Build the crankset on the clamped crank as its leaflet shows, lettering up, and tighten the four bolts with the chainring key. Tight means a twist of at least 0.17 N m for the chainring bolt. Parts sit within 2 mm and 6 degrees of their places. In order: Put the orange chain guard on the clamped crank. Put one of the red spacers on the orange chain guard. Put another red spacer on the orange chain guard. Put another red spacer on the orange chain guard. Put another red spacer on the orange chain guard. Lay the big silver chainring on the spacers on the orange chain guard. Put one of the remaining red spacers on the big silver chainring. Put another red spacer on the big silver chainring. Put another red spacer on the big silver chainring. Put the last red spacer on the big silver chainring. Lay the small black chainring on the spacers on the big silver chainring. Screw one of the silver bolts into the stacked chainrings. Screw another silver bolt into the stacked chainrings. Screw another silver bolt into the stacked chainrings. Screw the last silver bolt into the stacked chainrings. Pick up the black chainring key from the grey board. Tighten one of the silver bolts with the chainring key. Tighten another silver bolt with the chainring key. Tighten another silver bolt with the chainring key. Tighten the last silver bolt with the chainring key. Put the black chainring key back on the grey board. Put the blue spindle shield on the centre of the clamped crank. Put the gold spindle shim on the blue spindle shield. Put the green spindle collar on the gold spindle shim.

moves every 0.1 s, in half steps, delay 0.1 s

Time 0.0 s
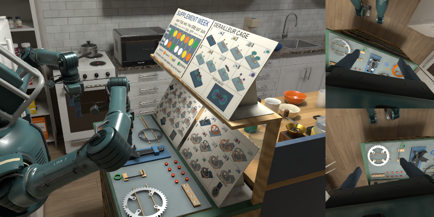C526 R466641463500600499451500587110e471595389 L411636514500600500450500587110e353593561

hold
B500501500
B502504498
B504509497
B506514495
B507519494
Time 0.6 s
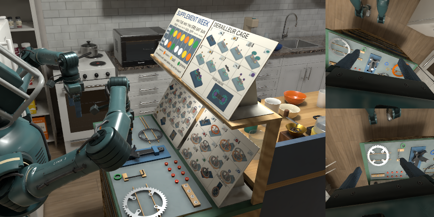C526 R466641465500600500451500587110e470595392 L411635516500600500451500587110e353593564

B509522492
B510526491
B512529490
B513532488
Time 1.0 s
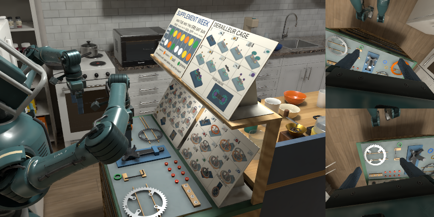C526 R466641473500600500453500588110e467595400 L412635526500600500453500588110e355593576

B514534487
B514536487
B515538487
B516539486
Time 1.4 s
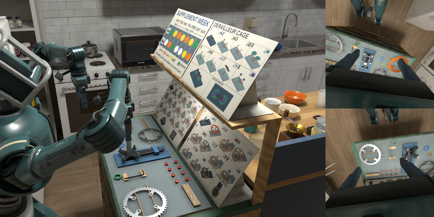C526 R465641483500600499456500590110e464595409 L413636537500600500455500590110e357593587

B516540486
B516540486
B516539486
B515537487
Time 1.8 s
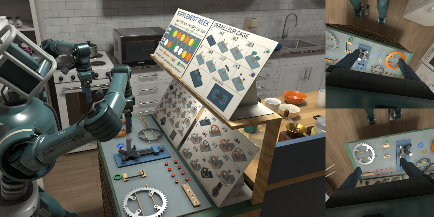C526 R464641498500600499460500592110e460595426 L415636555500600500460500591110e362593610

B514535488
B513533488
B513530489
B511527490
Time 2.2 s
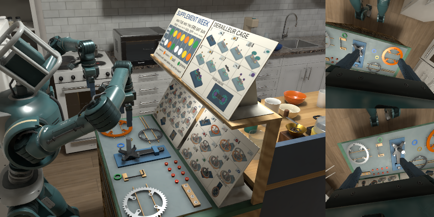C526 R464641510500600499464500593110e458595437 L417636569500600500463500593110e366593624

B510523492
B508519493
B506515495
B504511496
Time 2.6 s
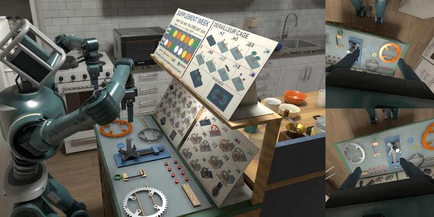C526 R465641518500600499466501594110e457595444 L419636577500600500465500594110e369593633

B502506498
hold
hold
R522528491500518500460 L497530510500480500460
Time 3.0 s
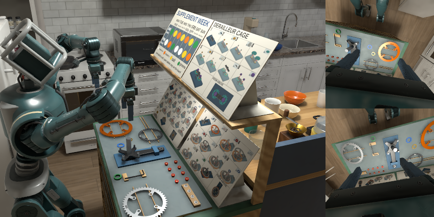C526 R465641519500600499466500594110e457595446 L419636579500600500465500594110e369593635

R547556483500538500460 L495564527500458500460
R563578478500550500460 L496590538500442500460
R566582475500554500460 L495598540500436500460e474538525
R570586472500556500460 L492600538500434500460e472538524
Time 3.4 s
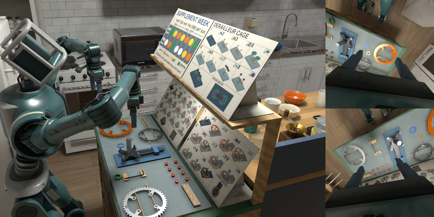C526 R474653516499600499492501600082e459602442 L418649585500600500438500579084e365600640

R570586472501558498460 L491600540500434500460e475542523
R571586475501558498460 L493602541500434500466e478546522
R571584475501556498468 L495602542500434500500
R572586473500556500500e513534502 L493602541500432500500
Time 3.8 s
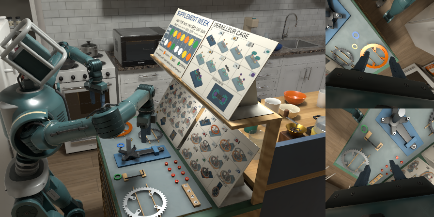C526 R489671510499600500534500594046e462610441 L417671593500600500409500542048e361610644

R570586472500558500500e513534506 L493600541502432501500e483564521
R569584474501558498500e514536512 L492600543503434499500e482574518
R569586474501556498500e515542514 L492600543503434499500e479566514
R569584474501556498500e516544521 L492588538501440498500e480552508
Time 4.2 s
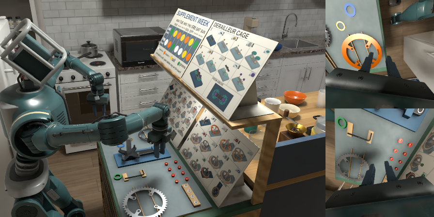C526 R504689505499600500569500572028e465617443 L415692602500600500400500494036e357623648

R567584473500554500500e516546526 L494572530500452500500e484540505
R562578475500550500500 L497544519500472500500
R552566481501544498500
R532538489501526498500 L502500501501498498500
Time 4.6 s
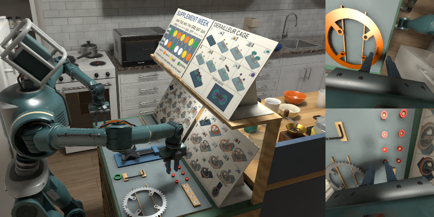C526 R517705499499600500591501542028e468627449 L414705607500600500406500466036e355629649

hold
hold
hold
R500500500
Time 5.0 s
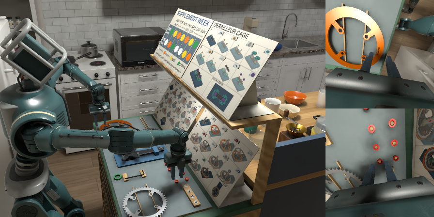C526 R520709498500600500594500535028e468628450 L414705607500600500406500465036e355629649

hold
R500506500 L501510498
R501516503 L502526496
R501524503 L501538498
R501526503 L501540498e511518501
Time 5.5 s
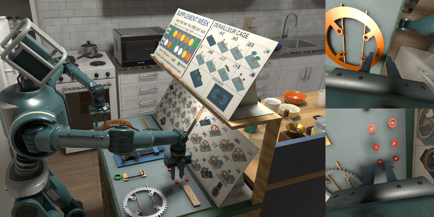C526 R520711499500600500594500535028e469630450 L415708607500600500406500466036e357630649

R499520502 L498534499e506520501
R499514502 L500522500
L500512500
hold
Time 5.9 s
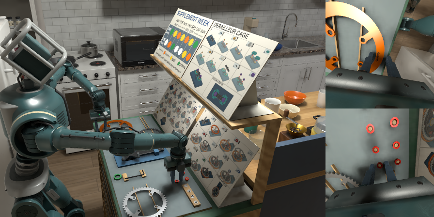C526 R520714499500600500594500535028e469631451 L415714607500600500406500466036e358632649

hold
hold
R501500498500500500472 L500500500500500500463
hold
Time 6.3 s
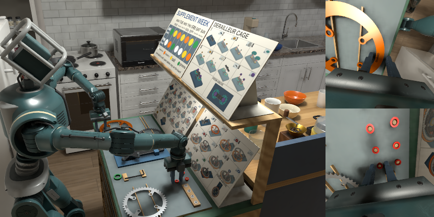C526 R520714499500600500594500535023e469631451 L415714607500600500406500466036e358633649

hold
hold
hold
hold
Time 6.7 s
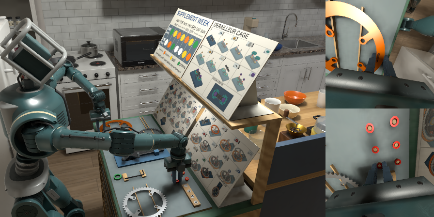C526 R520715499500600500594500535016e469631451 L415714607500600500406500466021e358633649

R500496500 L500498500
R500488500 L500492500
R500478500 L504478491
R499468502 L512456472
R500472500 L522442448
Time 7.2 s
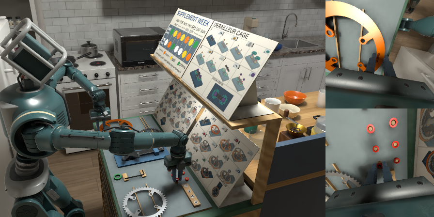C526 R520710499500600500594500535016e469629450 L416710604500600500406500465021e359631649

R500486500 L531438426
R500498500 L535440412e591462479
L537440409
L535440408
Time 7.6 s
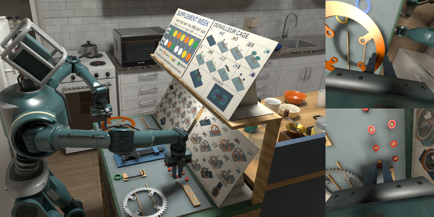C526 R520709499500600500594500535016e468629450 L421699590500600501406500466021e372626646

L535438408
L537442409
L539446405e587458438
L538458403e584462430
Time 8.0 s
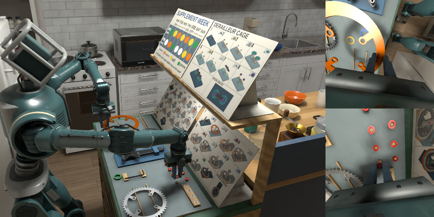C526 R520709499500600500594500535016e468629450 L429686568499600501406500465021e396616634

L540474399e583474423
L541488395e581484415
L542496394
L539512401
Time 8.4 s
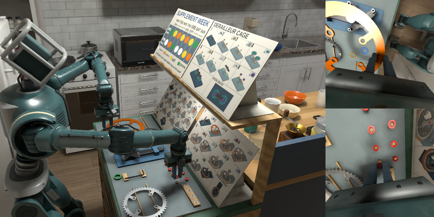C526 R520709499500600500594500535016e468629450 L438682547499600501406499465021e413612616

L531538420
L522560448
L510566476
L502550496
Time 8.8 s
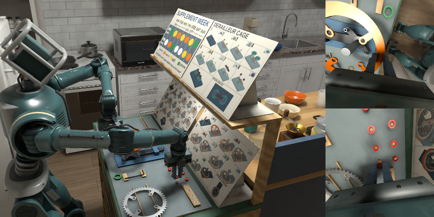C526 R520709499500600500594500535016e468629450 L442691535499600501406499466021e421616605

L501524503
L501506503
hold
hold
hold
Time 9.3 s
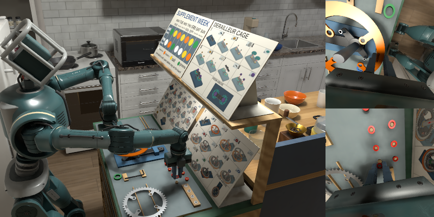C526 R520709499500600500594500535016e468629450 L442696535500600500406500466021e422620604

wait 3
L498510499
L496522498501500498500
L496530498
L498526499
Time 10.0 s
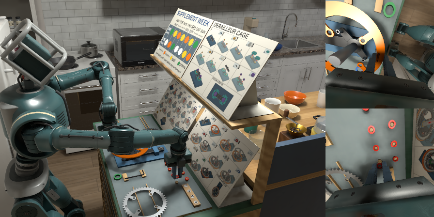C526 R520709499500600500594500535016e468629450 L442698534500600501406500466021e422621604

L498520499
L500512500
L502508501
L502506501
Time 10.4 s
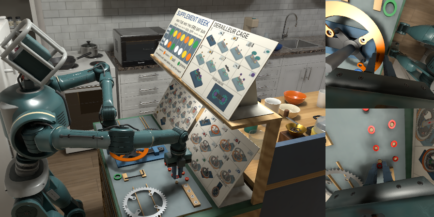C526 R520709499500600500594500535016e468629450 L442703534500600500406500466021e423624603

L500508500
L500508500
hold
L500502500500498500500
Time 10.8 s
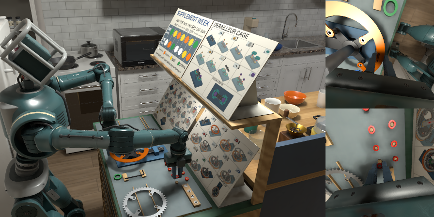C526 R520709499500600500594500535016e468629450 L442704534500600501406500466021e423624603

hold
hold
L502510501
L502518501
L499518502
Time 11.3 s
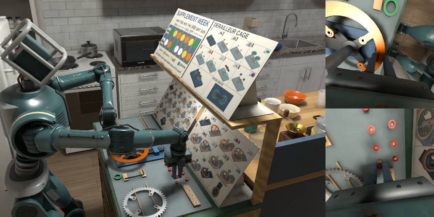C526 R520709499500600500594500535016e468629450 L442706534500600500406500465021e424626603

L499512502500500500516
L499508502
hold
hold
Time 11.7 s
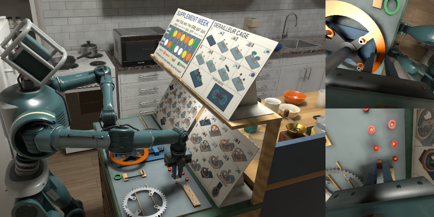C526 R520709499500600500594500535016e468629450 L442708535500600500406500465037e424627603

L501498498
L501490498
L501478503
L505464525
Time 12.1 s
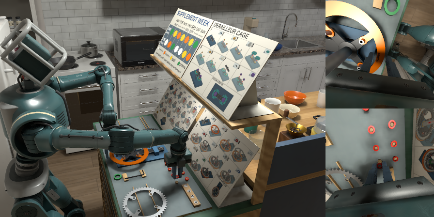C526 R520709499500600500594500535016e468629450 L442707534500600500406500465037e424625603

R496498503 L513454549500500500492e474464538
R477494520 L521464578e462470557
R454488537 L525482598e453488571
R433482554 L526490609
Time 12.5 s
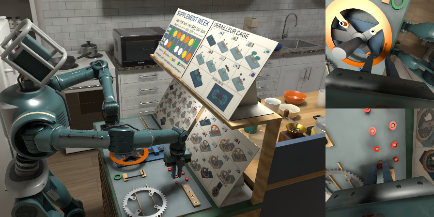C526 R517708501500600500594500535016e468627450 L445699546500600500406500465029e416620615

R420478565 L527490612
R414478569e497464519 L528492610
R414480569 L528492610
R415480567 L527492607
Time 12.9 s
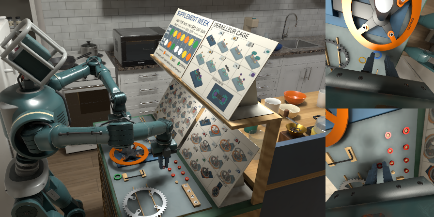C526 R500704514500600500594500535016e468620453 L451697569500600500406500465029e405621628

R414482569 L527492607
R414486569 L528492608
R417490568 L528492608
R427494557 L528492610
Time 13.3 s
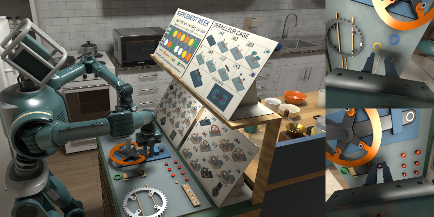C526 R483700529500600500594500535016e468617462 L457695592500600500406500465029e396623635

R445496542 L526492605e474500516
R471498521 L525492598
L522492581
R500500500 L511496550
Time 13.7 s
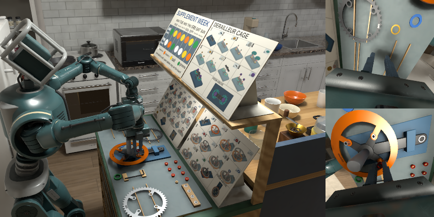C526 R473700536500600500594500535016e467616467 L462694610500600500406500465029e393623637

L504498518
hold
hold
hold
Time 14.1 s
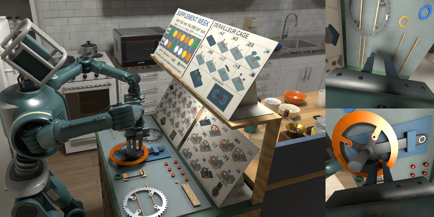C526 R473700536500600500594500535016e467616467 L463693617500600500406500465029e392624638

hold
L501500498
hold
hold
hold
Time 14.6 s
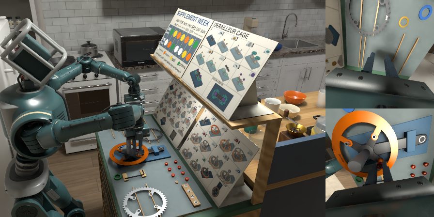C526 R473700536500600500594500535016e467616467 L463693617500600501406500465029e392624638

R502506501
R504514500
R504514500
R502510501
R500508500
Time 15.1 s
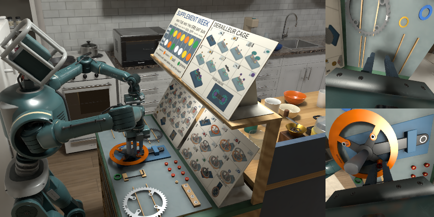C526 R474702536500600500594500535016e468617467 L463693617500600501406500465029e392624638

R500508500
R500508500
R500506500
R500504500
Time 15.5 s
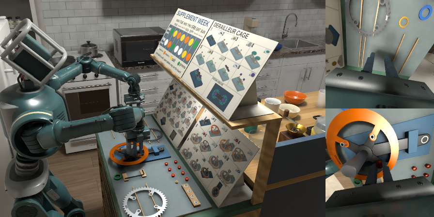C526 R474703536500600500594500535016e468618468 L463693617500600501406500465029e392624638

hold
hold
hold
R500508500
R500514500
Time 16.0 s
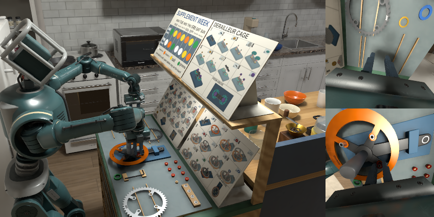C526 R474704536500600500594500535016e468618468 L463693617500600501406500465029e392624638

R500514500
R500508500500502500512e500500504
R500504500e498494504
hold
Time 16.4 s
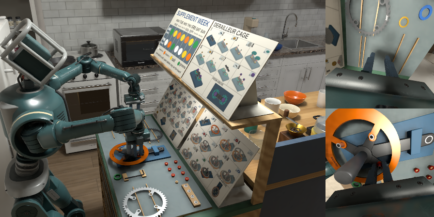C526 R474706536500600500594500534024e468619469 L463693617500600501406500465029e392624638

hold
R500498500
R500484500
R506468496
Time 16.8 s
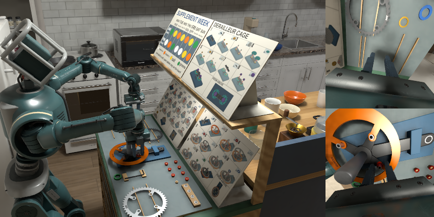C526 R474706536500600500594500534028e468618469 L463693617500600501406500465029e392624638

R530466481
R559476463
R582494447
R590508442
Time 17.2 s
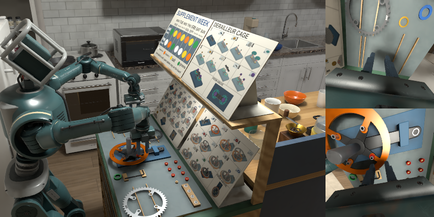C526 R484700529500600500594500534028e468617462 L463693617500600501406500465029e392624638

R591518443
R592522441
R590526442
R589526444
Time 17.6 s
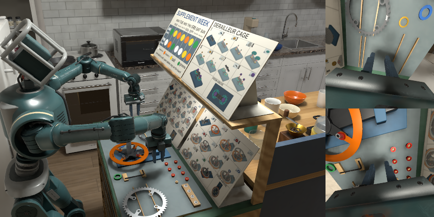C526 R503705517499600500594501534028e469624456 L463693617500600501406500465029e392624638

R575522453
R559518463
R533510479
hold
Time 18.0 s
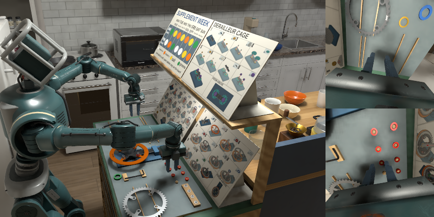C526 R516708509499600500594501534028e469629456 L463693617500600501406500465029e392624638

hold
hold
hold
R502510501e498496504
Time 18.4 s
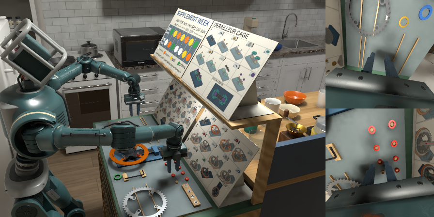C526 R516708509500600500594500534028e469629456 L463693617500600501406500465029e392624638

R502522501
R502528501
R500526500
R500518500
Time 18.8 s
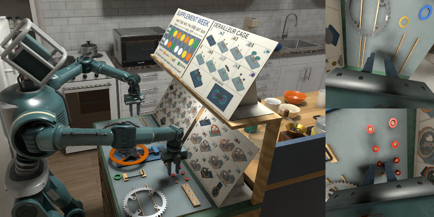C526 R516713509500600500594500534028e469630457 L463693617500600501406500465029e392624638

R500510500
R500506500
hold
hold
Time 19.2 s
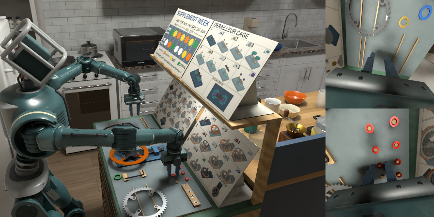C526 R516715509500600500594500534028e470631458 L463693617500600501406500465029e392624638

R500498500500500500472
hold
hold
hold
hold
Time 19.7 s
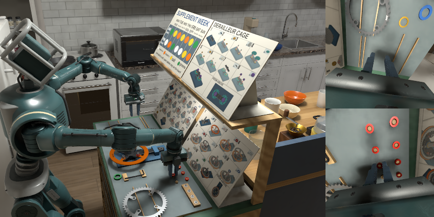C526 R516714510500600500594500534016e470631458 L463693617500600501406500465029e392624638

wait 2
R500492500
R496484503
R482472518
R464464536
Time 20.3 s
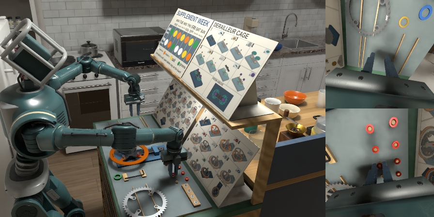C526 R515712510500600500594500534016e469629457 L463693617500600501406500465029e392624638

R446462554
R432466564
R427470571
R427472571
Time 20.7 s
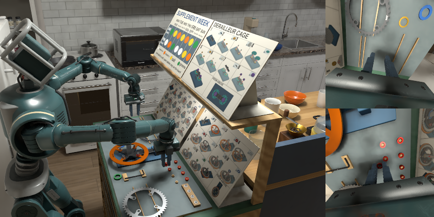C526 R506706519500600500594500534016e469625459 L463693617500600501406500465029e392624638

R427478571
R427484571e495478546
R424492571e494482553
R423496573e492488556
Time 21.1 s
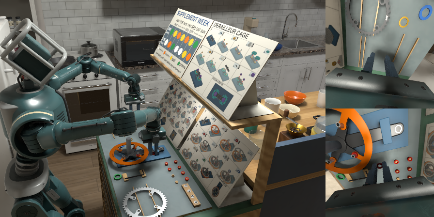C526 R488701536500600500594500534016e468619470 L463693617500600501406500465029e392624638

R423498573e490492560
R425500570
R433500554
R447500534
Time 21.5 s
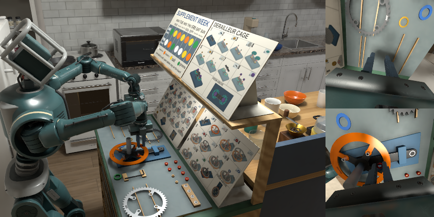C526 R473700550500600500594500534016e466618482 L463693617500600501406500465029e392623638

R470500516
hold
hold
hold
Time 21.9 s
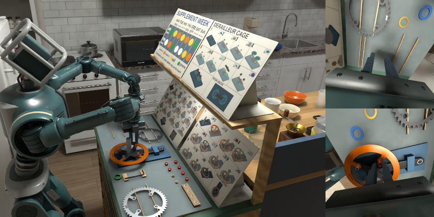C526 R467700553500600500594500534016e465617484 L463693617500600501406500465029e392623638

R502504501
R502508501
R500510500
R501508498
R501506498
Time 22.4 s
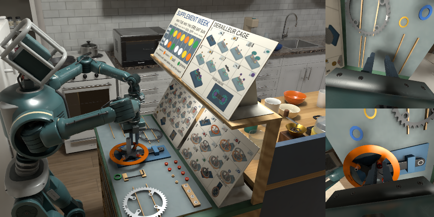C526 R467702554500600500594500534016e465618484 L463693617500600501406500465029e392624638

R500506500
R500508500
R500508500
hold
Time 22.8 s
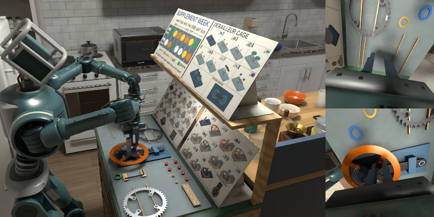C526 R467703553500600500594500534016e465619484 L463693617500600501406500465029e392623638

hold
hold
R500506500
R500514500
R500516500
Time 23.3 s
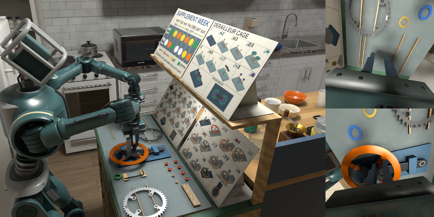C526 R467704553500600500594500534016e465620485 L463693617500600501406500465029e392623638

R500510500500500500512
hold
hold
hold
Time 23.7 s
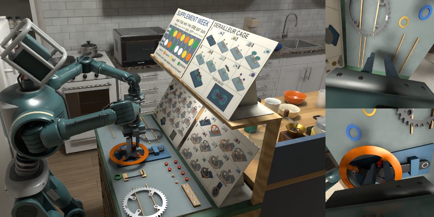C526 R467706553500600500594500534028e465621485 L463693617500600501406500465029e392623638

R502498501
R500482500
R504468497
R527466487
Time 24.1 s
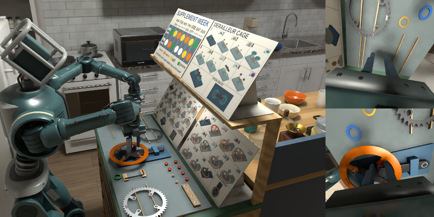C526 R468704553500600500594500534028e465619484 L463693617500600501406500465029e392623638

R552476472
R572488455
R579500441
R582506434
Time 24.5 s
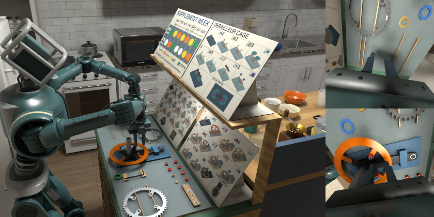C526 R479700547500600500594500534028e467619476 L463693617500600501406500465029e392624638

R582508434e507508454
R579512437
R581518438
R579526437
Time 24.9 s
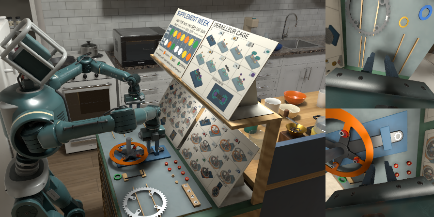C526 R496702533500600500594500534028e469622467 L463693617500600501406500465029e392623638

R575530439
R564528449
R547520463
R526510479
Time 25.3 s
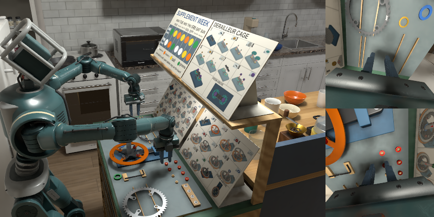C526 R510707522499600500594501534028e470628464 L463693617500600501406500465029e392623638

hold
hold
hold
hold
hold
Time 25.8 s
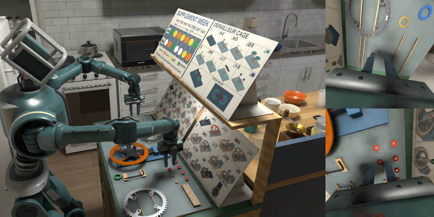C526 R512708520500600500594500534028e470628463 L463693617500600501406500465029e392623638

R501500503
hold
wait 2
R500510500
R500520500
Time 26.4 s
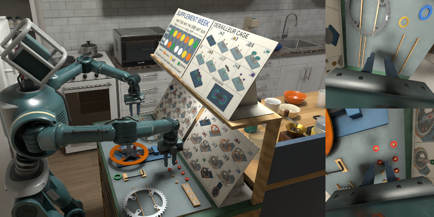C526 R512708520500600500594500534028e470629464 L463693617500600501406500465029e392623638

R500526500
R501526498
R501520498
R500512500
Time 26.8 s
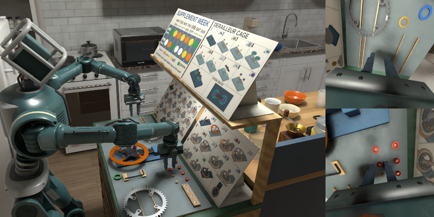C526 R512714520500600500594500534028e470632464 L463693617500600501406500465029e392623638

hold
hold
R500500500500500500472
hold
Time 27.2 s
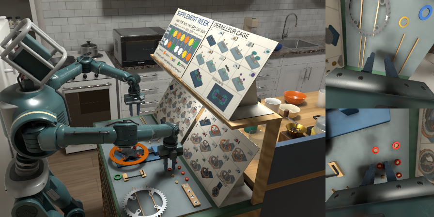C526 R512714520500600500594500534028e470632465 L463693617500600501406500465029e392623638

hold
hold
hold
hold
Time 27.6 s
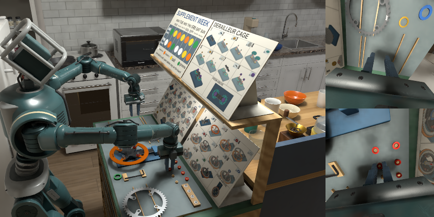C526 R512714520500600500594500534016e470632465 L463693617500600501406500465029e392623638

R500498500
R500492500
R496482500
R476468504
R452458507
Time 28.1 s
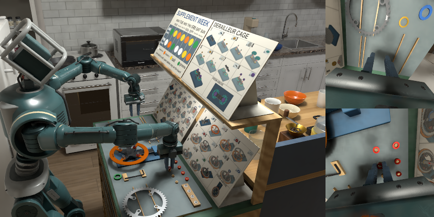C526 R510711521500600500594500534016e470629463 L463693617500600501406500465029e392623638

R426454510e494450472
R409460512e491450473
R399466514e490454479
R396476515e491462487
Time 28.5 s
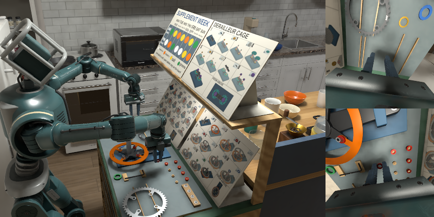C526 R493702523500600500594500534016e468619458 L463693617500600501406500465029e392624638

R394486516
R394494516
R394498516
R392500519
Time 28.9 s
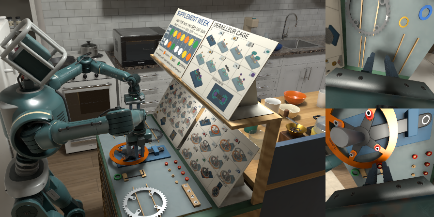C526 R470700526500600500594500534016e467614458 L463693617500600501406500465029e392624638

R397500527
R402500540e495480554
R424500562
R448500581 L500500500
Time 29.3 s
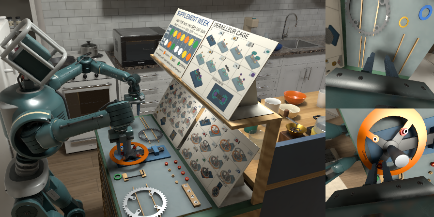C526 R451700534500600500594500534016e466611469 L463693617500600501406500465029e392624638

R483500579
R507500562
R514498534
hold
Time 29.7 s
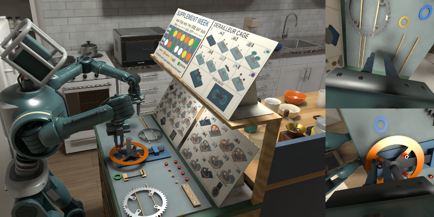C526 R450700547500600499594500534016e465614481 L463693617500600501406500465029e392624638

hold
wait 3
R501500498
hold
R501502498
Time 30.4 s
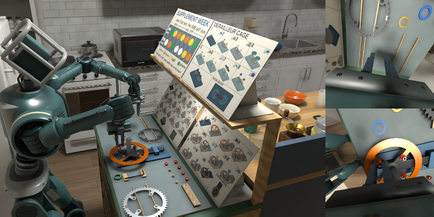C526 R450700547500600500594500534016e465614481 L463693617500600501406500465029e392624638

hold
hold
R500504500
R500508500
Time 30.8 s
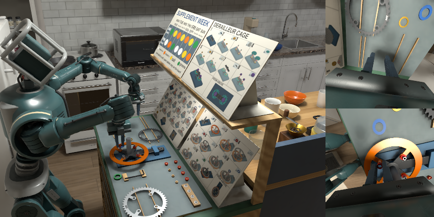C526 R450700547500600500594500534016e465614481 L463693617500600501406500465029e392624638

R500508500
R500506500
R499506502
R499508502
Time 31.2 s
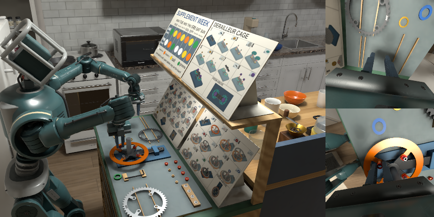C526 R450702547500600500594500534016e465615481 L463693617500600501406500465029e392624638

R500508500
R500506500
hold
hold
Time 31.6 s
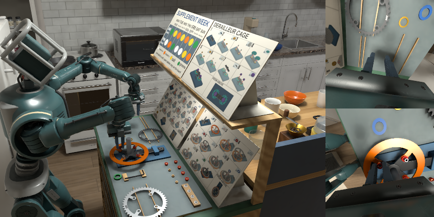C526 R450703547500600500594500534016e465615481 L463693617500600501406500465029e392624638

hold
R500508500
R502516501
R502516501
R503510499500500500512
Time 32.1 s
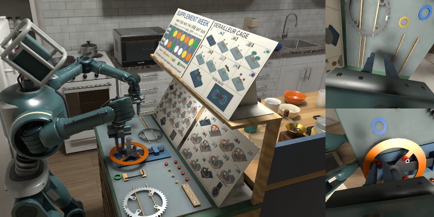C526 R450705547500600500594500534016e465617482 L463693617500600501406500465029e392624638

hold
R500502500
hold
R498496499
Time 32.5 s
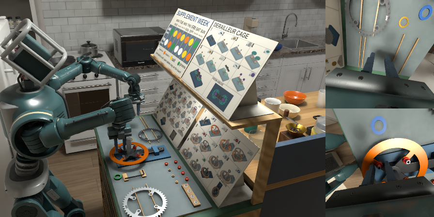C526 R450706547500600500594500534028e465617482 L463693617500600501406500465029e392624638

R500482500
R504468504
R518468527
R537476546
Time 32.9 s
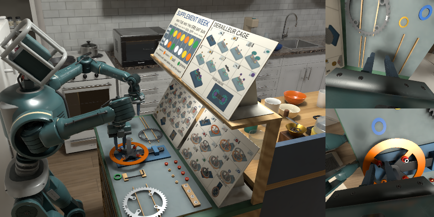C526 R451703547500600500594500534028e465615481 L463693617500600501406500465029e392624638

R567488540
R591496519
R600502488e508512479
R599504463
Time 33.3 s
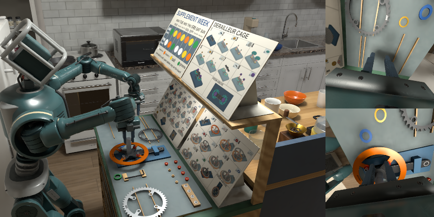C526 R463700555500600500594500534028e465618485 L463693617500600501406500465029e392624638

R594502451
R593504444501500498500
R592506446
R593512444
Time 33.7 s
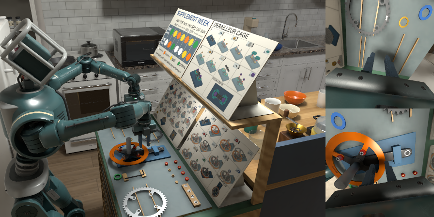C526 R486701544500600500594500534028e468622474 L463693617500600501406500465029e392624638

R589522448
R583532450
R568532458
R551526470
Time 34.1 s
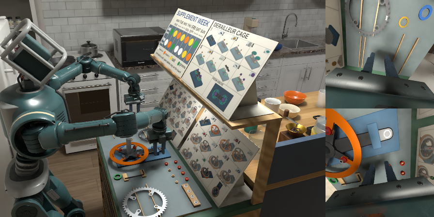C526 R503705534500600500594500534028e469628471 L463693617500600501406500465029e392624638

R528516485
R509506496
R500500500
hold
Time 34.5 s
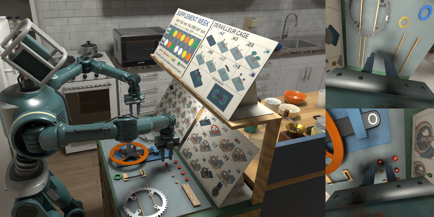C526 R508708530500600500594500534028e469630470 L463693617500600501406500465029e392624638

hold
hold
R499500502
hold
R499500502
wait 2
R500510500
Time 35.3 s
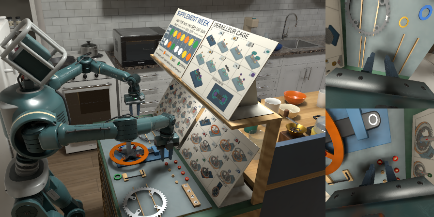C526 R508708531500600500594500534028e469630471 L463693617500600501406500465029e392624638

R500522500
R500528500
R500524500
R500518500
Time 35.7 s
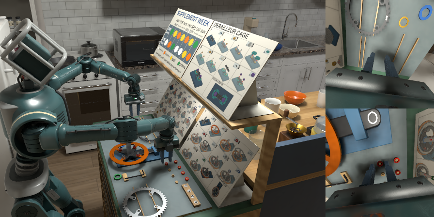C526 R508712531500600500594500534028e469632471 L463693617500600501406500465029e392624638

R500512500
hold
hold
R500500500500500500472
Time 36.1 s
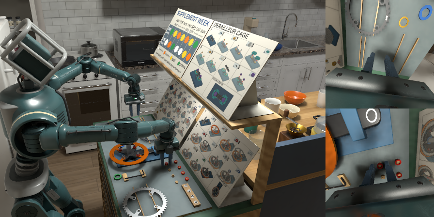C526 R508714531500600500594500534028e469633472 L463693617500600501406500465029e392624638

hold
hold
hold
R500498500
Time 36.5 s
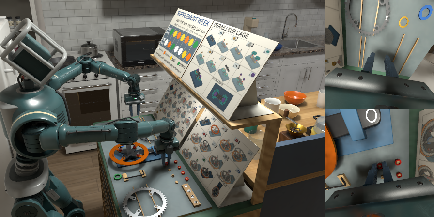C526 R508714531500600500594500534016e469633472 L463693617500600501406500465029e392624638

R500492500
R498482499
R481466497
R459454497
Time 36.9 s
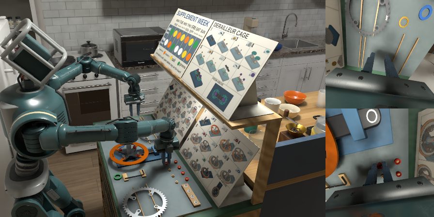C526 R508712531500600500594500534016e469631470 L463693617500600501406500465029e392624638

R435450496e497448465
R416454494e494444463
R405466493
R401480493
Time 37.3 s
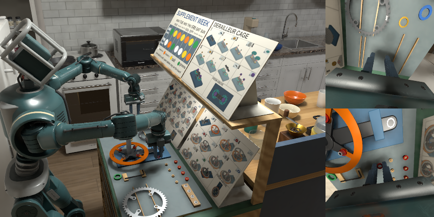C526 R493702530501600501594499534016e468620462 L463693617500600501406500465029e392624638

R398492494
R396498493
R400500494
R401500497e495478506
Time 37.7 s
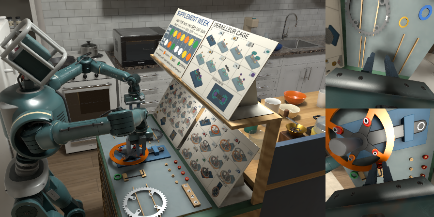C526 R472700528500600500594499534016e467616459 L463693617500600501406500465029e392624638

R418498508
R439500514
R468500511
R488500505
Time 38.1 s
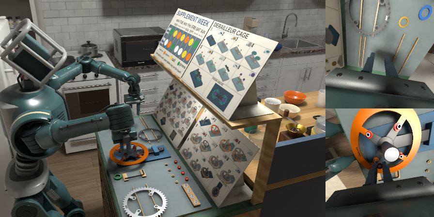C526 R458700529500600500594500534016e467613462 L463693617500600501406500465029e392624638

hold
hold
R500506500
R500510500
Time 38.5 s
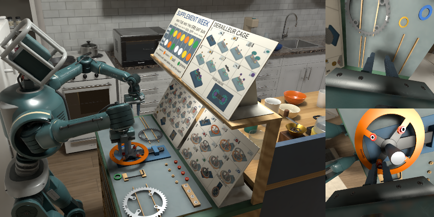C526 R456700530500600500594500534016e467613463 L463693617500600501406500465029e392624638

R499510502
R499508502
R498508499
R500508500
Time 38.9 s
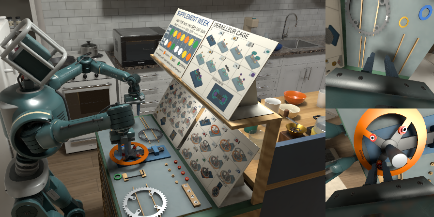C526 R456702530500600500594500534016e467614464 L463693617500600501406500465029e392624638

R500506500
R500506500
hold
hold
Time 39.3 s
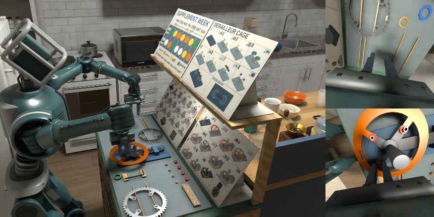C526 R456704530500600500594500534016e467615464 L463693617500600501406500465029e392624638

R500500500
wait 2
R500508500
R500514500
R500514500
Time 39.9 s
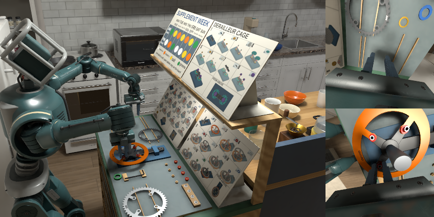C526 R456705530500600500594500534016e467616464 L463693617500600501406500465029e392624638

R499510502500500500512
hold
R500502500
hold
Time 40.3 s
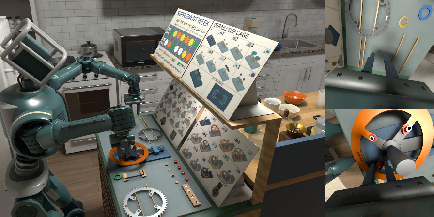C526 R456706530500600500594500534028e468616465 L463693617500600501406500465029e392624638

R501498498
R500484500
R503468495500504500506
R516466468500532500500
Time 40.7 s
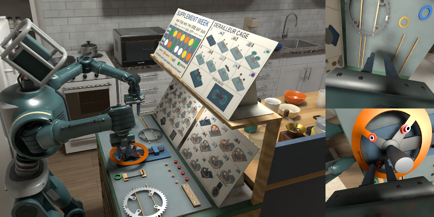C526 R456703530500600500594500533030e467615463 L463693617500600501406500465029e392624638

R534476437500562500500e489478432
R546492413500584500500e486484412
R548502404502594501500e481492405
R550510400500600500500e480516398
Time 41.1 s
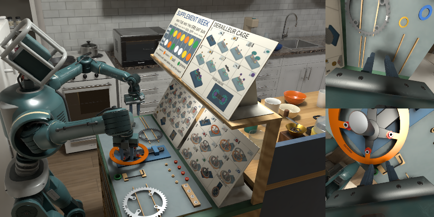C526 R464701514500600501598500480034e464612447 L463693617500600501406500465029e392624638

R552512401500600500500e476536396
R550516400499598502500e472548401
R548516404499596502500e466540411
R542514416500582500500e468538430
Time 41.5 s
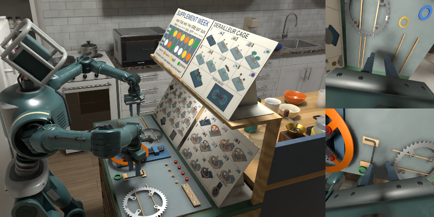C526 R475703493500600501561501421034e458620426 L463693616500600501406500465029e392624638

R534510437498564499500e473532446
R520506465498536499500
R506504487
R501500498
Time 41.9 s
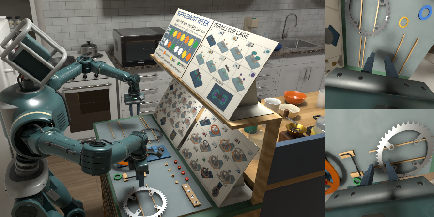C526 R479705485500600500534500406034e455624419 L463693617500600501406500465029e392624638

hold
R499502502
R499518502500500500500
R496534503
R496540503
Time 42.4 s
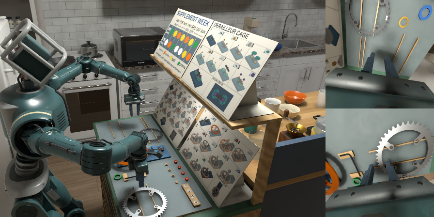C526 R479707485500600500534500406034e455625419 L463693617500600501406500465029e392624638

R497538501
R498528499
R500516500
R500508500
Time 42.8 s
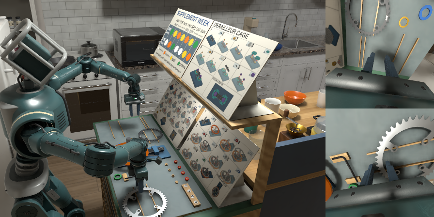C526 R479714485500600500534500406034e456628421 L463693617500600501406500465029e392624638

hold
R500500500
R500500500500500500466
hold
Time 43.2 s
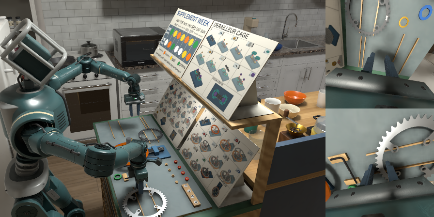C526 R479715485500600500534500406032e456628421 L463693617500600501406500465029e392624638

hold
hold
hold
hold
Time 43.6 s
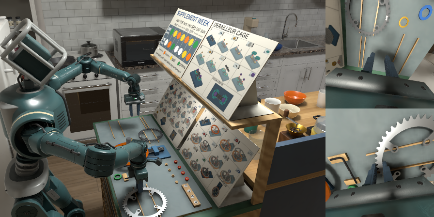C526 R479715485500600500534500406017e457628421 L463693617500600501406500465029e392624638

R499498502
R499494502
R500486504
R495468520
R487448540
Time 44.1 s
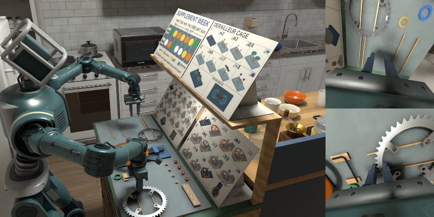C526 R478712487500600500534500406017e457627421 L463693616500600501406500465029e392624638

R478440567e522468545
R472442587e529460566
R469444597
R468442598
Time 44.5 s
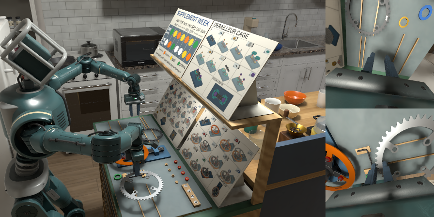C526 R473700503500600500534500406017e462620433 L463693617500600501406500465029e392624638

R468442598
R468444598
R469446597
R469450598
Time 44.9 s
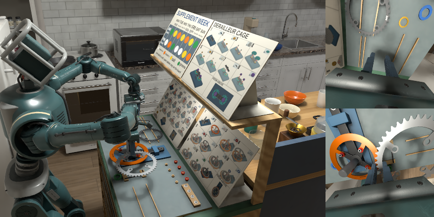C526 R467688523500600500534499406017e466614451 L463693617500600501406500465029e392624638

R468462605502500501500e502476599
R466476608
R465488610
R464502607499500502500
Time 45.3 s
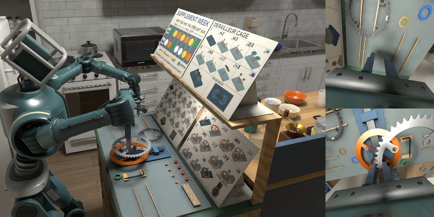C526 R460682545500600500534500406017e465611472 L463693617500600501406500465029e392624638

R471528593
R478552574
R488566541
R496564513
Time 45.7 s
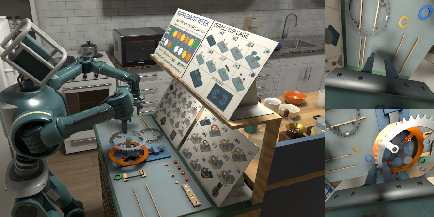C526 R455691561499600499534500406017e463617489 L463693617500600501406500465029e392624638

R501540498
hold
hold
R500500500
R500502500
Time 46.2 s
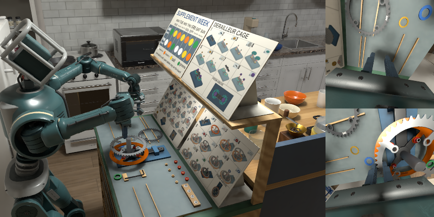C526 R455696561499600500534500406017e464619489 L463693617500600501406500465029e392624638

R500512500
R501522498499500497500
R501528498
R500526500
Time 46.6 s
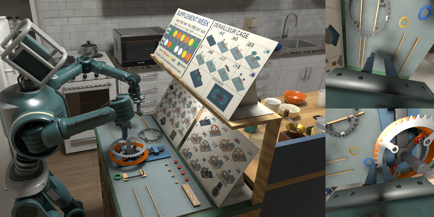C526 R455699561500600500534500406017e464620490 L463693617500600501406500465029e392624638

R500520500
R502512501
R502508501501500498500
R500506500
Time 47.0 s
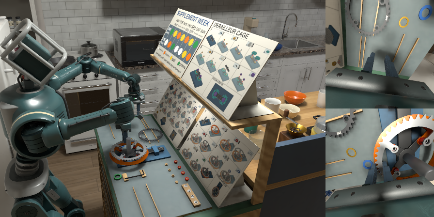C526 R455703561500600500534499406017e464623491 L463693617500600501406500465029e392624638

R499506497
R501508498
R500506500
hold
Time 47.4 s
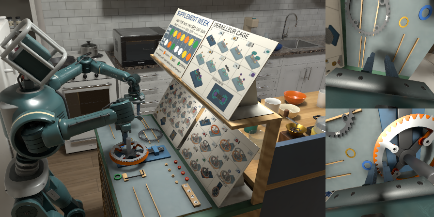C526 R455704561501600500534500406017e464624491 L463693617500600501406500465029e392624638

hold
R500504500
R500508500
R500508500
R500506500500500500517
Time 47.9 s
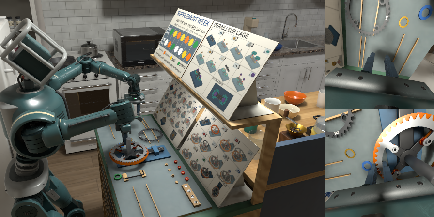C526 R455706561501600500534500406017e464624491 L463693617500600501406500465029e392624638

hold
hold
hold
R500498500
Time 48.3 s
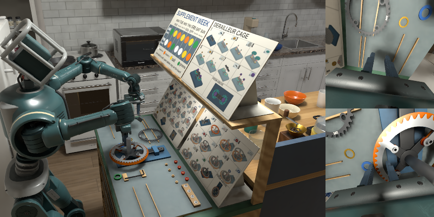C526 R455706561501600500534500406034e464624491 L463693617500600501406500465029e392624638

R500490500
R505480498500498500494
R527472487500486500500
R551472474500472500500
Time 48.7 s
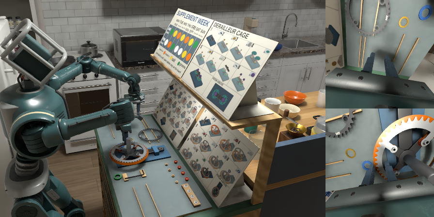C526 R456703560501600500536500407028e464623491 L463693617500600501406500465029e392624638

R577482458500460500500
R591494447500452500500
R593500439500448500500
R589502435498448499500
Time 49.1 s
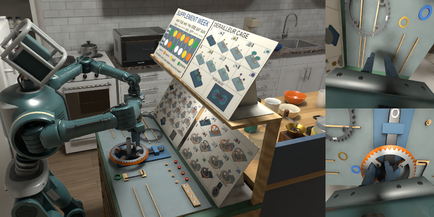C526 R474700550501600501565500424028e468624478 L463693617500600501406500465029e392624638

R589502430498446499500
R588504428498446499500e506506447
R588504428500446500500
R587508430500448500500
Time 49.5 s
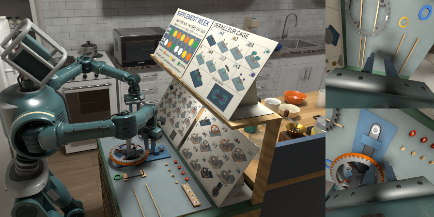C526 R493701535500600500589500454028e469626466 L463693617500600501406500465029e392624638

R586512431500448500500
R586516431498448499500
R587516430498446499500
R584516430498448499500
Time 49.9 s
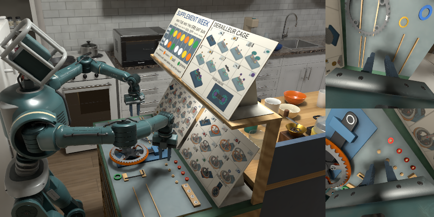C526 R508703522500600500599500485028e470629461 L463693617500600501406500465029e392624638

R584516430501448498500
R584518430501448498500
R575516439500454500500
R557512453498462499500
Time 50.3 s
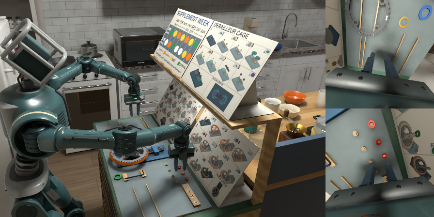C526 R527707507499600501597500525028e470636461 L463693616500600501406500465029e392624638

R533506474498478499500
hold
hold
hold
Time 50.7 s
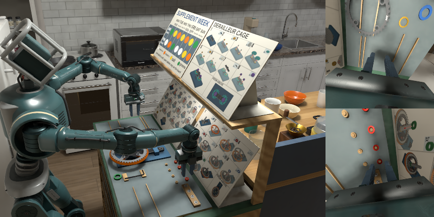C526 R532708503499600500594501534028e470638464 L463693617500600501406500465029e392624638

R500512500
R500522500
R500528500
R500524500
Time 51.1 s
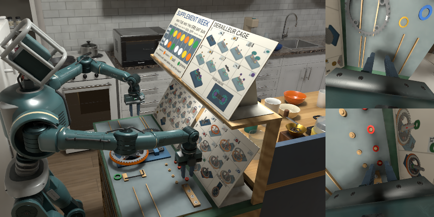C526 R532711503500600500594500534028e470639464 L463693617500600501406500465029e392624638

R499520502
R500512500
R500506500
hold
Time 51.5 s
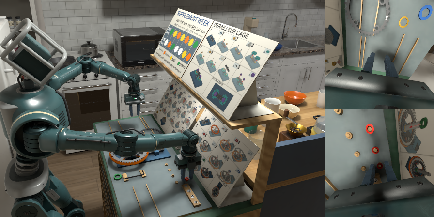C526 R532714503500600500594500534028e470642465 L463693617500600501406500465029e392624638

R500500500
R500498500500500500472
hold
R500500500
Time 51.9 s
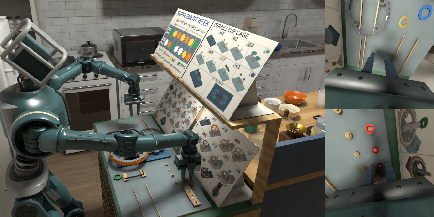C526 R531714504500600500594500534018e470642465 L463693617500600501406500465029e392624638

hold
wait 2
R500498500
R500492500
R496484503
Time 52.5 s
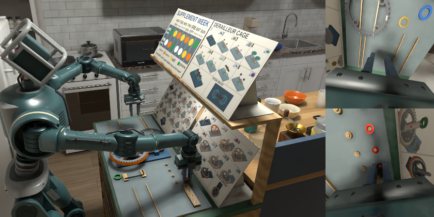C526 R531714503500600500594500534016e470641465 L463693617500600501406500465029e392624638

R478474513
R456468525
R432468537
R418474548e498462468 Le500502500
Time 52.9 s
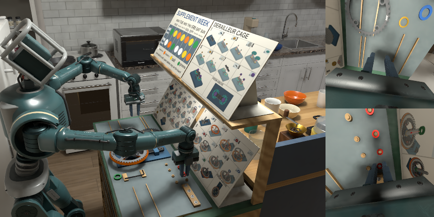C526 R525709507500600500594500534016e470636458 L463693617500600501406500465029e392624638

R411478552
R410480551
R410480551
R409480553
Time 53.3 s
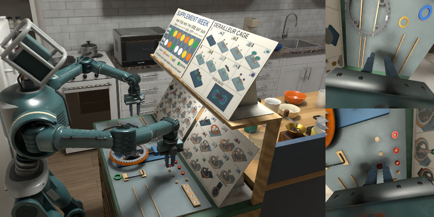C526 R507704517500600500594500534016e469630455 L463693617500600501406500465029e392624638

R409482553502498501500
R409486553
R409490553
R411494552
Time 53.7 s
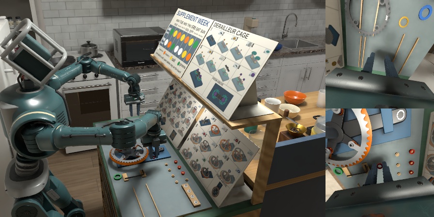C526 R491701526500600500594499535016e469627457 L463693617500600501406500465029e392624638

R427496544
R444498532e499488529
R470500516
hold
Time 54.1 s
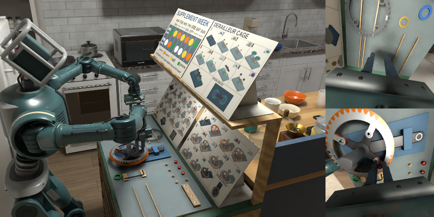C526 R475700535500600500594500535016e469625463 L463693617500600501406500465029e392624638

R500500500
R500500500
hold
R499506502
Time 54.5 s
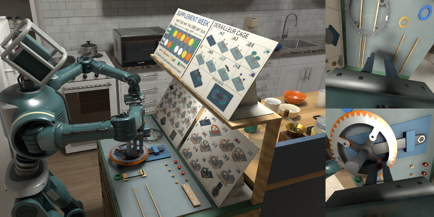C526 R474700536500600500594500535016e469625464 L463693617500600501406500465029e392624638

R499510502
R499512502
R500508500
R500506500
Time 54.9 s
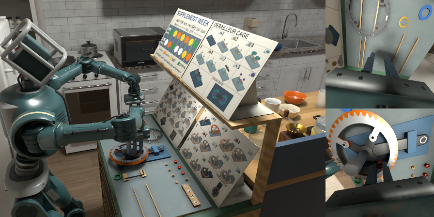C526 R473702536500600500594500535016e469626464 L463693617500600501406500465029e392624638

R500506500
R500508500
R502506501
R502504501
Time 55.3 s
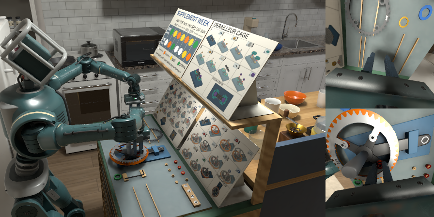C526 R474703536500600500594500535016e469626465 L463693617500600501406500465029e392624638

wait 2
R500500500
hold
R500504500
R500506500500500500512
hold
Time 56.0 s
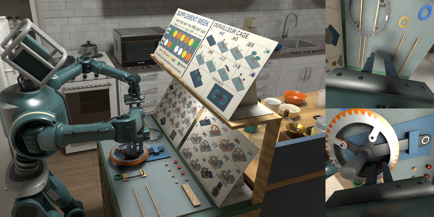C526 R474704536500600500594500535018e469627465 L463693617500600501406500465029e392624638

R500502500
hold
R500500500
R500490500
R504480497
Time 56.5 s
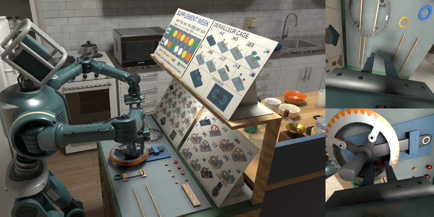C526 R474704536500600500594500535028e469627465 L463693617500600501406500465029e392624638

R528476489
R556480477
R580492466
R591504461
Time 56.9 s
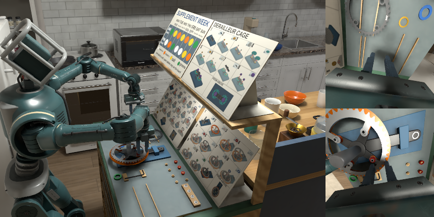C526 R483700532500600500594500535028e469626461 L463693617500600501406500465029e392624638

R599512458
R599516458
R597520459
R598520460
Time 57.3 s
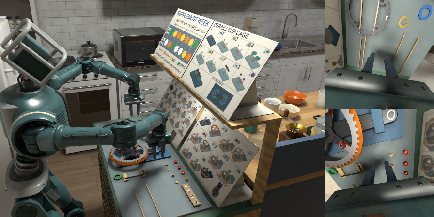C526 R504703524499600500594500535028e470630459 L463693617500600501406500465029e392624638

R597520459
R594520460
R582518465
R562514475
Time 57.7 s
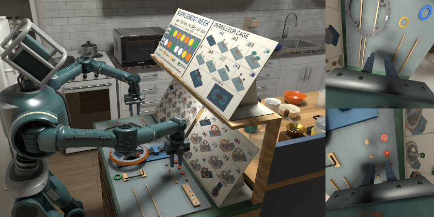C526 R523707516499600501594501535028e470636465 L463693617500600501406500465029e392624638

R536508487
hold
hold
hold
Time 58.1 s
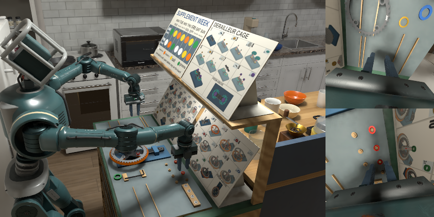C526 R527708514500600501594500535028e470638468 L463693617500600501406500465029e392624638

R502510501
R502522501
R500528500
R500524500
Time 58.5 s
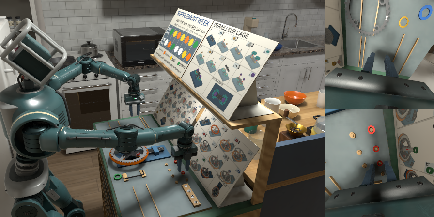C526 R528712514500600500594500535028e469640469 L463693617500600501406500465029e392624638

R500518500
R500512500
hold
hold
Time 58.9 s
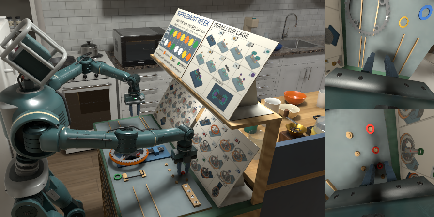C526 R528714514500600500594500535028e469642470 L463693617500600501406500465029e392624638

R500500500500502500472
hold
hold
hold
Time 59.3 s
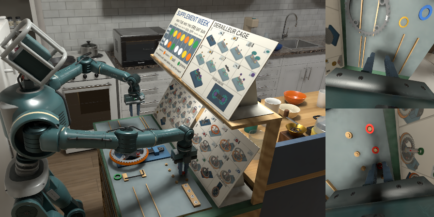C526 R528714514500600500594500534016e469642470 L463693617500600501406500465029e392624638

R500498500
R500492500
R496484503
R479472516
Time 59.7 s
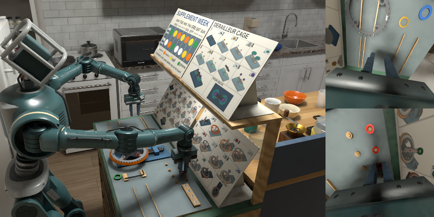C526 R527713514500600500594500534016e469641469 L463693617500600501406500465029e392624638

R454464533
R428464549
R415472558e500462487 Le500500500
R408476563
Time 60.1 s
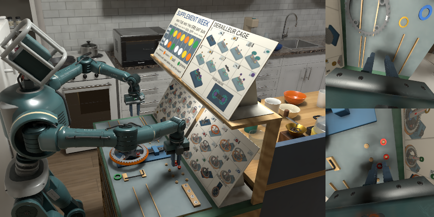C526 R514706523501600500594499534016e470634465 L463693617500600501406500465029e392624638

R408476563
R408476563
R408480563
R408486563
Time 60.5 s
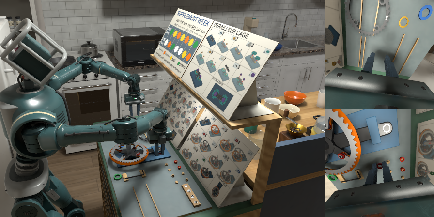C526 R495701536500600500594500534016e469629468 L463693617500600501406500465029e392624638

R407494565
R407496565
R406498562
R420498547
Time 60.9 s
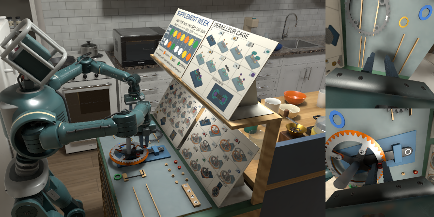C526 R476700549500600500594500534016e468627477 L463693617500600501406500465029e392624638

R437500531
R466500514
R487500504
hold
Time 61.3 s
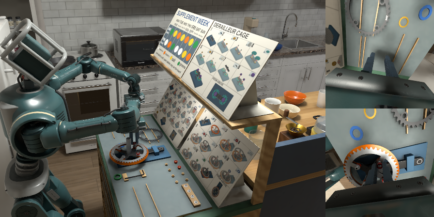C526 R467700553500600500594500534016e467626481 L463693617500600501406500465029e392624638

hold
hold
hold
R502502501
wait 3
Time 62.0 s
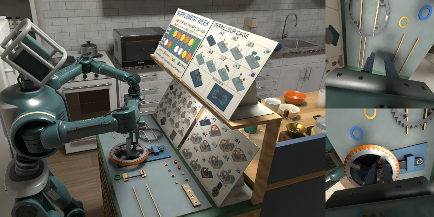C526 R467700554500600500594500534016e467627481 L463693617500600501406500465029e392624638

R500504500500498500500
R500508500
R500510500
R500508500
R500506500
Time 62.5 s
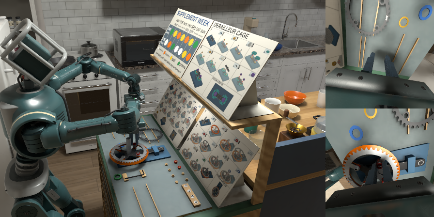C526 R467702553500600500594500535016e467627481 L463693617500600501406500465029e392624638

R500506500
R500506500
R500506500
R500504500
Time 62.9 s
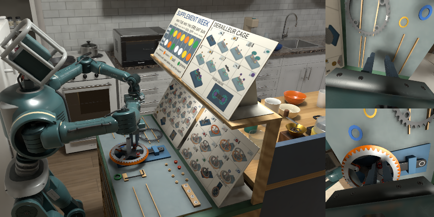C526 R467703554500600500594500535016e468628481 L463693617500600501406500465029e392624638

hold
hold
R500504500
R500506500500500500512
R500506500
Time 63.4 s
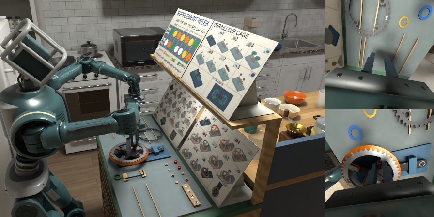C526 R467704554500600500594500535016e468629481 L463693617500600501406500465029e392624638

hold
hold
R501498498
R501490498
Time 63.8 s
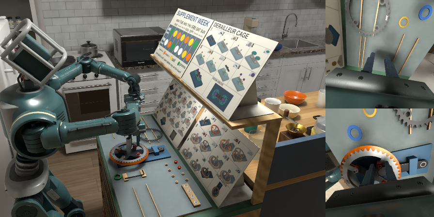C526 R467705554500600500594500535028e468629481 L463693617500600501406500465029e392624638

R505480498e499484497
R530476486e502484483
R560478470e505486473
R585490455e507500463
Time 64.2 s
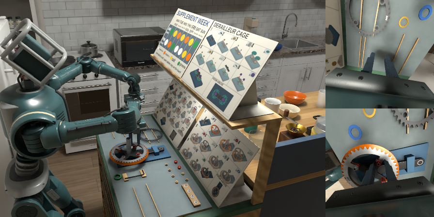C526 R471701551500600500594500535028e468626478 L463693617500600501406500465029e392624638

R597500450
R603508447
R603512447
R600516447
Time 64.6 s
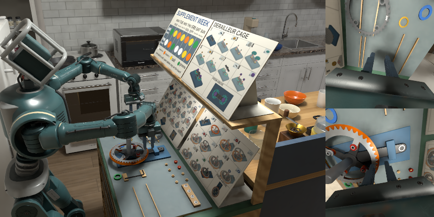C526 R489701543500600500594500535028e469628472 L463693617500600501406500465029e392624638

R600520447
R600524447
R599526449
R584522457
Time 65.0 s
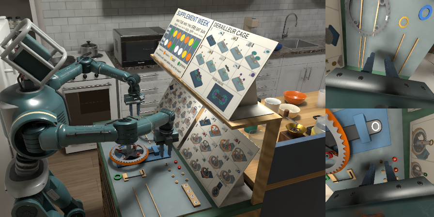C526 R510705532499600500594500535028e469633470 L463693617500600501406500465029e392624638

R566518466
R536510482
hold
R502500501
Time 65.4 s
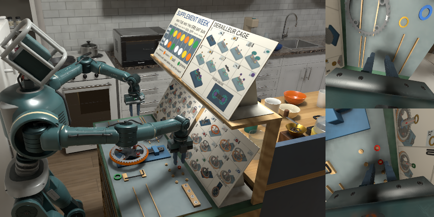C526 R524708524499600501594500535028e469638475 L463693617500600501406500465029e392624638

hold
hold
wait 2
R499510502
R500522500
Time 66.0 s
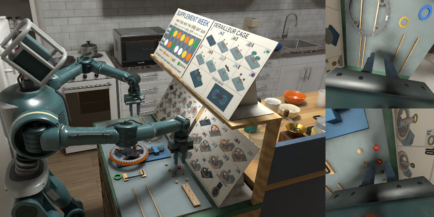C526 R524708524500600500594500535028e469638475 L463693617500600501406500465029e392624638

R500528500
R500524500
R500518500
R500512500
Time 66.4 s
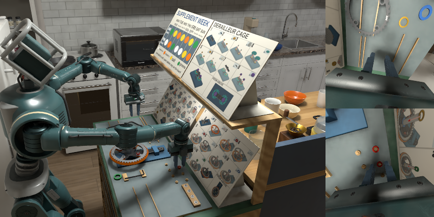C526 R524713524500600500594500535028e469641476 L463693617500600501406500465029e392624638

hold
hold
R500500500500500500472
hold
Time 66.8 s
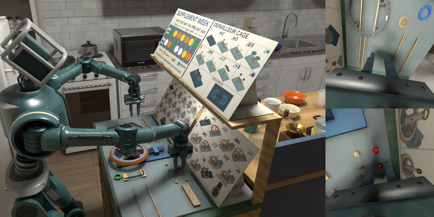C526 R524715525500600500594500535027e468642477 L463693617500600501406500465029e392624638

hold
hold
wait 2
R500498500
R500492500
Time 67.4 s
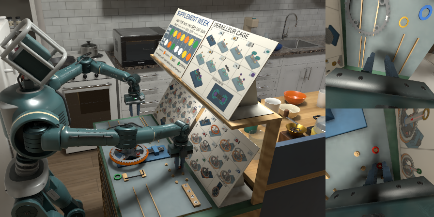C526 R524715524500600500594500535016e468642477 L463693617500600501406500465029e392624638

R498482499
R477470502
R449464503
R419462504
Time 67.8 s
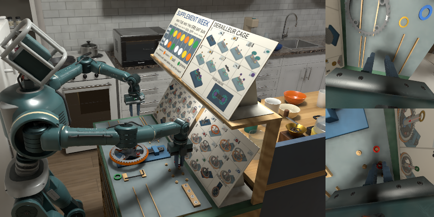C526 R521710525500600500594500535016e469637471 L463693617500600501406500465029e392624638

R403466502
R397470504e499460448
R394474507e496458460
R394480505e496468469
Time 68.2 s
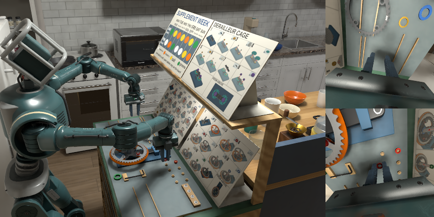C526 R504704525501600501594499535016e470631461 L463693617500600501406500465029e392624638

R393484504
R392490506
R391498508
R389502507
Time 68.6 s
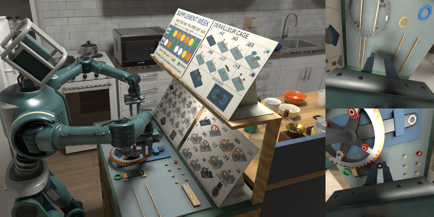C526 R479700527500600500594499535016e469625455 L463693616500600501406500465029e392624638

R391500508
R396498519
R402500536e502486550
R425500561
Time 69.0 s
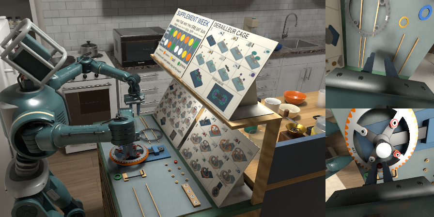C526 R457700529500600500594500535016e469623460 L463693616500600501406500465029e392624638

R451500580
R483500579
R507500562
R512498533
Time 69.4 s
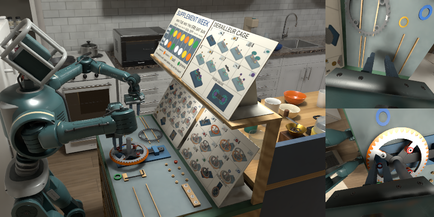C526 R449701544500600499594500535016e468624476 L463693617500600501406500465029e392624638

R507498513
R501500503
hold
hold
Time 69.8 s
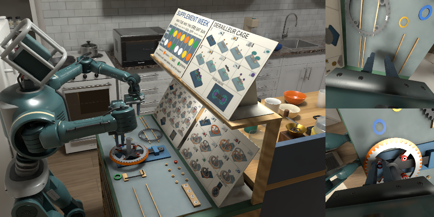C526 R450700547500600500594500535016e468624477 L463693617500600501406500465029e392624638

R501504498
R501508498
R500510500
R500508500
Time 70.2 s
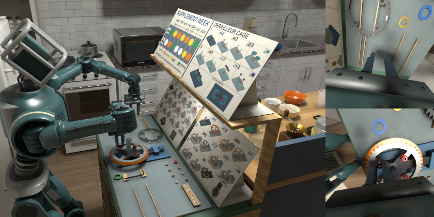C526 R450702547500600500594500535016e468625477 L463693617500600501406500465029e392624638

R500506500
R500506500
R502508501
R502508501
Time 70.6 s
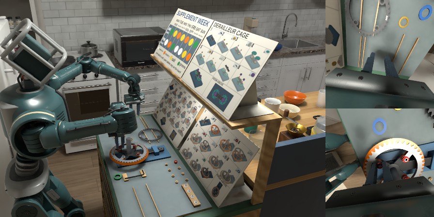C526 R450703547500600500594500535016e468625478 L463693617500600501406500465029e392624638

R500504500
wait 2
R500504500
R500506500500500500512
hold
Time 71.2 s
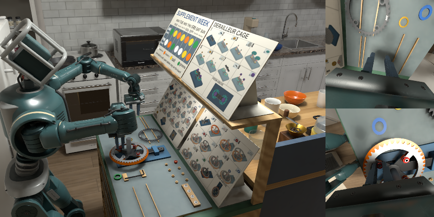C526 R450704547500600500594500535016e468626478 L463693617500600501406500465029e392624638

R500502500
hold
R500500500
R500490500
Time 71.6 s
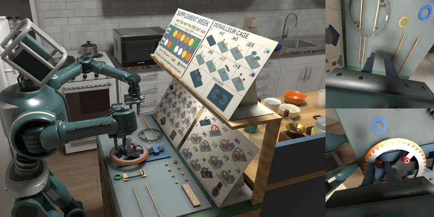C526 R450705547500600500594500535028e468626478 L463693617500600501406500465029e392624638

R503480504
R513476522
R530478542
R557488542
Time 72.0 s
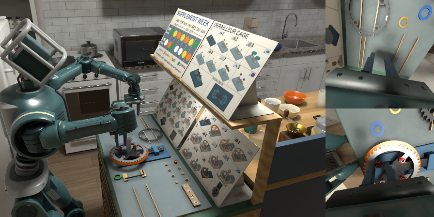C526 R453700552500600500594500535028e467625481 L463693616500600501406500465029e392624638

R583498526
R600502501
R600502479
R600502465
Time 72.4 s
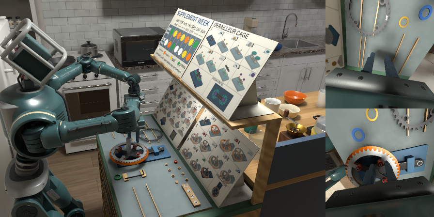C526 R472700553499600500594501535028e468628480 L463693617500600501406500465029e392624638

R599504463
R599506463
R597508464
R597512464
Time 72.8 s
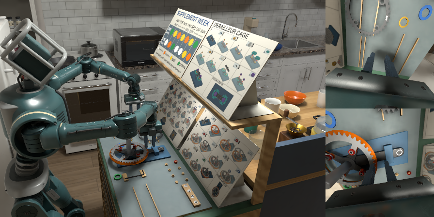C526 R490701546499600500594500535028e469630476 L463693617500600501406500465029e392624638

R594520464
R594526464
R590526467
R577524472
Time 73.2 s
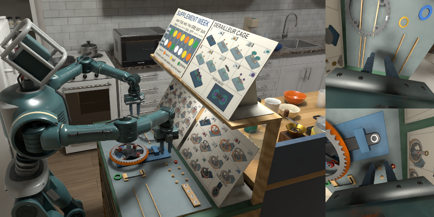C526 R512706538499600500594501535028e468636479 L463693617500600501406500465029e392624638

R558518478
R533510488
hold
R501500503
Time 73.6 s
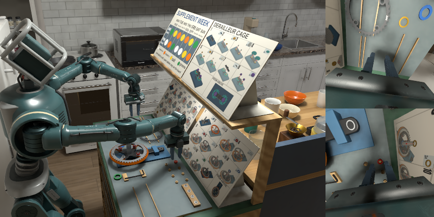C526 R520708535499600501594500535028e467640483 L463693617500600501406500465029e392624638

hold
hold
R500510500 L511512474
R503522499 L522526444
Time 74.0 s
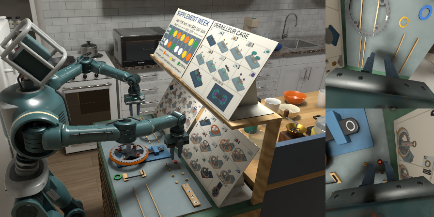C526 R520709535500600500594500535028e467640483 L464694615500600501406500465029e393624637

R503530499 L530538419
R501528498 L533544412
R500518500 L530538419e555514458
R500512500 L524530434e543510463
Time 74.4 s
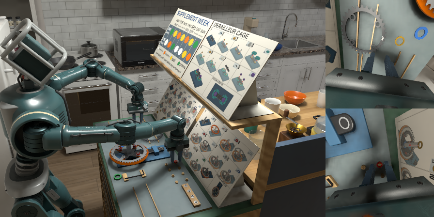C526 R520714535500600501594500535028e467643485 L470701600500600501406500465029e402627632

L513516464498500499500e524504479
L504508487
L500500500
R500498500500500500472
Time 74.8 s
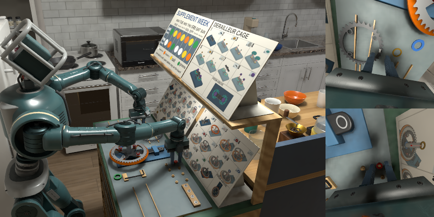C526 R520715535500600500594500535028e466644485 L472704593500600500406500465029e408628627

R500500500
hold
hold
hold
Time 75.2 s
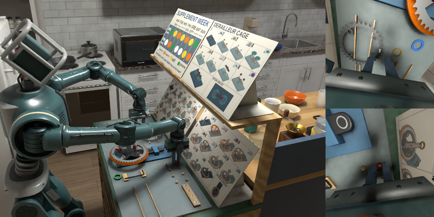C526 R520715535500600501594500535016e466644485 L472704593500600500406500465029e408628627

R500492500
R496482500
R479468498
R454462495
R429460489e515448425 Le500500500
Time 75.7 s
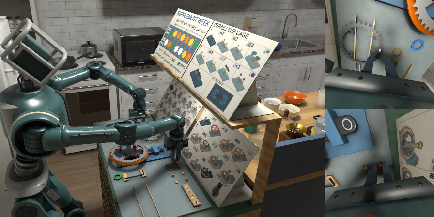C526 R517710535500600500594500535016e468639478 L472704593500600500406500465029e407628627

R411462486
R403466487
R401472488
R397480486
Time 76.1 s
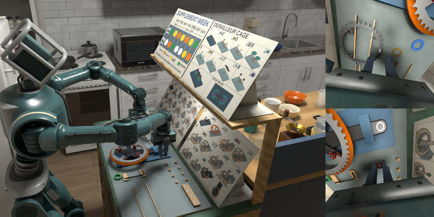C526 R499703532501600501594499535016e470629464 L472704593500600500406500465029e407628627

R397488486
R399494487
R396498488
R397498491
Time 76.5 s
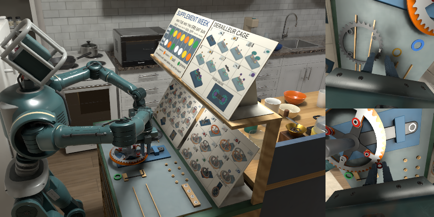C526 R481701530500600500594499535016e469626458 L472704593500600500406500465029e407628627

R401500493e498484495
R416500503
R437500513
R467500512
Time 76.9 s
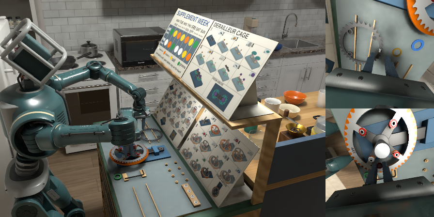C526 R459700529500600500594500535016e469624458 L472704593500600500406500465029e408628627

R488500505
hold
hold
R500504500
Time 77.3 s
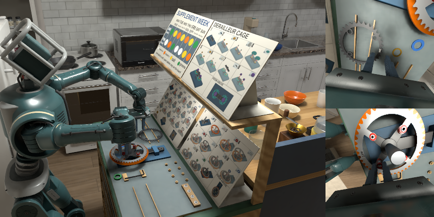C526 R456700530500600500594500535016e469624459 L472704593500600500406500465029e408628627

R500510500
R498510499
R500508500
R500506500
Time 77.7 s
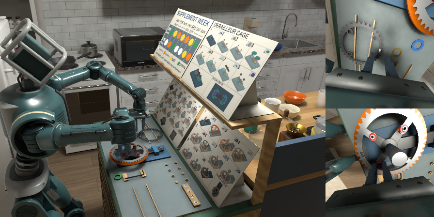C526 R456702530500600500594500535016e469624459 L472704593500600500406500465029e408628627

R500508500
R500508500
R500508500
hold
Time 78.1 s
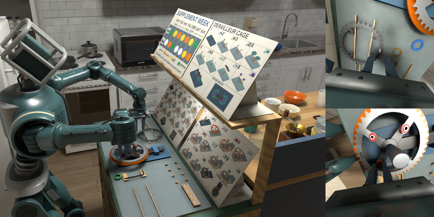C526 R456703530500600500594500535016e469625459 L472704593500600500406500465029e408628627

hold
hold
R500502500 L500518496
R500506500500500500512 L501534494
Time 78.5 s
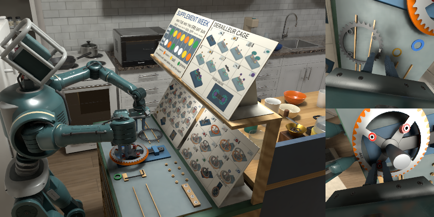C526 R456704530500600500594500535016e469626459 L472705593500600500406500465029e408628627

L501544494
L500538496
R500490500 L499530497
R504480497500500500485 L500518500500500500471
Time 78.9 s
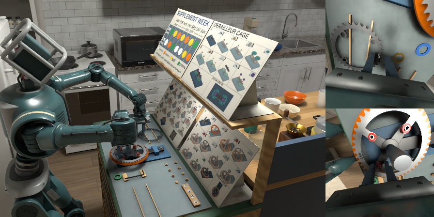C526 R456704530500600500594500535028e469626459 L472713592500600500406500465029e409632625

R528476485500494500500
R553480471500490500500
R577490458500484500500 L500494500
R591500452500482500500 L499486497
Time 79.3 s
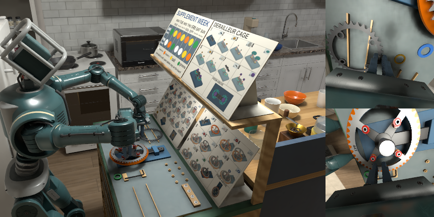C526 R466700525500600500591500541013e468624452 L472714592500600500406500465012e409633625

R595506449500480500500 L494466486
R598506448499480497500 L485446468
R598508447499480497500 L475434443
R596510447500480500500 L470432427
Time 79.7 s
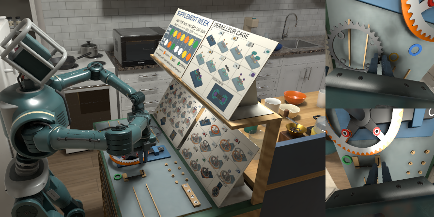C526 R484701515500600500585500552013e467626445 L470706587500600500406500465012e409629626

R595512449500480500500 L466432420
R598512448498480499500e498506495 L465430418
R595512449499480497500 L463434419
R595512449499480497500 L463438419
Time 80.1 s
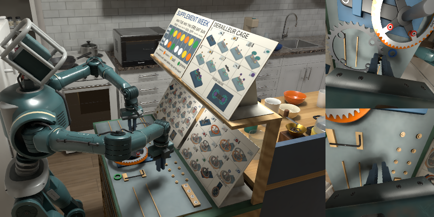C526 R506704503500600500576500565013e467629442 L462690569500600500406500465012e410619622

R595514449500480500500 L462448411e518462464
R595514449500480500500 L461462404e522464455
R582512456501482498500 L456480400
R564510465499486497500 L457496402
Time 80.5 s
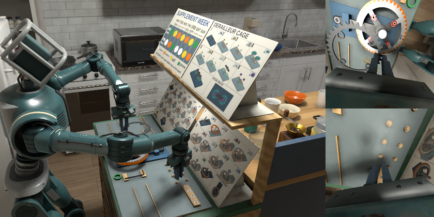C526 R525707493499600500567500575013e468634447 L453682549500600500406500465012e415612613

R536504482 L463528419
L472556439
R502500501 L486566466
L495558488
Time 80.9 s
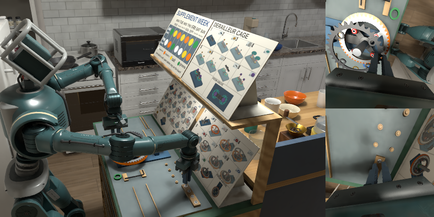C526 R530707490500600500564500577013e469636450 L447691536500600500406500465012e421615604

L500536500
hold
hold
hold
hold
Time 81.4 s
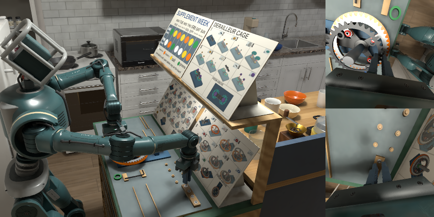C526 R530707491500600500564500577013e469636450 L447696536500600500406500465012e422618604

L500512500501502498500
L500524500
L500530500
L502526501
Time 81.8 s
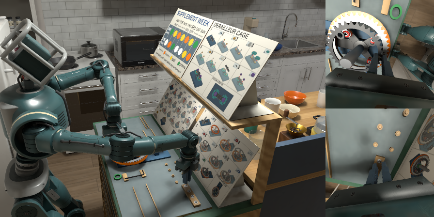C526 R530707491500600500564500577013e469636450 L447700536500600500406500466012e423620603

L502518501
L500512500
L500508500
L499508502
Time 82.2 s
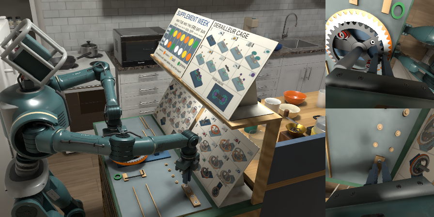C526 R530707491500600500564500577013e469636450 L447702536500600500406500466012e423621603

L500508500
L500506500
hold
hold
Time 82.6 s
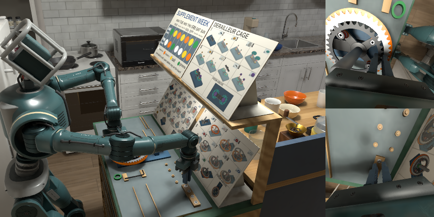C526 R530707491500600500564500577013e469636450 L447704536501600500406501466012e423622603

R500512500 L500502500
R498522499 L500502500500500500517
R498528499
R500524500
R500518500 L500492500
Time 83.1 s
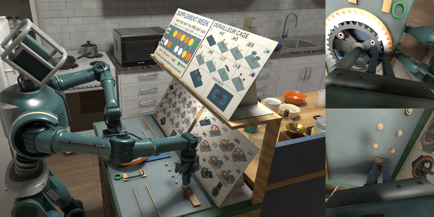C526 R530711490500600500564500577013e469638450 L447704536501600500406501466025e423622603

R500510500500500500487 L500478504500502500495
R500506500 L502460523501516494500
R499500502 L508446547503530486500
R500494500 L516440571505544478500e451452563
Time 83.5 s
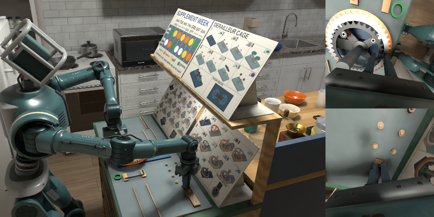C526 R530713490500600500564500577008e469639451 L447698539504600500404504473024e420618608

R496482504500496500500 L520440584505554473500
R477470520500476500500 L523442588501558471500
R453466539500452500500 L527440589497560470500
R431470557500430500500 L528440590495560470500
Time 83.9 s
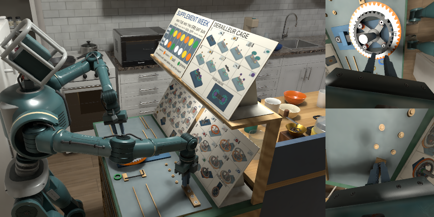C526 R526709493500600500555500583008e468635448 L452686556523597497403523511024e404612626

R420478565500420500500 L527444589494558472500
R414482569499414502500e498478499 L527444589491558473500
R413482570499414502500 L528444588487558473500e400532557
R415484571499414502500 L528444588483560476500
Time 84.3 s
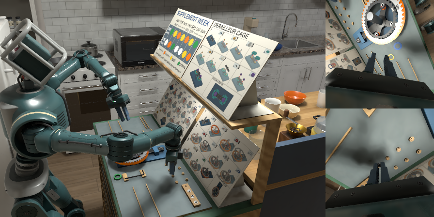C526 R510704506501600500500500600008e468631447 L457674575537590478422543546024e382618642

R415484571500414500500 L528442588482560478500
R414486569500414500500 L528444588480560481500
R416484570500414500500 L528444586478558482500
R415488571499414502500 L524450577479554485500
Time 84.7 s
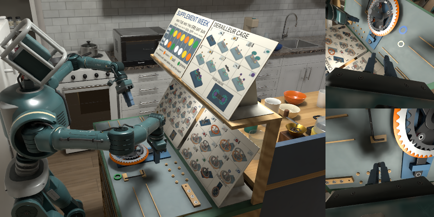C526 R492701521501600500441500581008e469629453 L463661593534580450454561565024e374625646

R416490570499416502500 L519458561481546488500
R428492558500428500500 L512474535488528492500
R445494542500446500500
R470496523502470501500
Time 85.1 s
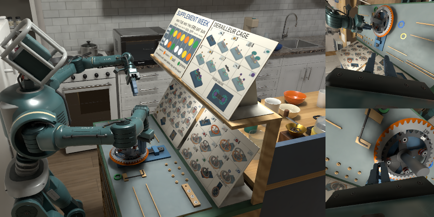C526 R476699534501600500407501538008e470628462 L467654604524570433476571566024e379627644

hold
hold
hold
R499506502500490500500
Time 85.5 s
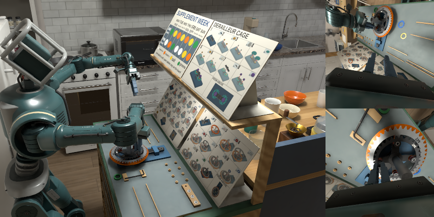C526 R474699536500600501404500530008e470629462 L467654604524571434476571567024e379627644

R499510502498482499500
R500510500498486499500
R500506500500494500500
R500506500
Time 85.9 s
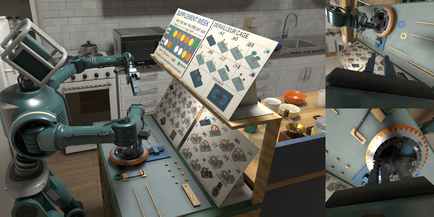C526 R474700536500600500402500521008e470630463 L467654604525571434476571567024e379627644

R500506500
R501506498
R500504500
hold
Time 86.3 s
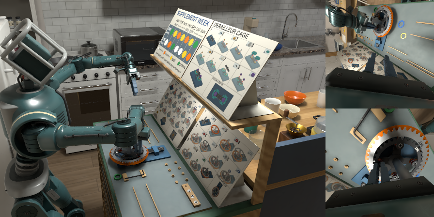C526 R474701536500600500402500521007e470630463 L467654604525571434476571567024e379627644

hold
R500504500500548500500e499492502
R501504498500598500500
R500504500499624502500
R500504500499626502500
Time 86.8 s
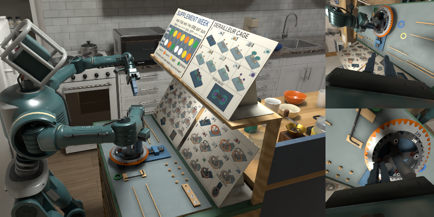C526 R474701536500600500420500560007e470629463 L467654604525571434476571567024e379627644

R500504500502628501500
R500504500502628501500e500494500
R500504500500628500500
R500504500500628500500
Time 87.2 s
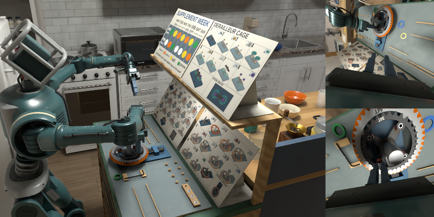C526 R474701536500600500498500600007e470628464 L467654604525571434476571567024e379627644

R500504500502626501500
R500504500502626501500e499492502
R499504502502628501500
R499504502502626501500
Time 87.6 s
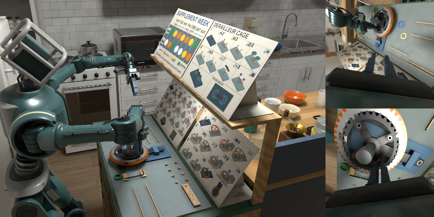C526 R474701536500600500577500564008e469626464 L467654604525571434476571567024e379627644

R499504502502628501500 L502500501
R499504502502628501500e498488504
R501504503502626501500
R501504503502626501500
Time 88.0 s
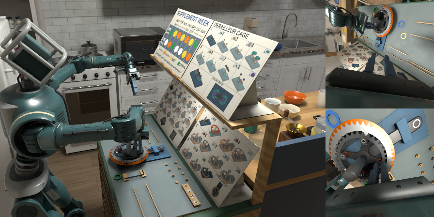C526 R474701536500600500598500480008e469624464 L467654604525571434476571567024e379627644

R501504503502628501500
R501504503502628501500
R502504501502626501500
R502504501500626500500e498488504
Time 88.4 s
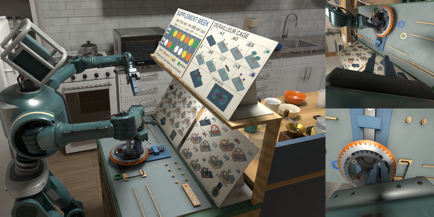C526 R473701536500600500545500411008e469624465 L467654604525571434476571567024e379627644

R502504501500628500500
R502504501500628500500
R502504501502626501500e497486505
R502504501502626501500
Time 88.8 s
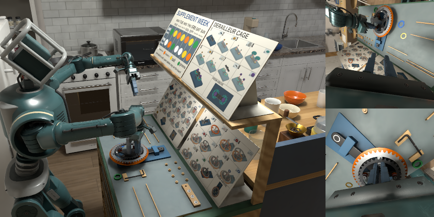C526 R473701536500600500458500409008e469621466 L467654604525571434476571567024e379627644

R502504501500628500500
R502502501500618500500
R500498500500578500500
R500494500500532500500
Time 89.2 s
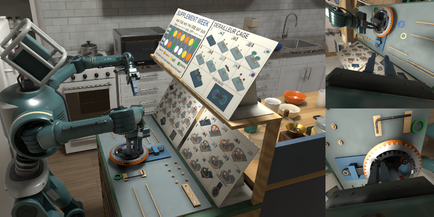C526 R474701536500600500404500471008e468618467 L467654604525571434476571567024e379627644

R500492500
hold
hold
R500492500500500500510
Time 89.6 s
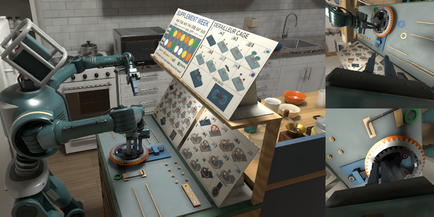C526 R474701536500600500403500477008e468618467 L467654604525571434476571567024e379627644

R500492500500500500506
hold
hold
R500504500500472500500
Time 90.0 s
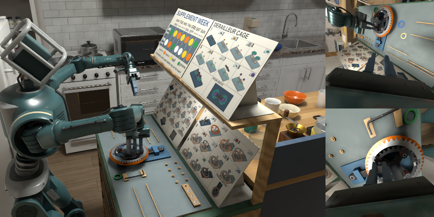C526 R474700536500600500403500477014e468618467 L467654604525571434476571567024e379627644

R500504500500424500500
R500504500500390500500
R501502498500376500500
R500502500500376500500e502510496
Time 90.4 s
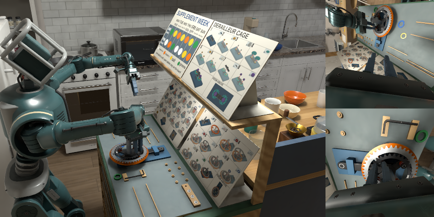C526 R474701536500600500438500422014e469621466 L467654604525571434476571567024e379627644

R500502500498372499500
R500502500499374497500
R500502500501374498500
R500502500500376500500
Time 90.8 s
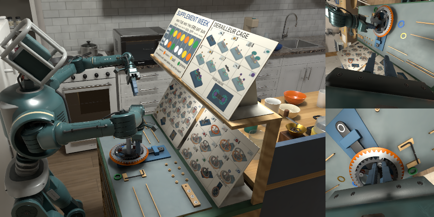C526 R474701536500600500523500403014e469623465 L467654604525571434476571567024e379627644

R500500500498376499500e501506498
R500500500498376499500
R500500500500374500500
R500500500500374500500
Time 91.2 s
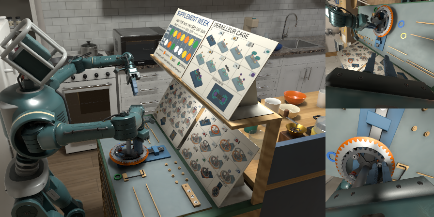C526 R474701536500600500590500457014e469625465 L467654604525571434476571567024e379627644

R500500500500374500500e501506498
R500500500500376500500
R500500500500374500500
R501500498501372498500
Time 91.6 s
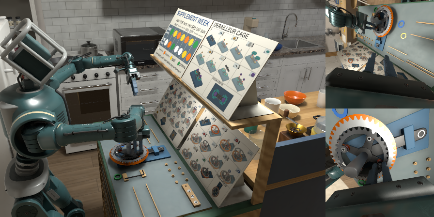C526 R474701536500600500594500534014e469626464 L467654604525571434476571567024e379627644

R500500500500374500500
R500500500498376499500e500502500
R500500500498374499500
R500500500501374498500
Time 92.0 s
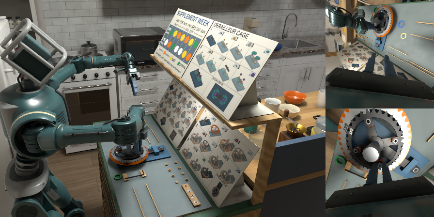C526 R474701536500600500521500598014e469628464 L467654604525571434476571567024e379627644

R500500500500374500500
R500500500498374499500e500500500
R499500502498376499500
R499500502500374500500
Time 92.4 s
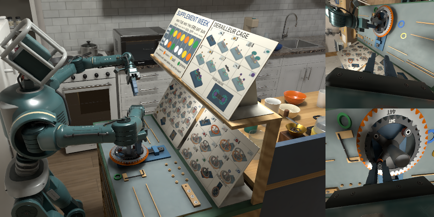C526 R474701536500600500445500584014e470629463 L467654604525571434476571567024e379627644

R500502500500374500500
R501502498500402500486
R500500500500448500500
hold
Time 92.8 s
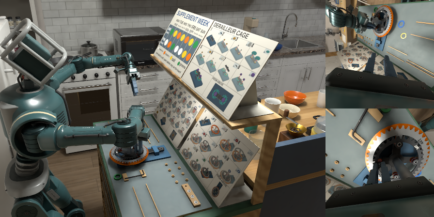C526 R474701536500600500403500523009e470630463 L467654604525571434476571567024e379627644

hold
R500498500500528500500
R500498500500574500500e499490502
R500498500500610500500
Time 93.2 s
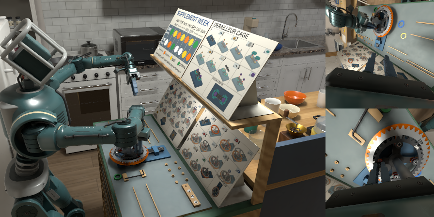C526 R474701536500600500410500543009e470630463 L467654604525571434476571567024e379627644

R500498500500624500500
R500498500500626500500
R500498500500626500500e499490502
R500498500500624500500
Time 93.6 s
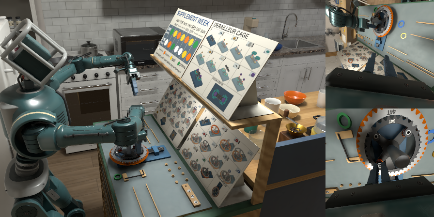C526 R474701536500600500475500597009e470629464 L467654604525571434476571567024e379627644

R500498500502628501500
R500498500502626501500
R500498500502626501500
R500498500500626500500e499490502
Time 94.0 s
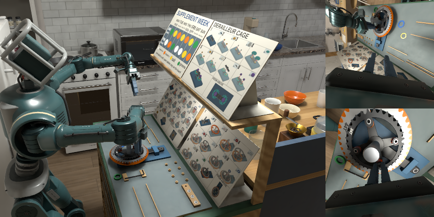C526 R474701536500600500561500579009e469628463 L467654604525571434476571567024e379627644

R500498500500626500500
R500498500500624500500
R502498501502626501500e499492502
R502498501502626501500
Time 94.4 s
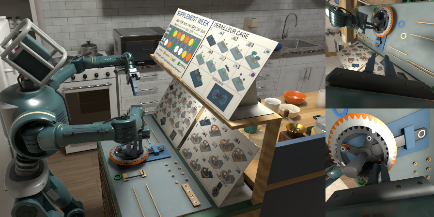C526 R474701536500600500600500502009e469626464 L467654604525571434476571567024e379627644

R502498501500628500500
R502498501500626500500e498486508
R502498501500624500500
R502498501500626500500
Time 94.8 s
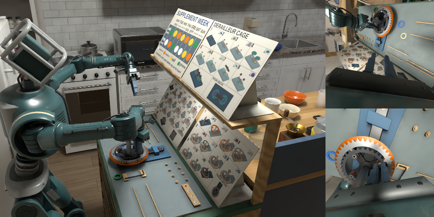C526 R474701536500600500564500423009e469624465 L467654604525571434476571567024e379627644

R502498501500628500500
R502498501500624500500
R502498501501624498500
R502498501501626498500e496480507
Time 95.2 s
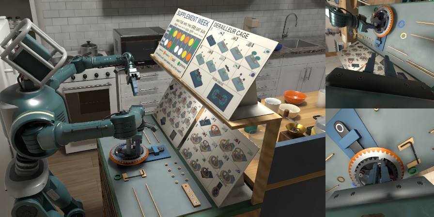C526 R474701536500600500478500402009e469623465 L467654604525571434476571567024e379627644

R502498501502624501500
R502498501502624501500
R502498501502628501500
R502498501500600500500
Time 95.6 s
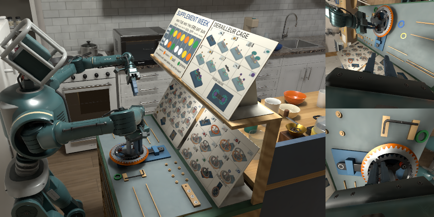C526 R474701536500600500410500456009e468620466 L467654604525571434476571567024e379627644

R500498500500550500500
hold
hold
hold
hold
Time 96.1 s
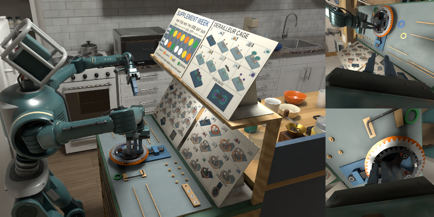C526 R474701536500600500403500477009e468619466 L467654604525571434476571567024e379627644

hold
R499496502
hold
hold
R499496502500500500510
R499496502500500500505
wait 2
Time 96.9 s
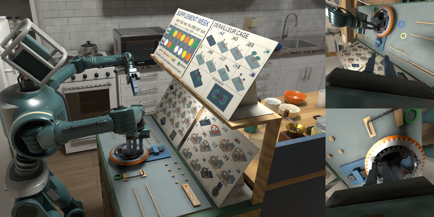C526 R473701537500600500403500477014e468619467 L467654604525571434476571567024e379627644

R501502498500474500500
R501502498500426500500
R500500500500390500500
R500500500498378499500
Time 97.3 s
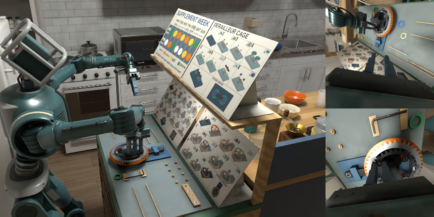C526 R474701536500600500416500446014e468621466 L467654604525571434476571567024e379627644

R500500500499374497500e501506498
R500500500501374498500
R500500500500374500500
R498500499498374499500
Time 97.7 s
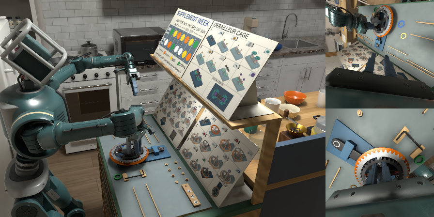C526 R474701536500600500489500401014e469623465 L467654604525571434476571567024e379627644

R500500500498372499500
R500500500500374500500e501506498
R500500500500374500500
R500500500500376500500
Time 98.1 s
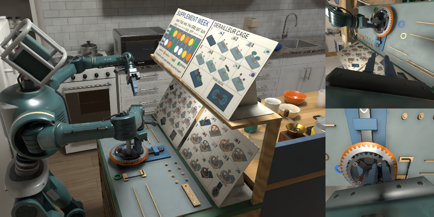C526 R473701536500600500571500430014e469624465 L467654604525571434476571567024e379627644

R500500500500374500500
R500500500500374500500
R501500498501376498500e501504498
R500500500501374498500
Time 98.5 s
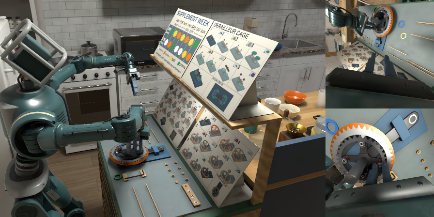C526 R473701536500600500600500501014e469626464 L467654604525571434476571567024e379627644

R500500500498374499500
R500502500498374499500
R500500500500374500500
R500500500500374500500e500502496
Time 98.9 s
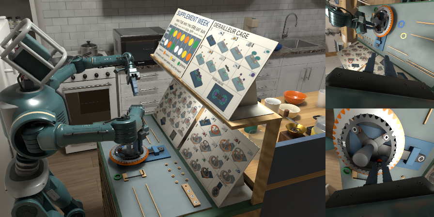C526 R474701536500600500552500585014e470628463 L467654604525571434476571567024e379627644

R500500500498374499500
R500500500498374499500
R500500500500374500500
R500500500500376500500
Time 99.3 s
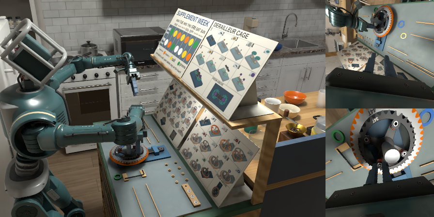C526 R473701536500600500465500594014e470629463 L467654604525571434476571567024e379627644

R500500500500376500500e500500500
R500500500498374499500
R500500500501402498486
R500502500500450500500
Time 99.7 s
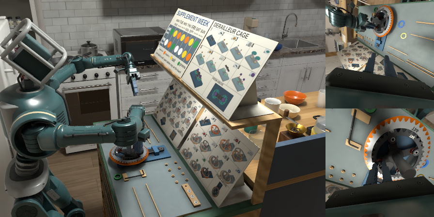C526 R474701536500600500405500532014e470630463 L467654604525571434476571567024e379627644

R500500500500486500500
hold
R500500500500528500500
R500500500500574500500
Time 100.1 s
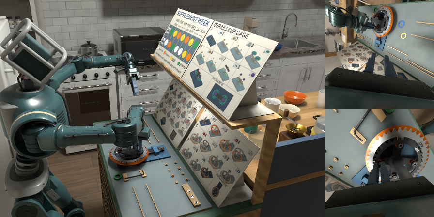C526 R474701536500600500402500522008e470630463 L467654604525571434476571567024e379627644

R500500500500610500500
R500500500500622500500e499490502
R500500500502626501500
R500500500502626501500
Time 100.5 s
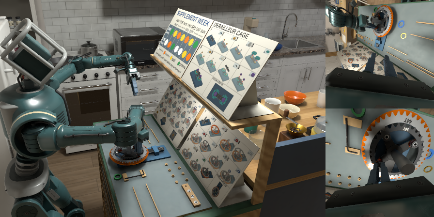C526 R474701536500600500446500584007e470629463 L467654604525571434476571567024e379627644

R500500500502624501500
R499500502502624501500
R499500502502626501500e499490502
R499500502502628501500
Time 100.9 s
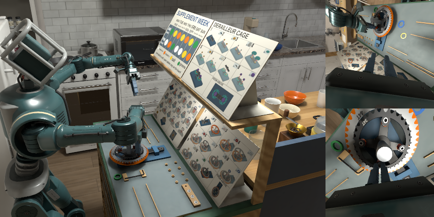C526 R474701536500600500532500595007e469628464 L467654604525571434476571567024e379627644

R499500502502626501500
R499500502502626501500
R499500502502626501500e499490502
R499500502502626501500
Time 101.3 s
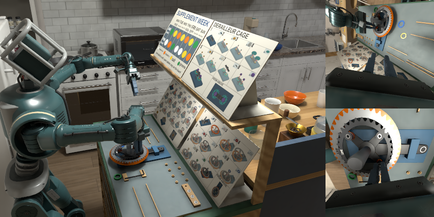C526 R474701536500600500594500534007e469626464 L467654604525571434476571567024e379627644

R499500502502624501500
R499500502502626501500
R499500502502626501500e498490504
R499500502502626501500
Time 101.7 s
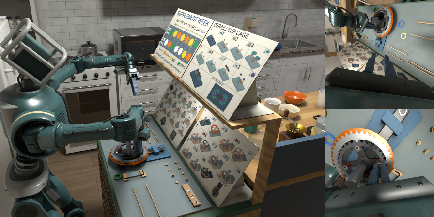C526 R474701536500600500586500448007e469625464 L467654604525571434476571567024e379627644

R499500502502626501500
R499500502502626501500
R499500502502628501500
R499500502502626501500e498488504
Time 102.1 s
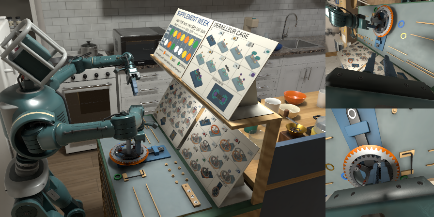C526 R473701536501600500512500401007e469623465 L467654604525571434476571567024e379627644

R500500500501624503500
R500500500501626503500
R500500500500626500500e496482507
R499500502500626500500
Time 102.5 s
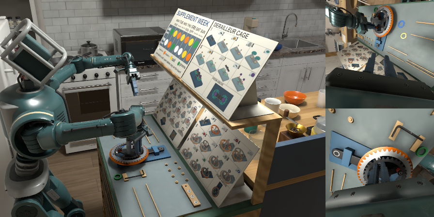C526 R474701536500600500430500429007e468620466 L467654604525571434476571567024e379627644

R499500502500598500500
R500500500502552501500
hold
hold
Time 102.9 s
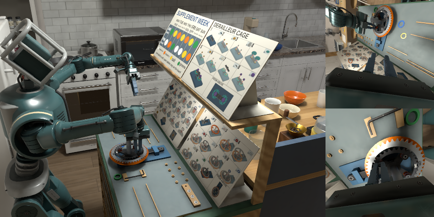C526 R474701536500600500403500477007e468619467 L467654604525571434476571567024e379627644

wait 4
R499502502
hold
hold
R500502500500500500510
R500502500500500500506
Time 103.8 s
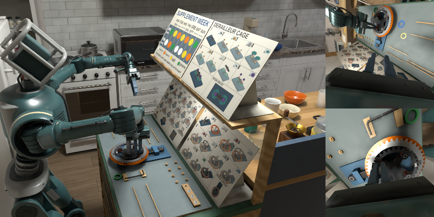C526 R474701536500600500403500477009e468619466 L467654604525571434476571567024e379627644

hold
hold
R500500500500474500500
R500500500500426500500
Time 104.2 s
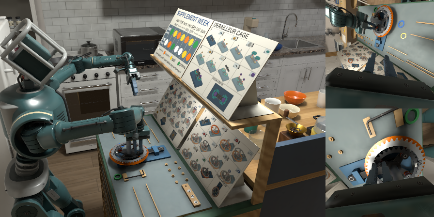C526 R474702536500600500403500476013e468619466 L467654604525571434476571567024e379627644

R500500500498388499500
R500500500498376499500
R500500500500376500500
R501500498500374500500
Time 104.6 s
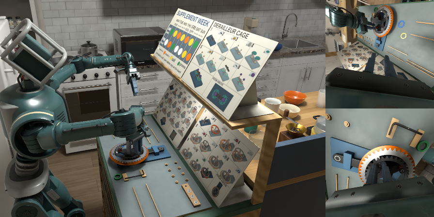C526 R473702536500600500457500410013e469622465 L467654604525571434476571567024e379627644

R500500500500374500500e501504498
R499500502499372497500
R501498503501374498500
R500500500500374500500
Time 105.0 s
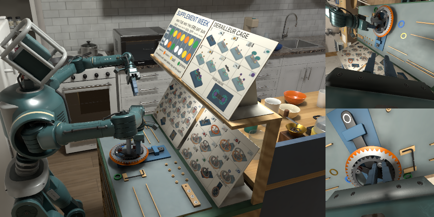C526 R473701537500600500544500410013e469624465 L467654604525571434476571567024e379627644

R501500498500374500500
R500502500498376499500
R500500500498376499500
R500500500501374498500e500500500
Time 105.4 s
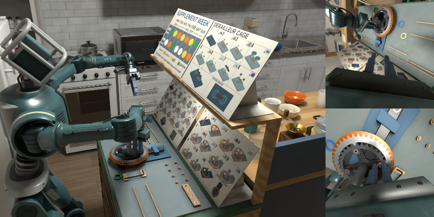C526 R473701536500600499598500478013e469626465 L467654604525571434476571567024e379627644

R500500500500374500500
R500500500500374500500
R500500500500374500500
R501500498500376500500
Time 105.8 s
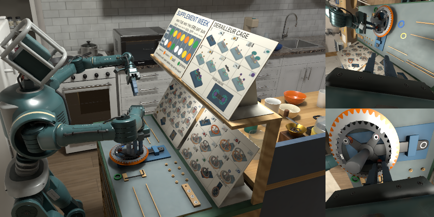C526 R474701536500600500577500563013e469627464 L467654604525571434476571567024e379627644

R500500500498374499500
R500500500498374499500
R499500502500376500500e500500500
R500500500500376500500
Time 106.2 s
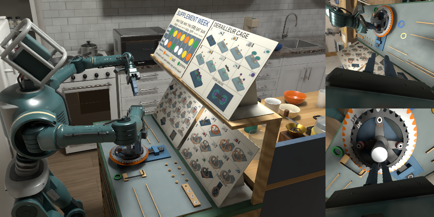C526 R474701536500600500498500600013e470629464 L467654604525571434476571567024e379627644

R500500500500374500500
R500500500500374500500
R500500500500374500500
R500500500499376497500
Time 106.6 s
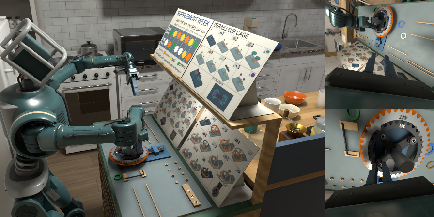C526 R474701536500600500421500561013e470630463 L467654604525571434476571567024e379627644

R500500500499402497486e500500500
R500500500500450500500
hold
hold
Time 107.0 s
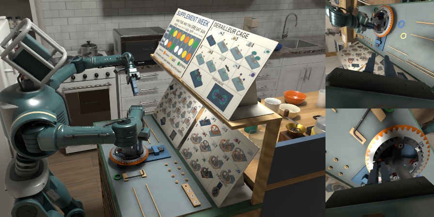C526 R474701536500600500402500520008e470630463 L467654604525571434476571567024e379627644

R500500500500528500500
R500500500500574500500
R500500500500610500500e499490502
R500500500500624500500
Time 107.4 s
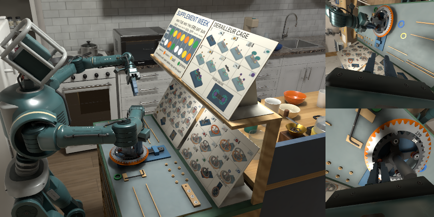C526 R474701536500600500414500552008e470630463 L467654604525571434476571567024e379627644

R500500500502626501500
R500500500502626501500
R500500500502626501500
R500500500502624501500e499490502
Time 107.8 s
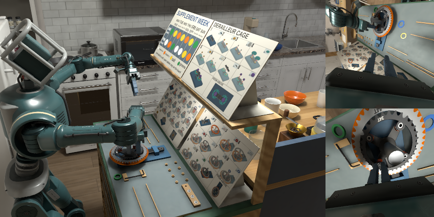C526 R474701536500600500499500600008e470629463 L467654604525571434476571567024e379627644

R499500502502624501500
R499500502502626501500
R499500502502628501500
R499500502502626501500
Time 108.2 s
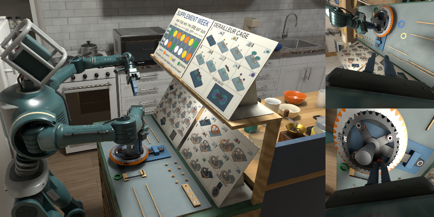C526 R474702536500600500578500563008e469627464 L467654604525571434476571567024e379627644

R499500502502624501500e499490502
R499500502502626501500
R499500502502626501500
R499500502502626501500
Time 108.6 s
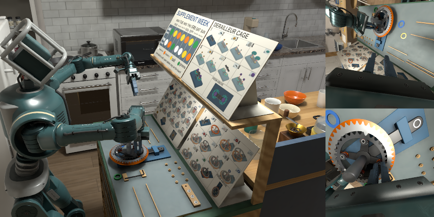C526 R474702536500600500598500479008e469626464 L467654604525571434476571567024e379627644

R499500502500624500500
R499500502500626500500e498488504
R501500503502626501500
R501500503502628501500
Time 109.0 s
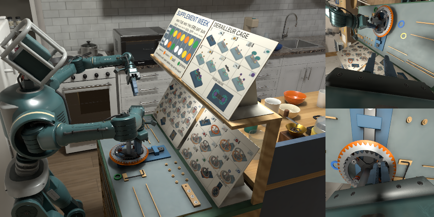C526 R473702536500600500544500410008e469624465 L467654604525571434476571567024e379627644

R502500501502626501500
R502500501502624501500e498488504
R500500500500626500500
R500500500500624500500
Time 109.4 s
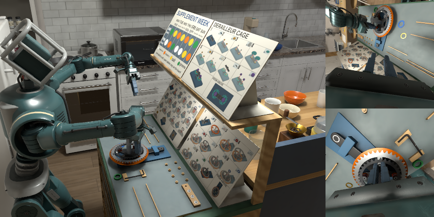C526 R473702536500600500458500409008e469622465 L467654604525571434476571567024e379627644

R500500500500626500500
R500500500502626501500e497484505
R500500500502600501500
R500500500500552500500
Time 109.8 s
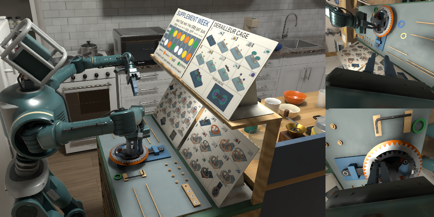C526 R474702536500600500404500470008e468620466 L467654604525571434476571567024e379627644

R500500500500516500500
hold
hold
R500500500500500500510
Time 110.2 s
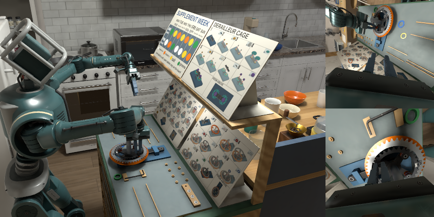C526 R474702536500600500403500477008e468619466 L467654604525571434476571567024e379627644

R500500500500500500505
hold
hold
R500500500500472500500
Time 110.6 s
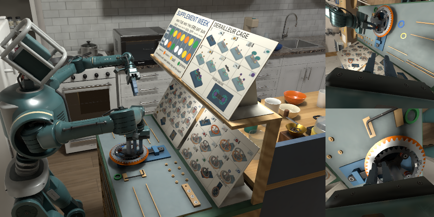C526 R474702536500600500403500477013e468619466 L467654604525571434476571567024e379627644

R500500500500424500500
R500500500498390499500
R500500500498378499500
R500500500500374500500
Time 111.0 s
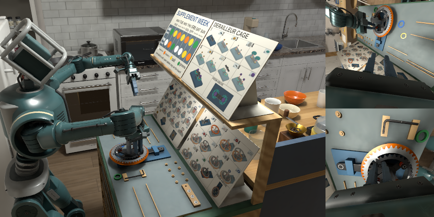C526 R473702536500600500438500422013e469622466 L467654604525571434476571567024e379627644

R501500498500374500500
R500500500501374498500e501506498
R500500500501374498500
R500500500500374500500
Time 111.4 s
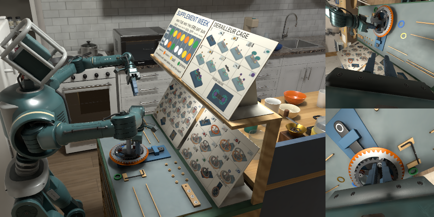C526 R474702536500600500523500403013e469624465 L467654604525571434476571567024e379627644

R500500500498374499500
R500500500499374497500
R500500500500374500500
R500500500500374500500e500502500
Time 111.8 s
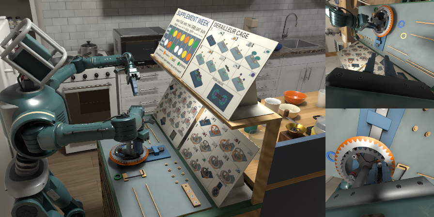C526 R473702536500600500591500458013e469626464 L467654604525571434476571567024e379627644

R500500500500376500500
R500500500500374500500
R500500500500374500500
R500502500501374498500
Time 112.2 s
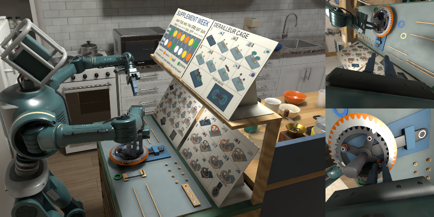C526 R474702536500600500589500545013e469627464 L467654604525571434476571567024e379627644

R500500500499376497500
R500500500498374499500e500500500
R500500500498374499500
R500500500500376500500
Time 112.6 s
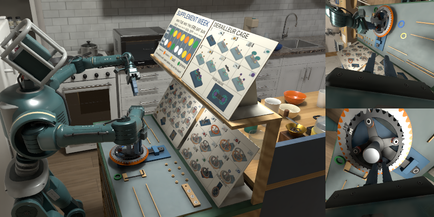C526 R473702536500600500531500595013e470628464 L467654604525571434476571567024e379627644

R500500500500374500500
R500500500500376500500
R500500500498374499500e500500500
R500500500498374499500
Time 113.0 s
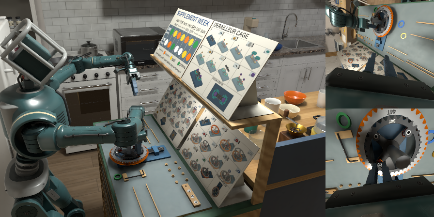C526 R474702536500600500436500577013e470630463 L467654604525571434476571567024e379627644

R499500502498374499500
R500502500500404500487
R500500500500450500500
hold
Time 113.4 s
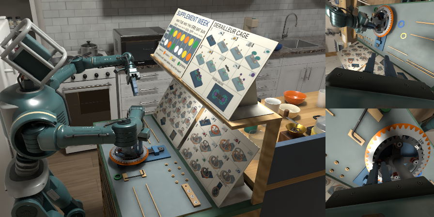C526 R474702536500600500402500521008e470630463 L467654604525571434476571567024e379627644

R500500500500498500500
R500500500500526500500
R500500500500574500500
R500500500500610500500e499488502
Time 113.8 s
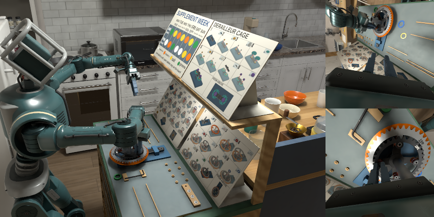C526 R474702536500600500409500542007e470630463 L467654604525571434476571567024e379627644

R500500500500624500500
R500500500500626500500
R500500500502626501500
R500500500502626501500
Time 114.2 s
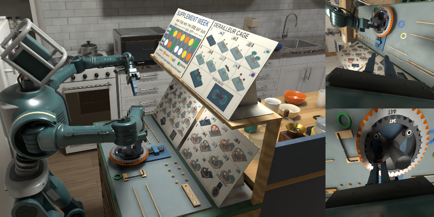C526 R474702536500600500476500597007e470629464 L467654604525571434476571567024e379627644

R499500502502626501500
R499500502500626500500e499490502
R500500500502626501500
R500500500502626501500
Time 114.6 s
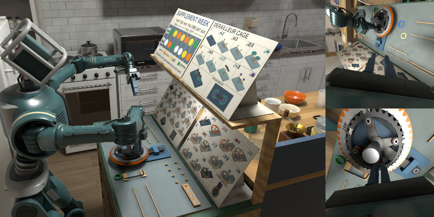C526 R474702536500600500561500579007e469628464 L467654604525571434476571567024e379627644

R500500500502626501500
R499500502500626500500e499492502
R499500502500626500500
R499500502502626501500
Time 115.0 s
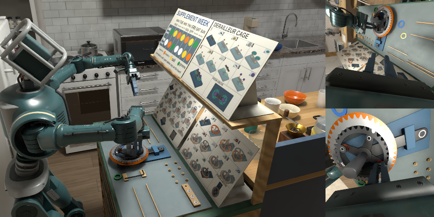C526 R474702536500600500599500512007e469627464 L467654604525571434476571567024e379627644

R499500502502624501500e498486504
R499500502502626501500
R499500502500624500500
R500500500500624500500
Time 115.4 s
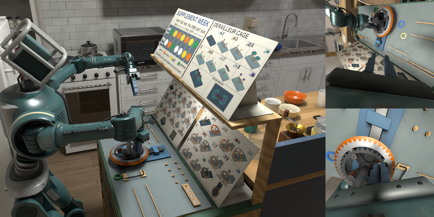C526 R474702536500600500563500422007e469625465 L467654604525571434476571567024e379627644

R499500502502624501500
R499500502502624501500
R499500502502626501500
R500500500502628501500e498488504
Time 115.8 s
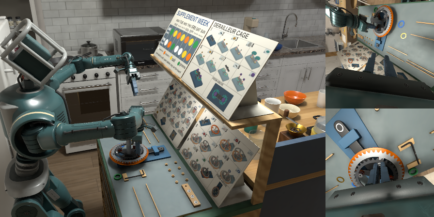C526 R474702536500600500478500402007e469624465 L467654604525571434476571567024e379627644

R500500500502624501500
R500500500502626501500
R500500500501624503500e497486505
R500500500499600502500
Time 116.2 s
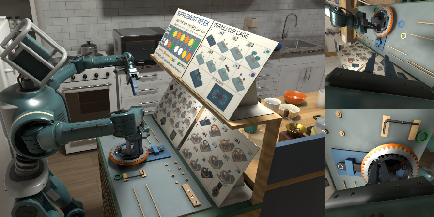C526 R474702536500600500416500446007e469622466 L467654604525571434476571567024e379627644

R500500500500552500500
R500500500500516500500
hold
hold
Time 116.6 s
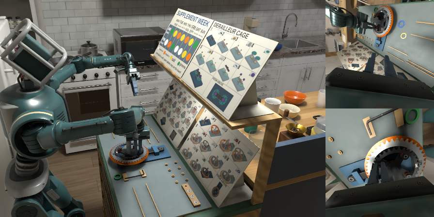C526 R474702536500600500403500478007e468620466 L467654604525571434476571567024e379627644

R500500500500498500510
R500500500500498500505
R500500500500500500500
hold
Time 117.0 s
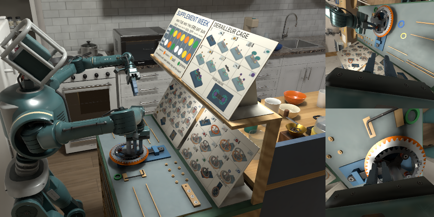C526 R474702536500600500403500477012e468620466 L467654604525571434476571567024e379627644

R500496500
R500490500
R508484493500486500500
R522482479500460500500
R537486467500432500500
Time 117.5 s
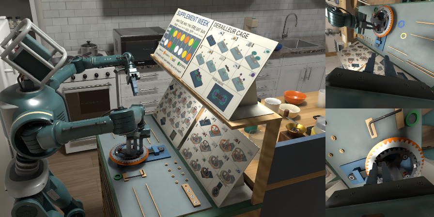C526 R475699534500600500406500465012e468619464 L467654604525571434476571567024e379627644

R548494457500412500500
R554502451498402499500
R556504450499400497500
R555506449500398500500
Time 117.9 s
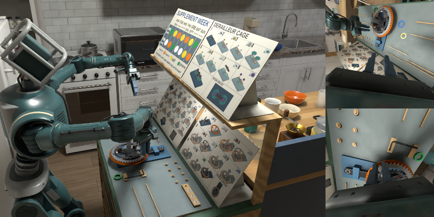C526 R484699526500600500440500420012e468621458 L467654604525571434476571567024e379627644

R554508451500398500500
R554510451498398499500e496510471
R554510451499398497500
R556508450501398498500
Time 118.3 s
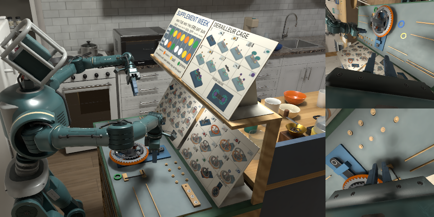C526 R497701515500600500518500402012e468625449 L467654604525571434476571567024e379627644

R555510449500400500500
R554510451498398499500
R553510453498398499500
R554508451498398499500
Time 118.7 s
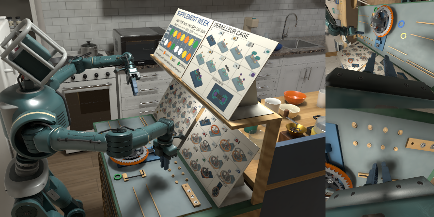C526 R507702506500600500572500431012e467628445 L467654604525571434476571567024e379627644

R555510449500398500500
R555510449501398498500
R554510451501398498500e502508501
R554510451498398499500e500508504
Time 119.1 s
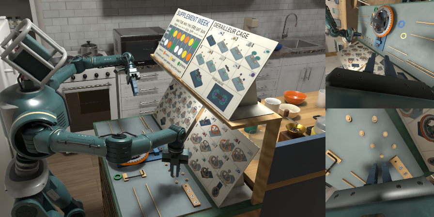C526 R520705494500600500600500506012e467632443 L467654604525571434476571567024e379627644

R554508451498398499500
R550510454498404499500
R546508458500412500500
R533506470500436500500
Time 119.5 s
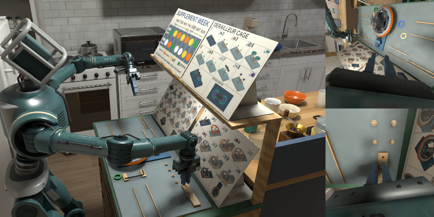C526 R529706486500600500579500562012e468635445 L467654604525571434476571567024e379627644

R516504486500468500500
hold
hold
hold
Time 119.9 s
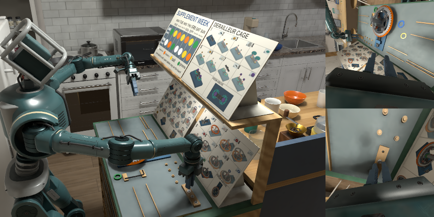C526 R532707483499600500564500577012e468637447 L467654604525571434476571567024e379627644

R500510500
R500520500
R500526500
R500524500
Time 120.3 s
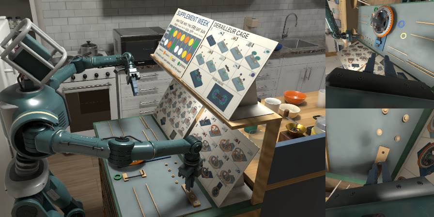C526 R532710483500600500564500577012e468639448 L467654604525571434476571567024e379627644

R500518500
R500510500501500498487
R500504500
hold
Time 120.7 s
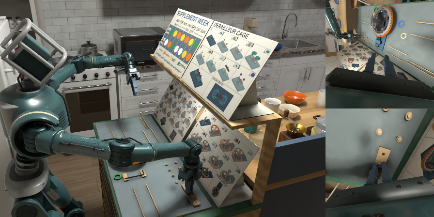C526 R532713483500600500564499577008e468640448 L467654604525571434476571567024e379627644

hold
R500500500
R500492500
R496480504500498500500
R479470523500482500500
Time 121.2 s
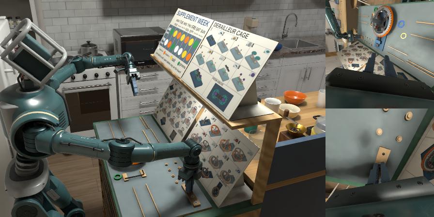C526 R532712483500600500564500577007e468639447 L467654604525571434476571567024e379627644

R461466547500462500500
R441472569500446500500
R431478579500438500500
R426484584499434502500
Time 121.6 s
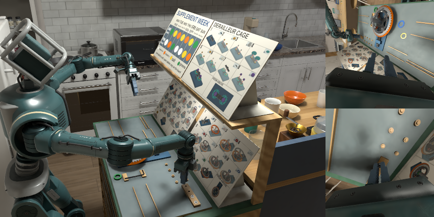C526 R525706491501600500544499590007e468635445 L467654604525571434476571567024e379627644

R426482584499432502500e504478520
R426482586500432500500e505482525
R426482586500434500500e507486535
R426484586500434500500
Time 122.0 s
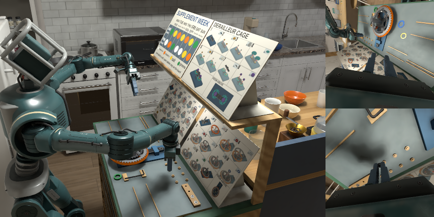C526 R508702511501600500491500600007e468631450 L467654604525571434476571567024e379627644

R426484586500432500500
R426486586500432500500
R426490586499432502500
R425494588499432502500
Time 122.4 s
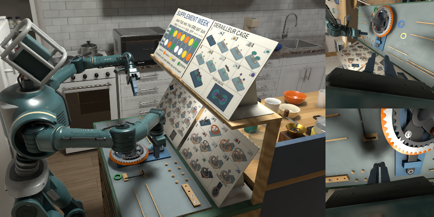C526 R492699529501600500445500583007e470630460 L467654604525571434476571567024e379627644

R426498586500432500500
R424500585500432500500
R427500579502436501500
R435500562502446501500
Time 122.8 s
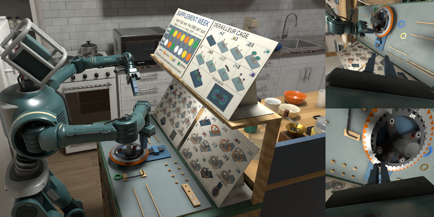C526 R476698547500600499412500547007e469631475 L467654604525571434476571567024e379627644

R448502537500458500500
R470502516500476500500
R488500505
hold
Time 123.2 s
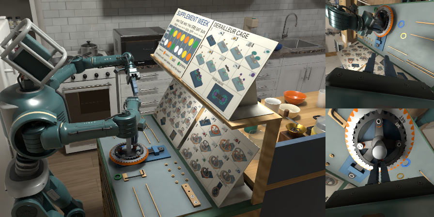C526 R467699554500600500403500523007e468631480 L467654604525571434476571567024e379627644

hold
R500504500500490500500
R500508500500482500500
R500510500500486500500
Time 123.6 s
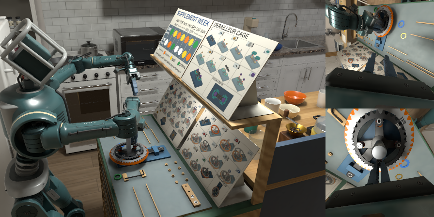C526 R467699554500600500401500517007e468632480 L467654604525571434476571567024e379627644

R502506501500494500500
R502506501
R500506500
R500506500
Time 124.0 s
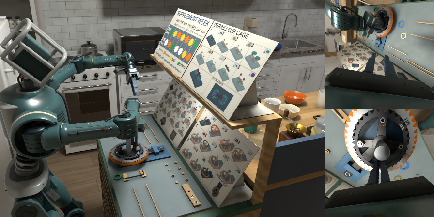C526 R467701554500600500401500514008e468632480 L467654604525571434476571567024e379627644

hold
hold
R500504500500550500500e499492502
R500504500500600500500
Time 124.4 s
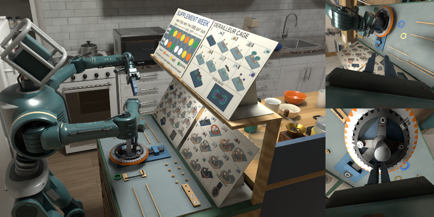C526 R467701554500600500403500526007e468632480 L467654604525571434476571567024e379627644

R500504500500624500500
R499504502502626501500
R499502502502626501500
R499502502502626501500
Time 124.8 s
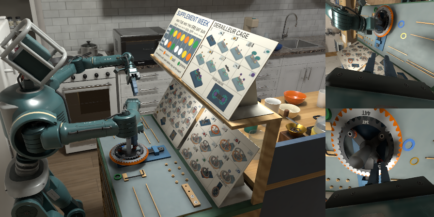C526 R467701554500600500459500591007e468631480 L467654604525571434476571567024e379627644

R499502502502626501500e499490502
R499502502502628501500
R499502502502624501500
R499502502502624501500
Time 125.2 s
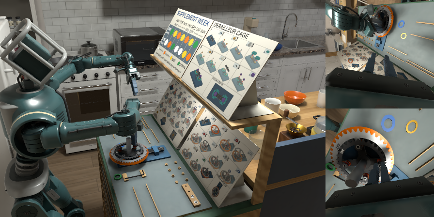C526 R467701554501600500546500589007e468629481 L467654604525571434476571567024e379627644

R499502502502626501500
R499502502502626501500
R499502502502624501500e498488504
R499502502502626501500
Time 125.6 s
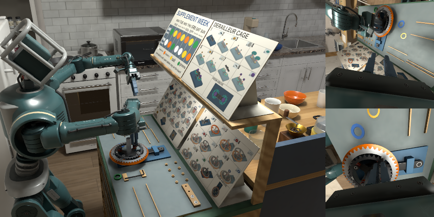C526 R467701553500600500598500520007e468628481 L467654604525571434476571567024e379627644

R499502502502628501500
R499502502502626501500
R499502502502626501500
R499502502502624501500
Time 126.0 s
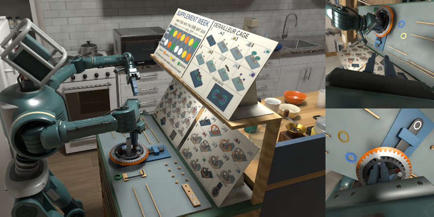C526 R467701553500600500576500435007e467626481 L467654604525571434476571567024e379627644

R499502502502626501500e497486505
R499502502501626503500
R499502502501626503500
R499502502500626500500
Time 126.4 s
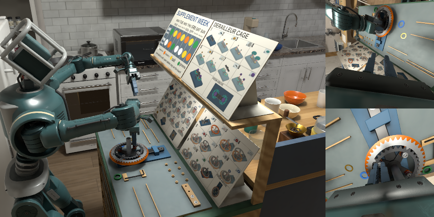C526 R467701553500600500496500400007e467623482 L467654604525571434476571567024e379627644

R499502502500624500500
R499502502502626501500
R499502502502624501500e495482506
R499502502502616501500
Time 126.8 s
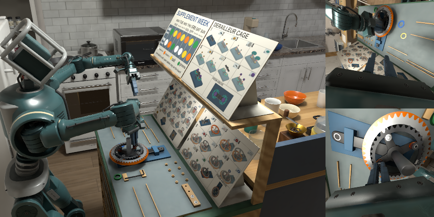C526 R467701554500600500419500441007e466620483 L467654604525571434476571567024e379627644

R499498502502576501500
R499494502
R499492502500504500500
R499492502500500500500
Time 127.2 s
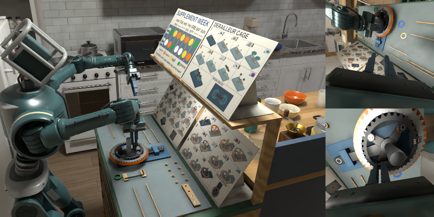C526 R467701554500600500404500471007e465619484 L467654604525571434476571567024e379627644

hold
hold
R499492502500500500510
R499492502500500500506
hold
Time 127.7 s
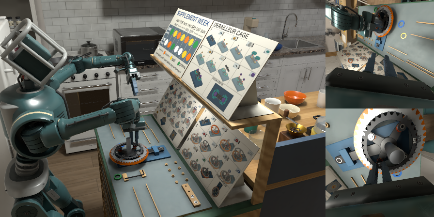C526 R467700554500600500404500471017e465618484 L467654604525571434476571567024e379627644

hold
R501502498500472500500
R499502497500426500500
R498504499500390500500
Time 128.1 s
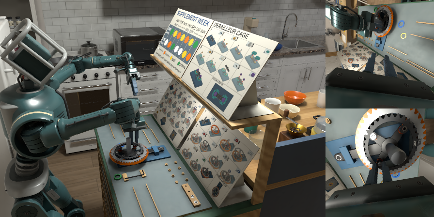C526 R467700554500600500409500458013e465619484 L467654604525571434476571567024e379627644

R500504500500376500500
R500504500500376500500
R500502500498376499500
R500502500499376497500
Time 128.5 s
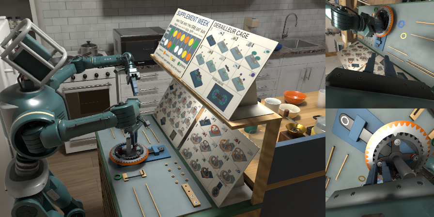C526 R467701554500600500484500401013e467623482 L467654604525571434476571567024e379627644

R502500501501372498500
R500502500500374500500
R500502500500374500500e501506498
R501500498500374500500
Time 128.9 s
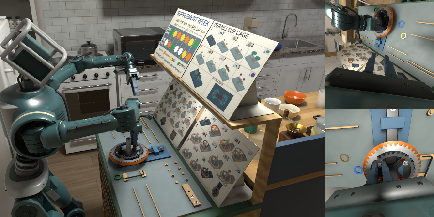C526 R467701554500600500560500420013e467626481 L467654604525571434476571567024e379627644

R501498498500376500500
R500500500498376499500
R499500502501374498500
R500500500501374498500
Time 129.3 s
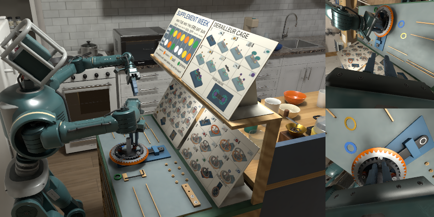C526 R467701554500600500600500508013e468628481 L467654604525571434476571567024e379627644

R501500498500374500500
R500500500498374499500
R500502500498376499500
R499500502500374500500e500500500
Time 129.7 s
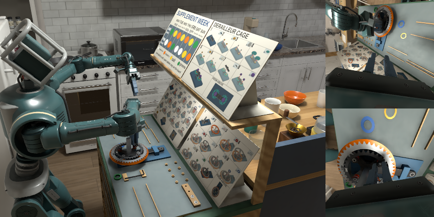C526 R467701554500600500556500583013e468630480 L467654604525571434476571567024e379627644

R500500500500376500500
R500500500500374500500
R500500500500374500500
R500500500500374500500
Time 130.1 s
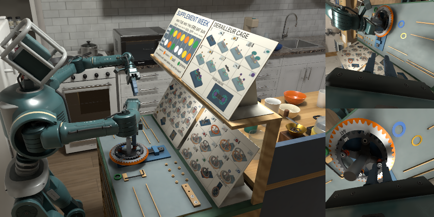C526 R467701554500600500470500595013e468631480 L467654604525571434476571567024e379627644

R500500500499376497500
R500500500499374497500
R500500500500374500500
R500500500500402500486
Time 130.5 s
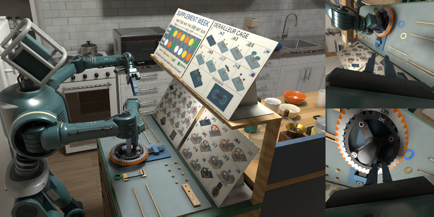C526 R467701554500600500407500536013e468632480 L467654604525571434476571567024e379627644

R500500500500450500500
R500500500
hold
R500500500500528500500
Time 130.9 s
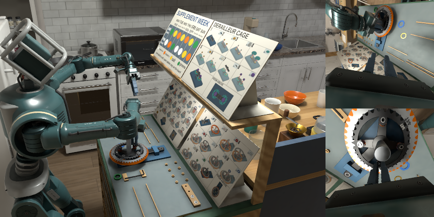C526 R467701554500600500401500514008e468632480 L467654604525571434476571567024e379627644

R500500500500574500500e499490502
R500500500500612500500
R498500499500622500500
R498500499500624500500
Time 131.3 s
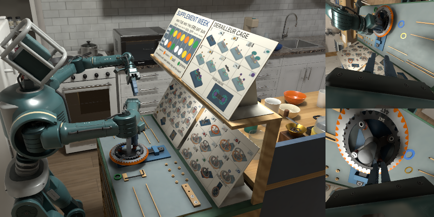C526 R467701554501600500432500573008e468631480 L467654604525571434476571567024e379627644

R498500499501626503500
R499500502501626503500
R499500502502624501500e499492502
R499500502500626500500
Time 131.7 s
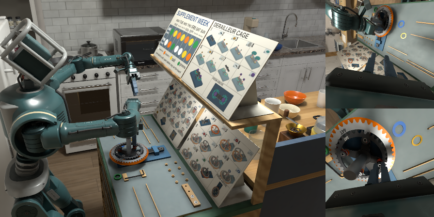C526 R468701554500600500514500599008e468630480 L467654604525571434476571567024e379627644

R499500502502626501500
R499500502502624501500
R499500502502624501500e499492502
R499500502502624501500
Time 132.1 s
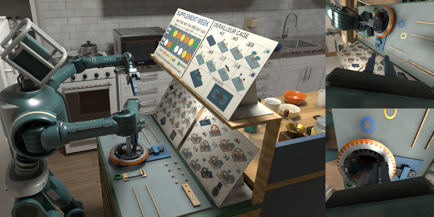C526 R467701553500600500586500550008e468629481 L467654604525571434476571567024e379627644

R499500502502626501500
R499500502502626501500
R499500502500624500500e497486505
R499500502500624500500
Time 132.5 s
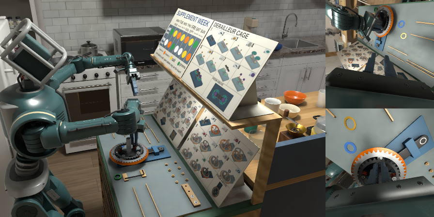C526 R467701553500600500593500464008e467627481 L467654604525571434476571567024e379627644

R499500502500626500500
R499500502502626501500
R499500502502626501500
R501500503502626501500
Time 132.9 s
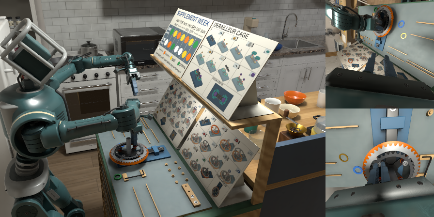C526 R467701553500600500529500404008e467625481 L467654604525571434476571567024e379627644

R500500500500624500500e496484503
R500500500500626500500
R500500500502628501500
R500500500502626501500
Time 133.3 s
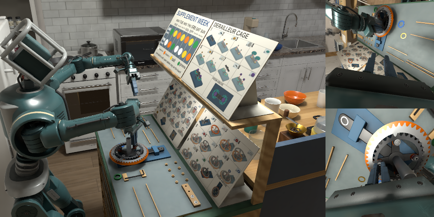C526 R467701554500600500453500412008e467623482 L467654604525571434476571567024e379627644

R500500500502624501500e495480506
R500500500500598500500
R500500500500550500500
hold
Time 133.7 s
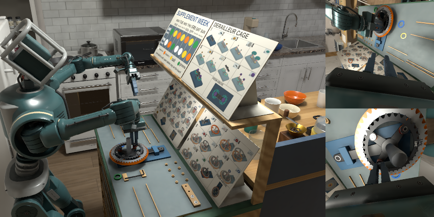C526 R467701554500600500404500471008e466619483 L467654604525571434476571567024e379627644

hold
R500500500500500500510
R500500500500500500506
hold
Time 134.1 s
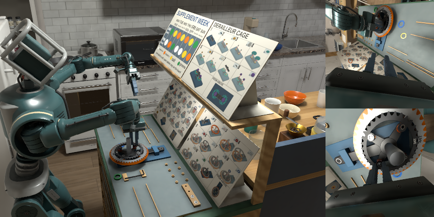C526 R467701554500600500404500471014e466619483 L467654604525571434476571567024e379627644

hold
R500500500500492500500
R500500500500450500500
R500500500500404500500
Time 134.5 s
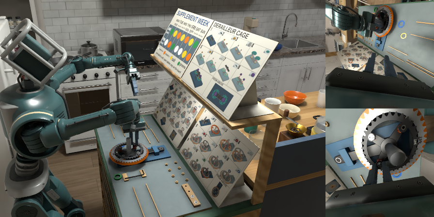C526 R467701554500600500409500458014e466620483 L467654604525571434476571567024e379627644

R500500500498380499500
R500500500498376499500
R500500500500374500500
R500502500500374500500
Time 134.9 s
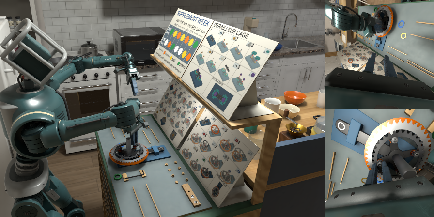C526 R467701554500600500474500403014e467623482 L467654604525571434476571567024e379627644

R500500500501376498500
R500500500501374498500
R500500500500374500500
R500500500498374499500
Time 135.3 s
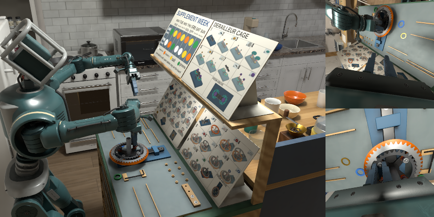C526 R467701554500600500559500419014e467626481 L467654604525571434476571567024e379627644

R500500500498374499500e500504500
R500500500501374498500
R500500500501374498500
R500500500500376500500
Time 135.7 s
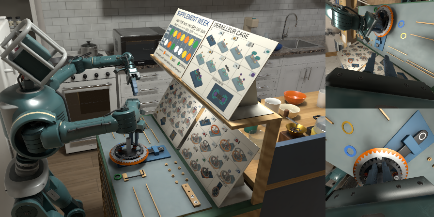C526 R467701554500600500599500486014e467627481 L467654604525571434476571567024e379627644

R500500500498376499500
R500500500500376500500
R500502500500374500500
R500500500500376500500e500500500
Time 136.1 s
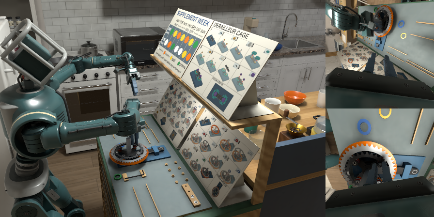C526 R467701554500600500565500576014e468630480 L467654604525571434476571567024e379627644

R500500500498374499500
R500498500499372497500
R500500500500374500500
R500500500500374500500
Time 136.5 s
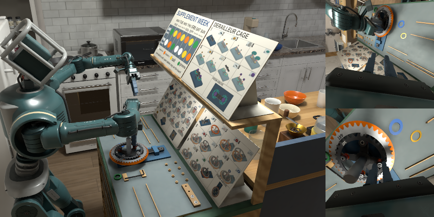C526 R467701554500600500481500598014e468631480 L467654604525571434476571567024e379627644

R500502500500374500500
R500500500500376500500
R500500500498376499500
R500500500499382497486
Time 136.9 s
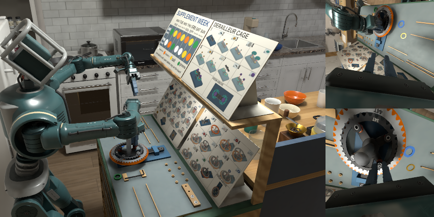C526 R467701554500600500411500546014e468632480 L467654604525571434476571567024e379627644

R500500500500424500500
hold
R500500500500496500500
R500500500500508500500
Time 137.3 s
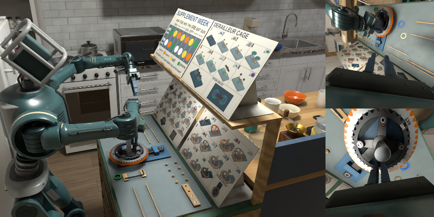C526 R467701554500600500401500514008e468633480 L467654604525571434476571567024e379627644

R500500500500550500500e499490502
R500500500500596500500
R500500500500620500500
R500500500500626500500
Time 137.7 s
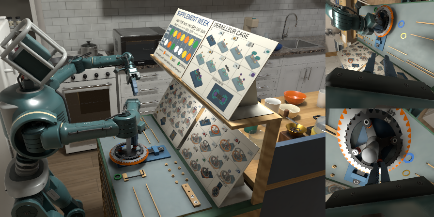C526 R467701554500600500424500565007e468631480 L467654604525571434476571567024e379627644

R500500500502626501500
R500500500502626501500
R500500500502624501500
R500500500500624500500e498488504
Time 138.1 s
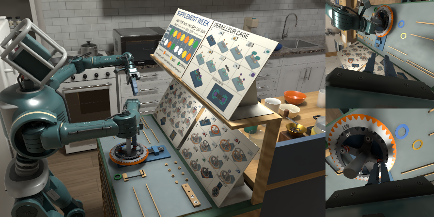C526 R467701554500600500504500600007e468631480 L467654604525571434476571567024e379627644

R499500502500624500500
R499500502502628501500
R499500502502624501500
R499500502502624501500
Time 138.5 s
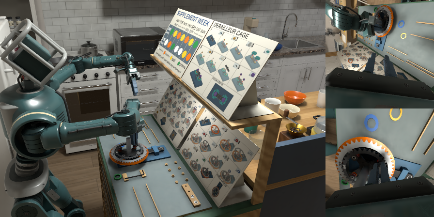C526 R467701553500600500580500560007e468629481 L467654604525571434476571567024e379627644

R499500502502626501500
R499500502502626501500e499490502
R499500502502626501500
R499500502502624501500
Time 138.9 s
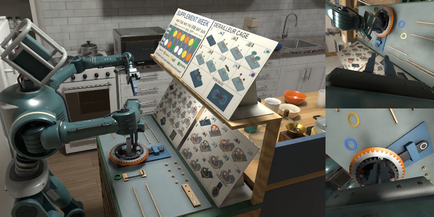C526 R467701553500600500597500474007e467627481 L467654604525571434476571567024e379627644

R499500502502626501500
R499500502500624500500e496484507
R499500502500624500500
R499500502502626501500
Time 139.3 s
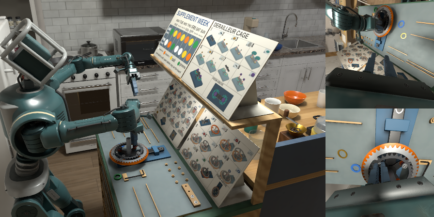C526 R467701553500600500540499408007e467625482 L467654604525571434476571567024e379627644

R500500500502624501500
R500500500502624501500
R500500500501626503500
R500500500501626503500
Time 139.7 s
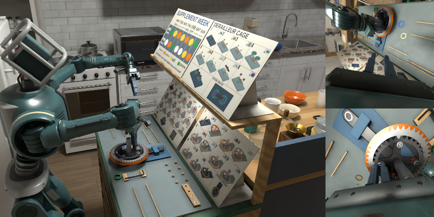C526 R467701554500600500454500411007e467623482 L467654604525571434476571567024e379627644

R500500500500628500500e495480506
R500500500500616500500
R500500500500576500500
hold
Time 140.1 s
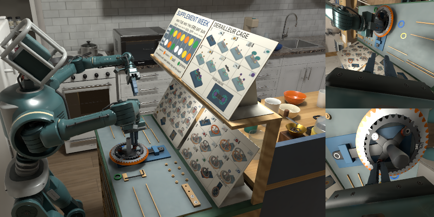C526 R467701554500600500406500466007e466620483 L467654604525571434476571567024e379627644

hold
hold
R500500500500500500510
R500500500500500500506
hold
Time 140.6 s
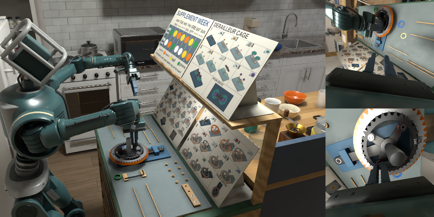C526 R467701554500600500404500471014e466620483 L467654604525571434476571567024e379627644

hold
R500500500500474500500
R500500500500426500500
R500500500500388500500
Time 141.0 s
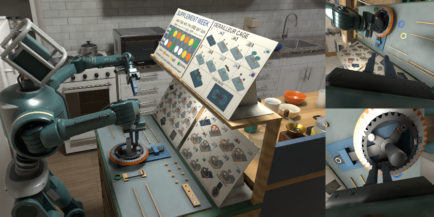C526 R467701554500600500406500465013e466620483 L467654604525571434476571567024e379627644

R500500500498376499500
R500500500498376499500
R500500500500374500500
R500500500500372500500
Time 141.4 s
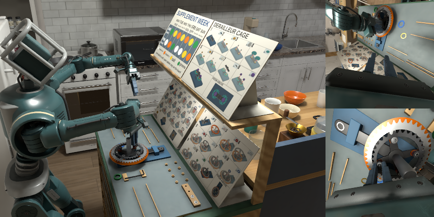C526 R467701554500600500473500404013e467624482 L467654604525571434476571567024e379627644

R500502500501374498500
R502500501501374498500
R501500498498374499500e501506498
R500500500498374499500
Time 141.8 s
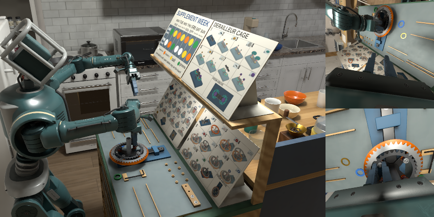C526 R467701554500600500559500419013e467627481 L467654604525571434476571567024e379627644

R499500502500374500500
R500500500500374500500
R501500498500374500500
R500500500500372500500
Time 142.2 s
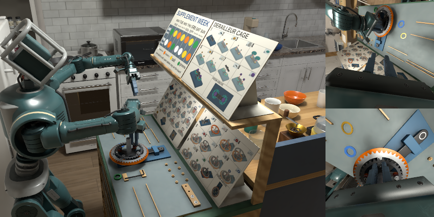C526 R467701554500600500599500484013e468628481 L467654604525571434476571567024e379627644

R500500500500374500500e500500500
R500500500501374498500
R500500500501374498500
R500502500500376500500
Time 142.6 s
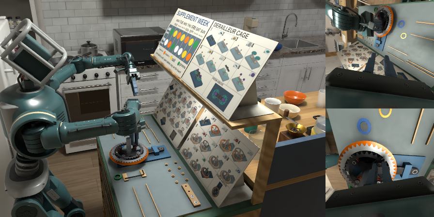C526 R467701554500600500565500576013e468629480 L467654604525571434476571567024e379627644

R500500500498374499500
R500500500498374499500
R499500502498374499500
R500500500500374500500
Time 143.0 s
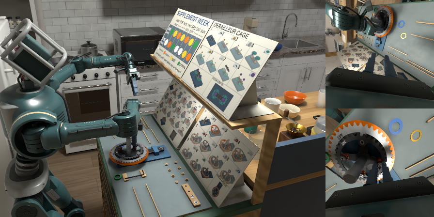C526 R467701554500600500482500598013e468631480 L467654604525571434476571567024e379627644

R500500500500374500500
R500500500500374500500
R500500500500374500500e500498500
R500500500500402500486
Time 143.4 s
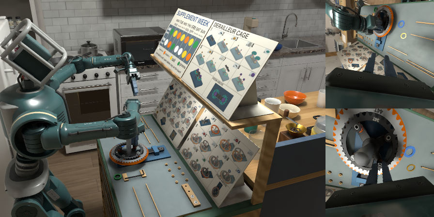C526 R467701554500600500411500546013e468632480 L467654604525571434476571567024e379627644

R500500500499450497500
hold
R500500500500498500500
R500500500500528500500
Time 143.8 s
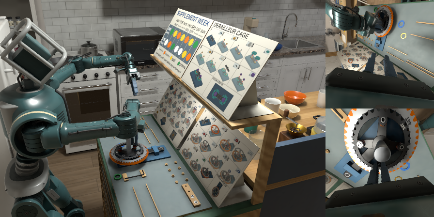C526 R467701554501600500401501514008e468632480 L467654604525571434476571567024e379627644

R500500500500576500500
R500500500500610500500
R500500500502622501500
R500500500502624501500
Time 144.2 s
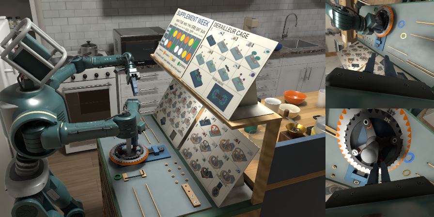C526 R467701554500600500417501556008e468632480 L467654604525571434476571567024e379627644

R500500500502626501500e499490502
R500500500501626503500
R500500500502628501500
R500500500502626501500
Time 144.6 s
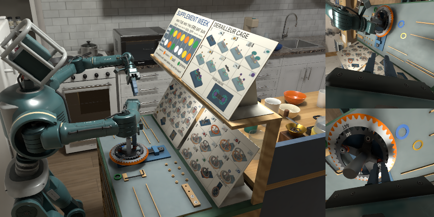C526 R467701554500600500504500600008e468630480 L467654604525571434476571567024e379627644

R499500502500624500500
R499500502500626500500
R499500502502626501500
R500500500502624501500e499488502
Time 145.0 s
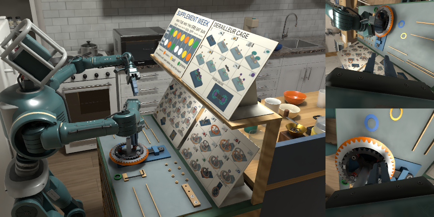C526 R467701553500600499580500560008e468630481 L467654604525571434476571567024e379627644

R499500502502626501500
R499500502500626500500
R499500502500626500500
R499500502500626500500
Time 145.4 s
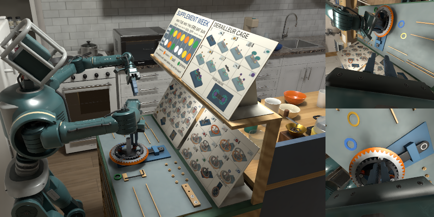C526 R467702553500600500599500486008e467628481 L467654604525571434476571567024e379627644

R499500502502626501500
R500500500502626501500
R500500500500626500500e497486505
R500500500500626500500
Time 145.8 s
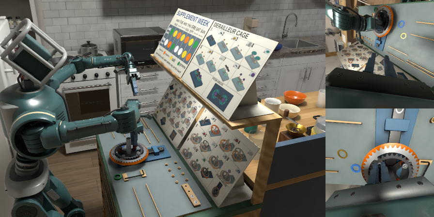C526 R467702553500600500540500408008e467626481 L467654604525571434476571567024e379627644

R500500500500626500500
R500500500502624501500
R500500500502626501500
R500500500502624501500e496484507
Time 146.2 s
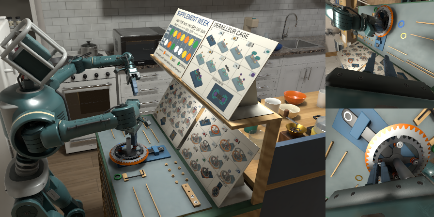C526 R467702554500600500453500412008e467623482 L467654604525571434476571567024e379627644

R500500500500626500500
R500500500500600500500
R500500500500552500500
hold
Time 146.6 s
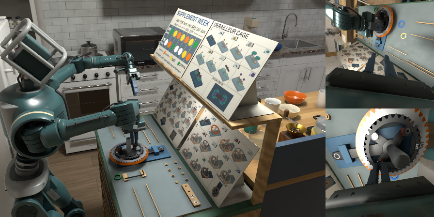C526 R467702554500600500405500469008e466621483 L467654604525571434476571567024e379627644

hold
R500500500500500500510
R500500500500500500506
hold
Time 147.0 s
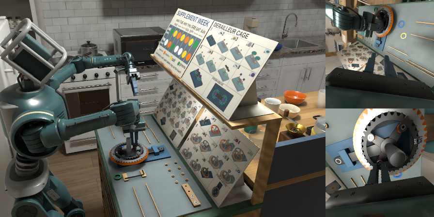C526 R467702554500600500404500471017e466621483 L467654604525571434476571567024e379627644

hold
R500500500500492500500
R500500500500450500500
R500500500500404500500
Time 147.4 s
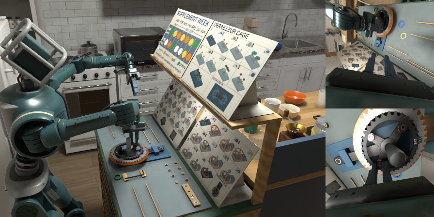C526 R467702554500600500406500466014e466621483 L467654604525571434476571567024e379627644

R500500500500380500500
R500500500498374499500
R500500500498374499500
R500500500500374500500
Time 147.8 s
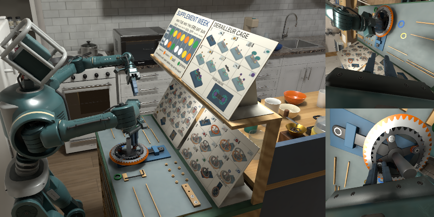C526 R467702554500600500463500407014e467624482 L467654604525571434476571567024e379627644

R500500500500376500500
R500500500501376498500
R500500500501372498500
R500500500500374500500e501506498
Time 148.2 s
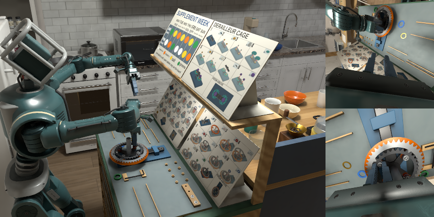C526 R467702554500600500550500413014e467627481 L467654604525571434476571567024e379627644

R500500500498374499500
R500500500498374499500
R500500500500374500500
R500500500500376500500
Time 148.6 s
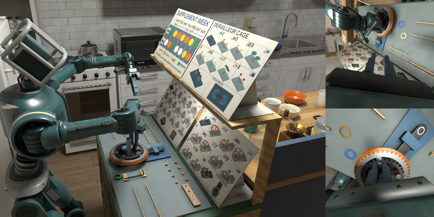C526 R467702554500600499599500486014e468629481 L467654604525571434476571567024e379627644

R500500500500376500500
R500500500500374500500
R500500500500376500500e500500500
R500500500501374498500
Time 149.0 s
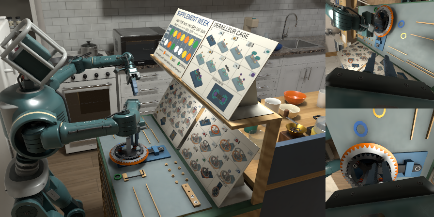C526 R467702554500600500573500568014e468630480 L467654604525571434476571567024e379627644

R500500500501374498500
R500500500500374500500
R500500500498374499500
R500500500498374499500
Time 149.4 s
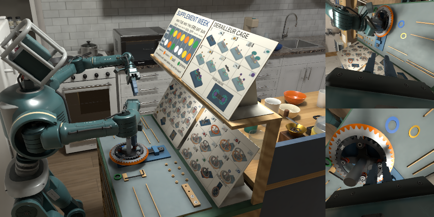C526 R467701554500600500492500600014e468631480 L467654604525571434476571567024e379627644

R500502500498374499500
R500500500500374500500
R500500500500374500500
R500500500500384500486e500498500
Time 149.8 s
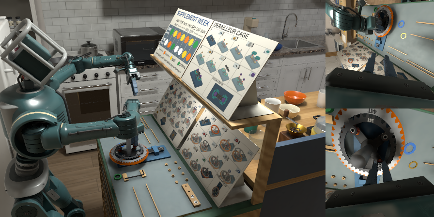C526 R467702554500600500424500564014e468632480 L467654604525571434476571567024e379627644

R500500500500426500500
R500500500500470500500
hold
R500500500500508500500
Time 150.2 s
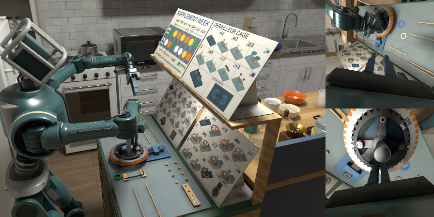C526 R467702554500600500401500514008e468632480 L467654604525571434476571567024e379627644

R500500500500550500500
R500500500500596500500
R500500500500620500500
R500500500500626500500
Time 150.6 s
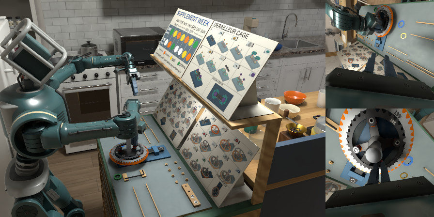C526 R467702554500600500417500555007e468632480 L467654604525571434476571567024e379627644

R500500500500626500500
R500500500502624501500e499488502
R500500500502626501500
R500500500500626500500
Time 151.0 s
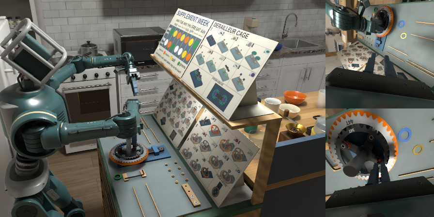C526 R467702554500600500492500600007e468630480 L467654604525571434476571567024e379627644

R500500500500626500500
R500500500502626501500
R500500500502626501500
R500500500502626501500
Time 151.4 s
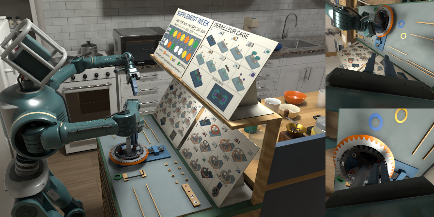C526 R467702554500600500573500568007e468630480 L467654604525571434476571567024e379627644

R500500500500626500500
R500500500500626500500e498488504
R500500500502624501500
R500500500502626501500
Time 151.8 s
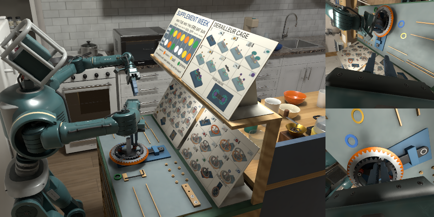C526 R467702553500600500599500486007e468628481 L467654604525571434476571567024e379627644

R500500500502628501500
R500500500499626502500
R500500500499626502500e497488505
R500500500500626500500
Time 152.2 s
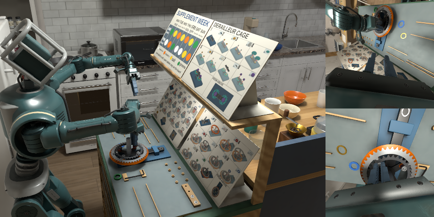C526 R467702554500600500551500414007e467626481 L467654604525571434476571567024e379627644

R500500500500628500500
R500500500502626501500
R500500500502624501500
R500500500502624501500e496484507
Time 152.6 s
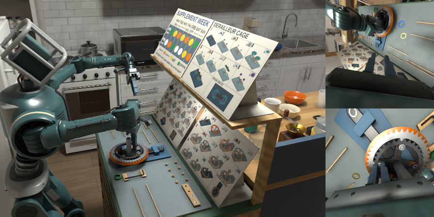C526 R467702554500600500473500404007e467625482 L467654604525571434476571567024e379627644

R500500500499624502500
R500500500499616502500
R500500500500578500500
hold
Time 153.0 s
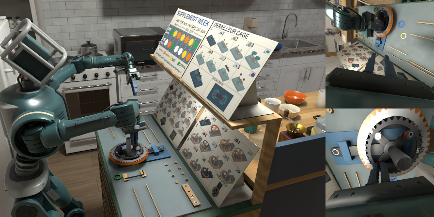C526 R467702553500600500406500466007e466621483 L467654604525571434476571567024e379627644

hold
R500500500500500500500
R500500500500500500510
R500500500500500500505
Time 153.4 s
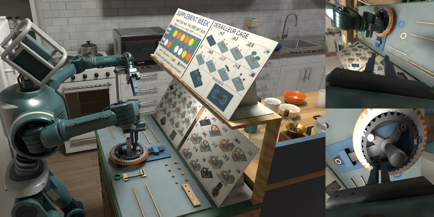C526 R467702553500600500404500471009e466621483 L467654604525571434476571567024e379627644

hold
hold
hold
R500494500
R503488499500496500500
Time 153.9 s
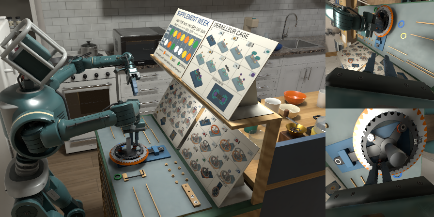C526 R467702554500600500404500471012e466621483 L467654604525571434476571567024e379627644

R519482489500476500500
R539480477500452500500
R556486456500426500500
R562498439500410500500
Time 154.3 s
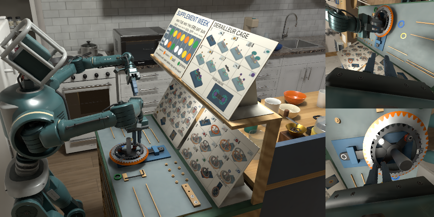C526 R474698549500600500418500443012e467621477 L467654604525571434476571567024e379627644

R564504427500400500500
R561504423500398500500
R561504423499398497500
R563504424499400497500
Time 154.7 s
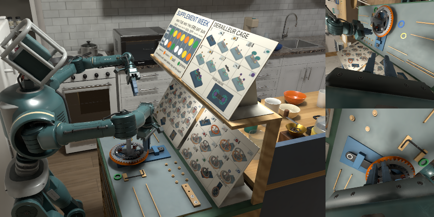C526 R487699533500600500475500403012e469624463 L467654604525571434476571567024e379627644

R563506424498400499500
R564508422498398499500e497508449
R563510424498398499500
R562510426500400500500
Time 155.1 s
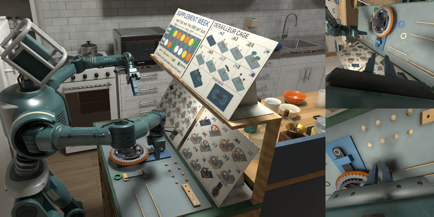C526 R500700518500600500545500411012e469627452 L467654604525571434476571567024e379627644

R561512423500398500500
R561512423500400500500
R562510426499400497500
R562510426499398497500
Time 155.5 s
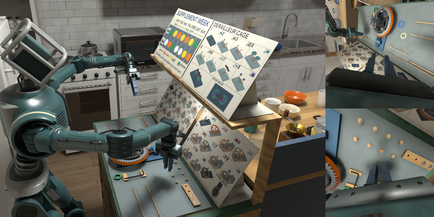C526 R513702502500600500593500462012e467631445 L467654604525571434476571567024e379627644

R563512424498398499500
R562512426498400499500
R560512425500400500500
R560510425500400500500
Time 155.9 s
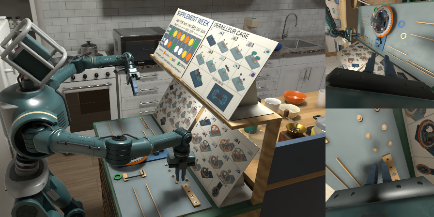C526 R526705486500600500595500533012e467635442 L467654604525571434476571567024e379627644

R555510431498408499500
R546508445499422497500
R528504467498454499500
R511502487500482500500
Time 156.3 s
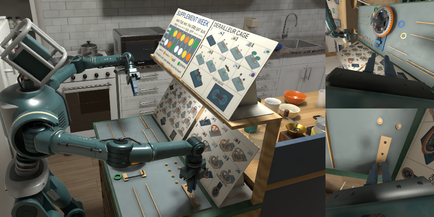C526 R535706475500600500567500575012e467637444 L467654604525571434476571567024e379627644

R500500500
hold
R500502500
R500512500
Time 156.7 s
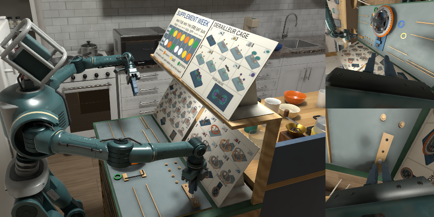C526 R535706475500600500564500577012e467638445 L467654604525571434476571567024e379627644

R500522500
R500528500
R502526501
R500520500
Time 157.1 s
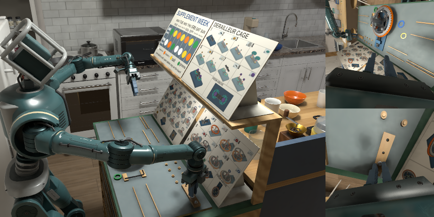C526 R535712475500600500564500576012e468641446 L467654604525571434476571567024e379627644

R500512500500500500487
hold
hold
hold
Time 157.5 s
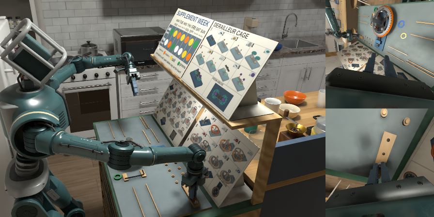C526 R535713475500600500564500576008e468641446 L467654604525571434476571567024e379627644

R500500500
R500490500
R496480504500496500500
R475470519500482500500
R452468534500468500500e489464459
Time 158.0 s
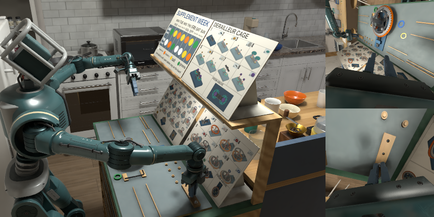C526 R533709476500600500560500580008e467639444 L467654604525571434476571567024e379627644

R429474547500454500500
R416480556500444500500
R410484562500440500500
R408484563499440502500
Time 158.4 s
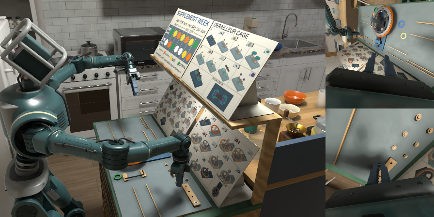C526 R517705487501600500527500596008e465633435 L467654604525571434476571567024e379627644

R409486562499440502500
R410486562500440500500
R410484562500440500500
R408484563499440502500
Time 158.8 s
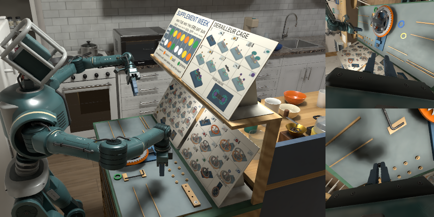C526 R498702500501600500484500599008e464631435 L467654604525571434476571567024e379627644

R410484562499440502500
R408486563501440503500e510488530
R408488563502440501500e511484537
R408494563500440500500
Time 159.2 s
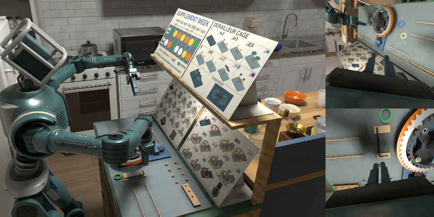C526 R479699513500600500444500583008e466629440 L467654604525571434476571567024e379627644

R407496565500438500500
R410498564499440502500
R410500562499440502500
R413502566500440500500
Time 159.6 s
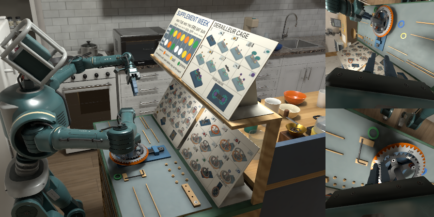C526 R462698525500600500417500555008e468628450 L467654604525571434476571567024e379627644

R425500579500438500500
R445500587500438500500
R480500580502448501500
R506500564502458501500
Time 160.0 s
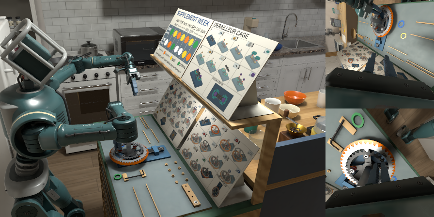C526 R448698543500600499400500510008e469629472 L467654604525571434476571567024e379627644

R513500536502476501500
hold
hold
hold
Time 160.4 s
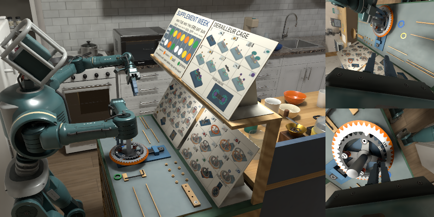C526 R450698547500600500400500499008e469630476 L467654604525571434476571567024e379627644

R500504500500490500500
R500510500498482499500
R500510500498486499500
R500508500500494500500
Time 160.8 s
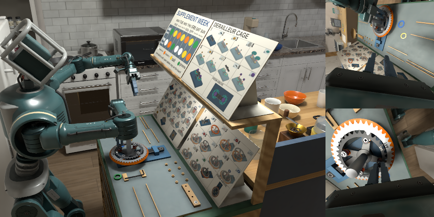C526 R450700547500600500400500491008e469631476 L467654604525571434476571567024e379627644

R500506500
R500506500
R500506500
hold
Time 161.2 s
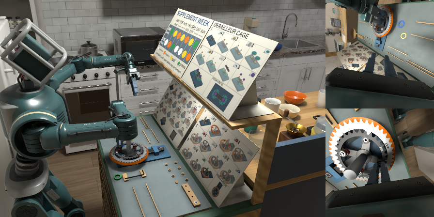C526 R450701547500600500400500490008e469631476 L467654604525571434476571567024e379627644

R500502500
hold
hold
R500502500500550500500e499492502
R500502500500600500500
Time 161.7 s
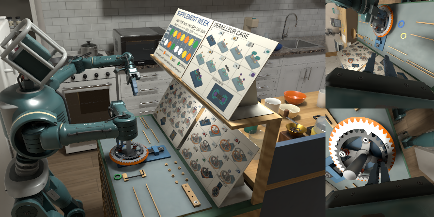C526 R450701547500600500400500502008e469631476 L467654604525571434476571567024e379627644

R500502500500624500500
R500502500502626501500
R498502499502626501500
R498502499502626501500
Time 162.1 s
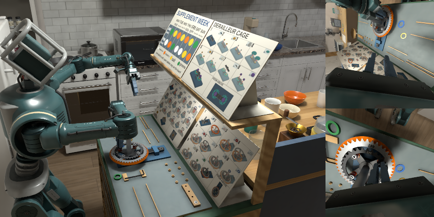C526 R450701547501600500439500579008e469630476 L467654604525571434476571567024e379627644

R498502499501624503500e499494502
R497502501501624503500
R497502501501626503500
R497502501501626503500
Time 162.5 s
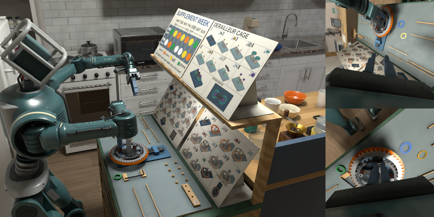C526 R450701547500600500524500597008e469629476 L467654604525571434476571567024e379627644

R497502501502626501500
R499502502502626501500
R499502502501626503500e499494502
R499502502501626503500
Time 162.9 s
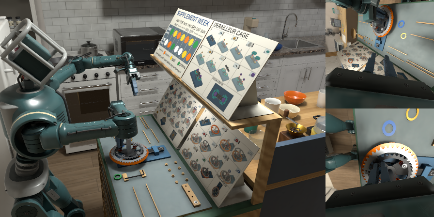C526 R450701547500600500591500542008e468629476 L467654604525571434476571567024e379627644

R499502502500626500500
R499502502500626500500
R499502502502626501500
R499502502502624501500
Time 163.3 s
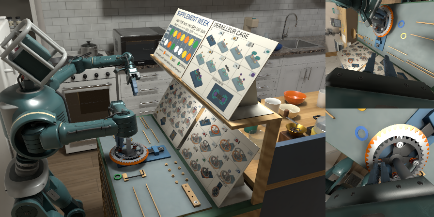C526 R450701547500600500589500455008e468628477 L467654604525571434476571567024e379627644

R499502502502626501500
R499502502502624501500e499492502
R499502502502624501500
R499502502500626500500
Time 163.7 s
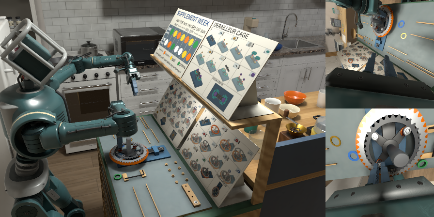C526 R450701547500600500520500402008e468627477 L467654604525571434476571567024e379627644

R500502500499626502500
R500502500501626503500
R500502500502626501500
R500500500500616500500e498490504
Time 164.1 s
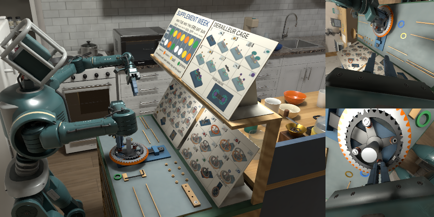C526 R450701547500600500444500417008e468627477 L467654604525571434476571567024e379627644

R500498500500574500500
R500494500500530500500
R500492500
hold
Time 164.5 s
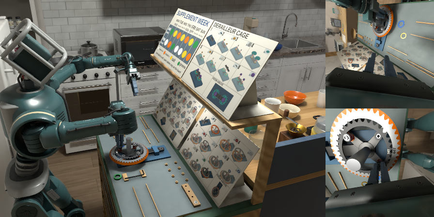C526 R450701547500600500414500449008e468626477 L467654604525571434476571567024e379627644

hold
R500492500500500500510
R500492500500500500506
hold
hold
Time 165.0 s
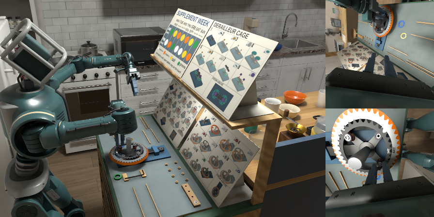C526 R450700547500600500414500449014e468625477 L467654604525571434476571567024e379627644

R500502500500472500500
R500504500500424500500
R500504500500390500500
R500502500500376500500
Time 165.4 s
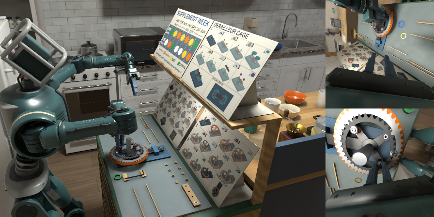C526 R450700547500600500445500417014e468626477 L467654604525571434476571567024e379627644

R500502500498374499500
R498502499499374497500
R500502500501374498500
R500502500500374500500e500500500
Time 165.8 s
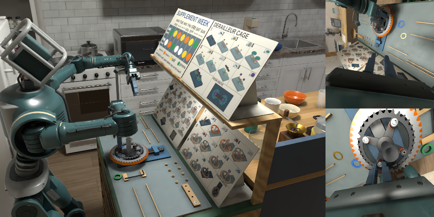C526 R450701547500600500531500405014e468628477 L467654604525571434476571567024e379627644

R500502500500376500500
R500500500500376500500
R500500500500374500500
R500500500501372498500
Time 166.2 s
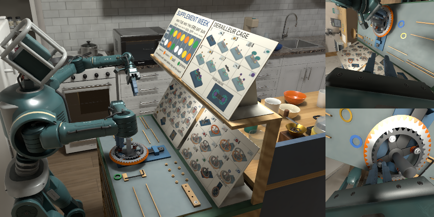C526 R450701547500600500589500454014e468628477 L467654604525571434476571567024e379627644

R500500500501374498500
R500500500498376499500
R500500500498374499500
R500500500500376500500e499494502
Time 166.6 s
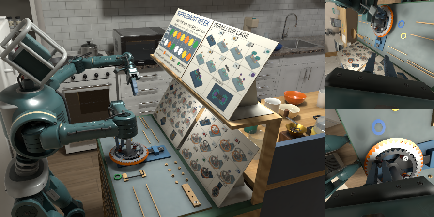C526 R450701547500600500586500551014e469630477 L467654604525571434476571567024e379627644

R501500498500374500500
R500500500501374498500
R500500500501374498500
R500500500498374499500
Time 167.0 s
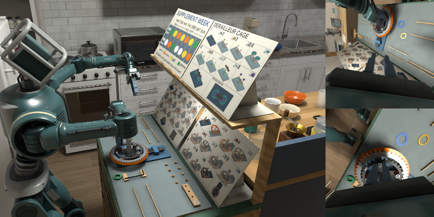C526 R450701547500600501513499599014e469630476 L467654604525571434476571567024e379627644

R500500500498374499500
R500500500500374500500
R500500500500374500500
R500500500500374500500
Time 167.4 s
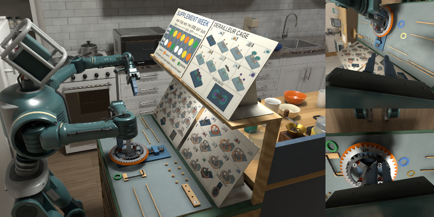C526 R450701547500600500430500572014e469631476 L467654604525571434476571567024e379627644

R499500502499374497500
R500500500499374497500e500496500
R500500500500402500486
R500500500500450500500
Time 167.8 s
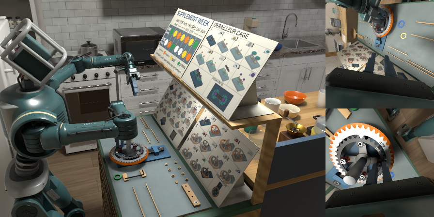C526 R450701547500600500400500497010e469631476 L467654604525571434476571567024e379627644

R500500500500484500500
hold
R500500500500528500500
R500500500500576500500
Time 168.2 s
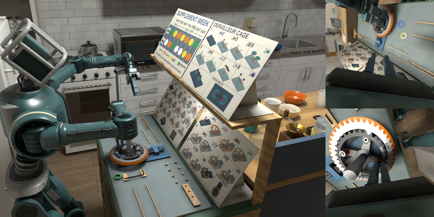C526 R450701547500600500400500496008e469631476 L467654604525571434476571567024e379627644

R500500500500612500500
R500500500500622500500e500496500
R500500500502624501500
R500500500502626501500
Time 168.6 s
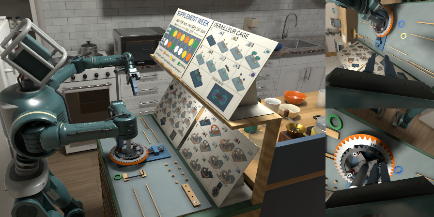C526 R450701547500600500430501571008e469631476 L467654604525571434476571567024e379627644

R500500500502628501500e499496502
R500500500501624503500
R500500500501626503500
R499500502502624501500
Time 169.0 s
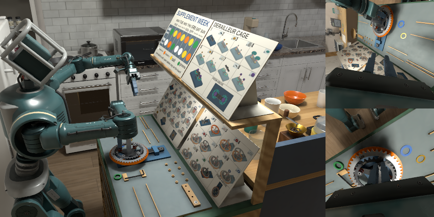C526 R450701547500600500512500599008e469630476 L467654604525571434476571567024e379627644

R499500502500628500500
R499500502500624500500e500494500
R499500502502626501500
R499500502502626501500
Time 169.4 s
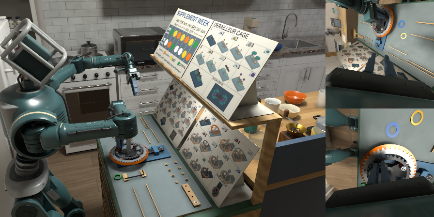C526 R450701547500600499585500552008e469630477 L467654604525571434476571567024e379627644

R499500502502628501500
R499500502500626500500e499492502
R499500502500624500500
R499500502502626501500
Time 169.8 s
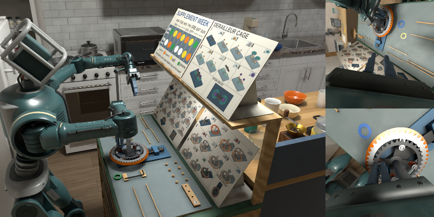C526 R450701547500600499594500466008e468629477 L467654604525571434476571567024e379627644

R499500502502628501500
R499500502500626500500
R499500502500626500500e499490502
R500500500502624501500
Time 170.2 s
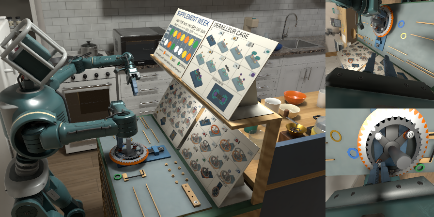C526 R450701547500600499542499409008e468629477 L467654604525571434476571567024e379627644

R500500500502626501500
R500500500502626501500
R500500500500626500500
R500500500500626500500e498490504
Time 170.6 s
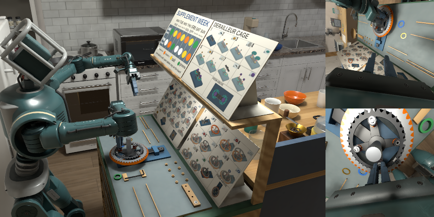C526 R450701547500600500455500411008e468627477 L467654604525571434476571567024e379627644

R500500500502600501500
R500500500502550501500
hold
R500500500500502500500
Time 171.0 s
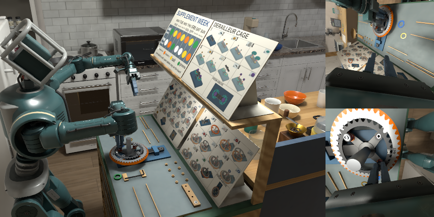C526 R450701547500600500414500449008e468626477 L467654604525571434476571567024e379627644

hold
hold
R500500500500500500510
R500500500500500500505
hold
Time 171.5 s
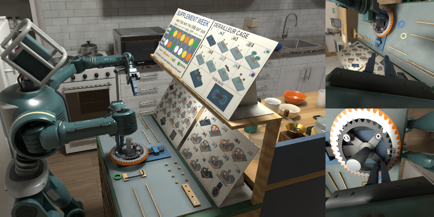C526 R450701547500600500414500449017e468626477 L467654604525571434476571567024e379627644

hold
R500500500500472500500
R500500500500424500500
R500500500498390499500
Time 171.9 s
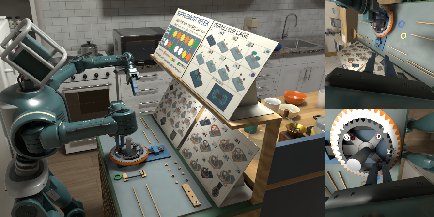C526 R450701547500600500422500438013e468627477 L467654604525571434476571567024e379627644

R500500500498376499500
R500500500500374500500
R500500500500374500500
R500500500501374498500e500498500
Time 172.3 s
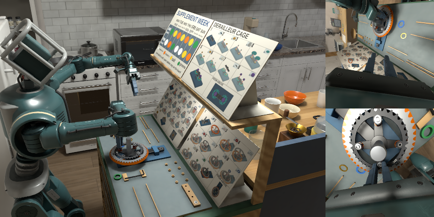C526 R450701547500600500498500400013e468628477 L467654604525571434476571567024e379627644

R500500500501374498500
R500500500501374498500
R500500500498376499500
R500500500498374499500
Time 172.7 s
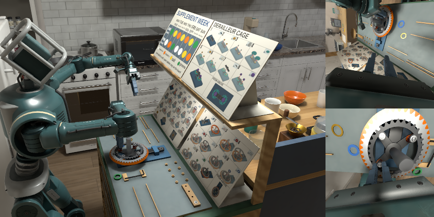C526 R450701547500600500577500436013e468629477 L467654604525571434476571567024e379627644

R500500500500374500500
R500500500500374500500
R500500500500374500500
R500500500500374500500
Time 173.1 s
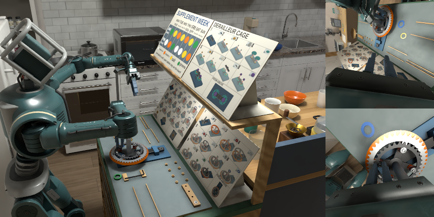C526 R450701547500600500600500509013e469630477 L467654604525571434476571567024e379627644

R500500500500374500500e499496502
R500500500501376498500
R500500500501374498500
R500500500498376499500
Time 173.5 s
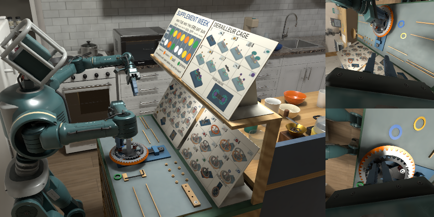C526 R450701547500600500545500589013e469630476 L467654604525571434476571567024e379627644

R500500500498376499500
R500500500500374500500
R500500500500372500500
R500500500500372500500
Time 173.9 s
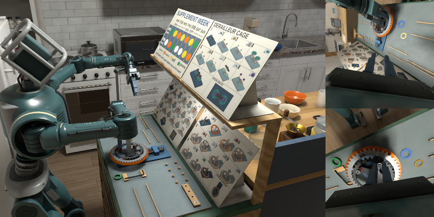C526 R450701547500600500458500591013e469631476 L467654604525571434476571567024e379627644

R500500500501376498500e499494502
R500500500499376497500
R500500500498376499500
R500500500498402499487
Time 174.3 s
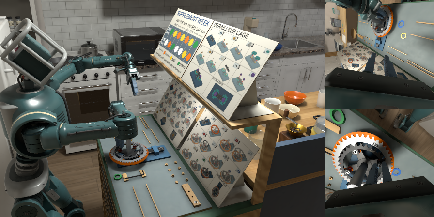C526 R450701547500600500403500524013e469630476 L467654604525571434476571567024e379627644

R500500500500448500500
R500500500500484500500
hold
R500500500500528500500
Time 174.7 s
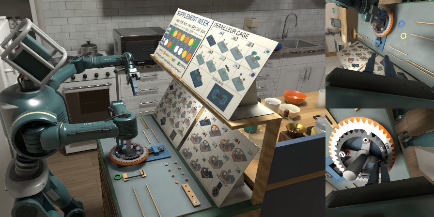C526 R450701547500600500401500490008e469631476 L467654604525571434476571567024e379627644

R500500500502576501500
R500500500502612501500
R500500500500624500500
R500500500500624500500e500494500
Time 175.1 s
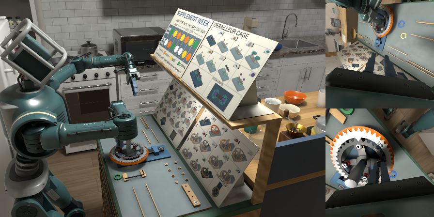C526 R450701547500600500410500545007e469631476 L467654604525571434476571567024e379627644

R500500500502626501500
R500500500502624501500
R500500500501626503500
R500500500501628503500e499494502
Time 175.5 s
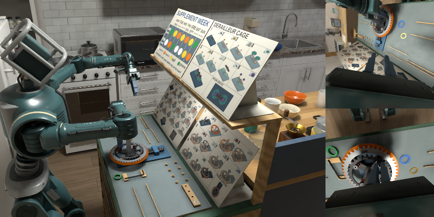C526 R450701547501600500479500598007e469631476 L467654604525571434476571567024e379627644

R500500500502626501500
R499500502500626500500
R500500500500626500500
R499500502502626501500
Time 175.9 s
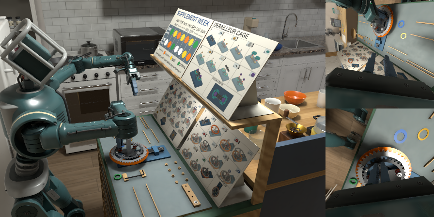C526 R450701547500600500564500577007e469630477 L467654604525571434476571567024e379627644

R499500502502626501500
R499500502502626501500e499494502
R499500502502624501500
R499500502502624501500
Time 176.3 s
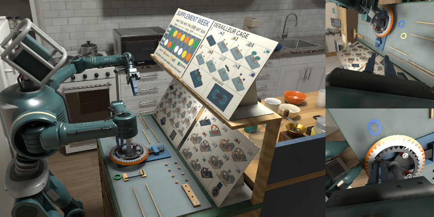C526 R450701547500600500600500509007e468629477 L467654604525571434476571567024e379627644

R499500502502626501500
R499500502502626501500
R499500502501626503500e499494502
R500500500501626503500
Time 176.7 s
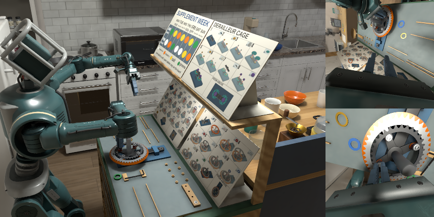C526 R450701547500600500561500421007e468628477 L467654604525571434476571567024e379627644

R500500500500626500500
R500500500500626500500
R500500500500626500500
R500500500502626501500
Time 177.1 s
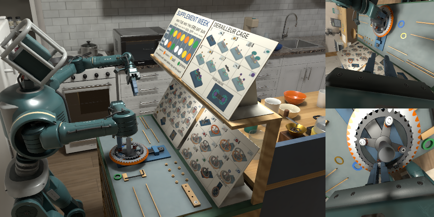C526 R450701547500600500476500403007e468628477 L467654604525571434476571567024e379627644

R500500500502628501500e498490504
R500500500499598502500
R500500500499550502500
hold
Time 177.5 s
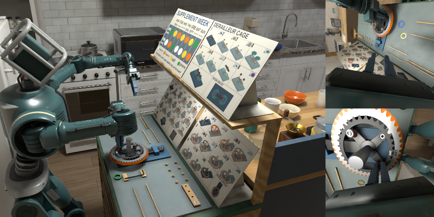C526 R450701547500600500415500447007e468626477 L467654604525571434476571567024e379627644

hold
hold
R500500500500500500510
R500500500500500500506
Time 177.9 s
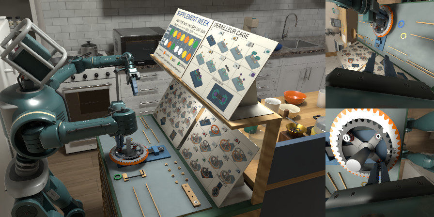C526 R450701547500600500414500449008e468626477 L467654604525571434476571567024e379627644

hold
hold
R500500500500472500500
R500500500500424500500
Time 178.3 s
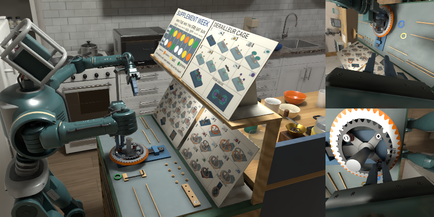C526 R450701547500600500418500443013e468627477 L467654604525571434476571567024e379627644

R500500500500390500500
R500500500501376498500
R500500500501374498500
R500500500499374497500
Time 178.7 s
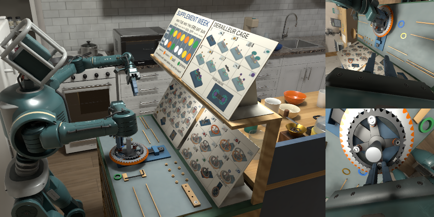C526 R450701547500600500487500401013e468628477 L467654604525571434476571567024e379627644

R500500500498376499500
R500500500500376500500e499496502
R500500500500374500500
R500500500501374498500
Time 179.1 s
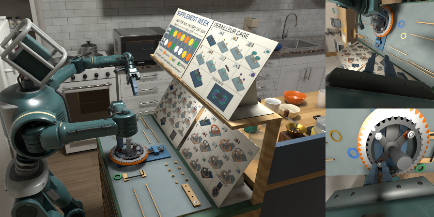C526 R450701547500600500569500428013e468628477 L467654604525571434476571567024e379627644

R500500500500374500500
R500500500500374500500
R500500500500376500500
R500500500501374498500
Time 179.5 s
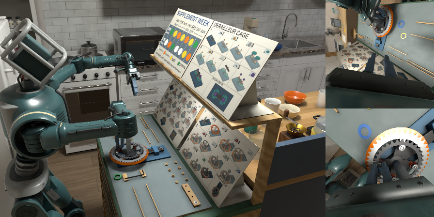C526 R450701547500600500600500508013e469630476 L467654604525571434476571567024e379627644

R500500500499372497500
R500500500498374499500
R500500500498376499500
R500500500500374500500e500500500
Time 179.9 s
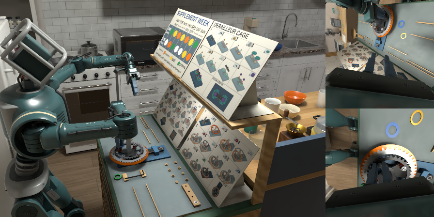C526 R450701547500600500555500583013e469630477 L467654604525571434476571567024e379627644

R500500500500374500500
R500500500500374500500
R500500500500374500500
R500500500500372500500
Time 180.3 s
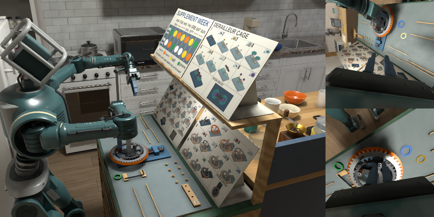C526 R450701547500600500469500595013e469631476 L467654604525571434476571567024e379627644

R500500500501374498500
R500500500499376497500e500498500
R500500500498374499500
R500500500498376499500
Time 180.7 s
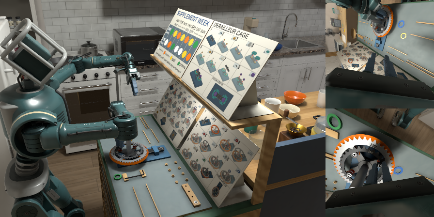C526 R450701547500600500406500535013e469631476 L467654604525571434476571567024e379627644

R500500500500400500486
R500500500500450500500
R500500500500484500500
hold
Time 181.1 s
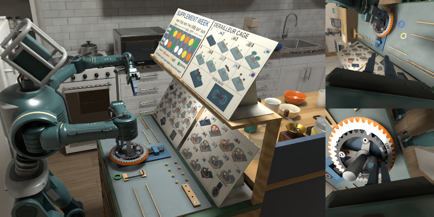C526 R450701547500600500401500490008e469632476 L467654604525571434476571567024e379627644

R500500500500528500500
R500500500500576500500e499490502
R500500500500610500500
R499500502500622500500
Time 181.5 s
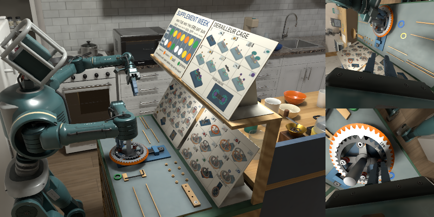C526 R450701547500600500406500534008e469630476 L467654604525571434476571567024e379627644

R499500502502626501500
R499500502502626501500
R500500500502626501500
R500500500502626501500
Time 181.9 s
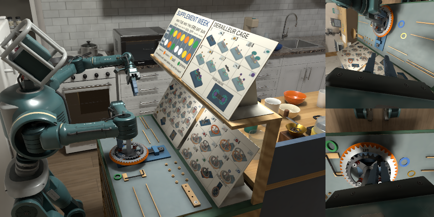C526 R450701547500600500468500595008e469631476 L467654604525571434476571567024e379627644

R500500500502626501500e499492502
R500500500502624501500
R500500500502626501500
R500500500502626501500
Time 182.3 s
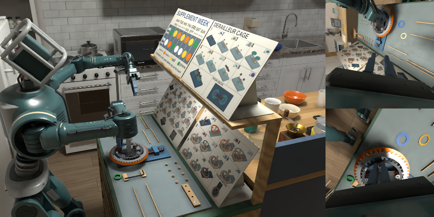C526 R450702547500600500554500584008e469630477 L467654604525571434476571567024e379627644

R500500500502628501500
R500500500502626501500
R500500500500626500500e500496500
R500500500499624502500
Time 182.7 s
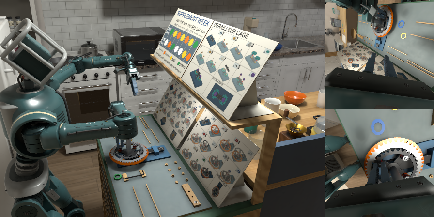C526 R450702547500600500600500509008e469630476 L467654604525571434476571567024e379627644

R500500500499624502500
R500500500500626500500e499492502
R500500500500626500500
R500500500502626501500
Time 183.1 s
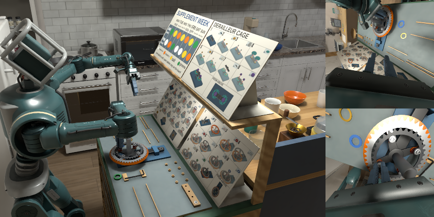C526 R450702547500600500570500428008e468629477 L467654604525571434476571567024e379627644

R500500500502626501500
R500500500500624500500
R500500500500626500500e499492502
R500500500502628501500
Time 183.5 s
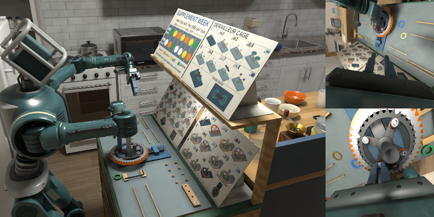C526 R450702547500600500487500401008e468628477 L467654604525571434476571567024e379627644

R500500500502628501500
R500500500501626503500
R500500500499598502500
R500500500500552500500
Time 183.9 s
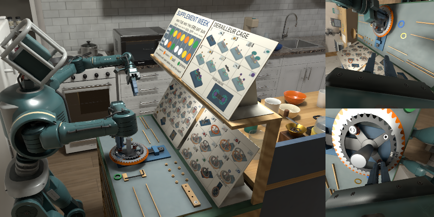C526 R450702547500600500418500443008e468628477 L467654604525571434476571567024e379627644

hold
hold
R500500500500500500500
R500500500500500500510
R500500500500500500505
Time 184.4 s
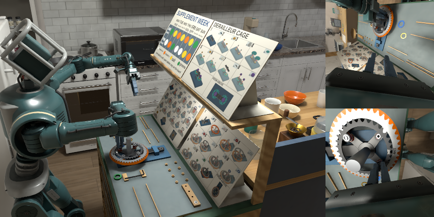C526 R450702547500600500414500449008e468628477 L467654604525571434476571567024e379627644

hold
hold
R500500500500472500500
R500500500500426500500e499496502
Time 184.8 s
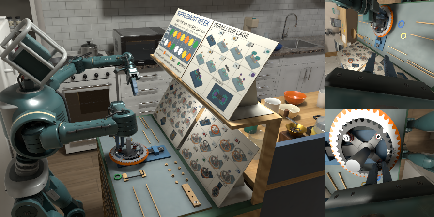C526 R450702547500600500415500448013e468628477 L467654604525571434476571567024e379627644

R500500500500390500500
R500500500501374498500
R500500500501374498500
R500500500498374499500
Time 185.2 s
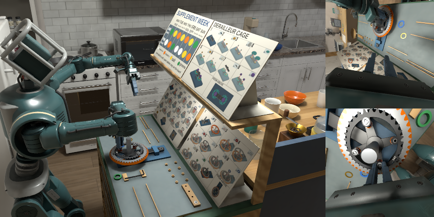C526 R450702547500600500475500403013e468628477 L467654604525571434476571567024e379627644

R500500500498374499500
R499500502500374500500
R500500500500374500500e500500500
R500500500501376498500
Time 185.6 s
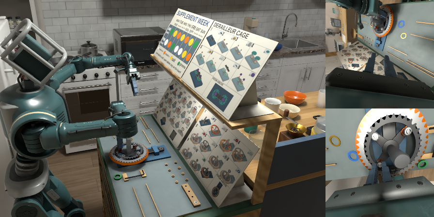C526 R450702547500600500561500421013e468629477 L467654604525571434476571567024e379627644

R500500500501374498500
R500500500500374500500
R500500500500374500500
R500500500500376500500
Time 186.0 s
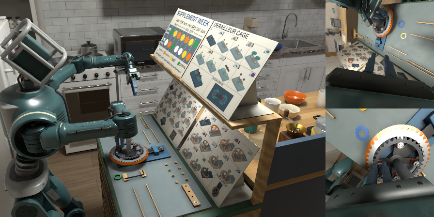C526 R450702547500600500600500498013e469630476 L467654604525571434476571567024e379627644

R500500500498376499500e500496500
R500500500499374497500
R500500500501374498500
R500500500500374500500
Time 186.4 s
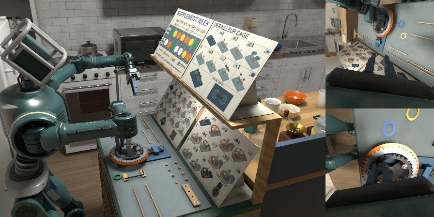C526 R450702547501600500564500577013e469630476 L467654604525571434476571567024e379627644

R500500500498372499500
R500500500498374499500
R500500500500374500500
R500500500500374500500e500498500
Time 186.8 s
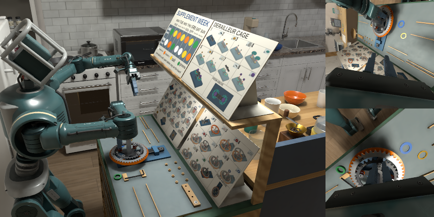C526 R450702547500600500480500598013e469631476 L467654604525571434476571567024e379627644

R500500500500374500500
R500500500500374500500
R500502500498372499500
R500500500499374497500
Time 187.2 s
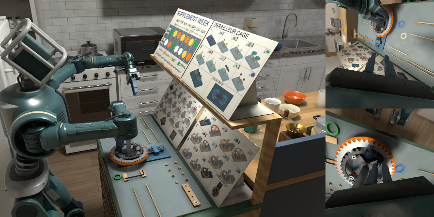C526 R450702547500600500416500554013e469631476 L467654604525571434476571567024e379627644

R499500502501402498487
R500500500500450500500
hold
hold
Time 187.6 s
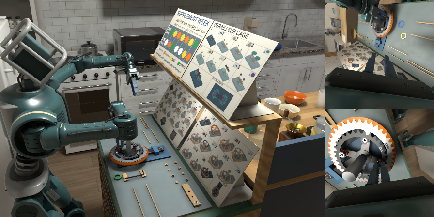C526 R450702547500600500400500490008e469632476 L467654604525571434476571567024e379627644

R500500500500526500500
R500500500500574500500e499494502
R500500500502610501500
R500500500502624501500
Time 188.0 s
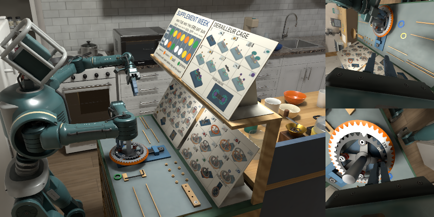C526 R450702547500600500403500524007e469631476 L467654604525571434476571567024e379627644

R498500499502626501500
R498500499499626502500
R498500499501626503500e499492502
R498500499501624503500
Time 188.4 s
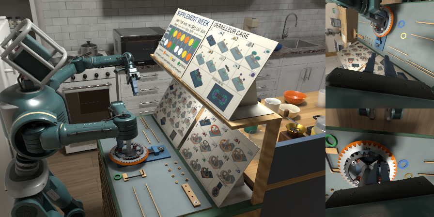C526 R450702547500600500458500591007e469631476 L467654604525571434476571567024e379627644

R498500499502626501500
R498500499500624500500
R497500501499626502500
R497500501501626503500
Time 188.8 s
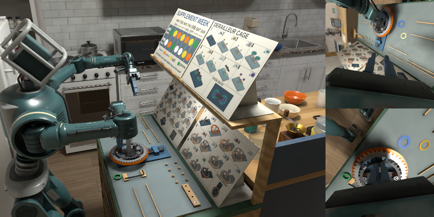C526 R450702547501600500545500589007e469630477 L467654604525571434476571567024e379627644

R499500502502624501500
R499500502502626501500
R499500502502626501500e499494502
R499500502502626501500
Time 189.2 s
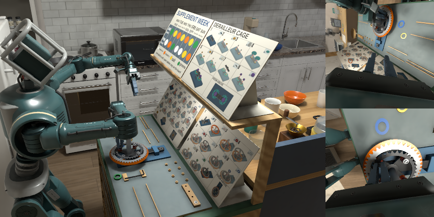C526 R450702547500600500598500520007e469630477 L467654604525571434476571567024e379627644

R499500502500624500500
R499500502502624501500
R499500502502628501500
R500500500502628501500e499494502
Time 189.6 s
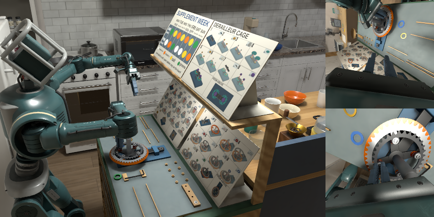C526 R450702547500600500584500446007e468629477 L467654604525571434476571567024e379627644

R500500500499624502500
R500500500499626502500
R500500500500626500500
R500500500500626500500
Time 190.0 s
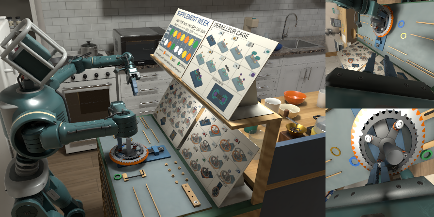C526 R450702547500600500509500400007e468629477 L467654604525571434476571567024e379627644

R500500500502626501500
R500500500502626501500e499492502
R500500500500600500500
R500500500500552500500
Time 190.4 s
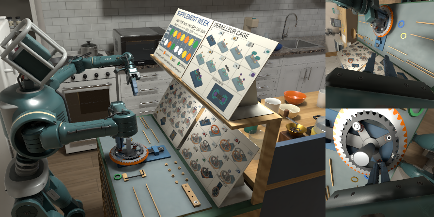C526 R450702547500600500428500431007e468628477 L467654604525571434476571567024e379627644

hold
hold
hold
R500500500500500500510
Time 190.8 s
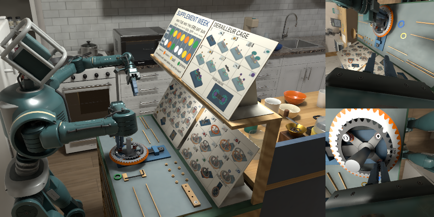C526 R450702547500600500414500449007e468627477 L467654604525571434476571567024e379627644

R500500500500500500505
hold
hold
R500496500
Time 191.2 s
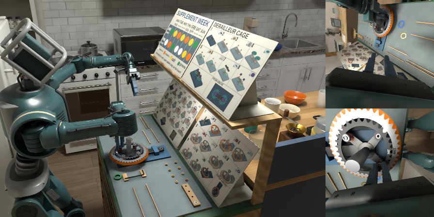C526 R450702547500600500414500449012e468627477 L467654604525571434476571567024e379627644

R500492500
R496486487500486500500
R486480462500464500500
R497482434500440500500
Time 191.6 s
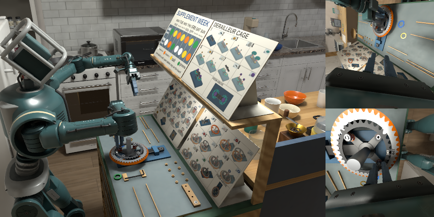C526 R449699544500600500420500440012e469626474 L467654604525571434476571567024e379627644

R526492412498418499500
R558502411498408499500
R580504417498406499500
R590504424498406499500
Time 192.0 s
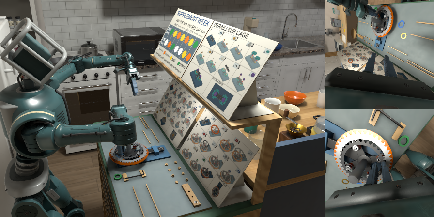C526 R456698529500600500463500407012e469625459 L467654604525571434476571567024e379627644

R591502430498406499500
R596504430498406499500e484500434
R596506430498406499500
R593508430500406500500
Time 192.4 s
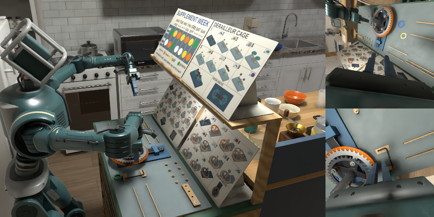C526 R478699512500600500536500407012e466627440 L467654604525571434476571567024e379627644

R591510430500406500500
R594510429499406497500
R592510432499408497500
R590512431498406499500
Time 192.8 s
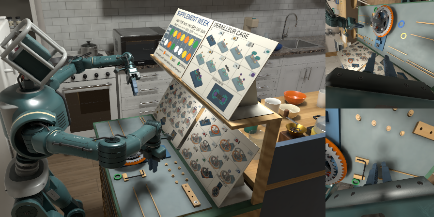C526 R497701497500600500586500448012e463630432 L467654604525571434476571567024e379627644

R591512430498406499500
R591512430498406499500
R594512429499406497500
R592512432501408498500e508510520
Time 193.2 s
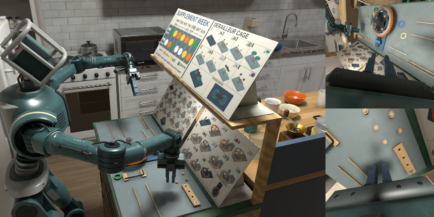C526 R517704483500600500599500513012e463634432 L467654604525571434476571567024e379627644

R591512434500408500500
R584510439498414499500
R575510444499422497500
R559508458499440497500
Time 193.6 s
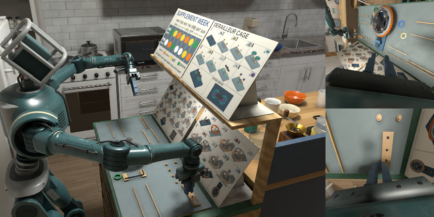C526 R534706469500600500574500567012e466637441 L467654604525571434476571567024e379627644

R530504481498468499500
R508502497
hold
hold
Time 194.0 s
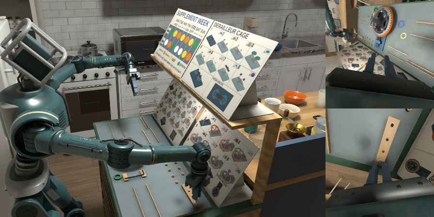C526 R538707467500600500564500577012e467639445 L467654604525571434476571567024e379627644

R500510500
R500522500
R500528500
R501526503
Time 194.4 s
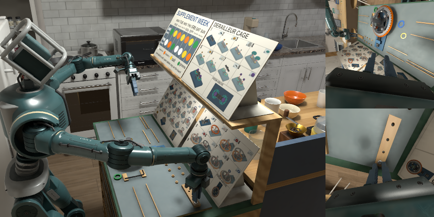C526 R538710467500600499564500577012e467640445 L467654604525571434476571567024e379627644

R501518503
R500510500501500498487
R500506500
hold
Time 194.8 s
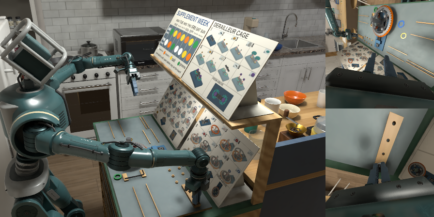C526 R538713467501600500564500577008e467642446 L467654604525571434476571567024e379627644

hold
R500500500
R500492500
R496482503499498502500
R478472518500482500500
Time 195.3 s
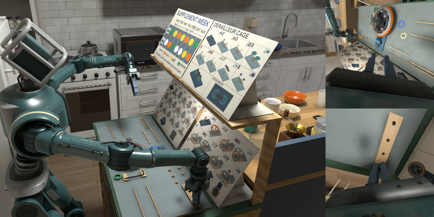C526 R538711467500600500564500577007e467641445 L467654604525571434476571567024e379627644

R453468535500464500500
R432474551500448500500
R420482561499440502500
R416486565499436502500
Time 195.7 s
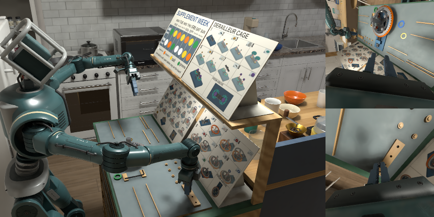C526 R525706477501600499535500594007e464636435 L467654604525571434476571567024e379627644

R418486566501434503500
R415486567502434501500
R415486567500436500500e497482496
R415486567500434500500
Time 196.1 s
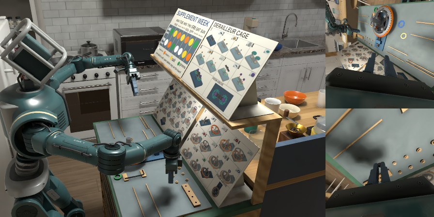C526 R508703490501600500488500599007e463633431 L467654604525571434476571567024e379627644

R417486568499434502500
R418486566499434502500
R415488567499434502500
R413488566499436502500
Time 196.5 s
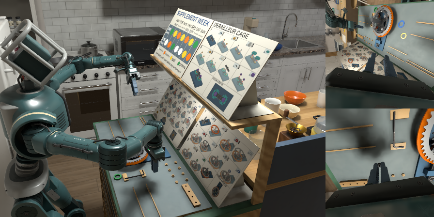C526 R490700504501600500444501583007e464631435 L467654604525571434476571567024e379627644

R415488567500434500500
R415492567500434500500
R415496567502434501500
R413498566499434502500e515494559
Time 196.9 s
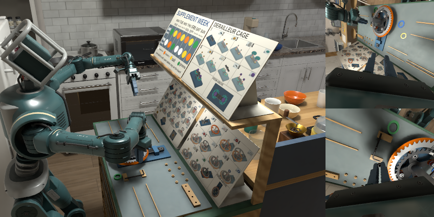C526 R472698518501600500412501548007e467630444 L467654604525571434476571567024e379627644

R418500566499436502500e514494565
R430500554500446500500e510496561
R445502542502458501500e505500547
R470500523502478501500
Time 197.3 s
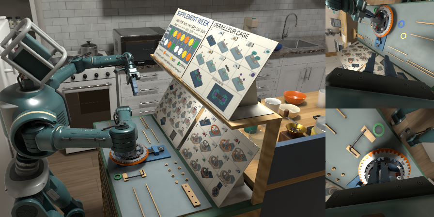C526 R458698529500600500400501510007e469629456 L467654604525571434476571567024e379627644

hold
hold
hold
R500504500500492500500
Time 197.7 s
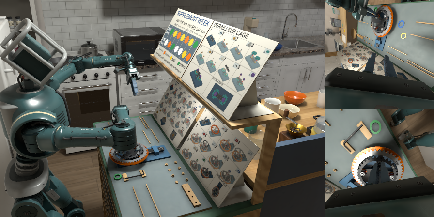C526 R456698530500600500400500507007e469629457 L467654604525571434476571567024e379627644

R500510500500482500500
R500510500500486500500
R500508500500494500500
R500506500
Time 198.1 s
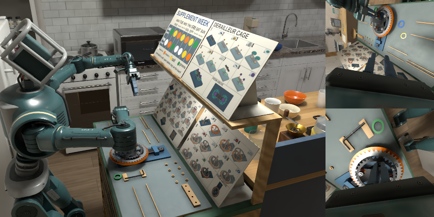C526 R456700530500600500400500498007e469630458 L467654604525571434476571567024e379627644

R500506500
R500506500
R500504500
hold
hold
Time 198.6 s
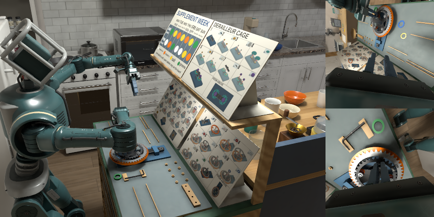C526 R456701530500600500400500498007e469631458 L467654604525571434476571567024e379627644

R500504500500548500500
R500504500500598500500
R500504500500626500500
R500504500500626500500e501500498
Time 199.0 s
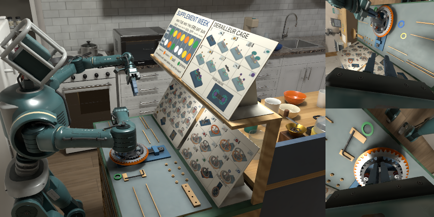C526 R456701530500600500409500541007e470631458 L467654604525571434476571567024e379627644

R500504500502626501500
R500504500502626501500
R500504500501628503500e500502500
R500504500501626503500
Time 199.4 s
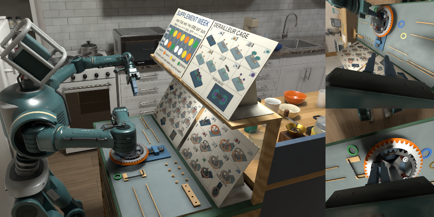C526 R456701530501600500475500597007e470632458 L467654604525571434476571567024e379627644

R500504500502628501500
R500504500502628501500
R500504500502626501500e499500502
R500504500502628501500
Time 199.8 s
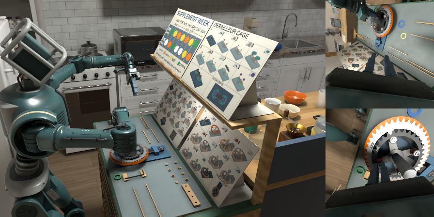C526 R456701530500600500569500573007e470632457 L467654604525571434476571567024e379627644

R500504500500628500500
R500504500502626501500
R500504500502626501500
R500504500501626503500e500502500
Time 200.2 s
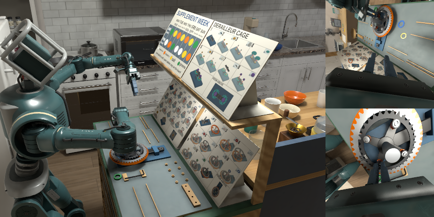C526 R456701530500600500600500491007e470633457 L467654604525571434476571567024e379627644

R500504500499626502500
R500504500500626500500
R500504500500628500500
R500504500502626501500
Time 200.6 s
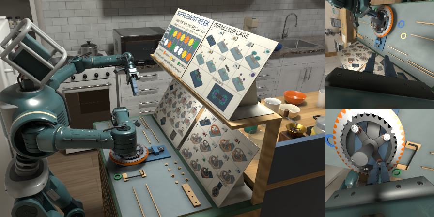C526 R456701530500600500555500416007e470633457 L467654604525571434476571567024e379627644

R500502500502626501500e499500502
R500502500502626501500
R500502500499628502500
R500502500501626503500
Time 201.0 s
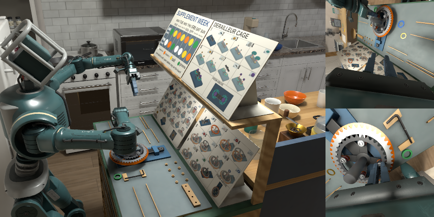C526 R456701530500600500469500405007e470633457 L467654604525571434476571567024e379628644

R500502500502626501500
R500502500500616500500e501502498
R500498500500576500500
R500494500500530500500
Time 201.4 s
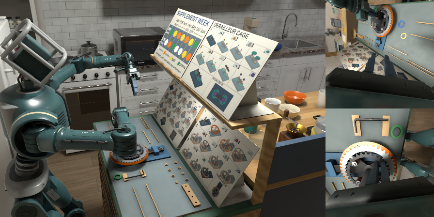C526 R456701530500600500412500453007e470634457 L467654604525571434476571567024e379627644

R500492500
hold
R500492500500500500500
hold
R500492500500500500510
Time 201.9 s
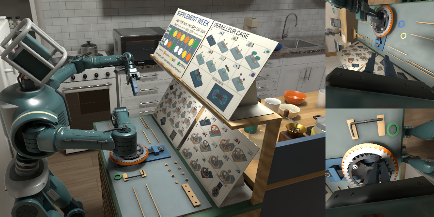C526 R456701530500600500411500455007e470634457 L467654604525571434476571567024e379627644

R500492500500500500506
hold
hold
R500502500500492500500
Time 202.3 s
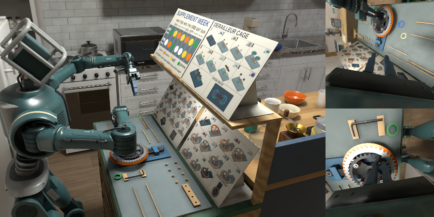C526 R456700530500600500411500455013e470634457 L467654604525571434476571567024e379627644

R498504499500450500500
R498504499500404500500
R500504500500380500500e500494500
R502502501500376500500
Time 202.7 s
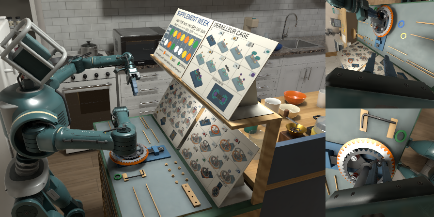C526 R456701530500600500448500415013e470634457 L467654604525571434476571567024e379627644

R500502500499374497500
R498502499499374497500
R498502499500374500500
R500500500500374500500
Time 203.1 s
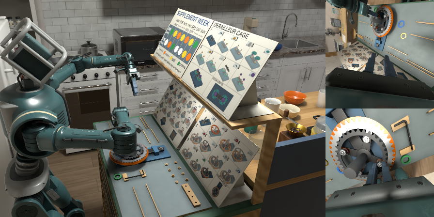C526 R456701530500600500524500403013e470633457 L467654604525571434476571567024e379627644

R502500501500376500500
R500500500499376497500e500492500
R500500500499374497500
R500500500500372500500
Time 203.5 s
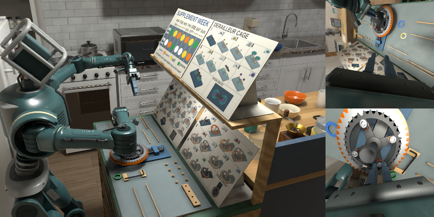C526 R456701530501600500595499468013e470633458 L467654604525571434476571567024e379627644

R500500500499374502500
R500500500500376500500
R500500500500376500500e500492500
R500500500500374500500
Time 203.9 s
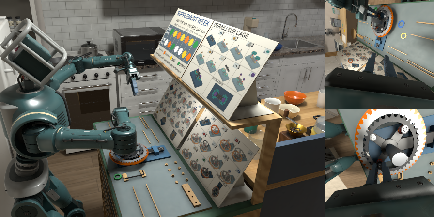C526 R456701530500600500589500546013e470633457 L467654604525571434476571567024e379627644

R500500500499376497500
R500500500499376497500
R500500500500374500500
R500500500500374500500
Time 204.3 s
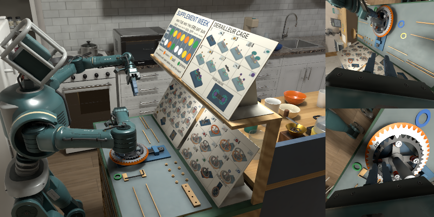C526 R456701530500600500508500600013e470632457 L467654604525571434476571567024e379627644

R500500500498376499500e500494504
R500500500498376499500
R500500500500374500500
R500500500500376500500
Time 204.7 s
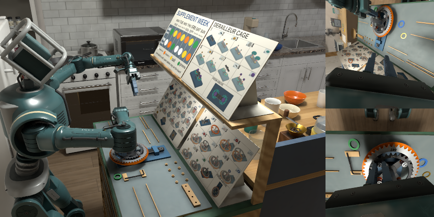C526 R456701530500600500428500569013e470632458 L467654604525571434476571567024e379627644

R500500500498374499500
R500500500498382499486
R500500500500422500500
hold
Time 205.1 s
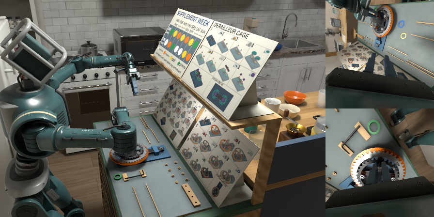C526 R456701530500600500400500499009e470632458 L467654604525571434476571567024e379627644

hold
R500500500500508500500e499490502
R500500500500550500500
R500500500500596500500
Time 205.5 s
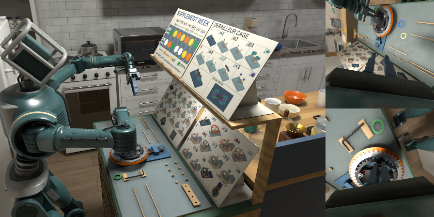C526 R456701530500600500400500503008e470631458 L467654604525571434476571567024e379627644

R500500500500618500500
R500500500500626500500
R500500500500626500500
R500500500502628501500
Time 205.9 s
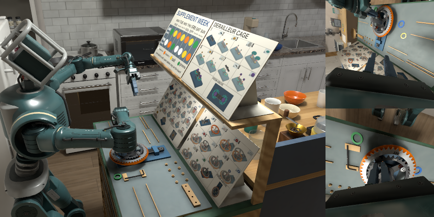C526 R456701530500600500445500584008e470632458 L467654604525571434476571567024e379627644

R500500500502624501500e499496502
R500500500502626501500
R500500500500624500500
R500500500502626501500
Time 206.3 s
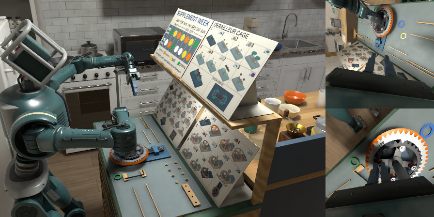C526 R456701530500600500530500595008e469632458 L467654604525571434476571567024e379628644

R500500500502626501500
R500500500502626501500
R500500500500626500500e501498498
R500500500500624500500
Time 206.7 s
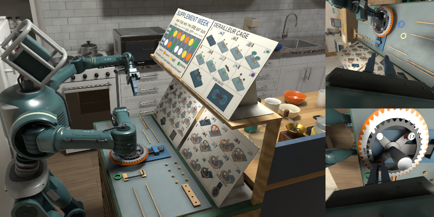C526 R456701530500600500593500536008e470633457 L467654604525571434476571567024e379627644

R500500500500628500500
R500500500502628501500
R500500500502626501500e499498502
R500500500500624500500
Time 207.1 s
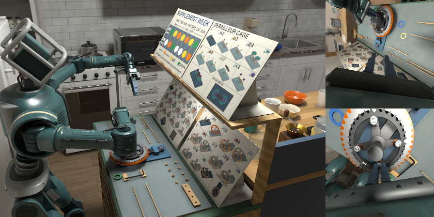C526 R456701530500600500585500448008e470633457 L467654604525571434476571567024e379627644

R500500500500624500500
R500500500502624501500
R500500500502626501500
R500500500501626503500e499502502
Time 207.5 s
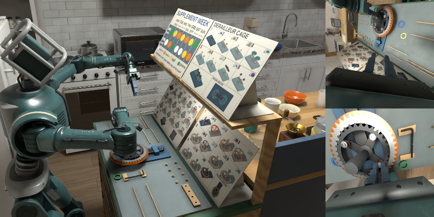C526 R456701530501600500513500401008e470634457 L467654604525571434476571567024e379627644

R500500500501626503500 Le500498500
R500500500500624500500
R500500500500626500500
R500500500500618500500
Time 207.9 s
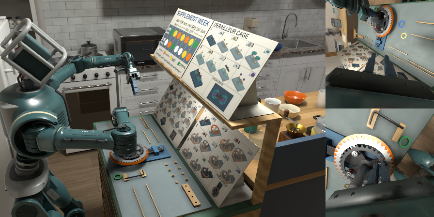C526 R456701530500600500430500428008e470634457 L467654604525571434476571567024e379627644

R500500500502576501500
R500500500500528500500
hold
R500500500500500500500
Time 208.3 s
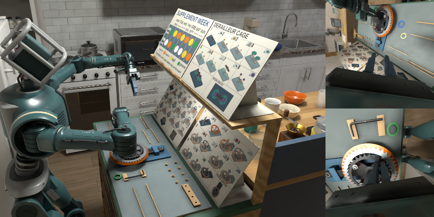C526 R456701530500600500411500455008e470634457 L467654604525571434476571567024e379627644

R500500500500500500510
R500500500500500500505
hold
hold
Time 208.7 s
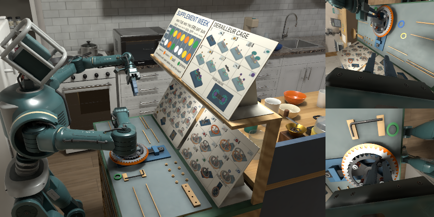C526 R456701530500600500410500455013e470634457 L467654604525571434476571567024e379627644

R500500500500492500500
R500500500500450500500
R500500500500404500500
R500500500500380500500
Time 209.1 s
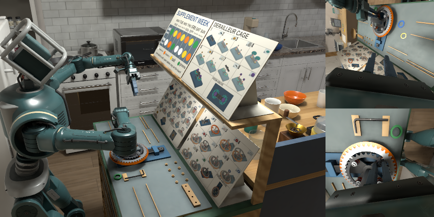C526 R456701530500600500423500436013e470634457 L467654604525571434476571567024e379627644

R500500500500376500500e500492500
R500500500501376498500
R500500500501374498500
R500500500498374499500
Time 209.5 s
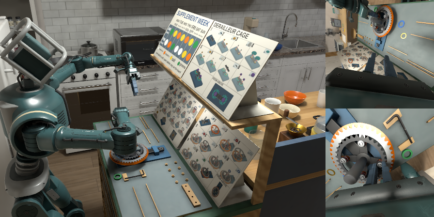C526 R456701530500600500501500400013e470633457 L467654604525571434476571567024e379626644

R500500500498374499500
R500500500500376500500
R500500500500374500500e499492502
R500500500500376500500
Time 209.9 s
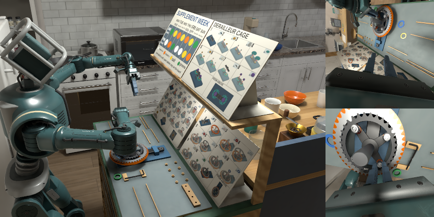C526 R456701530500600500586500448013e470633457 L467654604525571434476571567024e379627644

R500498500500374500500
R500498500501374498500
R500502500501376498500
R500502500500376500500e500494500
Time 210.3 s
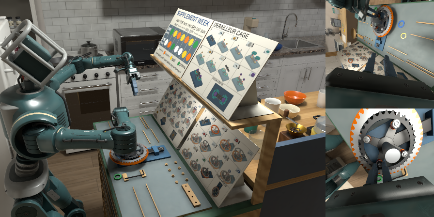C526 R456701530500600500594500535013e470633457 L467654604525571434476571567024e379628644

R500500500498376499500
R500498500498374499500
R500500500498372499500
R500500500500374500500
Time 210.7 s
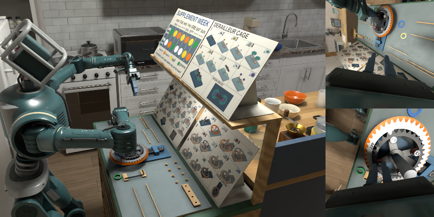C526 R456701530500600500531500595013e470632458 L467654604525571434476571567024e379627644

R500500500500374500500e500496500
R500500500500374500500
R500500500498376499500
R500502500498374499500
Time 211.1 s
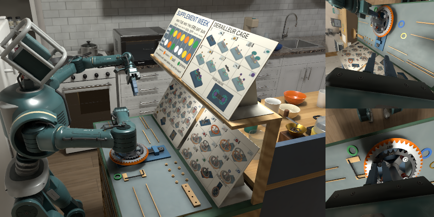C526 R456701530500600500454500589013e470632458 L467654604525571434476571567024e379627644

R500500500500376500500
R500500500500376500500e499492502
R500498500500382500487
R500498500501424498500
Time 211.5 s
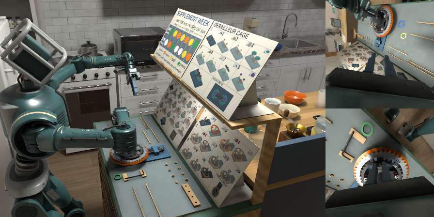C526 R456701530500600500401500511009e469631458 L467654604525571434476571567024e379628644

R500500500500470500500
hold
R500500500500508500500
R500500500500550500500
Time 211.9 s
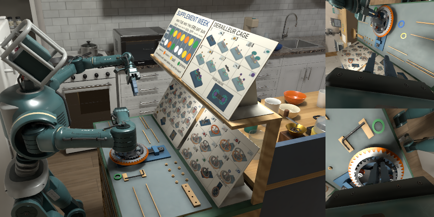C526 R456701530500600500400500499007e469631458 L467654604525571434476571567024e379627644

R500500500500596500500
R500500500500622500500
R500500500500624500500
R500500500502626501500e500498500
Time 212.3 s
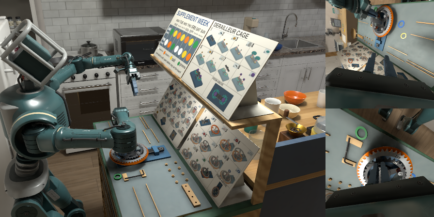C526 R456701530500600500420500560007e470632458 L467654604525571434476571567024e379627644

R500500500502628501500
R500500500502626501500
R500500500502626501500
R500500500502624501500e499500502
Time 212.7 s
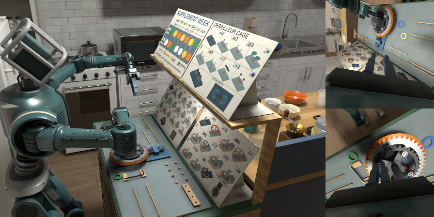C526 R456701530500600500497500600007e470632458 L467654604525571434476571567024e379627644

R500500500502626501500
R500500500502626501500
R500500500502626501500
R500500500502628501500e500500500
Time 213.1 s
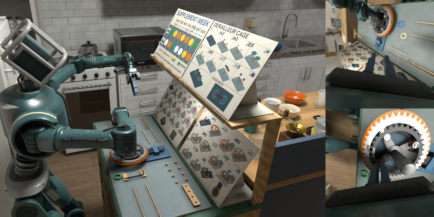C526 R456701530500600500584500555007e470633457 L467654604525571434476571567024e379627644

R500500500501626503500
R500500500501626503500
R500500500500624500500
R500500500500626500500e500498500
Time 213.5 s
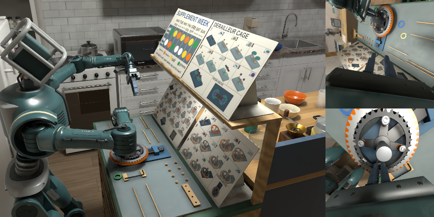C526 R456701530500600500595500469007e470633457 L467654604525571434476571567024e379627644

R500500500500626500500
R500500500500626500500
R500500500500624500500
R500500500502626501500e499502502
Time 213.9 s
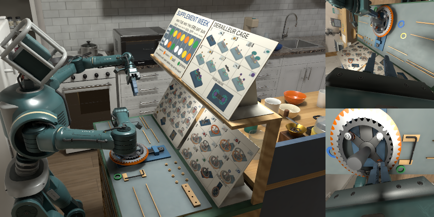C526 R456701530500600500545500411007e470633457 L467654604525571434476571567024e379627644

R500500500502626501500
R500500500502626501500
R500500500501624503500
R500500500501626503500e500500500
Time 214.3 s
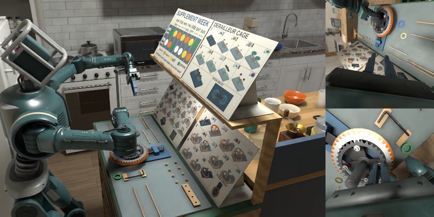C526 R456701530500600500448500415007e470635457 L467654604525571434476571567024e379627644

R500500500500616500500
R500500500500576500500
hold
hold
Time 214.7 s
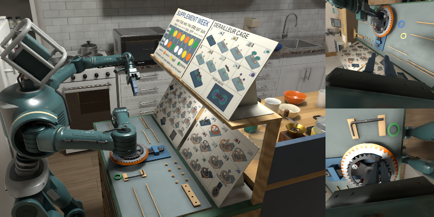C526 R456701530500600500411500455007e470634457 L467654604525571434476571567024e379627644

hold
R500500500500500500510
R500500500500500500506
hold
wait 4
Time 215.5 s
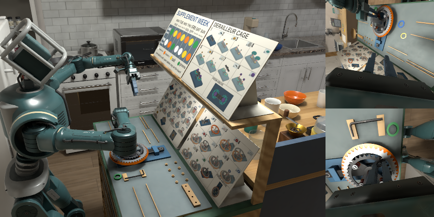C526 R456701530500600500411500455013e470634457 L467654604525571434476571567024e379627644

hold
R500500500500474500500
R500500500500426500500
R500500500500390500500
R500500500498376499500
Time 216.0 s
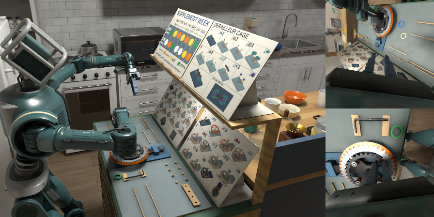C526 R456701530500600500423500436013e470635457 L467654604525571434476571567024e379627644

R500500500499374497500e500490504
R500500500501376498500
R500500500500374500500
R500500500500376500500
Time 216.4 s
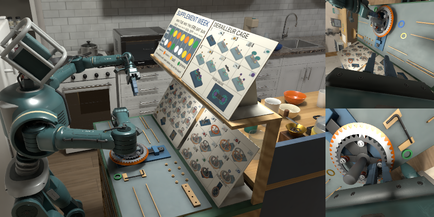C526 R456701530500600500502500400013e470633457 L467654604525571434476571567024e379626644

R500500500500376500500
R500500500500374500500
R500500500499374497500
R500500500501374498500e499492502
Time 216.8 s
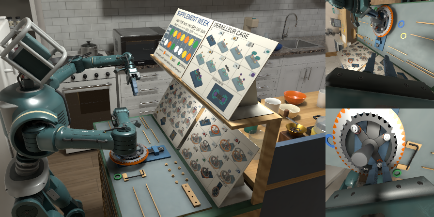C526 R456702530500600500585500448013e470634457 L467654604525571434476571567024e379626644

R500500500500374500500
R500498500498376499500
R500498500498376499500
R500500500500372500500
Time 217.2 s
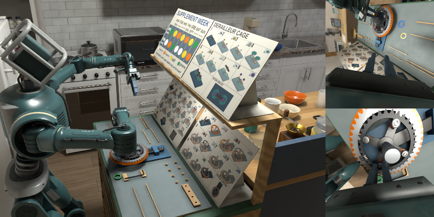C526 R456701530500600500594500535013e470633458 L467654604525571434476571567024e379627644

R500502500500374500500e500494500
R500500500500374500500
R500500500500374500500
R500500500500376500500
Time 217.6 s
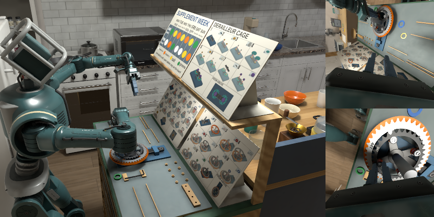C526 R456701530500600500531500595013e470632458 L467654604525571434476571567024e379627644

R500500500499374497500
R500500500499376497500
R500500500498376499500
R500500500500374500500
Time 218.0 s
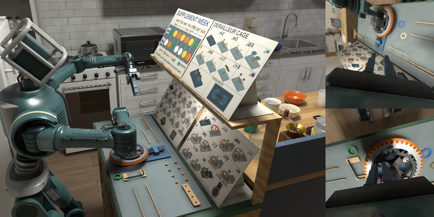C526 R456701530500600500445500583013e470632458 L467654604525571434476571567024e379627644

R500500500500376500500e499490502
R500500500498374499500
R500498500498400499486
R500500500500448500500
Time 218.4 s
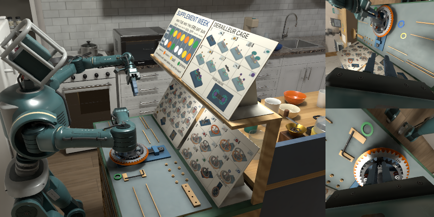C526 R456701530500600500401500510013e470631458 L467654604525571434476571567024e379627644

hold
hold
hold
hold
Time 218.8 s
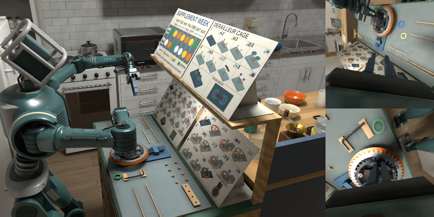C526 R456701530500600500400500497009e469631458 L467654604525571434476571567024e379627644

R500500500500526500500
R500500500500574500500
R500500500500610500500
R500500500500626500500
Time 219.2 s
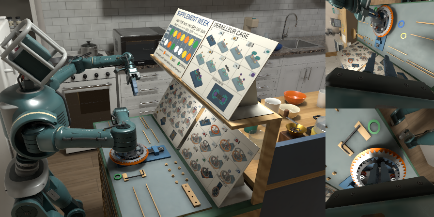C526 R456701530500600500405500530008e470632458 L467654604525571434476571567024e379627644

R500500500502626501500e499496502
R500500500502624501500
R500500500502624501500
R500500500502628501500
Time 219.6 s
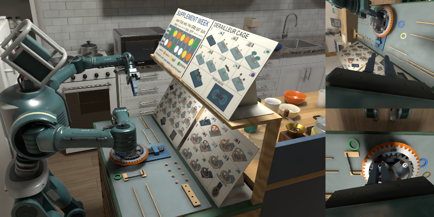C526 R456701530500600500465500594008e469631458 L467654604525571434476571567024e379627644

R500500500502624501500
R500500500502624501500
R500500500502624501500
R500500500502626501500e500498500
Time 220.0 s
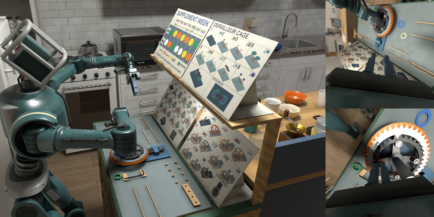C526 R456702530500600500551500586008e470633457 L467654604525571434476571567024e379627644

R500500500502626501500
R500500500499628502500
R500500500499624502500
R500500500500624500500e500498500
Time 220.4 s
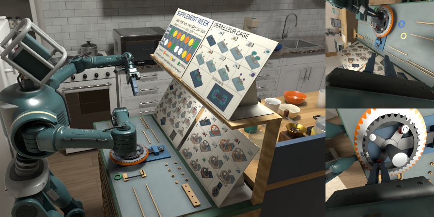C526 R456702530500600500599500513008e470633458 L467654604525571434476571567024e379627644

R500500500501624498500
R500500500500626500500
R500500500502628501500
R500500500502626501500
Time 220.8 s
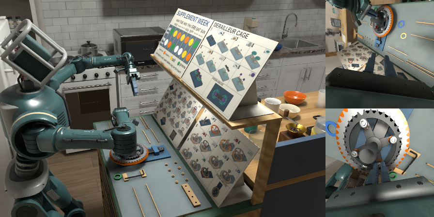C526 R456702530500600500572500430008e470634457 L467654604525571434476571567024e379627644

R500500500500624500500e501500498
R500500500499626502500
R500500500502628501500
R500500500502626501500e500500500 Le500504500
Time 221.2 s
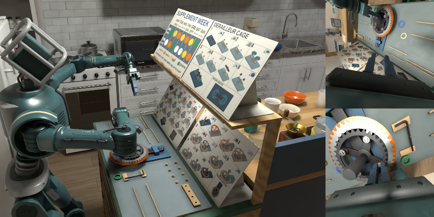C526 R456702530500600500502500400008e470634457 L467654604525571434476571567024e379626644

R500500500502626501500
R500500500500626500500
R500500500500598500500
R500500500500552500500
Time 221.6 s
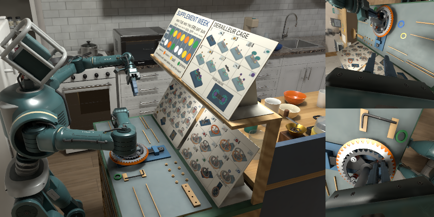C526 R456702530500600500417500444008e470635457 L467654604525571434476571567024e379627644

hold
R500500500500502500500
hold
hold
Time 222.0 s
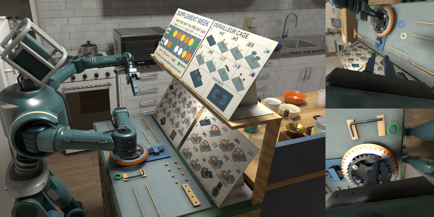C526 R456702530500600500410500456008e470635457 L467654604525571434476571567024e379627644

R500500500500500500510
R500500500500500500506
hold
hold
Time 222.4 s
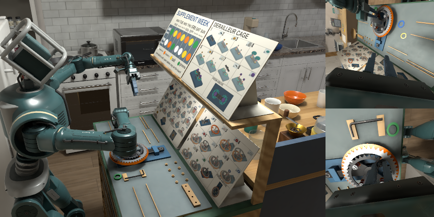C526 R456702530500600500410500456014e470635457 L467654604525571434476571567024e379627644

R500500500500472500500
R500500500500424500500
R500500500500390500500e500492500 Le500502500
R500500500500378500500
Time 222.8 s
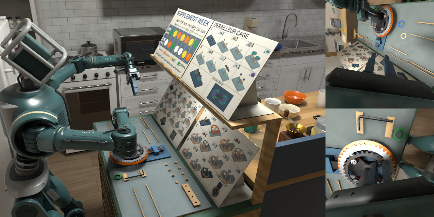C526 R456702530500600500439500421014e470634457 L467654604525571434476571567024e379627644

R500500500500374500500
R500500500500374500500
R500500500499376497500
R500500500499376497500
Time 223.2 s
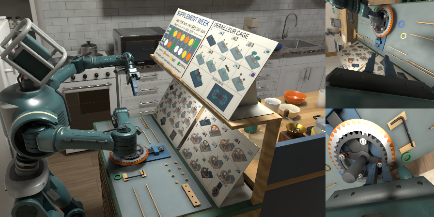C526 R456702530500600500524500403014e470634457 L467654604525571434476571567024e379627644

R500500500500374500500e500490500
R500500500500374500500
R500498500500376500500
R500500500500374500500
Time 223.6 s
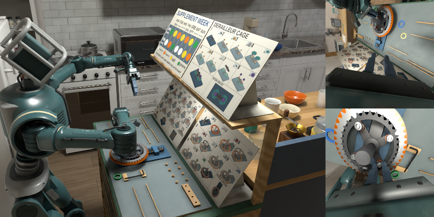C526 R456702530500600500591500458014e470633457 L467654604525571434476571567024e379627644

R500500500500374500500
R500500500501374498500
R500500500501372498500
R500500500498374499500e500492504
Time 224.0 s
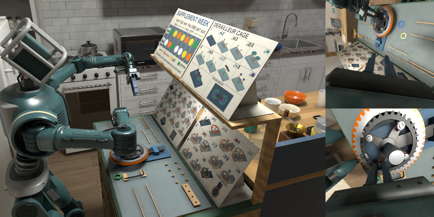C526 R456702530500600500589500545014e470633457 L467654604525571434476571567024e379627644

R500500500498374499500
R500500500500374500500
R500500500500374500500
R500500500500376500500
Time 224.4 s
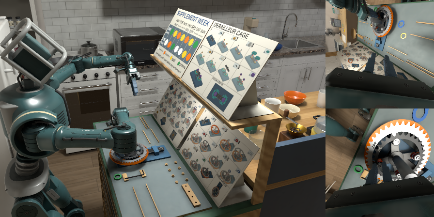C526 R456702530500600500531500595014e470632457 L467654604525571434476571567024e379627644

R500500500498374499500
R500500500498376499500e500492504
R500500500500374500500
R500500500500374500500
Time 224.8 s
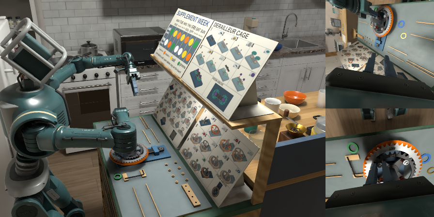C526 R456702530500600500436500577014e470631458 L467654604525571434476571567024e379627644

R500500500500374500500
R500500500501374498500
R500500500501402498486
R500500500498450499500
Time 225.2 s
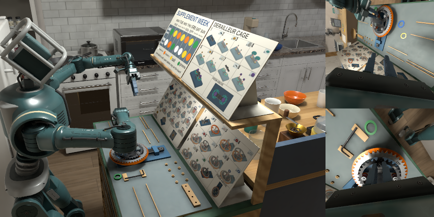C526 R456702530500600500400500504014e470632457 L467654604525571434476571567024e379627644

R500500500498484499500
R500500500500498500500
hold
hold
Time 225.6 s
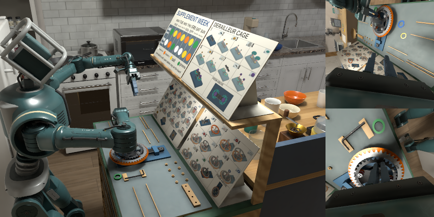C526 R456702530500600500400500497008e470632458 L467654604525571434476571567024e379627644

R500500500500528500500
R500500500500576500500e500494500
R500500500500612500500
R500500500500624500500
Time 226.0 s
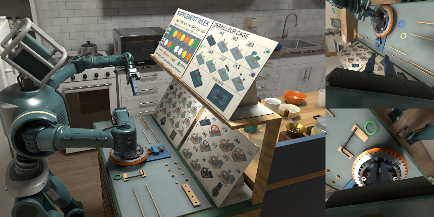C526 R456702530500600500405500530007e470632458 L467654604525571434476571567024e379627644

R500500500502626501500
R500500500502624501500e499498502
R500500500502626501500
R500500500502626501500
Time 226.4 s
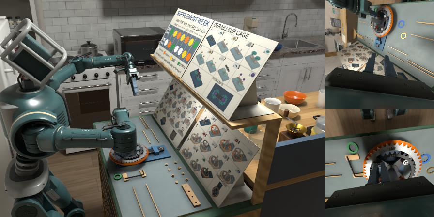C526 R456702530500600500476500597007e470631458 L467654604525571434476571567024e379628644

R500500500502624501500
R500500500501624503500
R500500500501626503500
R500500500500626500500e501498498
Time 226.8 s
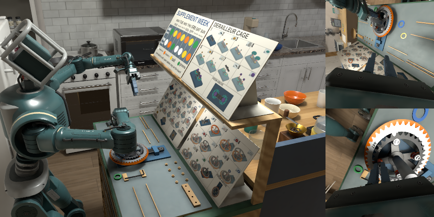C526 R456702530500600500561500579007e470633457 L467654604525571434476571567024e379628644

R500500500500626500500
R500500500500626500500
R500500500502626501500
R500500500502626501500e500498500 Le498500499
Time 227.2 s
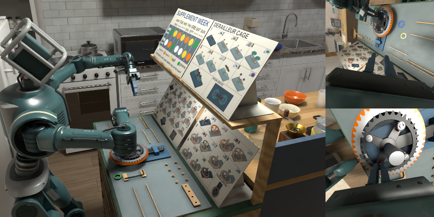C526 R456702530500600500600500503007e470633457 L467654604525571434476571567024e379627644

R500500500500628500500
R500500500500626500500
R500500500500624500500
R500500500502626501500
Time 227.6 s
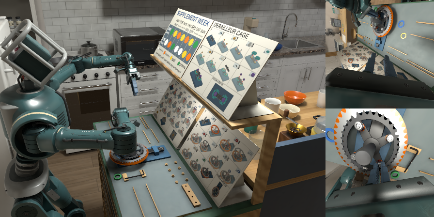C526 R456702530500600500565500424007e470634457 L467654604525571434476571567024e379627644

R500500500502628501500e500502500
R500500500500624500500
R500500500499626502500
R500500500501626503500e500502500
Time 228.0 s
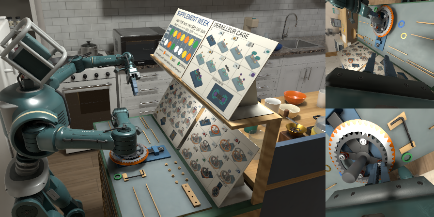C526 R456702530500600500480500402007e470634457 L467654604525571434476571567024e379626644

R500500500502626501500
R500500500500626500500
R500500500500598500500
R500500500500552500500
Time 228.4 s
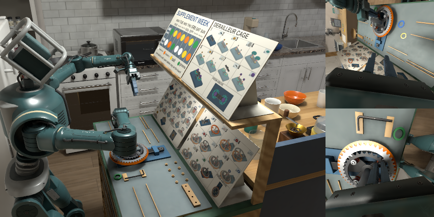C526 R456702530500600500414500449007e470635457 L467654604525571434476571567024e379626644

hold
hold
hold
R500500500502500501510
R500500500502500501505
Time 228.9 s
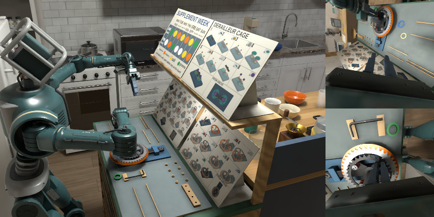C526 R456702530500600500411500455007e470635457 L467654604525571434476571567024e379626644

hold
hold
R500496500
R500490500
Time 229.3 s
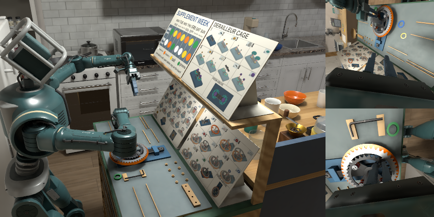C526 R456702530500600500410500455012e470635457 L467654604525571434476571567024e379626644

R504484493498486499508
R512482477498462499500
R518484460500436500500
R524494447500416500500e490488444
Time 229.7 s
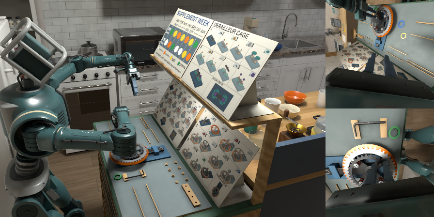C526 R458699527500600500420500440020e469633452 L467654604525571434476571567024e379626644

R526502444500408500500e488492440
R527504442498404499500e486498444
R527510442498402499500e484502438
R527524442500404500500e481508444
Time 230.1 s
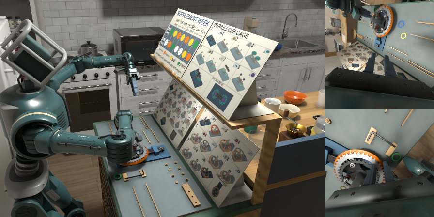C526 R463699515500600500474500404020e466633440 L467654604525571434476571567024e379626644

R524536447500412500500e482514451
R522542457498430499500e488514462
R513536473498454499500
R506520487500480500500
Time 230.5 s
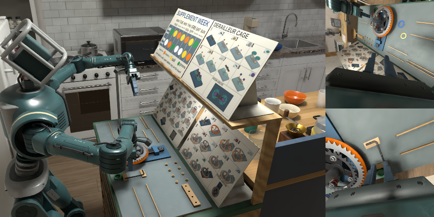C526 R468706505500600500529500404020e463635432 L467654604525571434476571567024e379627644

R501504498501494498500
hold
hold
R502512501 L511500470
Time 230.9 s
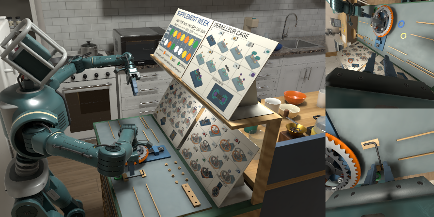C526 R468708504500600500535500406020e463636431 L467654604525571434476571567024e379627644

R502526501 L523500440
R501534498 L533500412
R501530498 L538500403
R500522500 L538500398e552484472
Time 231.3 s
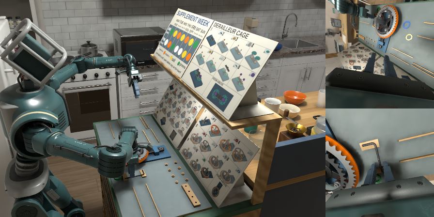C526 R468713504500600500534500406020e463638432 L472654591524571434476571567024e386626641

R500514500500500500479 L538500398
L538498398
L537500400
R500494500 L533500412
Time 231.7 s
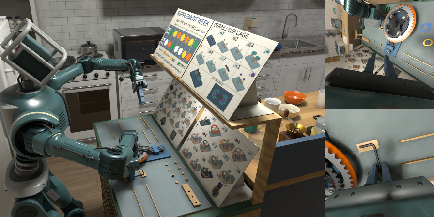C526 R468715504500600500534500406006e463639432 L480654569524571434476570567024e398623634

R501486503 L527500428
R503464508502494496500 L516498459
R508442515504484493500
R516426530507466486500
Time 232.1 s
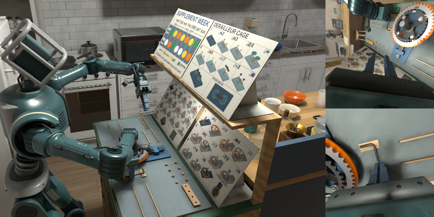C526 R469710505502600501537500407004e463636432 L484654557524571434476570567024e404623629

R524422546513450479500 L499500502
R529426557518438473500e501468503
R535432564522430473500e499474502
R535438569528424476500e496486491
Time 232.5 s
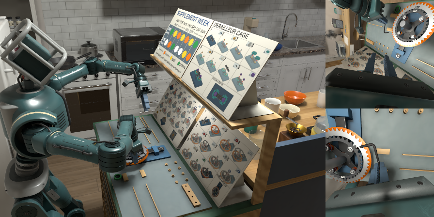C526 R474695515515598514569500427004e463630433 L484654557525571434476571567024e404622629

R538438571533422479500e494502486
R538438571538422483500e495506488
R538440571539422488500 Le501492498
R538440571539422493500
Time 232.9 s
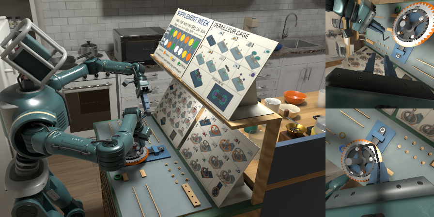C526 R482682530511589545597501476004e463631432 L484654557525571434476571567024e404622629

R537442568539424497500
R533452559535432502500
R524462546527446505500
R512476529517468502500
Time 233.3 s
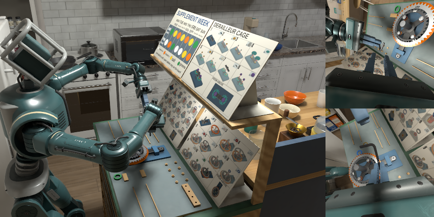C526 R488672542486576564598501521004e466636438 L484654557525571434476571567024e404622629

hold
hold
hold
L504510487500502500500
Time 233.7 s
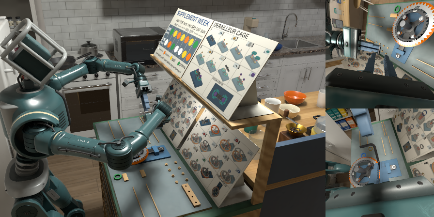C526 R490669546476570567594500534004e467638443 L484654557525571434476571567024e404622629

L508520475503504499500
L511530465
L513532466503502499500
L511532470
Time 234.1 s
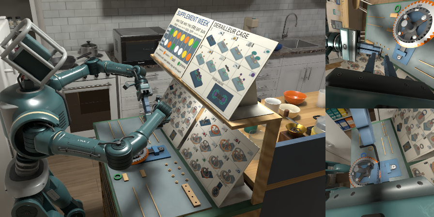C526 R490669546476571567594500534004e467638443 L486659552523572434477570568024e408623625

L509528473
L507520481
L504512488
L502506496
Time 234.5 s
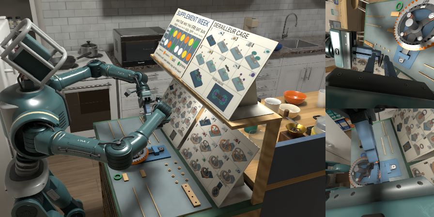C526 R490669546476571567594500534004e467638443 L488664547523572434478570568024e411625623

hold
hold
L500498500500500500476
hold
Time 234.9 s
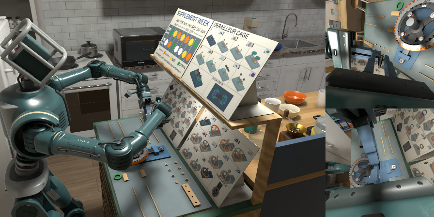C526 R490669546476571567594500534004e467638443 L488664546523572434478570568024e411625623

hold
hold
hold
L500502500
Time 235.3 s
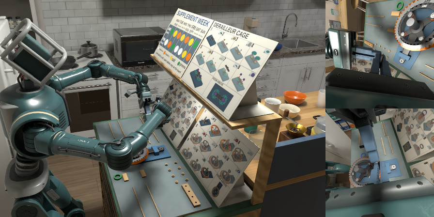C526 R490669546476571567594500534004e467638443 L488664546523572434478570568004e411625623

hold
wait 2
R500498500500500500518
hold
hold
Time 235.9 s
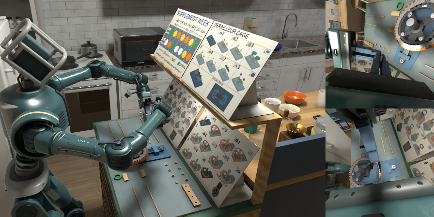C526 R490669546476571567594499534017e467638443 L488664547523572434478570568004e411625623

hold
R501498498
R505486485
R513470466
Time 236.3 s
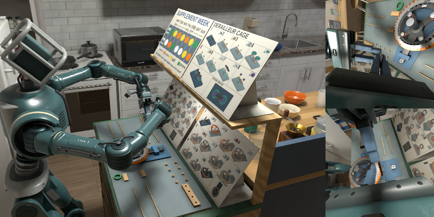C526 R490668545476571567594500534022e467638443 L488664547523572434478570568004e411625623

R520462443
R526464426
R532478413
R532492409 L498500499500496500500
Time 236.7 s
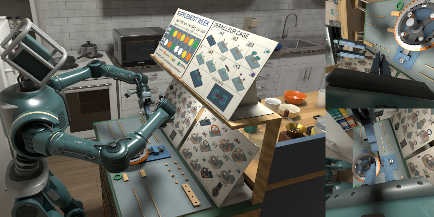C526 R495661533476571567594499534022e465636437 L488664546523572434478570568004e411625623

R531502411 L491504491505472503500
R531500415 L481508484511446505500e479414498
R528500422 L475510478512434508500e480380477
R525500428 L478510478511434510500e488374447
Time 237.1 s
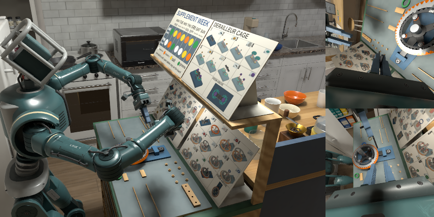C526 R502661513476570567594499534022e460636426 L484666544539576449455565562004e407611622

R523500436 L482512478510434512500e497382420
R521500445 L486512479509432513500e502392398
R517500453 L486512479507428513500
R512502463 L488512479506424514500
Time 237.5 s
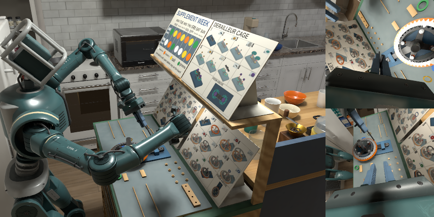C526 R506661501476570567594499534022e458636423 L481668540551583476426556537004e408589602

R507502481 L491516478504416518500
R503500495 L494518477501408521500
L497518479497408519500
L498518481495408520500e541538436
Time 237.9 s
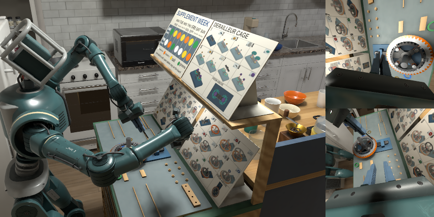C526 R507661498476570567594500534022e458636422 L480672535544589508412545485004e412584579

L500520487490406520500e552564468
L503522495489408517500e552574486
L503522499487406516500e543570486
L499522502485406512500e533562492
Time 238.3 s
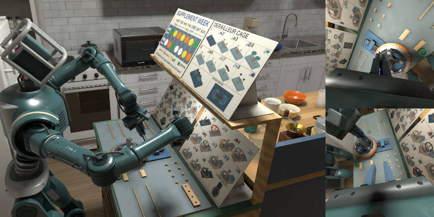C526 R507661498476571567594500534022e458636422 L480676533524594523431533435004e420595574

L497522505484406510500e523550498
L496522509481406506500
L495520511480408504500
L490522511480408499500
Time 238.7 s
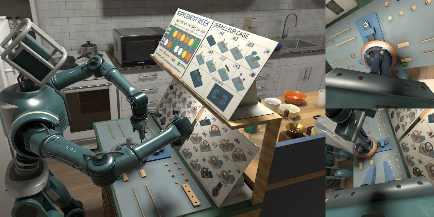C526 R507661498476571567594500534022e458636422 L479681535501599517495517402004e426606575

L486522511481406497500
L483522512480408495500
L481520511484416492500
L483514507488434492500e485476526
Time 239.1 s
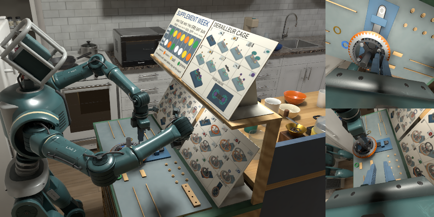C526 R507661498476570567594500534022e458636422 L477685537497600504550505414004e425606581

L490506502494464495500
hold
hold
L502506501
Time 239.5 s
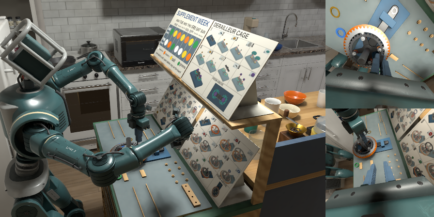C526 R507661498476571567594500534022e458636422 L475686537500600500569500427004e423603584

L502512501
L502512501
L502508501
L500506500
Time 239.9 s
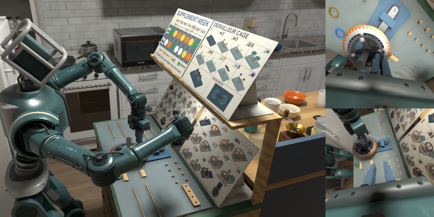C526 R507661498476571567594500534022e458636422 L475688537500600500568500427004e423604584

L498508499
L500508500
L500506500500508500500
L501502498500546500500
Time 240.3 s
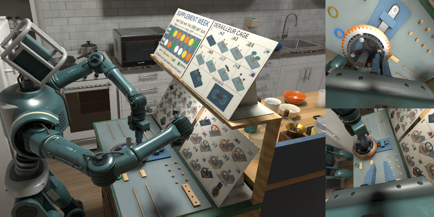C526 R507661498476571567594500534022e458636422 L475689537500600500568500427004e424604584

L503502495500590500500
L503502495500614500500
L503502495500620500500
L500502496498620499500
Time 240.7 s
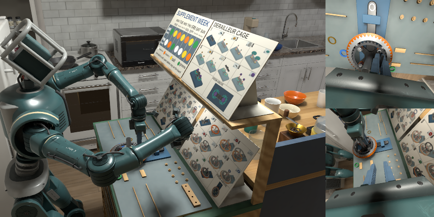C526 R507661498476571567594500534022e458636422 L475689536500600500501500400004e425609587

L498502495498618499500e505520512
L497502496500618500500
L497502496500620500500
L496502498500618500500
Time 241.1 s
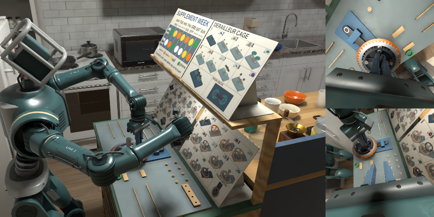C526 R507661498476571567594499534022e458636422 L475689535500600500426500433004e426613589

L494502499500618500500
L495502502500620500500e502514510
L495502502500614500500
L496502504500598500500
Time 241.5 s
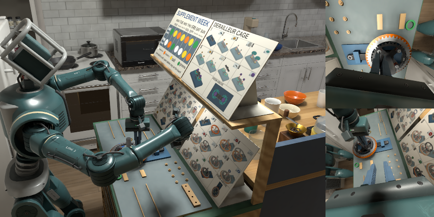C526 R507661498476570567594499534022e458636422 L474689534500600500401500510004e426617591

L496502504500576500500
L498502504502544501500
L501502503502518501500
hold
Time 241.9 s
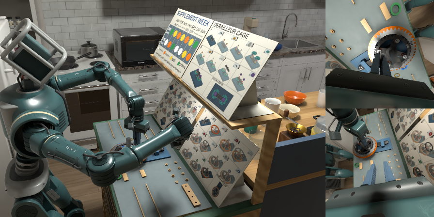C526 R507661498476571567594500534022e458636422 L473689534500600500411500545004e427618592

hold
L502502501500484500500
L504502502500472500500
L502494501500476500500
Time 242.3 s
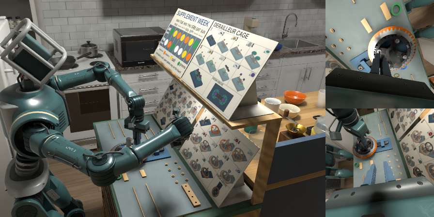C526 R507661498476571567594500534022e458636422 L473689534499600499407500537004e427618592

L503486504503484499500
L507480508503468499500
R500500500 L513478513500442500500
L516486521500418500500e495482502
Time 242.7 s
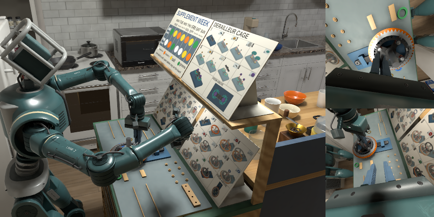C526 R507661498476571567594500534022e458636422 L475686536500600500401500513004e426616592

L514496525500406500500e495482502
L511502528500400500500e493482505
L508502529500398500500
L503500530500398500500
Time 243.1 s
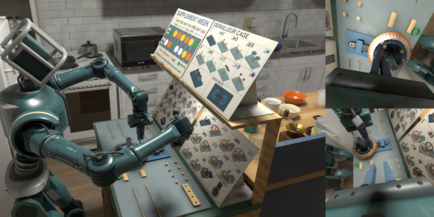C526 R507661498476571567594500534022e458636422 L477685542500600500416500446004e425612593

L498502530500398500500
L493502532502400501500
L489502530502400501500
L486502529500400500500
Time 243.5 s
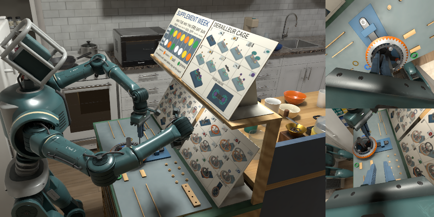C526 R507661498476571567594500534022e458636422 L476686548500600500473500404004e422609596

L484502528500400500500e483470512
L479502523500398500500
L477500520502400501500
L475500514502408501500
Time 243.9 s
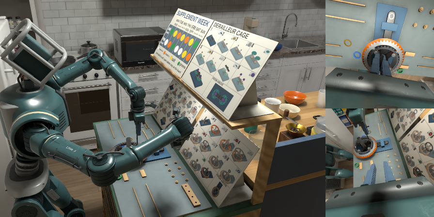C526 R507661498476570567594500534022e458636422 L472686553500600500544500410004e419602598

L477500511500424500500
L484502505500454500500
L495500502499482502500
L500500500
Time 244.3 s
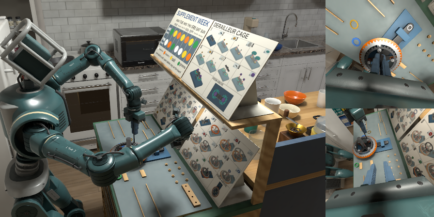C526 R507661498476571567594500534022e458636422 L469686555500600500573500432004e417599599

L500500500500500500500
L500500500
hold
L500506500
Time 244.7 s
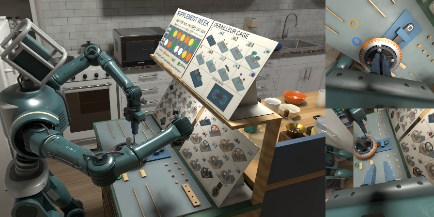C526 R507661498476571567594500534022e458636422 L469686555500600500573500432004e417599599

L500510500
L500510500
L502506501
L500508500
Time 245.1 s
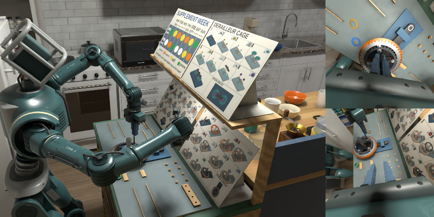C526 R507661498476571567594500534022e458636422 L469688555500600500573500432004e417600599

L500508500
L500506500
L500504500499508502500
L501502498500546500500
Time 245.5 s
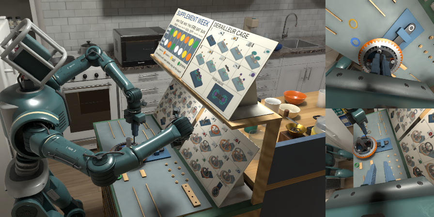C526 R507661498476571567594500534022e458636422 L469689555500600500572500430004e417600599

L502504496500590500500
L503504495500614500500e507524513
L502504496499618502500
L500502496500622500500
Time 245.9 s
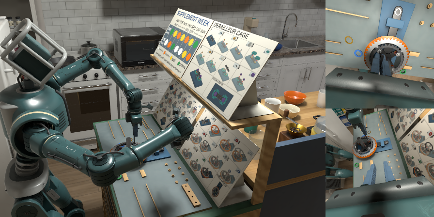C526 R507661498476571567594499534022e458636422 L469689554499600500509500400004e419605601

L498502495500622500500
L497502496500620500500
L495502497500618500500e501518512
L495502497500620500500
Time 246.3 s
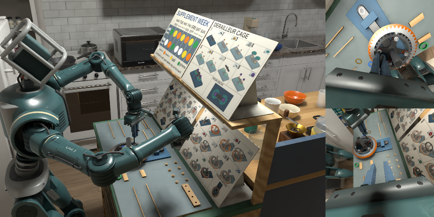C526 R507661498476571567594500534022e458636422 L469689552500600500431500428004e419610604

L494502499500620500500
L493502501499620502500
L495502502500616500500
L494502504502598501500e499508506
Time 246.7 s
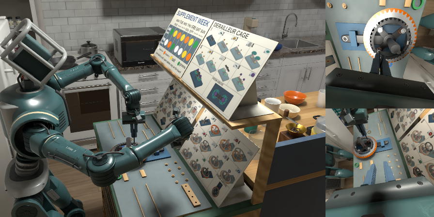C526 R507661498476571567594500534022e458636422 L468689552500600500400500495004e419613606

L496502503502576501500
L498502504502544501500
hold
hold
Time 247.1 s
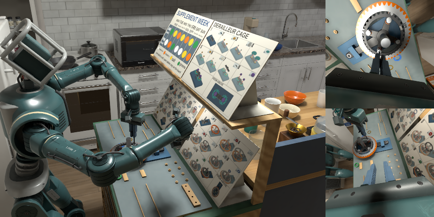C526 R507661498476571567594500534022e458636422 L467689552500600500408500539004e419615607

hold
L501502503500486500500
L502502501500472500500
L502496501500476500500
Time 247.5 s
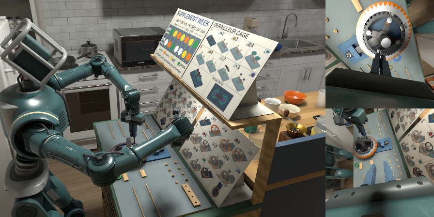C526 R507661498476571567594500534022e458636422 L467689552500600500405500530004e419615607

L501488503503486499500
L494478508503472499500
L485478512500446500500
L474486512500424500500
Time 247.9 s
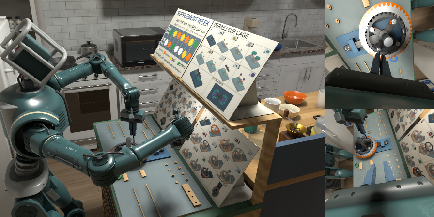C526 R507661498476571567594500534022e458636422 L466686553500600501400500508004e418612608

L469496509500412500500e484472510
L468502502500408500500e485470504
L467504495500404500500
L467504490500404500500
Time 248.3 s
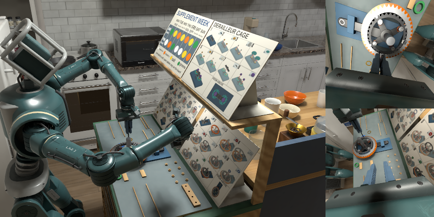C526 R507661498476571567594500534022e458636422 L459686554500600501416500446004e415606610

L470502485500404500500
L474502480500404500500e496470482
L479502476499408502500e499470475
L483502476499418502500
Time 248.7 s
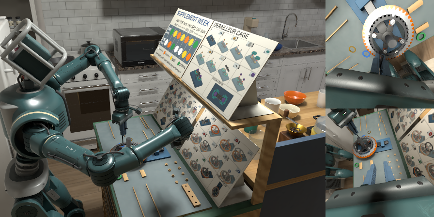C526 R507661498476571567594500534022e458636422 L454686550500600500469500405004e414600606

L488502479500430500500
L496500487500458500500
L498500495500484500500
L500500500
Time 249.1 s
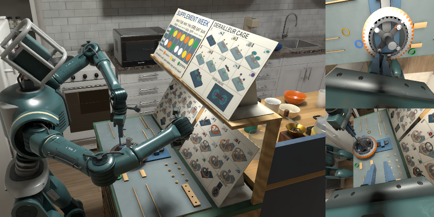C526 R507661498476571567594500534022e458636422 L452686547499600500501500400004e414598603

hold
hold
L500504500
L500510500
L500510500
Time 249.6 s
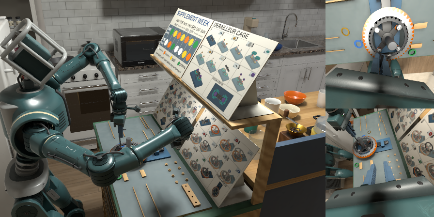C526 R507661498476571567594500534022e458636422 L452687547500600500501500400004e414598603

L500506500
L500506500
L500508500
hold
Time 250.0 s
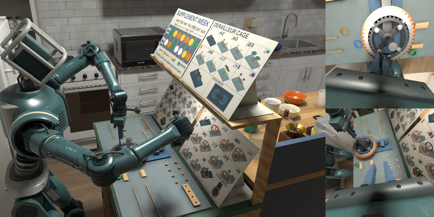C526 R507661498476571567594500534022e458636422 L452689547499600500501500400004e415599603

L500504500500508500500
L501502498500548500500
L500502496500590500500
L498502495500612500500
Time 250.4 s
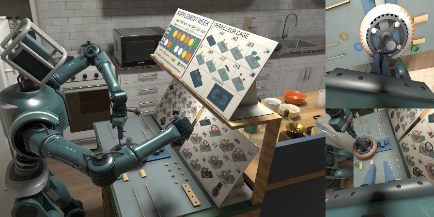C526 R507661498476571567594499534022e458636422 L452689547499600500480500402004e415600603

L497502496500620500500e505524512
L496502498500618500500
L496502498500618500500
L494502499500620500500
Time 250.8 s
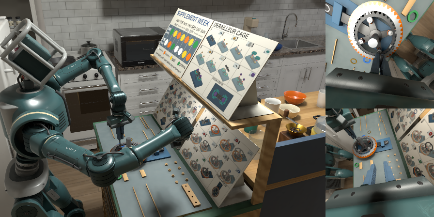C526 R507661498476571567594500534022e458636422 L451689546499600501409500459004e417606607

L495502502500620500500e500516513
L494502504500618500500
L496502504500620500500
L495502506500618500500
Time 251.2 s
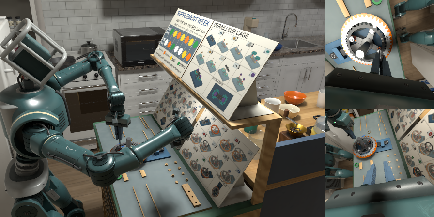C526 R507661498476570567594499534022e458636422 L449689546500600500409500542004e417611610

L496502507501614498500e498516513
L497502505501600498500e497510510
L499502506501578498500
L500502504500544500500
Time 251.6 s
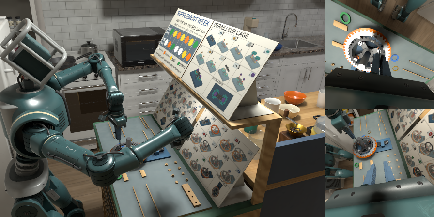C526 R507661498476571567594500534022e458636422 L449689547501600500457500590004e416614612

hold
hold
hold
L502502501503486499500
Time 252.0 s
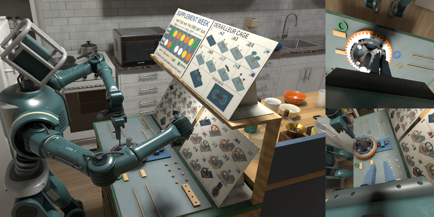C526 R507661498476571567594500534022e458636422 L449689547501600500464500593004e416614612

L502502501503472499500
L502494501500476500500
L500486500500484500500
L497478492500470500500
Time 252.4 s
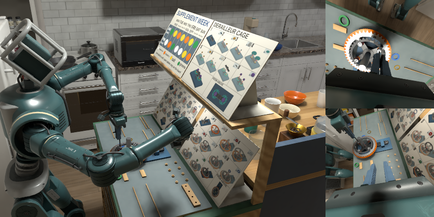C526 R507661498476571567594500534022e458636422 L449688547501600500451500587004e416613612

L493478483500446500500
L493488474500422500500e505474476
L494496472500410500500e508476471
L499502470500406500500e511478465
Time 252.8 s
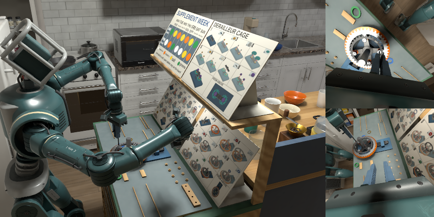C526 R507661498476571567594500534022e458636422 L447685542500600501415500553004e417608608

L504502470500404500500e510482467
L507502472500404500500e509482464
L510502471500404500500e509484464
L515502474500402500500e509484464
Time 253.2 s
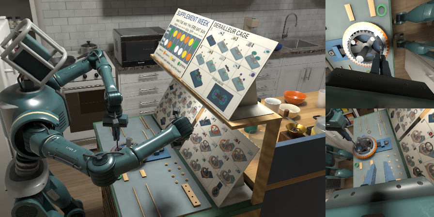C526 R507661498476571567594500534022e458636422 L449686536500600501401500487004e419605600

L519500476500404500500e506484465
L520500479500404500500
L521502481500406500500
L522502487500406500500
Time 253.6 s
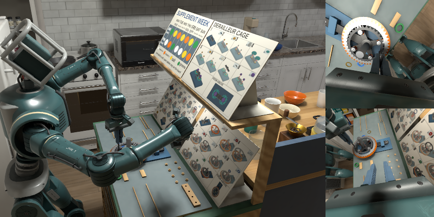C526 R507661498476571567594500534022e458636422 L453686532499600501432500427004e420602593

L525502490500406500500
L524502492500412500500
L521502495500428500500
L513500500500458500500
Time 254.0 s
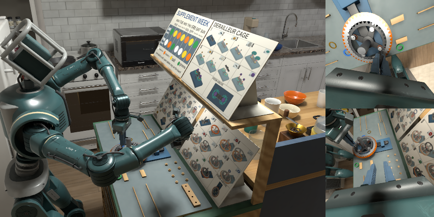C526 R507661498476571567594500534022e458636422 L458686530499600500487500401004e421600588

L506500501501484498500
L500500500
L498500499500500500500
hold
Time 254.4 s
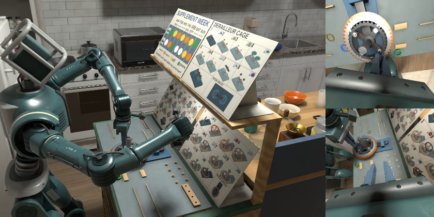C526 R507661498476571567594500534022e458636422 L458686530499600500494500400004e421600587

L500504500
L500510500e501498494
L500510500
L498506499
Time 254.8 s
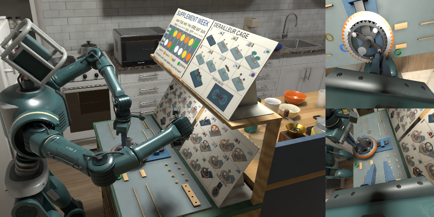C526 R507661498476571567594500534022e458636422 L458688530499600500494500400004e421600587

L498506499
L500508500
L500506500
L500504500500508500500
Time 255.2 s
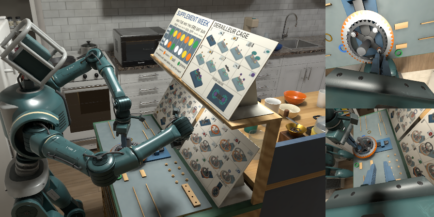C526 R507661498476571567594500534022e458636422 L458689530499600500494500400004e421600586

L501502498500548500500
L500502496500590500500
L498502495500614500500
L497502496498618499500
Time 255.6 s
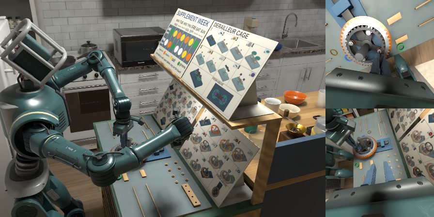C526 R507661498476571567594500534022e458636422 L458689529499600501454500411004e422603588

L496502498498618499500
L495502497498620499500e504520513
L496502500500620500500
L495502502500618500500
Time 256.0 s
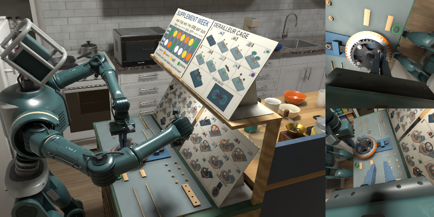C526 R507661498476571567594499534022e458636422 L457689528500600501401500487004e424609591

L494502504500620500500
L496502504500618500500
L496502504500620500500e500514513
L496502507500614500500
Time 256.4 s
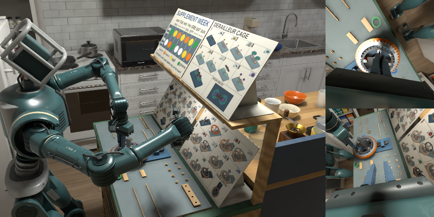C526 R507661498476571567594500534022e458636422 L455689529500600500425500566004e424613595

L497502505500598500500
L499502506500576500500
L500502504500544500500
hold
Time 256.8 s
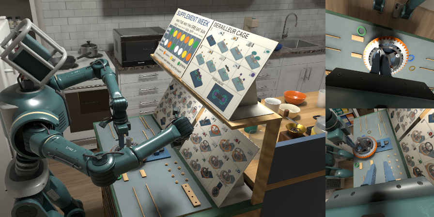C526 R507661498476571567594500534022e458636422 L455689530500600500470500595004e424616597

hold
hold
R492500525 L500502500501486498500
R483500552 L500500500501472498500
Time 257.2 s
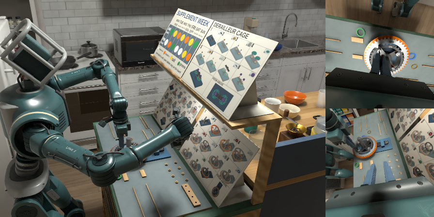C526 R507661500476570567594499534022e458636422 L455689529501600500468500595004e424616597

R474500574 L502494501500478500500
R470500581 L504484500
R467500588e518494531 L517466497491498496500
R468500591e520494539 L533452496477502488500
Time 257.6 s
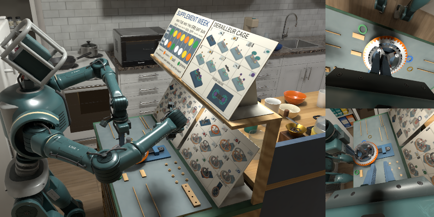C526 R501661516476571566594500534022e461636428 L456686529502600498459503591004e424615597

R468498591500500500500e520494541 L554446514463504484500
R469500589 L567450531456504480500
R473500576 L575452547452504480500
R478500558 L575456551452506480500
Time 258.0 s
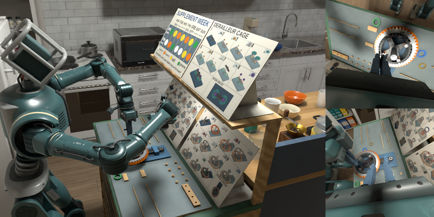C526 R494661534476571566594500535022e465636437 L469675534513594468464534587004e417619613

R488500532 L576458554452504480500
L574462553454504481500
L564468546462504483500e477550533
L550476534471502487500e487534516
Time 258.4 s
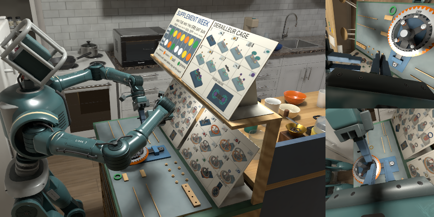C526 R493661538476571566594500534022e466635439 L484667545523576440473565572004e411631623

L529486519484500492500
L512496508493500496500
hold
L498500499
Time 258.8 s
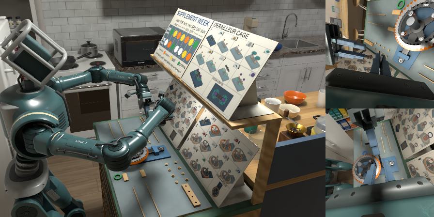C526 R493661538476571566594500534022e466636439 L488665547526570434476571566004e410634624

hold
hold
R497508510
R495518520
R491526527
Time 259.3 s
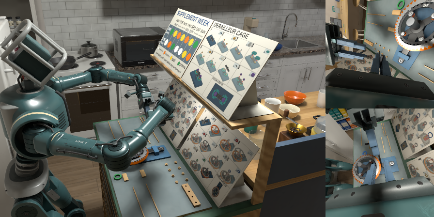C526 R492662539476571566594500534022e466636441 L488665547526571434476571566004e410634624

R491528527
R492526525
R492524521
R495518515
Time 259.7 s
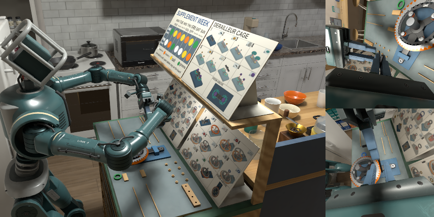C526 R491667545476571566594500534022e467639444 L488665547525571434476571566004e410634624

R495510511
R497504505
hold
hold
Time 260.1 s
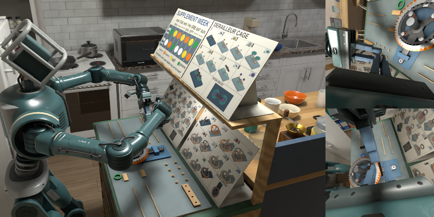C526 R490669547476571566594500534022e467639445 L488665547525571434476571566004e410634624

R500500500501498498478
hold
R501500498498500499500
hold
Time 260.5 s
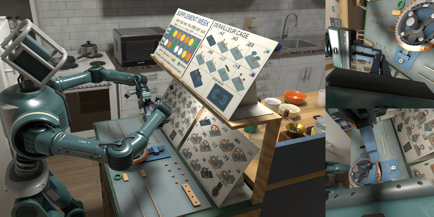C526 R490669547476571566594499535006e467639445 L488665547525571434476571566004e410634624

R500500500
hold
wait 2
R500500500500500500500 L500500500500500500520
hold
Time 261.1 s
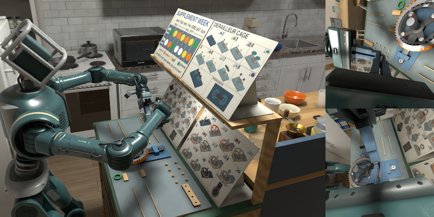C526 R490669547476571566594499535004e467639445 L488665547525570434476571566004e410634624

hold
hold
hold
hold
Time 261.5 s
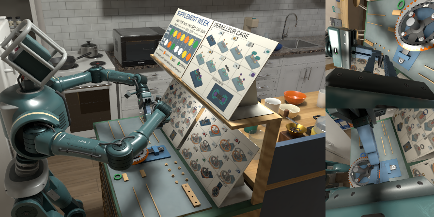C526 R490669547476571566594499535004e467639445 L488665547525570434476571566024e410634624

L496488509
L487468529
R500498500 L482452545
L482448549
R496510487494514499500 L474470547505494503528
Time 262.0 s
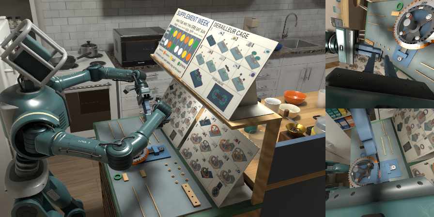C526 R490669547476571566594499535004e467639445 L486659552526570434476571566024e407632627

R482530464482538495500 L463504546513480506500
R470544444471560495500e478450433 L452530550520468510500
R463552432465572498500e478442442 L445540555521462513500
R463556427462578504500e484450470 L444544559521462515500
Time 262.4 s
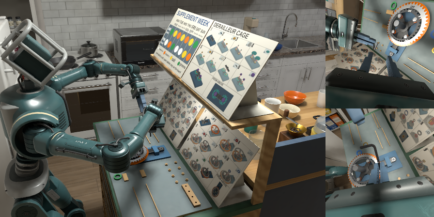C526 R487675540493579561599499512004e465634436 L479658563531576443465565568044e399628634

R461564422459584511500 L441548564521458517500
R460568419458588517500 L437550567521456520500
R459566417461592523500 L435548568521454522500e455478518
R460570419466588528500 L435550566520456523500
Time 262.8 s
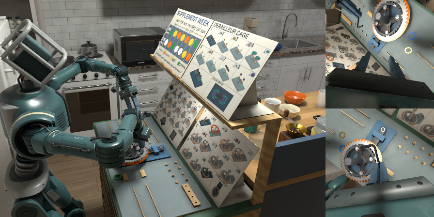C526 R477689522517594528585500448004e463627433 L465669577535588468435547560052e385623641

R463578423470584532500 L435550566516456526500
R464582433478574531500 L435552566513456527500
R475570452486554524500 L435550566513454527500
R484554470492534516500 L435548566511456528500
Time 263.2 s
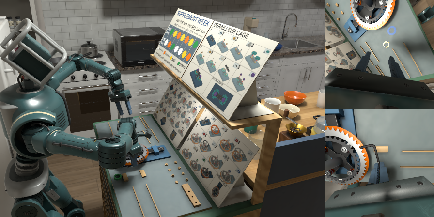C526 R470705507505600503544500410004e463632433 L451680591525596488412528540052e377623644

R492530485496516507500 L435548568508456529500
R497510496499506502500 L436548564505456530500
L442546558504460527500e477508506
L455536545503470521500
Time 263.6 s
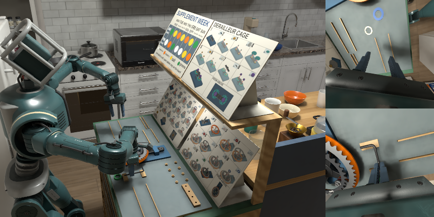C526 R468710504500600500534500406004e463634432 L438690605507600499401507510052e371626647

L476518526501484512500
hold
hold
hold
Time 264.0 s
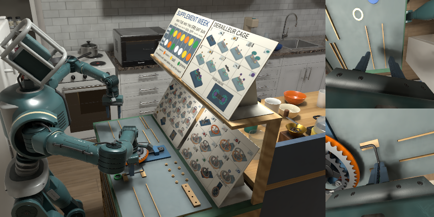C526 R468710505500600500534500406004e463634432 L434693610500600500400500500052e369626647

R500508500501498503500 L513504471
R502516501 L523508440
R503522499501500503500 L532514413
R503520499502500501500 L537514404
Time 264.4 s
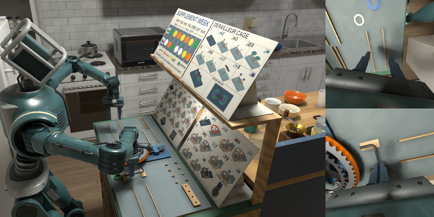C526 R468712505499600500535501406004e463636433 L437694602500600500400500500052e378626644

R500514500e501500503 L539516396e595494458
R500508500502500501517 L539518396e595494449
R500504500 L537532404
R500500500500500500500 L529546420
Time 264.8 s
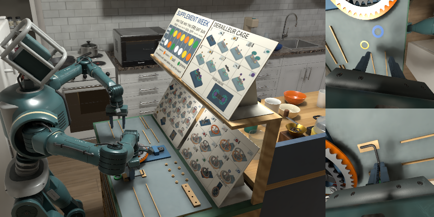C526 R469715505498600501535502406015e464636433 L444698581500600500400500500052e398626634

R500492500 L518556451
R499482497500500500526 L506556483
R496466480 L501536498
R492454458498500499500
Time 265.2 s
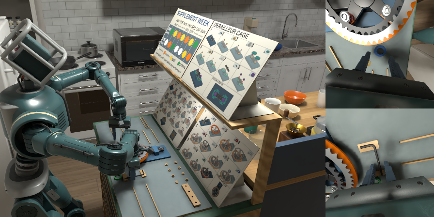C526 R468713504498600501535502406035e463634431 L448709572499600500400499500052e405632630

R489448434 L500500500
R485450419498500499500
R484450411499500497500
R481452412
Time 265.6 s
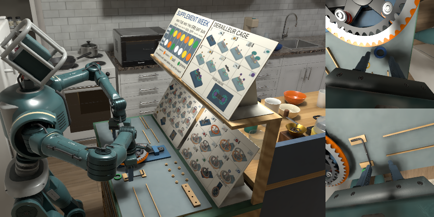C526 R466702490499600501535501406047e452631415 L448710572500600500400500500052e404632630

R484460425498500499500
R488468443
R494482468
R499494488
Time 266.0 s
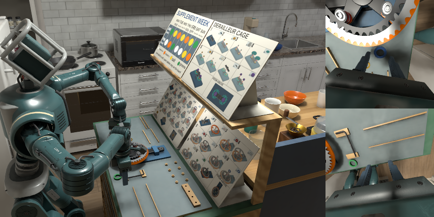C526 R463695477500600501535501406047e443631405 L448710572500600500400500500052e404632630

hold
hold
L499512497
L498524495
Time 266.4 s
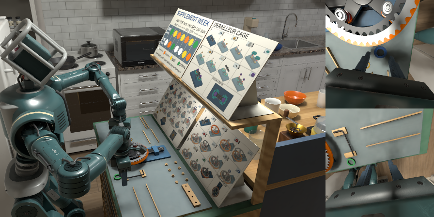C526 R463694475500600500535500406047e441631404 L448710572500600500400500500052e405632630

L499530497
L499528497
L499520497
L500512500
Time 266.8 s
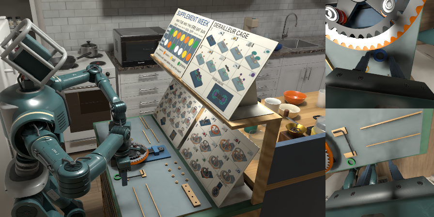C526 R463694475500600500535500406047e441631404 L447716571500600500400500500052e406635629

hold
L499504502
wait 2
L499502502
R500500500 L499500502502498501460
L500500500502498501460
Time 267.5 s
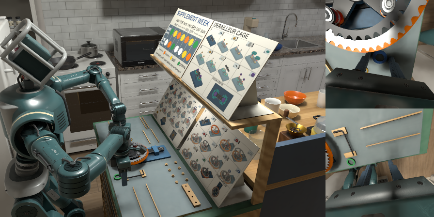C526 R463694475500600500535500406047e442631404 L447716571500600500400500500052e406635629

L502500501500500500460
L500500500500500500460
L499500502500500500490
L500500500500500500490
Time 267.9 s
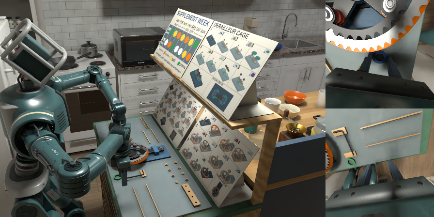C526 R463694475500600500535500406047e441631404 L447716571500600500400500499039e406635629

L500500500500500500490
L500496500
L500488500
L500466500
L501444498
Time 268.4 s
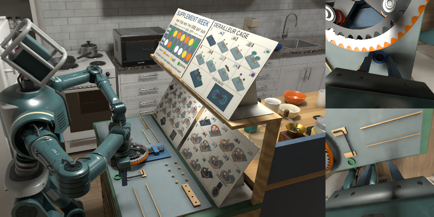C526 R463694475500600500535500406047e441631404 L447714571500600500400500500039e405634629

L504422491e495454502
Re500496500 L509410482
L518410464
L526422448499500502500
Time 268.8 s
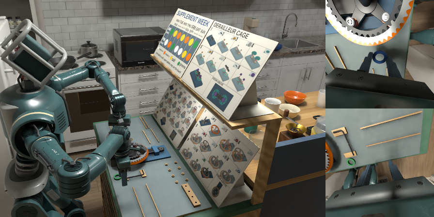C526 R463694475500600500535500406047e441630404 L449698569500600500400500500039e406624627

L531434433
L537442427
L540458421
L540474421
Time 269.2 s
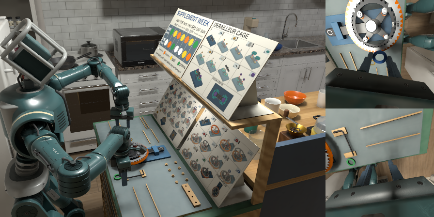C526 R463694475500600500535500406047e442631404 L454686557500600500400500500039e413620619

L534488432
L526494448
L514498471
hold
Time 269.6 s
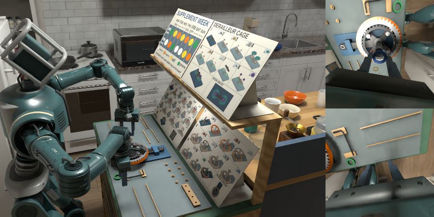C526 R463694475500600500535500406047e442631404 L462682542499600500400499500039e422619605

hold
hold
hold
L501508498
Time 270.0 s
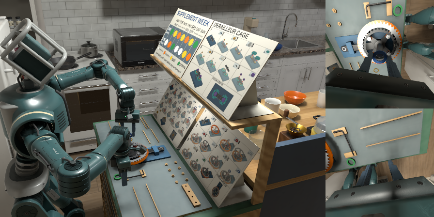C526 R463694475500600500535500406047e441631404 L462682542500600500400500500039e421619605

L502514496
L502514496
L500510500
L500508500
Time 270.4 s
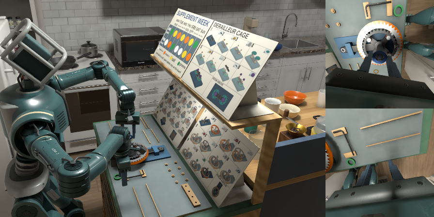C526 R463694475500600500535500406047e441631404 L462684541500600500400500500039e422620605

L500508500
L500510500
L500512500
L500508500
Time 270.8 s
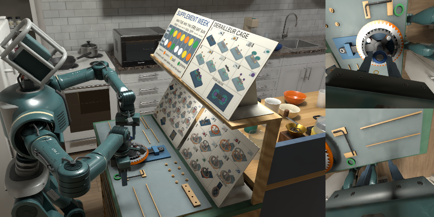C526 R463694475500600500535500406047e441631404 L462686541500600500400500500039e422621605

hold
hold
L500522500
L500544500
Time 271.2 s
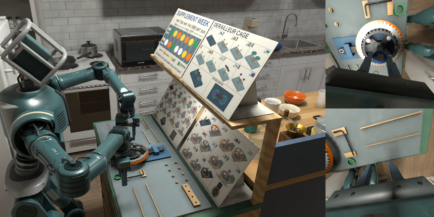C526 R463694475500600500535500406047e441631404 L462688541500600500400500499039e422622605

L502560501
L502564501
L502558501
L500552500
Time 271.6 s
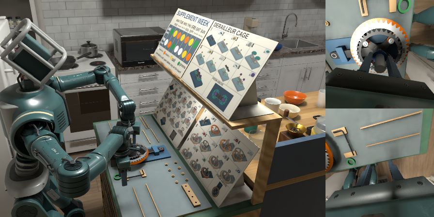C526 R463694475500600500535500406047e441631404 L462701541499600500400499500039e424629604

L500538500
L502524501500500500510
L500510500500500500508
hold
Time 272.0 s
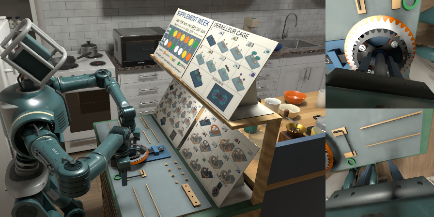C526 R463694475500600500535500406047e441631404 L462706541500600500400500499047e424632604

hold
L500496500
L502480501
L502462501e496472503
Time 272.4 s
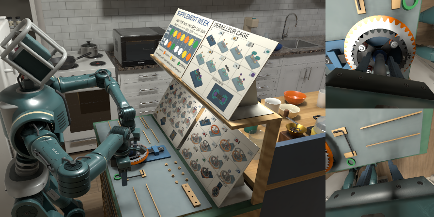C526 R463694475500600500535500406047e441631404 L462705541500600500400500500047e424631604

L500444500
L500434500
L500420500
L499418506500500500497
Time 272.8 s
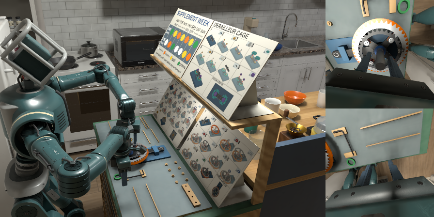C526 R463694475500600500535500406047e441631404 L462691541500600500400500500047e423623605

L495440540
L492470579
L489510602
L488540604
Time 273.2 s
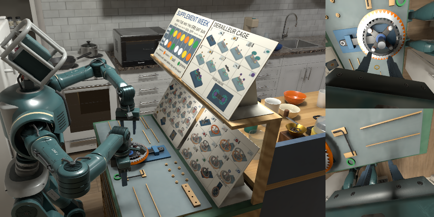C526 R463694475500600500535500406047e441631404 L461684555501600500400501500044e416620615

L489564597
L490574591
L492578588e461532546
L490578587
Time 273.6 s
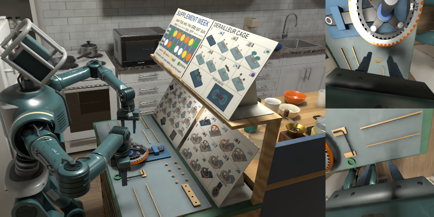C526 R463694475500600500535500406047e441631404 L459699574500600500400500500044e407627627

L492568574
L492554561
L496530534
hold
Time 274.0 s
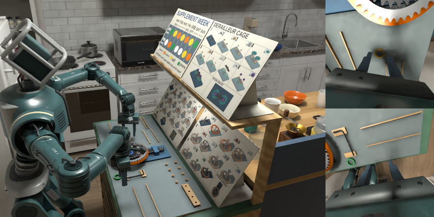C526 R463694475500600500535500406047e441631404 L458710587500600500400500500044e401632632

L502500501
hold
L500502500
L501512498
L501522494
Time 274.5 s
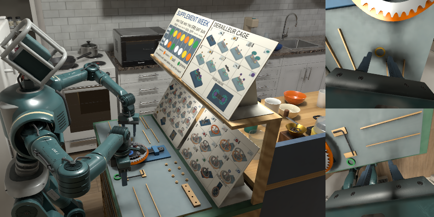C526 R463694475500600500535500406047e441631404 L458710587500600500400500500044e402633632

L501528494
L499526497
L500522500
L500512500
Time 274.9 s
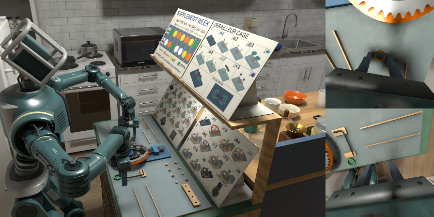C526 R463694475500600500535500406047e441631404 L458715586500600500400500500044e403635632

L500506500
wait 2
L500502500
L500500500500502500460
L500500500500502500460
L500500500500500500460
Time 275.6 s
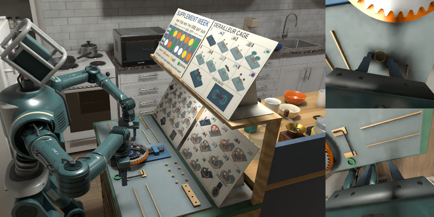C526 R463694475500600500535500406047e441631404 L458716586500600500400500500040e403636632

L500500500500500500464
hold
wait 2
L500496500
L499488497
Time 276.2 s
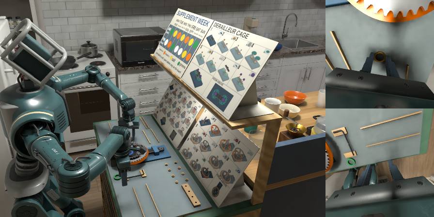C526 R463694475500600500535500406047e441631404 L458716586500600500400500500032e403636632

L501464489
L503440477
L505426454
L506424434e531458469
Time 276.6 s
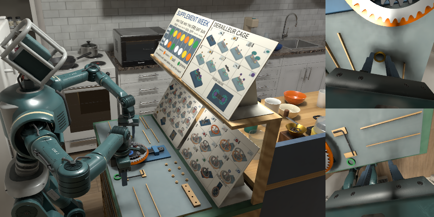C526 R463694475500600500535500406047e441631404 L458707583501600500400501500032e404631630

L507426423
L509426420
L508430417
L510434413
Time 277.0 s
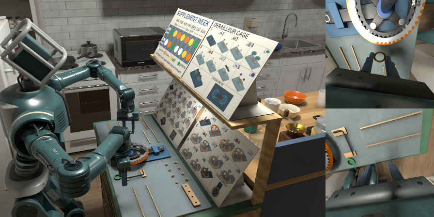C526 R463694475500600500535500406047e442631404 L460692567500600500400500500032e411623622

L509448406
L510466404
L508484417
L507492437
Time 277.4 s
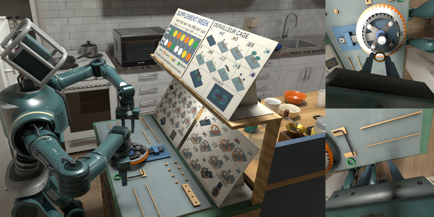C526 R463694475500600500535500406047e442631404 L461683550500600500400500500032e418619612

L505498464
L502500487
hold
hold
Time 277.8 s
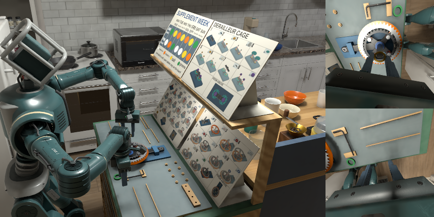C526 R463694475500600500535500406047e442631404 L462682541500600500400500500032e422619605

hold
L499508502
L499514502
L501514503
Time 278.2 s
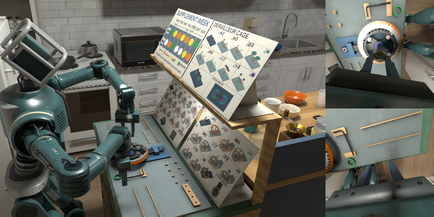C526 R463694475500600500535500406047e441631404 L462683541500600500400500500032e422620605

L501510503
L499508502
L498510499
L500512500
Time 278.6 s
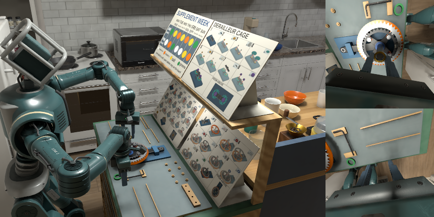C526 R463694475500600500535500406047e441631404 L462685542500600500400500500032e422621605

L500512500
hold
hold
hold
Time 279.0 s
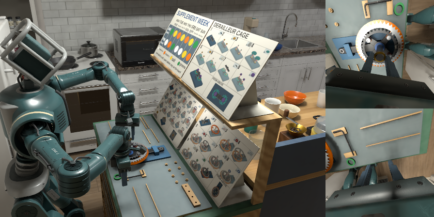C526 R463694475500600500535500406047e441631404 L462687542500600500400500500032e422622605

L500522500e501502498
L500544500
L500560500
L501562498
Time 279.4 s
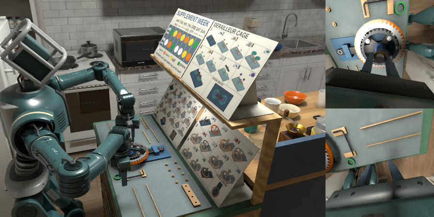C526 R463694475500600500535500406047e441631404 L462692542500600500400500500032e423624605

L500560500
L500552500
L500536500
L500524500500500500510
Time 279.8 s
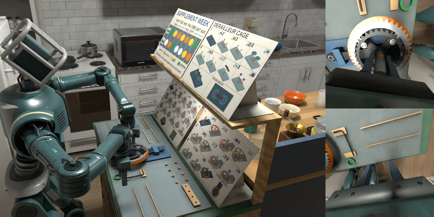C526 R463694475500600500535500406047e441631404 L462704542500600500400500500032e424630604

L500510500500500500509
hold
L500502500
L500498500
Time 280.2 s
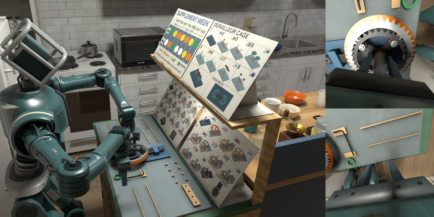C526 R463694475500600500535500406047e441631404 L462706542500600500400500500041e424631604

L500482500
R498502504 L500462500
R490512524 L500444500
R482524549 L500434500
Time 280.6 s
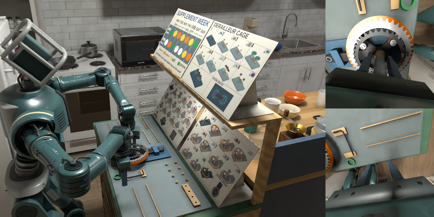C526 R463694476500600500535500406047e443631405 L462701542500600500400500500041e423627605

R476534571e560496559 L500422500
R469540583e568496574 L499416506499500502529
R466544590e570506589 L487432534
R467544588e562514594 L474460570
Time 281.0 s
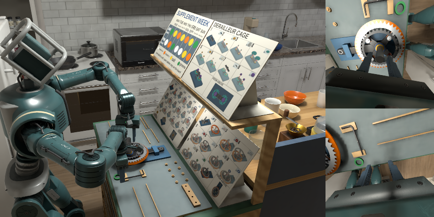C526 R457702491500600500535500406047e457631420 L462685543500600500400500500050e420619608

R472536578e548516582 L467480593
R478528563e536510567 L462488602
R487516534e518506536 L462494602
L462496602
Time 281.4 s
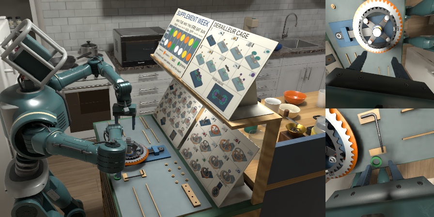C526 R452709505500600500535500406047e464633435 L455680562500600500400500500070e408618624

R500500500 L462496602
L461494604e418500562
L460496603
L461496604
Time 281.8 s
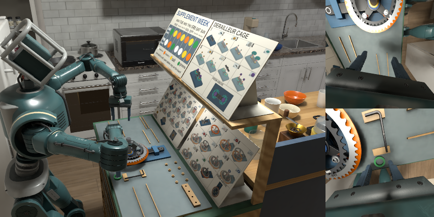C526 R452709506500600500535500406047e464633435 L447680583500600500400500500070e391619638

L462496602
L462494602
L465494592
L471496575
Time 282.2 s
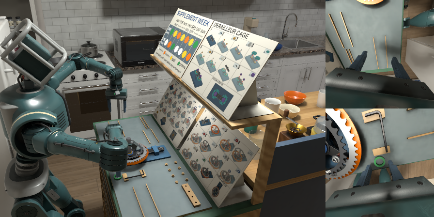C526 R452709506500600500535500406047e464633435 L440679602500600499400500500070e377622644

L485498544
hold
hold
hold
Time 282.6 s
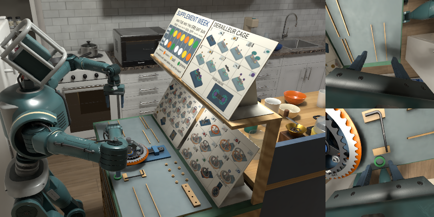C526 R452709506500600500535500406047e464633435 L436678612500600500400500500070e369624647

R500512500
R500522500
R500528500 L500500500
R502526501
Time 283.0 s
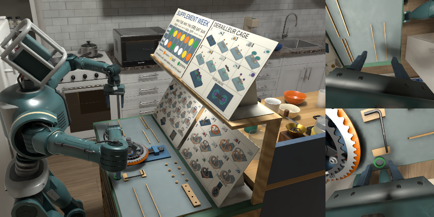C526 R452712506500600500535500406047e464635435 L436678612500600500400500500070e369624647

R502520501
R500510500
R500504500
hold
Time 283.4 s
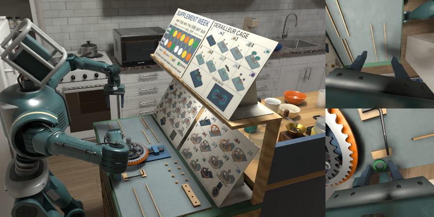C526 R452715506500600500535500406047e465637436 L436678612500600500400500500070e369624647

R500500500500500500460
R500500500500500500460
R500500500500500500460
R500500500500500500465
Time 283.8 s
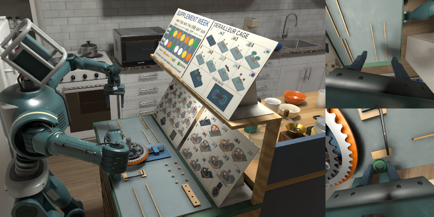C526 R452715506500600500535500406035e465637436 L436678612500600500400500500070e369624647

hold
R500496500
R500488500
R501466503
R502442510
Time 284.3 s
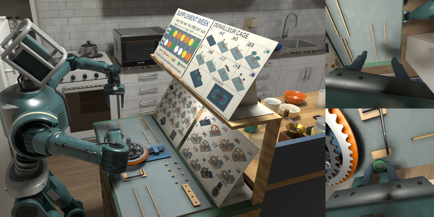C526 R452714506500600500535500406034e464635435 L436678612500600500400500500070e369624647

R507424526
R511416541
R515418555e512452548
R517426564
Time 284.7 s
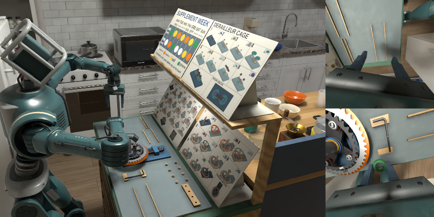C526 R454698512500600500535500406034e466627441 L436678612500600500400500500070e369624647

R519434574
R520442580
R522454585
R522470585
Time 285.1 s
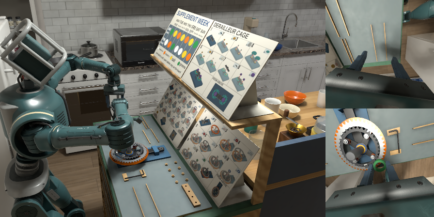C526 R458685527500600499535499406034e468621456 L436678612500600500400500500070e369624647

R520482575
R514492556
R509498531
hold
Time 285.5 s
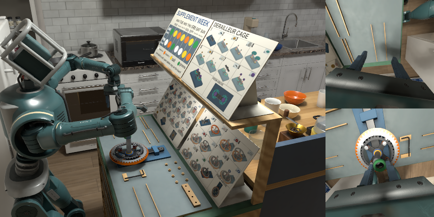C526 R461681541500600499535499406034e468620466 L436678612500600500400500500070e369624647

hold
hold
hold
R500506500
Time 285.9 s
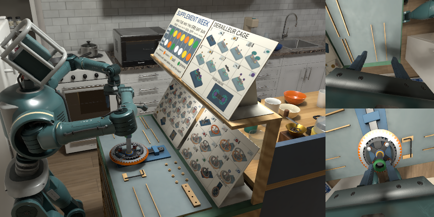C526 R462681542500600500535500406034e468621467 L436678612500600500400500500070e369624647

R501514498
R501514498
R500510500
R498508499
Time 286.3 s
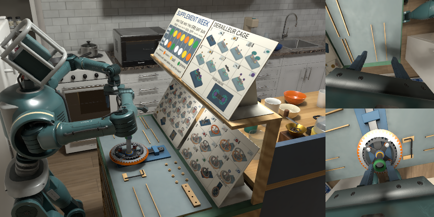C526 R462684542500600500535500406034e469622467 L436678612500600500400500500070e369624647

R498510499
R500510500
R500510500
R500508500
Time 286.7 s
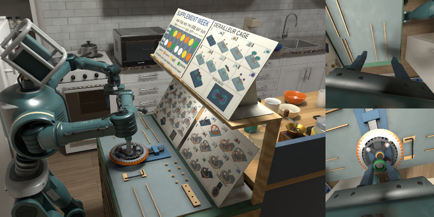C526 R462685542500600500535500406034e469622467 L436678612500600500400500500070e369624647

R500504500
hold
hold
R500520500
R500542500
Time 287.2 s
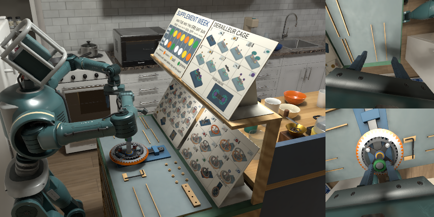C526 R462686542500600500535500406034e469623468 L436678612500600500400500500070e369624647

R500556500
R500560500
R500558500
R500550500
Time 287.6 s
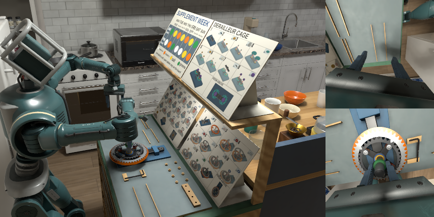C526 R462698542500600500535500406034e469630469 L436678612500600500400500500070e369624647

R500536500
R500522500502500501510
R500510500500500500509
hold
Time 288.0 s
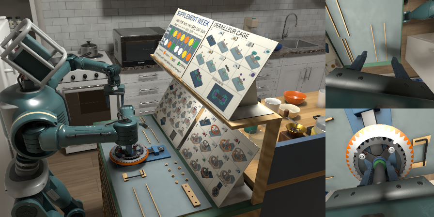C526 R462705542500600500535500406039e470633469 L436678612500600500400500500070e369624647

hold
R500496500
R500482500
R500464500e499474497
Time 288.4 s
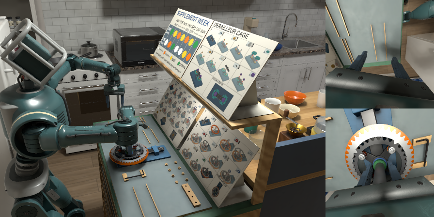C526 R462704542500600500535500406043e470632469 L436678612500600500400500500070e369624647

R500448500
R500438500
R500428500
R504422493500500500527
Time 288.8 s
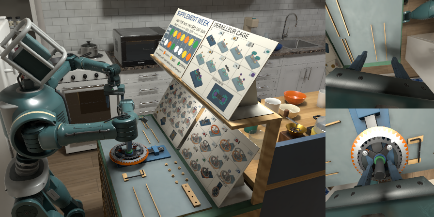C526 R462695542500600500535500406043e469627468 L436678612500600500400500500070e369623647

R513438462
R526460426
R536480402
R540490393
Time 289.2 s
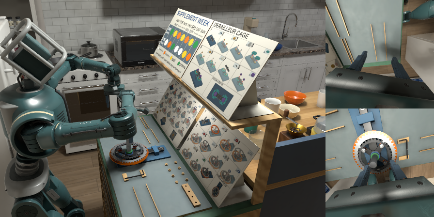C526 R465682532501600500535500406066e468621454 L436678612500600500400500500070e369623647

R541494391
R541494391
R540494390e464504403
R540496390e457504407
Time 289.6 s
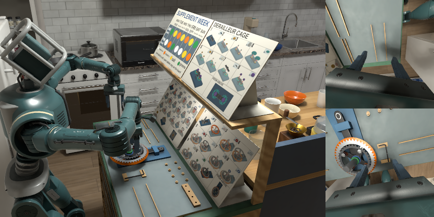C526 R474680509500600500535500406070e462623432 L436678612500600500400500500070e369624647

R539496392
R540494393
R538494403
R530496419
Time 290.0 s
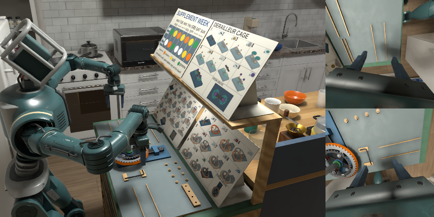C526 R481679489500600500535500406070e455624419 L436678612500600500400500500070e369624647

R517498453
R506500483
hold
hold
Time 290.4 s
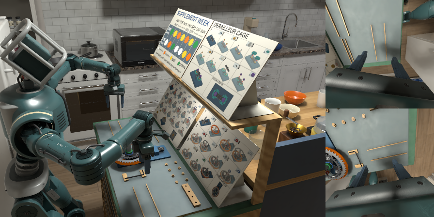C526 R485679478500600500535500406070e449626412 L436678612500600500400500500070e369624647

hold
hold
hold
hold
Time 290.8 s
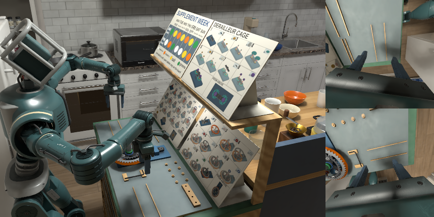C526 R485679478500600500535500406070e450626412 L436678612500600500400500500070e369624647

hold
hold
hold
hold
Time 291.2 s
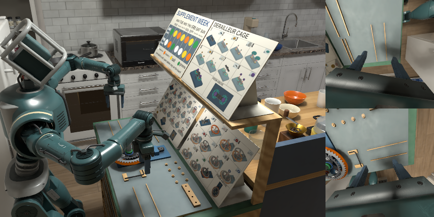C526 R485679478500600500535500406070e450626412 L436678612500600500400500500070e369624647

done
